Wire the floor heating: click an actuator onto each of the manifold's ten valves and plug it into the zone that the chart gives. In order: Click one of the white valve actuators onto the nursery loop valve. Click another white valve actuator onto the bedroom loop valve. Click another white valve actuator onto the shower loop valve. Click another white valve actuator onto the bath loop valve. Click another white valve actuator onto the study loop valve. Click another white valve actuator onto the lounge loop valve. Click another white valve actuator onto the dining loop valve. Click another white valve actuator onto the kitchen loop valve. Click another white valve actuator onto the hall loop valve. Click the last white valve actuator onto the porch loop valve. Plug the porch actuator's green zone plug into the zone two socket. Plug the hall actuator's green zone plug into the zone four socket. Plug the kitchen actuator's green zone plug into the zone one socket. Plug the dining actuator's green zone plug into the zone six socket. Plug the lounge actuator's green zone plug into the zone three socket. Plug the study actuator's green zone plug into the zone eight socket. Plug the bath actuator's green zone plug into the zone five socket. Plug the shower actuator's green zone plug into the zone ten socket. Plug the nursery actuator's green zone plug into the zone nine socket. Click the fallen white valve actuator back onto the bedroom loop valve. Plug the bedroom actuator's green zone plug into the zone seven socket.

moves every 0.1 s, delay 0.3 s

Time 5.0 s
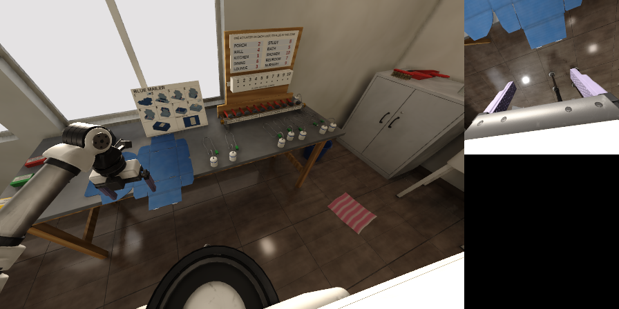C545 R419616322500600501597500525110e407577234 E486545

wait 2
B502497500
B503494500
B505492501
B506490501
B508487501
B509484501
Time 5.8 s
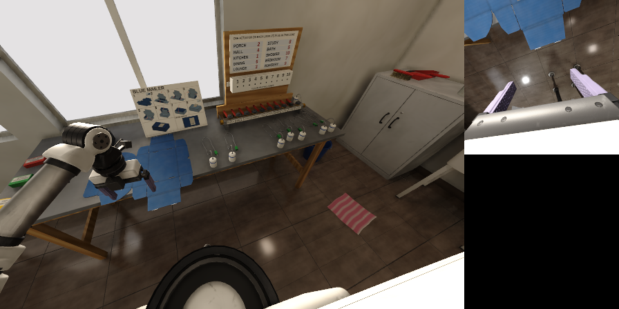C545 R419616322500600501597500525110e407577234 E486545

B511482502
B512479502
B514477502
B515475502
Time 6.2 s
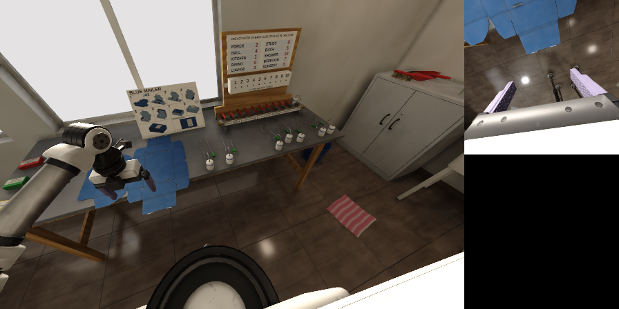C545 R419616322500600501597500525110e407577234 E486545

B516473502
B517470503
B519468503
B520467503
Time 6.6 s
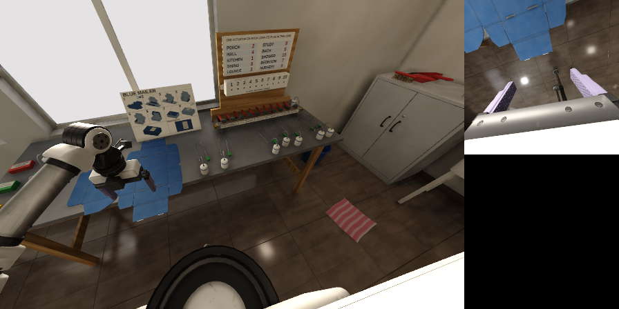C545 R419616322500600501597499525110e407577234 E486545

B521465503
B522463503
B523462503
B524461503
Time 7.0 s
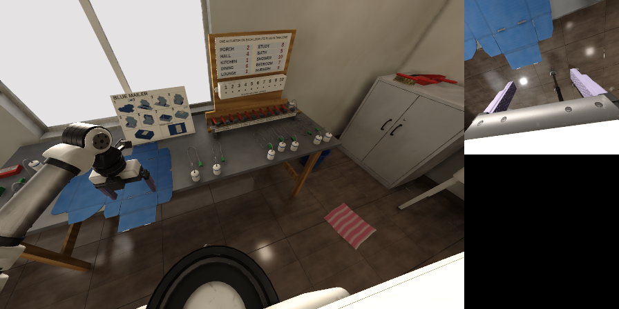C545 R419616322500600501597499525110e407577234 E486545

B524459504
B525458504
B526457504
B526456503
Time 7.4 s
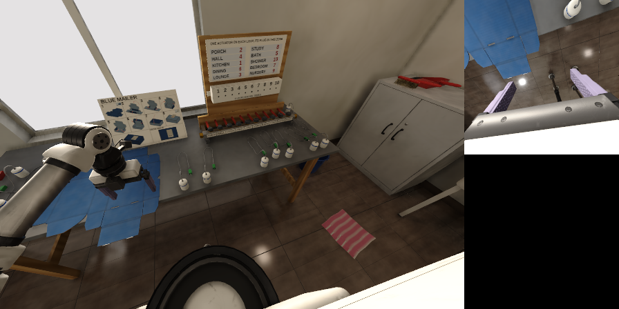C545 R419616322500600501597500525110e405577232 E486545

B526455503
B527455504
B528454504
B528454504
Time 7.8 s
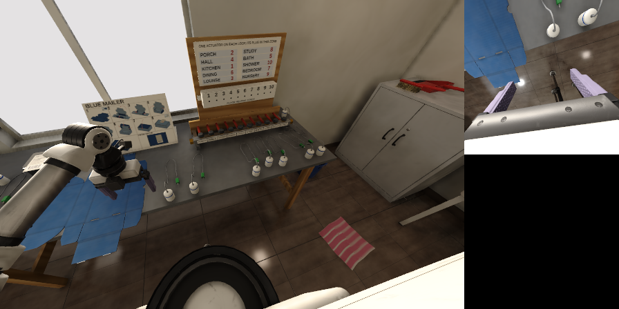C545 R419616322500600501597500525110e407577234 E486545

B527454504
B527454504
B527454504
B527455504
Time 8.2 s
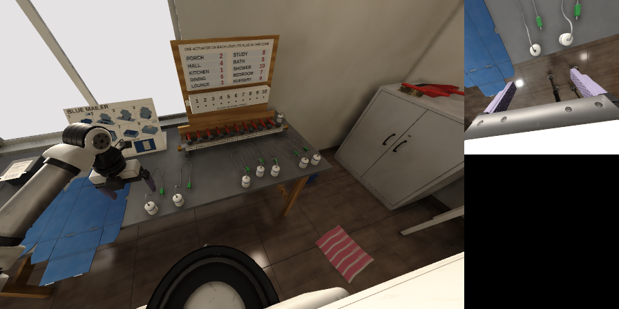C545 R419616321500600500597500525110e405577232 E486545

B527456504
B526456504
B526456504
B525457503
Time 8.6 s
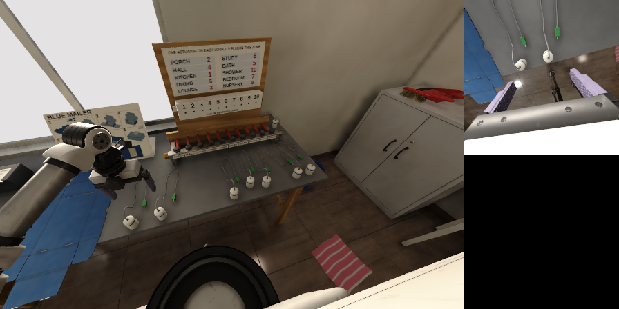C545 R419616322500600501597500525110e407577234 E486545

B525459503
B524460503
B523462504
B522463504
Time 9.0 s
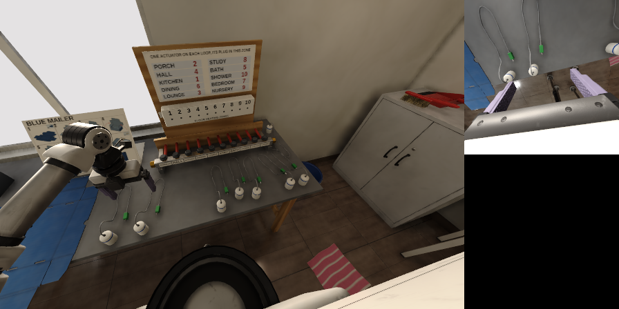C545 R419616322500600501597500525110e407577234 E486545

B521464503
B520466502
B519468502
B518470503
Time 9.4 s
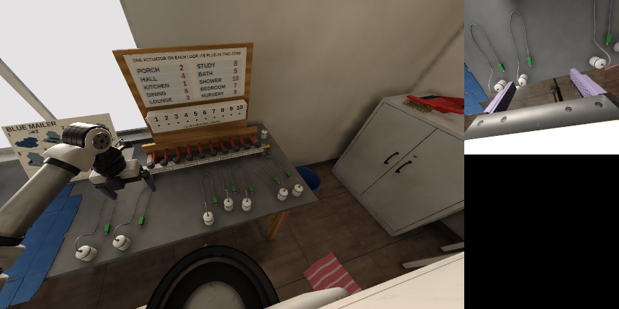C545 R419616322500600501597500525110e405577232 E486545

B517472503
B515474502
B514476502
B513479502
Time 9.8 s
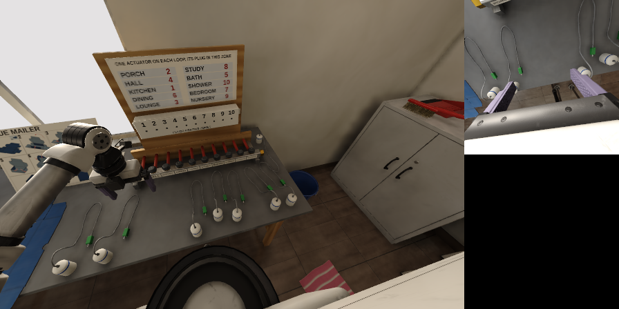C545 R419616322500600501597500525110e407577234 E486545

B511482502
B510484501
B508486501
B507488501
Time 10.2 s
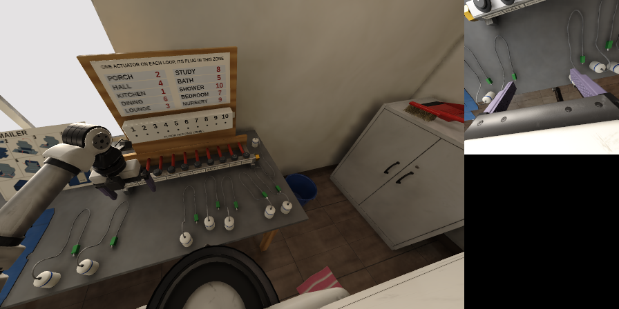C545 R419616321500600500597500525110e407577234 E486545

B505491501
B504494501
B502497500
hold
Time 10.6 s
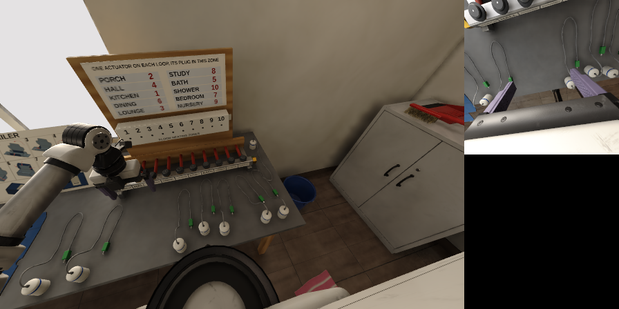C545 R419616322500600500597500525110e407577234 E486545

hold
hold
hold
E501500
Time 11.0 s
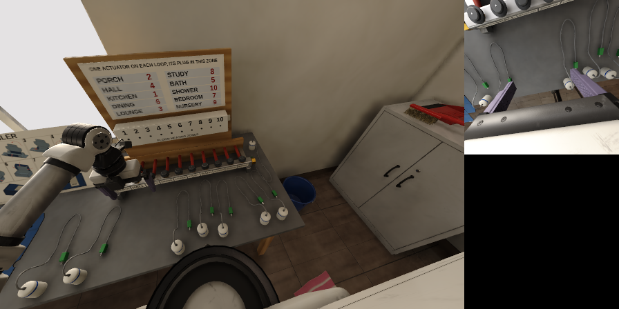C545 R419616322500600501597500525110e407577234 E486545

E514500
E540500
E565500
E576500
E562500
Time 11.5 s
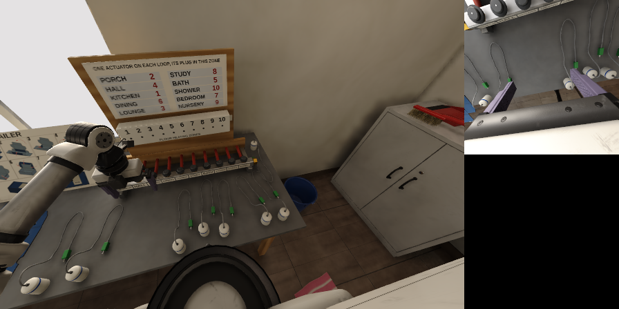C545 R424616326500600501598500519110e407577239 E489545

hold
hold
hold
hold
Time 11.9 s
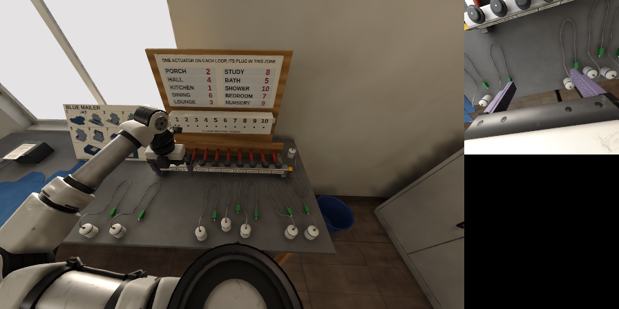C545 R452616343500600500600500492110e412577264 E505545

hold
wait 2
R515501495500500500460e501485500
R532503491501500500460e501479501
R546504487502499500460e503489510
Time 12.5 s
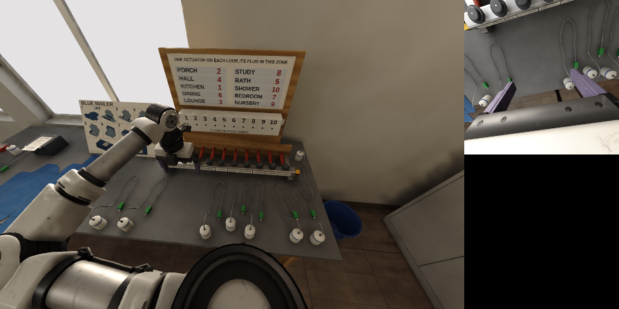C545 R454616344500600500600500490110e413577265 E506545

R556505486502497500500e503496518
R561506489503497499460
R561505493503497499460
R562505497503497499473
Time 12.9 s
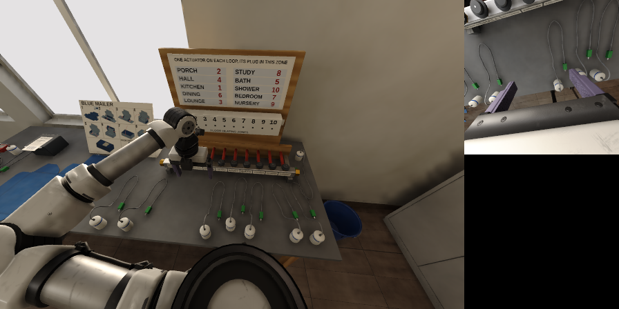C545 R473617339500600503600500492092e414571270 E506545

R562506502504497500500
R562506509504496500500
R561505514504496499500
R559505520504497499500
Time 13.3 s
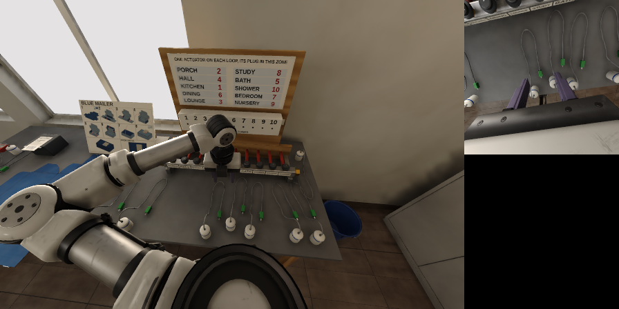C545 R500620337500600508600500497050e421568289 E506545

R558505525504497499500
R556505530504497500500
R553505535504497500500
R550505539504496499500e549505536
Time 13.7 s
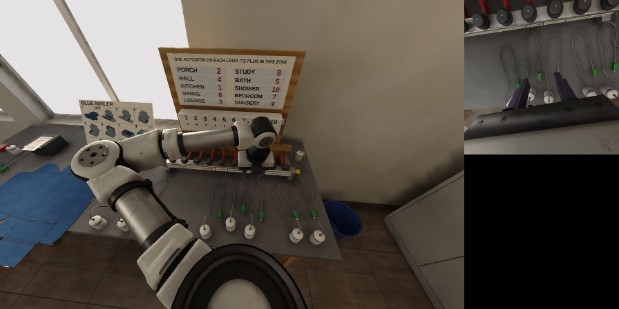C545 R523622344499599513600500502050e434565307 E506545

R548505542504496499500
R546505544504497500500
R545505546504497501500
R545505546504497500500
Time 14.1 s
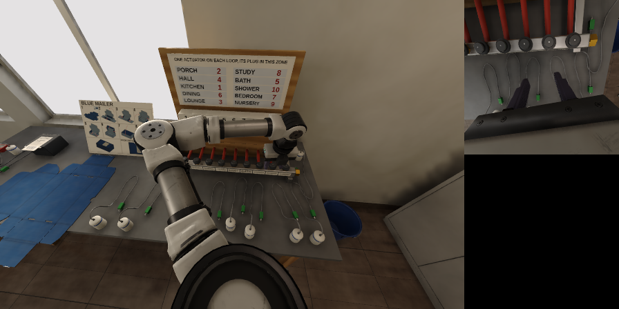C545 R545624359499598518600500508050e456564326 E506545

R545505546504497500500
R545506546504496500500
R545506546504496500500
R544506546504497501500
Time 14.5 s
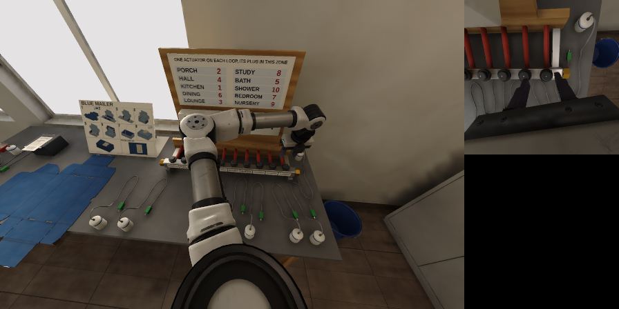C545 R568626380497597523599500513050e484567338 E506545

R542508544504498501500
R534516536
R524522526
R511517515
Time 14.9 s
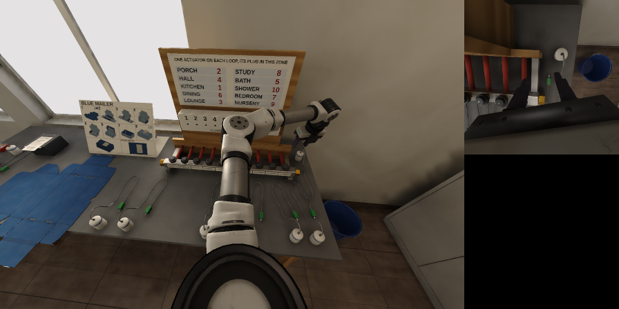C545 R587629399494596528598501518050e512570339 E506545

R503507506
R499501502
hold
hold
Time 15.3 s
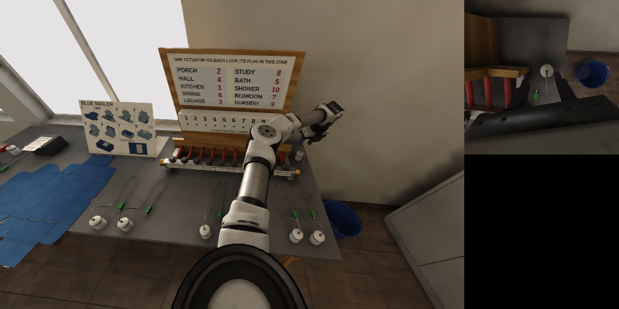C545 R594635406494596529598501518050e523575337 E506545

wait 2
R503515504
R506531508
R507543507
R505545505
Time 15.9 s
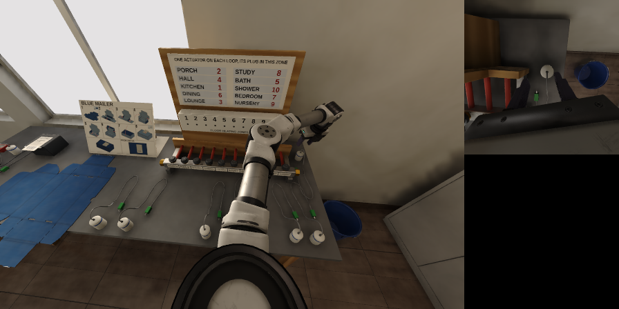C545 R594635406494595529598500518050e524576337 E506545

R502539503
R500529501
R500516500
hold
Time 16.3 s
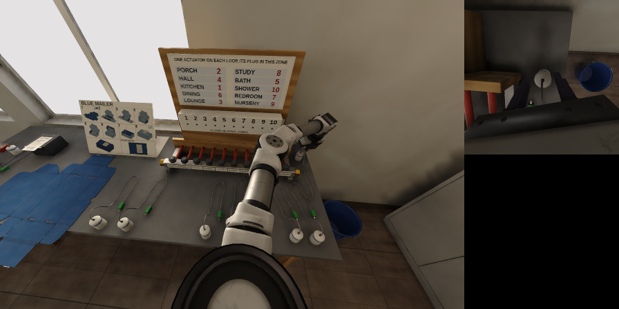C545 R596651409494596529598501518050e530584336 E506545

hold
hold
R500500500500500500460
R500500500500500500460
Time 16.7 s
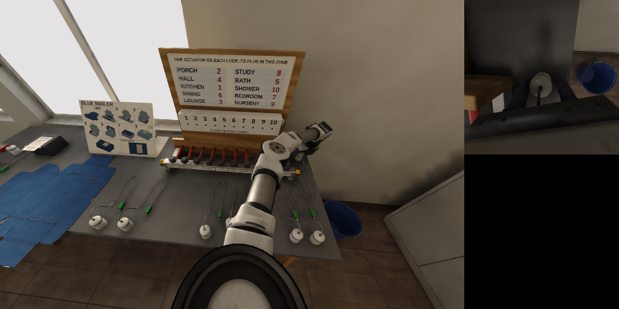C545 R596659409494595529598500518050e531588335 E506545

R500500500500500500460
R500500500500500500460
R500500500500500500463
hold
R500497500
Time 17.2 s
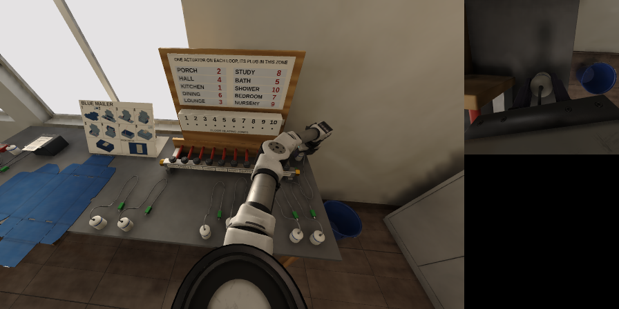C545 R596659409494595529598500518037e531588335 E506545

R500484500
R500467500
R500450500500501500500
R500441499500502500500
R499439494499504500500
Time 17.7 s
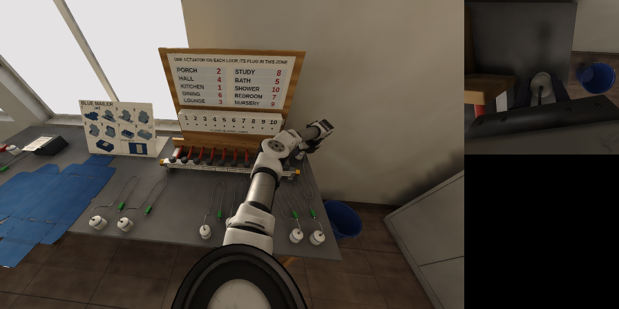C545 R596652409494595529598500518037e530585335 E506545

R499445484499505500500
R497464466500506500500e469479506
R494483449500506500500e460488507
R493494440500506500500
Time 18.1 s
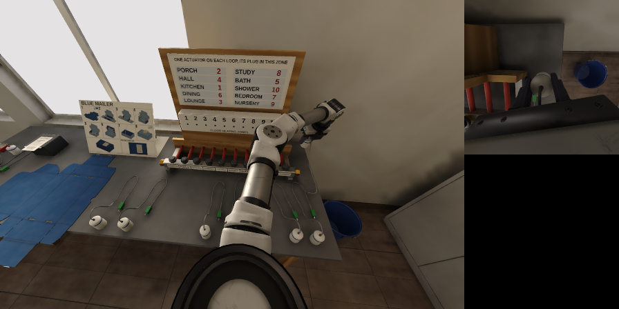C545 R596630407496596529599500514037e527574337 E506545

R494497437500506500500
R494498436499506500500
R495498437499506500500
R503497442499506500500
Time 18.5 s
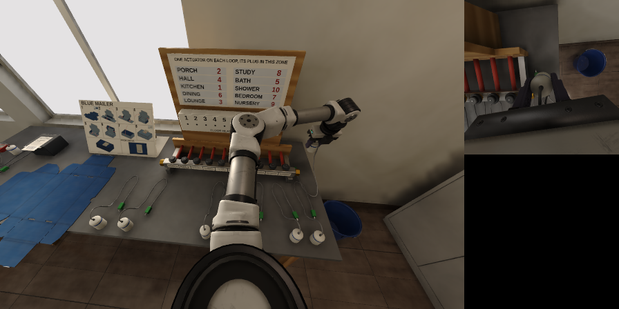C545 R594623385499595531600500504037e511567339 E506545

R514496452499506501500
R527497483499505501500
R534499516499504500500
R530500527
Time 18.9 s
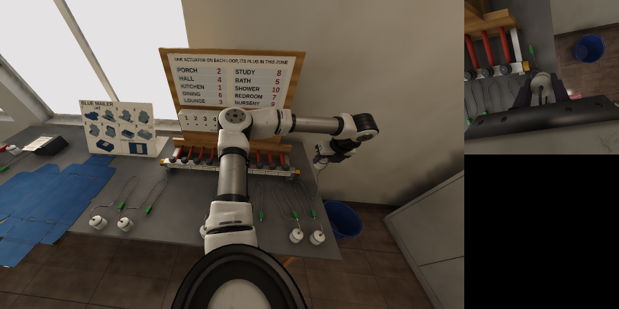C545 R594622360502595530600500495037e503563339 E506545

R521500521
R511500511
hold
hold
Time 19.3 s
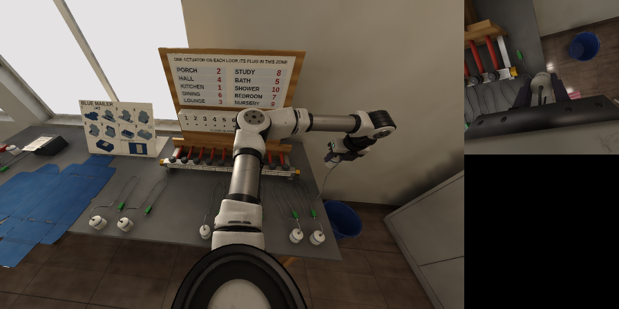C545 R607621365502596529600500491037e516564338 E506545

hold
hold
B498504500
B495510500
B491518500
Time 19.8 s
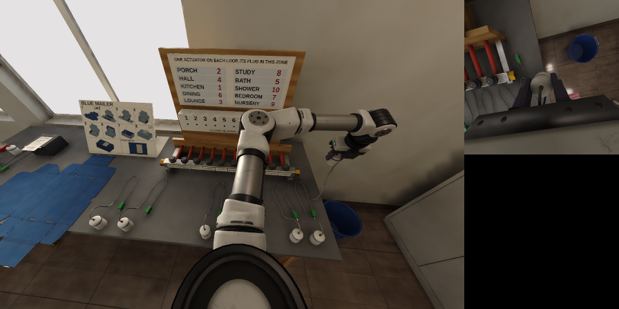C545 R608621366503596529600500491037e517564338 E506545

B487525500
B484531500
B481535501
B480538501
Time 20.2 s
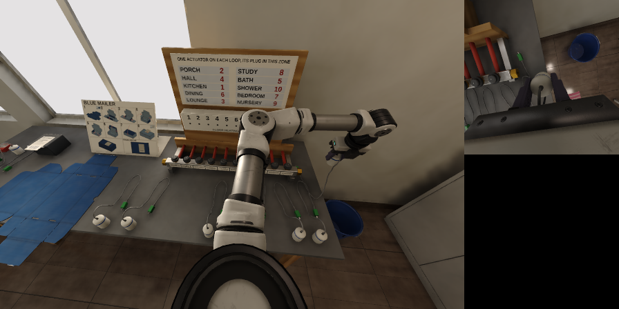C545 R608621366503596529600500491037e515564337 E506545

B480539500
R500499500 B481538500
B482535500
B483531501
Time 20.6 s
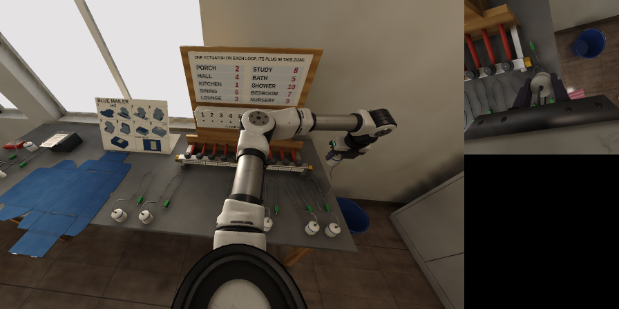C545 R608621366503596529600500491037e517564338 E506545

B486526500
B490520500
B494513500
hold
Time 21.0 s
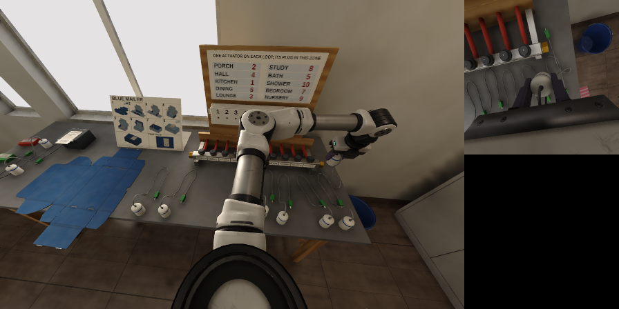C545 R608621366503596529600500491037e516564337 E506545

hold
hold
hold
hold
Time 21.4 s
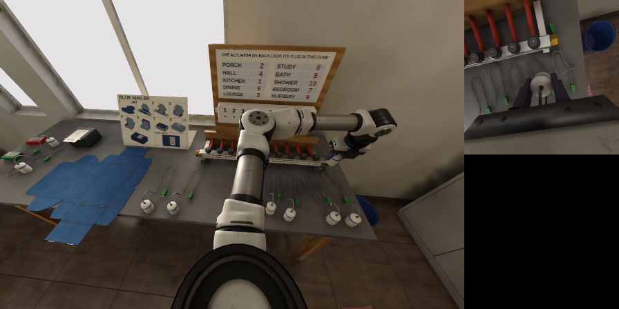C545 R608621366503596529600500491037e517564338 E506545

R499500514
R499501530
R499503544
R498504550
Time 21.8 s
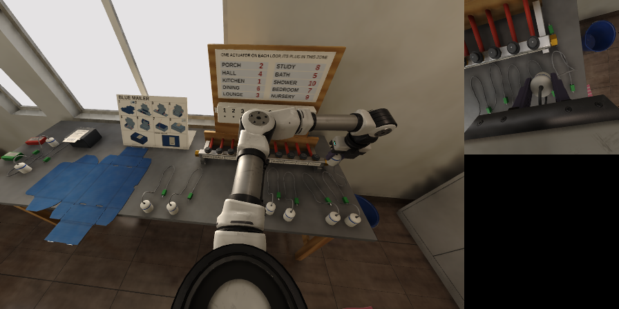C545 R608621366503596529600500491037e517564338 E506545

R499512543500501500500
R500520530
R501515515
R501506505
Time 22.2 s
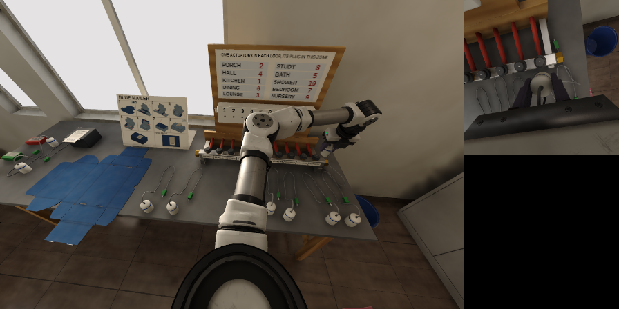C545 R607622383502596529600500491037e520566337 E506545

R500500501
hold
hold
hold
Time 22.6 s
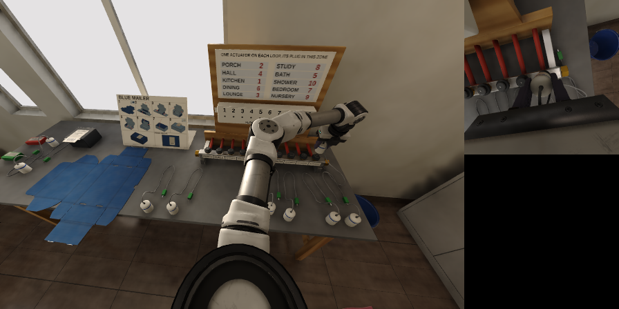C545 R608627391503596529599500490037e524570337 E506545

hold
R501510499
R501520499
R501523499
R501520500
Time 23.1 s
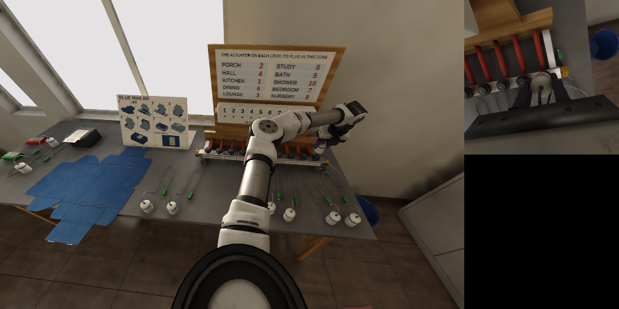C545 R608628392503596529599500490037e523570337 E506545

R501517500500500499500
R501518500
R501518501
R500513501
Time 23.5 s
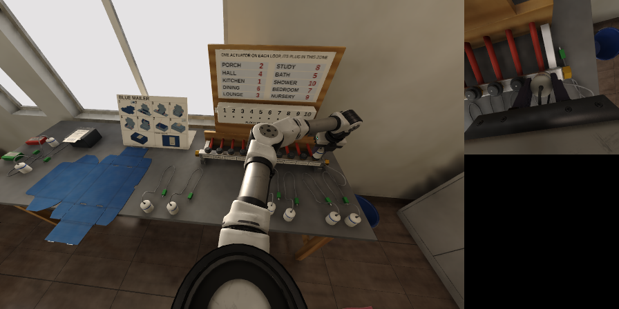C545 R608636392503595530599500490037e524575338 E506545

R500506501
R500500501
R501499500
hold
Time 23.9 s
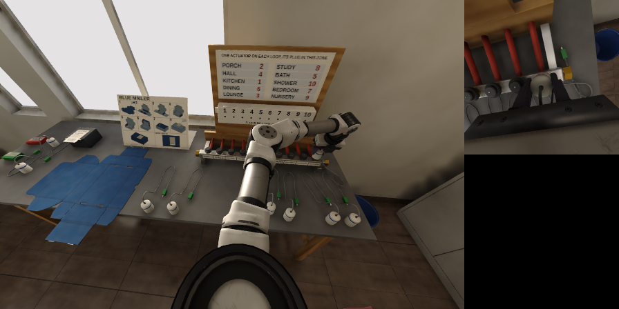C545 R608637392503595530600500490037e524575338 E506545

hold
R501499501500500500514
hold
hold
R500500500
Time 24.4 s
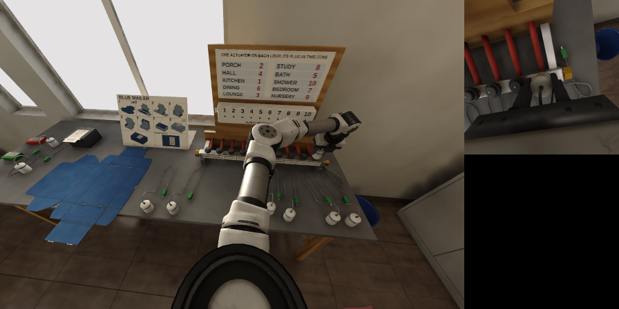C545 R608637391503596529599500490037e524575337 E506545

hold
hold
R500492500
R500479500
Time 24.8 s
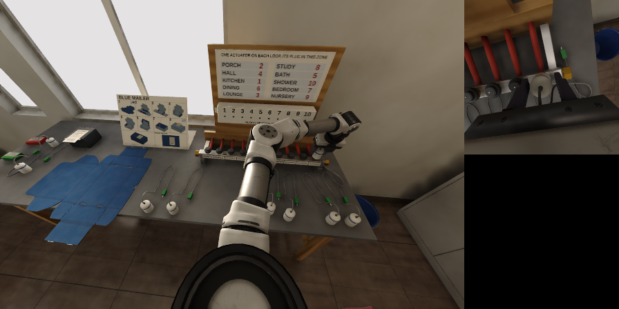C545 R608637391503595530599500490051e524575337 E506545

R500465497500495500500
R501456491499487500500
R502464481498476500500
R503484472497463500500
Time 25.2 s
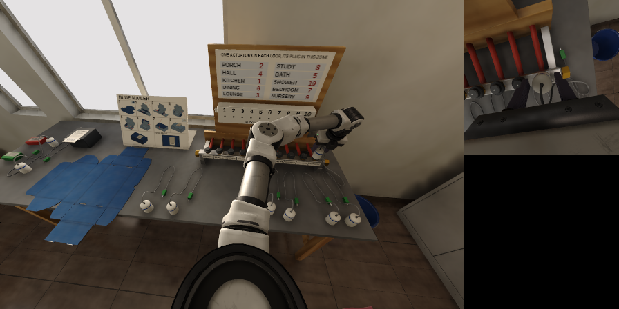C545 R608629391502595530600500493051e524571337 E506545

R504501467496455500500
R505507466496452499500
R505507466497452498500
R505507466498452498500e511510497
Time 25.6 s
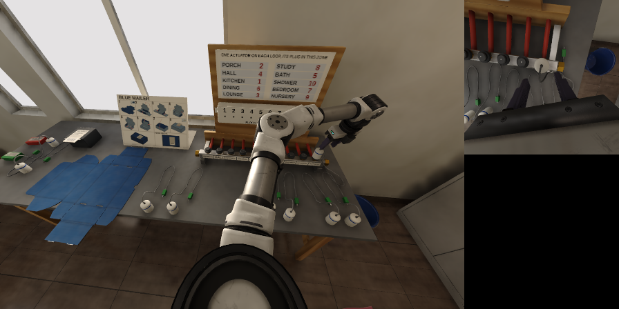C545 R609620380490597523591499542051e530565334 E506545

R505507466498452497500
R506507466498453497500
R507507466499453497500
R508507466500452496500
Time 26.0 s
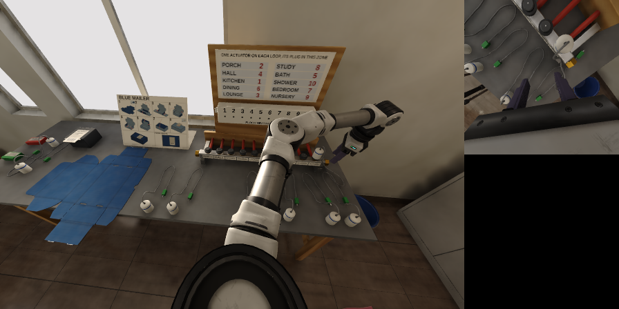C545 R611623367483598510549499587051e535568333 E506545

R508506467501452496500
R507507467502452496500
R508507467502452496500
R508506468503452497500
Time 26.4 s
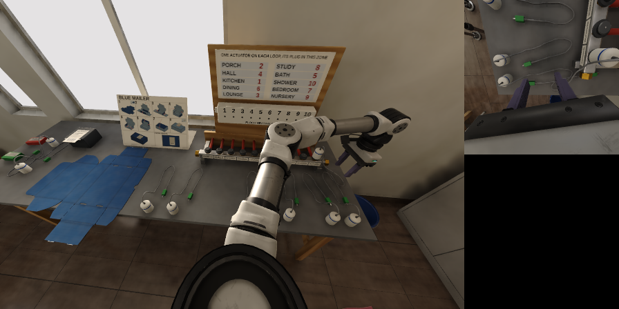C545 R614626352487599497480500598051e534571334 E506545

R508506469503452498500
R507507469504452498500
R507508469504452499500
R507508468504452499500
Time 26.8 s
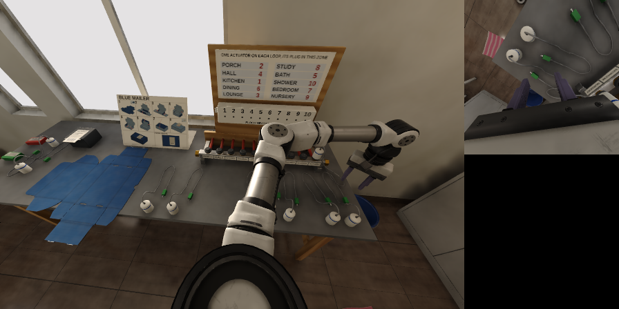C545 R618629336496600495415500553051e530573335 E506545

R507513470503460500500
R506521473502474500500
R504521481501486500500
R502511491
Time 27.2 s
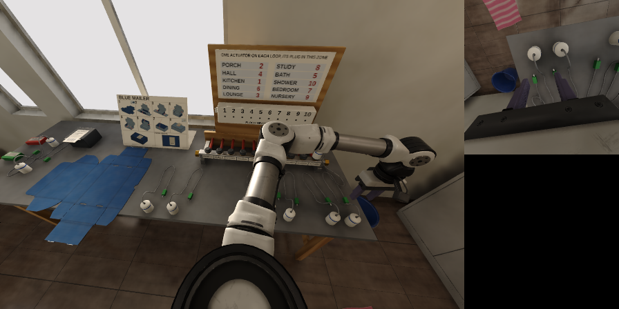C545 R621632324501600499400500494051e531572335 E506545

R500502497500499500500
hold
R500500500
hold
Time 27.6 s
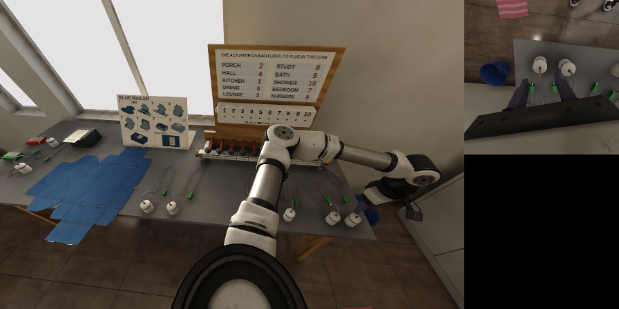C545 R623639317500600500403500476051e534574334 E506545

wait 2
R502513498500499500500
R503527497e505518499
R503537497500499500500
R502539497
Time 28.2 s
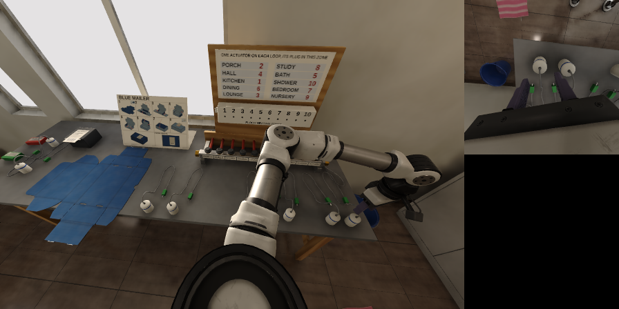C545 R623639317501600500403501476051e534574334 E506545

R501533498
R500524499
R500512500
hold
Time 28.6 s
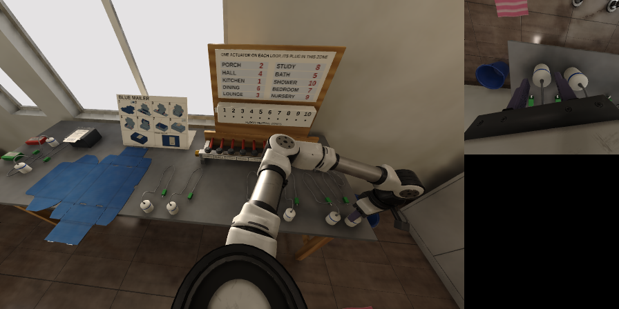C545 R624656316500600500403500475051e536583333 E506545

R500500500
R500500500
R500500500500500500460
R500500500500500500460
R500500500500500500460
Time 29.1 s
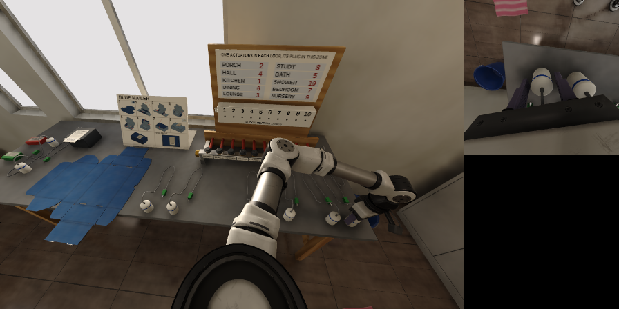C545 R624660316500600500403500475051e536585333 E506545

hold
R500500500500500500460
R500500500500500500490
R500497500500500500490
R500485500500500500490
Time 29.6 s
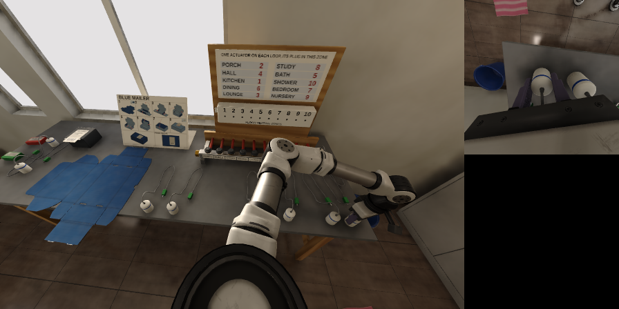C545 R624660316500600500403500475037e536585333 E506545

R500470501500501500500
R499455501500507500500
R498446502500515500500
R494450508500530501500
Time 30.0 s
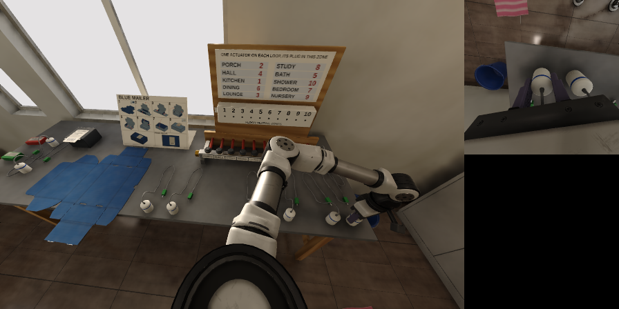C545 R624655316500600500403500475037e536583333 E506545

R490460516499542501500
R484473525499548500500
R480484531500549500500
R478491533500549500500
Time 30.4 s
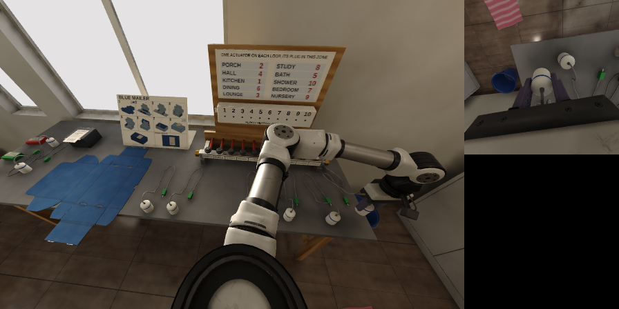C545 R621633320500600500401500517037e532571335 E506545

R478494534499549500500
R477495535499550500500
R477495535500550500500
R477495534500549500500e479506504
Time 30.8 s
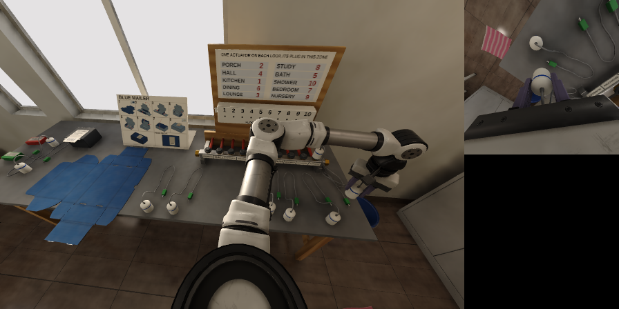C545 R612627334500600500438500579037e522570338 E506545

R477495534500549500500e478505503
R478496535500549499500
R478495535500549500500
R480496536500549500500
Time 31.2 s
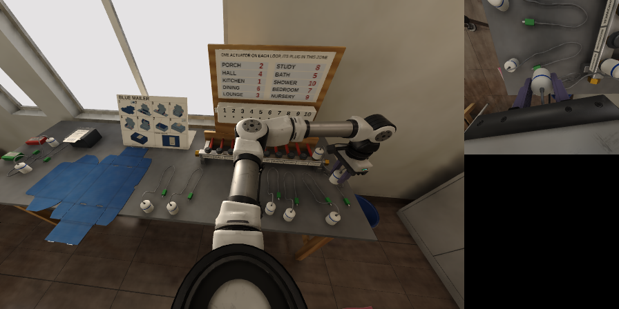C545 R602626349500600500507500600037e512572339 E506545

R484497538499550500500
R489498539499550500500
R494500541500549500500
R498501544500549500500
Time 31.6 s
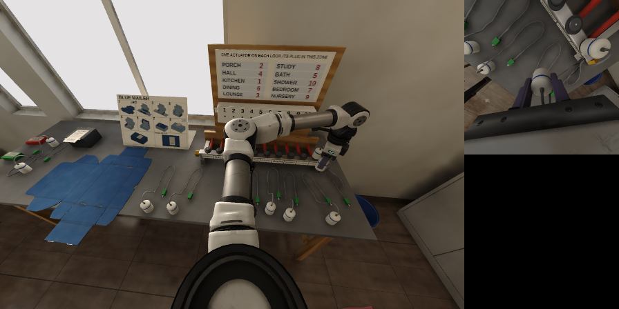C545 R593624365500600500573500569037e507572340 E506545

R501504544500546499500
R502513538501531499500
R502521529501515500500
R501516516
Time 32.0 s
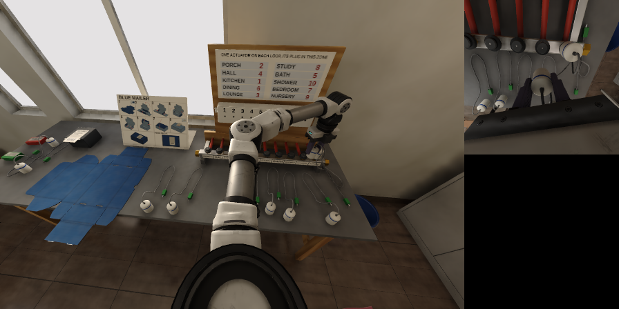C545 R592624383500600499600500504037e513573339 E506545

R501506506501502500500
hold
R501500500
hold
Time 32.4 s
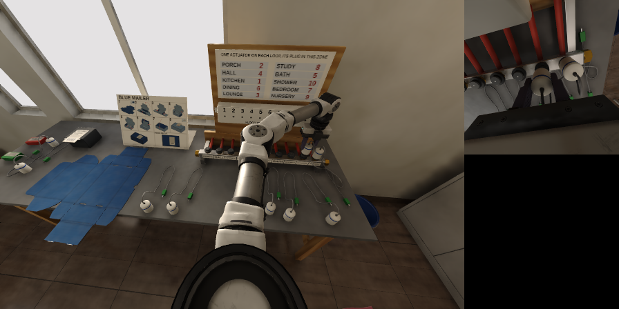C545 R592630391500600500600500491037e519576338 E506545

hold
hold
R501507500
R501515500
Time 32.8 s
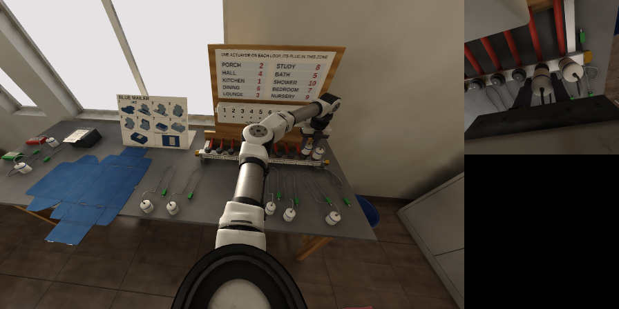C545 R592630392500600500600500490037e519576338 E506545

R501517500
R501514500
R501513500
R501517500
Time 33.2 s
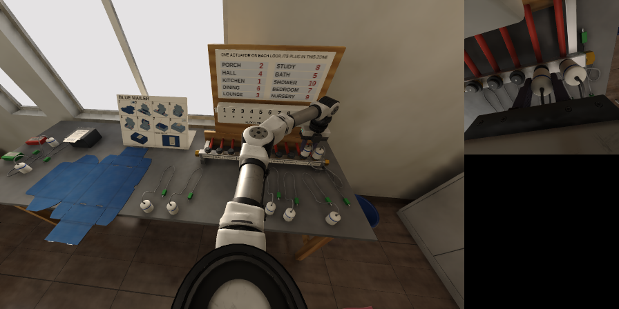C545 R592634392500600500600500490037e519577338 E506545

R501517500
R501512500
R501505500
R501500500
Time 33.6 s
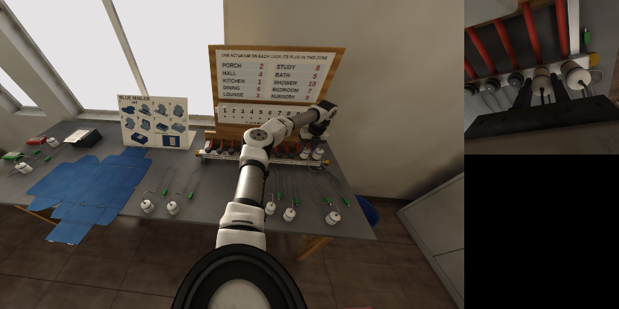C545 R593637392500600501600500490037e520580339 E506545

R501498500
hold
hold
R501499500500500500514
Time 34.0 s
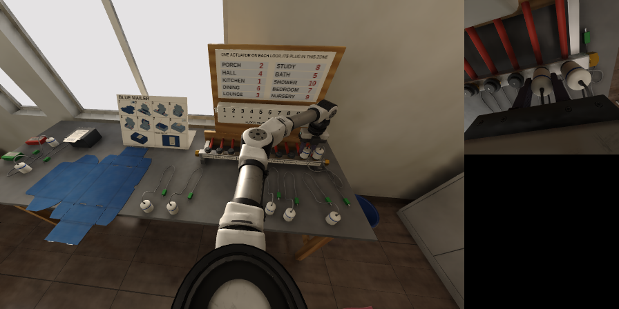C545 R592637392500600500600500490037e519579338 E506545

hold
hold
hold
hold
hold
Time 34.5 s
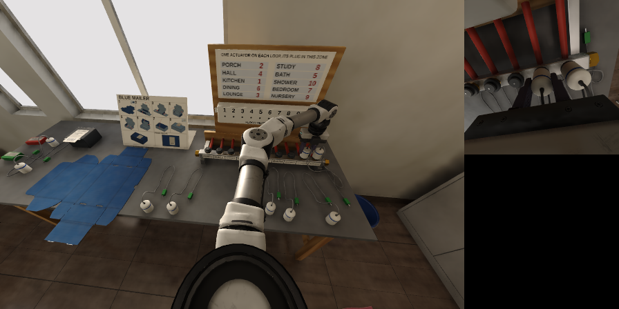C545 R592637392500600500600500490050e519579339 E506545

R500492500
R500478500
R500465496500495500500
R501456490500487500500
R502464482500475500500
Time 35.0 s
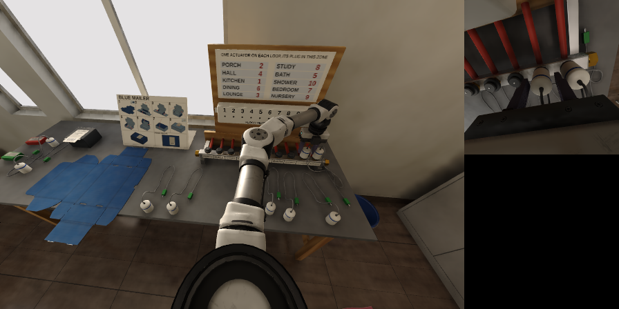C545 R593635392500600500600500490051e519578338 E506545

R505485472500462500500
R505502468500454501500
R505507467500452501500e489504502
R505508467500452500500e489506502
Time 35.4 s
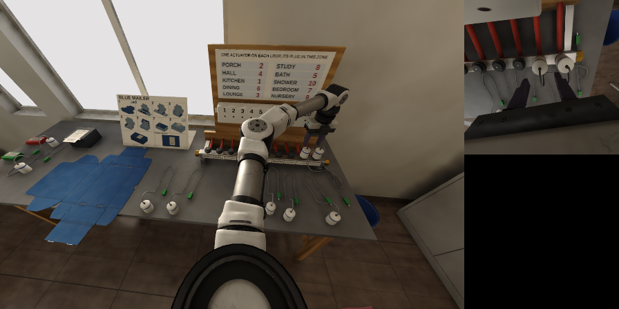C545 R593619386501600500598499518051e516570339 E506545

R505508467500451500500e490504501
R505507468500451500500e494503501
R505507468500451500500
R505508467500452500500
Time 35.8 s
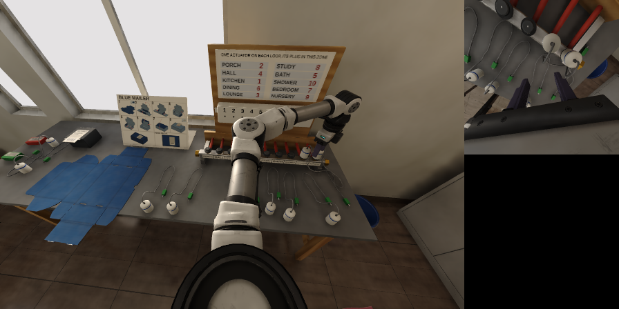C545 R596621373500600501569500572051e512571339 E506545

R505508467500452500500
R505507468500451500500
R505507468500451500500
R505507467500451500500
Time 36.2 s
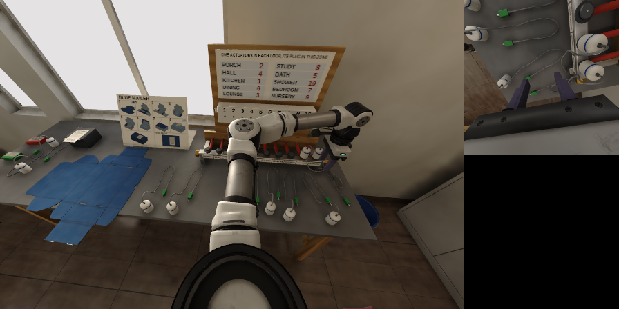C545 R598625357500600501495499600051e509572340 E506545

R505507467500451500500
R505508468500452500500
R506508468500452500500
R506508467500451500500e509501499
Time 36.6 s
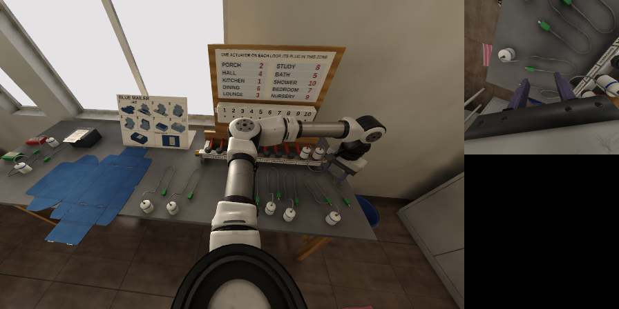C545 R600628345500600501436500577051e510571339 E506545

R505509466500451500500e510502499
R504514468500460500500e510504499
R504521472500474500500e511507499
R504520480499486500500e507511500
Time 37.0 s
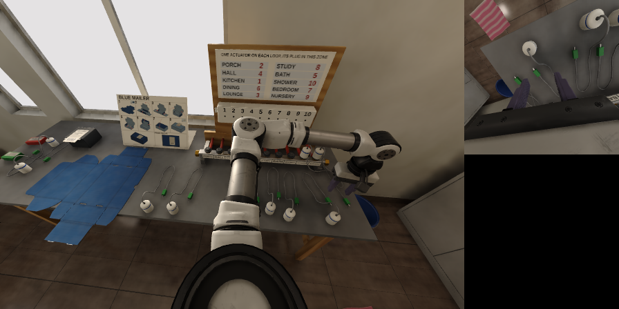C545 R603632328500600500400500506051e513571339 E506545

R502511491499494500500e504506500
Re501501500
R500500499
hold
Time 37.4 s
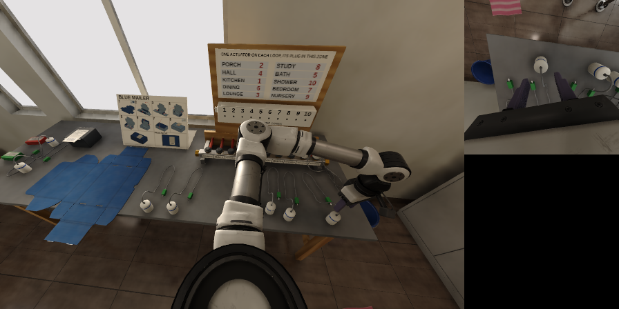C545 R604639318500600500404500471051e517574339 E506545

R500500500
hold
hold
R500513500
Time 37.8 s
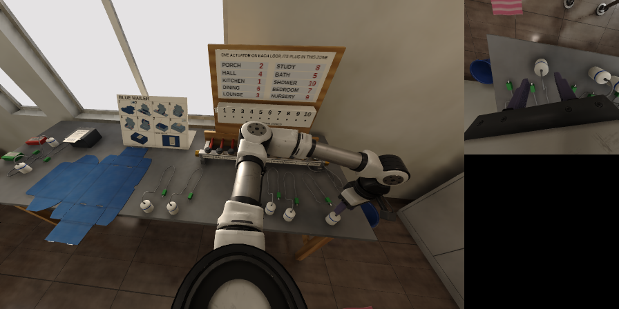C545 R604640318500600500404500471051e517574339 E506545

R500526500
R500535499
R500537500
R500532500
R501523500
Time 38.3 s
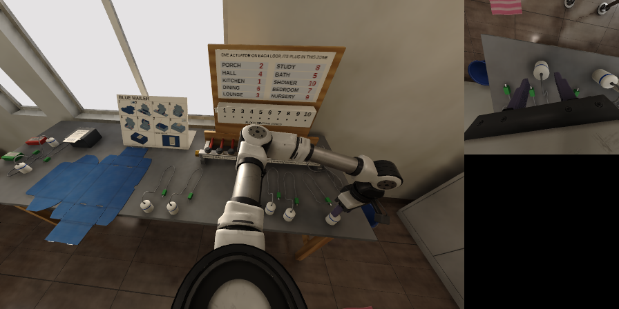C545 R604649318500600500404500471051e517579339 E506545

R500512500
R500504500
hold
hold
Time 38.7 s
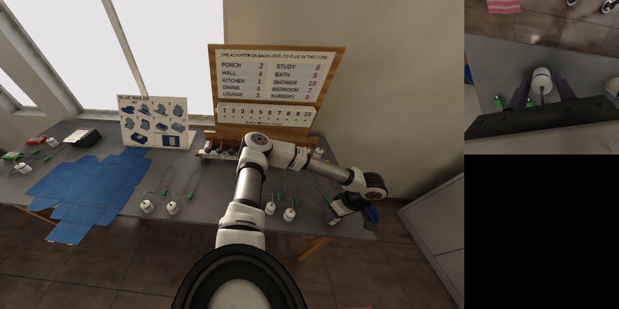C545 R604660318500600500404500471051e518584339 E506545

R500500500500500500460
R500500500500500500460
R500500500500500500460
hold
R500500500500500500460
R500500500500500500490
R500497500500500500490
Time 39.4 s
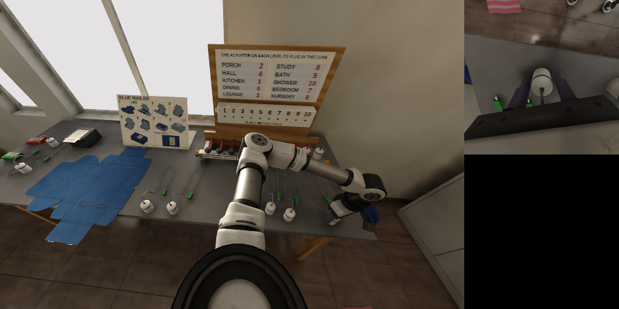C545 R604660318500600500404500471038e518584339 E506545

R500485500500500500490
R500470500500501500500
R499454501500507500500
R498446503500516500500
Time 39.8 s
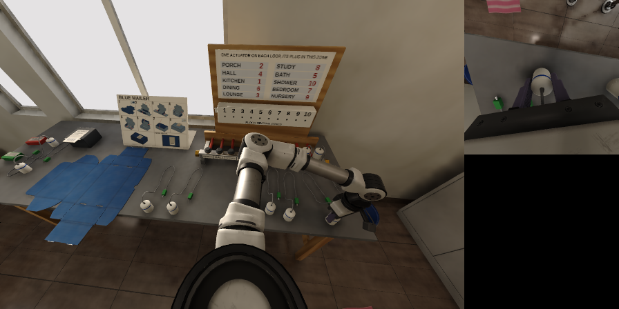C545 R604660318500600500404500471037e518584339 E506545

R495450508500531500500e492478500
R491461515500543500500e486488501
R486474524500548500500
R483483530500549500500
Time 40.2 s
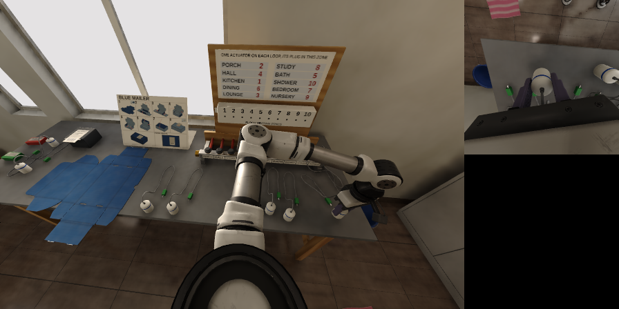C545 R604642318500600500402500483037e516574339 E506545

R481490534500549500500
R480494535500550500500
R480496535500550500500
R480495535500550500500
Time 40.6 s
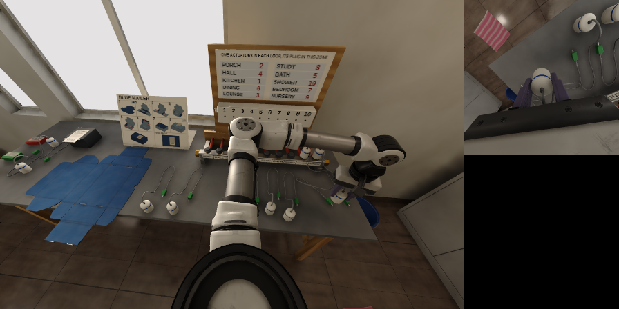C545 R598628329501600500418500557037e506570340 E506545

R480495534500550500500
R479495535500550500500
R480495535500550500500
R481495535500549500500
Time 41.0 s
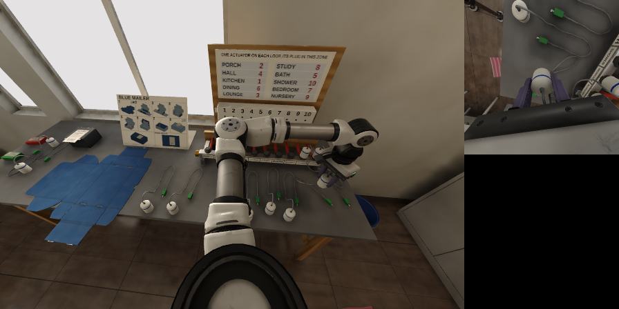C545 R590626343501600500469500595037e499571340 E506545

R483496536500549500500
R486497538500550500500e497505500
R491498539500550500500
R495500540500550500500
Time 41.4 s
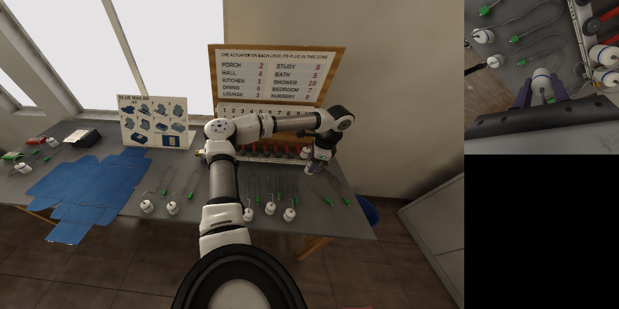C545 R580624360501600500549500587037e492572339 E506545

R498502542500549500500
R501505543500546500500
R502513538500532500500
R502520529501516500500
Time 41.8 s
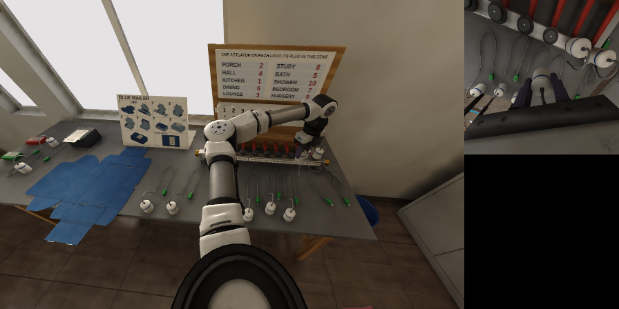C545 R576623377500600499595500530037e496573340 E506545

R502515516501506500500
R502506506
hold
hold
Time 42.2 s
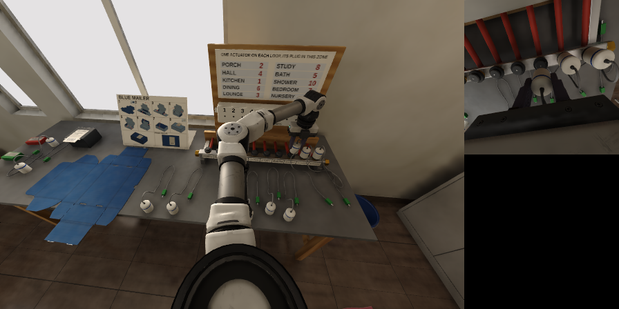C545 R576629392500600500600500491037e503576340 E506545

hold
R500507501
R500515501
R500517500
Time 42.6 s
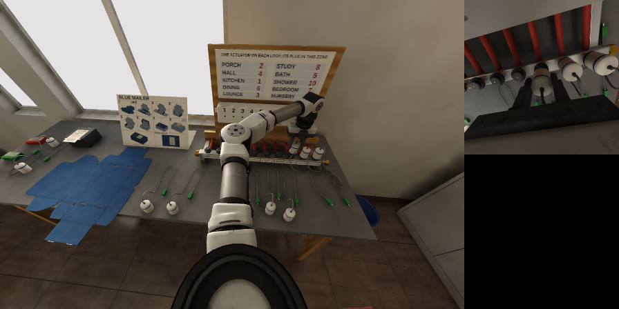C545 R577630393500600500600500491037e504576340 E506545

R500514500
R501513500500501499500
R501517500
R501516500
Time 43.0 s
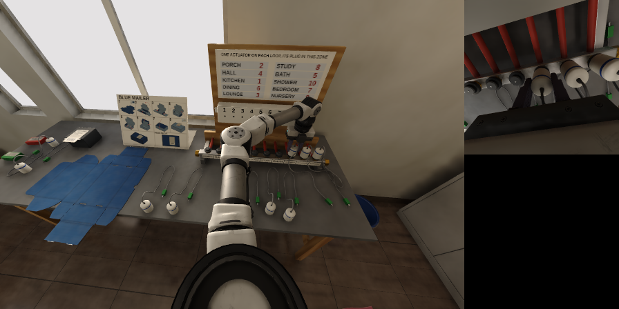C545 R577635393500600500600500491037e504579340 E506545

R501512500
R501505500
R501499500
R501498500
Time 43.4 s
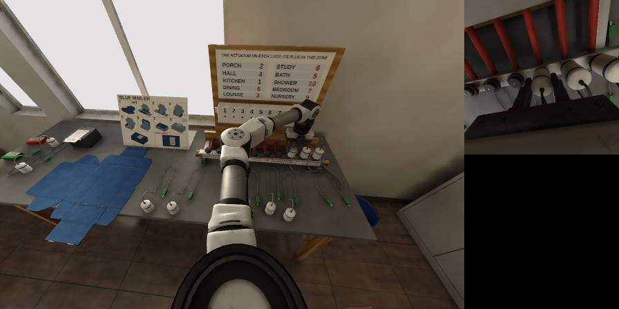C545 R577637394500600501599500490037e504580341 E506545

hold
hold
R500499500
hold
hold
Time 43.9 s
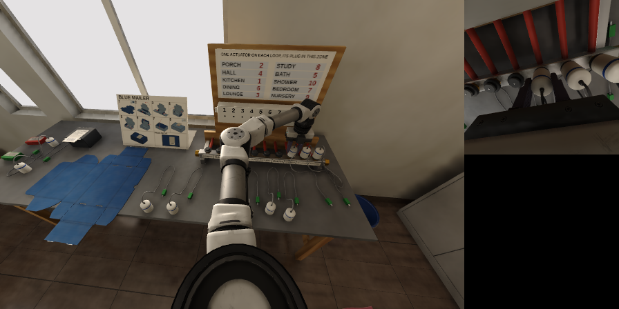C545 R577637393500600500599500490037e503580340 E506545

hold
R500500500500500500514
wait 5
R500494500
R501481500
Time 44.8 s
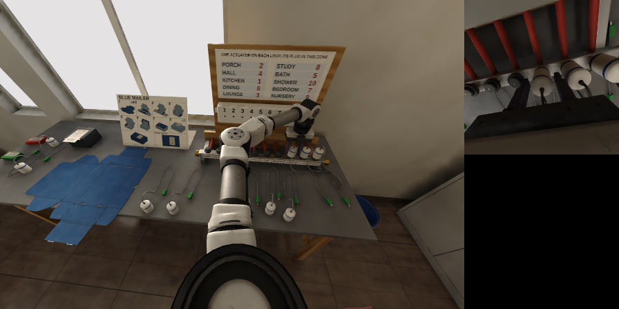C545 R577637393500600500599500490051e503580340 E506545

R501467498500497500500
R499457492500490500500
R496461483500480500500
R493480473500467501500
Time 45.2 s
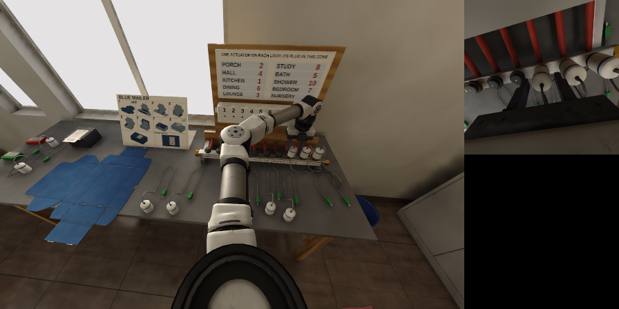C545 R577629393500600500600500492051e504576340 E506545

R492499466500457501500
R492508464500453500500
R492509463500452500500
R492509463500453500500
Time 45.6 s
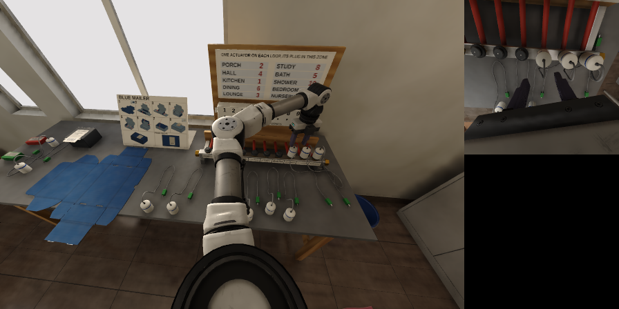C545 R575619382500600500593500536051e495570340 E506545

R492509464500453500500
R492509464500452500500e482505497
R492509464499452500500e484505497
R492509464499453500500
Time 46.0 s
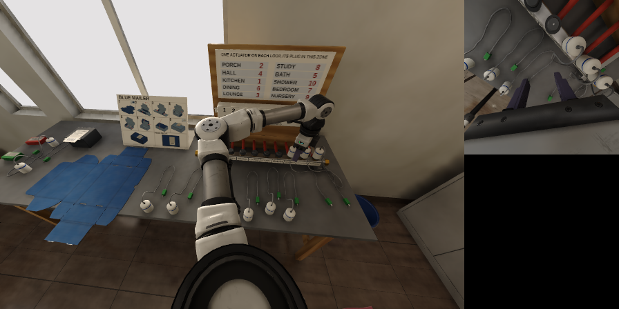C545 R572623368500600501555499584051e487570339 E506545

R492509464500453500500
R492509464500453500500
R491509464500452500500
R492508464500452500500
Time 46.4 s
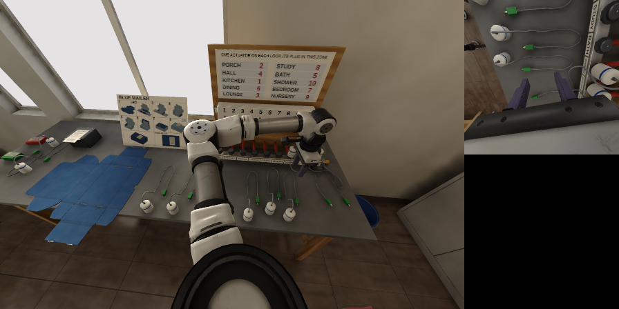C545 R568627351500600500478500598051e478571337 E506545

R492509464500453500500
R492510464500453500500
R492513466499458500500
R493520471499472500500
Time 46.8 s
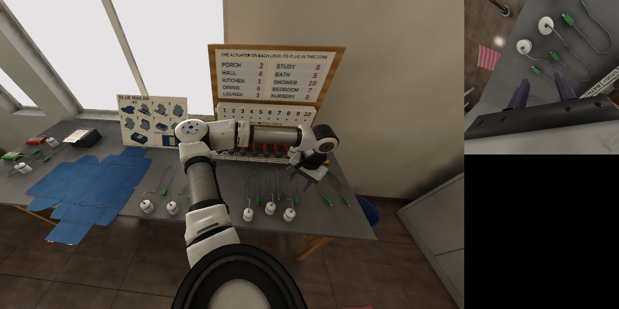C545 R564631335500600501420500560051e474569335 E506545

R495522478500486500500
R498513489500494500500
hold
R500500499
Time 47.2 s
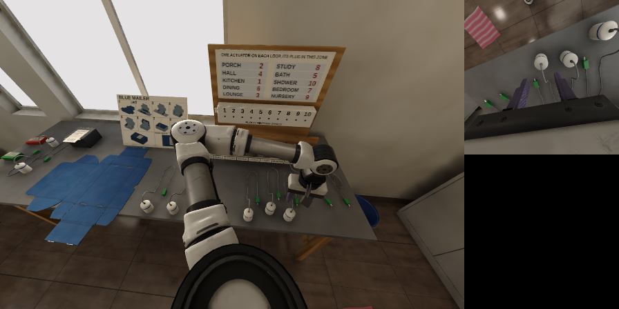C545 R561639322500600500402500520051e472571335 E506545

hold
hold
hold
R499513500
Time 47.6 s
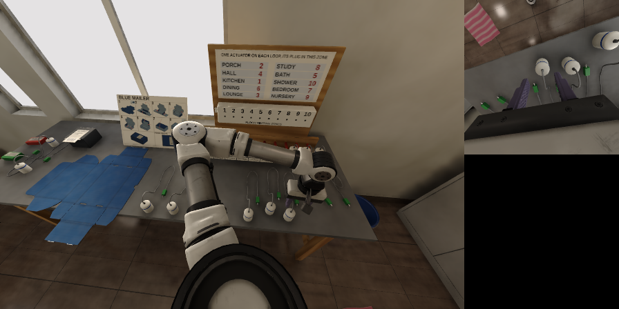C545 R561640321500600500402500518051e472571335 E506545

R499526500
R499535499e500523502
R499537500e501523502
R500532500
R500523500
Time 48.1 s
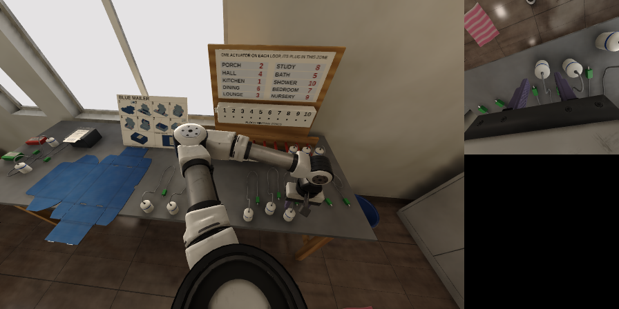C545 R561648322500600500402500518051e472577335 E506545

R500511500
hold
R500500500
hold
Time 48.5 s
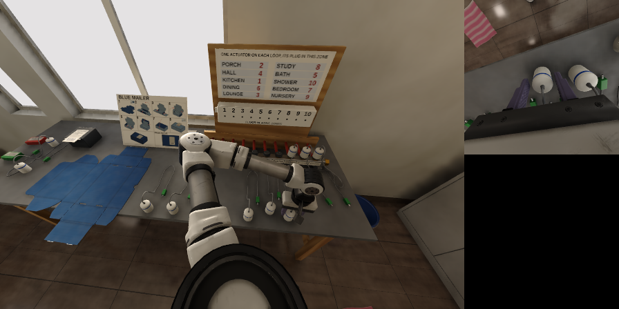C545 R560660321500600500402500518051e473582335 E506545

R500500500500500500460
R500500500500500500460
R500500500500500500460
hold
R500500500500500500460
R500500500500500500490
R500498500500500500490
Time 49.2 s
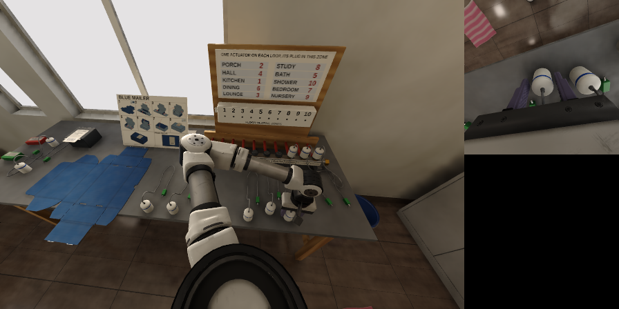C545 R560660321500600500402500518039e473582336 E506545

R500486500500500500490
R500471500500501500500
R499456501500506500500
R499448502500514500500
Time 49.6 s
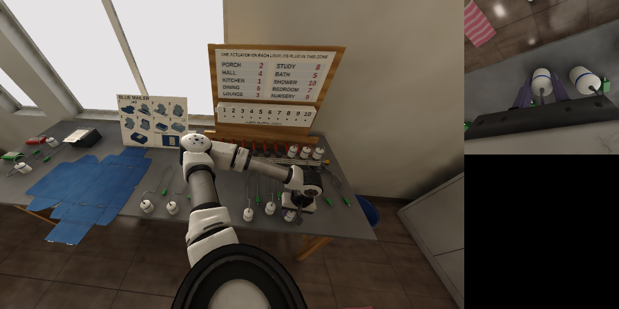C545 R560660321500600500402500518037e473582336 E506545

R499451508500529500500
R499460516499542500500e495485496
R500471526499547501500e495495498
R500481534500548500500e497500499
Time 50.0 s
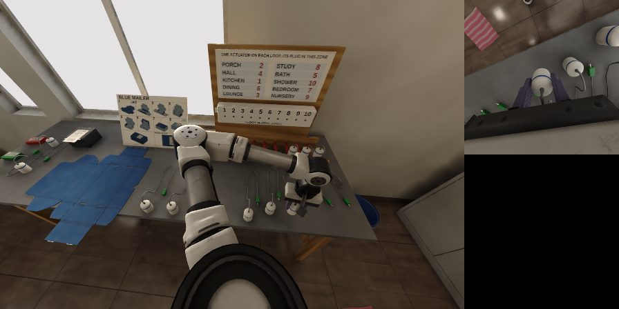C545 R560640322500600501406500533037e471570334 E506545

R500488539500548500500e498503500
R499492541500548500500e500506501
R500494541500549500500
R500494541500549500500
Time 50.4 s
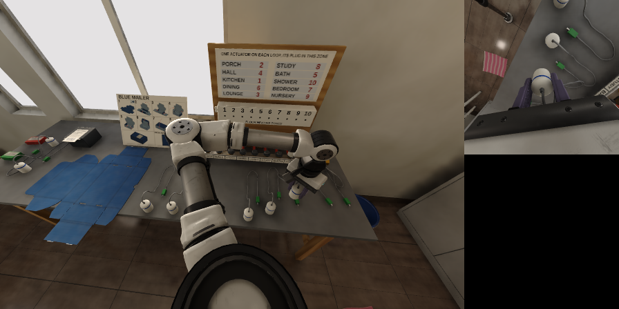C545 R560628332500600500442500581037e470568333 E506545

R500495541500548500500
R500495541500548499500
R500495541500549499500
R500496541501549500500
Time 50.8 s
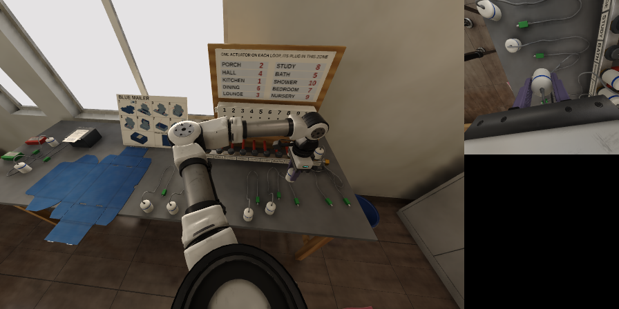C545 R560625352500600499519501598037e472571335 E506545

R502498541501548500500
R503500542500548500500
R503502543500548500500
R503505543500545499500
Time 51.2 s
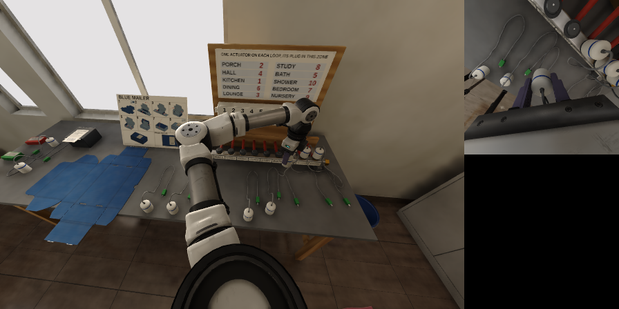C545 R560623368500600499574500568037e475572336 E506545

R503513537500531499500
R502519528501515500500
R501515516501505500500
R501506506501502500500
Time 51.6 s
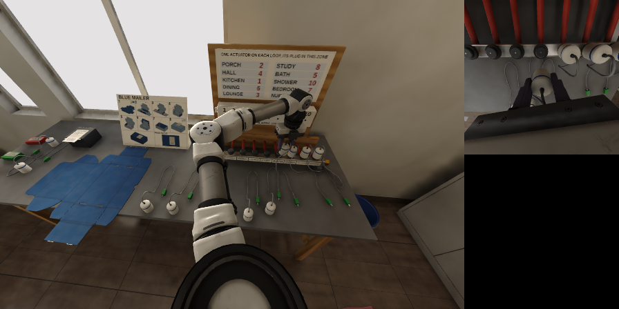C545 R561624386500600499600500504037e485573338 E506545

hold
hold
hold
hold
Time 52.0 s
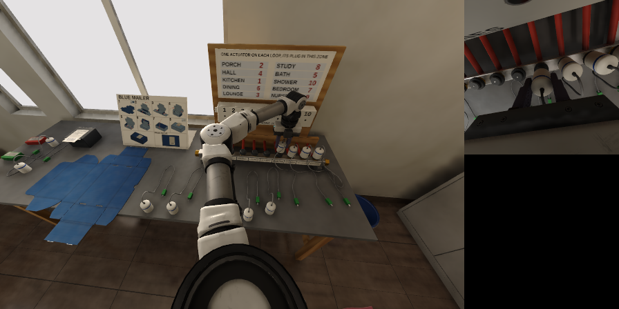C545 R561630394500600500600500490037e490576339 E506545

hold
R500507501
R501515502
R501517501
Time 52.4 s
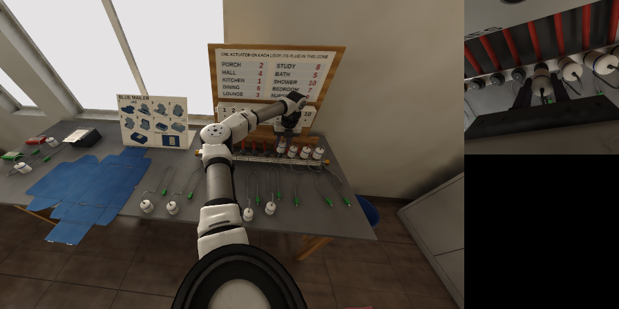C545 R561630394500600500599500490037e490576339 E506545

R500515500
R501514499
R501516500
R501516500
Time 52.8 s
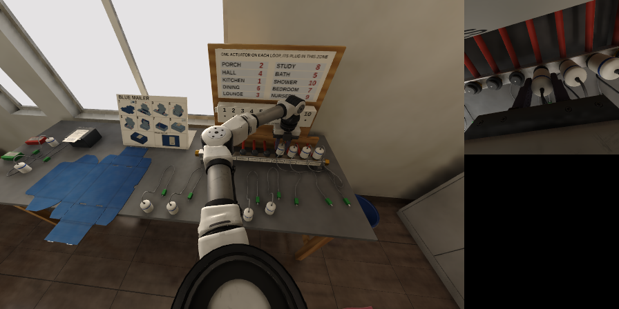C545 R561635395500600500600500490037e490578339 E506545

R501511500
R501505500
R501499500
R501498500
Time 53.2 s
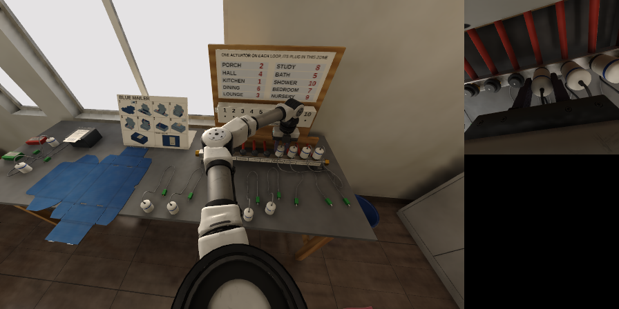C545 R562637395500600501600500490037e490580340 E506545

hold
hold
R501498500500500500514
hold
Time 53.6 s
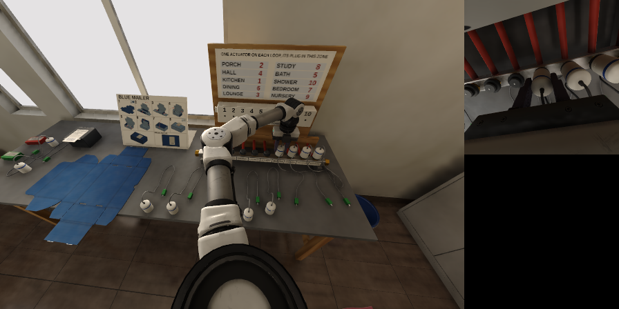C545 R561637395500600500600500490037e490579339 E506545

hold
hold
hold
hold
R500493500
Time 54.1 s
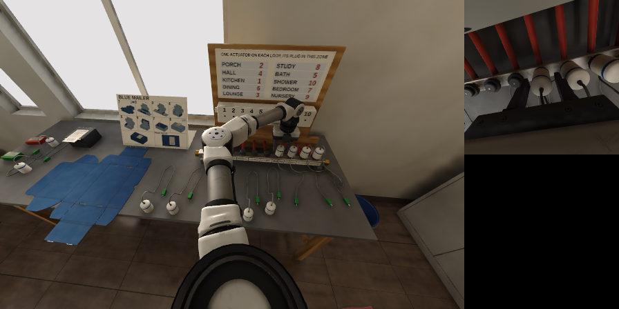C545 R562636395500600500600500490051e490579340 E506545

R500479500
R498465496500496500500
R497457490500488500500
R494465482500476500500e486487497
R491485474500463500500e477495495
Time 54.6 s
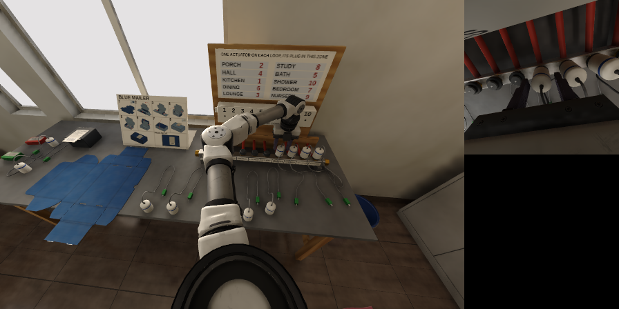C545 R562630395500600500600500491051e490575339 E506545

R490502469500455500500e473500494
R490508466500453501500e475502494
R491509466500453500500
R490510466500453500500
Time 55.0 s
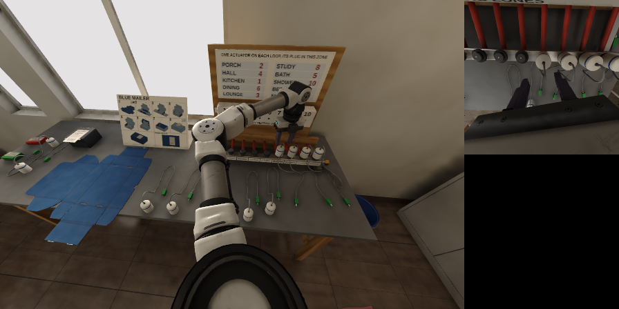C545 R559619386500600501594500533051e481571337 E506545

R490510466499452500500
R490509467499452500500
R490509467500453500500
R490509467500453500500
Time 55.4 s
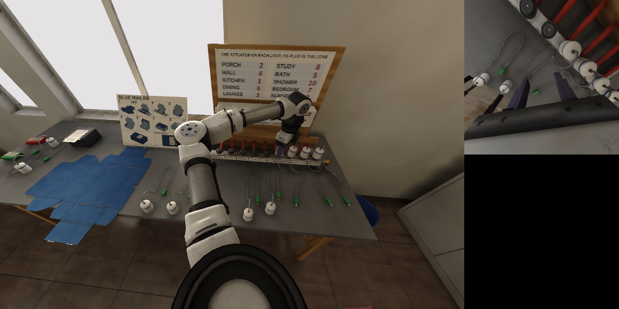C545 R555622373500600501558499581051e473571335 E506545

R491508467500452500500
R490508467500452500500
R490509467500453500500e485500492
R490509467499453500500e485502492
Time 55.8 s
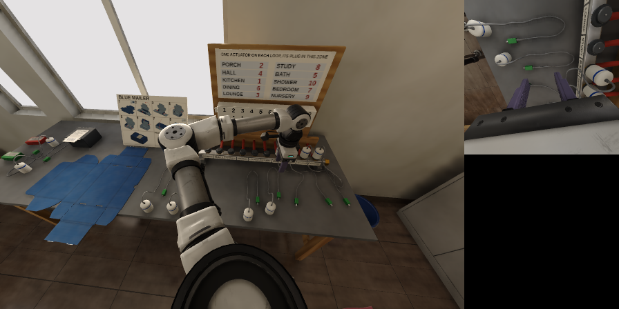C545 R550627357500600501482499598051e462570331 E506545

R490509467499452500500e486500492
R490510466500452500500e487499492
R491515468500461500500
R493522473500475500500
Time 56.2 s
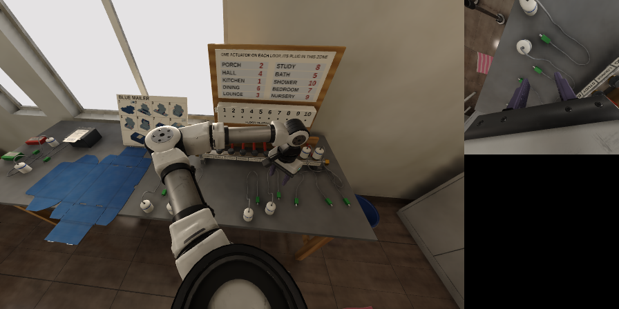C545 R546630344500600500428500569051e457570328 E506545

R496520482500487500500
R498510491499495500500
R499503497
R499500500500500500500
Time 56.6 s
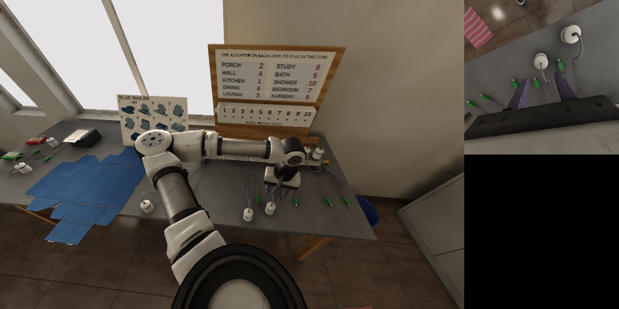C545 R542639330500600500402500518051e452572325 E506545

R500500500
hold
hold
hold
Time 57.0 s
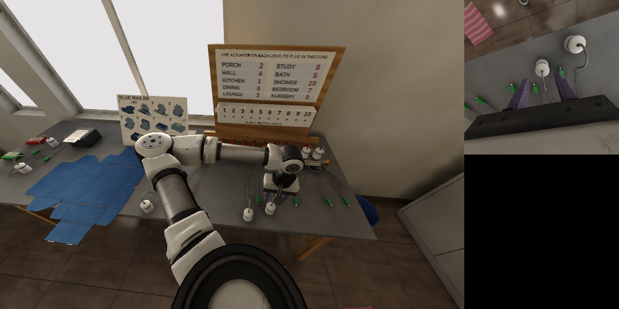C545 R542640328500600500401500515051e452573325 E506545

R500513501
R500526501500499500500
R500535501
R500537500
R500531500
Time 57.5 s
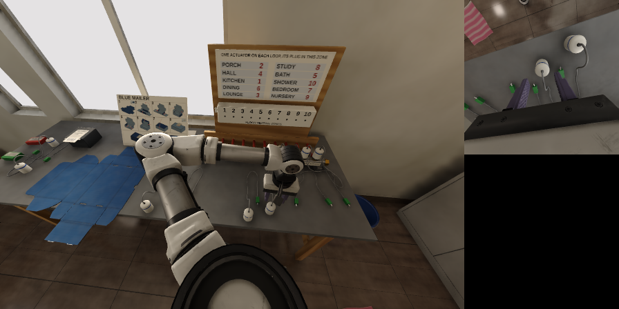C545 R542642329500600500401500516051e452574325 E506545

R501522500
R501512500
hold
hold
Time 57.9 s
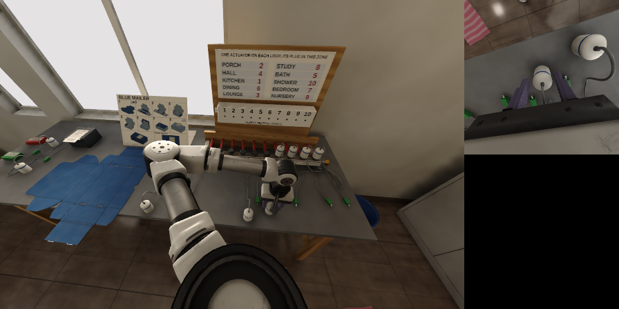C545 R542658329500600500401500515051e454582326 E506545

hold
R499500500500500500460
R500500500500500500460
R500500500500500500460
hold
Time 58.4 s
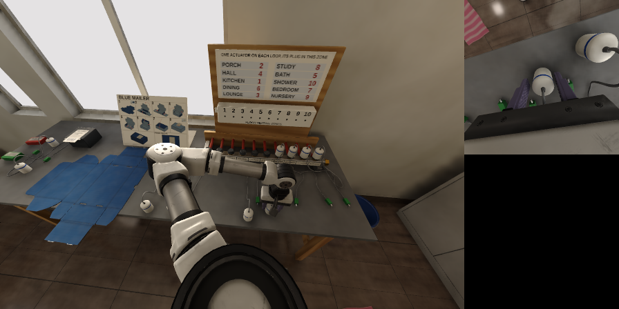C545 R542660329500600500401500515051e454583326 E506545

hold
hold
hold
R500500500500500500460
hold
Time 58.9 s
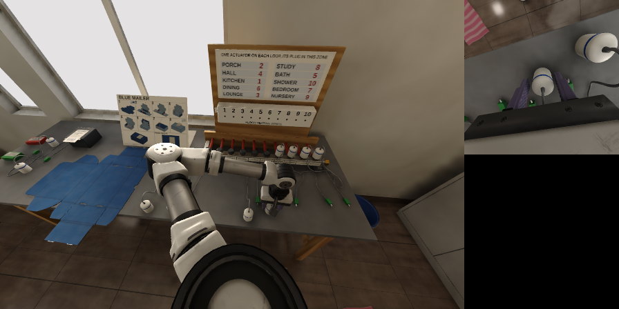C545 R542660329500600500401500515051e454583326 E506545

hold
R500492500
R500479500
R499463500500504500500
R499451500500511500500e494476496
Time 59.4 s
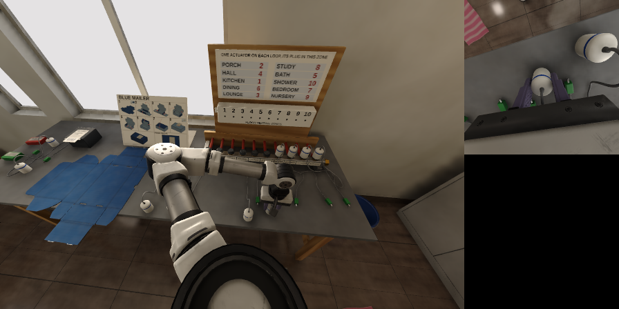C545 R542660329500600500401500515037e454583326 E506545

R499449504500523500500e497478496
R500457510499537501500
R500467518499545501500
R501476526500547500500
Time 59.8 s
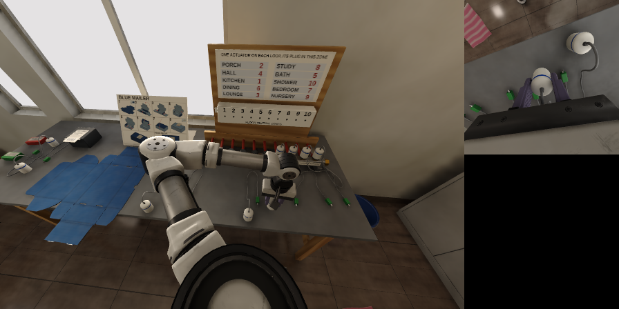C545 R542642329500600501404500526037e452573325 E506545

R502483533500548499500
R502489537500549500500
R502493538500548500500
R501494538500548500500
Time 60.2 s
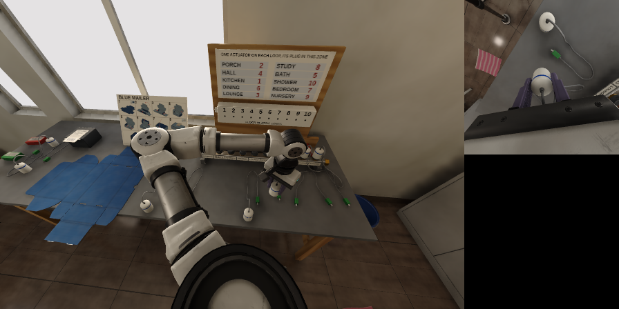C545 R542629338500600500440500580037e453569325 E506545

R502494538500549500500e510506507
R502494538500549500500e512508508
R502495538500548500500
R502496538500548500500
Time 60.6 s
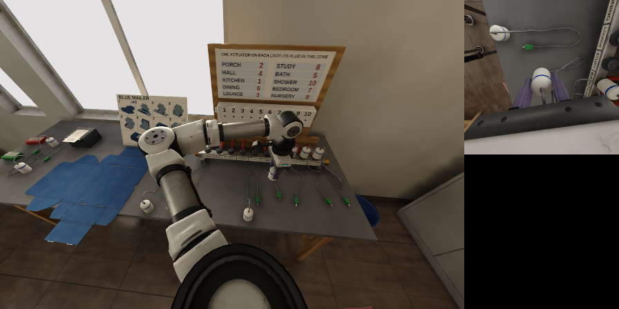C545 R543625354500600499509500600037e457571328 E506545

R503498538500549499500
R503499538500549499500
R503501540501548500500
R504502541501548500500
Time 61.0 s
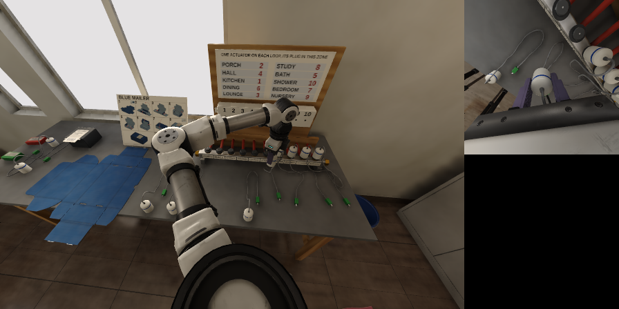C545 R544624371500600499573501569037e464573332 E506545

R504508538500539499500
R503518532500523499500
R502519521501510500500
R501510510501504500500
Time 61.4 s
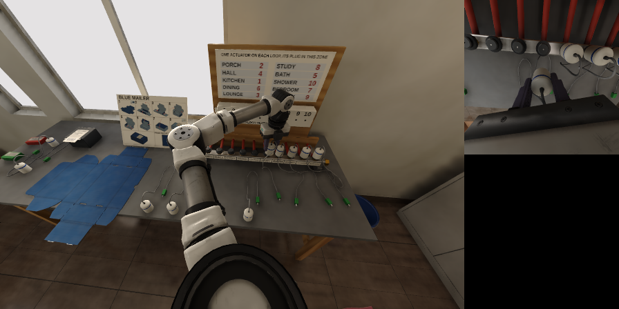C545 R545624388500600499600500505037e474574336 E506545

hold
R500500500
hold
hold
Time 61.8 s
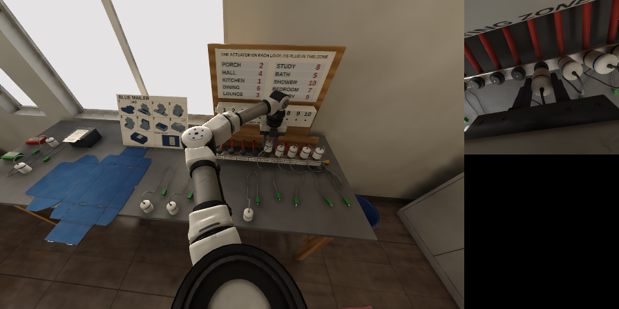C545 R546630396500600500600500490037e477577337 E506545

hold
R500508501
R501515502
R501517501
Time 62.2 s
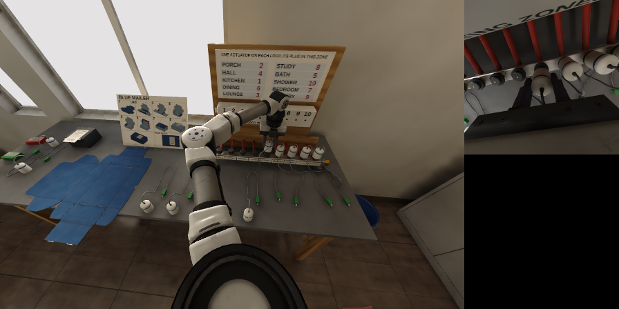C545 R546630396500600500600500490037e477577337 E506545

R501514500
R501514500
R501517500
R501516500
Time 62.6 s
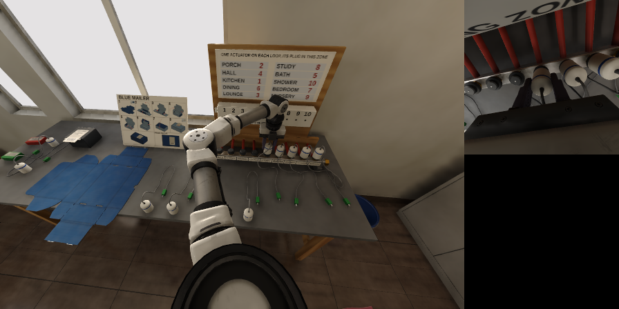C545 R546635396500600500600500490037e478579337 E506545

R501511500
R501505500
R501499500
R501498500
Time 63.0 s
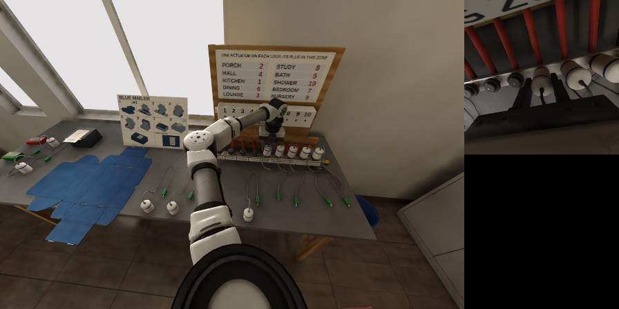C545 R546637397500600500600500490037e478580337 E506545

hold
hold
R500499500
hold
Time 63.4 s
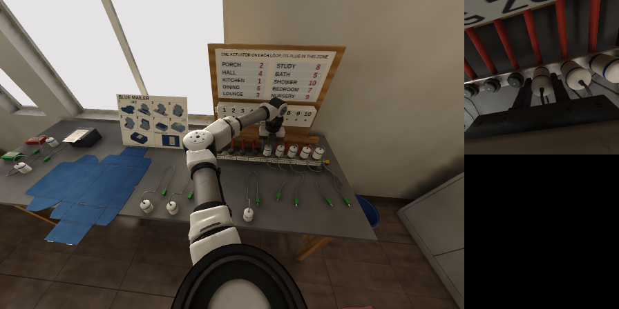C545 R546637396500600500600500490037e478580337 E506545

hold
hold
R500500500500500500514
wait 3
R500494500
R500480500
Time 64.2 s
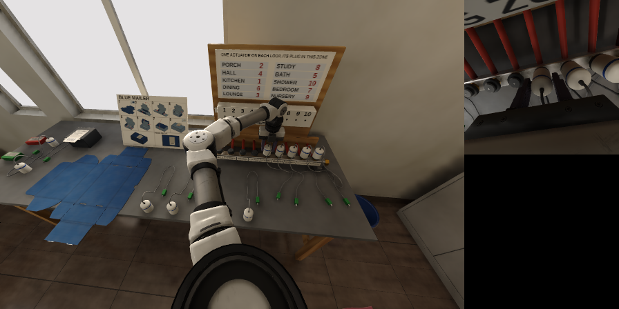C545 R546637396500600500600500490051e477580337 E506545

R499466497500497500500
R497457490500490500500
R493462482500479500500
R489482471500465500500
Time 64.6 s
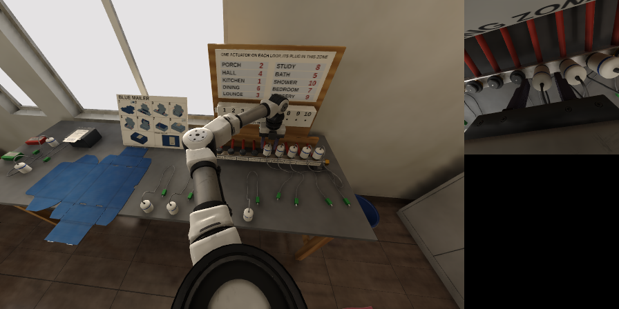C545 R546629396500600500600500492051e477576337 E506545

R486500465500455501500
R485508463500452501500
R486509462500452500500
R486509462500451500500
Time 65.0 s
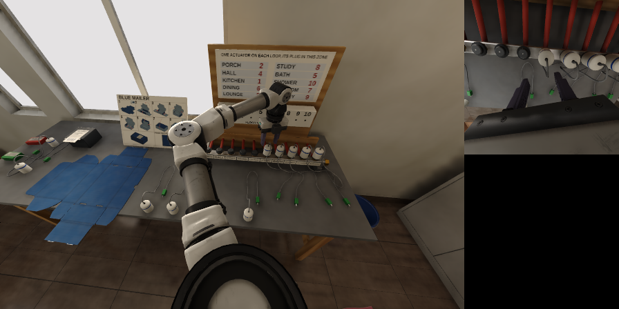C545 R541620385500600500592500539051e467570333 E506545

R486509462499451500500
R486509462499451500500e474502484
R486509463500451500500e476502484
R486509463500451500500
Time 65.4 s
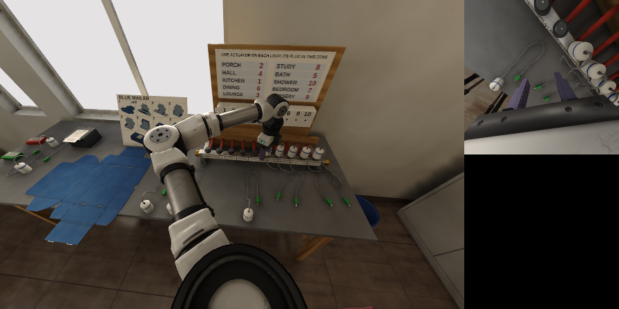C545 R536623370500600501551499586051e458570328 E506545

R486509463500451500500
R486509463500452500500
R486509463499452500500
R486509463499451500500
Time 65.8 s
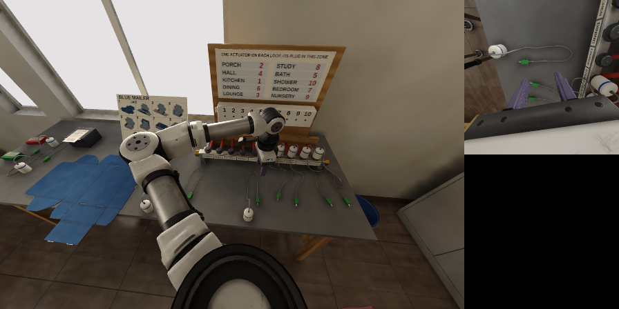C545 R529627352500600501472499596051e445569319 E506545

R486509462500451500500
R486509462500451500500e480500479
R486513464500457500500
R489520469500472500500
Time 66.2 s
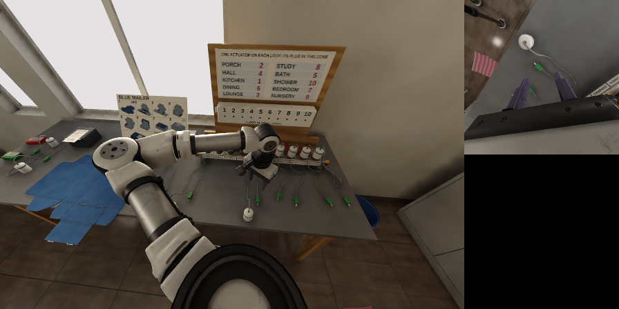C545 R524631338500600500420500560051e438568313 E506545

R493521478500486500500
R496513489
R499505497499498500500
hold
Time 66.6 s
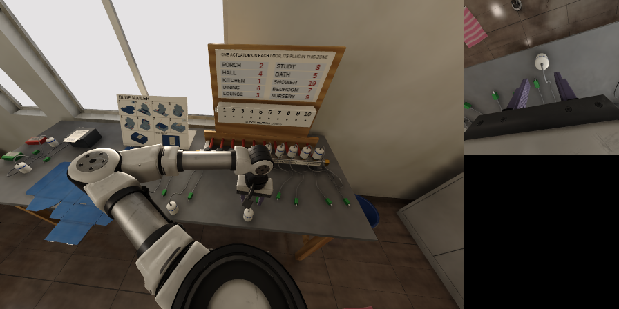C545 R518639323500600500401500510051e430569304 E506545

R500500500500500500500
hold
hold
R499512500
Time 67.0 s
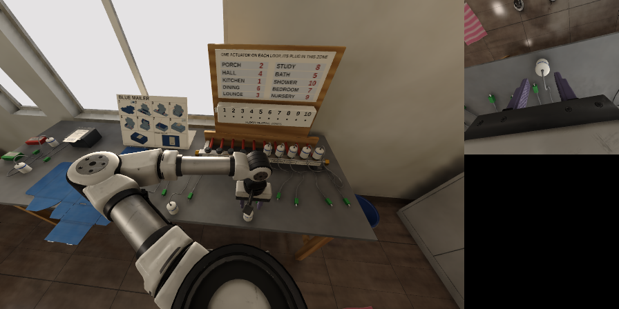C545 R518640322500600500400500508051e430570304 E506545

R499526500500499500500
R499535501
R500536501
R500531500
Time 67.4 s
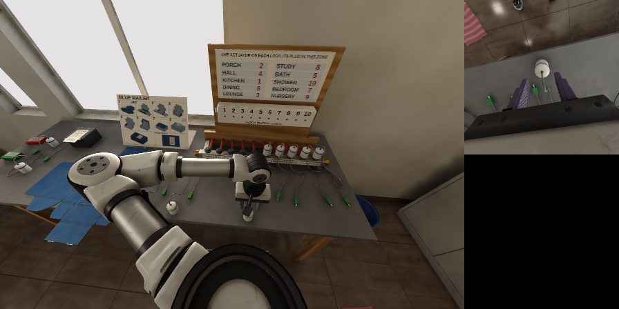C545 R517646322500600500400500508051e430572304 E506545

R501523499
R500512500
hold
hold
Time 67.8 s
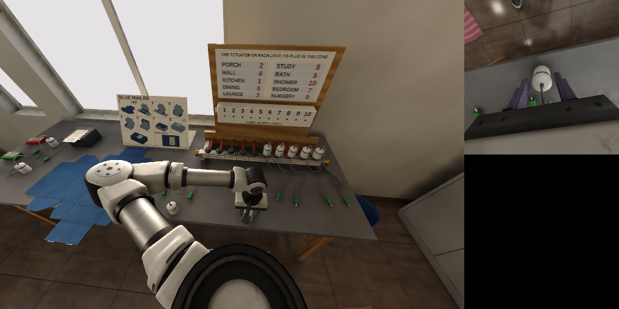C545 R517659322500600500400500508051e431579306 E506545

hold
R500500500500500499460
R500500500500500499460
R500500500500500500460
hold
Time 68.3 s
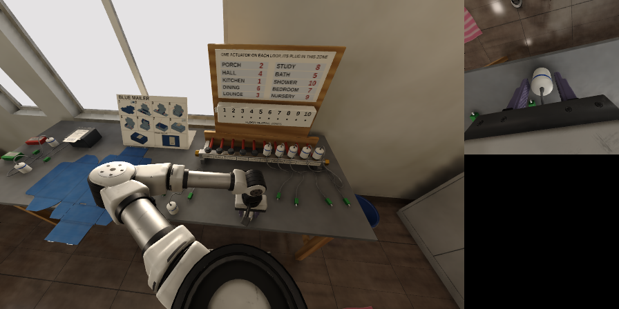C545 R517660322500600500400500508051e431580306 E506545

R500500500500500500460
hold
R500492500
R500478500
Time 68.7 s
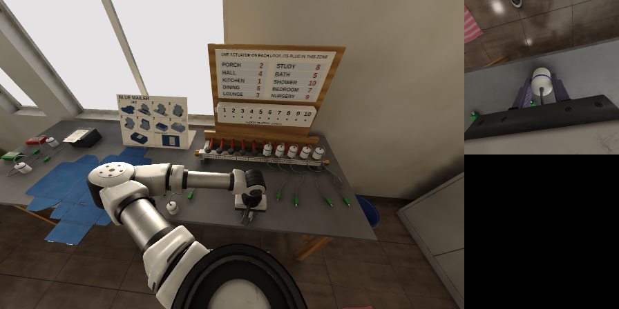C545 R517660322500600500400500508037e431580305 E506545

R500462501500504501500
R499449503500511501500e498473495
R500448507500523500500e499474494
R501456512499537500500e503481499
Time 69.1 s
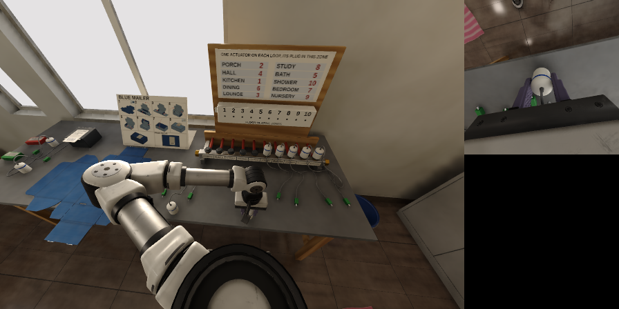C545 R517651322500600500401500510037e430574305 E506545

R504467521499547501500e506490507
R507478532500550500500e510499513
R508487539500549500500e513504517
R508492542500549500500e515507519
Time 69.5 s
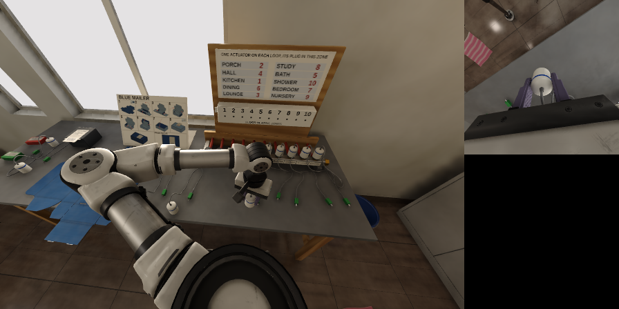C545 R518633326500600500413500549037e430567303 E506545

R508494542500550500500
R509494542500550500500
R509494542500550500500
R509494542500550499500
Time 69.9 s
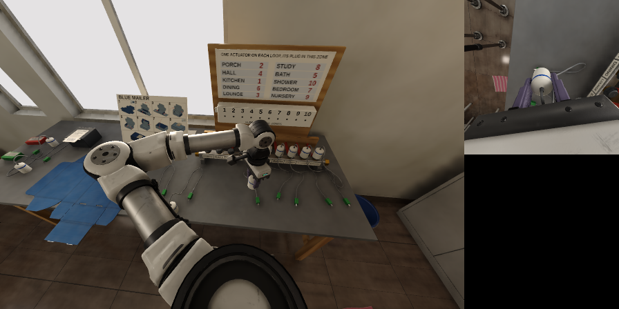C545 R521627343500600500469500595037e436568310 E506545

R508495542500550499500
R507496542501549500500
R507497542501549500500
R507499542500550500500
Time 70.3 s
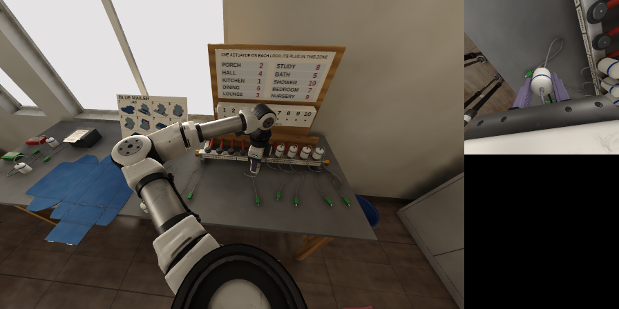C545 R525625363501600499550501587037e446571320 E506545

R507501543500550500500
R506502546501549499500
R505508542501539499500
R504518534501523500500
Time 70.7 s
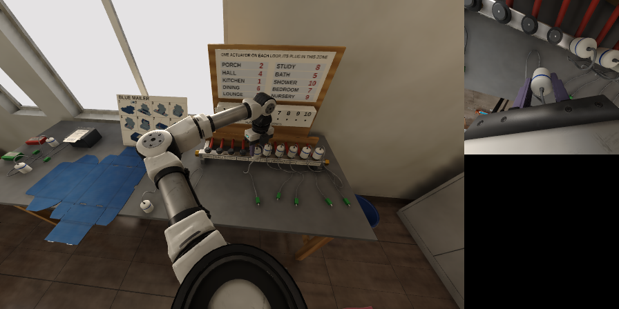C545 R528624379500600499592500539037e454572326 E506545

R503519523501510500500
R502510511501504500500
R500502503
R500500500
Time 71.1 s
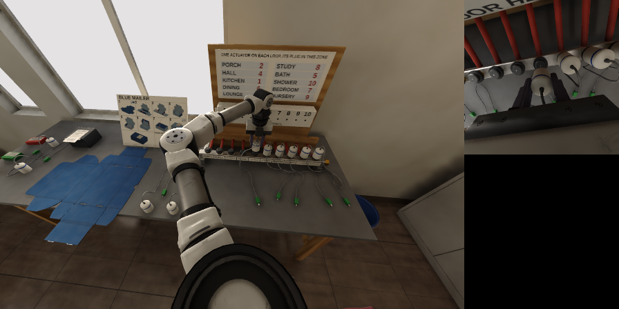C545 R530630396500600499600500491037e466576333 E506545

hold
hold
R500507501
R500514501
R500517501
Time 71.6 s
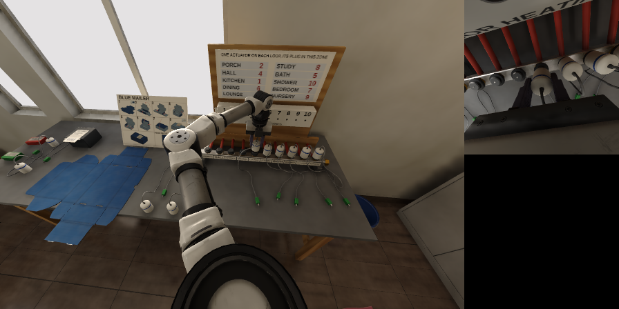C545 R530630397500600500599500490037e467576333 E506545

R500515500
R500513500
R500517500
R500516500
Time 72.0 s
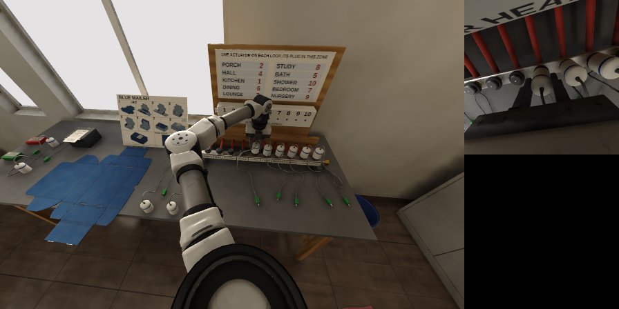C545 R530635398500600500599500490037e467578333 E506545

R500511500
R500505500
R500499500
R500498500
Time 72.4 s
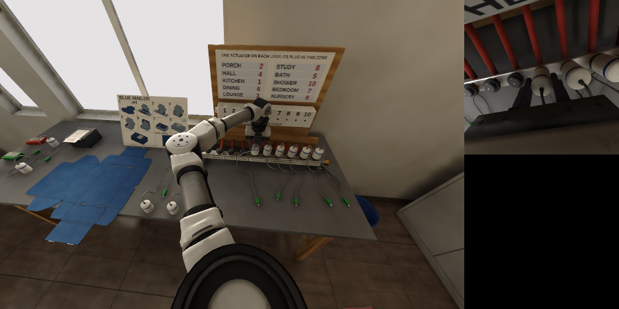C545 R530637398500600501599500490037e467579334 E506545

hold
hold
R500498500499500500514
hold
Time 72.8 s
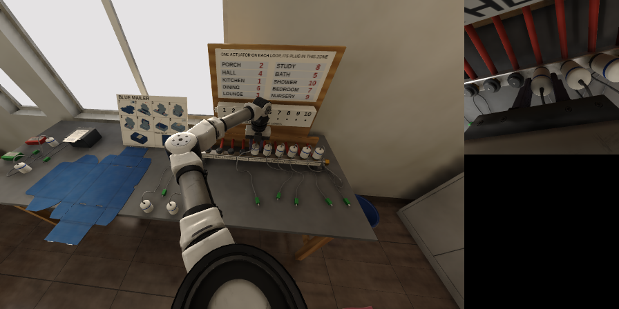C545 R530637398500600501599500490037e466579333 E506545

hold
hold
hold
hold
R500493500e500501500
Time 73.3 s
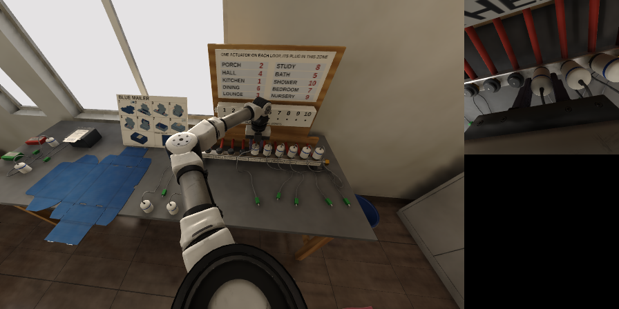C545 R530637398500600500599500490047e467579333 E506545

R500478500
R495464497500497500500
R488456492500493500500
R476465483500483501500
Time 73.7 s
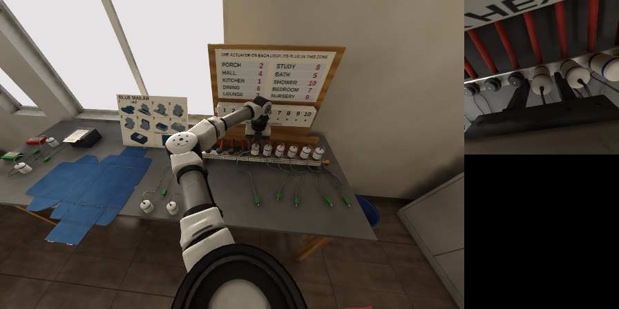C545 R530634398500600500599500490051e467578333 E506545

R463486473500468501500
R454503467500458500500
R451509464500453500500
R451510463500452500500
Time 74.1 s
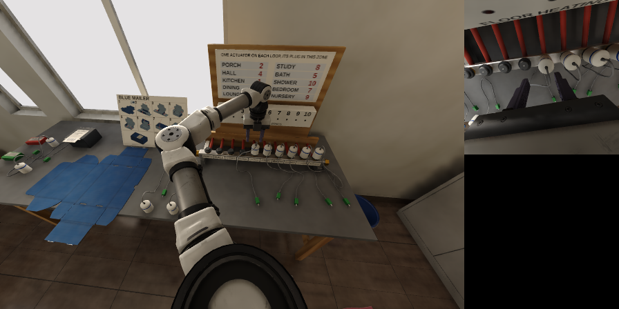C545 R523619392500600500600500509051e456571328 E506545

R451510463500452500500
R451510464499451500500
R451510464499451500500
R452510464499452500500
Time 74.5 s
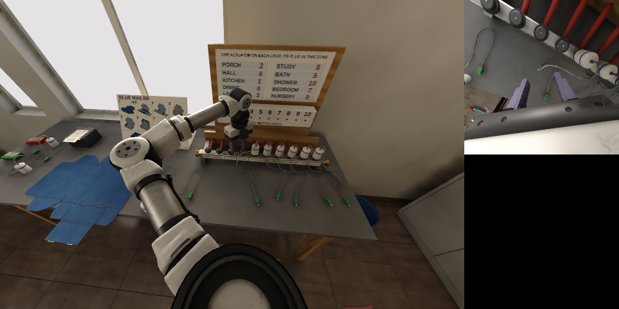C545 R502622377500600501571499571051e435571311 E506545

R452509463499452500500
R452509464500452500500e475503446
R452509464500452500500e479506445
R452509464499452500500
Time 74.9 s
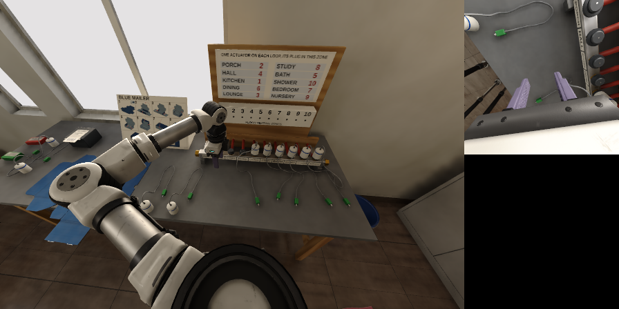C545 R481626362500600500506500600051e421572289 E506545

R452509465499452500500
R452510465499453501500
R453510465500457501500
R459514470500467500500
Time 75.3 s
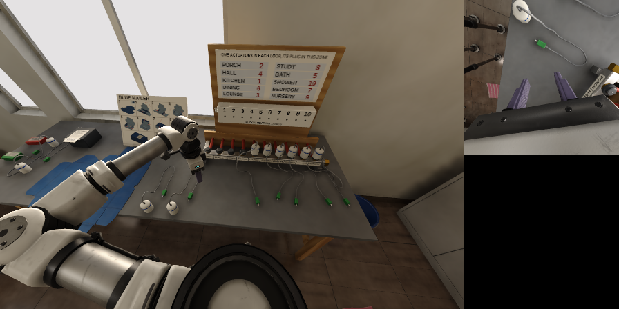C545 R462630348501600500445500584051e414574271 E506545

R470522477500482500500
R482521486499493500500
R492511494
hold
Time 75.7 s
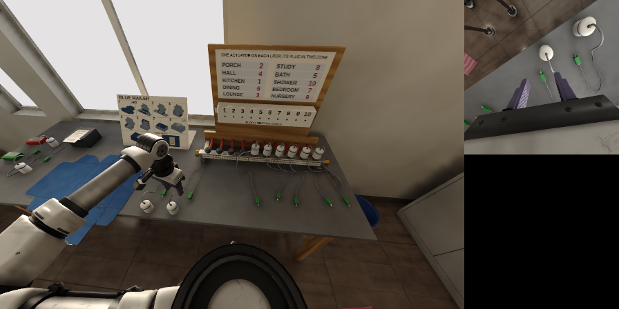C545 R440636332501600500406500533051e412576245 E506545

R499500500
hold
hold
hold
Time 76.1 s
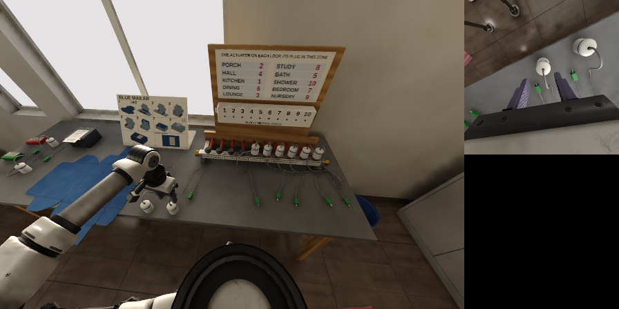C545 R437641329500600500405501530051e412577243 E506545

R499513500
R497526500
R497534500
R498536500501500500500
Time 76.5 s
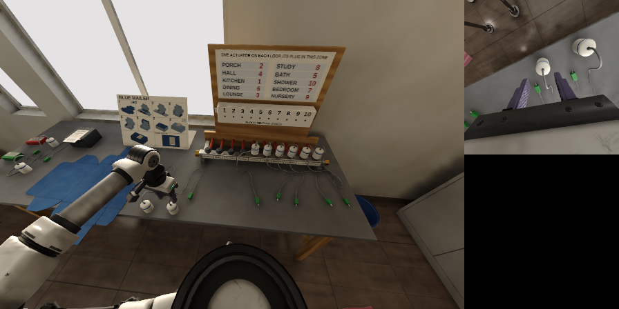C545 R436643329500600499405500530051e412578243 E506545

R499532501
R499523501e501515501
R500512500
hold
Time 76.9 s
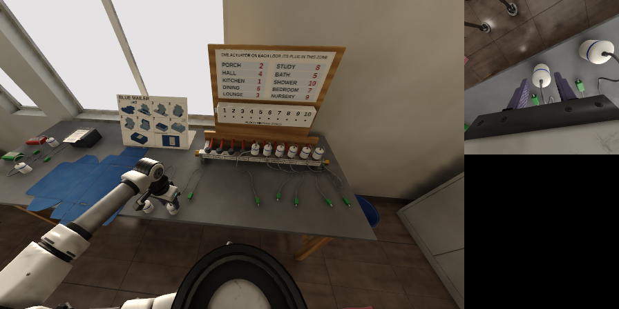C545 R435657329500600500405500530051e412585243 E506545

hold
hold
R500500500500500500460
R500500500500500500460
R500500500500500500460
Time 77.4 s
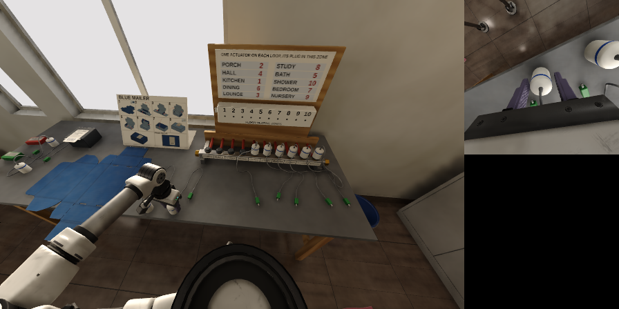C545 R435660329500600500405500530051e412588243 E506545

R500500500500500500460
R500500500500500500490
R500500500500500500490
R500497500500500500490
R499485500
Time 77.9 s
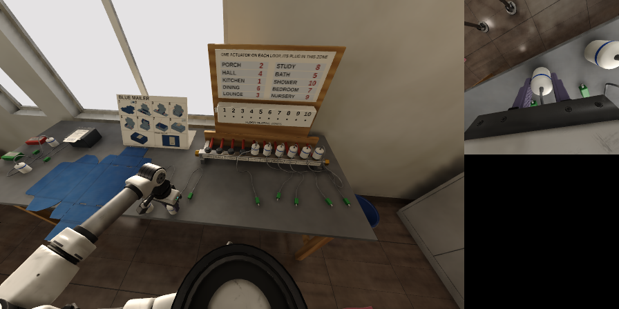C545 R435660329500600500405500530037e412588243 E506545

R499469500
R500453500500504500500
R503445501499511500500
R514448509499524500500e499475512
R527457518500538500500e500483528
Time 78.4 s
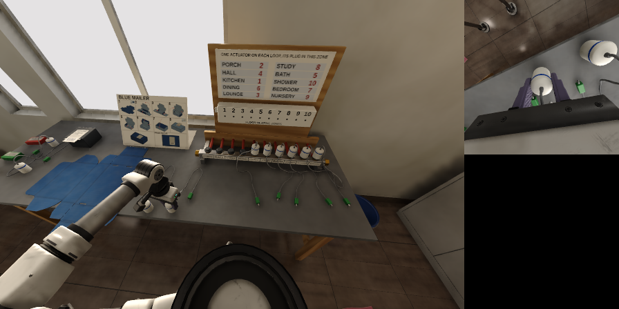C545 R435651329500600500405500531037e412581242 E506545

R539473526500546500500
R547487531500548500500
R550494533500548500500
R551495533500548499500
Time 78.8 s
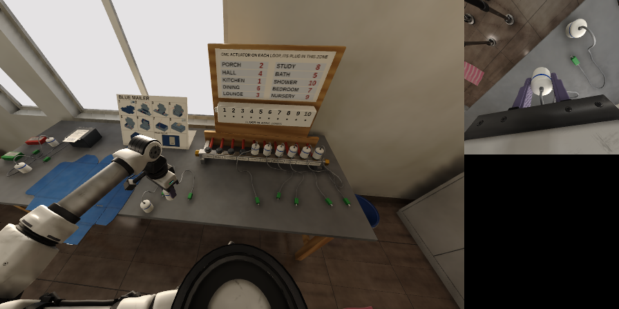C545 R444630335500600500427500568037e412572253 E506545

R551495533500548499500
R551495534500548500500
R550495534500548500500
R550495534500549499500
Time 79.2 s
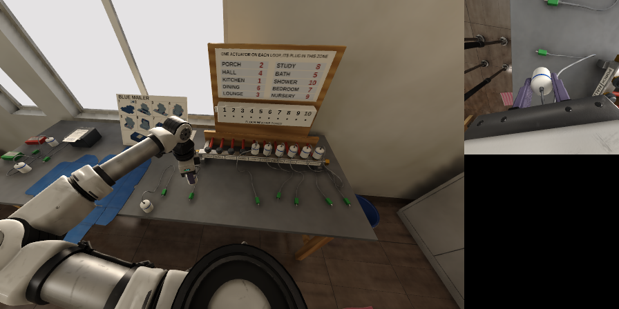C545 R466627349500600500490500600037e416571277 E506545

R550495534501549499500
R549495535501548499500
R545496540500548500500
R540498545500548500500
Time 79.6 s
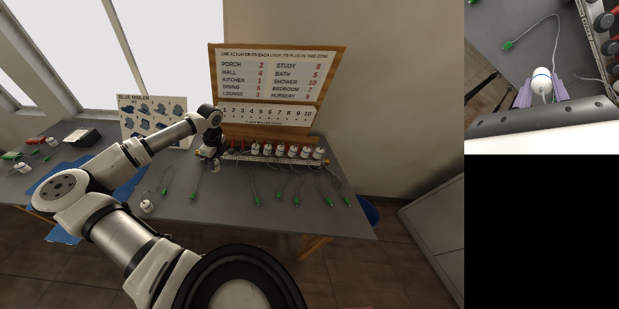C545 R488624364500600499560500580037e428571301 E506545

R534501550501545499500
R527505552501538499500
R518513543501524500500
R511520531501511500500
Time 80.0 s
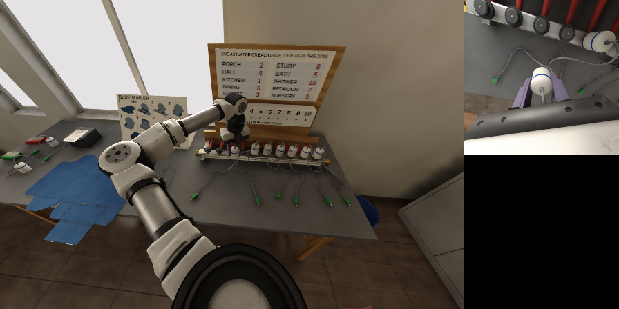C545 R505623379500600499596500529037e441571316 E506545

R504515517
R500506506
R498501501
hold
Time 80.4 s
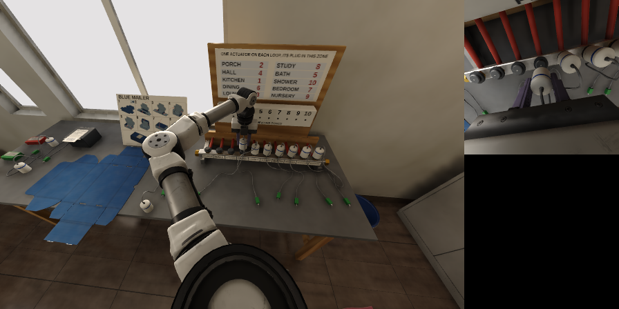C545 R515629398500600499599500490037e458575329 E506545

R499500500500500500500
hold
hold
R500507501
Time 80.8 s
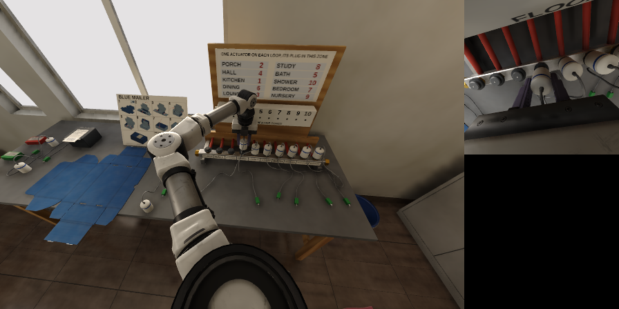C545 R515630399500600500599500490037e458575328 E506545

R500515501
R500517500
R500515500
R500513500
R500516500
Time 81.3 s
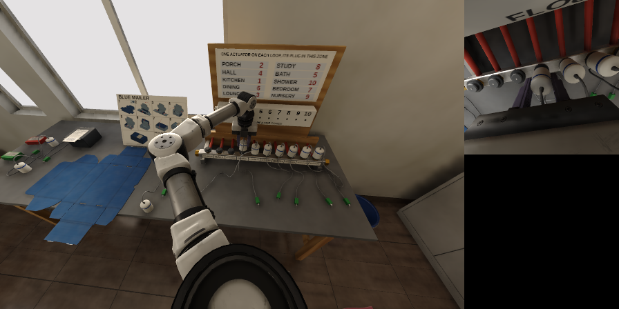C545 R515634399500600500600500490037e458578329 E506545

R500516500
R500511500
R500505501
R500499501
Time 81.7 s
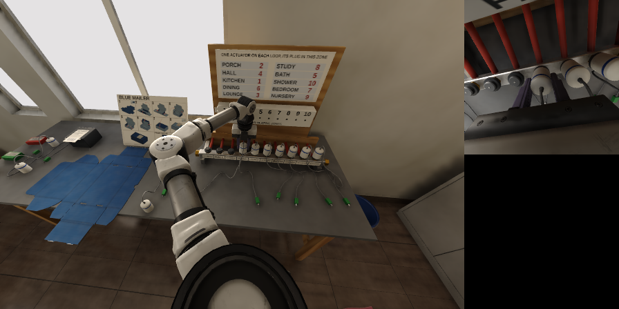C545 R515637399500600501600500490037e458579329 E506545

R500498501
hold
hold
R500498501500500500514
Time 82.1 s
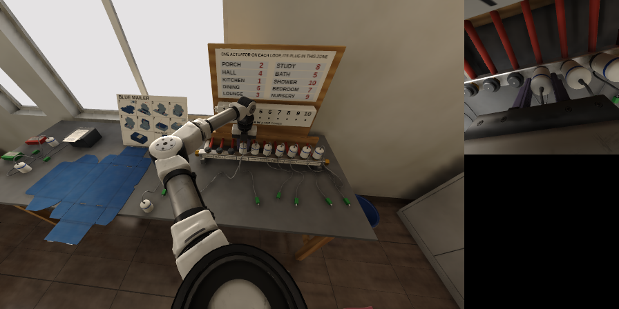C545 R514636399500600500600500490037e458578328 E506545

hold
hold
hold
R500493499
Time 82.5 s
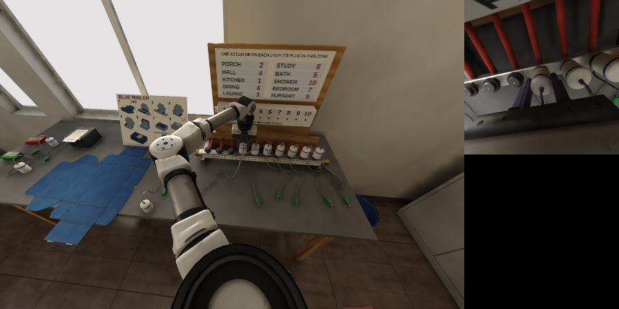C545 R514637399500600500600500490039e458578329 E506545

R500479500e500494500
R496464498500498500500
R489456493500494500500
R476465485500484500500
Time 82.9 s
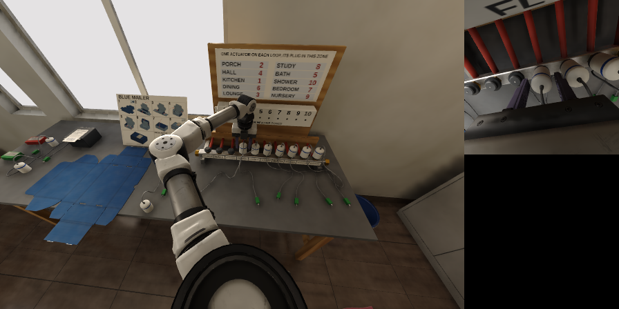C545 R514633399500600500600500490051e458578329 E506545

R461485476500471500500
R452502470500460500500
R450508468499454500500
R450509467499453500500
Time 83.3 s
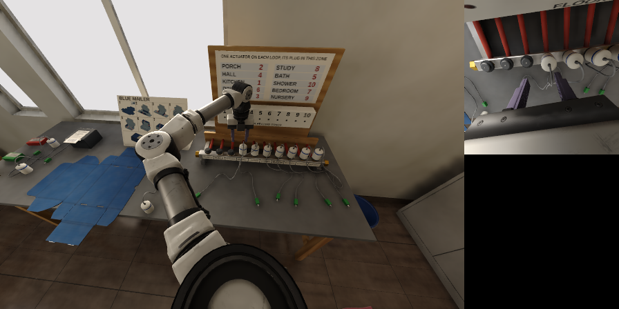C545 R504620393500600501599500515051e448572322 E506545

R450508467499452500500
R450508467500452500500
R450509468500452501500
R450509468499453500500
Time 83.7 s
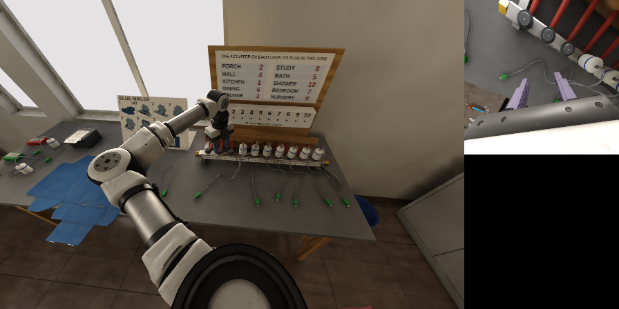C545 R483624379500600500566499575051e431573305 E506545

R450508468499453500500
R450508468499452500500
R451508469499452500500
R451508469500453500500
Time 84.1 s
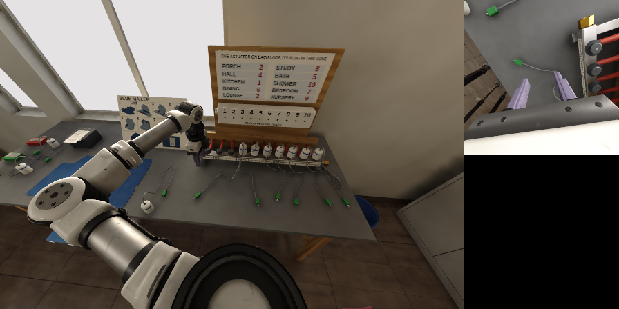C545 R463627367501600500510500600051e421574290 E506545

R450508468500453501500
R450508468499453501500
R450507469499453500500
R450508469500455500500
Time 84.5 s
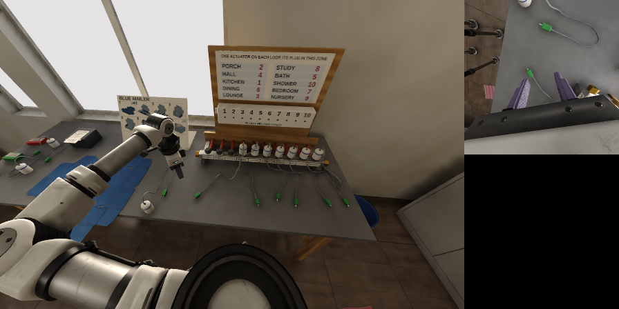C545 R441630353501600501442500581051e414575269 E506545

R451509469500459501500
R458514473500469501500
R469521480500483500500
R481520488500494500500
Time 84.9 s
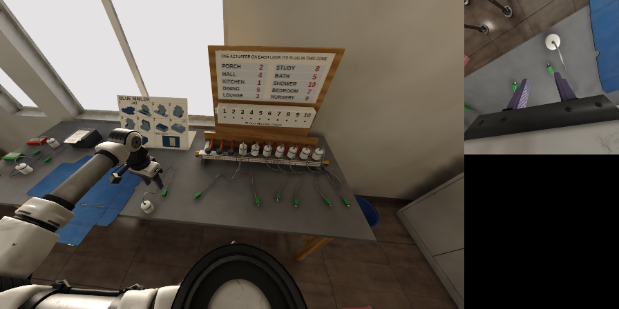C545 R417634337500600500402500519051e412575247 E506545

R491511495
hold
R500500500499500500500
R500500500
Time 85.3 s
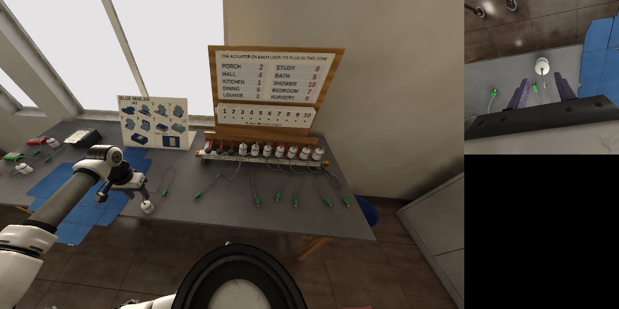C545 R407642331500600500400500503051e412579241 E506545

R500500500500500500500
hold
hold
R500513500
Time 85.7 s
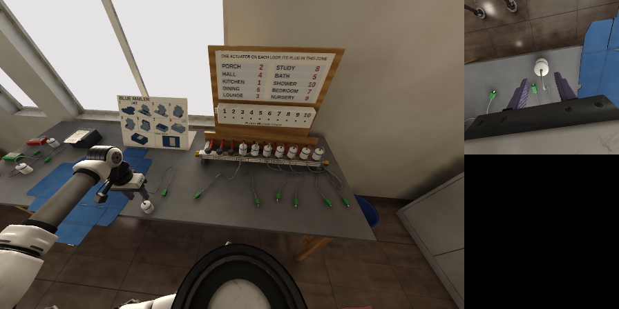C545 R407642331500600500400500503051e412579241 E506545

R500526500
R500535500
R500537500
R500532500
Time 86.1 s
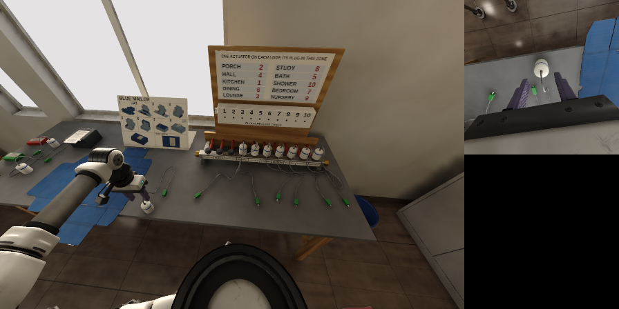C545 R407647331500600500400500503051e412581241 E506545

R500523500
R501512500
hold
R500500500
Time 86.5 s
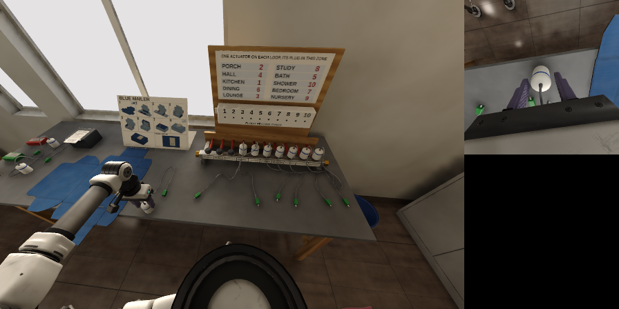C545 R407661331500600500400500503051e412588242 E506545

hold
R500500500500500500460
R500500500500500500460
R500500500500500500460
hold
R500500500500500500460
R500500500500500500463
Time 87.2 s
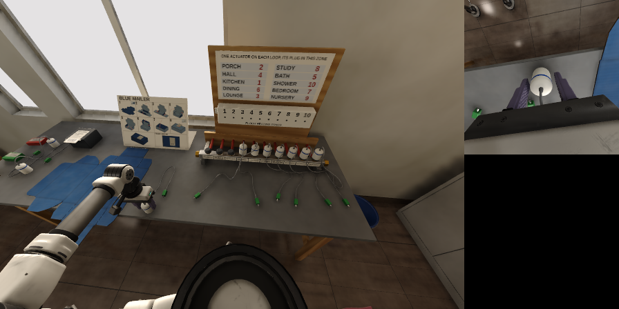C545 R407662331500600500400500503051e412588242 E506545

R500497500
R500484500
R499468500500501500500
R499453499500509500500
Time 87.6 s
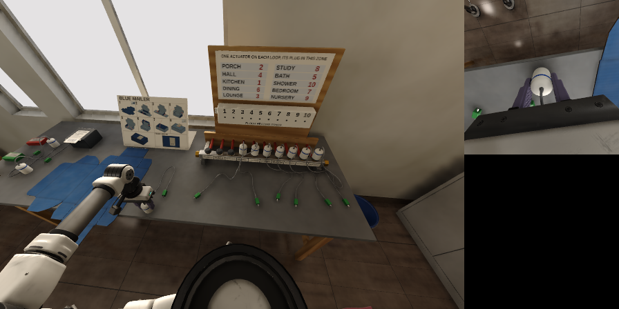C545 R407662331500600500400500503037e412588242 E506545

R500446499500520500500
R504450500500534500500e500480500
R509458501500545499500
R518468501500550499500
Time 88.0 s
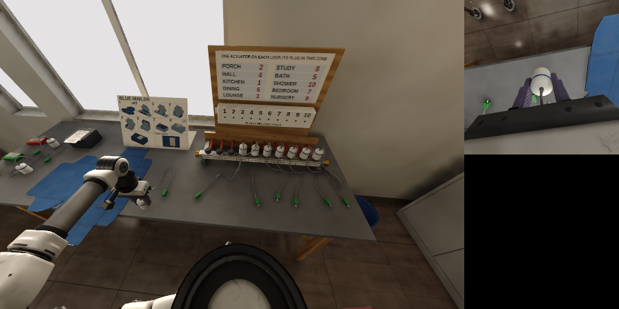C545 R407646331500600500401500512037e412578241 E506545

R527475502500551500500
R534482503500551500500
R538488503500551500500
R539491503500551500500
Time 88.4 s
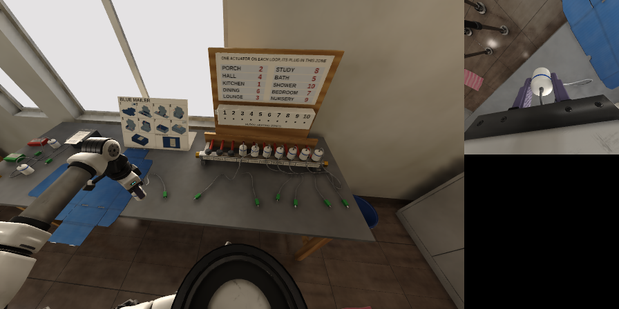C545 R413631331500600500430500571037e412574241 E506545

R539491503500550500500e500502513
R539492503499550499500
R539492503499551499500
R538491504500551500500
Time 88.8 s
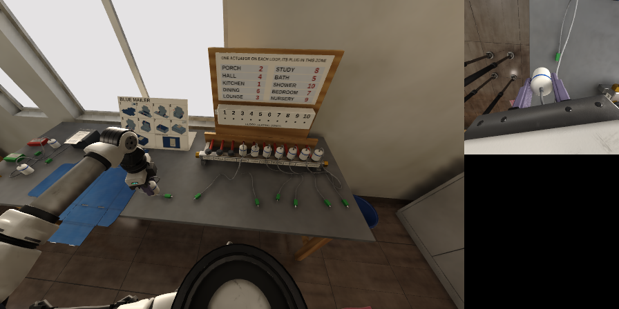C545 R427626333500600500490499599037e412572243 E506545

R539492503500551500500
R539492504500550499500
R539492504500550499500
R542492507500549500500
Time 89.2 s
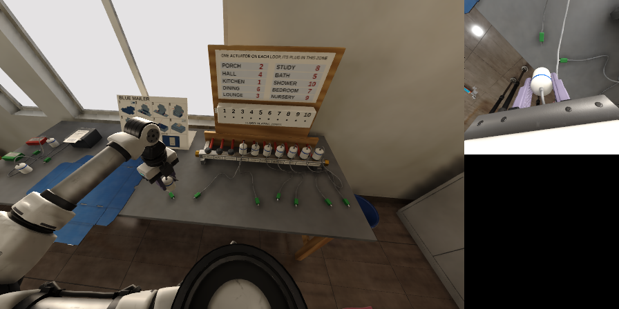C545 R444620334500600500562500579037e412571250 E506545

R545492512500544500500
R549494521500527500500
R550496530500510500500
R545500539
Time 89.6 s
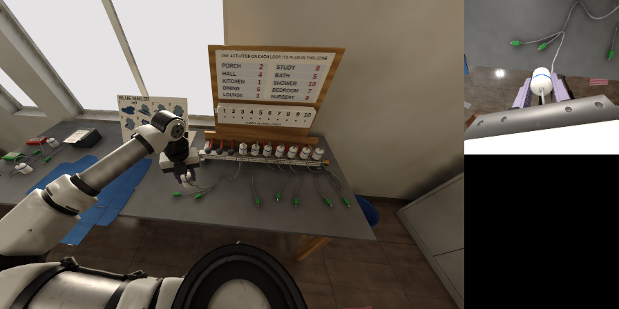C545 R462617336500600500599500515037e413572262 E506545

R538504547500500499500
R529509553
R521511557
R516513559
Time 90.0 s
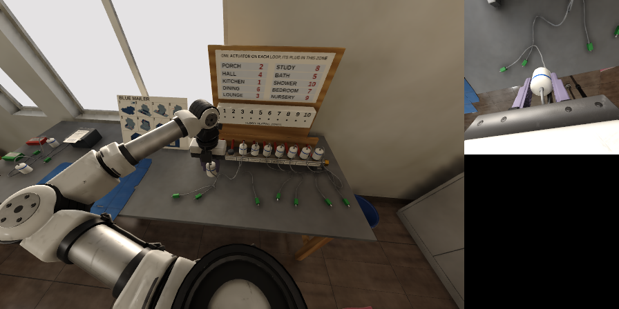C545 R483615349500600500600500490037e420569286 E506545

R512514561
R511515561
R510516558
R507522546
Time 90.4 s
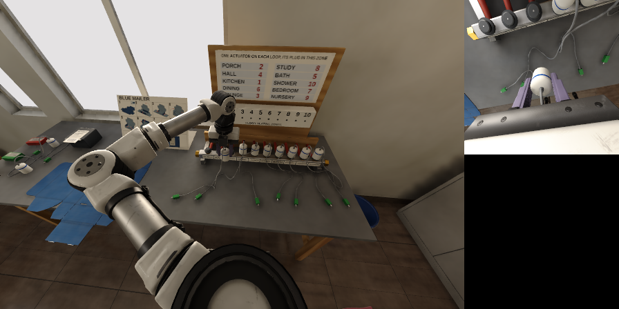C545 R495620376500600499599500490037e436570311 E506545

R504525532501500500500
R501518517
hold
R498501501
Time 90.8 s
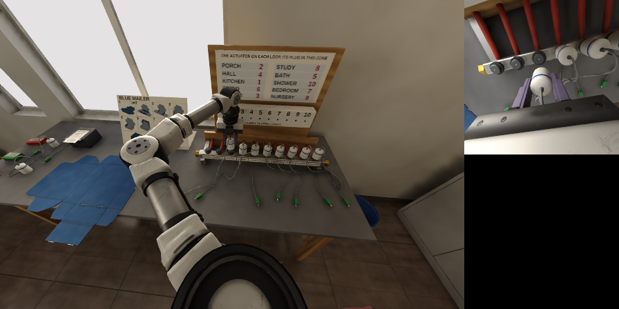C545 R499628398500600500599500490037e450575323 E506545

hold
hold
R499500500
hold
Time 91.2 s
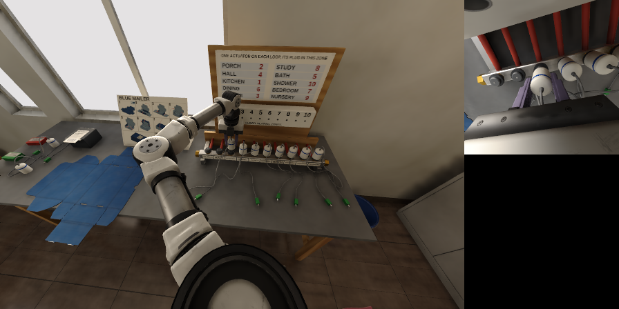C545 R499631401500600500599500490037e451576324 E506545

hold
hold
hold
hold
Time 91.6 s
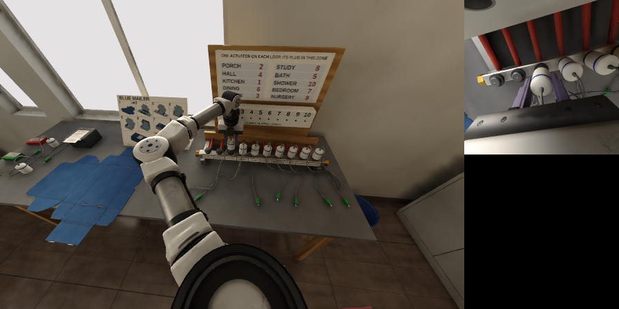C545 R499631401500600500599500490037e450576324 E506545

R500507500
R500515500
R500517500
R500514500
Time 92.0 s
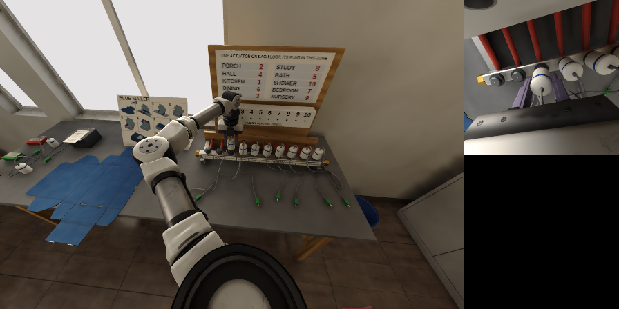C545 R499632401500600500599500490037e450576324 E506545

R500513500
R500516500
R500516500
R500511500
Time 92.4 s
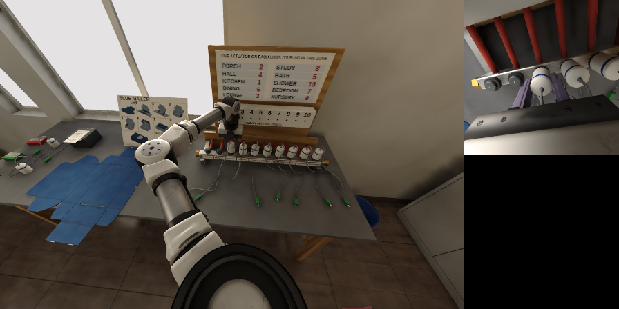C545 R499637401500600500599500490037e450578325 E506545

R500504501
R500499501
R500497501
hold
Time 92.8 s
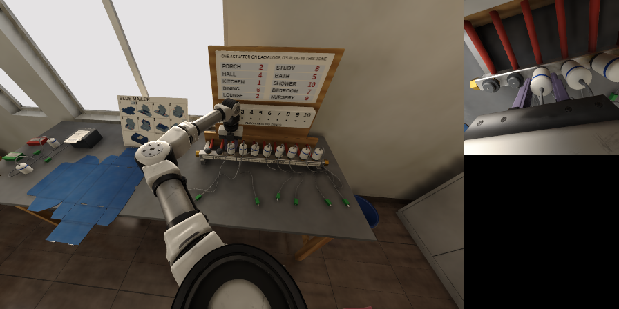C545 R499639401500600501599500490037e450579324 E506545

hold
R500499500
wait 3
R500500500500500500513
hold
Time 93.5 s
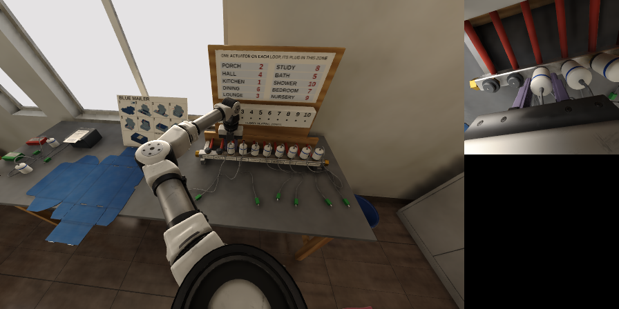C545 R499638400500600500599500490037e450579324 E506545

hold
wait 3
R500494500
R500478500
R496463499500498500500
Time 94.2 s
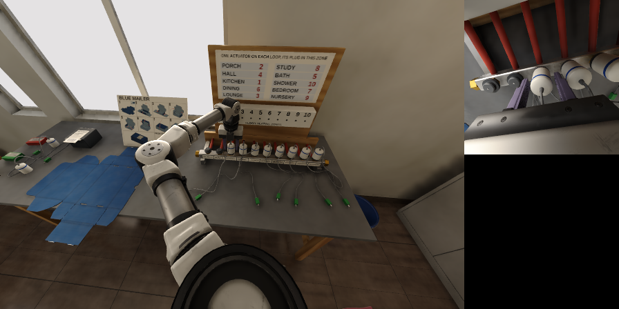C545 R499638400500600500599500490050e450579324 E506545

R487455496500495500500
R473461490500487500500
R457480483500475500500
R446498478499465500500
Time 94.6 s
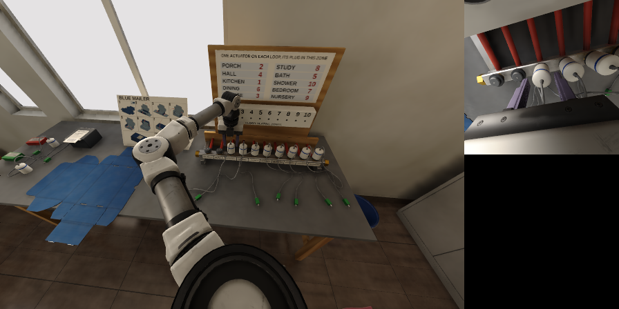C545 R498630400500600500600500491050e450574324 E506545

R442505477499459500500
R442506477500457500500
R443505477500457501500
R443505476499457501500
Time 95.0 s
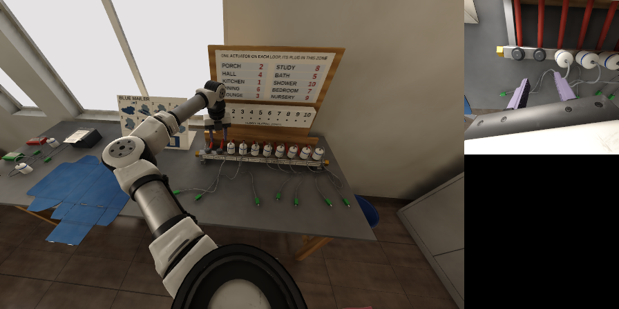C545 R478620392500600500595500533050e435569310 E506545

R442505477499457500500
R442506477500456500500
R443506477500456500500
R443505477500457501500
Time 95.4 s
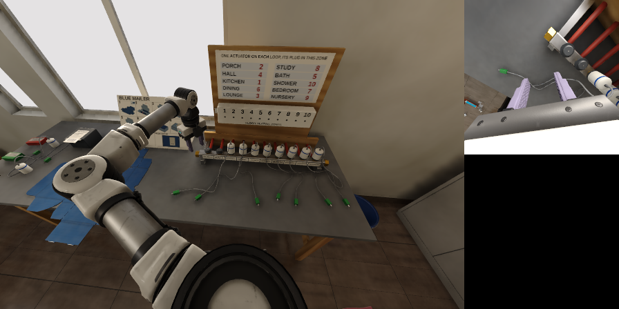C545 R453622382500600500555500583050e424569294 E506545

R442505477499457501500
R442505477499457500500
R442505477500457500500e492504477
R442506477500457501500e493506480
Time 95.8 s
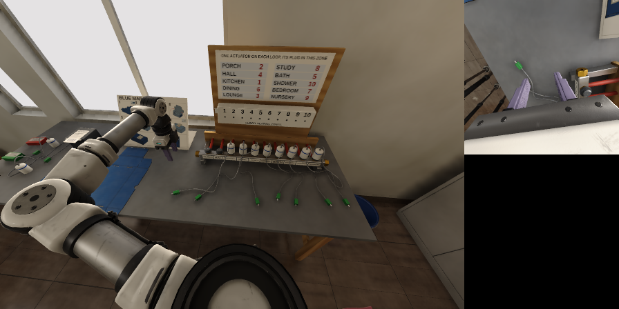C545 R431624374500600500501500600050e419569284 E506545

R442506477499457501500
R443506477499457500500
R443506478500457500500
R444507478500462501500
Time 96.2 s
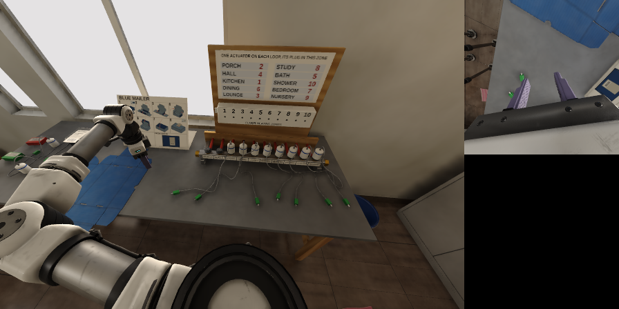C545 R402627362500600500433500574050e415571272 E506545

R449510480500472501500
R458514484500483501500
R473517490500492501500
R487516496
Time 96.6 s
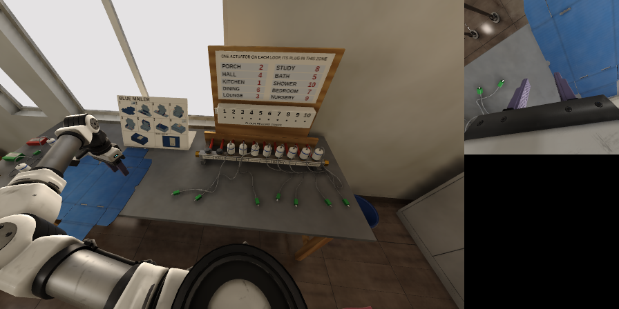C545 R377630352501600500403501524050e414573270 E506545

R496508499
hold
hold
hold
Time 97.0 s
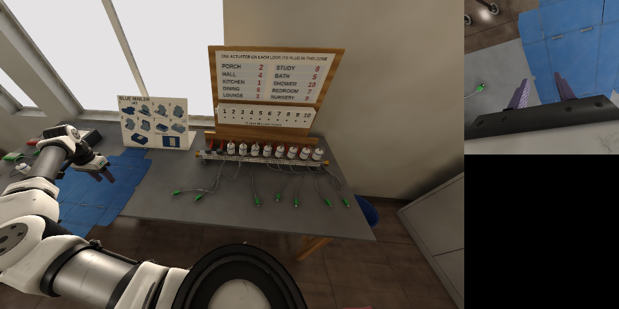C545 R367637348500600500401500513050e414576271 E506545

hold
B500502500
B501505500
B501508500
B502511500
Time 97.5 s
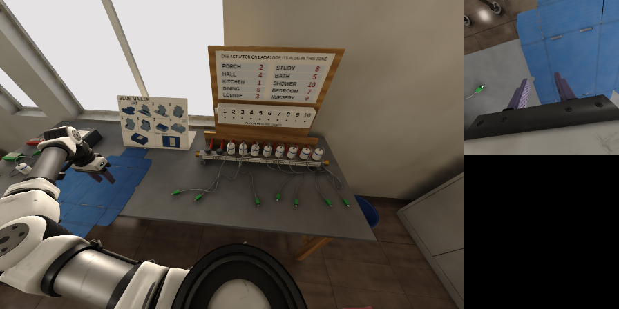C545 R367637348500600500401500513050e414576271 E506545

B502514500
B503517500
R499501500 B503520500
B503523500
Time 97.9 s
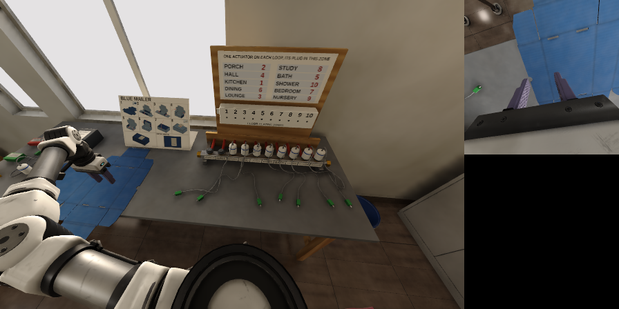C545 R367636348500600500401500513050e413576271 E506545

B503525500
B504527500
B505529500
B505532500
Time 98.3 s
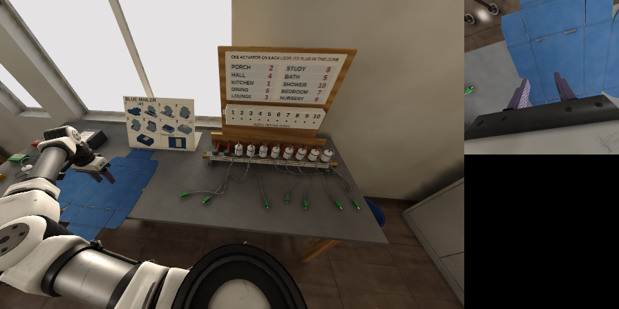C545 R367637348500600500401500513050e412576271 E506545

B505534500
B505536499
B506537499
B506539500
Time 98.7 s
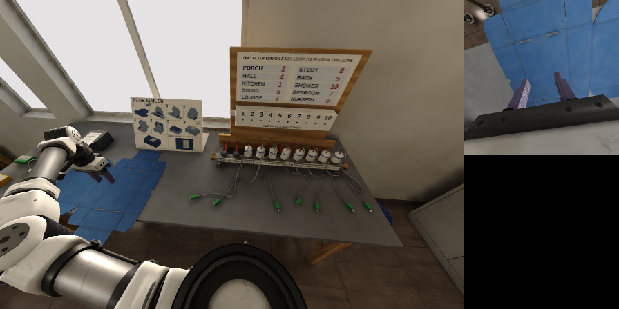C545 R367637348500600500401500513050e412576271 E506545

B506541500
B506542500
B507543500
B507544500
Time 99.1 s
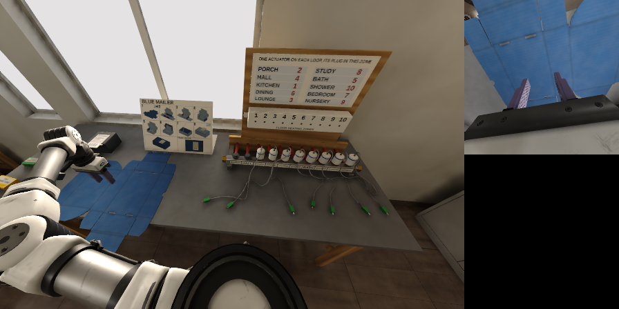C545 R367637348500600500401500513050e412576271 E506545

B507545500
B506545500
B506545500
B507546500
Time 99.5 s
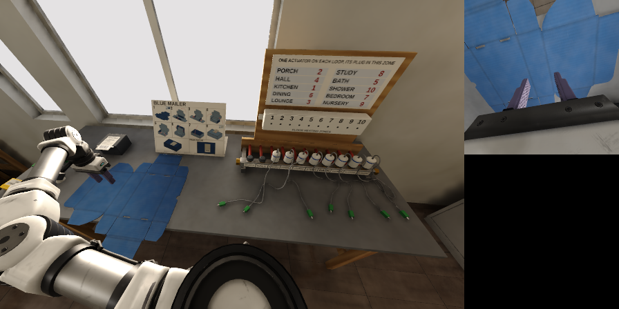C545 R367637348500600500401500513050e414576271 E506545

B507546500
B507545500
B507544500
B507544499
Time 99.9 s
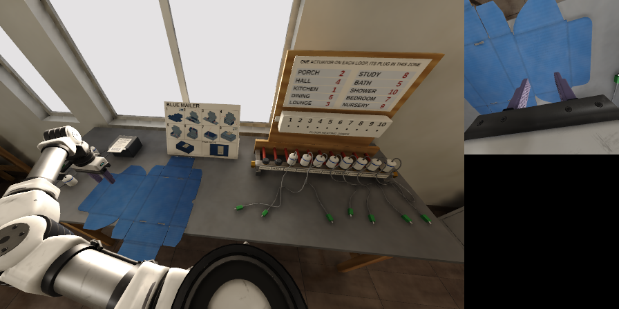C545 R367637348500600500401500513050e414576271 E506545

B506543499
B506542500
B506541500
B506540500
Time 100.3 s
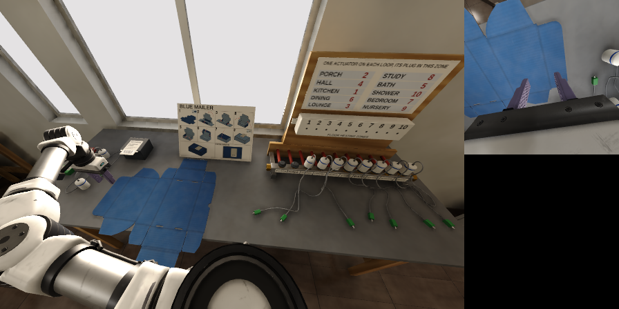C545 R367637348500600500401500513050e414576271 E506545

B506538500
B506536500
B505534500
B504532500
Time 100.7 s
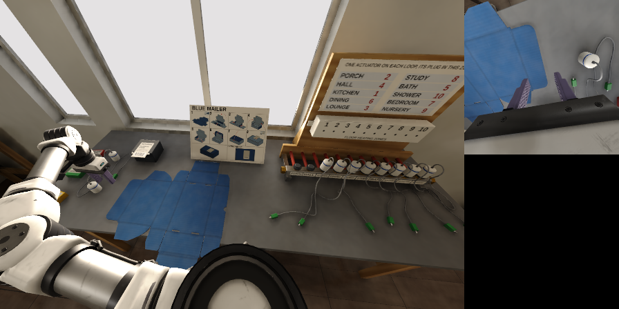C545 R367637348500600500401500513050e412576271 E506545

B504530500
B504528500
B504526500
B504523500
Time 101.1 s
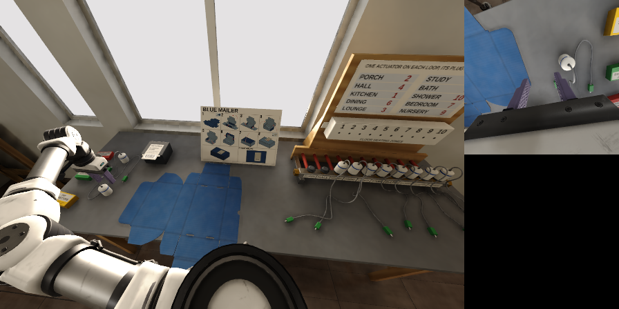C545 R367637348500600500401500513050e413576271 E506545

B503520500
B503517500
B502514500
B502512500
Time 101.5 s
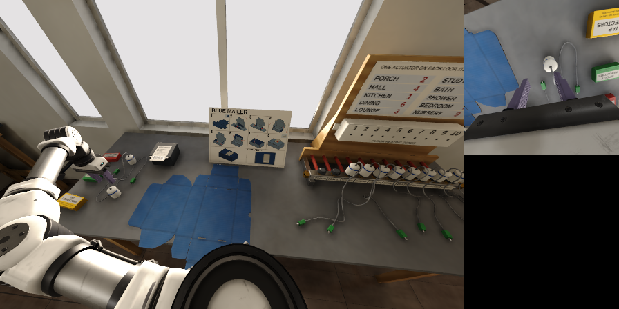C545 R367637348500600500401500513050e413576271 E506545

B501509500
B501506500
hold
hold
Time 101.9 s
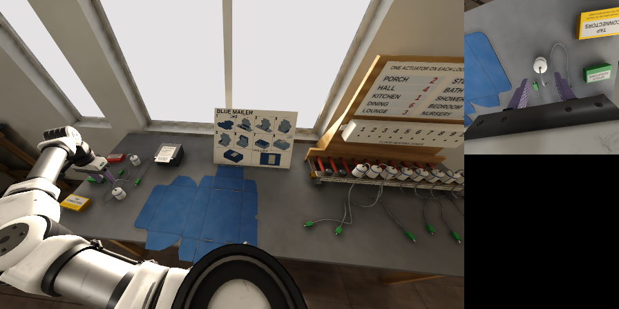C545 R367637348500600500401500513050e414576271 E506545

R503515499
R506531498
R506542498
R504544499
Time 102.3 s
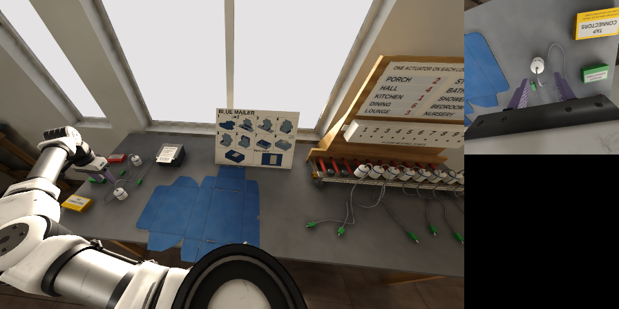C545 R367637348500600500401500513050e414577270 E506545

R503539499
R501529500500499500500
R500515500
hold
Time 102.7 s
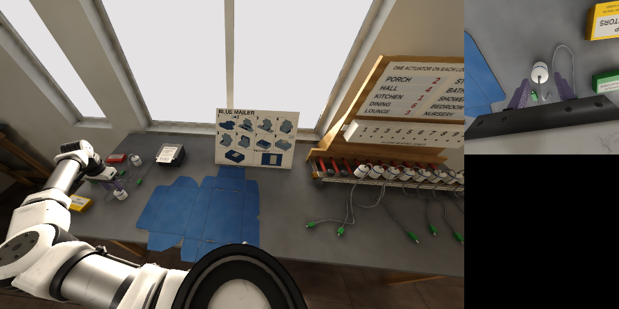C545 R369655347500600500401500513050e414586270 E506545

hold
hold
hold
hold
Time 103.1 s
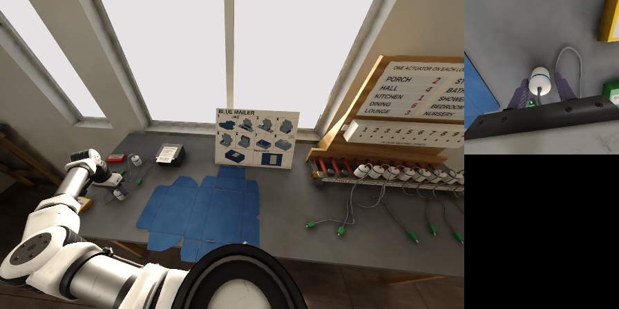C545 R369661347500600500401500512050e414588270 E506545

R500500500500500500460
R500500500500500500460
R500500500500500500460
hold
R500500500500500500463
hold
R500492500
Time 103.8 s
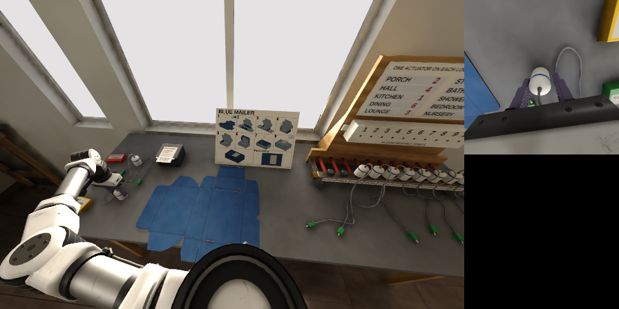C545 R369661347500600500401500512037e414588270 E506545

R500477500
R500460500500506500500
R500449500500515500500
R501447500500527500500
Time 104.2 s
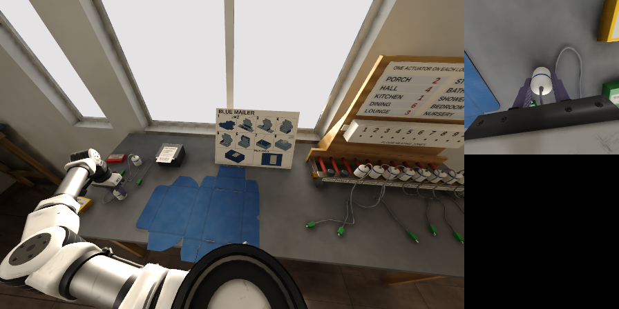C545 R369658347500600500401500512037e414586269 E506545

R503454499500540499500
R510463498500547499500
R520470496500549499500
R529478494500550500500
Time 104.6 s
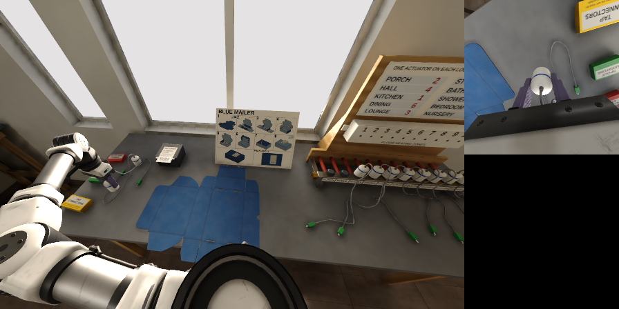C545 R370637347499600500409499541037e413575268 E506545

R534487493501550500500
R537493493500550499500
R538496493500550499500
R539497493500550499500
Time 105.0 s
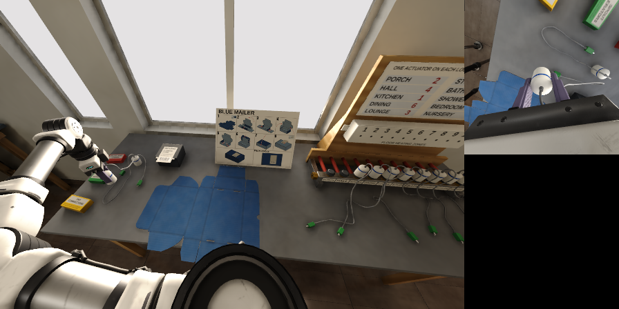C545 R379626345499600500461500592037e412570260 E506545

R539497493500550499500
R539498493499550499500
R539498493500550499500
R538497493500550499500e499507492
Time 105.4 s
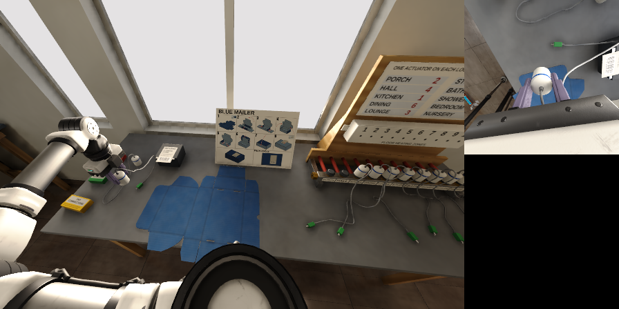C545 R396624342499600500535500594037e412569252 E506545

R538497493500549499500e499507493
R541497492500547500500
R546497491500544500500
R551496491500532500500
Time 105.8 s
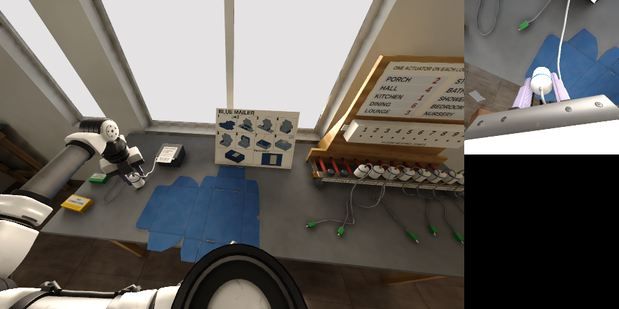C545 R411624340500600500585500553037e412571249 E506545

R556496490500515499500
R559496489
R560496489
R560496489499499500500
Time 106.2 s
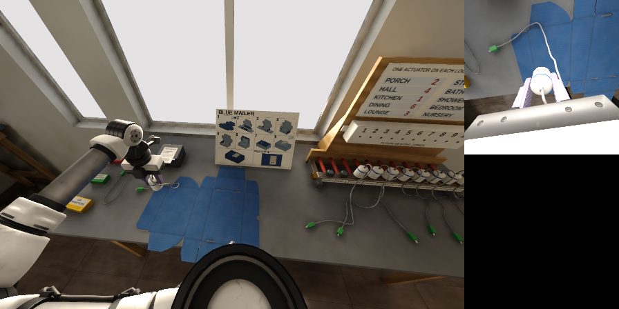C545 R434623336499600501600501491037e412572248 E506545

R560496489
R560496490
R560495490
R560496490
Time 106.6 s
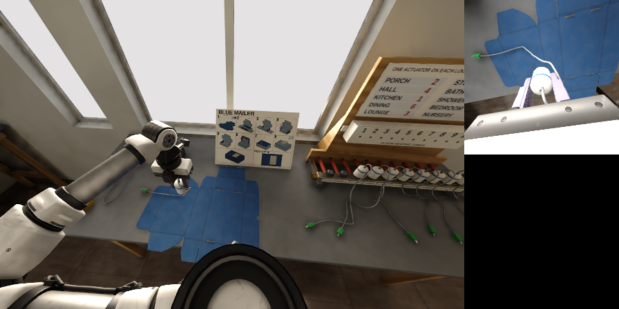C545 R457622331500600500599500490037e412569253 E506545

R560496490
R560496490
R560496490501499500500e523482552
R560496490e530479554
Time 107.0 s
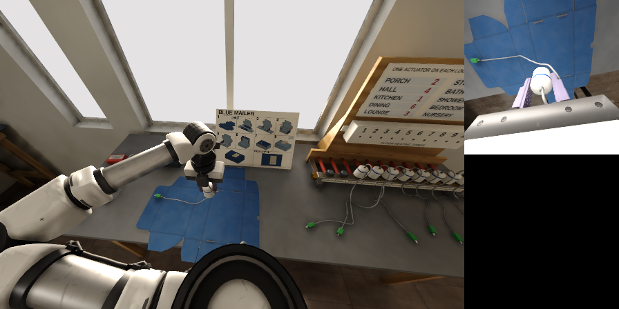C545 R483620327499600500599500490037e415565268 E506545

R560495490
R560495490
R561496490
R561496491e553490551
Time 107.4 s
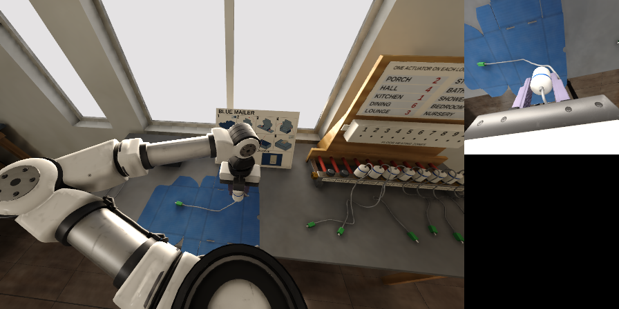C545 R512617321499600500599501490037e429554297 E506545

R561495491500500499500e557503551
R561495490e561503545
R561496490
R561496490e565496528
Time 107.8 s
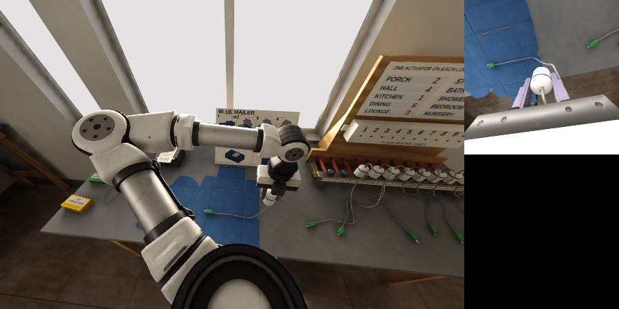C545 R539615317499600500599501490037e452550319 E506545

R561495490e566510526
R561495491e566510520
R560496491
R561497491
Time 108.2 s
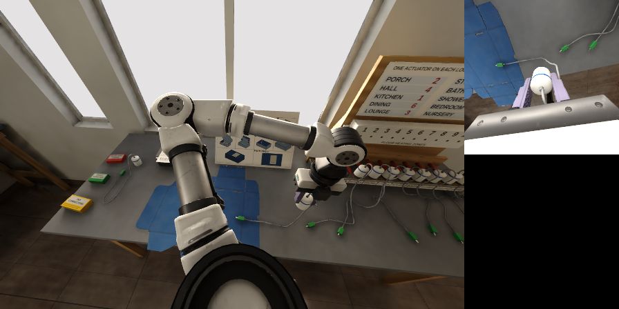C545 R562614312499600500599501490037e474549330 E506545

R561497494
R547498497
R523499500
hold
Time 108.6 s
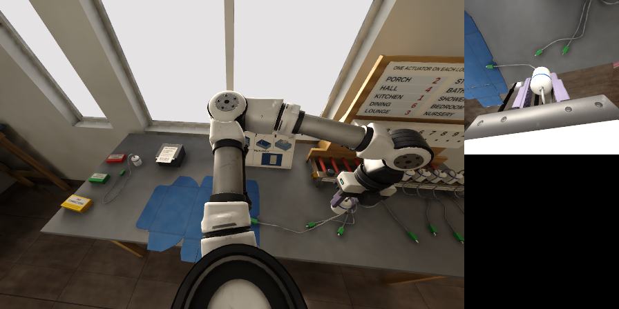C545 R591612307499600500599501490037e509551335 E506545

hold
hold
hold
R500499500
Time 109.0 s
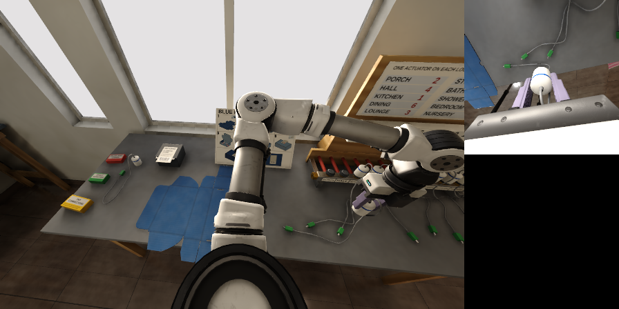C545 R601612307500600500599500490037e515551335 E506545

R513500504
R536502512
R549505524
R547508536500500500500
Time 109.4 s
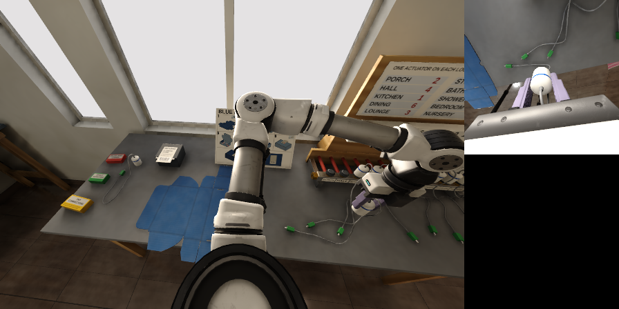C545 R600612307500600500599500490037e514551335 E506545

R536510546
R526512553
R519514557
R514515559500500500500
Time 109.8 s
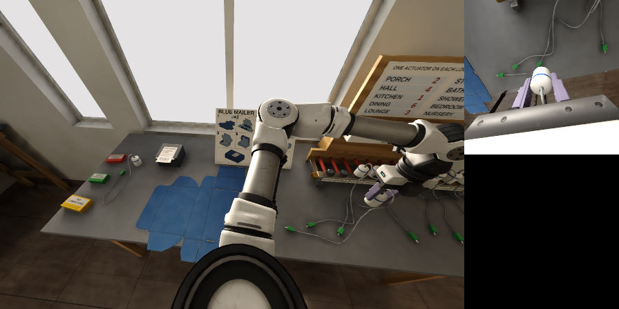C545 R620614319499600499599501490037e532557332 E506545

R512514559
R512514560
R510518552
R507524538
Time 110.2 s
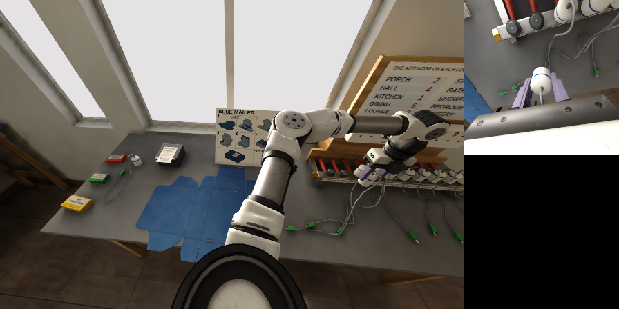C545 R627619341499600499599501490037e537562331 E506545

R504522524
R502512512
hold
hold
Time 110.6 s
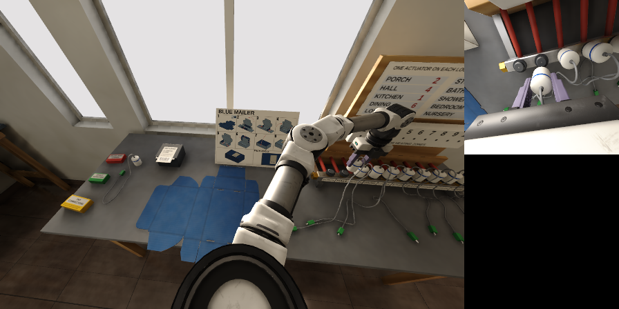C545 R631628363499600499600501490037e550571326 E506545

hold
hold
hold
hold
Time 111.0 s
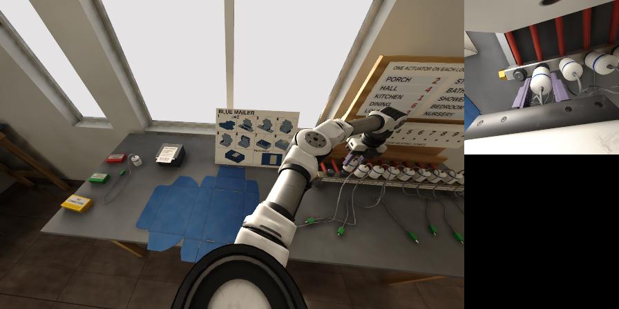C545 R631630365500600500599500490037e550572326 E506545

hold
R500509499
R501517498
R501519498
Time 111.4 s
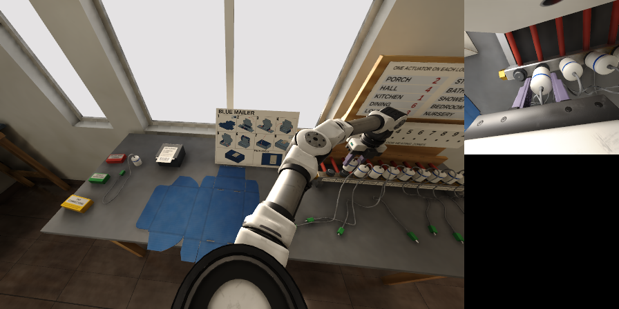C545 R631630365500600500599500490037e550572326 E506545

R501516499
R500515499
R500517500
R500517500499500500500
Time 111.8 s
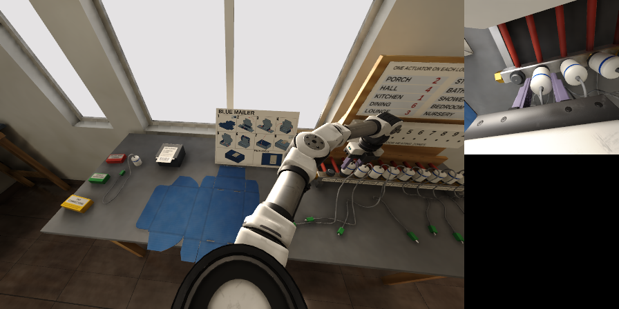C545 R632636364499600500600501490037e550575326 E506545

R500512500
R500506500
R500500501
R500499501
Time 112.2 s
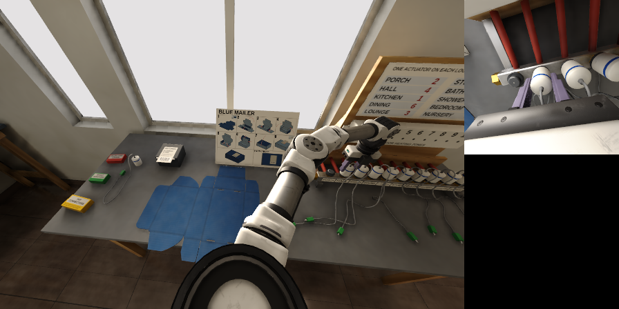C545 R632638365500600501600500490037e550576327 E506545

hold
R500499500
hold
hold
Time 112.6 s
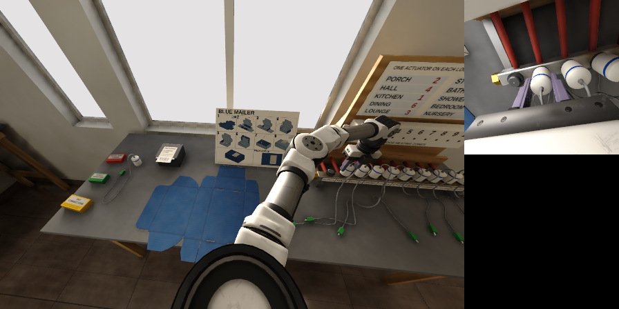C545 R632638364500600500600500490037e550576326 E506545

hold
R500499500500500500514
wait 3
R500498500
R500486500
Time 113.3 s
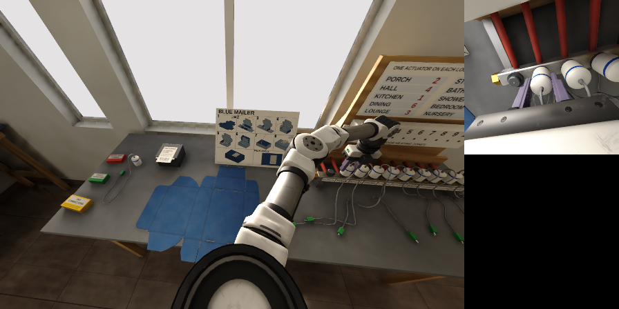C545 R632638364500600500600500490050e550575326 E506545

R499471500
R492458497
R483454494
R468470488500499500500
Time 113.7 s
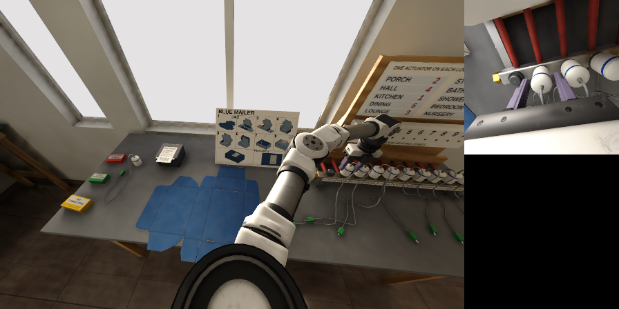C545 R632633364500600500600500490051e550572326 E506545

R454490482500498500500
R447500478500497500500
R444502476499496500500
R443502476499496500500
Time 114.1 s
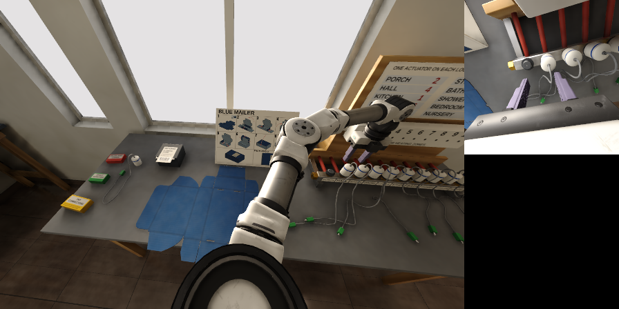C545 R622619360500600500600500491051e532563334 E506545

R443502476499496501500
R444503476499496501500e444491499
R444503476499496500500e443489494
R443503477500496500500e443493491
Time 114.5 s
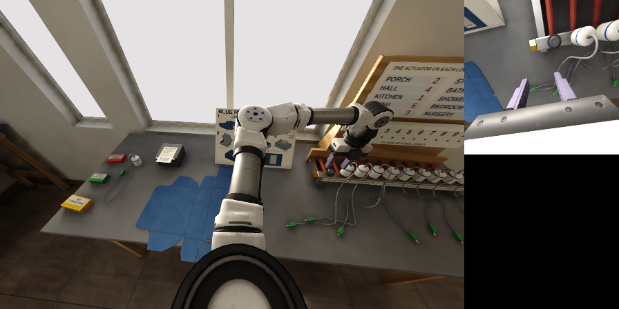C545 R598619350501600501600499496051e505559338 E506545

R442503477499496501500e443497488
R442503479499496500500e444497483
R442503482499496500500
R441503486499496500500
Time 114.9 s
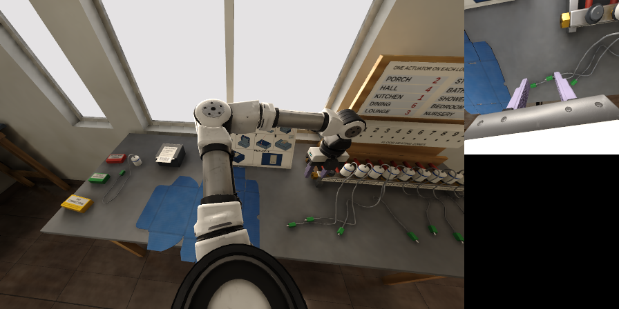C545 R576621342500600501600500501051e486556336 E506545

R441502489499496501500
R440502492500496501500
R440503495500496500500
R440503499499496500500
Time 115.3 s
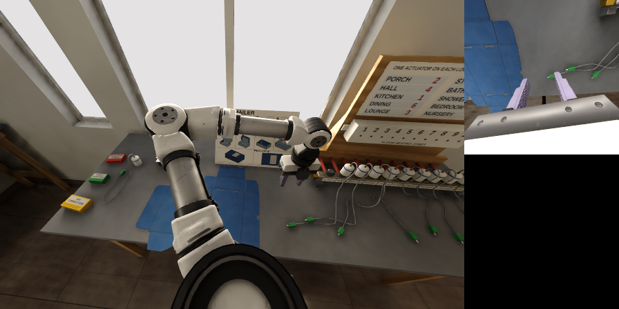C545 R551622334501600500600499507051e461555327 E506545

R440502502499496500500
R441502506500496501500
R441502509500496501500
R442502512500496500500
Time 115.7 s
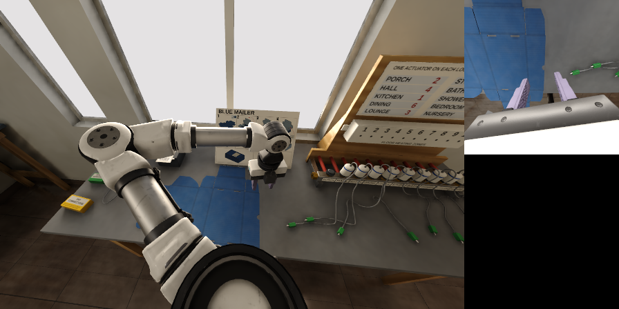C545 R522623332501600500599499514051e432558304 E506545

R442502515500496500500
R443501519499496501500
R444501521499496501500
R445502522500496500500
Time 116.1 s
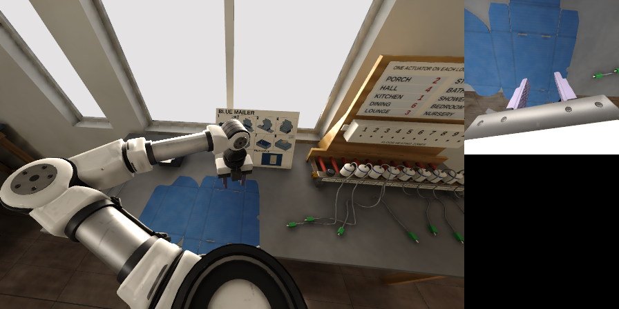C545 R496624337501600500598499520051e420562283 E506545

R444502522500496500500
R444501523500496501500
R445501523501496501500
R445502523501496500500
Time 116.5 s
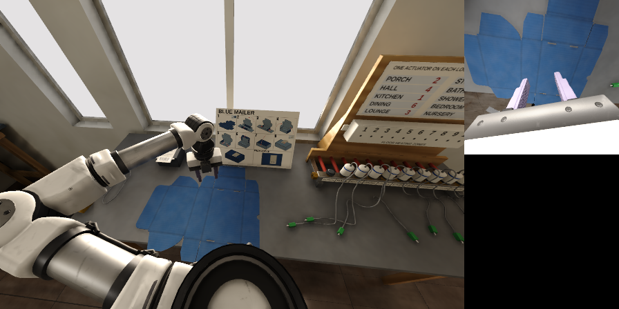C545 R474624344501600499597499525051e416564275 E506545

R444502523500496500500
R444502523500496501500
R445502523500497501500
R449505521
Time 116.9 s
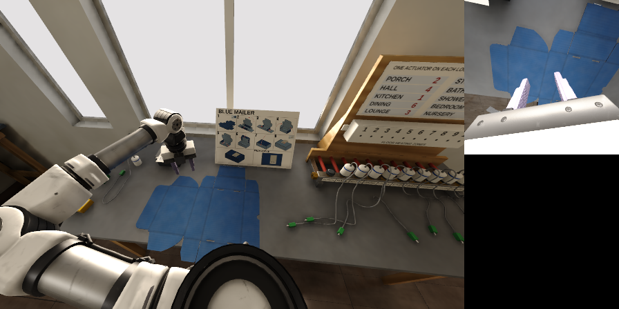C545 R449625354501600500595499530051e415566270 E506545

R456510519501499500500
R469514514
R482516509
R493511505500500501500
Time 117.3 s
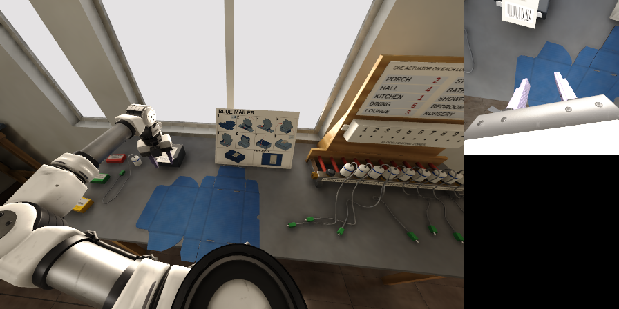C545 R423627364501600499594500535051e416570275 E506545

hold
hold
R500500500
hold
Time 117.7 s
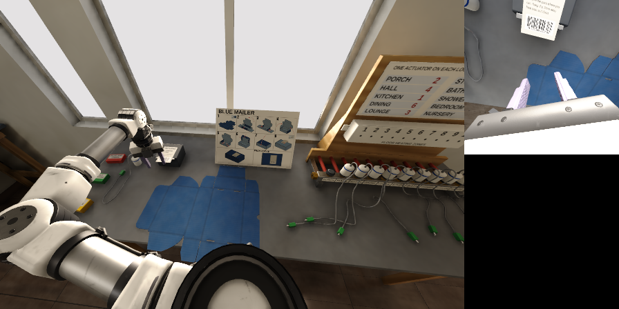C545 R416632367500600500594500535051e416572277 E506545

B500503500
B501508500
B501515500
B501521500
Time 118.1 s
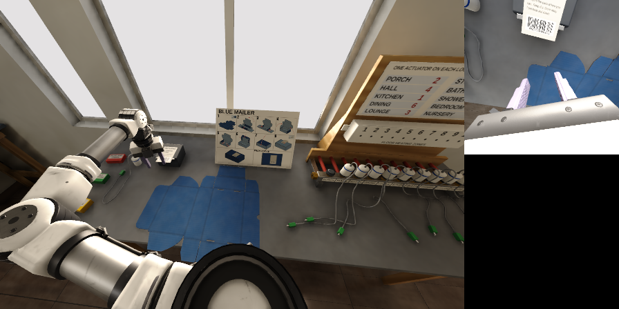C545 R416632367500600500594500535051e416572277 E506545

B502527500
R500500500 B502532500
B502536500
B503538500
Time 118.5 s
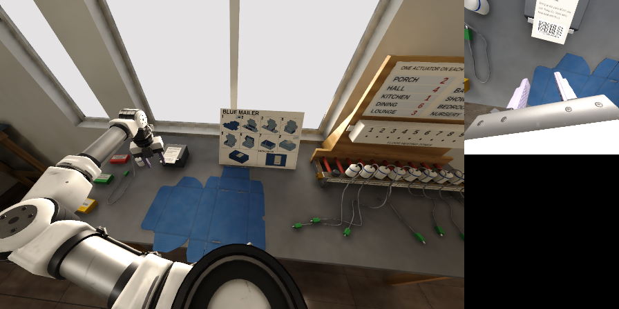C545 R416632367500600500594500535051e416572277 E506545

B503540500
B503541500
B503540500
B502538500
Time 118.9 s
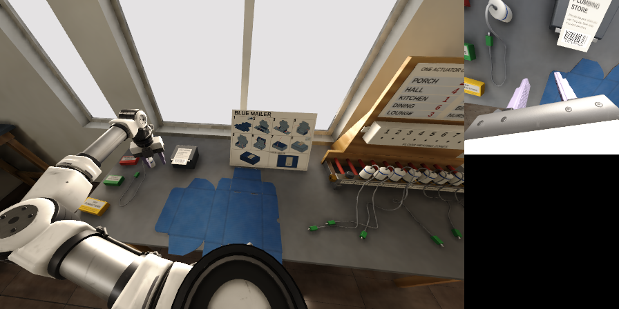C545 R416632367500600500594500535051e416572277 E506545

B502535500
B502531500
B502526500
B501521500
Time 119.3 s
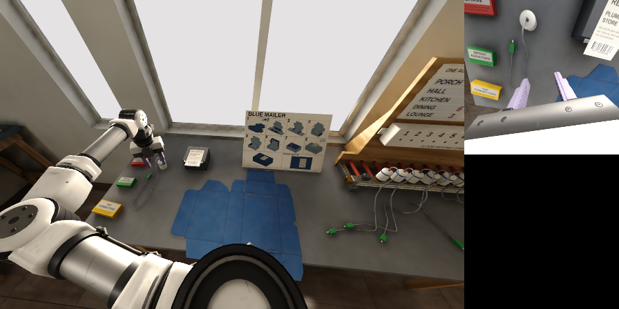C545 R416632367500600500594500535051e416572277 E506545

B501515500
B501508500
hold
hold
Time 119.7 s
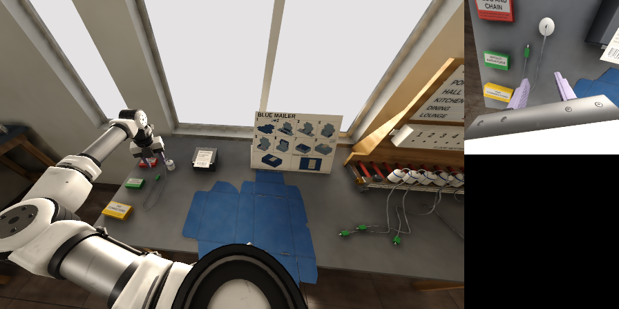C545 R416632367500600500594500535051e416572277 E506545

hold
hold
hold
R502502513
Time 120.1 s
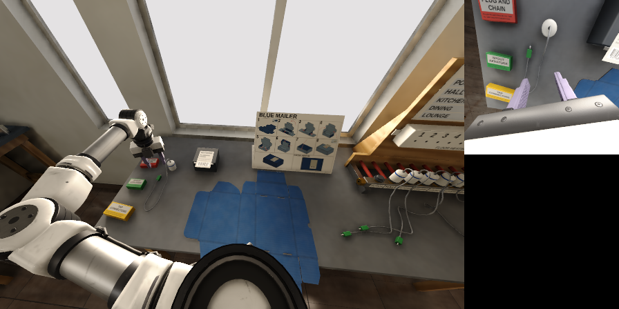C545 R416632367500600500594500535051e416572277 E506545

R503504526
R504508539
R504512545
R505518538
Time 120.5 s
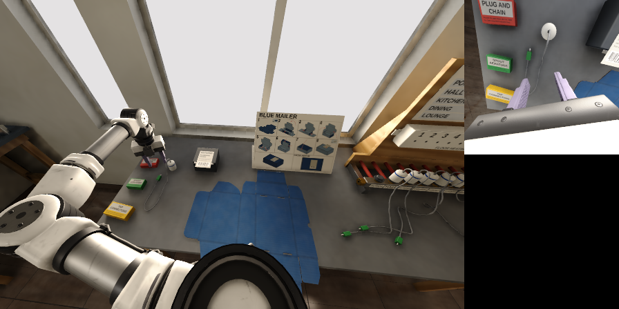C545 R416632373500600500594500535051e418573283 E506545

R504521526
R501515514
R500506505
hold
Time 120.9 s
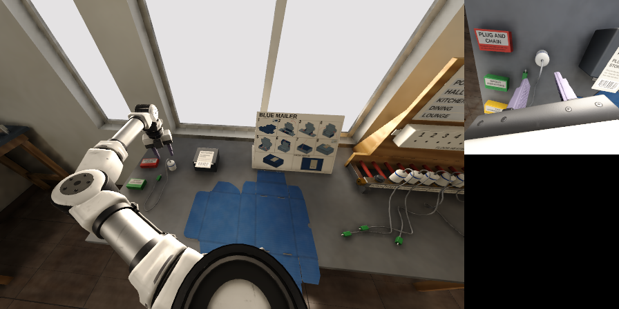C545 R418639388500600500594500535051e426577298 E506545

R500500500
hold
hold
R499512502500499500500
R498526505500498499500
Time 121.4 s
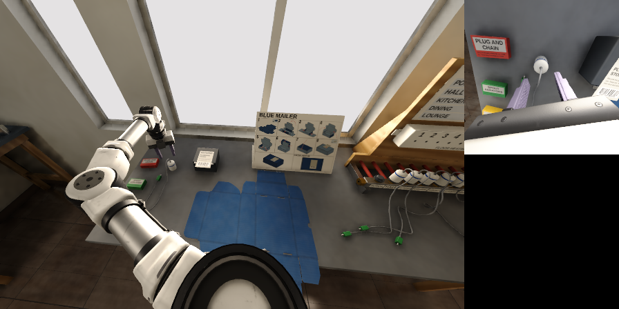C545 R418641390500600500594500535051e426578300 E506545

R499535505
R499537503
R499532501
R500523500
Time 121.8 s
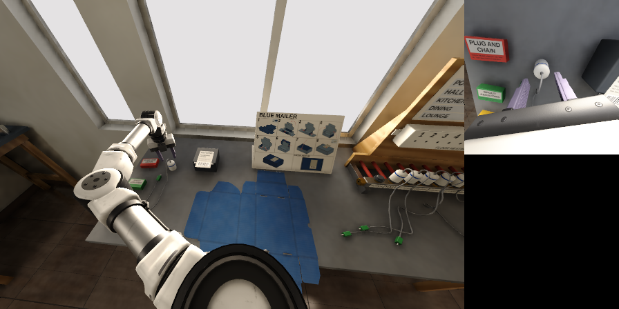C545 R417648391501600500593500537051e427581301 E506545

R501512500
hold
R500500500
hold
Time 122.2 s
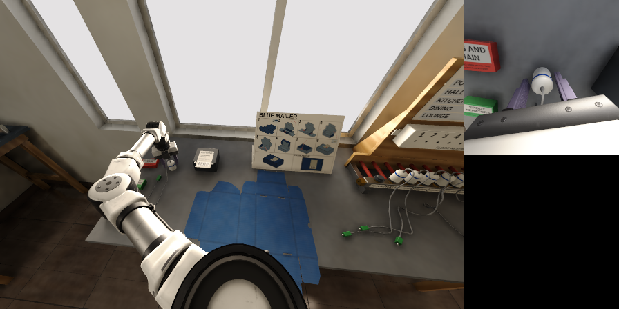C545 R417661391500600500593500537051e429588303 E506545

R500500500500500500460
R500500500500500500460
R500500500500500500460
R500500500500500500460
R500500500500500500463
hold
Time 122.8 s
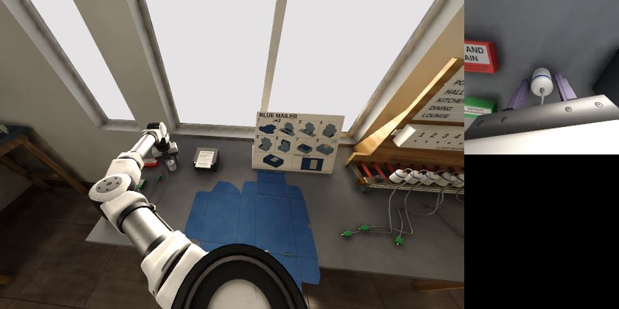C545 R417661391500600500593500537050e429588303 E506545

R500497500
R500486500
R499471500
R499455500500501500500
R500445499500502500500
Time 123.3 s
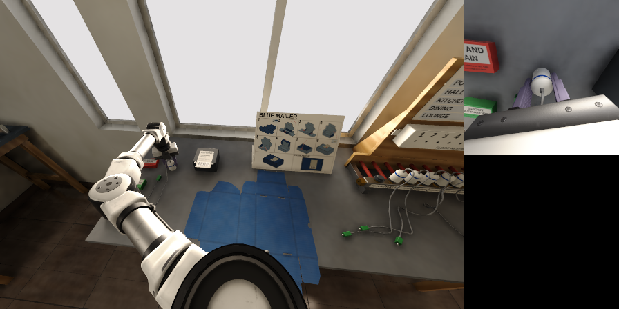C545 R417660391500600500593500537037e429587302 E506545

R502442495500505500500
R504445488500507500500
R510456473499508500500
R515467459499509500500
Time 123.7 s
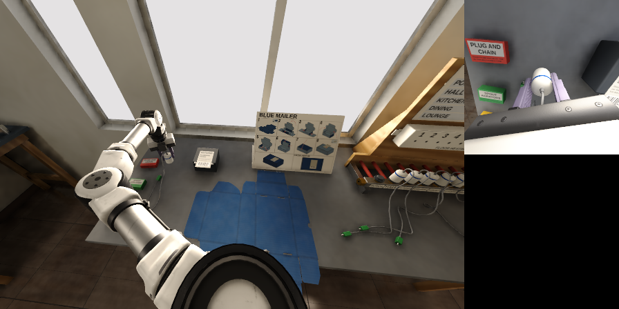C545 R417643391500600500594500535037e428579301 E506545

R519477450500509500500
R521482447500509500500
R521485446499509499500
R521486446499509499500
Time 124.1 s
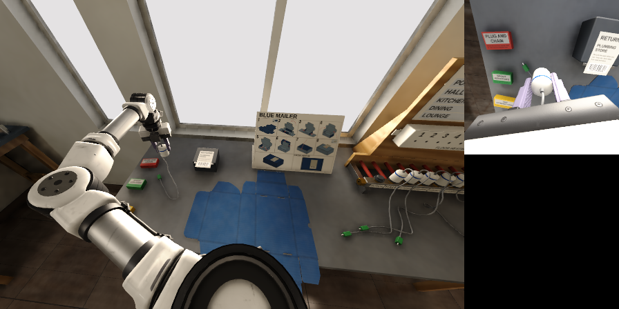C545 R422623381500600500597500524037e422568290 E506545

R521486446500509499500
R521486447499508499500
R520487451499507500500
R518489456499505500500
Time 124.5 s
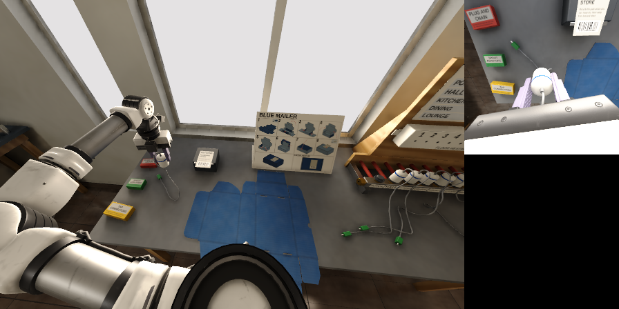C545 R431616358499600501599501511037e415563268 E506545

R513492467
R508494478500501499500
R504497489
hold
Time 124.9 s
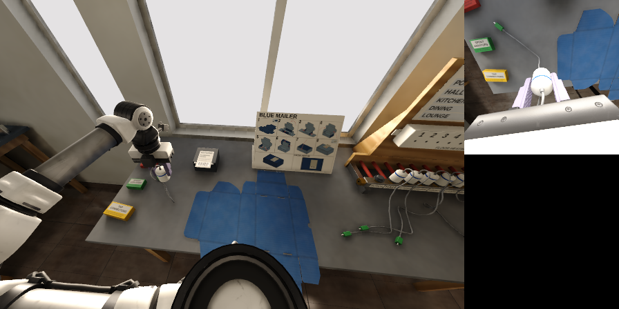C545 R440610335499600500600501500037e414560247 E506545

hold
hold
hold
hold
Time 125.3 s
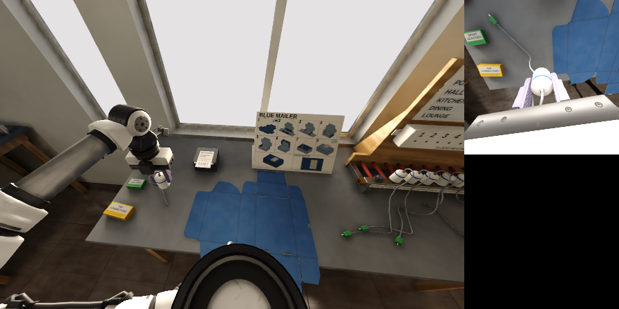C545 R441609330500600500600500499037e414560244 E506545

B500499500
B500498500
R501500500 B500496500
B500493500
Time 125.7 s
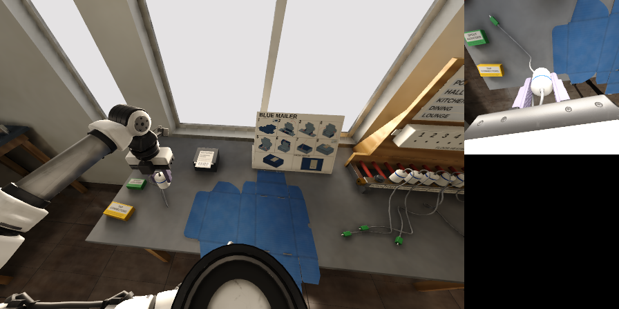C545 R441609331500600500600500499037e414560245 E506545

B499491500
B499489500
B499487500
B499485500
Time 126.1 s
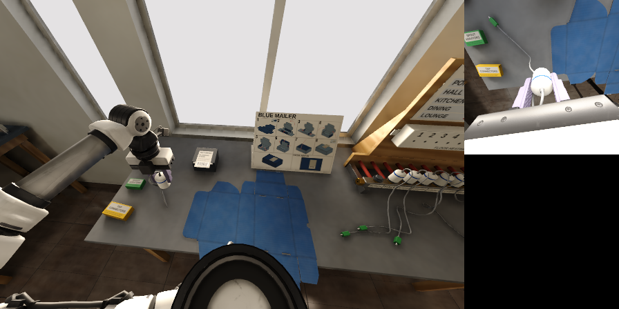C545 R442609331500600500600500499037e414560244 E506545

B499484500
B499482500
B499479500
B499477500
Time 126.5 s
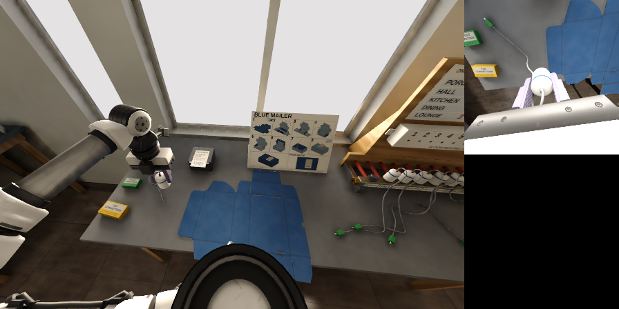C545 R441609331500600500600500499037e415560244 E506545

B499475500
B499474500
B499472500
B498471500
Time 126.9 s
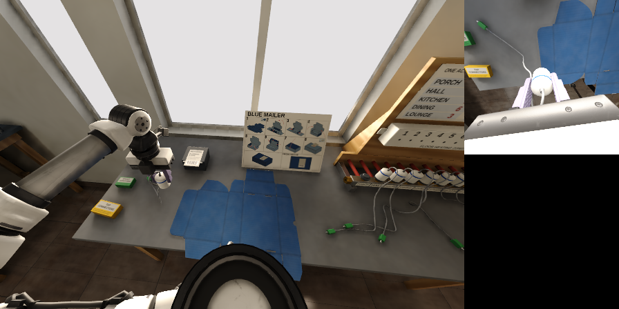C545 R441609331500600500600500499037e414560245 E506545

B498469500
B498467500
B498465500
B498464500
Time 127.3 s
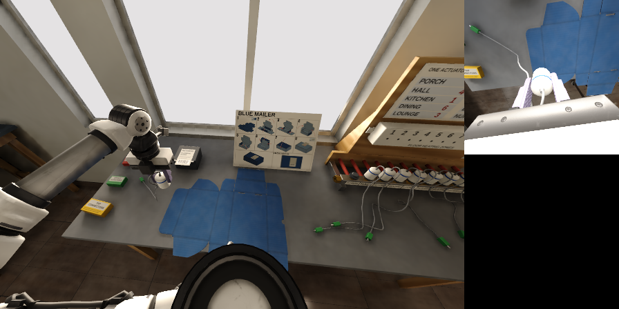C545 R441609331500600500600500499037e415560244 E506545

B498463500
B498462500
B498461500
B498460500
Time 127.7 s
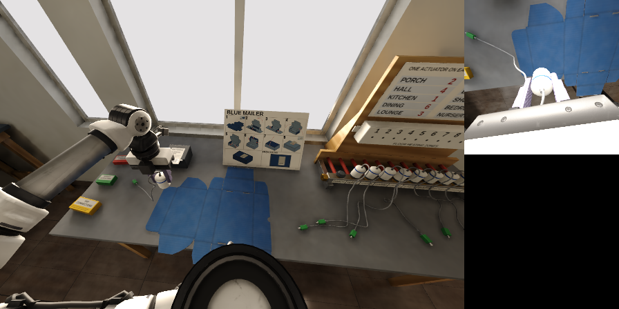C545 R441609331500600500600500499037e414560245 E506545

B498458500
B498457500
B498457500
B497456500
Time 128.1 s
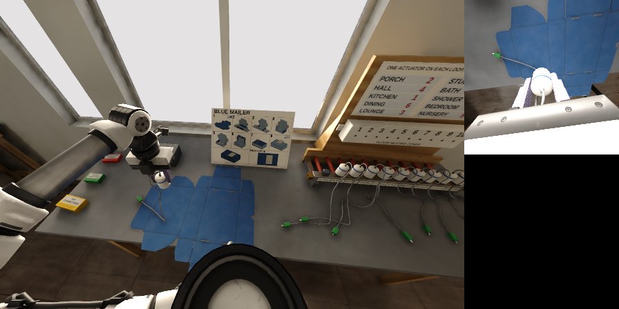C545 R442609331500600500600500499037e416560244 E506545

B497455500
B498455500
B498454500
B497454500
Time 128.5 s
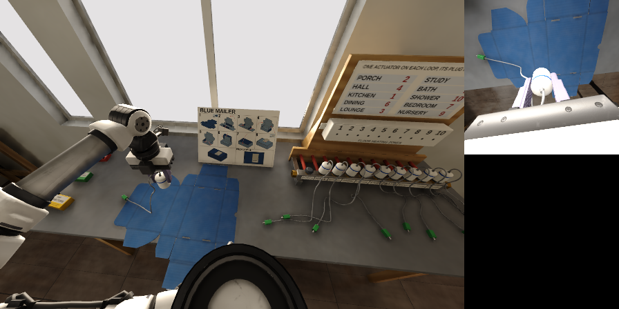C545 R442609331500600500600500499037e414560245 E506545

B497454500
B498454500
B498453500
B497453500
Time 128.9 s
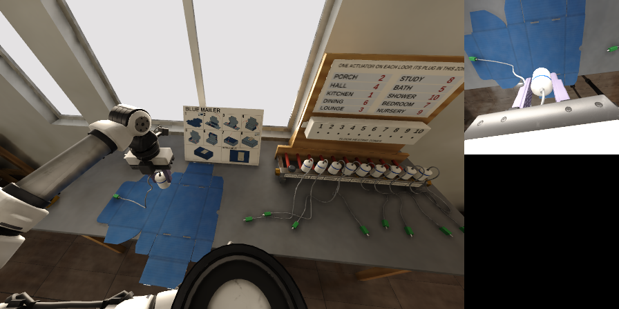C545 R441609330500600500600500499037e414560244 E506545

B497454500
B498454500
B498454500
B498454500
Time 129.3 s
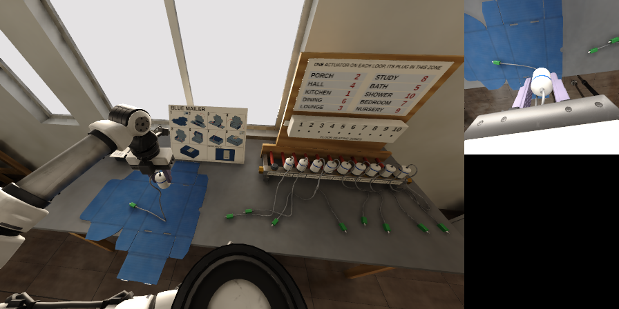C545 R441609330500600500600500499037e414560244 E506545

B497455500
B497456500
B497457500
B498457500
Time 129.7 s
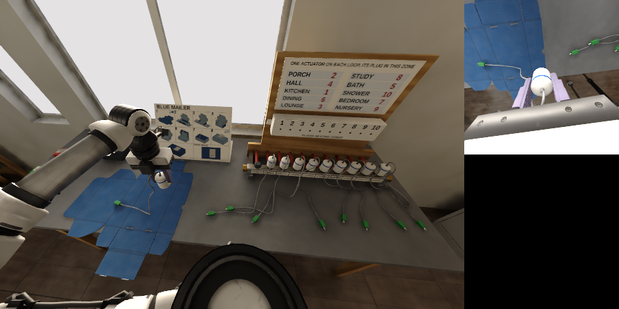C545 R441609331500600500600500499037e414560244 E506545

B498458500
B498459500
B498460500
B498461500
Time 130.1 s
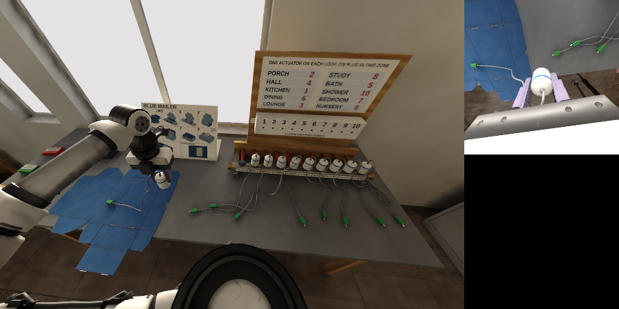C545 R441609331500600500600500499037e414560245 E506545

B498463500
B498464499
B498465500
B498467500
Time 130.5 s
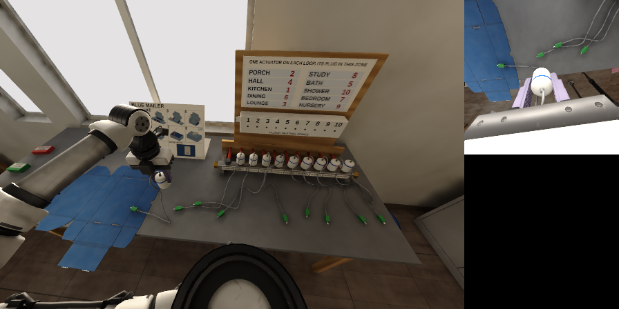C545 R441609331500600500600500499037e415560244 E506545

B498469500
B498470500
B499471500
B499473500
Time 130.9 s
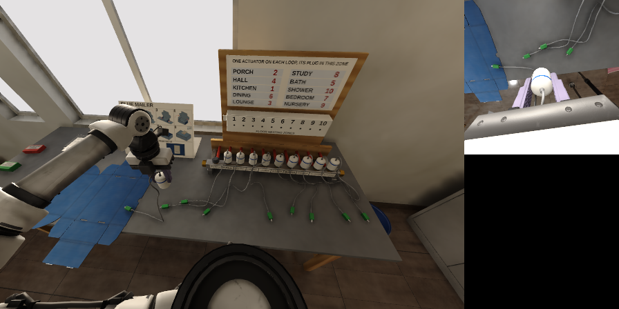C545 R441609331500600500600500499037e413560245 E506545

B499475500
B499477500
B499479500
B499481500
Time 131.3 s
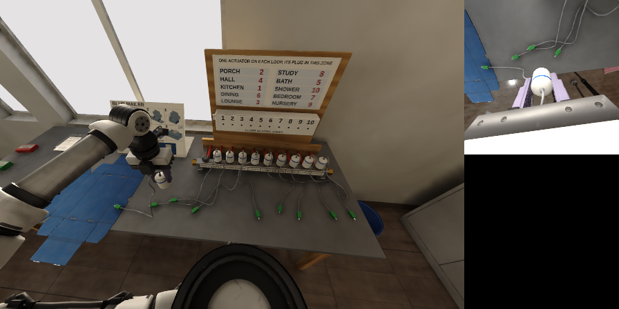C545 R441609331500600500600500499037e413560245 E506545

B499483500
B499484500
B499486500
B499489500
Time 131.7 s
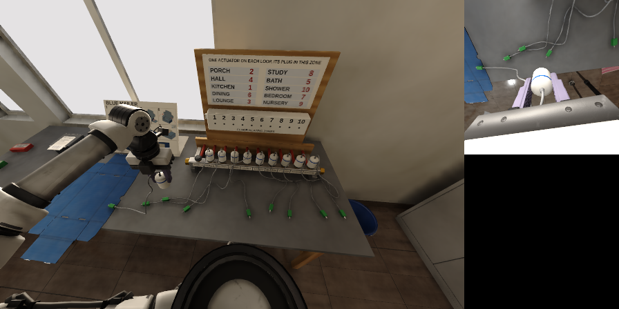C545 R441609331500600500600500499037e414560245 E506545

B499491500
B500493500
B500495500
hold
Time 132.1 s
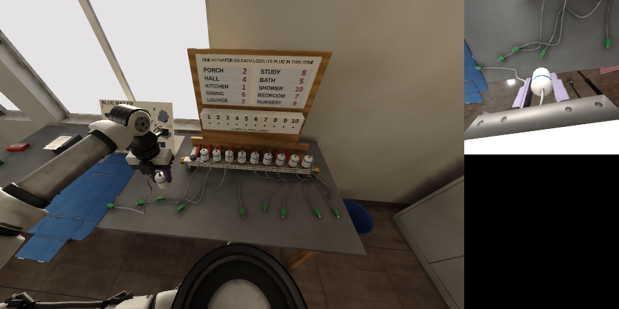C545 R441609331500600500600500499037e414560245 E506545

hold
hold
hold
hold
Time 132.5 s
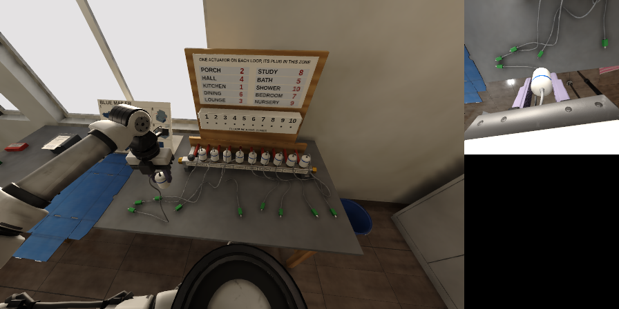C545 R441609331500600500600500499037e413560245 E506545

R502503513
R503506528
R505510543
R507512552
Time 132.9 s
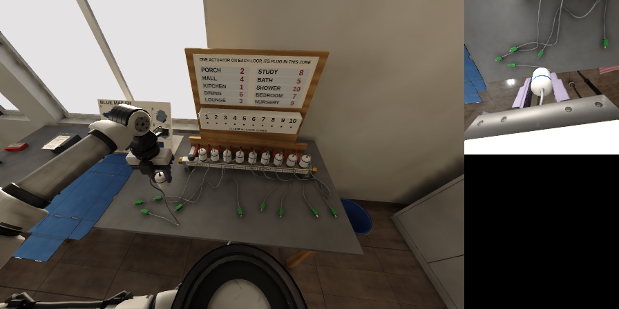C545 R441609331500600500600500500037e414560247 E506545

R507512555
R507513556
R507513556
R507513556
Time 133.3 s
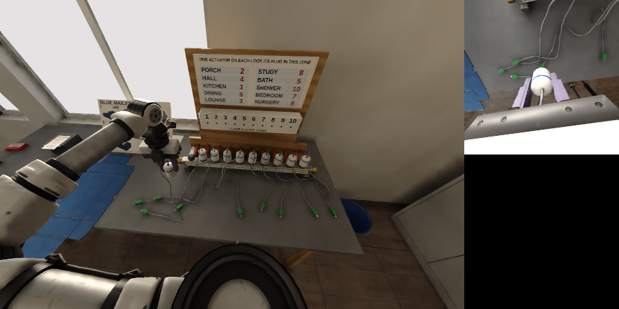C545 R444613347500600500600500499037e414561262 E506545

R507513556
R507515554500500500500
R505520542
R503523529
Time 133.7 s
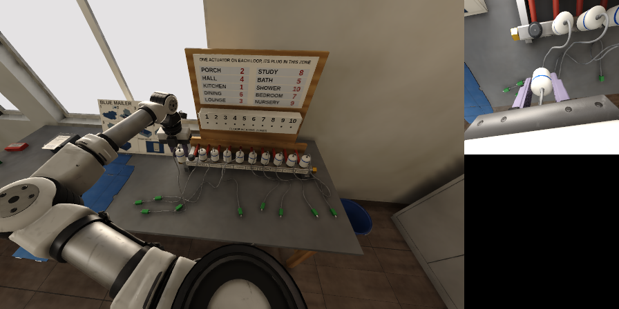C545 R447620374500600500600500499037e422565291 E506545

R501516515
R500506505
hold
hold
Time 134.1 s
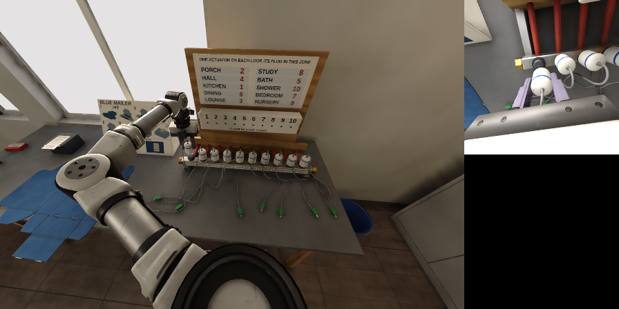C545 R449628391500600499600500499037e429570303 E506545

hold
hold
hold
hold
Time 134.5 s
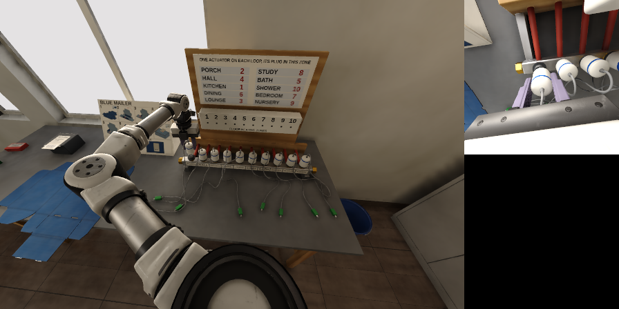C545 R449629391500600500600500499037e429570303 E506545

hold
R498509501
R496519502
R496521501
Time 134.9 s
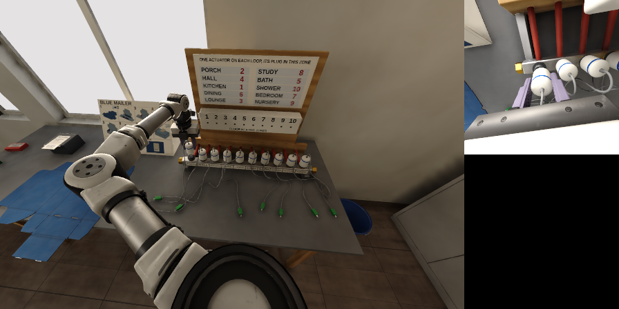C545 R449629391500600500600500499037e429570303 E506545

R498518501
R500516500
R500516501
R500516501
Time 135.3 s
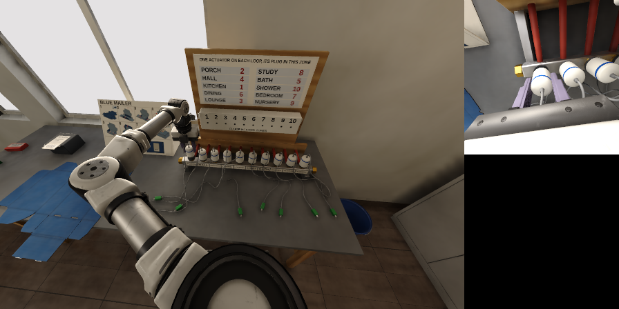C545 R448635391500600500600500499037e429574303 E506545

R500513501
R500504501
R500498501
R500497501
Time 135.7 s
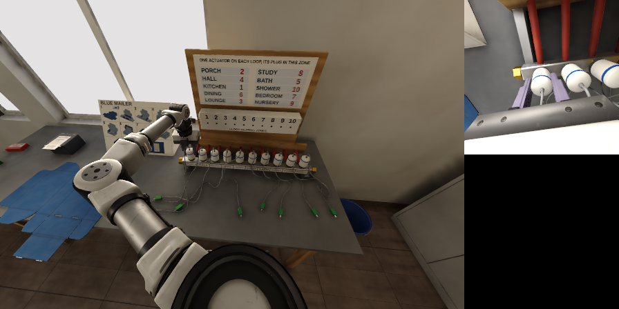C545 R447639392500600500600500499037e429576304 E506545

hold
hold
R500499500500500500500
hold
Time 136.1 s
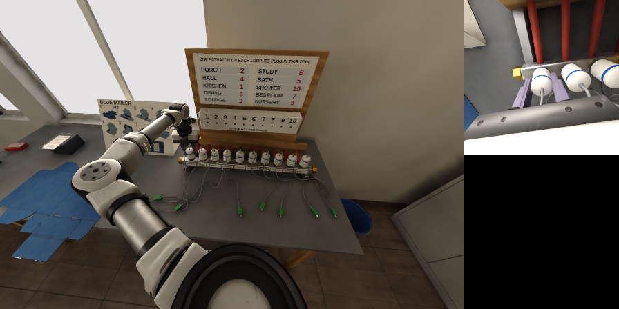C545 R448638391500600500600500499037e429575303 E506545

hold
hold
R500500500500500500514
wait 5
R500493500
R500478500
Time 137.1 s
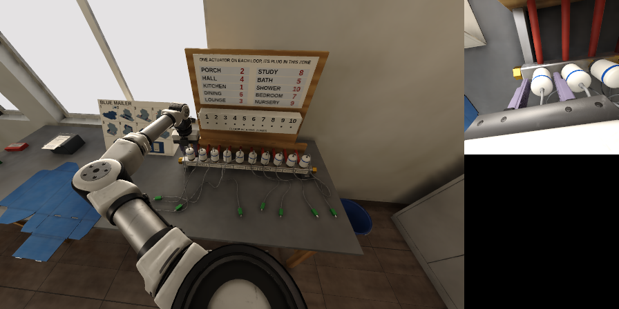C545 R447638391500600500600500499051e429575303 E506545

R497464497501498500500
R491457489502494500500
R483465478503487500500
R473487465504477501500
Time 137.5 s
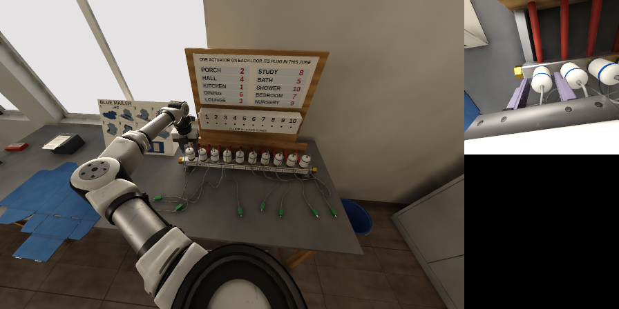C545 R448634391500600500600500499051e429573303 E506545

R466507455505469502500
R464514452506467502500
R464515452505467502500
R463515452505467503500
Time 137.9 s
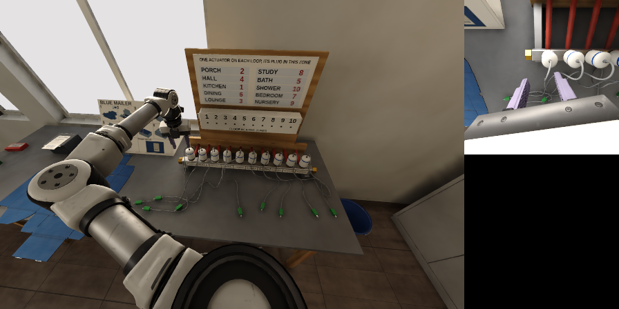C545 R438622380498600505597500526051e420566285 E506545

R463515451504467504500
R463515451504466505500
R463517452503466505500
R465523454502468505500
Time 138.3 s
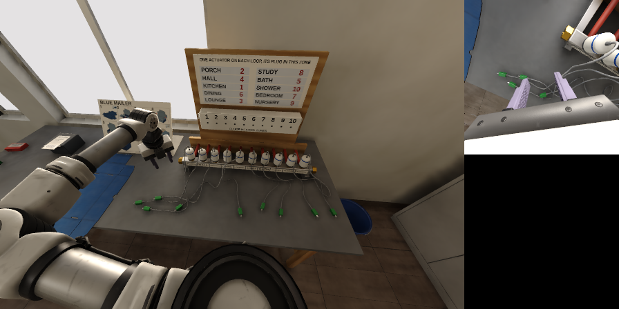C545 R424628361491599511577500564051e414566266 E506545

R471529461502472505500
R481534474501482504500e499517481
R489531486500492502500e499517493
R495518494
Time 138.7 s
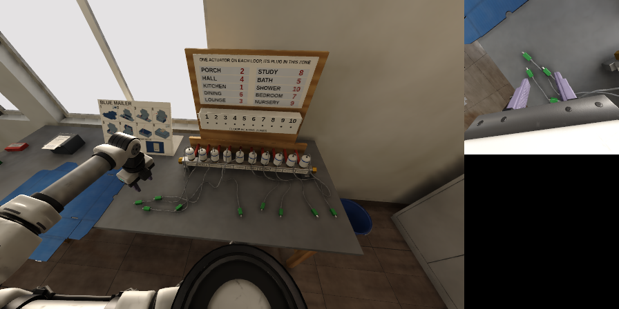C545 R408636340479597508536500593051e412566246 E506545

R499505498500499500500
hold
R500500500
hold
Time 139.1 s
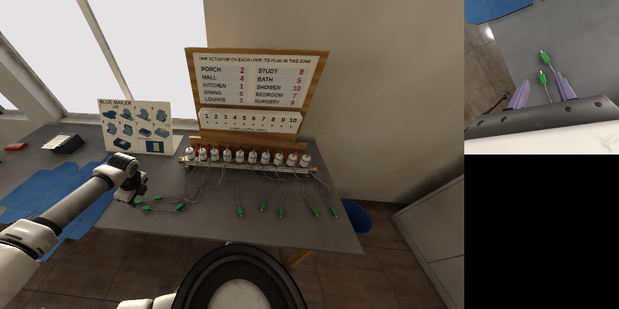C545 R402647332475597505520500598051e412571241 E506545

hold
R505511499500498500482
R508523497500496500500
R509531497500495500500
R507532498500495500500
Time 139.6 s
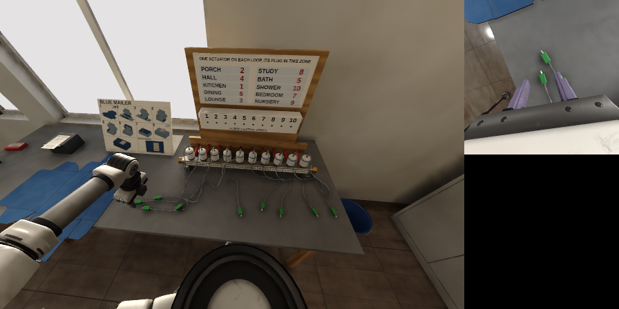C545 R403649332475597505518500598051e412572242 E506545

R504527500
R501520500
R500510500
R500503500
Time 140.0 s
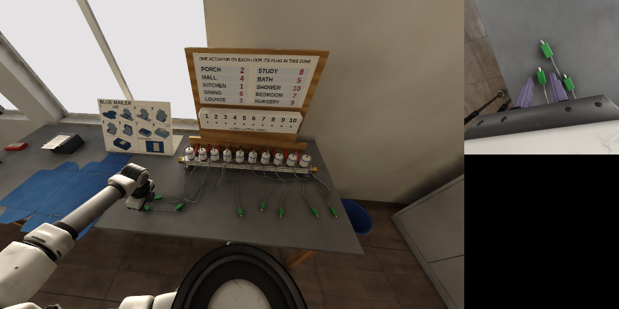C545 R406660331474597503512500599033e412577243 E506545

hold
hold
R500500500500500500468
hold
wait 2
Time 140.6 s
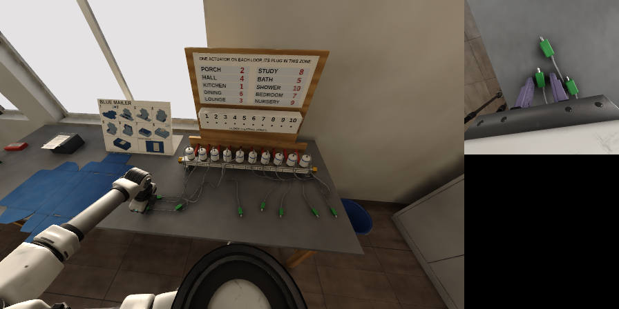C545 R406664331474597503512500599033e412579244 E506545

hold
hold
hold
hold
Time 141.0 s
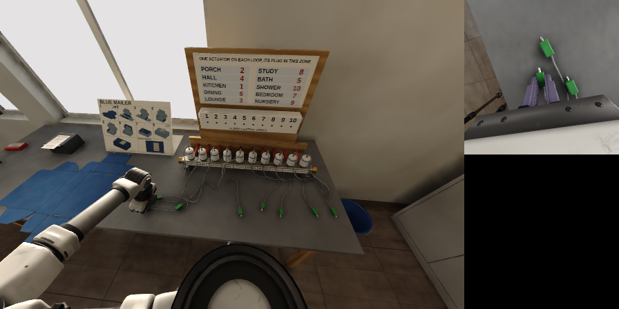C545 R406664331474597503512500599014e412579244 E506545

R500485500e500496496
R501468500500501500500
R503454502500506500500
R507447506500512500500
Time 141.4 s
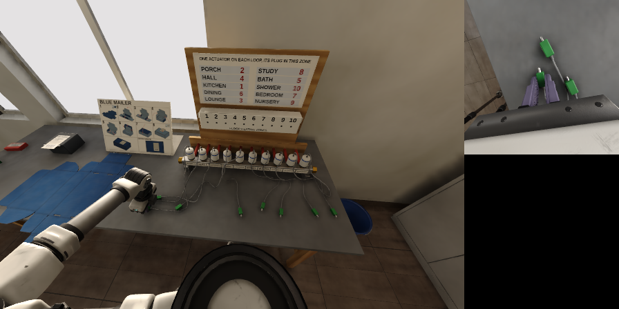C545 R406663331474597503512500599014e412579243 E506545

R517446512499519500500
R526450518499524500500
R533457524500526500500e502483512
R537462527500526500500
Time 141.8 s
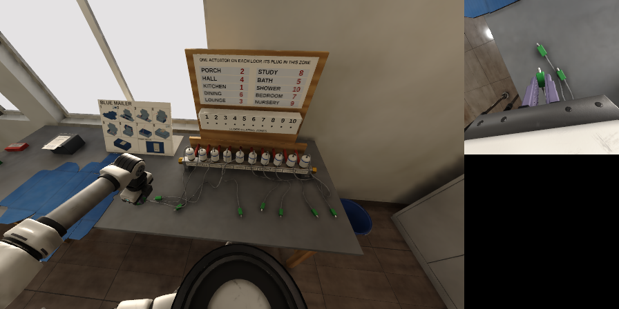C545 R410641334475597508529500596014e413567242 E506545

R540464528500526500500
R540463529500526500500
R540464528500527499500
R540464529500527499500
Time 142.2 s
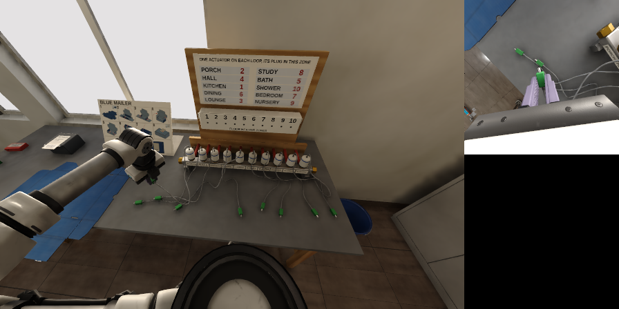C545 R426623345480597516563500577014e414559249 E506545

R541466531500526500500
R542470533500526500500
R541477537500526500500
R541484541500526499500
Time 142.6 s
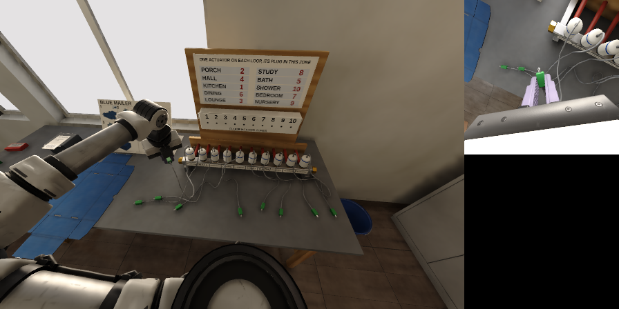C545 R444607358488597523589500546014e416554262 E506545

R541492545500526499500
R540497547500524500500
R538500548501517500500
R535503546501510500500
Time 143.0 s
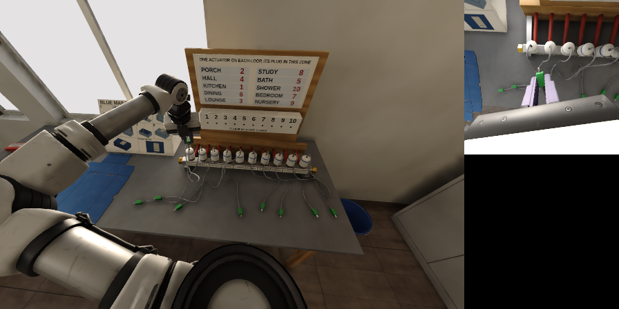C545 R460600373497597525599500513014e419553276 E506545

R526512538
R516519528
R506515515
R501506505
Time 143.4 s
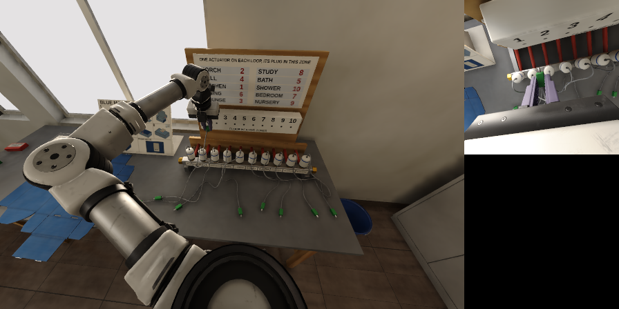C545 R477601395502597525600500490014e431556302 E506545

hold
hold
R499501500
hold
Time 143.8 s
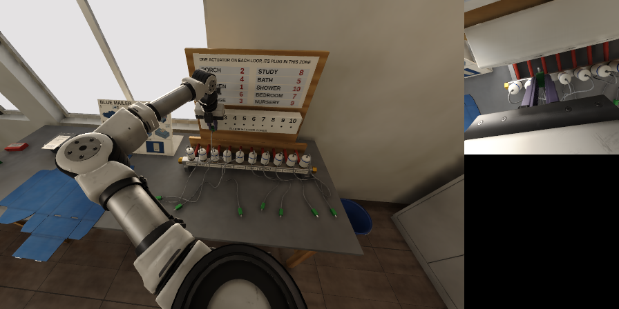C545 R479605399502597526600500491014e434558305 E506545

hold
hold
R505499507
R508499513
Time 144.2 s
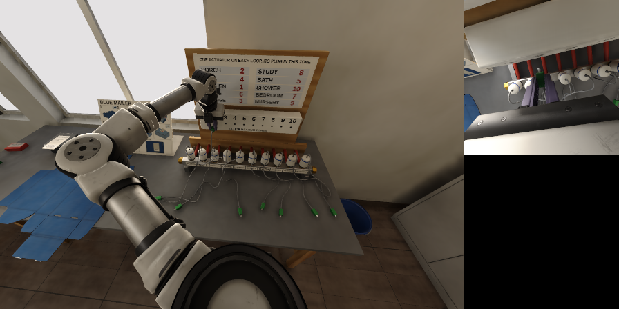C545 R479606399502597526600500491014e433558305 E506545

R507500514
R504500513
R502500512
R501501514
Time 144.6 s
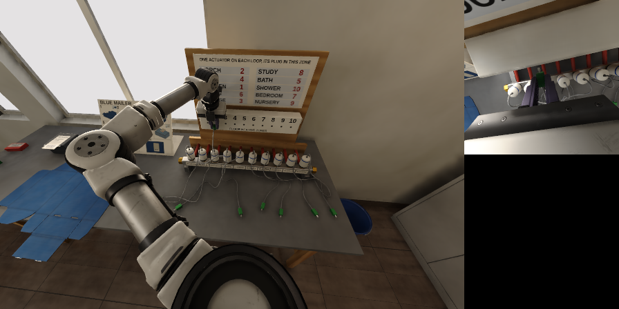C545 R481605403502597525600500491014e437558309 E506545

R501501512
R500501507
R500501504
R500501501
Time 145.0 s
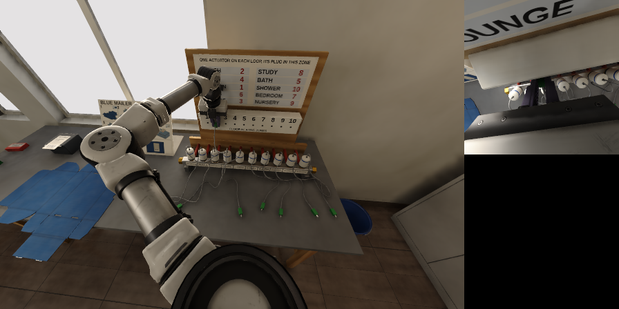C545 R482605406502597524600500491014e440559312 E506545

R500501500
hold
hold
R500501500
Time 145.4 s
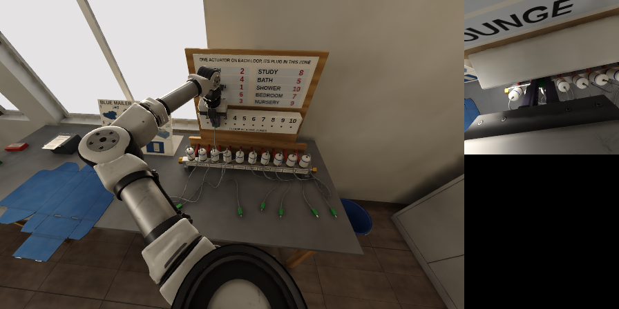C545 R482605405502597525600500491014e439559311 E506545

R500501499
hold
hold
hold
R499501499499500500518
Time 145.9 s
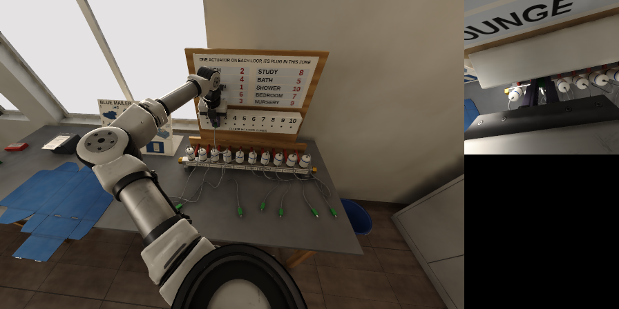C545 R482605405502597526600500491014e438559311 E506545

hold
hold
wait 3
R497495495
R491487487
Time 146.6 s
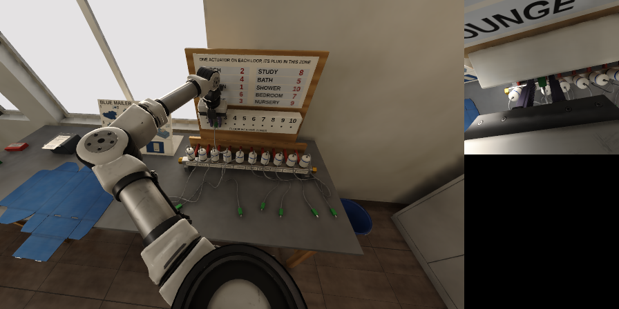C545 R481605405502597526600500491032e438559311 E506545

R478485476500498500500
R463492467500495500500
R453500462500488500500
R449503461500479500500
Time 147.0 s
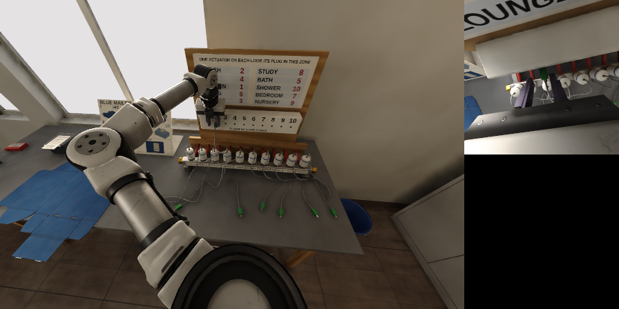C545 R477601400502597525600500492032e434556305 E506545

R449505461500473500500
R450508461500471500500
R451514462500471500500
R451520464499471500500
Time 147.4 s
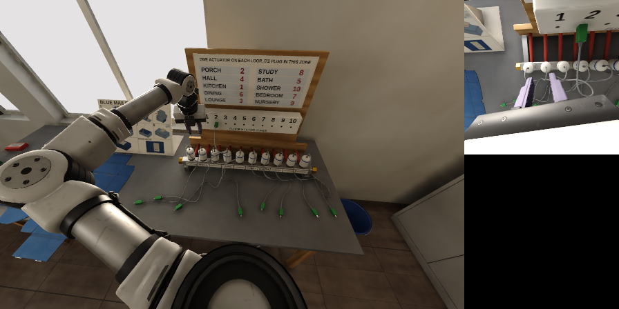C545 R455602383495596526598500520032e422555285 E506545

R452525466499471500500
R454528467499471500500
R455530467500471500500
R455531467500471501500
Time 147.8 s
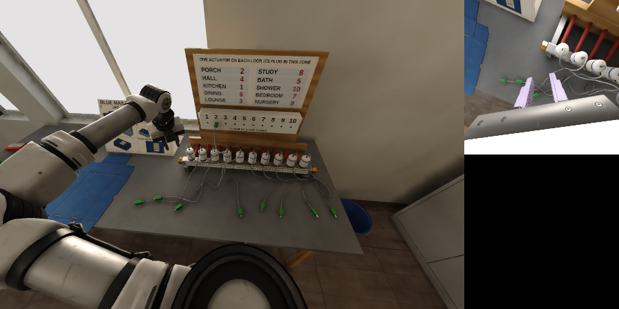C545 R434610367485597521580500560032e417555268 E506545

R455531467500471500500
R456531467500471500500
R458534468499472500500
R461538471499474500500
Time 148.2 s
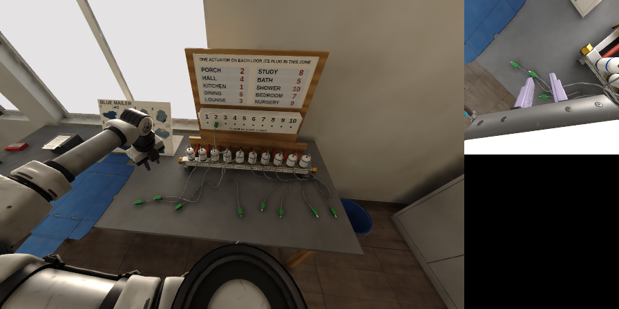C545 R416622354478597514552500585032e414558259 E506545

R469540477500480500500
R479540485500488501500e497522494
R489530492500495501500e498518498
R496515497e499510499
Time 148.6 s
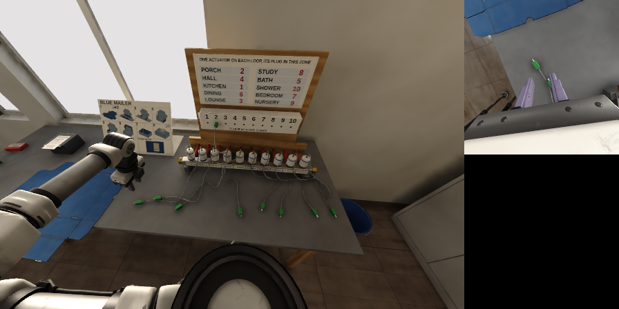C545 R397640340475597503511500599032e412566249 E506545

R499503499500500500500
R500500500
hold
hold
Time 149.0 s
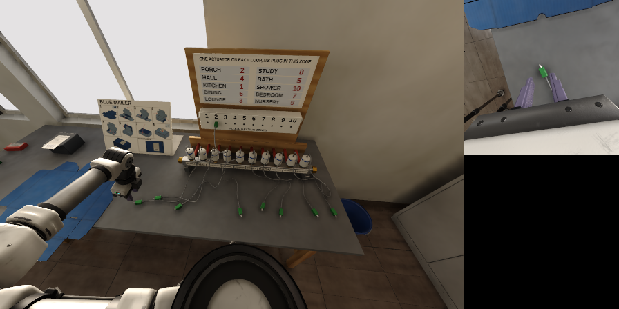C545 R394648338474597502507500600032e412571249 E506545

hold
R499511501500492500500
R498523502500485500500
R499531503500484500500
R500532502500487500500
R500527501500493500500
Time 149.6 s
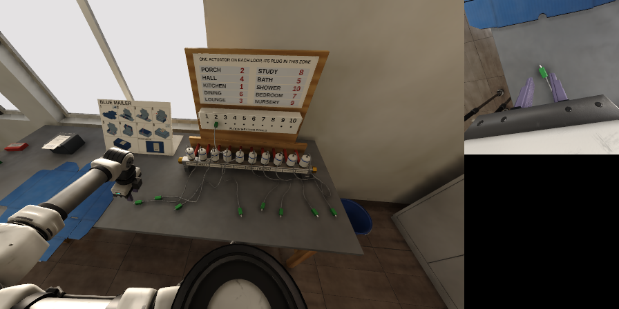C545 R394651338474597500499500600032e412573252 E506545

R500519500
R500510500
hold
hold
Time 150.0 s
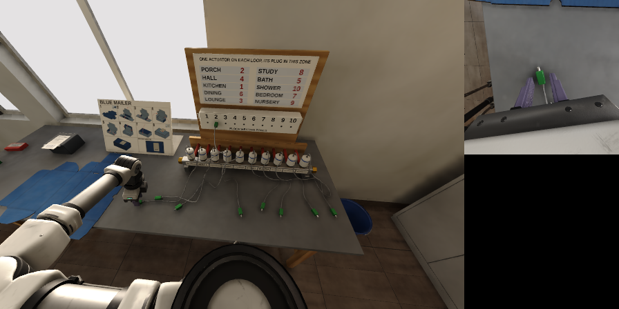C545 R393663339475597496483500599032e412580255 E506545

hold
R500499500500500500468
hold
R500500500
hold
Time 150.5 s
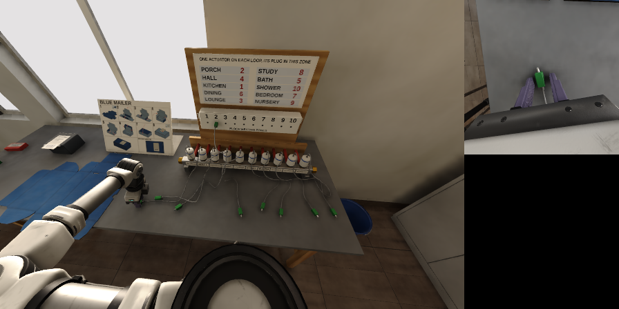C545 R393665339475597496483500599032e412580255 E506545

hold
hold
hold
hold
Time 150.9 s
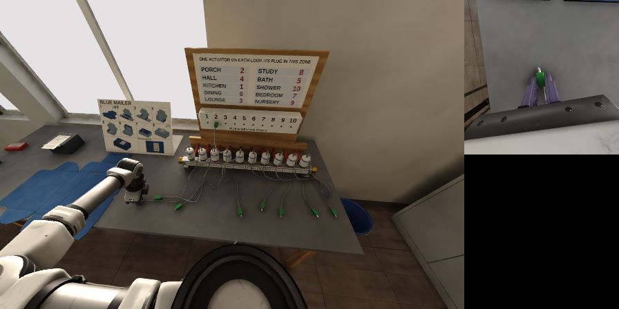C545 R393665339475597496483500599014e412580255 E506545

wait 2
R500486500
R500470500
R503455501500504500500
R509449503500509500500e501475491
R519449507500516500500
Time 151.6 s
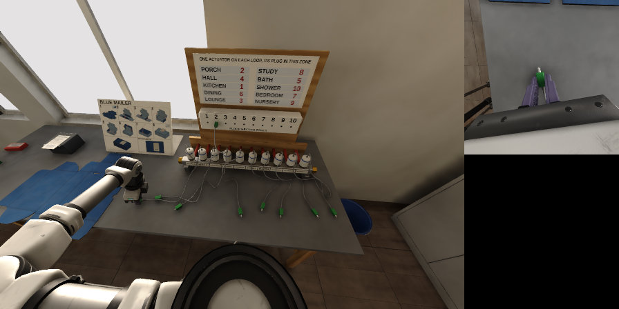C545 R394658339475597496483500599014e412576254 E506545

R530454511500522500500
R539462515499525500500
R545467517499526500500
R548470518500526500500
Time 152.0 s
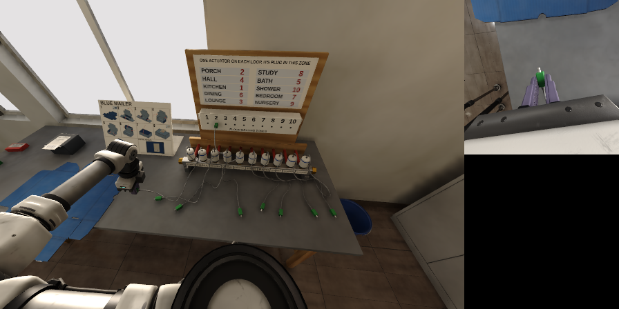C545 R402638342474597502506499600014e412566252 E506545

R548470518500526500500
R548471518500526499500
R547471518500526499500
R547471517500525500500
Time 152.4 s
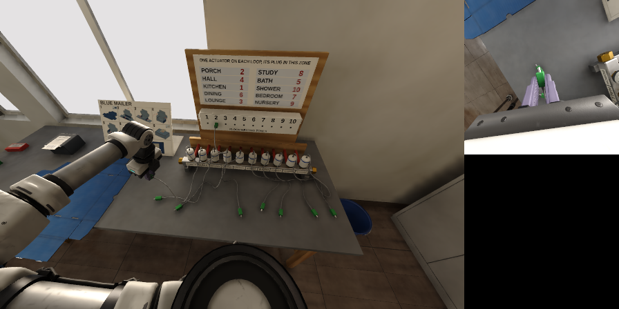C545 R422624350476596511544500590014e414558256 E506545

R548471517500525500500
R549472519500526500500
R549474521500526500500e508497529
R549479524500525500500e510499535
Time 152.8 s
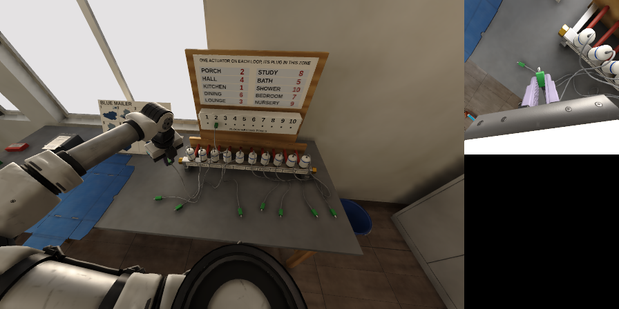C545 R441613356481597518571500570014e416554261 E506545

R549484528499525499500
R549490533500526499500
R547495536500526499500
R547498537500524500500
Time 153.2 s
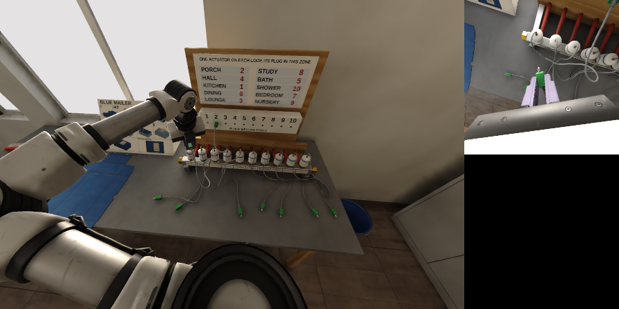C545 R463602366490597524593501538014e419551274 E506545

R546500537501521500500
R545501537501515500500
R542503536500508500500
R532512531
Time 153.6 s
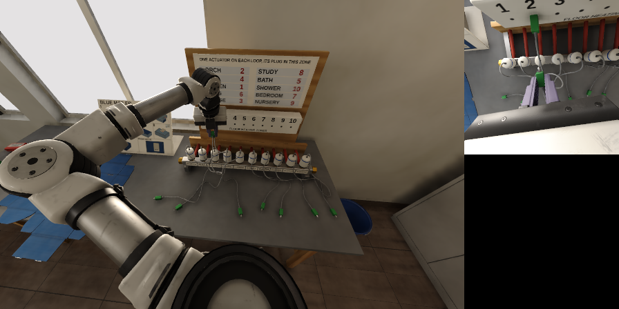C545 R486599384500597525600500498014e430553298 E506545

R519519523
R507515513
R502506505
hold
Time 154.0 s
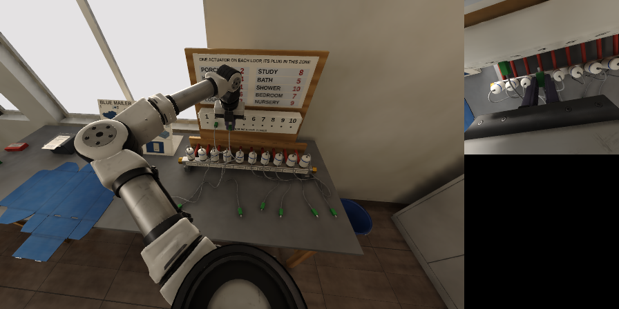C545 R500604397502597525600501490014e441556313 E506545

hold
hold
hold
R504499504
R508499509
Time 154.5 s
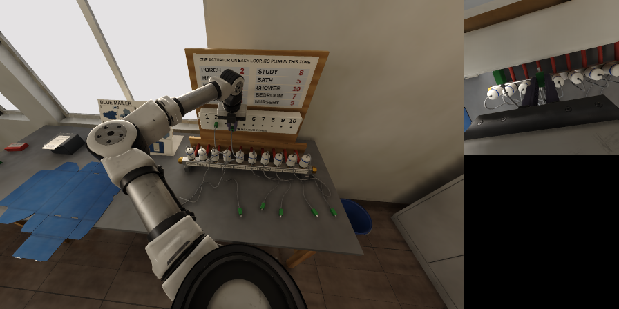C545 R501606398502597525600501491014e442557314 E506545

R506500511
R502500511
R501500512
R501501513501500499500
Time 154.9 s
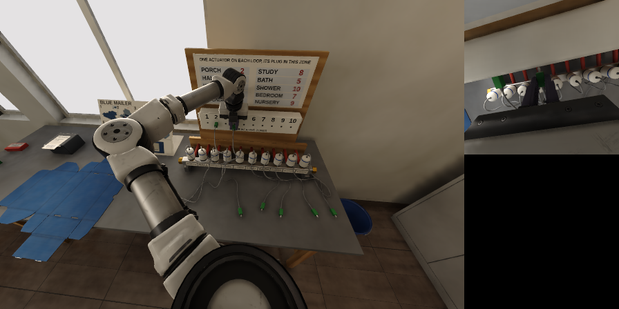C545 R503605400502597525600501491014e444557315 E506545

R501501511
hold
R500501503
R499501500
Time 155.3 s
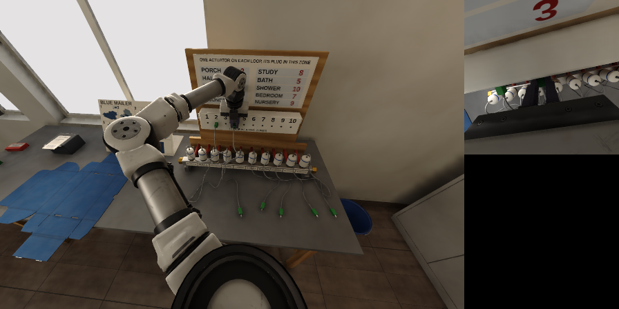C545 R503605404502597524600500490014e447557319 E506545

hold
R500501500
hold
hold
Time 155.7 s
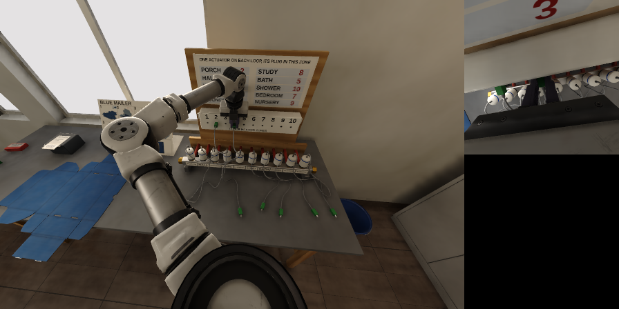C545 R503605403503597526600500490014e446557317 E506545

R500501500500500500518
hold
hold
hold
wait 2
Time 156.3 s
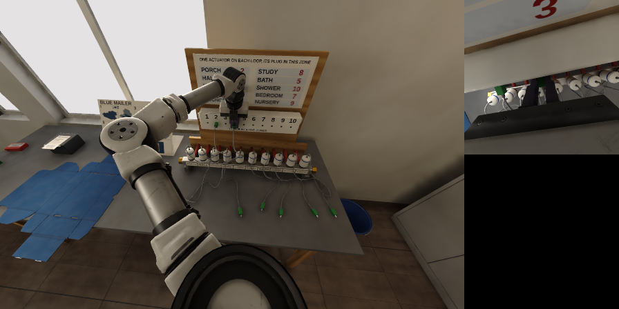C545 R503605403503597526600500490027e446557317 E506545

R496495495
R490487487
R478485478500497500500
R463492469500494500500
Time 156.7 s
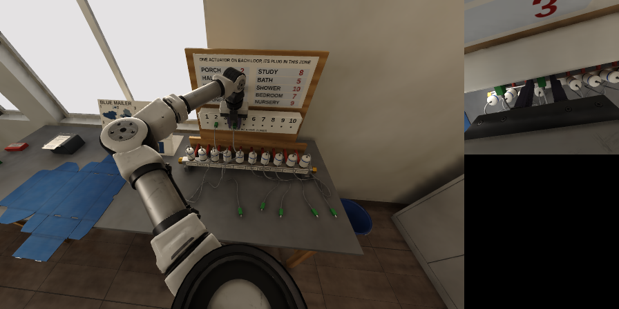C545 R503605402503597526600500490032e445557317 E506545

R452499464500486500500
R449502462500476500500
R449504462500470500500
R448508463499467500500
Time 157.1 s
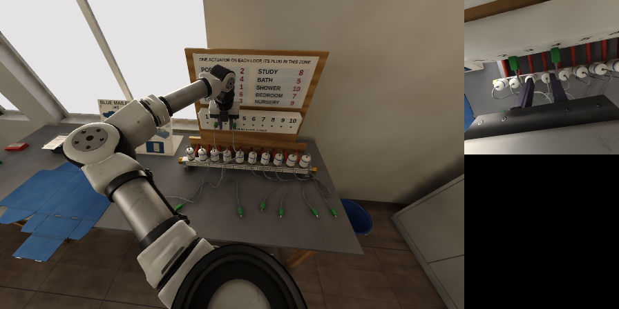C545 R488601390500596526600500501032e434554303 E506545

R448513465499467500500
R448519468499467501500
R449524470500467501500
R451528472500467500500
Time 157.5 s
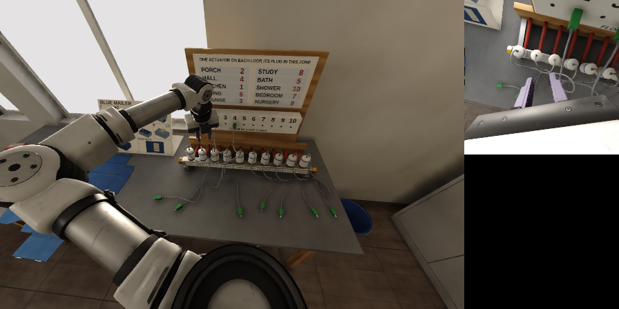C545 R466605374488597523589499546032e423551285 E506545

R452531473500467500500
R453532473499467500500
R453532473499468500500
R453532474500468500500
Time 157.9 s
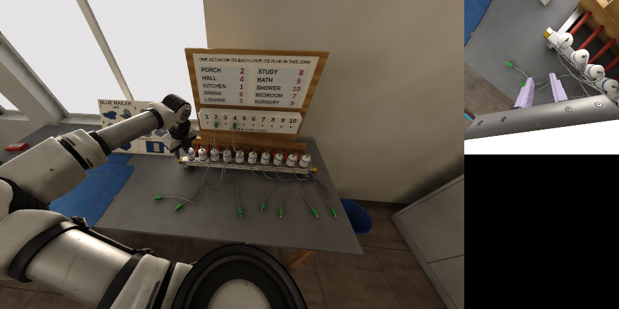C545 R444616362479597515555499583032e418553271 E506545

R455534475500468500500
R459538476500470501500
R468541481500476501500
R479540488500487500500
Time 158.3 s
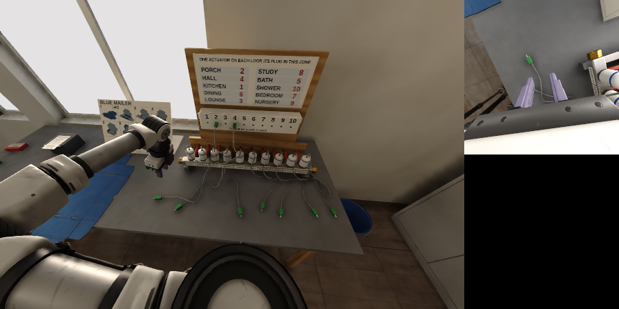C545 R425629352475597504516500599032e416557264 E506545

R489530494500495500500
R495514497
R499503500
R500500500500500500500
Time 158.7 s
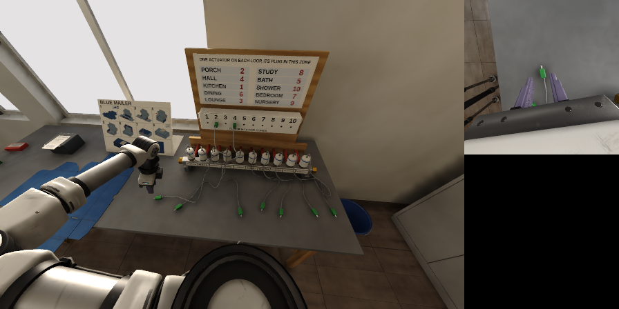C545 R413646344475597497487500599032e413564261 E506545

hold
hold
R503511501500501500500
R505523502e498516503
R505530502500501500500
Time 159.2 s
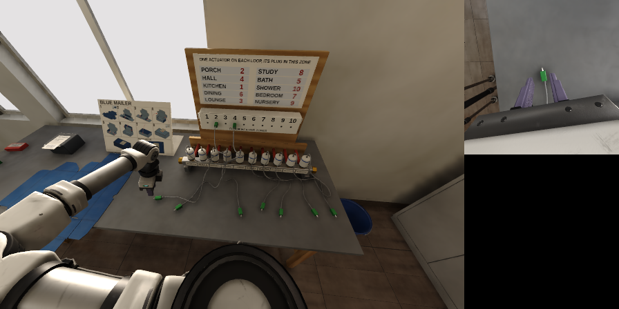C545 R412648344474597496486500599032e413566260 E506545

R504531501500501500500
R502527500
R501519501
R500510501
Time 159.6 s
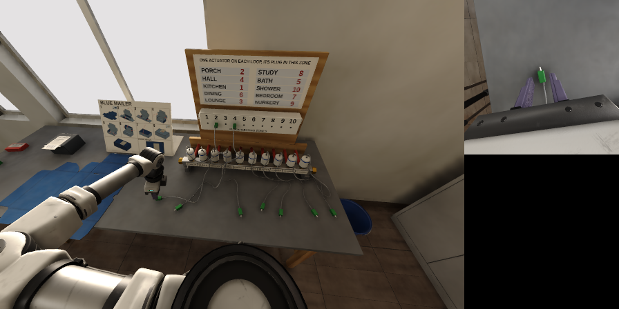C545 R414659344474597496487500599032e413572262 E506545

hold
hold
hold
R500500500500500500468
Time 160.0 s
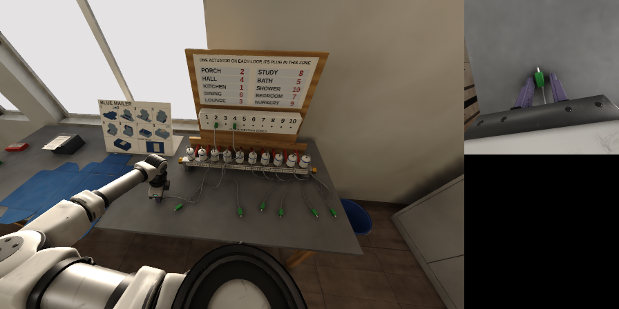C545 R414666345474597497487500599032e413577264 E506545

hold
hold
hold
hold
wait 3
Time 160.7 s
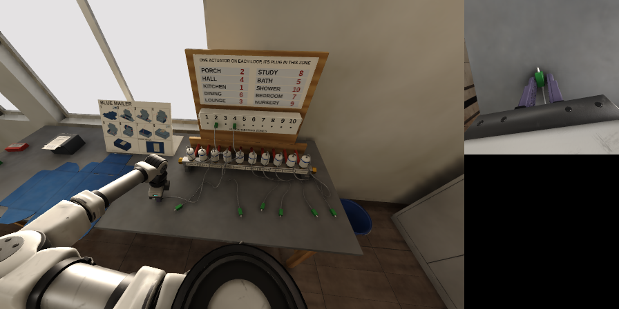C545 R414666345474597497487500599015e413577264 E506545

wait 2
R500485499
R500469500500502500500
R502454502500509500500
R506447504500516500500
R513445509500525500500e504471491
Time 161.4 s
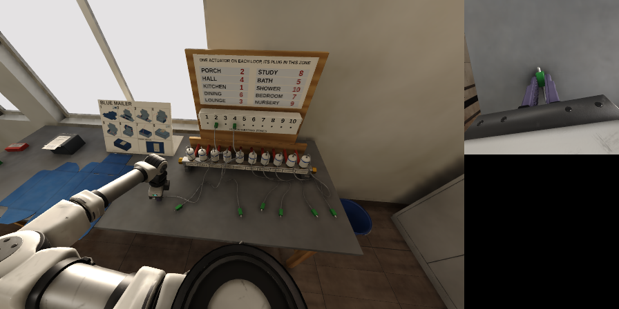C545 R414663344474597497487500599014e413576263 E506545

R520447513500532500500e505476495
R527451517499534500500e505479500
R532454520499535500500
R535456522500535499500
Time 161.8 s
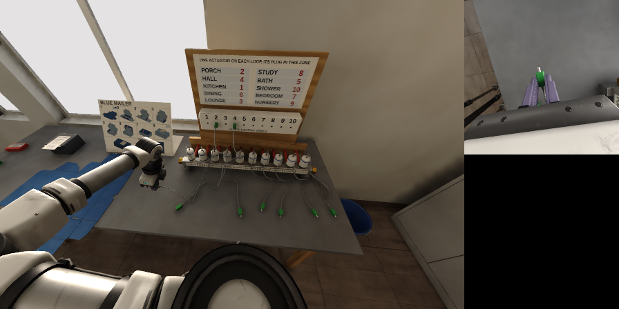C545 R417641347474597503511499599014e413563260 E506545

R536456522500535499500
R536458523500535500500
R536461526500535500500
R537468533500535500500
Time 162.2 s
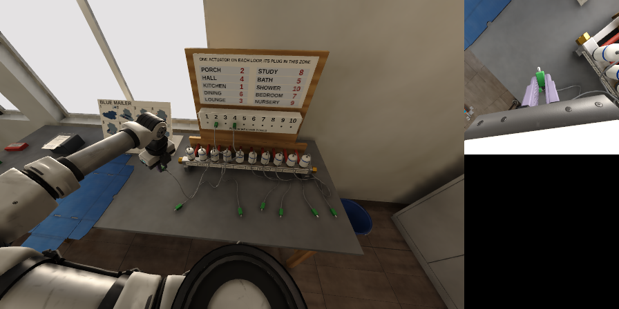C545 R431620355479597515559500580014e416554261 E506545

R537476540500534499500
R536487546500534499500
R534495549500533500500
R532500551500524500500
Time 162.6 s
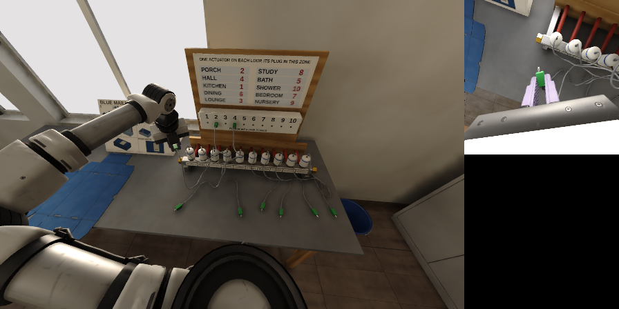C545 R447603367489597524592500539014e419550270 E506545

R529503550501513500500
R522512540501505500500
R513519528
R505515515
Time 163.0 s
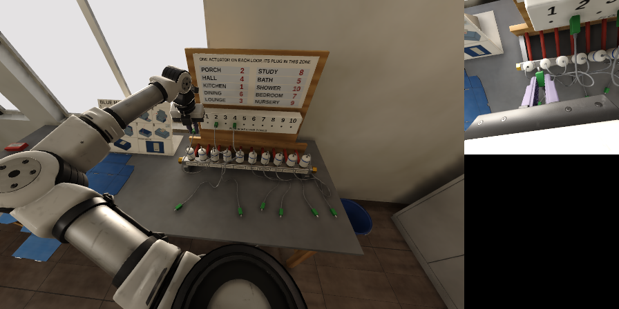C545 R462599388502597525600500495014e425554291 E506545

R501507506
hold
hold
hold
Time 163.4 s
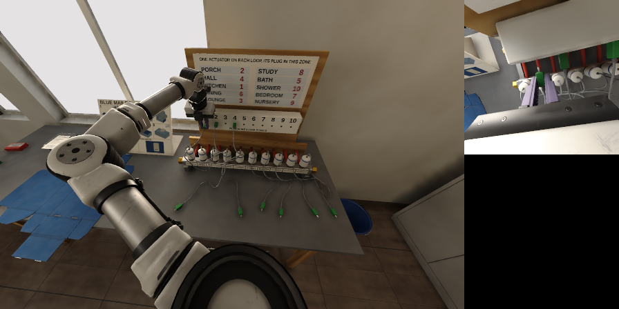C545 R469605401503597525600500491014e432558303 E506545

hold
hold
R502499505
R505499510
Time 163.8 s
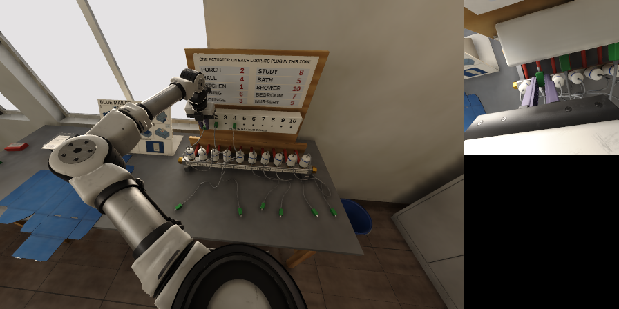C545 R469605401503597526600500491014e432558303 E506545

R505500511
R502501511
R501501512
R501501513
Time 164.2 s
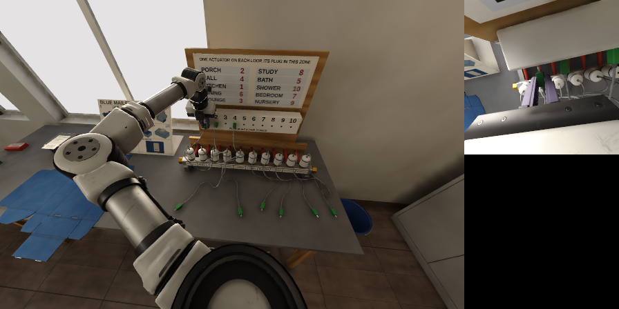C545 R470605404503597525600500491014e434558306 E506545

hold
hold
R500501504
R499501501
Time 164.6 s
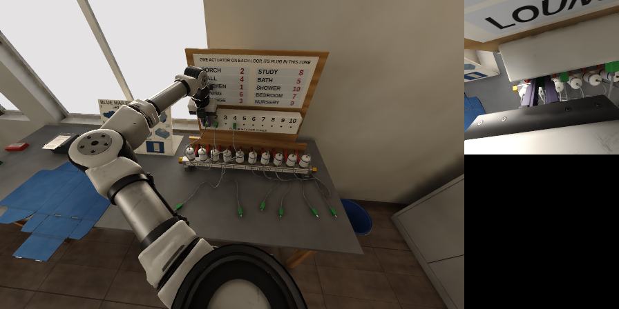C545 R471605407502597524600500491014e437559309 E506545

R499501500
hold
R500501501
hold
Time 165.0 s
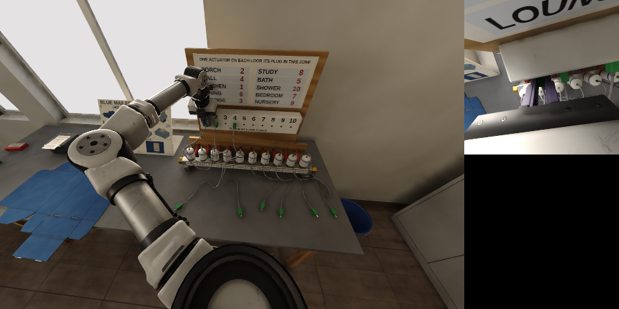C545 R471605406502597525600500491014e436558308 E506545

hold
R500501500
R499501499
R499501498
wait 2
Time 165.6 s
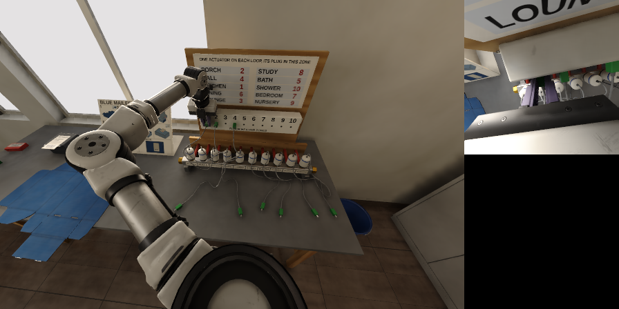C545 R471605406502597526600500491014e435558307 E506545

R500500500500500500500
hold
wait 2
R500500500500500500518
hold
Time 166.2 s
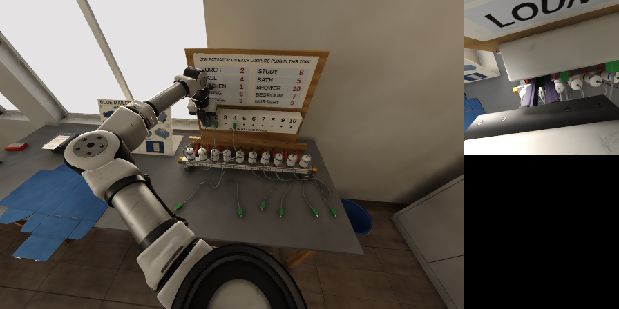C545 R471605406503596527600500491014e435559307 E506545

hold
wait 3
R498497495499500500500
R495489485
R490486472500496500500
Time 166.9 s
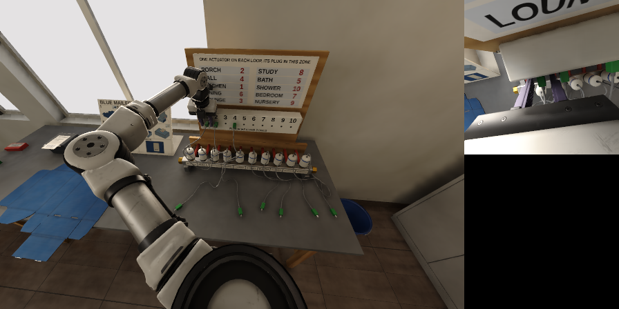C545 R471605406503596527600500491032e435559307 E506545

R484491457500487501500
R479500448500476501500
R477506448500463500500
R478511451499453499500
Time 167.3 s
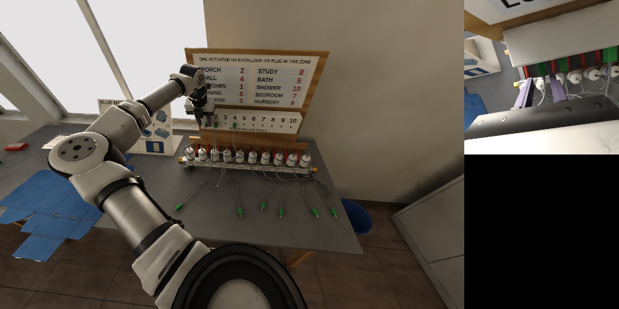C545 R468601397501596526600500496032e429555297 E506545

R478516454499449500500e489499473
R479522456500448501500e490505479
R481528458500449500500
R482531459499449500500
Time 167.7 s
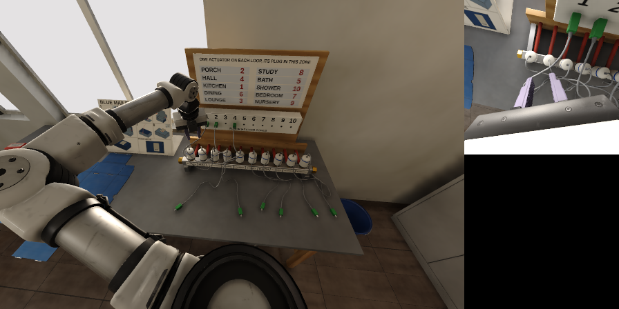C545 R458604376487597523586500551032e422550281 E506545

R483533461499449500500
R484534462500449500500
R485534462500450500500
R486535463500450500500
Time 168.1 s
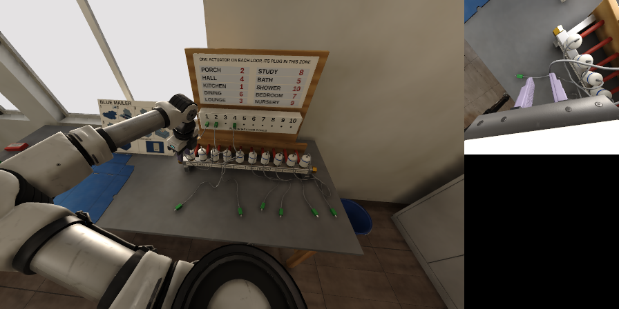C545 R451615360476597509536500593032e420551276 E506545

R488538467500450500500
R491540472500456500500
R494540480499471500500
R496533487500485500500
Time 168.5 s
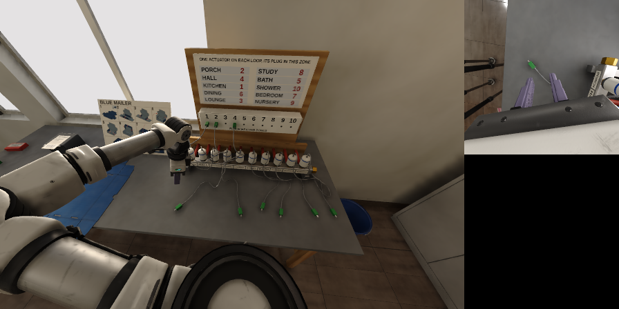C545 R444630343476597491462500592032e418554270 E506545

R498518495500494500500
R499505498
hold
hold
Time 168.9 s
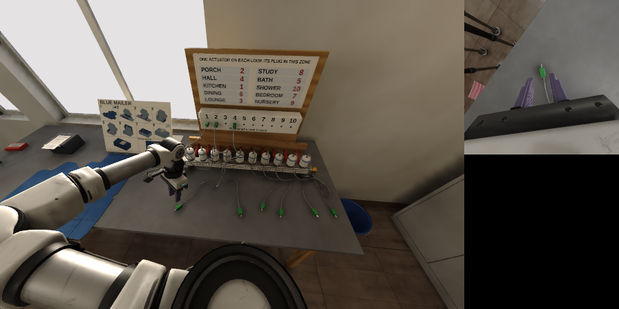C545 R440647334483597481424500565032e415561267 E506545

hold
R501511501500503500500
R502523502500506500500e498516505
R502530502500507500500
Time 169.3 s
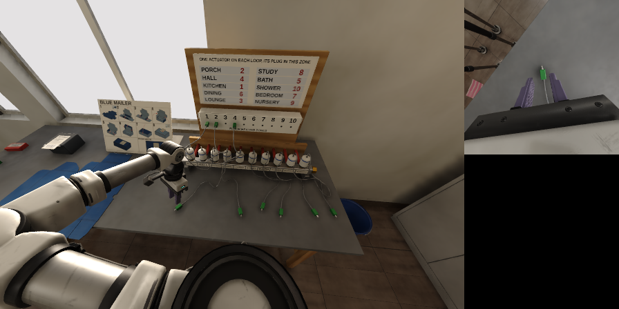C545 R440648333484597480423500564032e415562267 E506545

R501531501501505500500
R501526501501503500500
R501519501
R500509500
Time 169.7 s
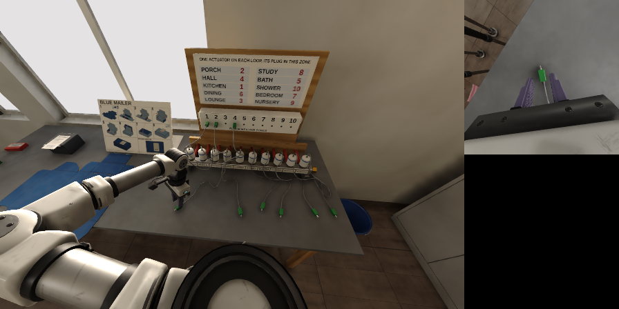C545 R441658334482597481428500570032e414567269 E506545

R500503500
R500500500
hold
R500500500500500500468
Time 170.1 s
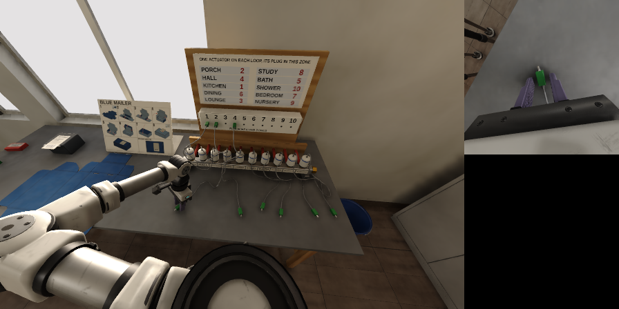C545 R441665334482597482430500571032e414572271 E506545

hold
hold
hold
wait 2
R500497500
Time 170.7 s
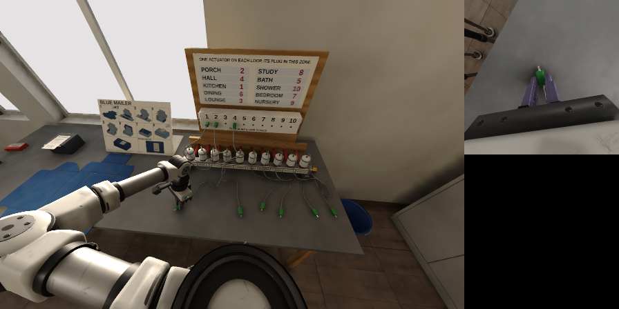C545 R441665334482597482430500571014e414572271 E506545

R500484500
R500469500500501500500
R503454502500509500500
R508446505499519500500
R518446510499530500500e507471502
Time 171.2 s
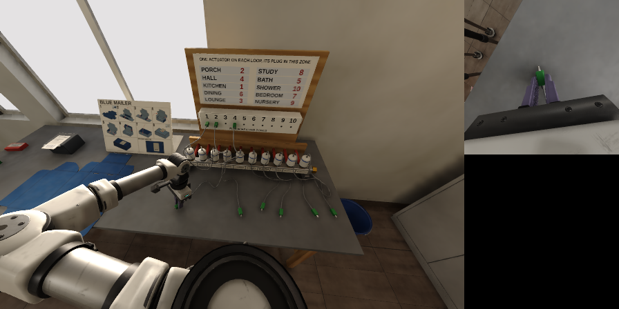C545 R441660334482597482430500571014e414570270 E506545

R528451516499538500500
R537457521500541500500
R542461523500542500500
R544463524500542500500
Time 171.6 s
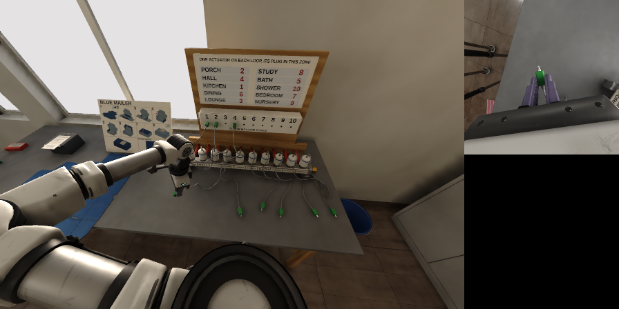C545 R449635339476597491465500594014e417555269 E506545

R544464524500542500500e510493523
R544464524500542500500e506510526
R545465525500542500500e508510528
R546467527500542500500
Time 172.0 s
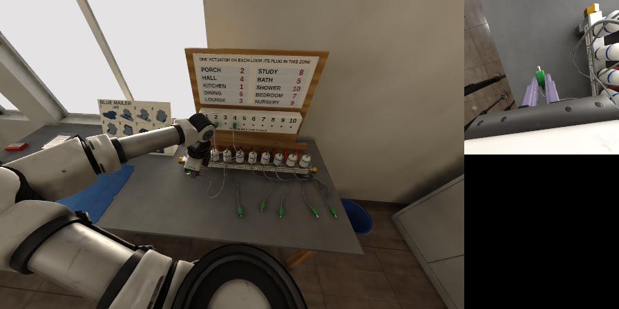C545 R468618349475597507527500596014e422549279 E506545

R547470530499542500500
R547477535499542499500
R547485540500541499500
R546493544500541499500
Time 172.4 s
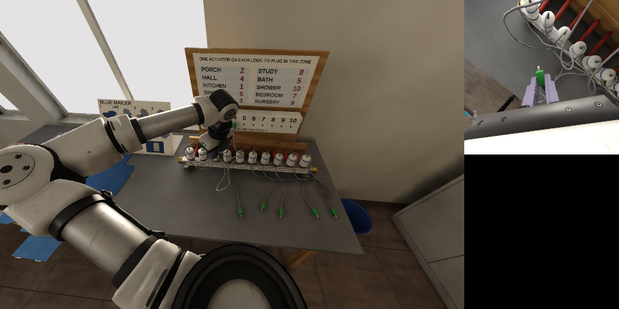C545 R488603360484597520579501561014e427550292 E506545

R545498546500539500500
R543501546501528500500
R539503545501515499500
R529512538501507499500
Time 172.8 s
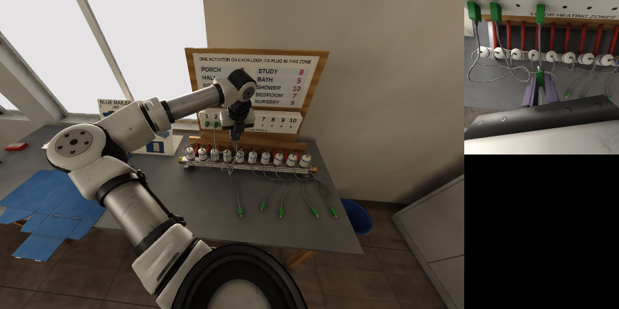C545 R508599379498597525600500505014e438554309 E506545

R518520528501502500500
R508516515
R502507505
hold
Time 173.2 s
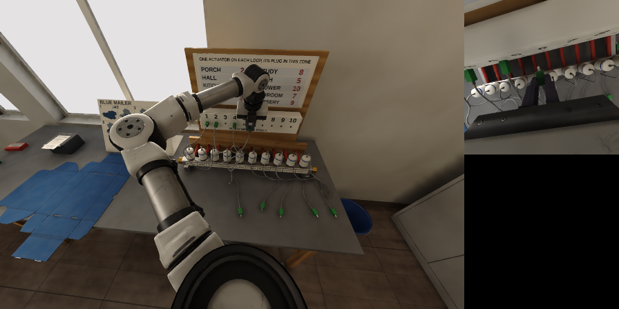C545 R521602393503597525599500490014e449557320 E506545

hold
R499500501
hold
R500500500
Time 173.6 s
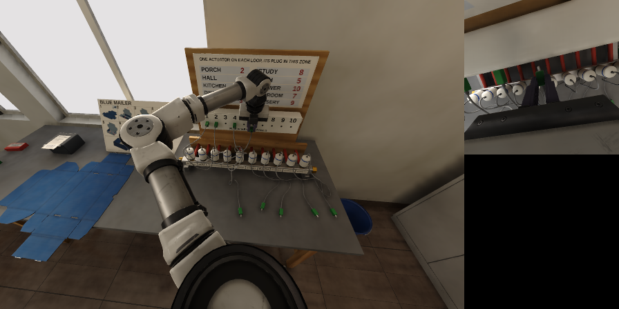C545 R522605396502597526600500490014e452559323 E506545

hold
R501500500
R505499504
R508498507
R507499509
R503500510
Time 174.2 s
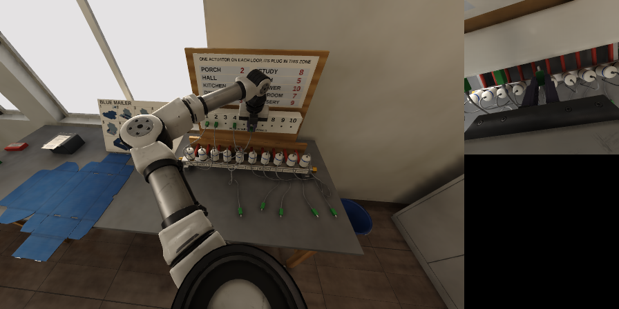C545 R522605396502597526600500490014e452559323 E506545

R501501511
R501501513
hold
hold
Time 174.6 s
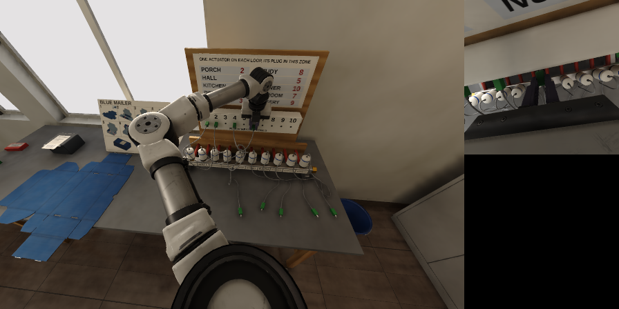C545 R525605399502597525600500491014e456559325 E506545

R500501504
R500501501
R500501500
hold
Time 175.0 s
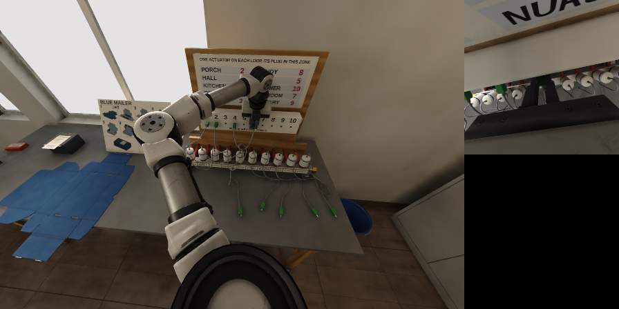C545 R525605401502597524600500490014e458559326 E506545

hold
R500500499
hold
R500500498
hold
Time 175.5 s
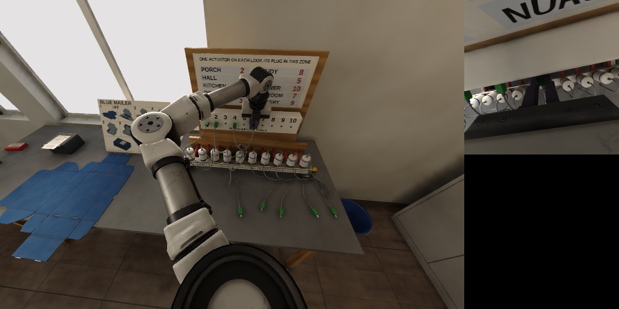C545 R525605401502597526600500491014e457559325 E506545

hold
R500500500500500500500
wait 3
R500500499500500500518
hold
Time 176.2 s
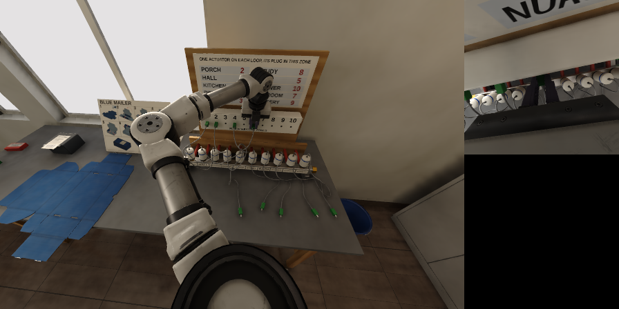C545 R525605401502596527600500491014e456559325 E506545

hold
hold
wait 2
R499497496
R497489485499500500500
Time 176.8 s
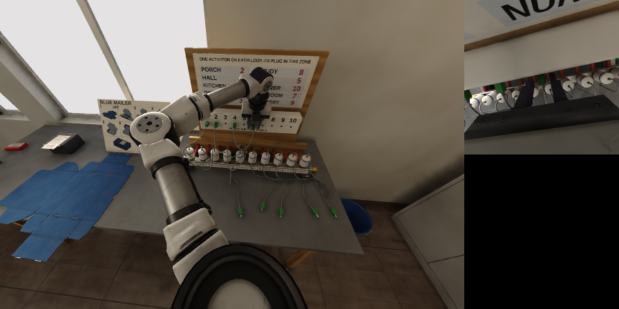C545 R525605400502596527600500491032e456559325 E506545

R494485472499496500500
R490491457500485500500
R487500451500472500500
R486504455500460501500
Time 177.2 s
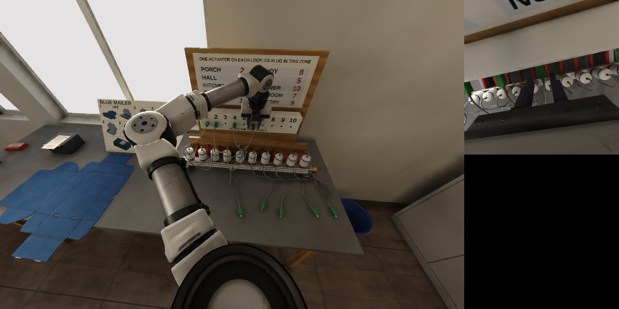C545 R524602396502597526600500491032e455557324 E506545

R488506461500452501500
R489510464500449500500
R489513465500449500500
R489517466499449500500
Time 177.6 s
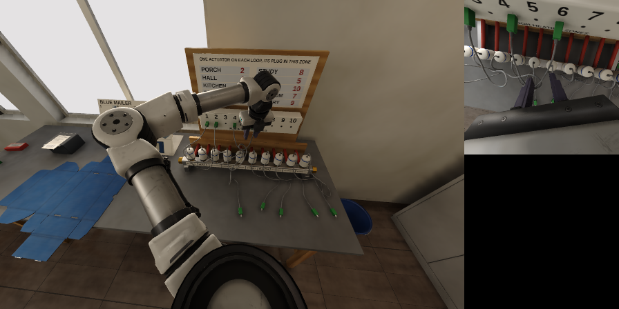C545 R519602377490596525593500537032e447551316 E506545

R491520467500449500500
R492523469500449500500
R493524470500449500500
R494525471500449500500e491517501
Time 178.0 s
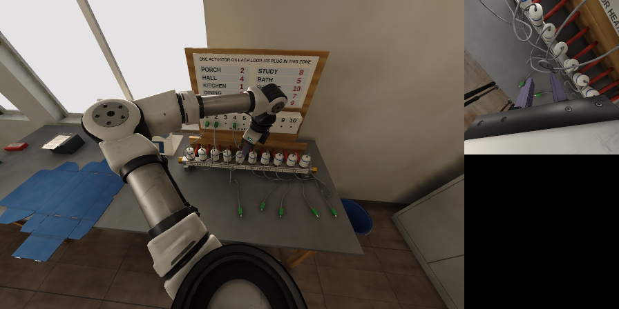C545 R514608362477597511541500591032e448545314 E506545

R495525472500450500500e487523500
R495526472500450500500e486516495
R496526472500449500500
R497526473500449500500
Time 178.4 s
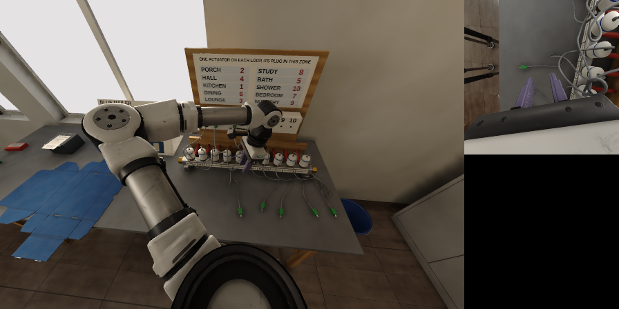C545 R511620347477597490458500591032e445550313 E506545

R497527475500449500500
R498529478500450500500
R499532481500455500500
R499535484500469500500
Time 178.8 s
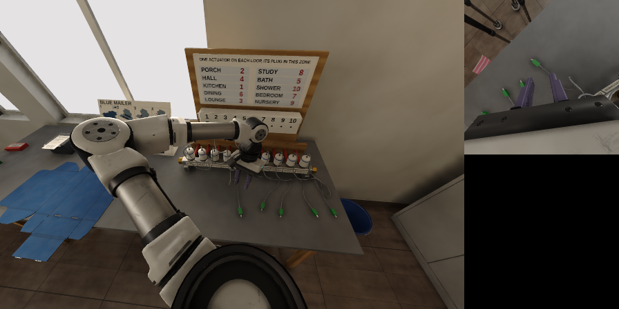C545 R509632336491597476407500536032e438553308 E506545

R499531489500482500500
R499517494
R500505498500498500500
hold
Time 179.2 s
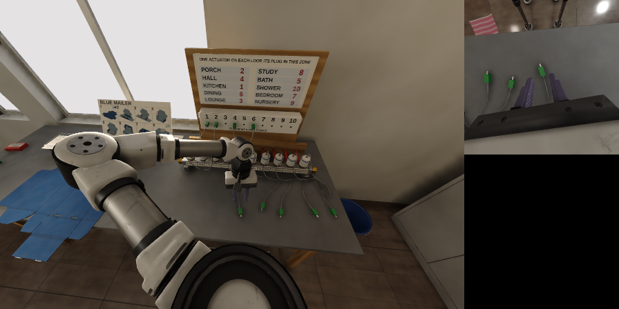C545 R509645329502597474400500490032e433557304 E506545

R500500501
hold
hold
R501512501
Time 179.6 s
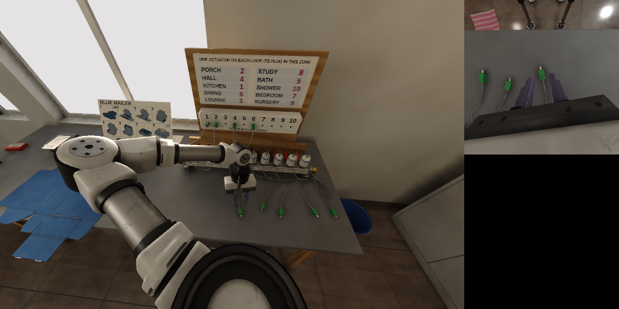C545 R508648329504597474401500486032e432559304 E506545

R502524502
R502531503
R502531502
R502527501
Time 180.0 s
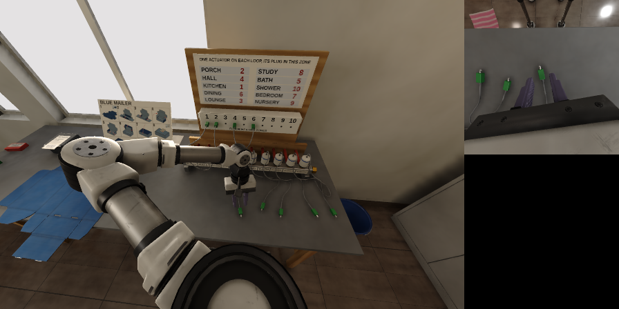C545 R509651329503597474401500486032e432560304 E506545

R500519501
R500510500
hold
hold
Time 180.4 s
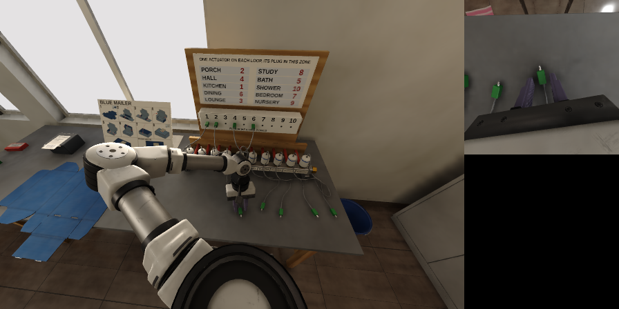C545 R509664330503597474401500486032e434568309 E506545

hold
hold
R500500500500500500468
hold
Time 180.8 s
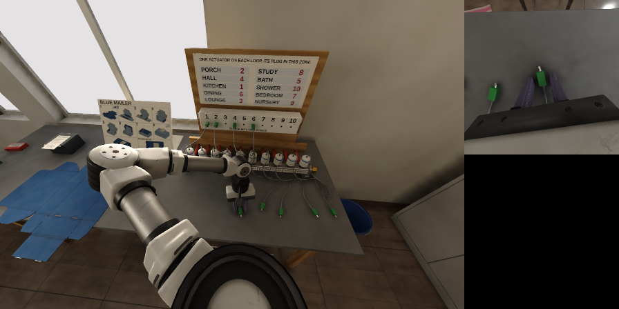C545 R509665330503597474401500486032e435569309 E506545

hold
hold
hold
hold
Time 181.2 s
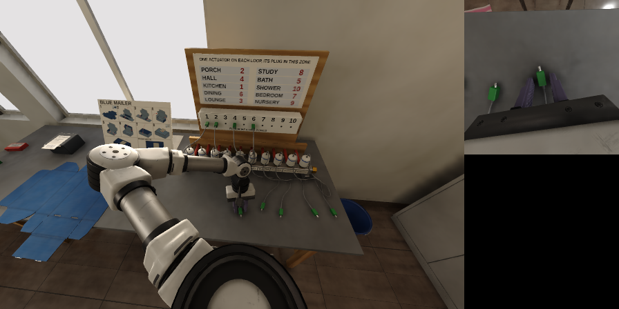C545 R509665330503597474401500486024e435569309 E506545

hold
R500489500
R499475501500501500500
R497461502500511500500e497480492
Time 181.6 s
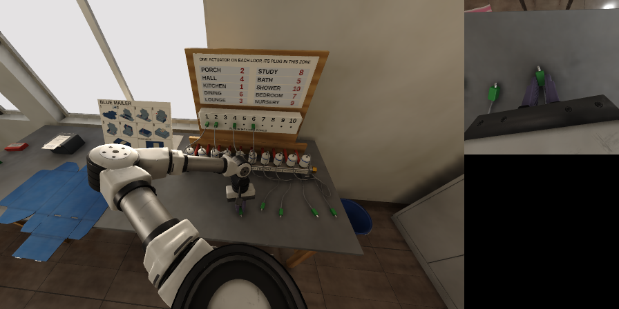C545 R509665330503597474401500486014e435569309 E506545

R496452503500525500500
R493452507500538500500
R492457511499545500500
R490462515499548500500
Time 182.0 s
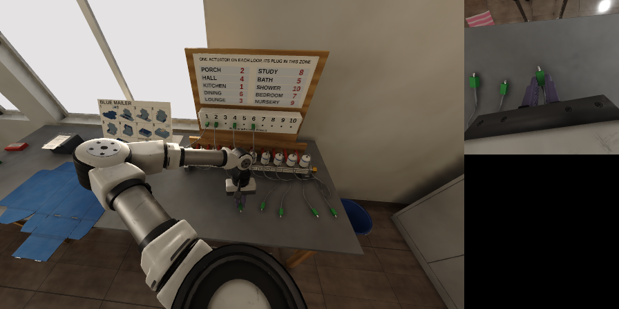C545 R509652330501597475400500498014e434563307 E506545

R488464519500549500500
R487465522500550500500
R487467524500549501500
R488467525499549501500
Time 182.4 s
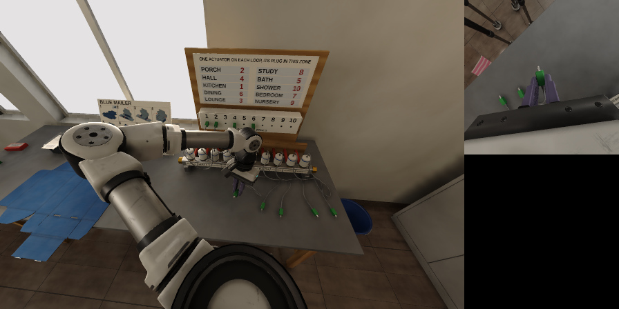C545 R505634335485597480420500560014e437553307 E506545

R489467526499549500500
R489468526500549500500
R489469526500549500500
R490471529500549500500
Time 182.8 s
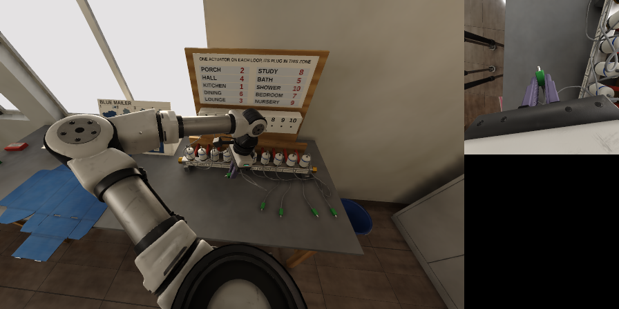C545 R499617347475597498491500600014e437547304 E506545

R491474533500549500500
R493479536500549500500
R494484538500549500500
R495490540500549500500
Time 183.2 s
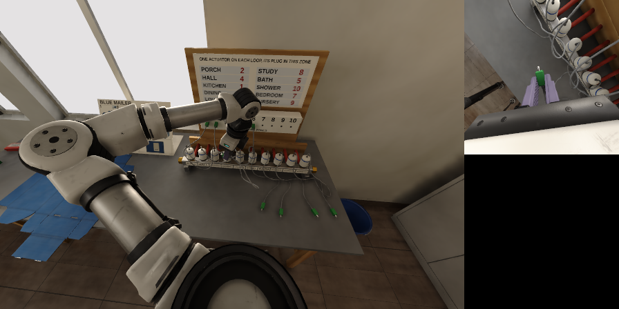C545 R495606358479597514553500585014e433548300 E506545

R496495542500549500500
R496499548500541500500
R495501554500529500500
R496509548500516500500
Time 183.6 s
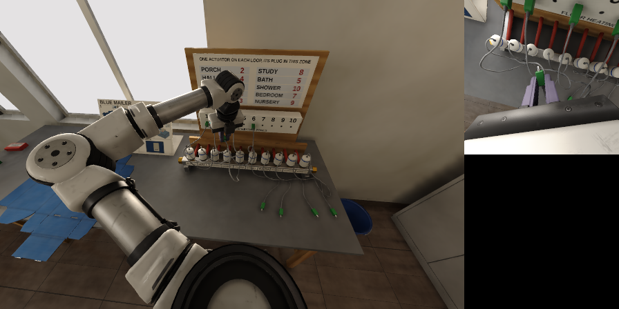C545 R493599377495597525598500519014e431556301 E506545

R498519536501506500500
R499517521
R499509508
hold
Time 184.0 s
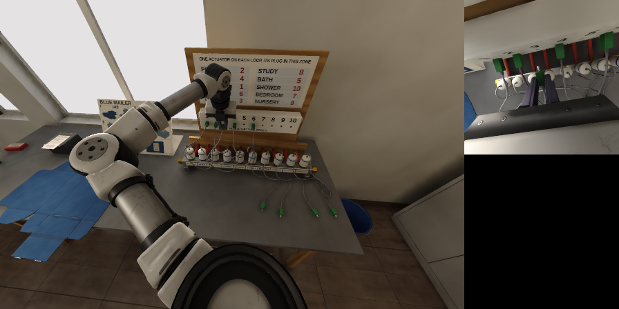C545 R491603397503597525600500491014e437562310 E506545

R501500500
R501500500
hold
hold
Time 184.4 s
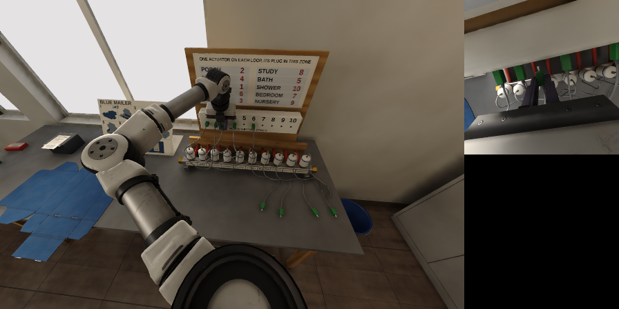C545 R490605399503597526600500491014e437563311 E506545

R504500505
R508499512
R507500515
R502500515
R501501512
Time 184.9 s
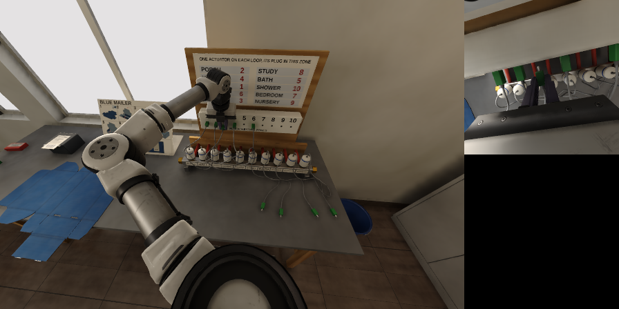C545 R492605401503597526600500491014e440563313 E506545

R501501508
R501501503
R500501500
R500500499
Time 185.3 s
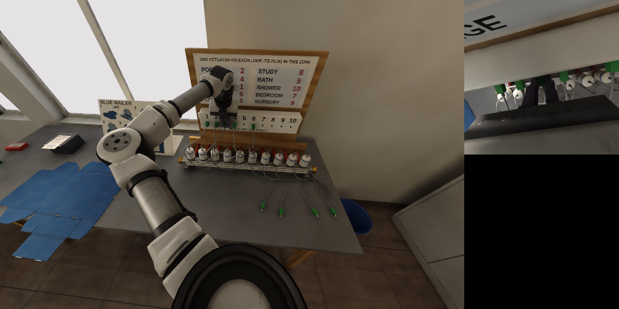C545 R493605404502597524600500491014e442563316 E506545

hold
hold
R501500499500501500518
hold
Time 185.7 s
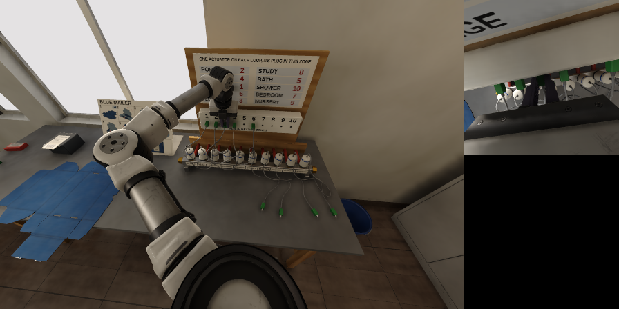C545 R492605404502597526600500491014e441563314 E506545

hold
hold
R500500500
hold
R501496495
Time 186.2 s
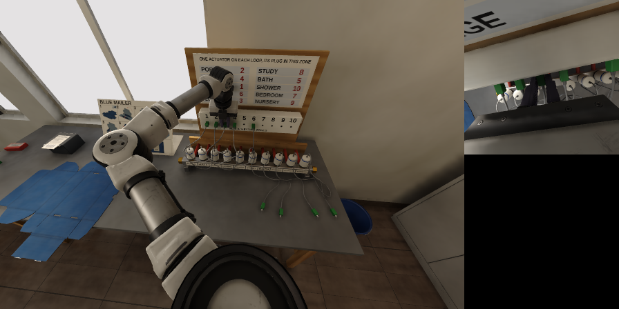C545 R493605403502597526600500490024e441563314 E506545

R504487485
R510486471500495500500
R518493457500486500500
R522500452500474501500
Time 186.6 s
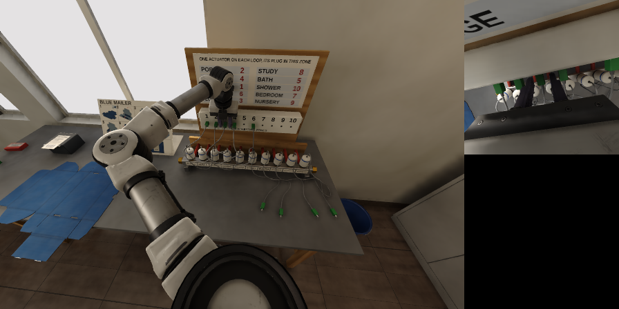C545 R493604402503597526600500490032e440562313 E506545

R521503454500461501500e502485497
R520507457500453500500e509486504
R520511459500450500500e514484508
R520516461500450500500
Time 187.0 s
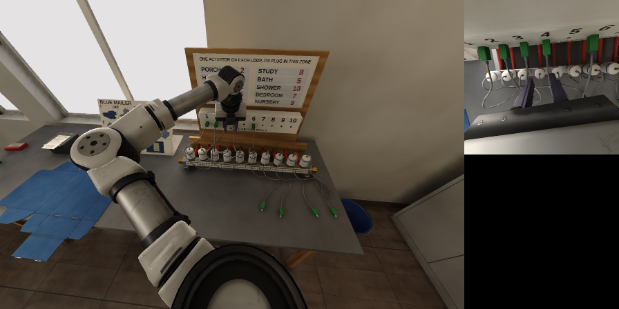C545 R501601384495596526598500518032e438555309 E506545

R521520463500450500500
R522525466500450500500
R522528468500450500500
R522530469500450499500
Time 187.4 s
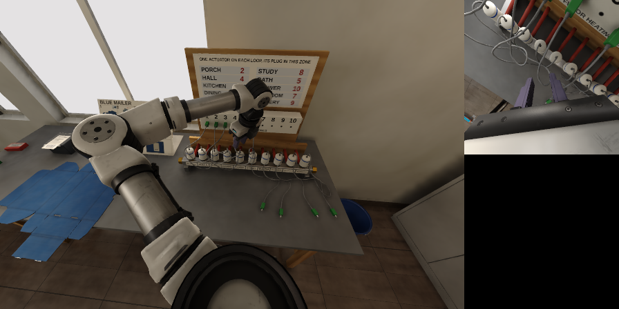C545 R509606368481596518567500574032e442551312 E506545

R523531470500450499500
R523531471500451500500
R524531471500451500500
R523533473500450500500
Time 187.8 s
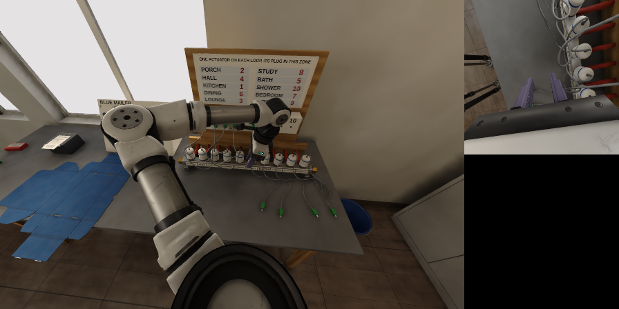C545 R518618354474597500499499600032e451551319 E506545

R522537475500451500500
R519539479501460500500
R514538485501475500500
R508529491500488499500
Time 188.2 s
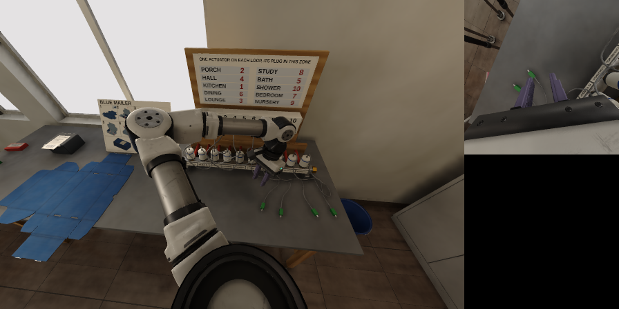C545 R529634341482597481425500566032e456557325 E506545

R503514497500496499500
R501503499
R500500500
hold
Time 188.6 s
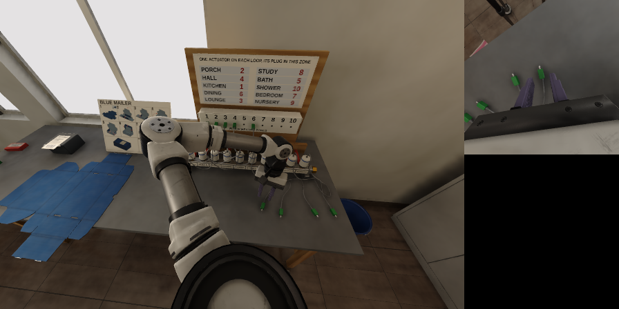C545 R534647335489597476408499539032e457563327 E506545

hold
hold
R501511501
R502523501
R502531501
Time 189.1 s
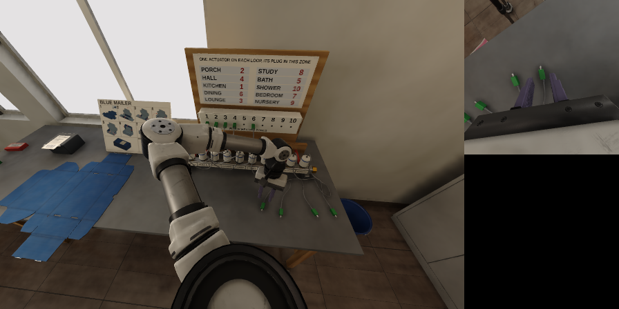C545 R535648335490597476408500538032e457563327 E506545

R502532500500501500500
R502527500
R500519500
R500510500
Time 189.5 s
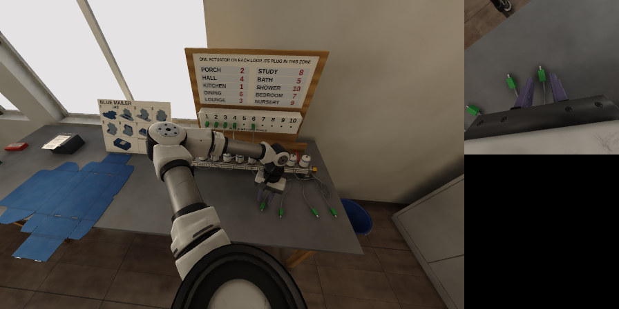C545 R535657335490597476408500538032e459568329 E506545

hold
hold
hold
R500500500500500500468
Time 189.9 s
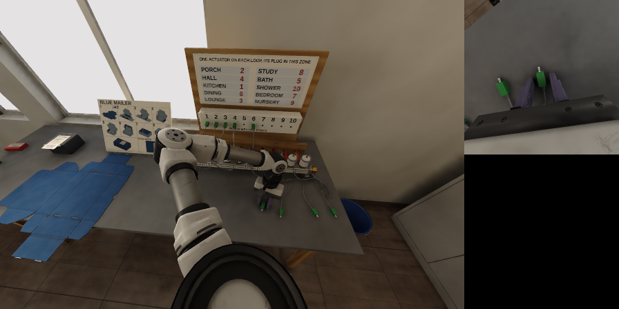C545 R535666335490597476408500539032e461573330 E506545

hold
hold
hold
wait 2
R500492501
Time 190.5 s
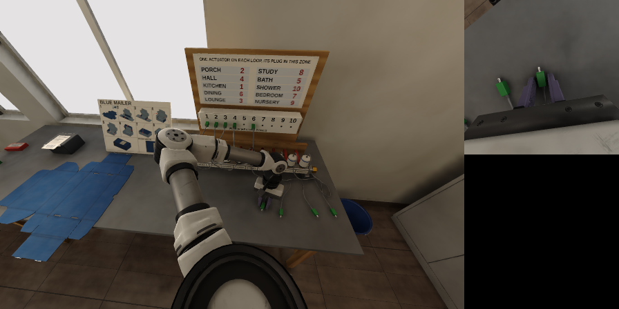C545 R535666335490597476408500539018e461573330 E506545

R500479501
R499465501500507500500
R498455502500520500500e499477496
R498451505500532500500
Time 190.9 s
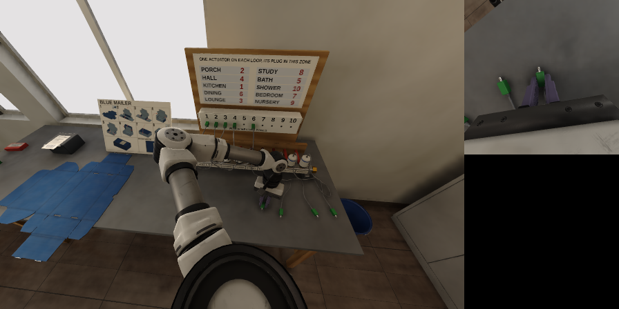C545 R535663335490597476408500539014e461572330 E506545

R499454509499541500500
R499457512499546500500
R500459515500547500500
R501460517500547501500
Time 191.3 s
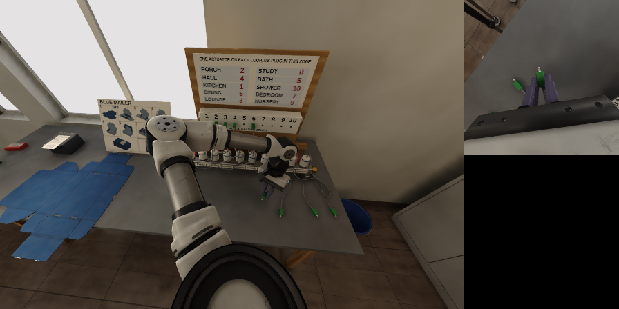C545 R535641338481597483433500574014e461560328 E506545

R502461519500547501500
R503461521500547500500
R504461521499546500500
R504462523499546500500
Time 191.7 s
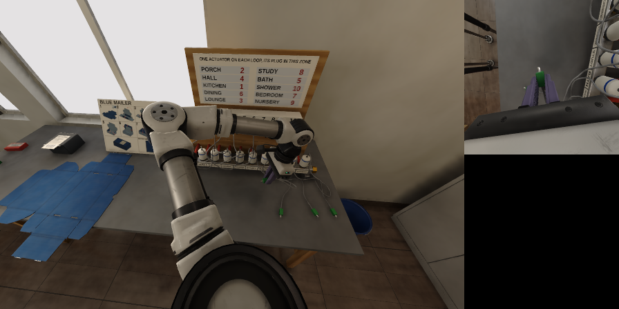C545 R535625344474597497489500599014e463553327 E506545

R505466527500547500500
R506471532500547500500
R508477536500547500500
R508485540500547500500
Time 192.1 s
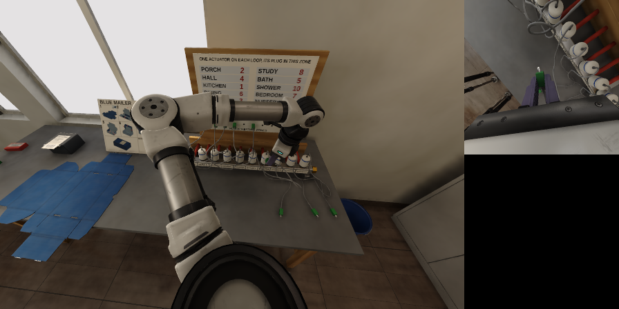C545 R537607355480597516563500578014e461548324 E506545

R508492543500548500500
R508497547500541500500
R509501552500528500500
R508508549500515500500
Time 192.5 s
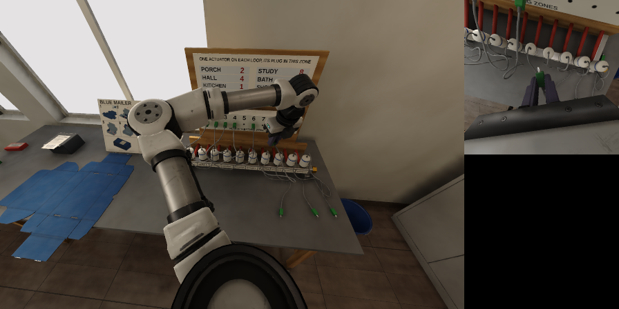C545 R541599372495597525598500518014e459552325 E506545

R506517537501506500500
R503518522
R501510509
R501504502
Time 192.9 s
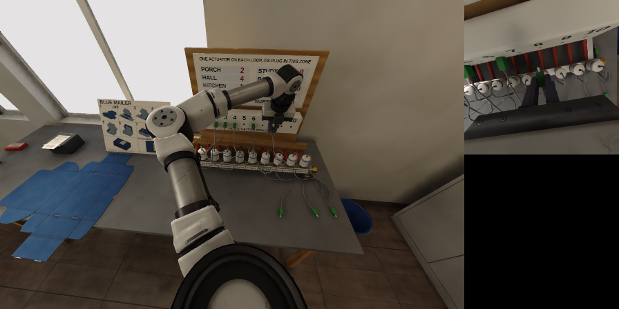C545 R543601390502597525600500491014e464557329 E506545

hold
hold
R500500500
hold
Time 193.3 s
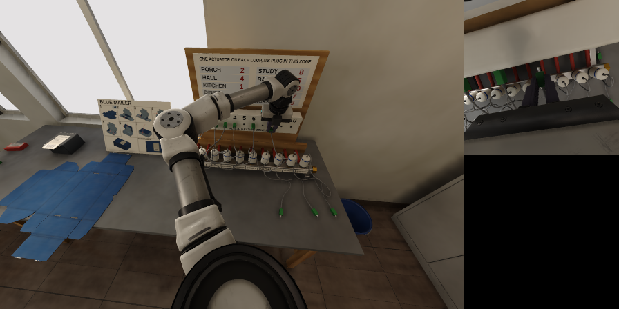C545 R544605394502597526600500491014e467560331 E506545

hold
hold
hold
hold
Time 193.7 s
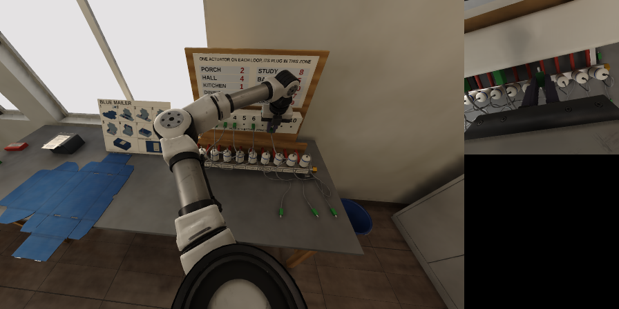C545 R544605394502597526600500491014e467560331 E506545

R504500504
R508500508
R507500510
R503500511
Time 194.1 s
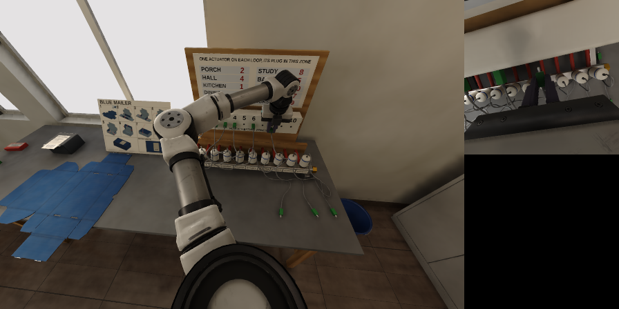C545 R544605394502597526600500491014e467560331 E506545

R501500511
R501501512
R501501511
hold
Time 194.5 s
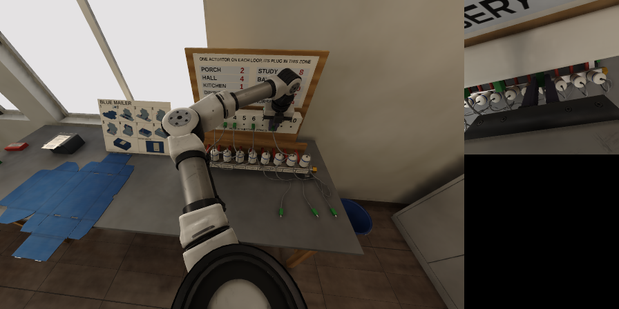C545 R547605398502597525600501491014e472560333 E506545

R500501503
R500501500
hold
R500500500
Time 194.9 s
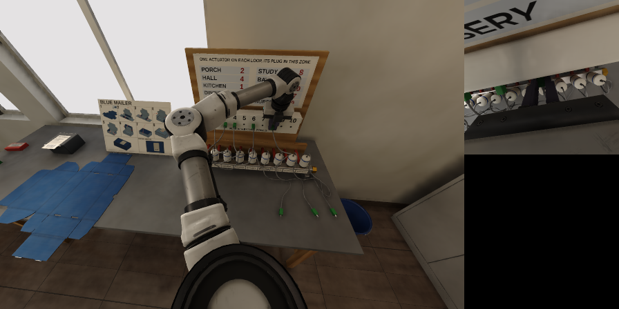C545 R547605399502597525600501491014e472560333 E506545

hold
hold
R500500500500500500518
hold
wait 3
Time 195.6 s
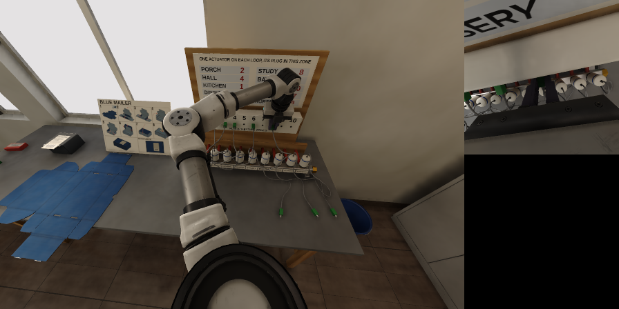C545 R546605399502597526600500491014e471560333 E506545

hold
R500496493
R500488482
R501486468500494500500
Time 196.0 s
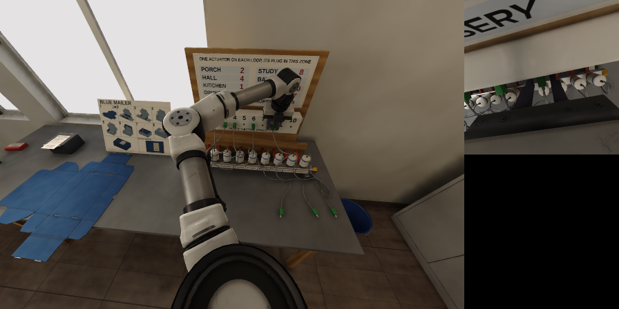C545 R546605399502597526600500491032e471560333 E506545

R502493454500482500500
R502501449500468500500
R501505453500456500500e505489499
R501509458500450500500
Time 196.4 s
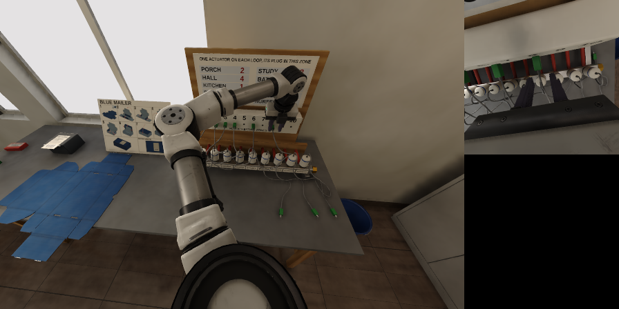C545 R547601386499596526600500503032e467555330 E506545

R501514460500448500500
R502518462500448501500
R502521463499448500500
R503525465500448500500
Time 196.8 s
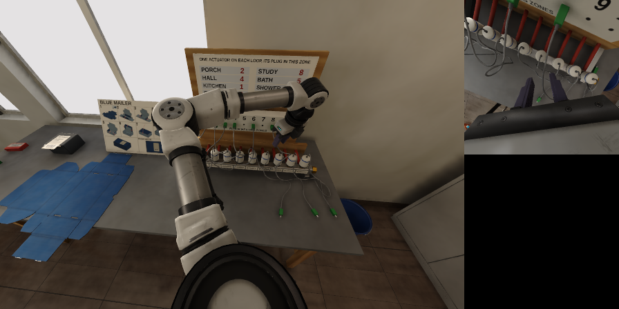C545 R548604369485597522581499559032e469552330 E506545

R503528468500448500500
R504529469500449500500
R505529469500449500500
R506529469500448500500
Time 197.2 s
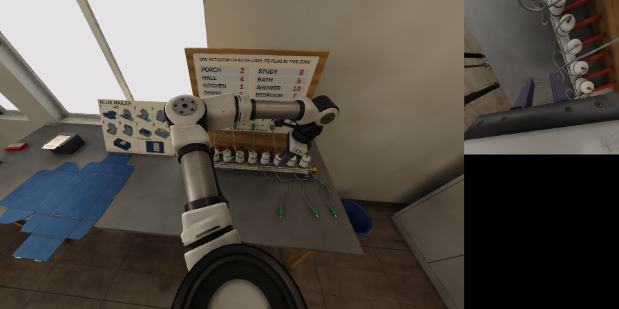C545 R549614353474597505516500599032e475551331 E506545

R506530470500448500500
R506532472500448500500
R506534474501448500500
R506535479501457500500
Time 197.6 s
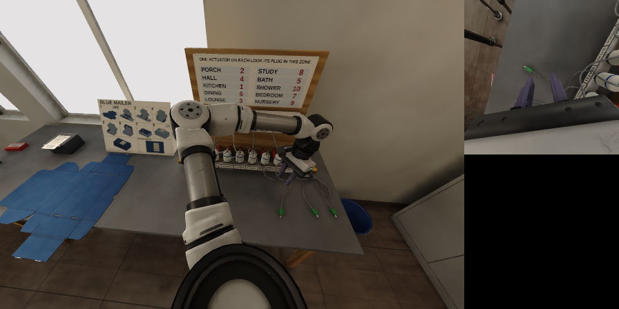C545 R551629338480597483434500575032e475556333 E506545

R505537483500471500500
R503530489500484500500
R501515495500494499500
hold
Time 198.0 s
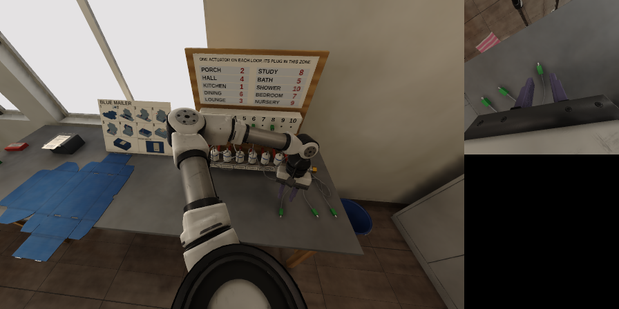C545 R553642330493597476404499527032e472560333 E506545

R500500500500500500500
hold
hold
hold
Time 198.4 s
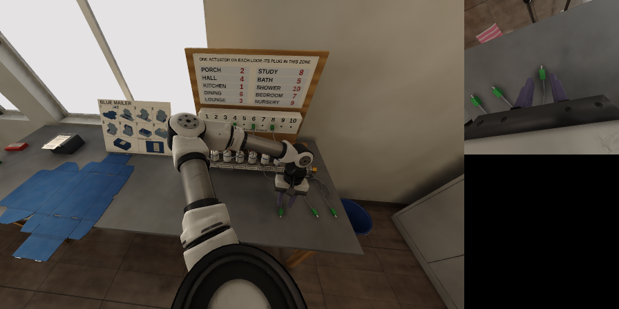C545 R554649328496597475402500517032e471564333 E506545

R500511501500502500500
R501523501500505500500
R502530501500505500500
R502531501500504500500
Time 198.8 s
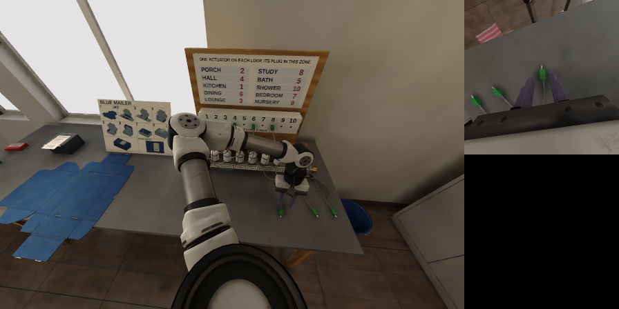C545 R554649328495597475402500518032e471564333 E506545

R501526500
R500519500500501499500
R500510500
hold
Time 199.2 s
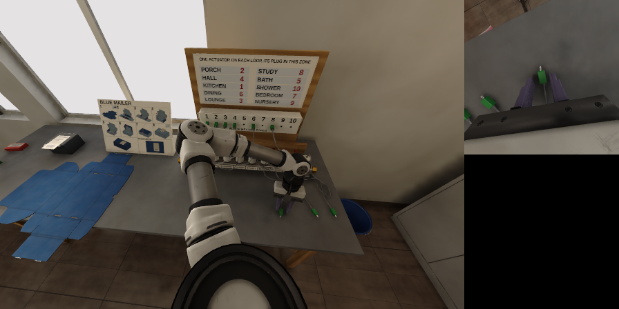C545 R554663328493597475403499524032e475572336 E506545

R500500500
hold
R500500500500500500468
hold
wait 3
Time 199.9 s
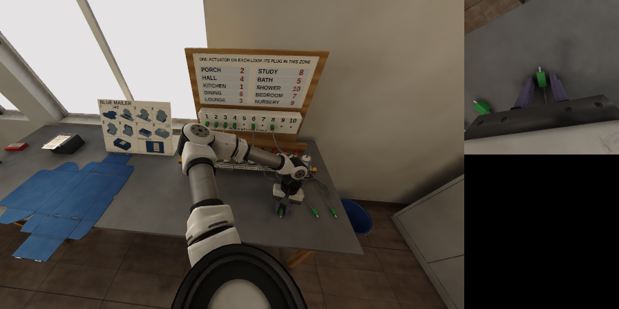C545 R554666328494597475403500525032e475573336 E506545

hold
R500498500
R500485500
R499470501500502500500
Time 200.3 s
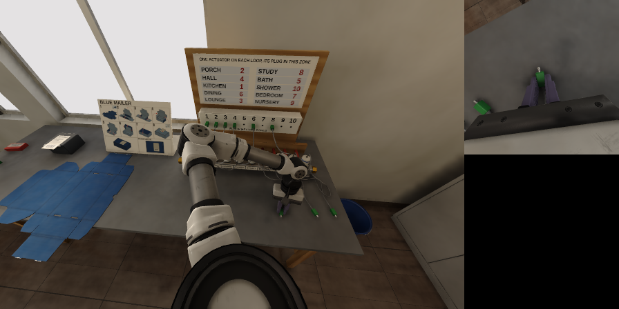C545 R554666328494597475403500525014e475573336 E506545

R496455503500514501500
R492447506500527501500e497473495
R487448511500539500500
R481453516499546500500
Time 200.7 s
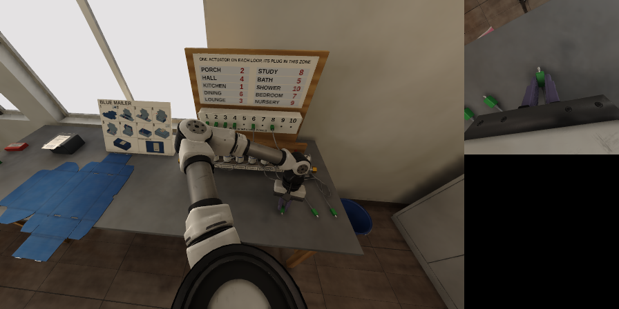C545 R554654329492597476406500533014e474566335 E506545

R477457521499549500500
R475460524500550500500
R473462526500550501500
R473463527500550501500
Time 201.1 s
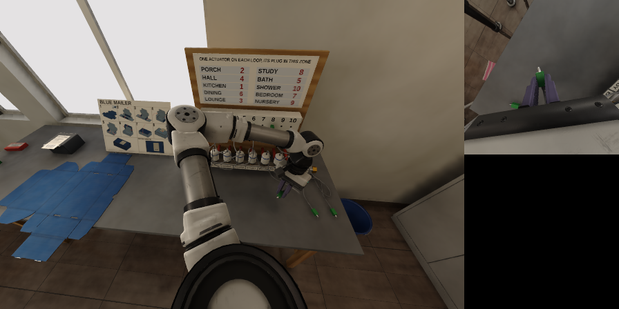C545 R546632335479597486444500583014e471556332 E506545

R474463527499550500500
R474463528499550500500
R474465530500549501500
R476469533500549500500
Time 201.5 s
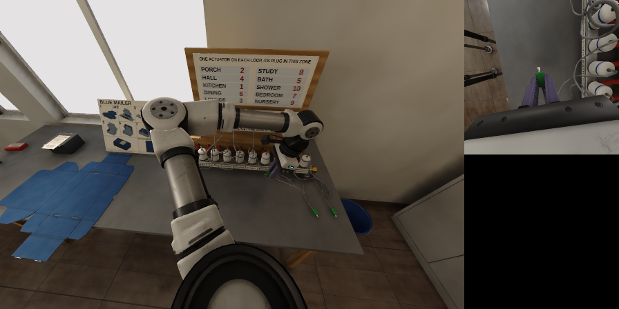C545 R535616346475597504516500599014e461550325 E506545

R478476538500550500500
R480483543500550500500
R482491547500550500500
R483496550500548500500
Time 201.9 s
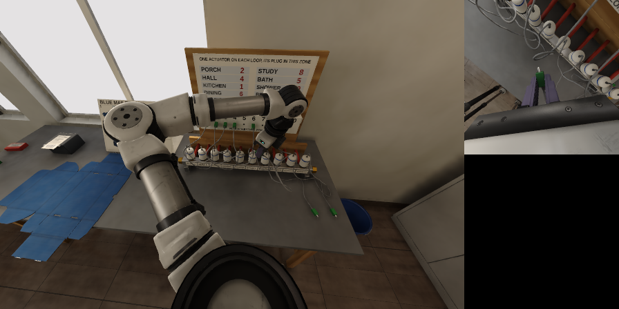C545 R524602361485597520579500562014e449551317 E506545

R482499553500536500500
R482503553501523500500
R488512544501511500500
R494520531
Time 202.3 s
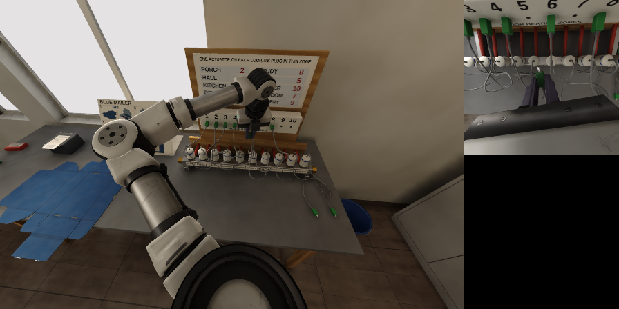C545 R516599382500597525600500501014e444559316 E506545

R498516517
R500506506
hold
hold
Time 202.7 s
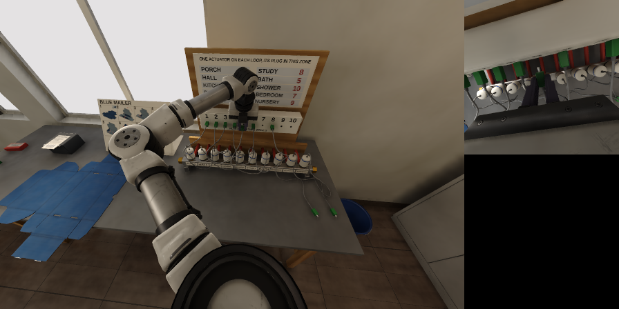C545 R512605396503597525600500491014e446563319 E506545

R500501500
hold
R500500500
hold
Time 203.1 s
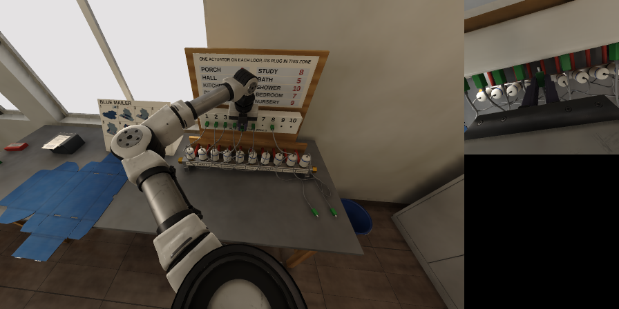C545 R512605397502597526600500491014e447564320 E506545

hold
R504500504
R507500509
R506500511
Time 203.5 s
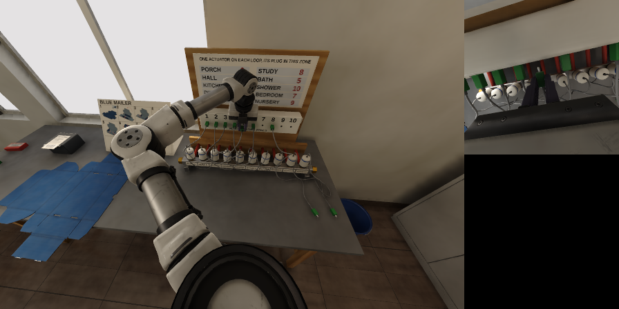C545 R512605397502597526600500491014e447564320 E506545

R502500511
R501500511
R501501512
R501501511
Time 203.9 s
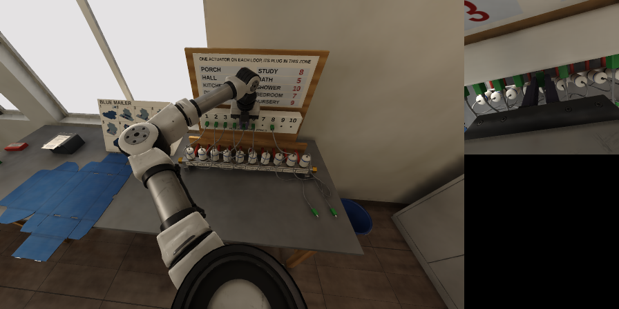C545 R514605401502597525600500491014e450564322 E506545

hold
R500501503
R500501500
R500500499
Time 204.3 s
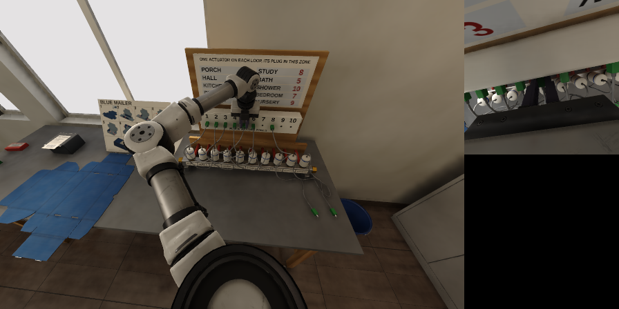C545 R514605403502597524600500491014e452564324 E506545

hold
hold
R500500500500501500518
hold
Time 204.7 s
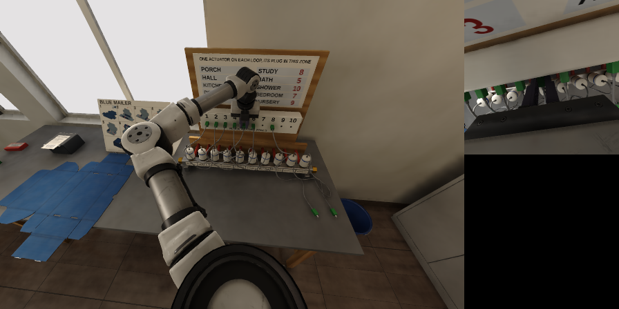C545 R514605402502597526600500491014e451564323 E506545

hold
hold
hold
hold
R502496495
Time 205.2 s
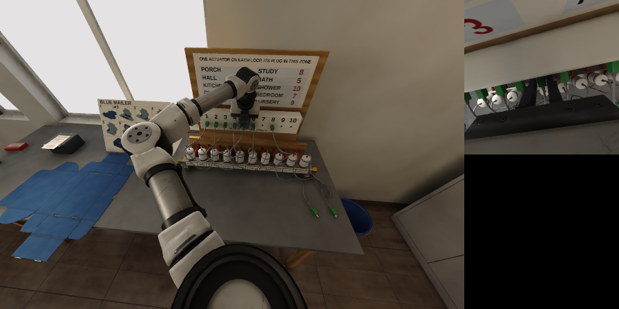C545 R514605402502597526600500490032e451564323 E506545

R506487486
R516486475500496500500
R528492464500489500500
R534500458500477501500
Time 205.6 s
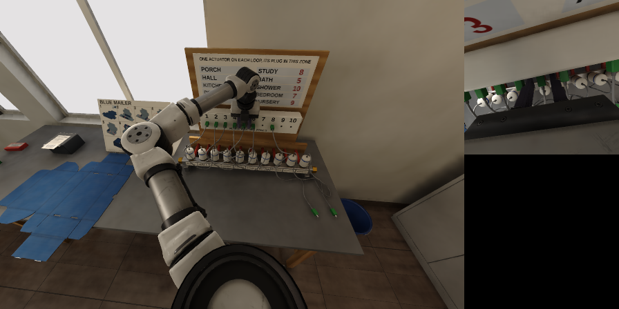C545 R515604400502597526600500490032e450562322 E506545

R532502460500463501500e519486509
R530502462500453500500e527486513
R529503463500450500500
R529507464500450500500
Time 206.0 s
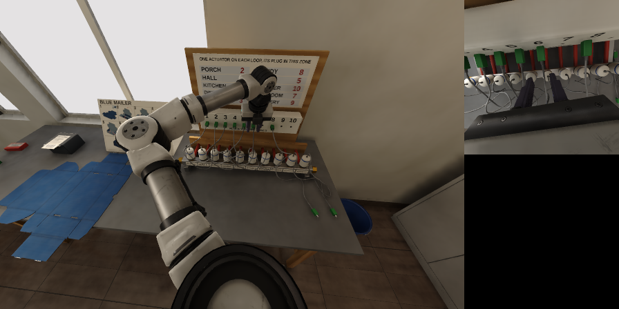C545 R527601385496596526599500515032e454557323 E506545

R530510465500451500500
R530514466500451500500
R530517468500450500500
R531520469501450500500
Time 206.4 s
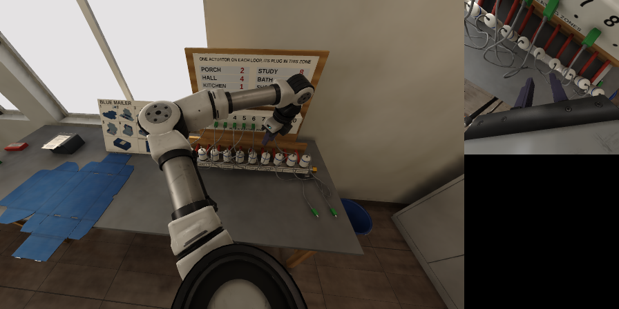C545 R540604369480597516563500578032e468552329 E506545

R531523470501451500500
R531525471500451500500
R532525471500450500500
R533525471501450500500
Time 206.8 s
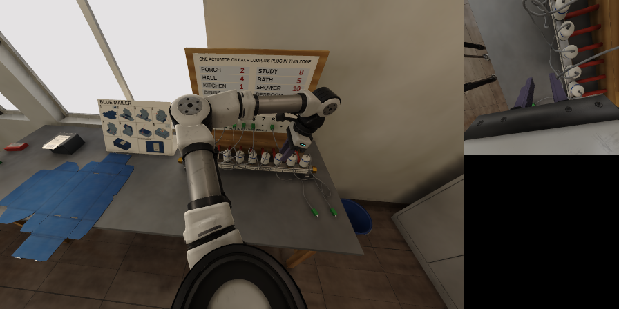C545 R553611355474597499494499600032e482553334 E506545

R533525472501451500500
R533525472501451499500
R534524473501451499500
R533528474500451500500
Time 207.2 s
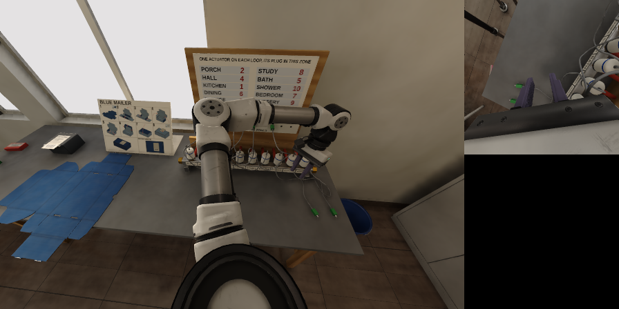C545 R567623342481597482428499569032e490557337 E506545

R531534476500452500500
R526537481500462499500e508512503
R518536487500477499500e509517504
R510528492501490499500
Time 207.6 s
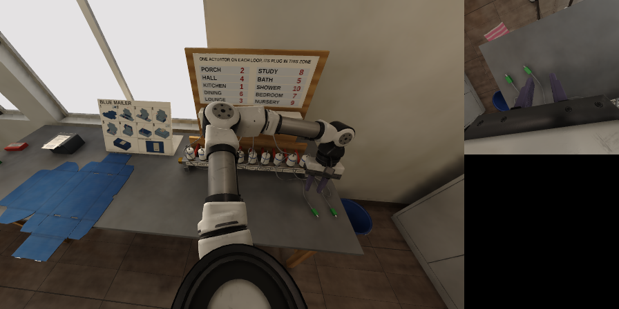C545 R580633332496597475401499512032e494559338 E506545

R505514496501497500500
R501504499500499500500
hold
hold
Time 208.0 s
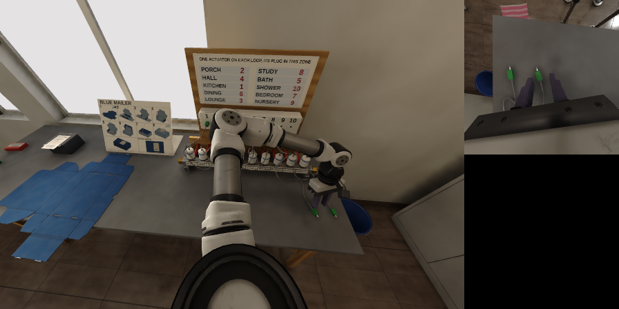C545 R588648325507597475404500473032e498565339 E506545

hold
R503511503500499500500
R505523506500497500500
R505530506500496500500
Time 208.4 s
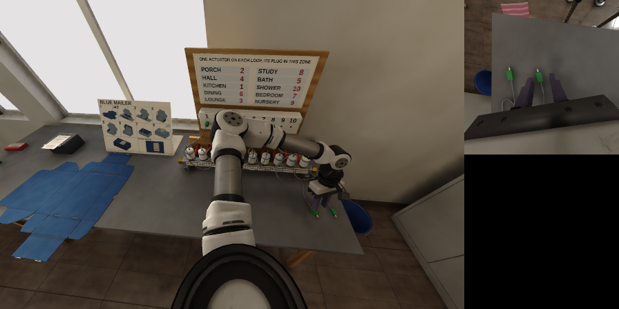C545 R589648325507597475404500472032e498565339 E506545

R504531504500497500500
R502526502
R501519500500499499500
R500510501
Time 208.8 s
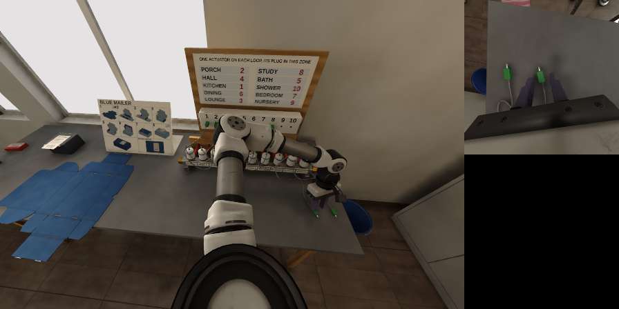C545 R590658328508597475405499469032e501572340 E506545

R500503500
hold
hold
R500500500500500501468
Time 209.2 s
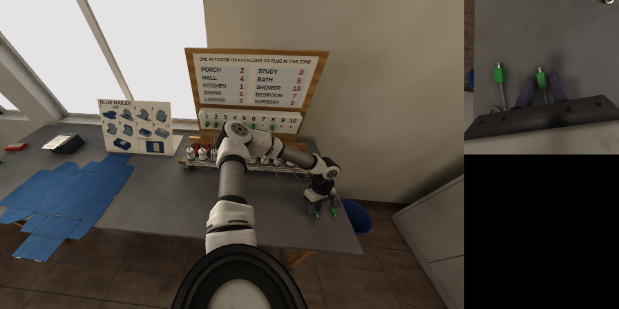C545 R591665328509597475405500467032e502575340 E506545

hold
R500500500500500500500
hold
hold
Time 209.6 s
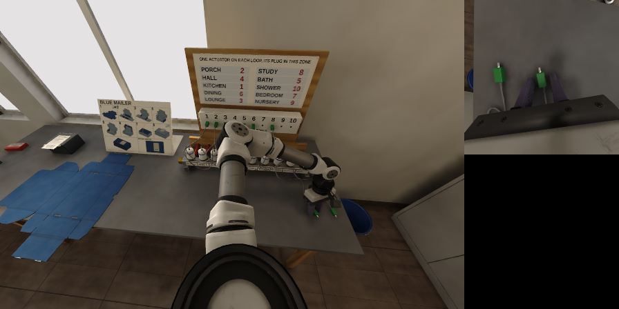C545 R591665328508597476405500467032e502575340 E506545

hold
hold
hold
R500492500
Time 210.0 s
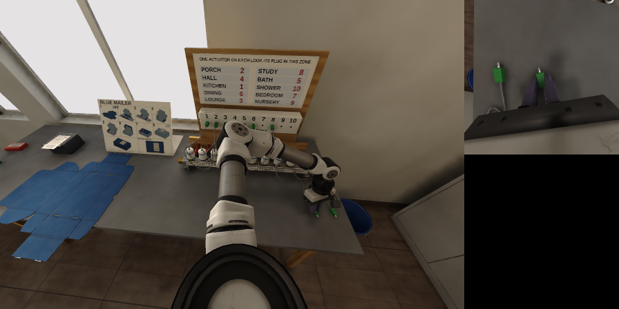C545 R591665328508597476405500467014e502574340 E506545

R500477500
R498462501500509500500
R496452503500526500500
R493452506500540500500
R491457509500547500500
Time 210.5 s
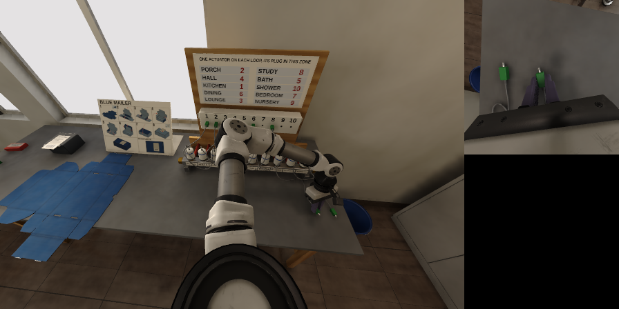C545 R590656328507597475404500472014e501570340 E506545

R488461512500550500500
R486464514499551500500
R485466517499551501500
R485467520500551501500
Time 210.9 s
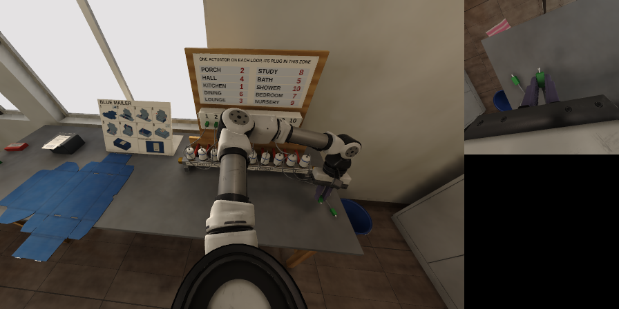C545 R587637331491597477407500537014e503562339 E506545

R485467521500551500500
R485467521499551500500
R485467521499551500500
R485468522500551500500
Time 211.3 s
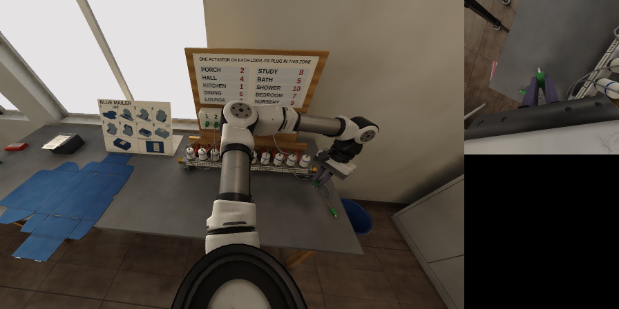C545 R581624338478597488451500587014e505558338 E506545

R486470525500551500500
R488473529500551500500
R489478532499551500500
R490484535499551500500
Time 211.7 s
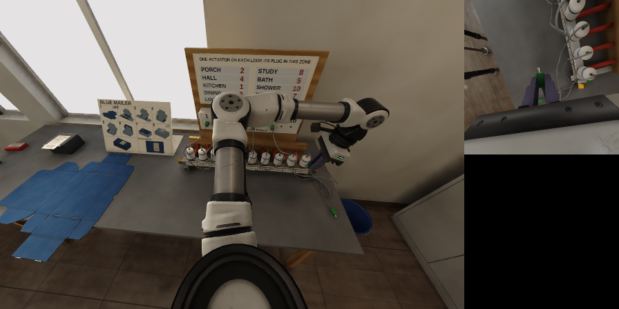C545 R574608349476597509534500594014e498551336 E506545

R492490538500551500500
R494494540500551500500
R494498545500545500500
R492500552500535500500
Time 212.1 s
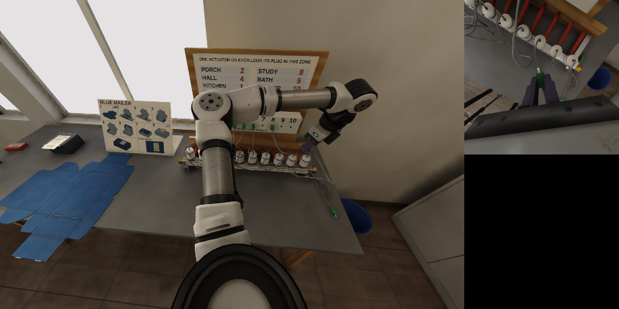C545 R569600364489597523590500544014e487551334 E506545

R493506550500523500500
R495517540
R498519525
R500511511
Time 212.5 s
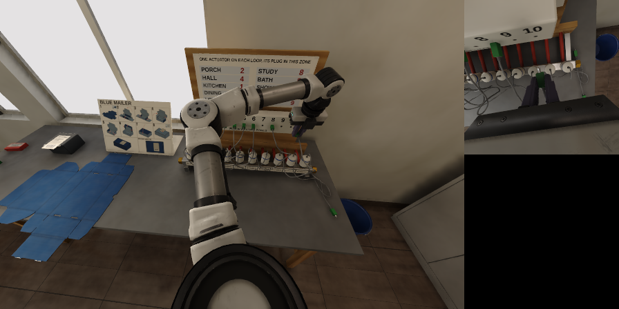C545 R566600385502597525600500493014e483557335 E506545

R500503502
hold
R500500500500500500500
hold
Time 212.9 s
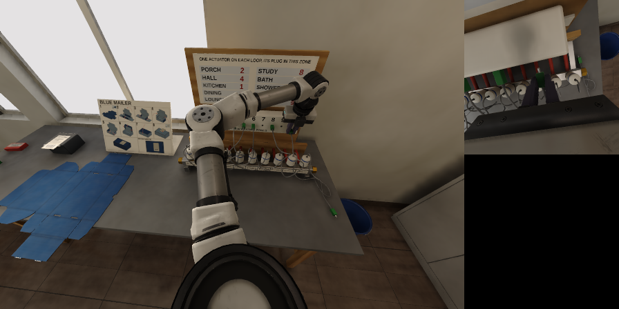C545 R565605392502597526600500491014e484560336 E506545

hold
hold
hold
hold
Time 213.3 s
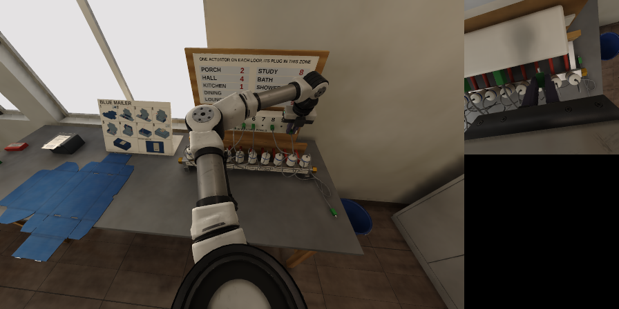C545 R565605392502597526600500491014e484560336 E506545

hold
R504500504
R508501509
R507501511
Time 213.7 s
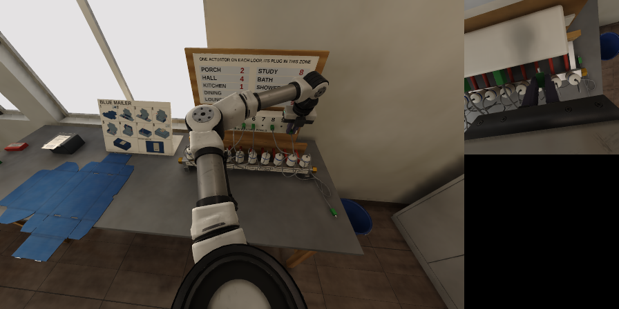C545 R565605392502597526600500491014e484560336 E506545

R504501511
R501500511
R501501514
R501502512
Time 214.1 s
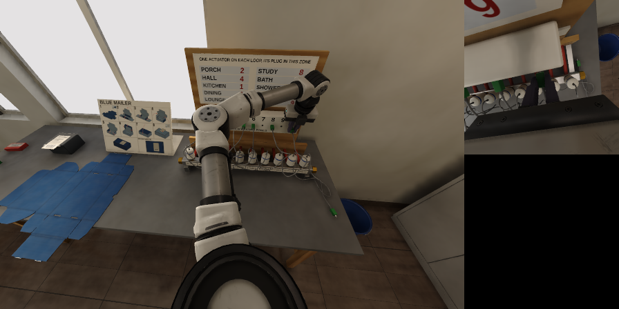C545 R568605396502597525600500491014e488560337 E506545

R501501507
R501501504
R500501501
R500501500
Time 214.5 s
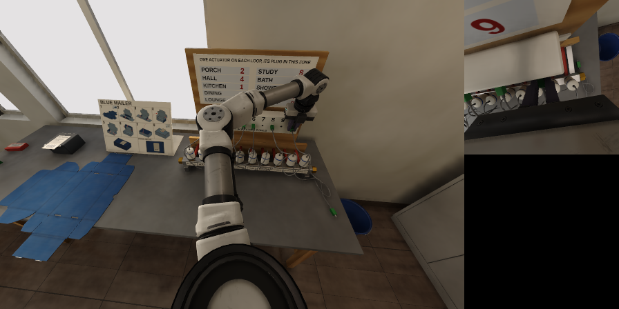C545 R568605398502597524600501491014e490561338 E506545

hold
hold
R500501499
R500501498
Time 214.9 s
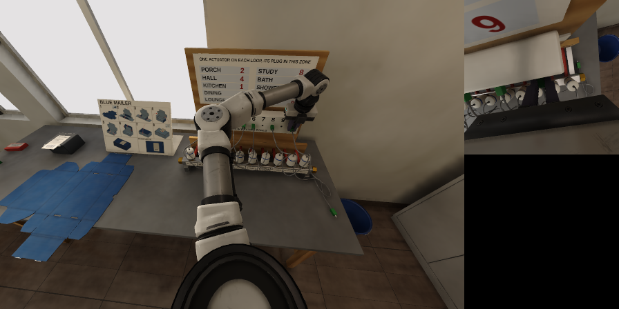C545 R568605397502597526600500491014e489560337 E506545

hold
hold
hold
R500500500500500500500
hold
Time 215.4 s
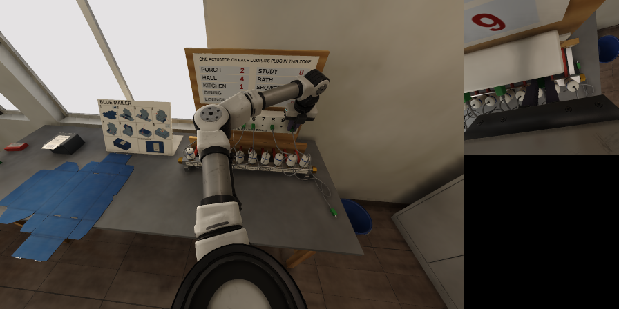C545 R568605397502596527600500491014e488560337 E506545

hold
hold
R500500499500500500518
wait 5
R501497496499500500500
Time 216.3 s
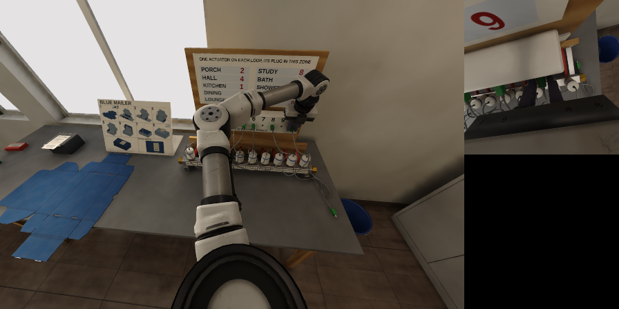C545 R568605397502596527600500490032e488560337 E506545

R504489485
R509486471
R516492457500500501500
R523500448500500503500
R527503445500500504500
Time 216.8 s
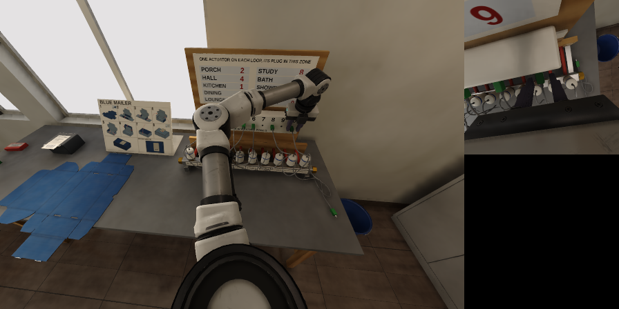C545 R569602392503597526600500491032e488558336 E506545

R529506446500500505500
R532509449500500506500
R537513453500500506500
R541517458500500506500
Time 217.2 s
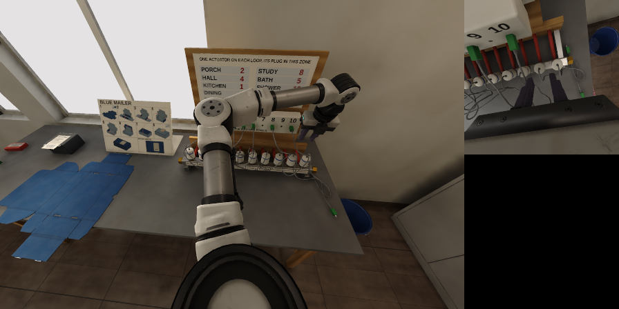C545 R578602373499596526599503491032e491555336 E506545

R541522471500500506500
R539530494500500506500
R531535519500500505500
R519534539500501505500
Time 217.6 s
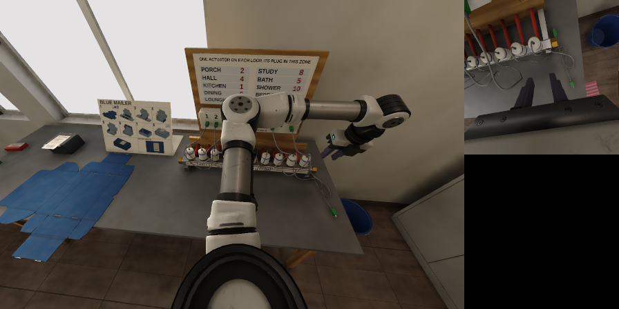C545 R594608352491596527599512491032e509553336 E506545

R508531551501501505500
R504530556501500505500
R504532556501500505500
R503537552501500505500
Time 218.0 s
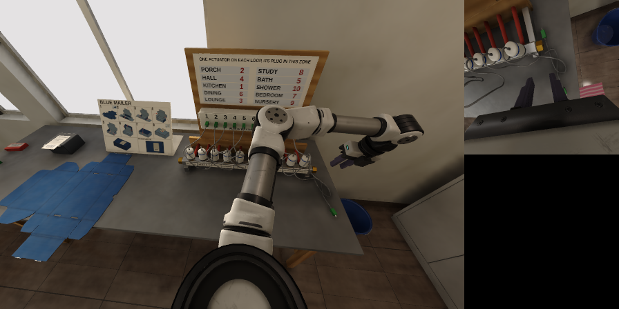C545 R607621358482595527597521491032e527561334 E506545

R502540543501501504500
R501540530501501503500
R500534518
R500519509
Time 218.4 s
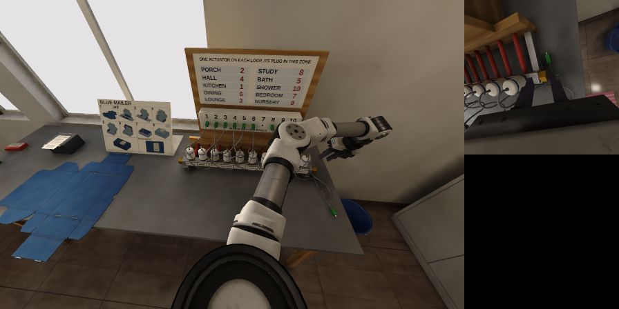C545 R609637383473592528595530491032e544575330 E506545

hold
R499500501
hold
R500501501
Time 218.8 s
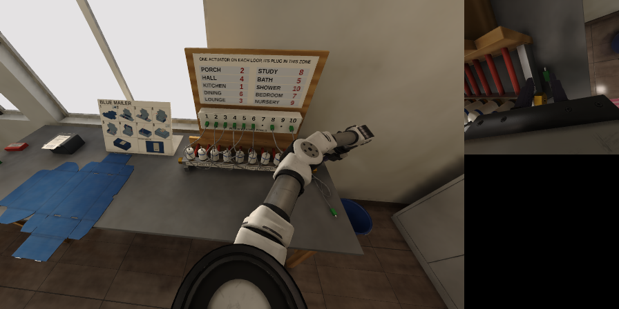C545 R609648389472592528594532491032e549581327 E506545

hold
hold
hold
R497505498496495500489
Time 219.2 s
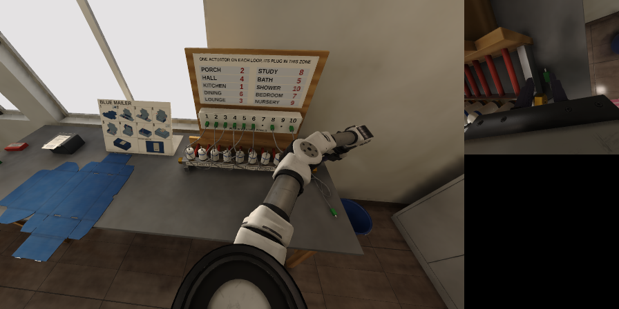C545 R609648390472592529594532491032e549581327 E506545

R495510495491490501500
R495512495491490501500
R496509495494493500500
R497505497497496500500
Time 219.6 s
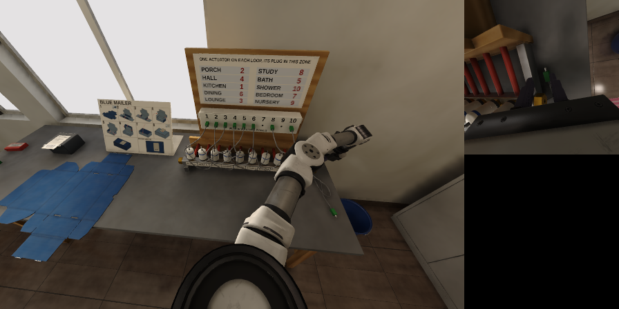C545 R608651389470593521595532496032e553584324 E506545

hold
hold
R500500500
hold
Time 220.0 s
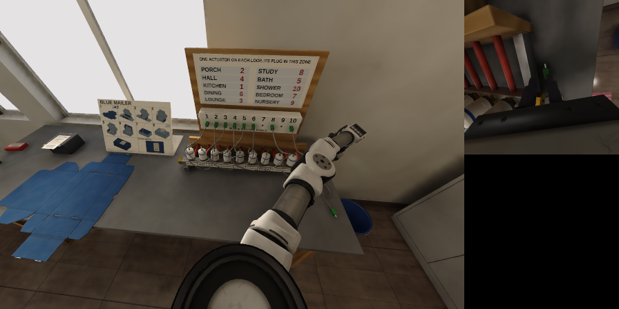C545 R607653387469594513595531501021e557587321 E506545

hold
hold
R499500499 B501499500
R498500497 B503498500
R495500496 B505496500
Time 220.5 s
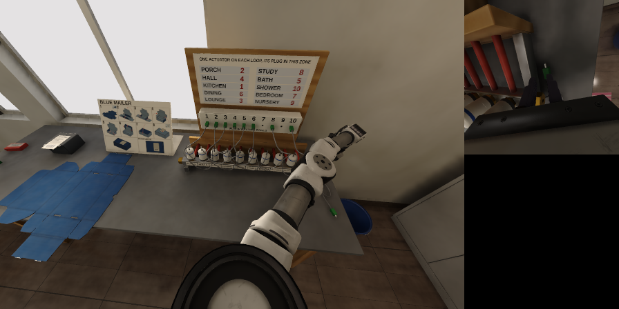C545 R607653388469594513595532500021e557587321 E506545

R493500494 B507494500
R491499493 B509492500
R490499491 B510491500
R490500491 B510491500
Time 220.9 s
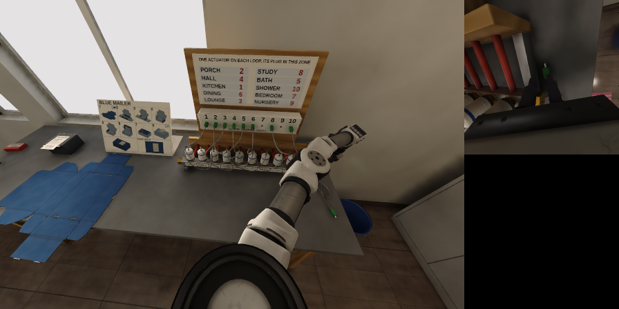C545 R606653386469594514595532500021e553586324 E506545

R491500491 B510492500
R491499492 B509493500
R492499493 B508494500
R495500495 B506495500
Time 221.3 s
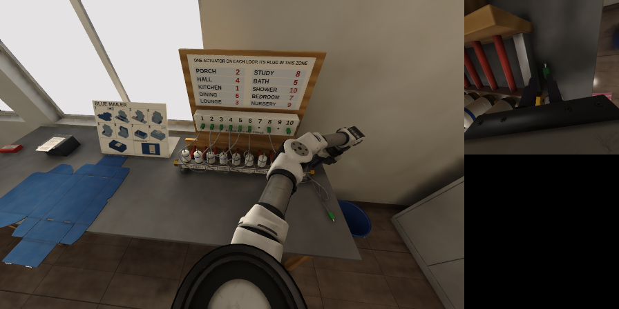C545 R601653382469594513595532500021e541583332 E506545

R498500497
hold
hold
hold
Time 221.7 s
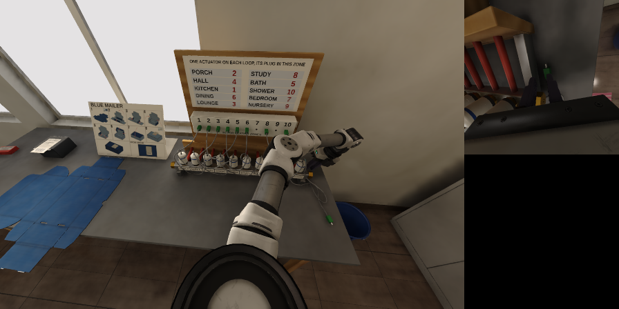C545 R598653380469594513595532500021e537582333 E506545

R500501500
hold
hold
hold
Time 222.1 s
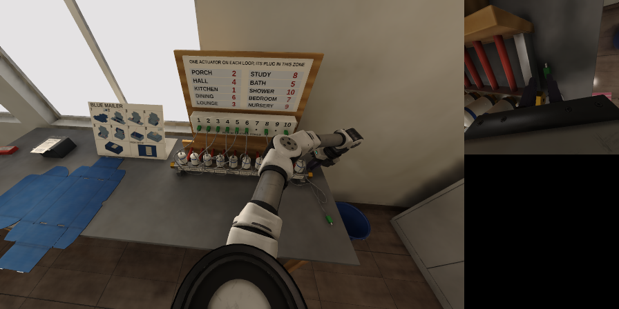C545 R598653380469594513595532500021e537582333 E506545

R500502500
R500504499
R500506498
R500506498
R500506499
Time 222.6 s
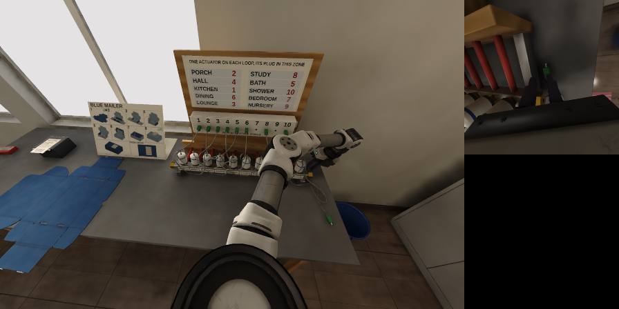C545 R598653380469594513595532500021e537582333 E506545

R500505500
R500505500
R500506500
R500506499
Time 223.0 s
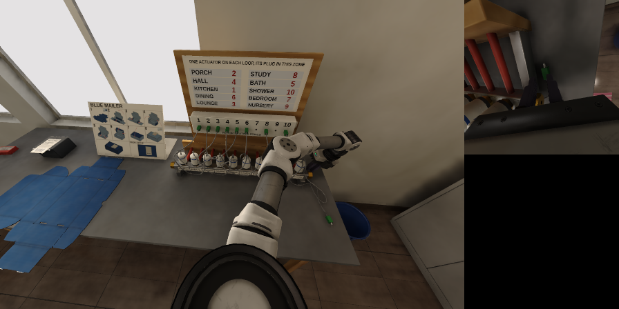C545 R598656379469594513595532500021e537583333 E506545

R500506499
R500506500
R500506500
R500505500
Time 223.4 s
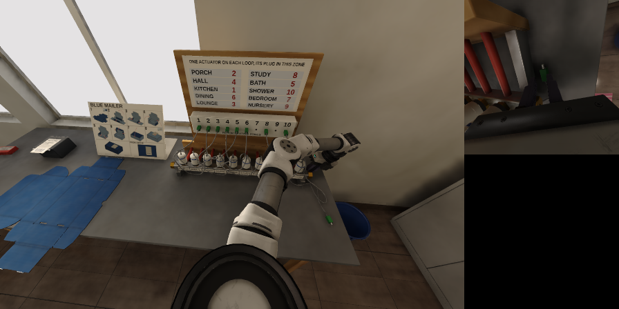C545 R598659379468594513595532500021e537585333 E506545

R500505500500499500500
R500505500
R500506500
R500504500
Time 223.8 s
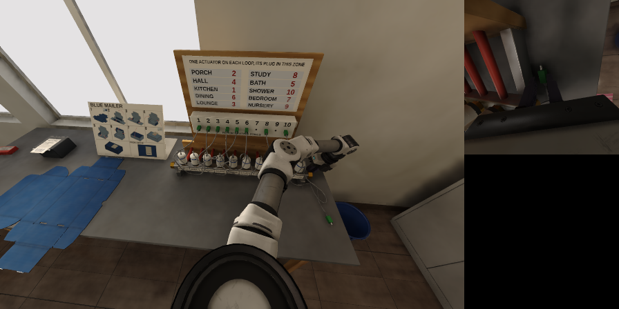C545 R598661379468594513595532500021e537586333 E506545

R500502500
hold
hold
hold
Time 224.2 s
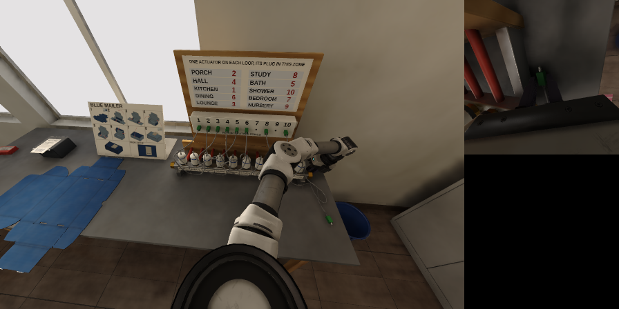C545 R598663379468594513595532501021e538587332 E506545

R500501500500500496500
R500502500500501490500
R500501501500500490500
R500501501500500495500
hold
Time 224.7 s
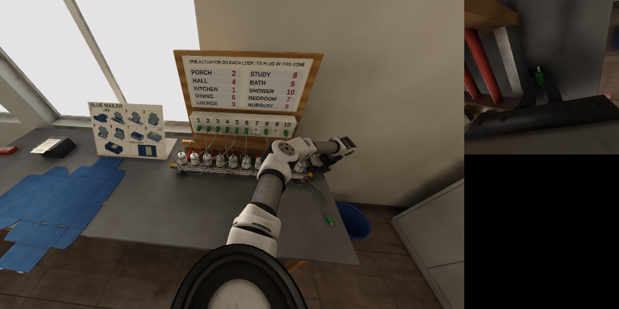C545 R598664379472595513596528501021e536587333 E506545

hold
R500500500500500500479
hold
hold
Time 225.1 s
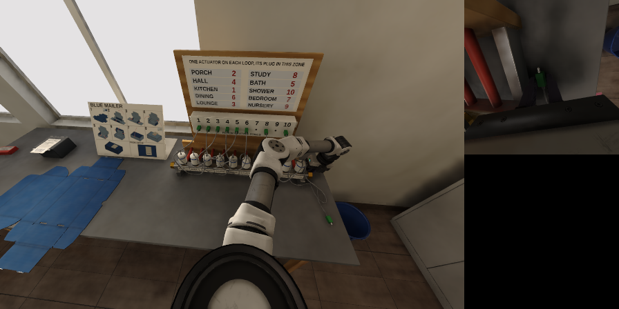C545 R598664379479597513598521500021e530587335 E506545

hold
hold
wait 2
R500491499
R502476499
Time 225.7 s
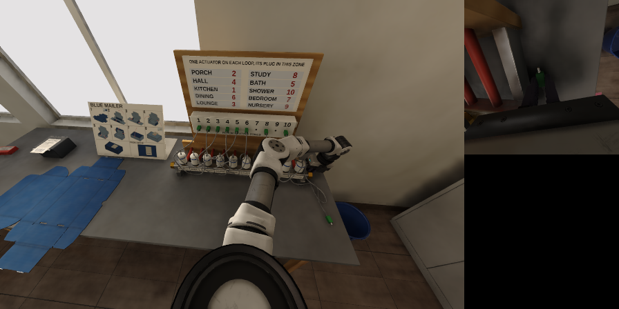C545 R598664379479597513598521500014e530587335 E506545

R509460497
R519451493
R522448483
R515449472500500500500
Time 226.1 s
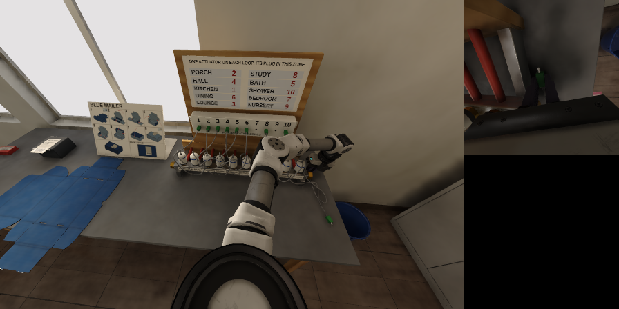C545 R599657379479597513598521501014e530582335 E506545

R505453462500501498500
R496458456500501497500
R491462453499501497500
R489463452499502497500
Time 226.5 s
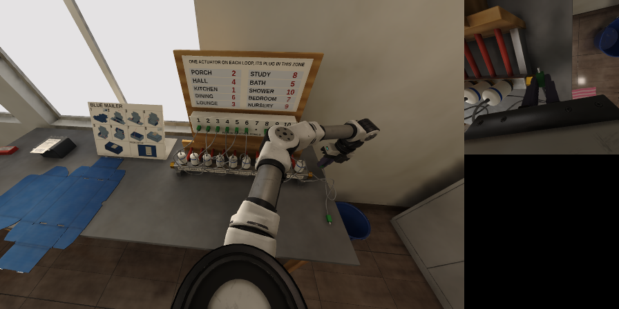C545 R607635369480597514598520500014e531570335 E506545

R480463457499502497500
R468464465499502496500
R456469478499501496500
R448474492499501497500e442490500
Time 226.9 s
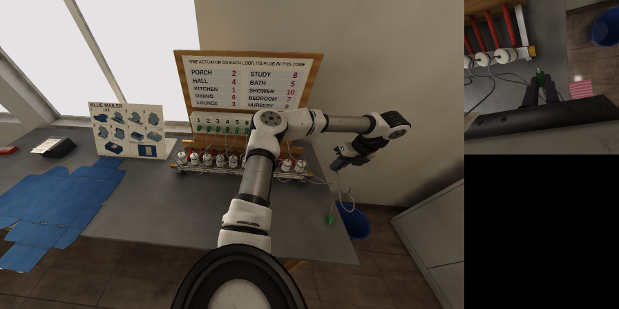C545 R603618349486598514599515497014e519559336 E506545

R443479502499502497500
R441482508499502497500
R444484517499501497500
R449488529499501497500
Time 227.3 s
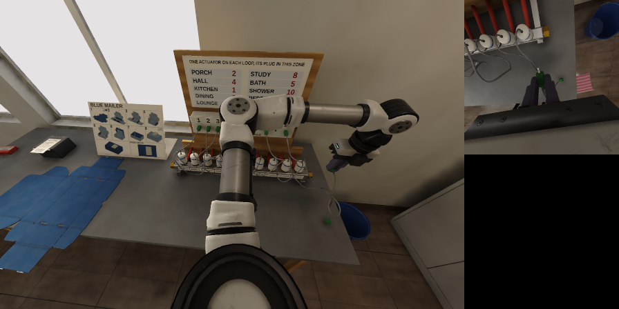C545 R584605341492599514599509495014e495554336 E506545

R458493541499502496500
R468497551499502496500
R475500557
R477501558500500499500
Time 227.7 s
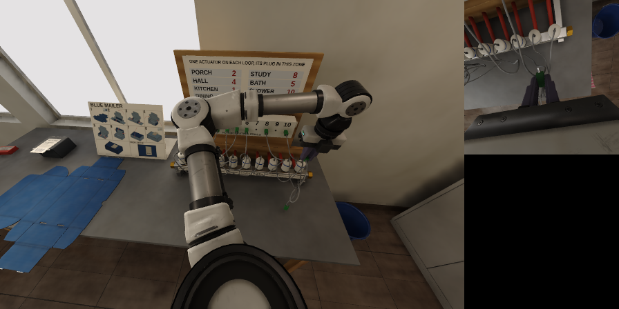C545 R561599351497599513600504492014e472555332 E506545

R481507550501500499500
R488518538
R495518523
R499510510
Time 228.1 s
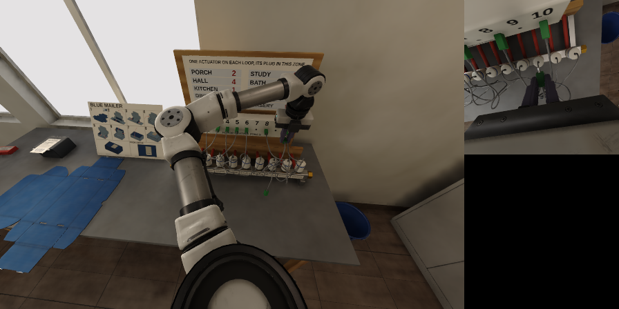C545 R549599375501599512600500491014e468559331 E506545

hold
hold
hold
R500500501
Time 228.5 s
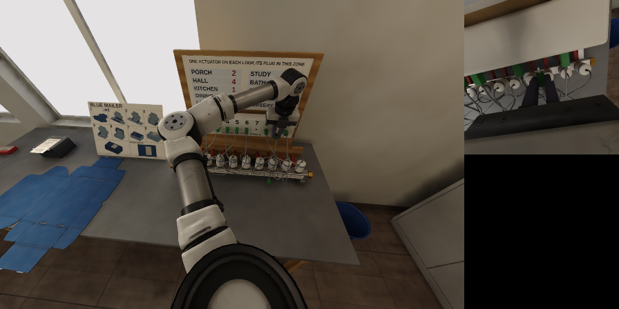C545 R547605383501599513600500491014e468562332 E506545

hold
hold
hold
hold
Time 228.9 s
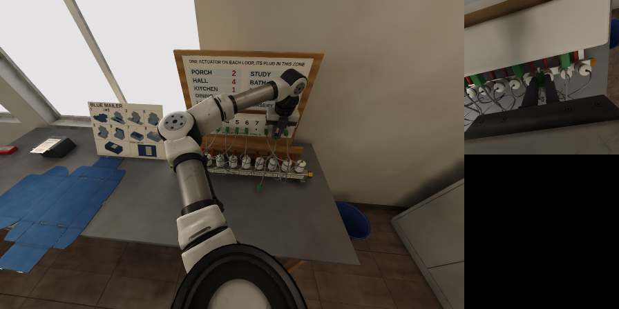C545 R547605383501599513600500491014e468562332 E506545

hold
hold
hold
hold
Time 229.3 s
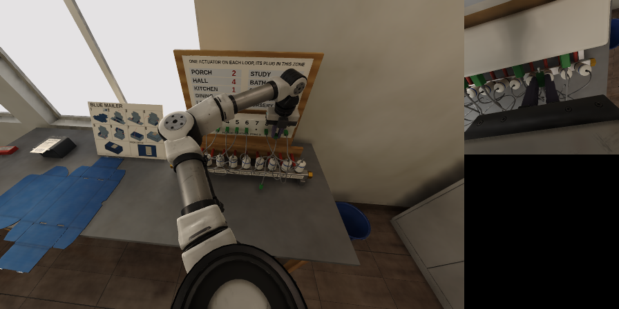C545 R547605383501599513600500491014e469562332 E506545

hold
hold
hold
hold
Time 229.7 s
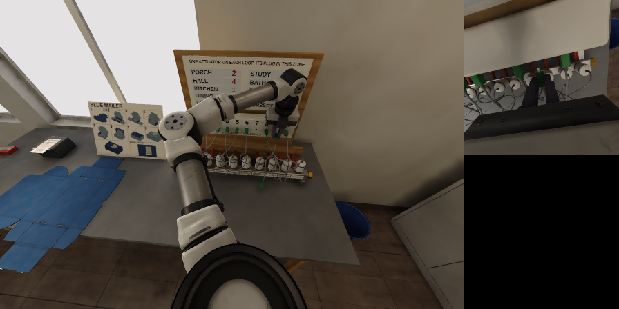C545 R547605383501599513600500491014e469562332 E506545

hold
R503500506
R506500512
R506501514
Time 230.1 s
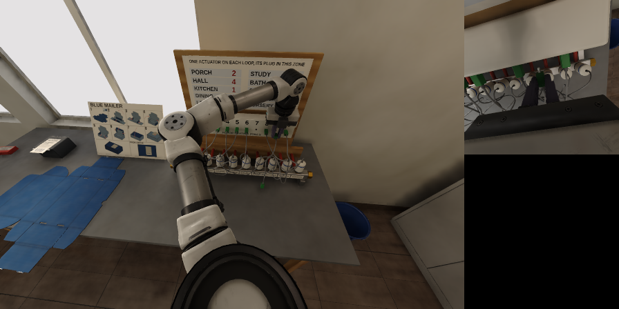C545 R547605383501599513600500491014e469562332 E506545

R503501513
R501500512
R501500512
R501500511
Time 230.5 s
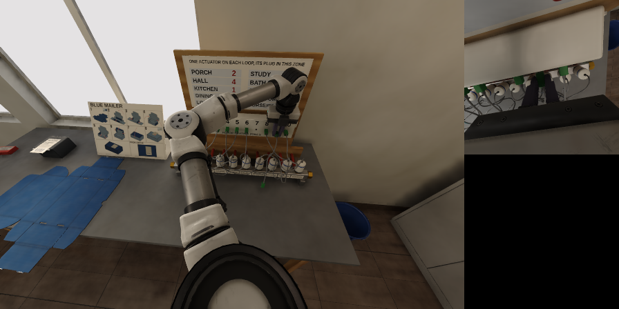C545 R549605388501599513600500491014e473562334 E506545

R501500507
R500500502
R500500499
R500500498
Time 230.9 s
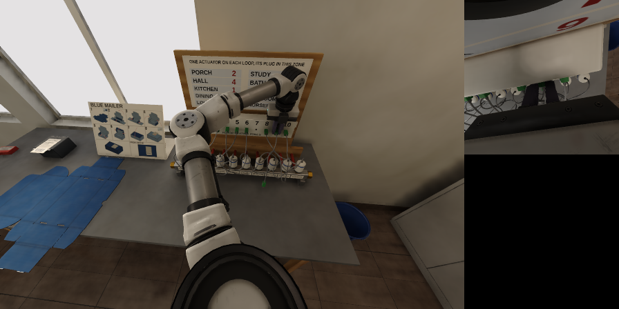C545 R549605390501599511600500491014e475562335 E506545

hold
hold
R500500499499500500518
hold
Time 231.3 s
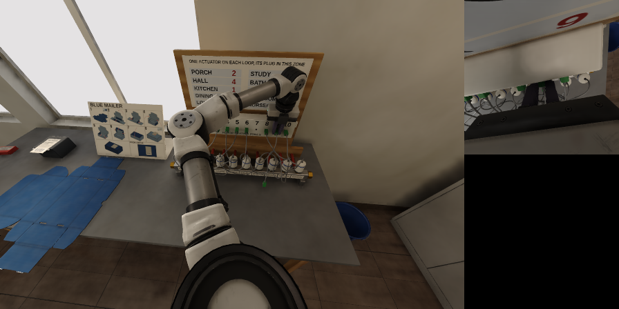C545 R549605390501599513600500491014e473562334 E506545

hold
hold
hold
hold
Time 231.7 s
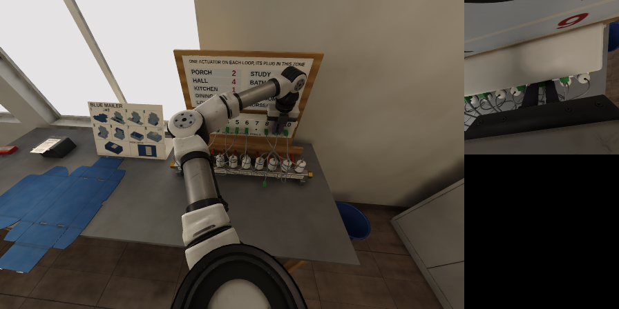C545 R549605390501599513600500491020e473562334 E506545

R499496494
R497487483
R494486467499497500500
R492494450497491500500
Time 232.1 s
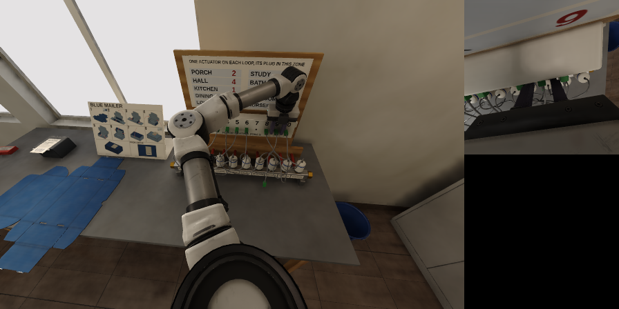C545 R549604388501599513600500491032e473562334 E506545

R491501446493478500500
R492503452489463498500
R494503458486454496500
R496502460485451494500
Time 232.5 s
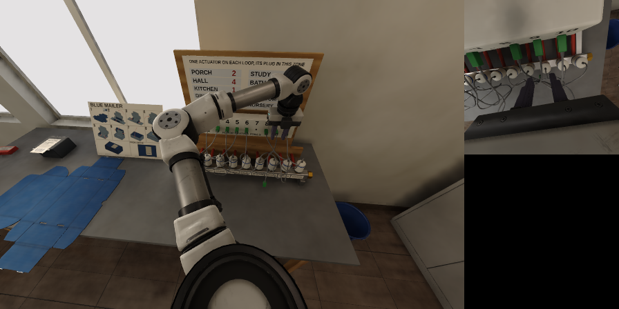C545 R546601370500600508600500507032e465559330 E506545

R497501462486451491500
R498501464488451488500
R499503465491451486500
R500505467494450485500
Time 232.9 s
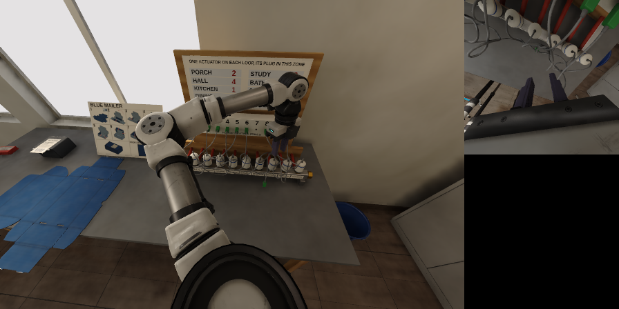C545 R544602355508599492578499563032e459559327 E506545

R500509470496450484500
R500516475499451483500e462508459
R502522491502452484500e471505466
R506525512504455485500e486500482
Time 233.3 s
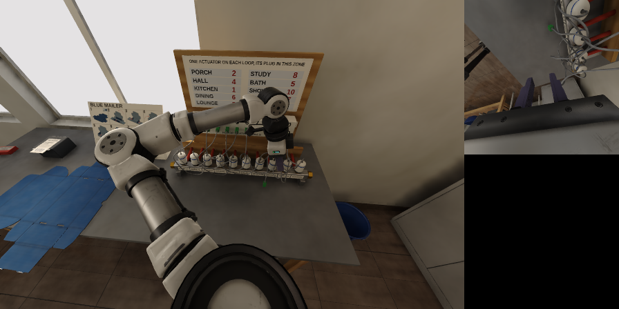C545 R544604340534594496515499599032e442563315 E506545

R508526528506458487500e502501502
R511525537508460489500e516509522
R514524539509461490500e528522537
R514525531511459492500e541530548
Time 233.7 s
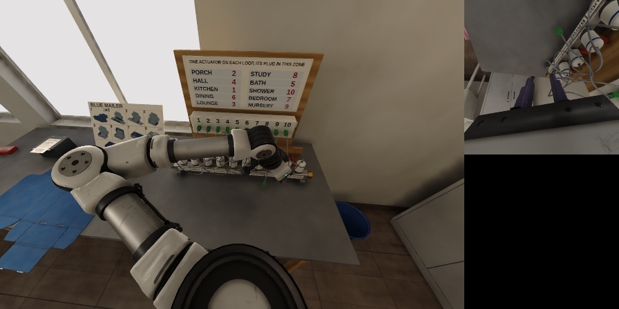C545 R545615342545583533442499581032e430564303 E506545

R512527518513456494500
R502529499514455495500e570531553
R487531479514457498500
R477529471512467500500e566495532
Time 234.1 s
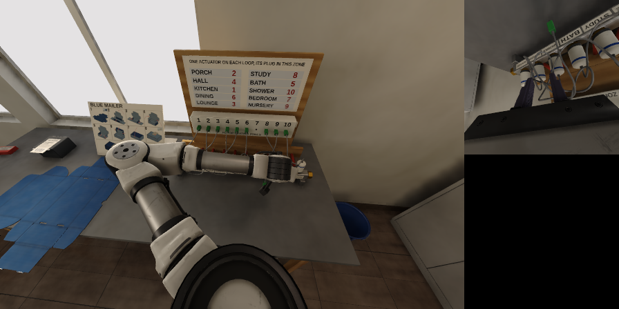C545 R551627354523571566406500534032e447575322 E506545

R475528474507481501500e545472520
R480519485503492501500e523480507
R490510493501497501500e511488504
R497504498e509489503
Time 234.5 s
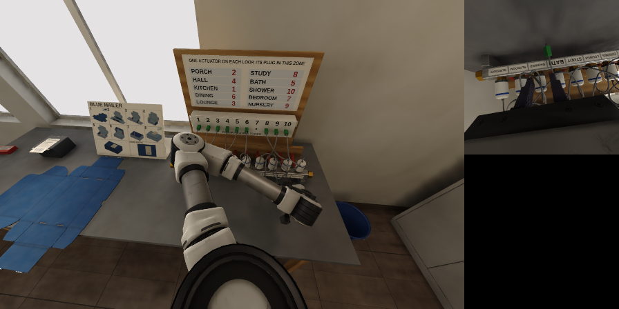C545 R543639344490559580401501487032e472576335 E506545

Re507489502
hold
hold
hold
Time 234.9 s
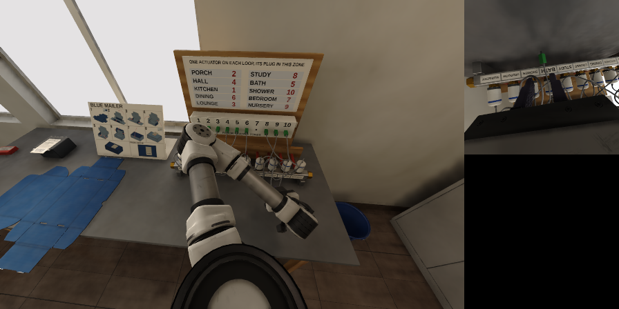C545 R540643343488558581401500485032e476572336 E506545

hold
hold
hold
hold
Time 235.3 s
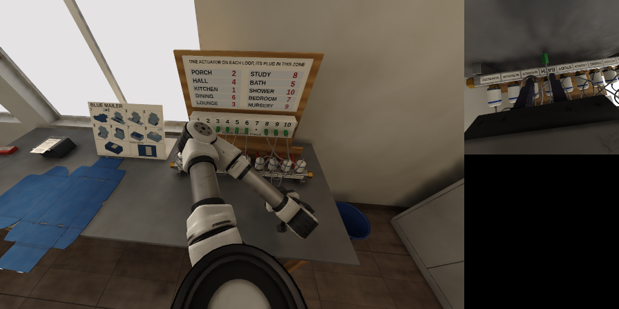C545 R541642342488558581401500485032e476571336 E506545

hold
hold
hold
hold
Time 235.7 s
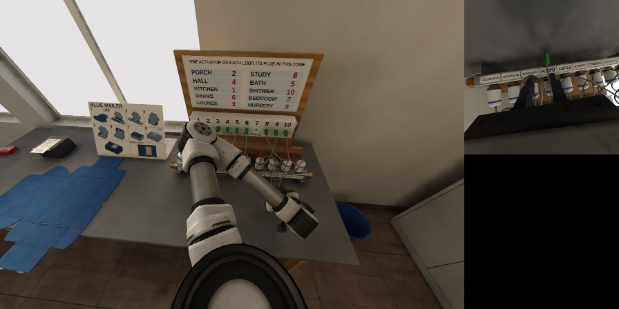C545 R541642343488558581401500485032e476571336 E506545

hold
hold
hold
hold
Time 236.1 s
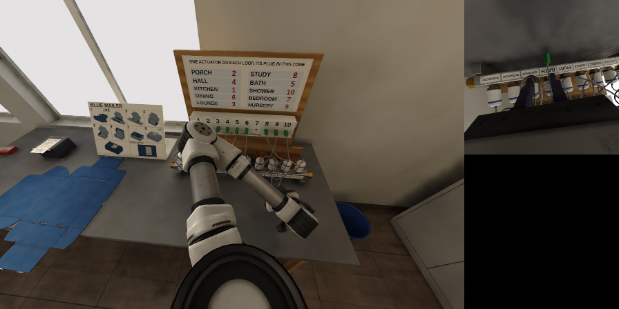C545 R541642343488558581401500485032e476571336 E506545

B492500500
B478500500
B464500500
B459500500
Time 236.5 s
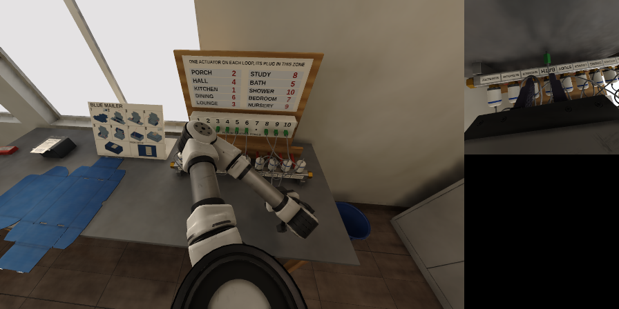C545 R541642342488558581401500485032e476571336 E506545

B463500500
B478500500
hold
hold
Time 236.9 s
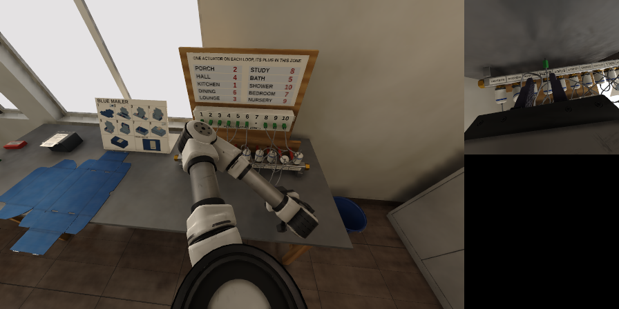C545 R541642343488558581401500485032e477572337 E506545

hold
hold
hold
hold
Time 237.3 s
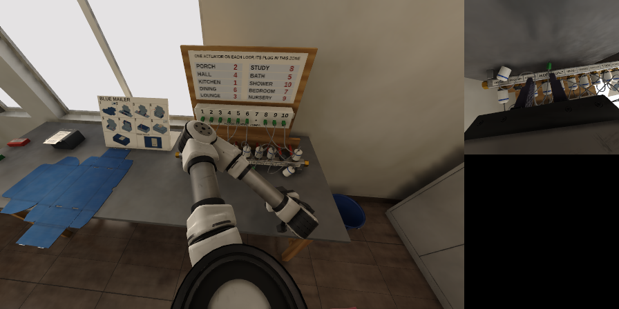C545 R541643342488558580401500485032e476571336 E506545

hold
hold
hold
hold
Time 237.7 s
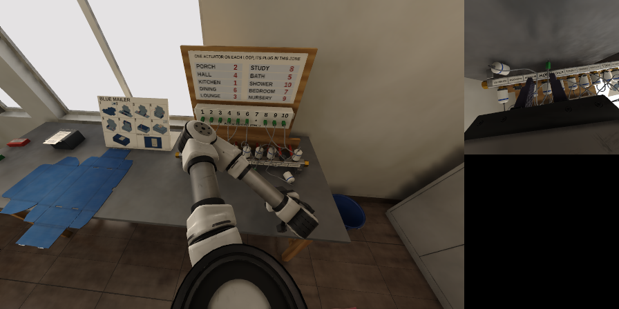C545 R541642342488558581401500485032e476571336 E506545

hold
hold
hold
R513504503500499500518e522494505
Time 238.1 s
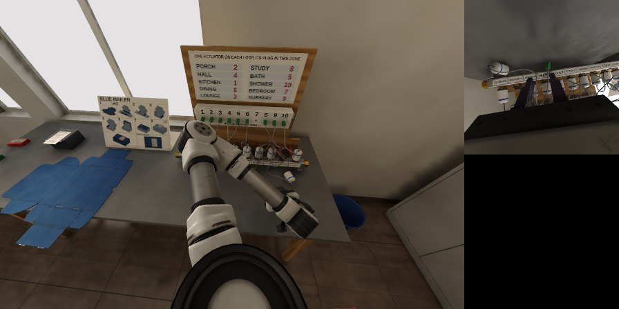C545 R541642342488558581401500485032e476571336 E506545

R528509507501498501500e547487510
R541512512503496501500e568484509
R549514514503494501500e571498505
R553514514503494501500e562514502
R551515513503494501500e553523499
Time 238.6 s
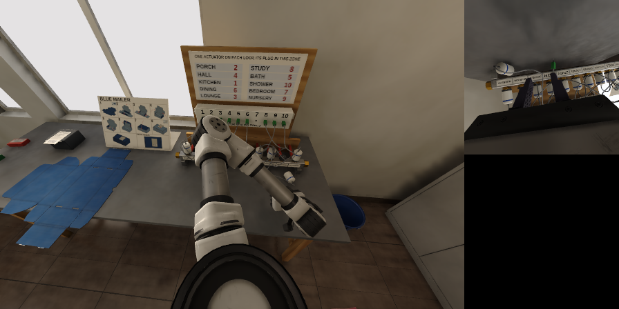C545 R549645345486557581402500483043e486569338 E506545

R545514512502496501500
R536511510501498500500
R521506506501499500500
R508502502
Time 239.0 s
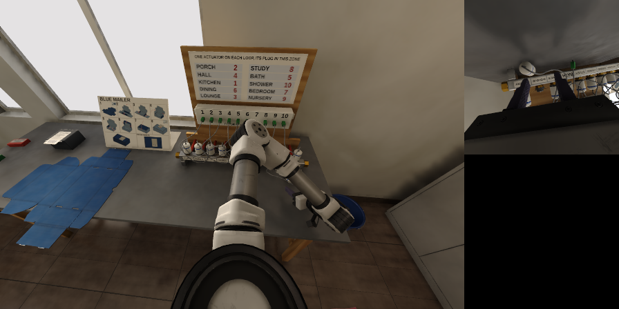C545 R571651351477552582404500473050e514573339 E506545

hold
hold
hold
R500512504
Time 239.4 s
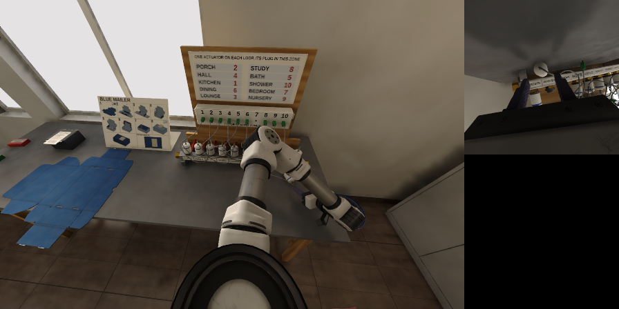C545 R579654353476551582404500472050e523577338 E506545

R500522509
R498522515
R496514520
R493507522
R493503523
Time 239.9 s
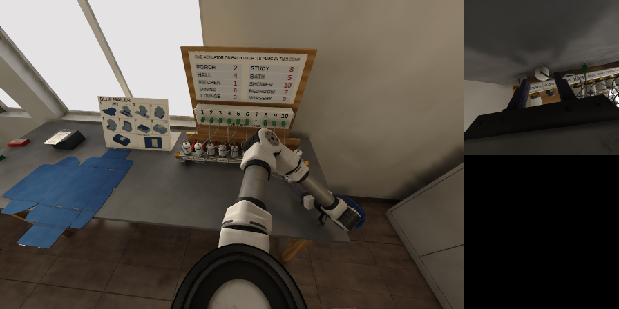C545 R579659355476551582404500472050e523581338 E506545

R494502522
R494503520
R495502517
R496501514
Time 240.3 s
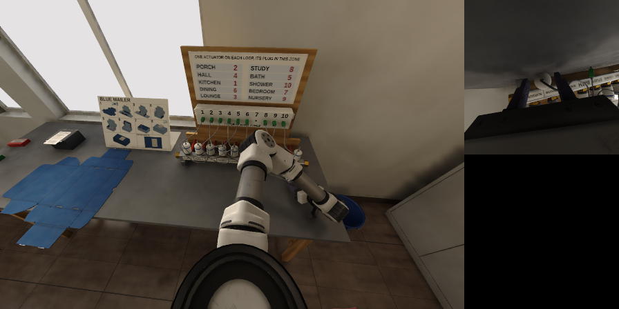C545 R576662364476551582404500472050e520581338 E506545

R498501508
hold
hold
hold
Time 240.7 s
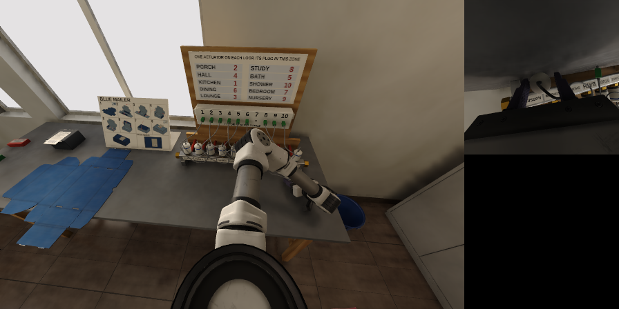C545 R574663372476551582404500472050e516580339 E506545

R500499500500500500460
R500500500500500500460
R500500500500500500460
R500500500500500500460
R500500500500500500490
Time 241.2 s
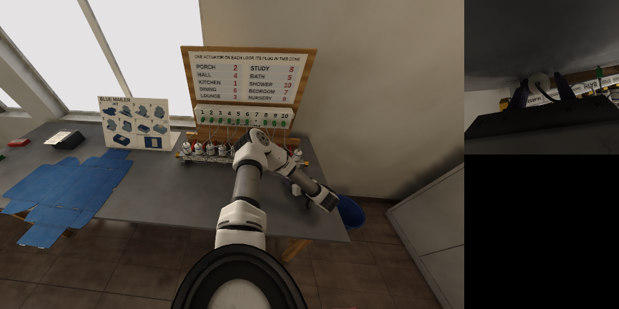C545 R574663372476551582404500472046e516580339 E506545

R500500500500500500490
R500500500500500500490
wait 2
R502493493
R504484484
R505477476
R504477471499499499500e507487498
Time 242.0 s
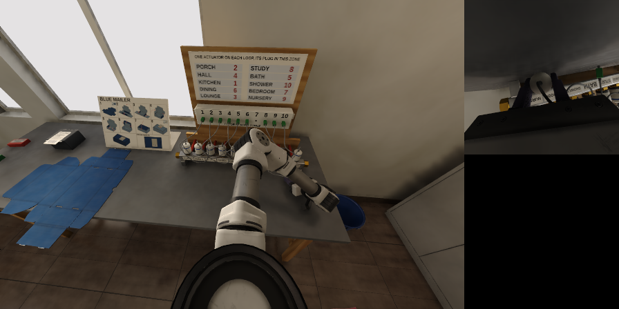C545 R574663372476551582404499472037e516580339 E506545

R502484471490494496500
R499495475479487493500
R497501479473482489500
R498503479472481487500
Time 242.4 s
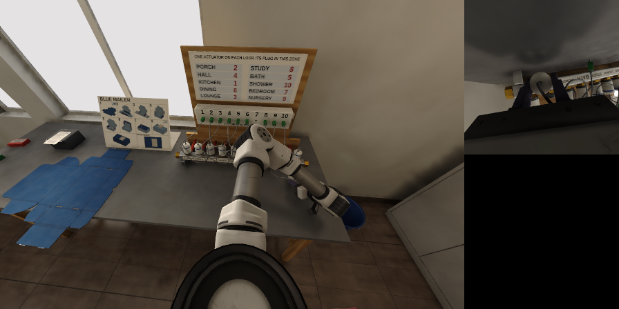C545 R576653361476554581404501471037e517574339 E506545

R499503479473481484500
R500502479474482482500
R501501480475482480500
R502501481476482479500
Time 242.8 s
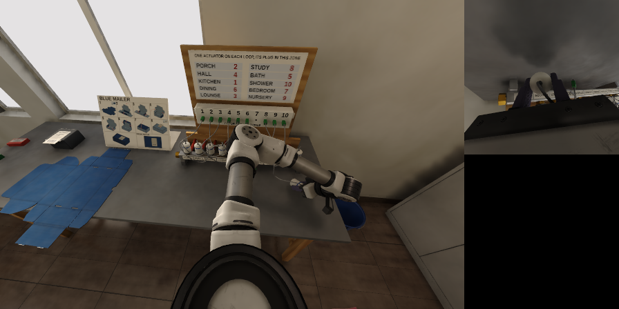C545 R575653352471580552413500451037e508578340 E506545

R503500481478481478500
R504499481480481476500
R504498482482482474500
R505497483483482473500
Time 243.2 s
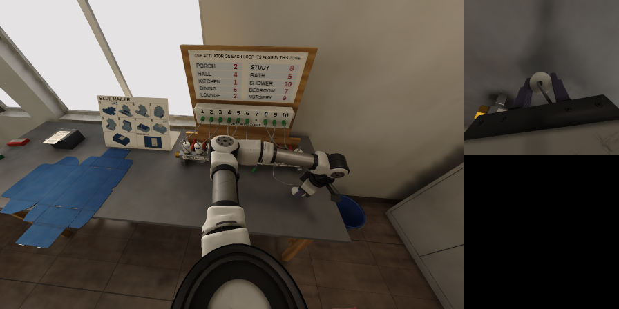C545 R576654343492599507432500426037e488592338 E506545

R504498486487484476500
R502502488490487480500
R501503492494492487500
R501502496497496494500
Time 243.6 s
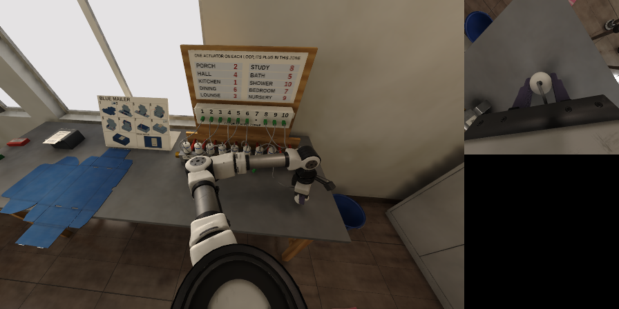C545 R577653335531594484455500411037e468610328 E506545

hold
R500501500
R500500500500500500500
R500500500
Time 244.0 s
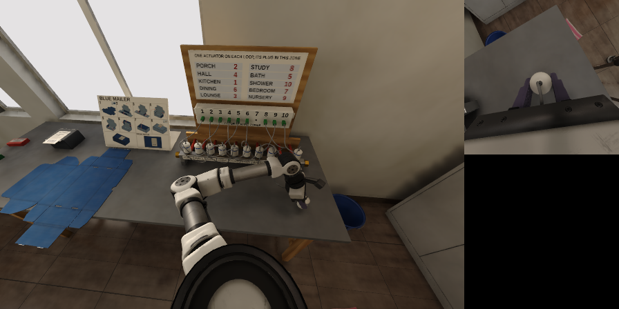C545 R578654332548586482465499406037e463617322 E506545

hold
hold
hold
hold
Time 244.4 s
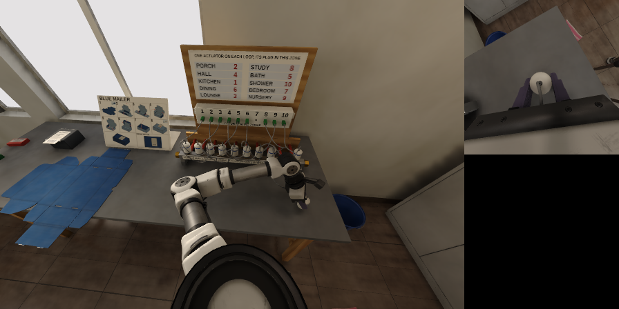C545 R578655332548586482465499406037e463617322 E506545

R496503505500500499500
R493507511500500498500
R492508512500500498500
R493506510500500498500
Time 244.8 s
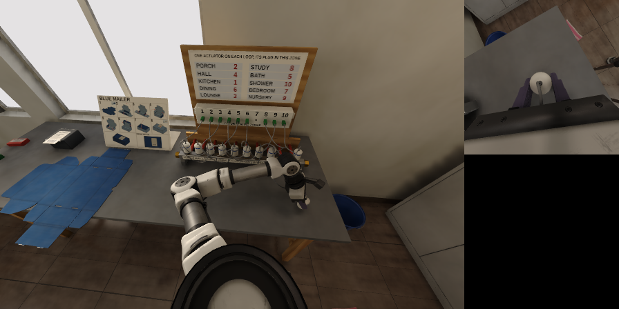C545 R578655332548586482465500406037e462617322 E506545

R496503505
hold
R500500500
hold
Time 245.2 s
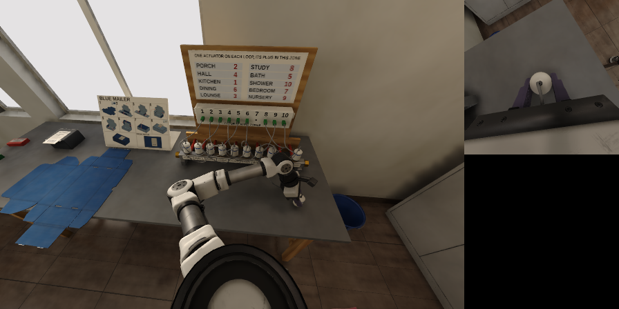C545 R574658337550584482465501406037e460619319 E506545

R500500500
R500502500
R500505500
R500506500
R500505500
R500503500
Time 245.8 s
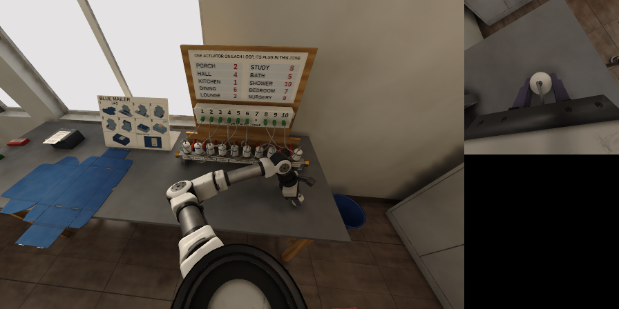C545 R574659337550584482465501406037e460619319 E506545

R500502500
hold
hold
R500499500500500500518
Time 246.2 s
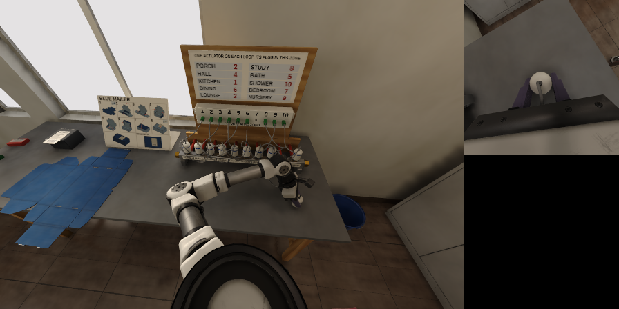C545 R574661337550584482465501406037e460620319 E506545

hold
hold
R500500500
hold
hold
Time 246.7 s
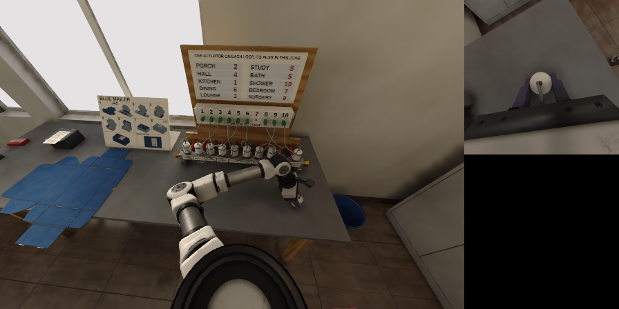C545 R574661337550584482465501406037e460620319 E506545

hold
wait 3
R500486500
R500472500
R499463500
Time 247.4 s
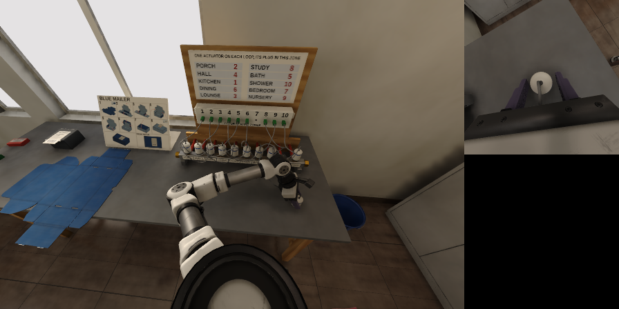C545 R574661337550584482465501406055e460620319 E506545

R499461499500502502500
R497469496504514510500e516468522
R495480494509527518500e531456531
R495488494514536520500e536454530
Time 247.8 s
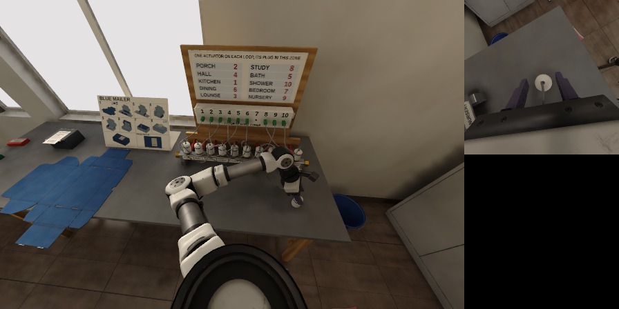C545 R574648337550585482465501406055e460615321 E506545

R495492495516539518500
R496494495516540514500
R497496495515540510500
R499496494512540505500
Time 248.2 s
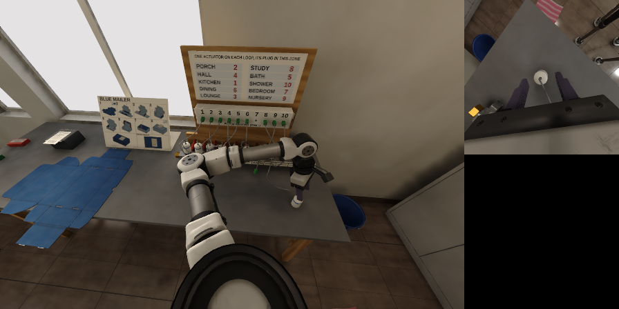C545 R572640334516597483424501435055e474595334 E506545

R500496493509540502500
R501497492506540501500e506494502
R502497491503540500500
R503498490499541500500
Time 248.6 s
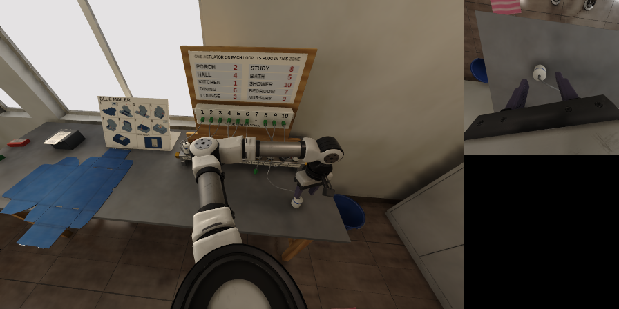C545 R572638332501600497402500482055e481587337 E506545

R502498490496541502500
R503498490493540504500
R503498491492540506500e521500503
R504500496492540509500e526486505
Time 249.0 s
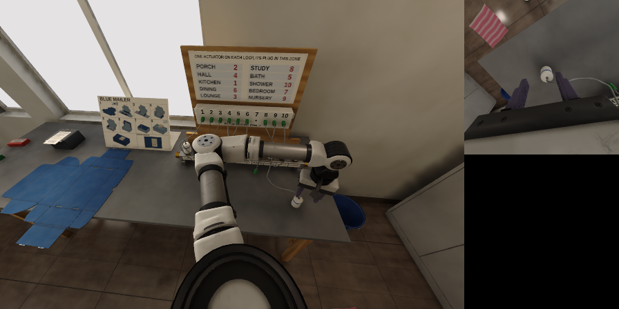C545 R573637327499600498413500549055e484584338 E506545

R503503502492540512500e533467504
R502503507493541514500e536462502
R501501510495541514500e538464499
R501503511498540515500e540464495
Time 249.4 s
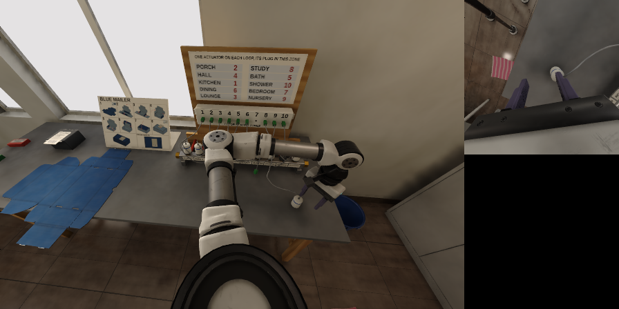C545 R574636326482598492456499590055e495577340 E506545

R501503513500539515500e538471493
R504503516501534511500
R506505517502526507500
R504504512501515504500
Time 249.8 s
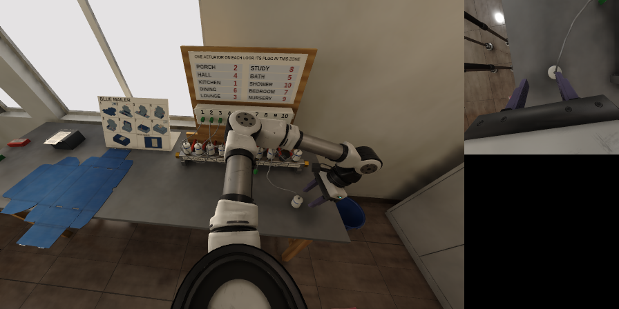C545 R575638330462592503508499600055e508565339 E506545

R502502505501506502500
hold
R500500501500501500500
hold
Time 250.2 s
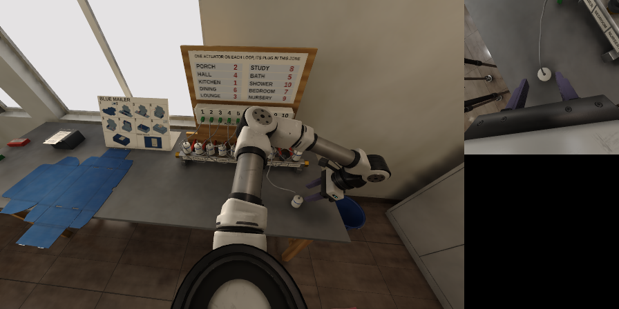C545 R576639335456588518539501592055e516562337 E506545

hold
hold
R498514501500500500496
R495528504
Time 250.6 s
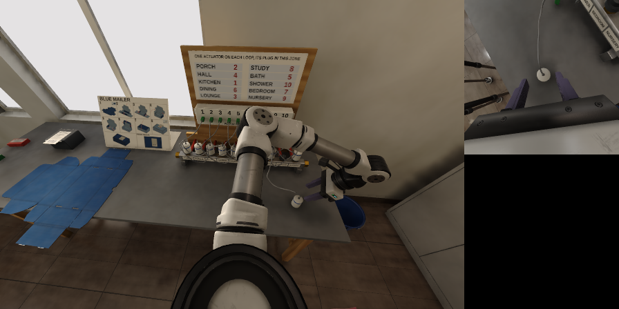C545 R576639336456588519541500591055e517562337 E506545

R493536505
R492537504
R493533503
R494525503
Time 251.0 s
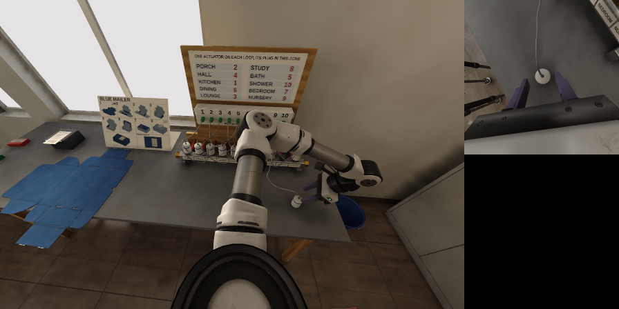C545 R575649337456588519541500591051e517567338 E506545

R497514501500500499500
hold
R500500500
hold
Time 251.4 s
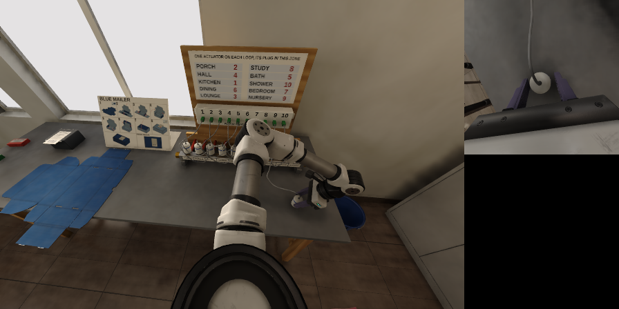C545 R572660338456588519541500591051e516573339 E506545

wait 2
R500500500500500500460
R500500500500500500460
R500500500500500500460
hold
R500500500500500500460
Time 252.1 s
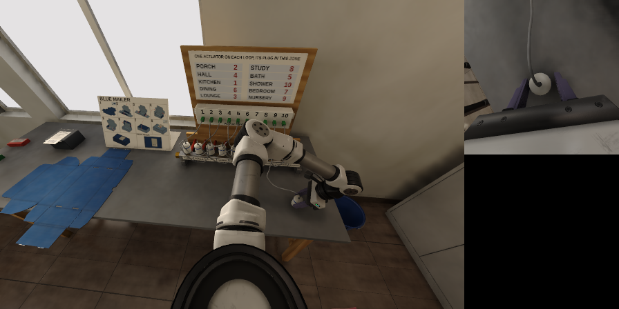C545 R572660339456588519541500591051e516573339 E506545

R500500500500500500490
R500492500500500500490
R500478500500500500490
R500464500500499500500
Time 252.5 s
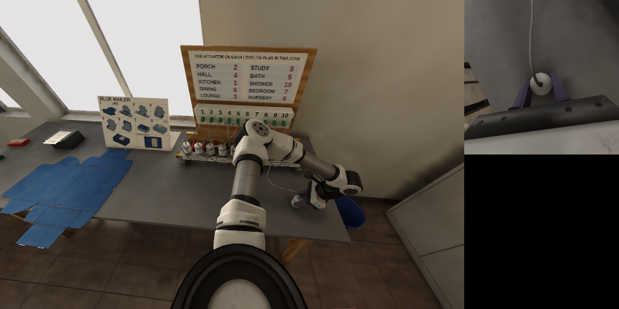C545 R572660339456588519541500591037e516573339 E506545

R499456501
R499453504500498501500
R499453507500497501500
R500455513500496501500
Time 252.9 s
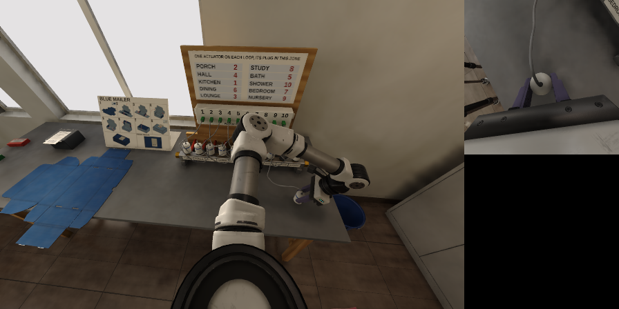C545 R572649338457588519540500592037e514568339 E506545

R499458521500496500500
R499462527500496500500
R499466531500496501500
R500470534500496501500
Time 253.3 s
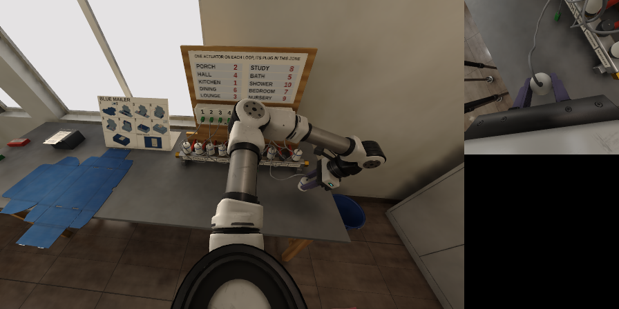C545 R572629343455588517536500593037e511557337 E506545

R500474536501496500500
R499480536501496500500
R499487535
R500494533500498500500
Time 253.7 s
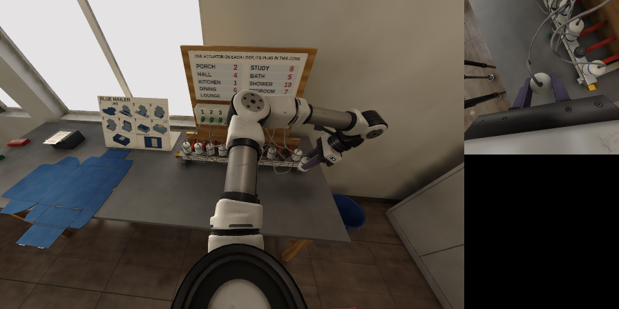C545 R571613358454588513529501596037e510550335 E506545

R500499530
R499502529
R498503527
R497503526
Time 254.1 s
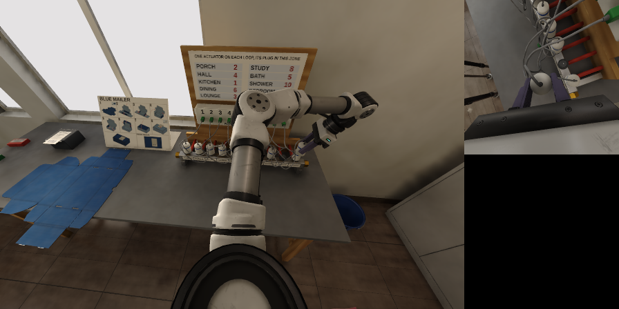C545 R571610371454588512526501597037e513550335 E506545

R496504525
R495508521
R495514517
R496518511
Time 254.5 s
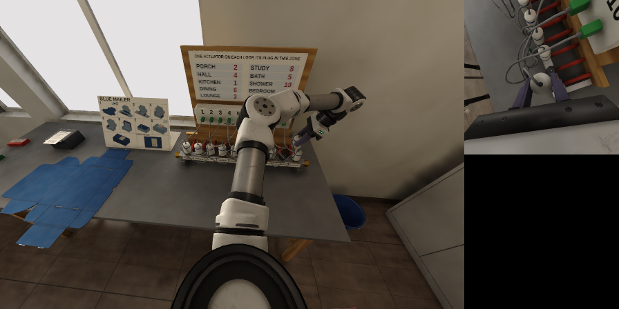C545 R570611384454588512526500597037e517554335 E506545

R496521504
R496522500
R497521500
R498516500
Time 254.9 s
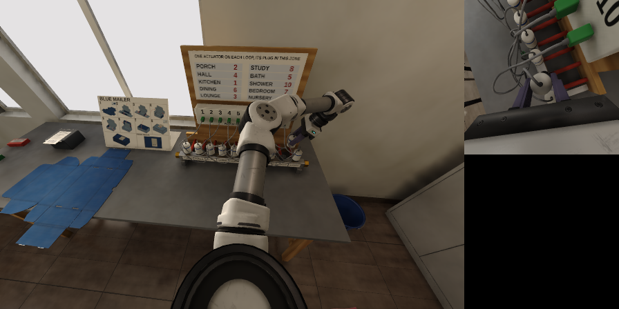C545 R568619389454588512526500597037e518559336 E506545

R499508500
hold
hold
R500500500
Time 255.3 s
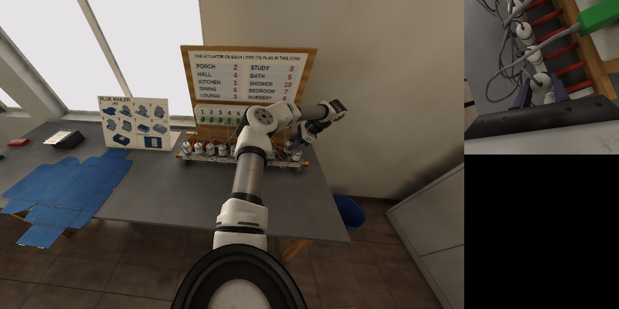C545 R567625389454588513526500597037e517562337 E506545

hold
hold
hold
R496509501
R493518502
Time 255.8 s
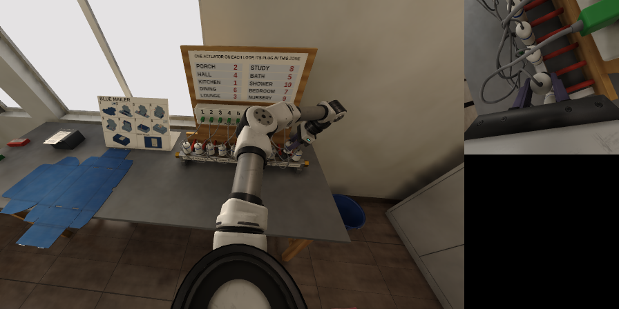C545 R567626390454588513526500597037e517562337 E506545

R493521502
R497519500
R499516500
R500514500
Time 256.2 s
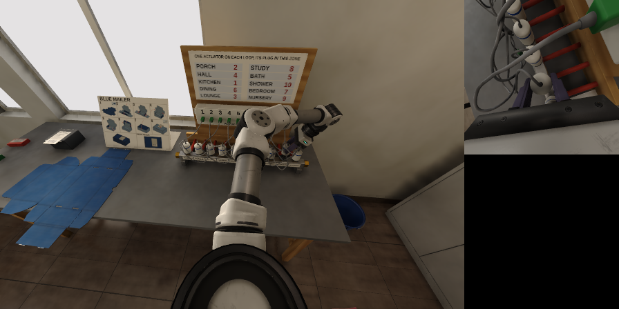C545 R565631390454588513526500597037e515563338 E506545

R500514500
R500517500
R500516500
R500511500
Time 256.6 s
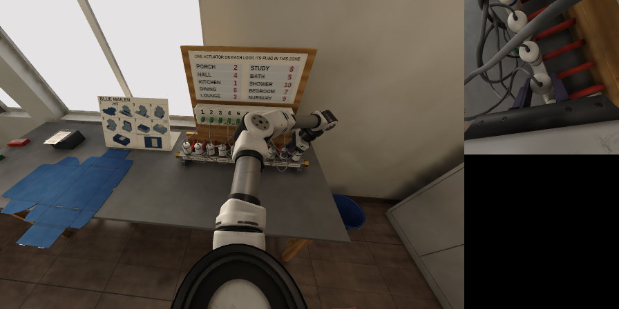C545 R564636391453587513526500597037e516567339 E506545

R500505501
R500500501
R500498501
hold
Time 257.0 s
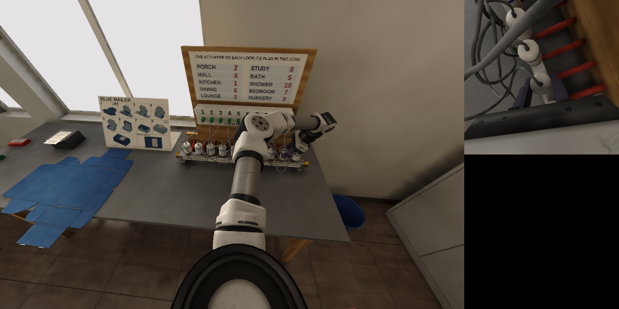C545 R564637391453587513526499597037e516568339 E506545

hold
R500499500500500500510
hold
hold
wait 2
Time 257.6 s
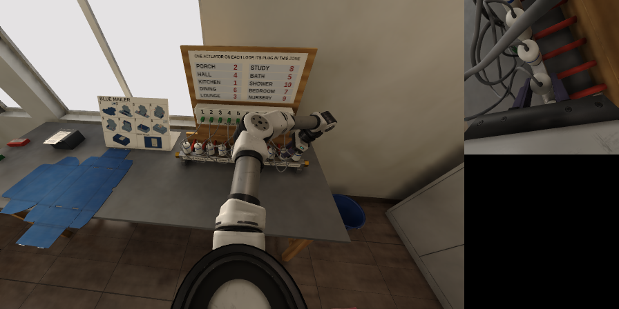C545 R564637390454588512526500597037e515567338 E506545

hold
R503494500
R508485498
R513476497
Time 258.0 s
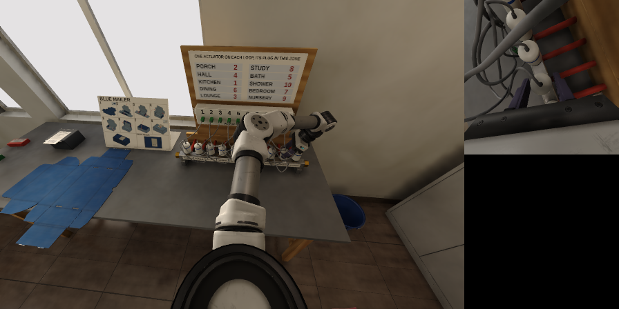C545 R564637390454588512526500597047e515567338 E506545

R516470496
R517468496
R517467495
R517468496
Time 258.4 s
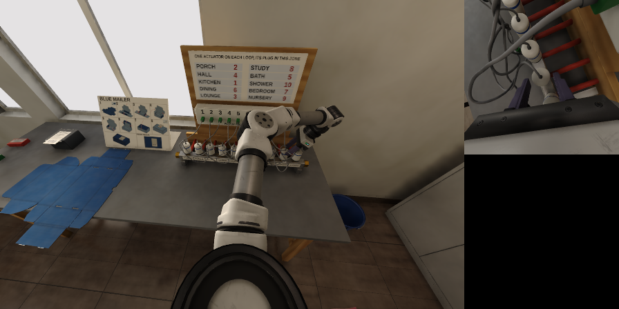C545 R569627389454588512526500597047e519563337 E506545

R516470496
R512478497
hold
hold
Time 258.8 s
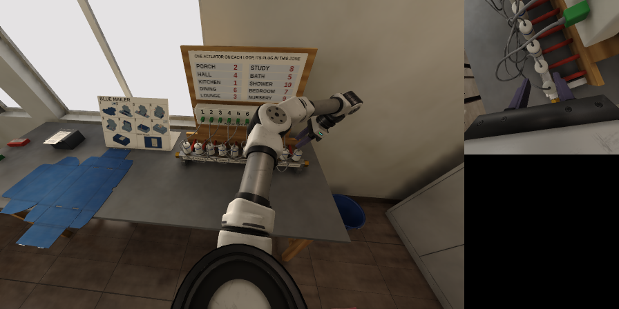C545 R576614387454588512526500597047e526558334 E506545

R499501500
hold
R500500492500500500486
R499500478
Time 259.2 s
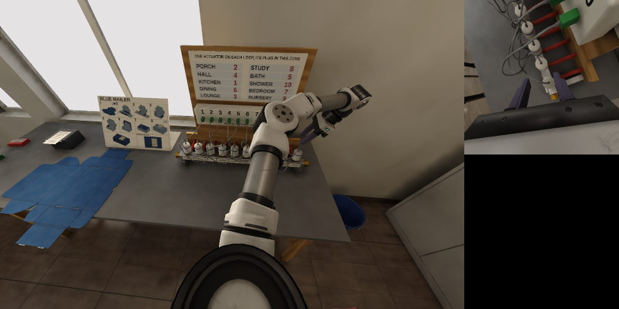C545 R578611387454588512526500597047e527557334 E506545

R498500463
R497500450
R496502442500497497500
R495506440499490492500
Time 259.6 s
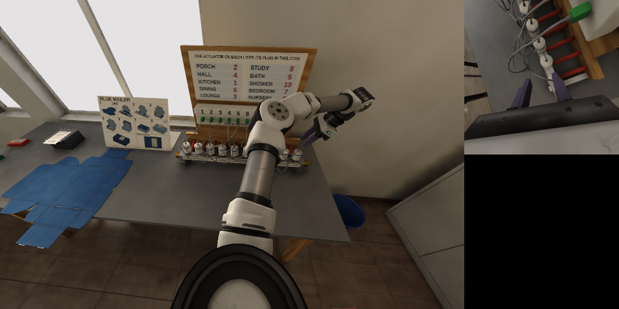C545 R577611378454588512526500597033e522554334 E506545

R493511446498479484500
R491517456498469476500
R487522468501463471500e427517502
R484526480505461469500e420519495
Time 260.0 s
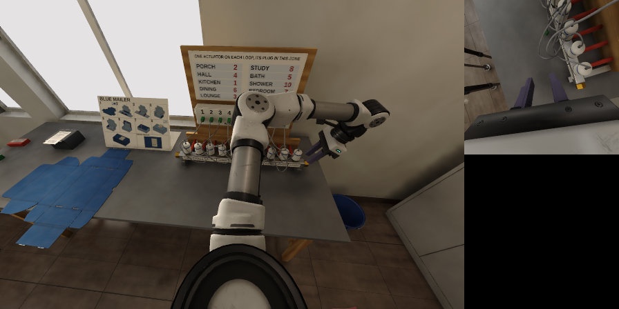C545 R576613356461592508516498599033e513551335 E506545

R482529491509461470500e421518487
R480529500514461472500
R478529506518462474500
R477527510520463477500e453518481
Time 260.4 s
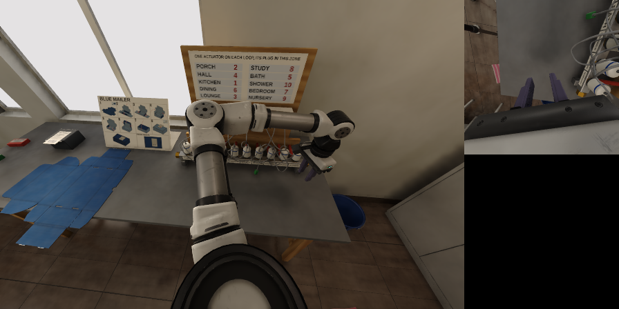C545 R569626344505600505456498590033e476558334 E506545

R476525511522464481500e470529489
R475523512525465485500e487537498
R473522512527465488500
R470522514529463492500
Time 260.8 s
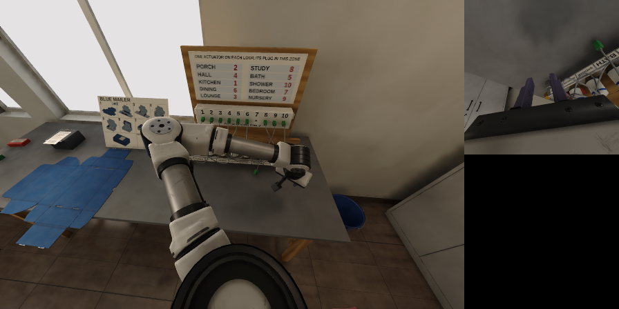C545 R558638348525587542415499552033e456566327 E506545

R467524515529462496500
R466527521528464500500e566508528
R469527527524470503500e571484528
R478519533515483503500e548480517
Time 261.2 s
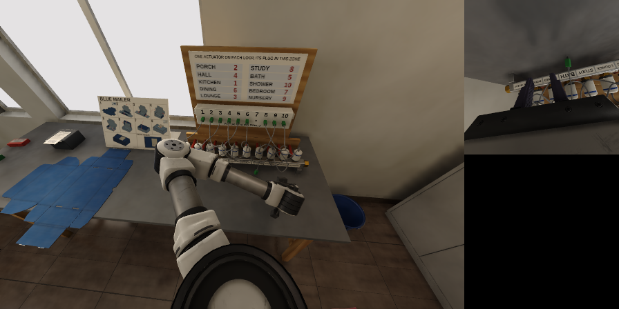C545 R545648353501559580400500502033e462587331 E506545

R485516529505493502500e522483506
R492508518e510489502
Re504495501
R500500501
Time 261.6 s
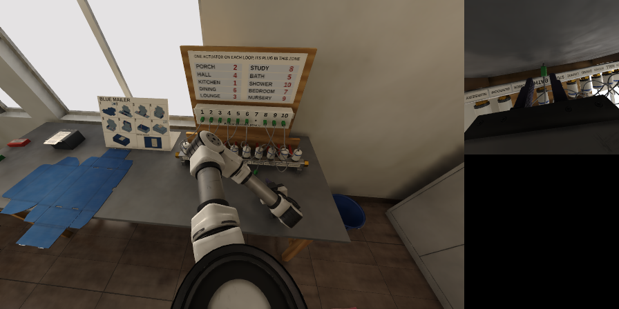C545 R535657366477539589403501474033e482579338 E506545

hold
hold
hold
R498501509500499500500
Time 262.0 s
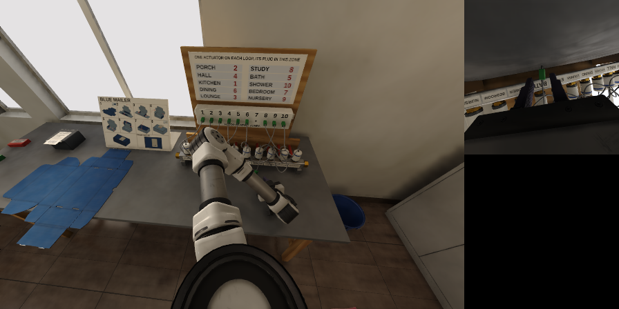C545 R535659367476539589404500474033e483579338 E506545

R496503518500497500500
R494503522
R495503521500498500500
R495503520
R496503517
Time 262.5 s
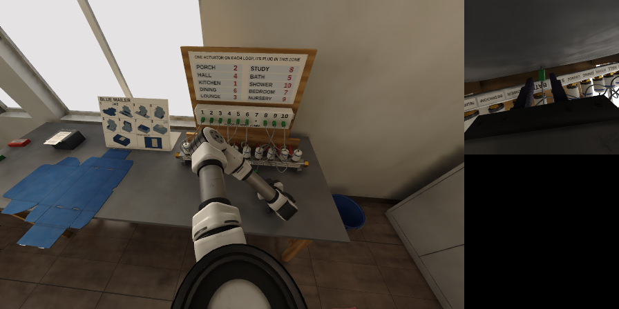C545 R534659371474539588404500472033e483579338 E506545

R497502510
R499500503
hold
hold
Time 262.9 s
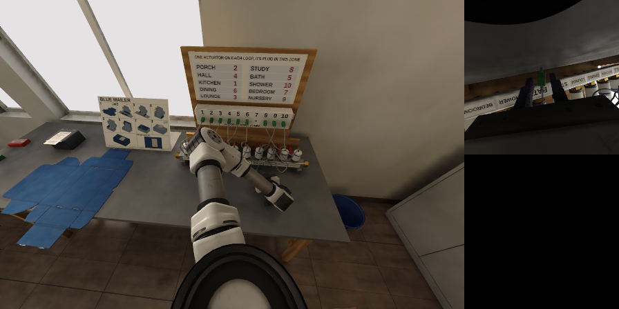C545 R532661380472539588405500470033e481578338 E506545

hold
R500500500500500500468
hold
hold
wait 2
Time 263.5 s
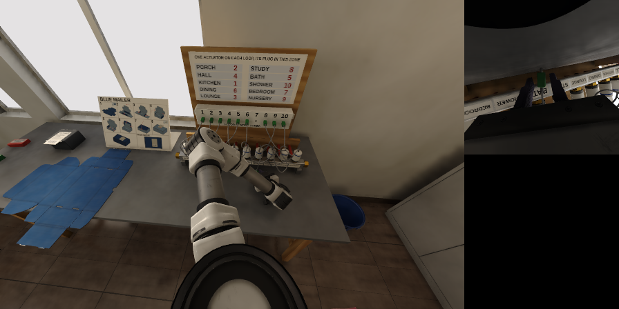C545 R531661380472539588405500470033e481578338 E506545

hold
R500497493
R500491480
R499484469496506499500e491482496
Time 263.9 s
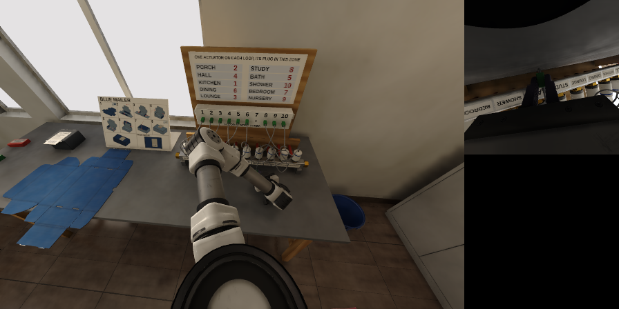C545 R531661380472539588405500470014e481578338 E506545

R499478464488516498500
R498478468480526498500
R499483477475532499500e430447457
R499486483474535501500e424461445
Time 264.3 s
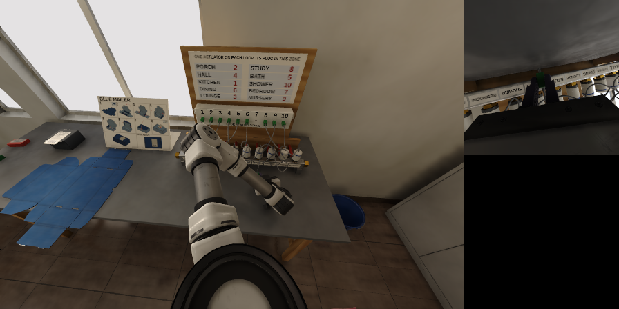C545 R531654369483547587402500481014e475569335 E506545

R498487488477535504500e443465448
R497487489480533506500e471460458
R496488490481530507500e495454469
R496489492484526507500e509457479
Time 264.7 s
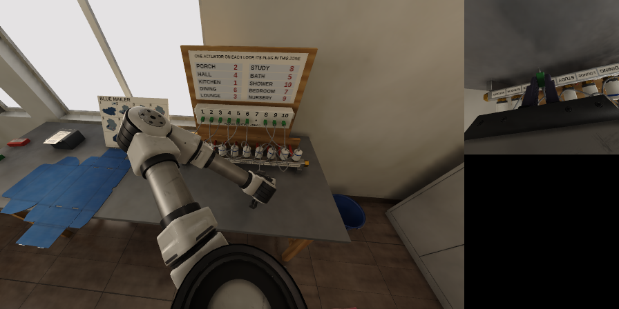C545 R531647361518575564404498529014e448549316 E506545

R496489494488523507500e508473487
R496489495490521508500e499490492
R495489495491521508500e490506495
R494487495490526511500e481526501
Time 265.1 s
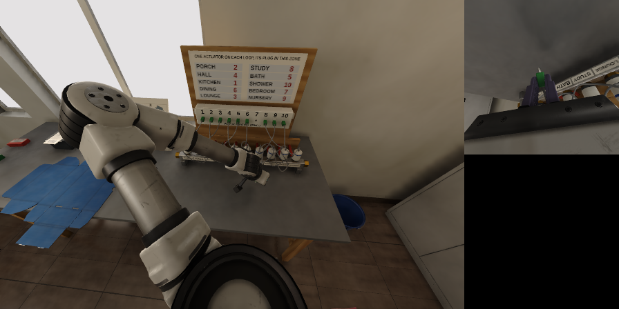C545 R529642357528589536423499563014e448534306 E506545

R492482494489534515500e480543509
R490478495490539518500e488547516
R489476498493542521500e503533521
R489475502497544522500e515515522
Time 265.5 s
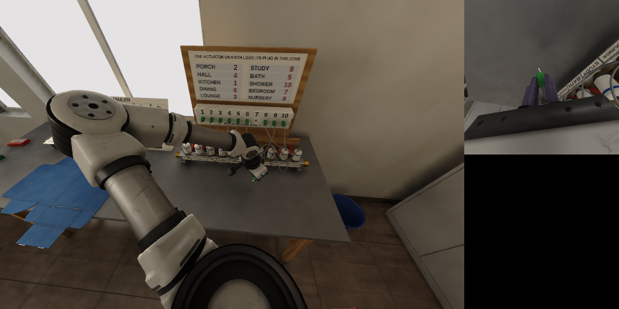C545 R526637355523596516446499584014e444538306 E506545

R490474505500545521500e520501519
R492474508504545519500e516499514
R495474511507544517500e513493508
R498475514508544515500e507490502
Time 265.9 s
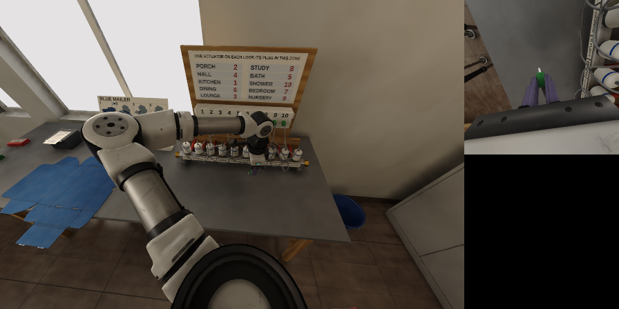C545 R522625355494600501516500599014e445551314 E506545

R500474516509544512500e499500499
R502475517509544508500e491504494
R503477518509544505500e485503488
R505478521508544503500
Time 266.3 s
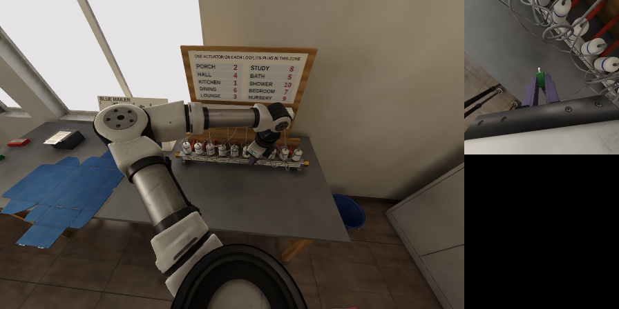C545 R521614360480595522574500568014e448550316 E506545

R507479526506544502500
R507481535504536501500
R507486548502519500500
R506492556500506500500
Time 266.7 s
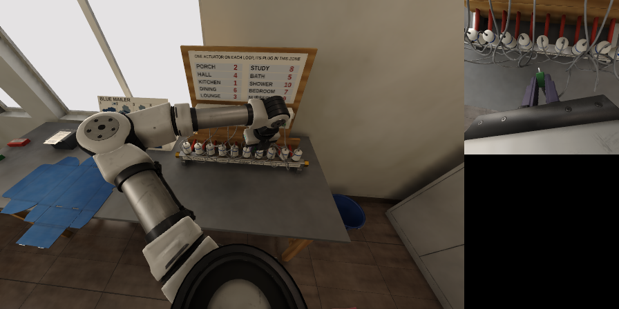C545 R523605368494591541599500516014e443551312 E506545

R507498559
R506505553
R504516540
R502519525501500499500
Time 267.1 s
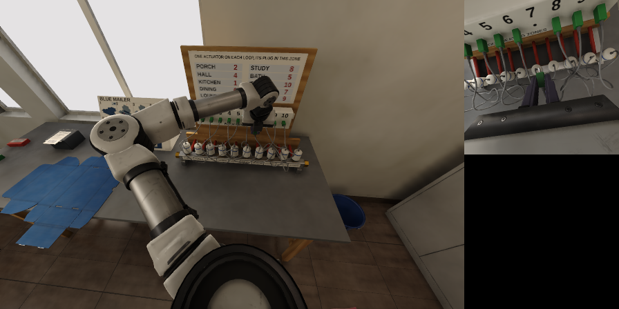C545 R525600389504590543600500491014e445554315 E506545

R501512512
hold
hold
R500500500
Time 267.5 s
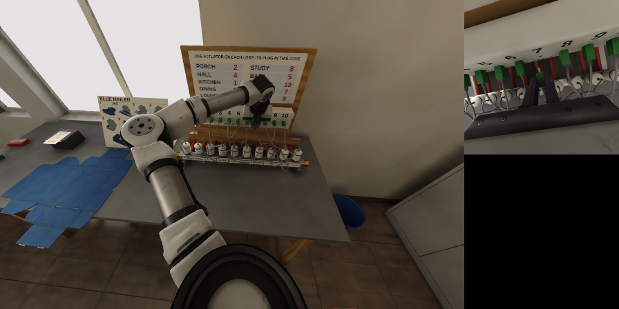C545 R527606404505590543600500490014e453559323 E506545

hold
hold
hold
R504500507
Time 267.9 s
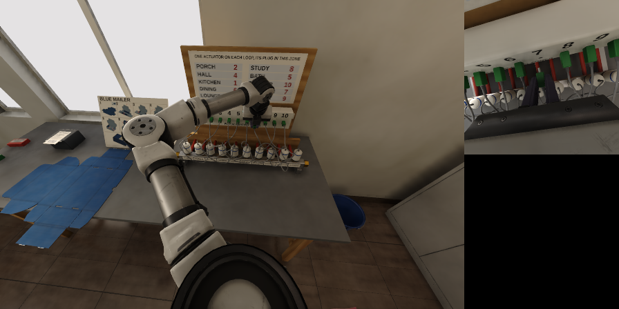C545 R527606404504590543600500491014e453559323 E506545

R507500514
R507500516
R504500514
R502499515501500500500
R502500520
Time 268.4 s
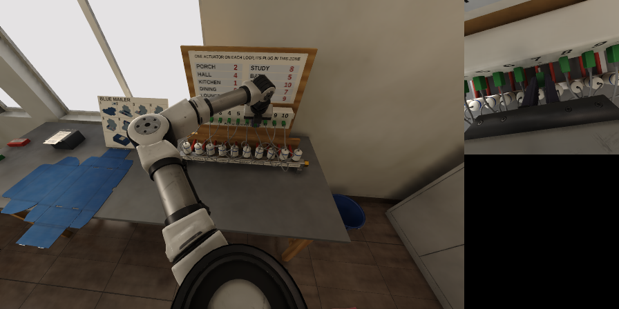C545 R528606407504590543600500491014e456559325 E506545

R502500520
R502502517
R501505508
R500505500
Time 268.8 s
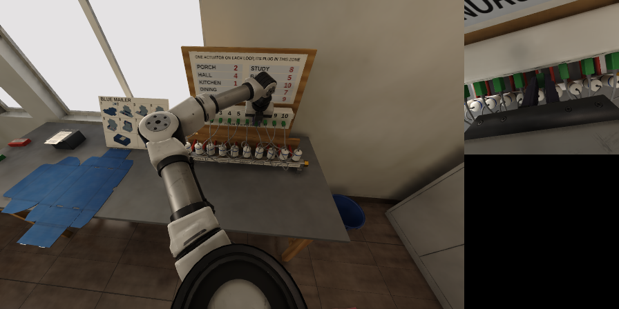C545 R529605410503592539600500491014e460560328 E506545

hold
R500504499
hold
hold
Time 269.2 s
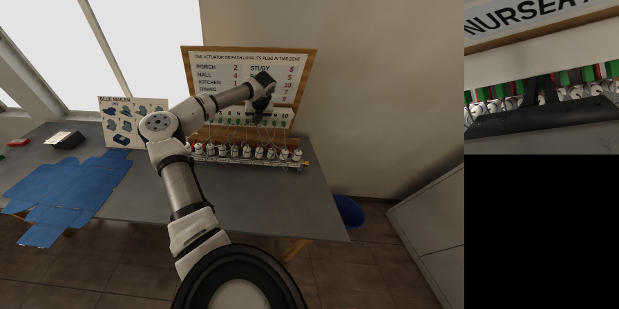C545 R529605412504590544600500491014e459559327 E506545

R500500500500500500500
hold
hold
hold
R500501500500500500518
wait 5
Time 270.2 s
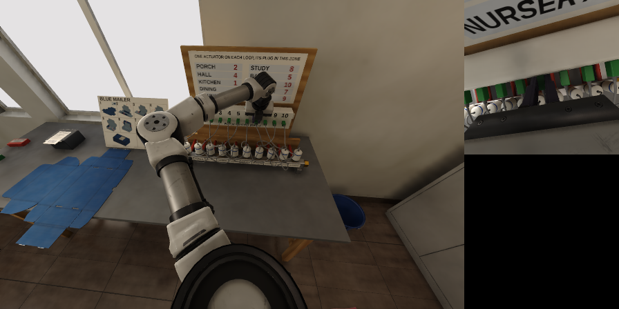C545 R529605412504589545600500491014e459559327 E506545

R500495497499500500500
R499486489
R497481476
R496485457
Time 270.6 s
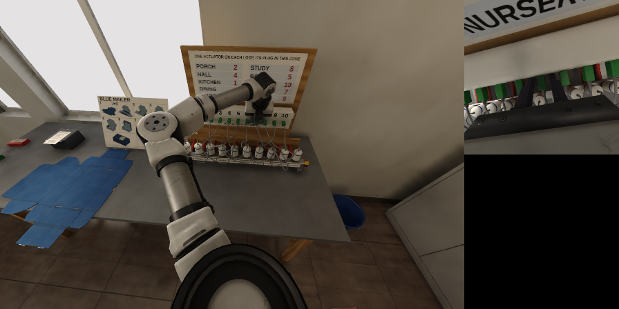C545 R529605412504590544600500491032e459559327 E506545

R495492444
R494495440
R494496439
R494496438
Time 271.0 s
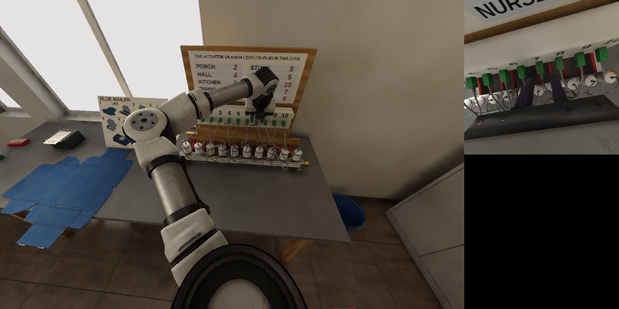C545 R528599401504590544600500491032e454555322 E506545

R494497440e478494475
R494497445e482496478
R495498453e486496481
R497499465e490496486
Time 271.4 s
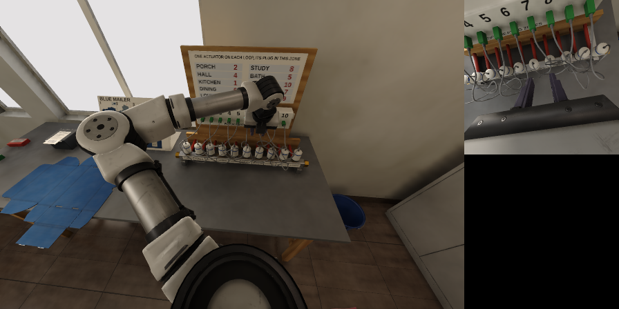C545 R526597375504590544600500491032e442550311 E506545

R498499478e495498492
R499499490e498499496
hold
hold
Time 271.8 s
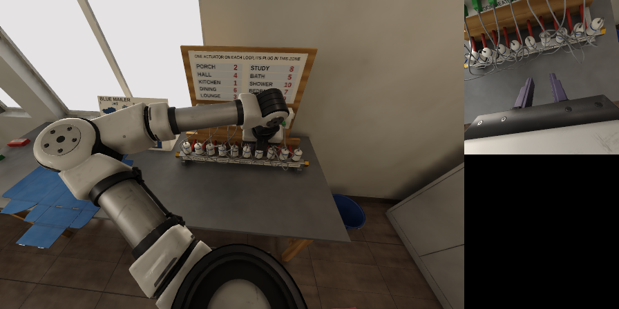C545 R524596354504590543600500491032e435548302 E506545

hold
hold
hold
hold
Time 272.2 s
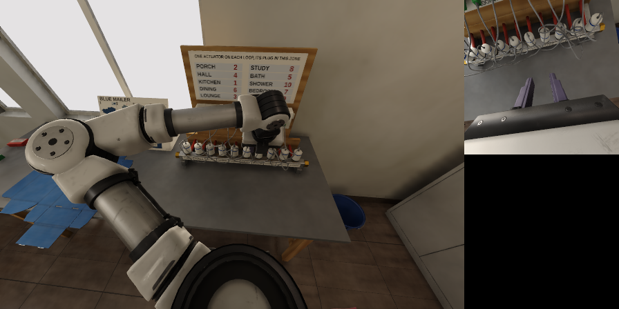C545 R524595352504590543600500491032e434548301 E506545

hold
hold
hold
hold
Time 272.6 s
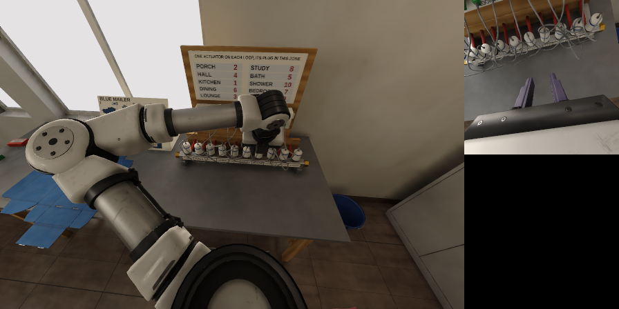C545 R524595352504590543600500491032e434548301 E506545

hold
hold
hold
hold
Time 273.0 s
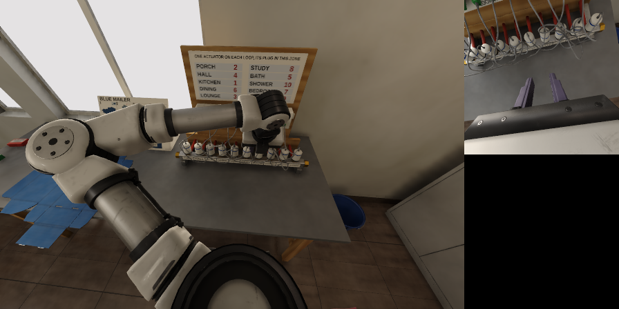C545 R524595353504590543600500491032e434548301 E506545

done
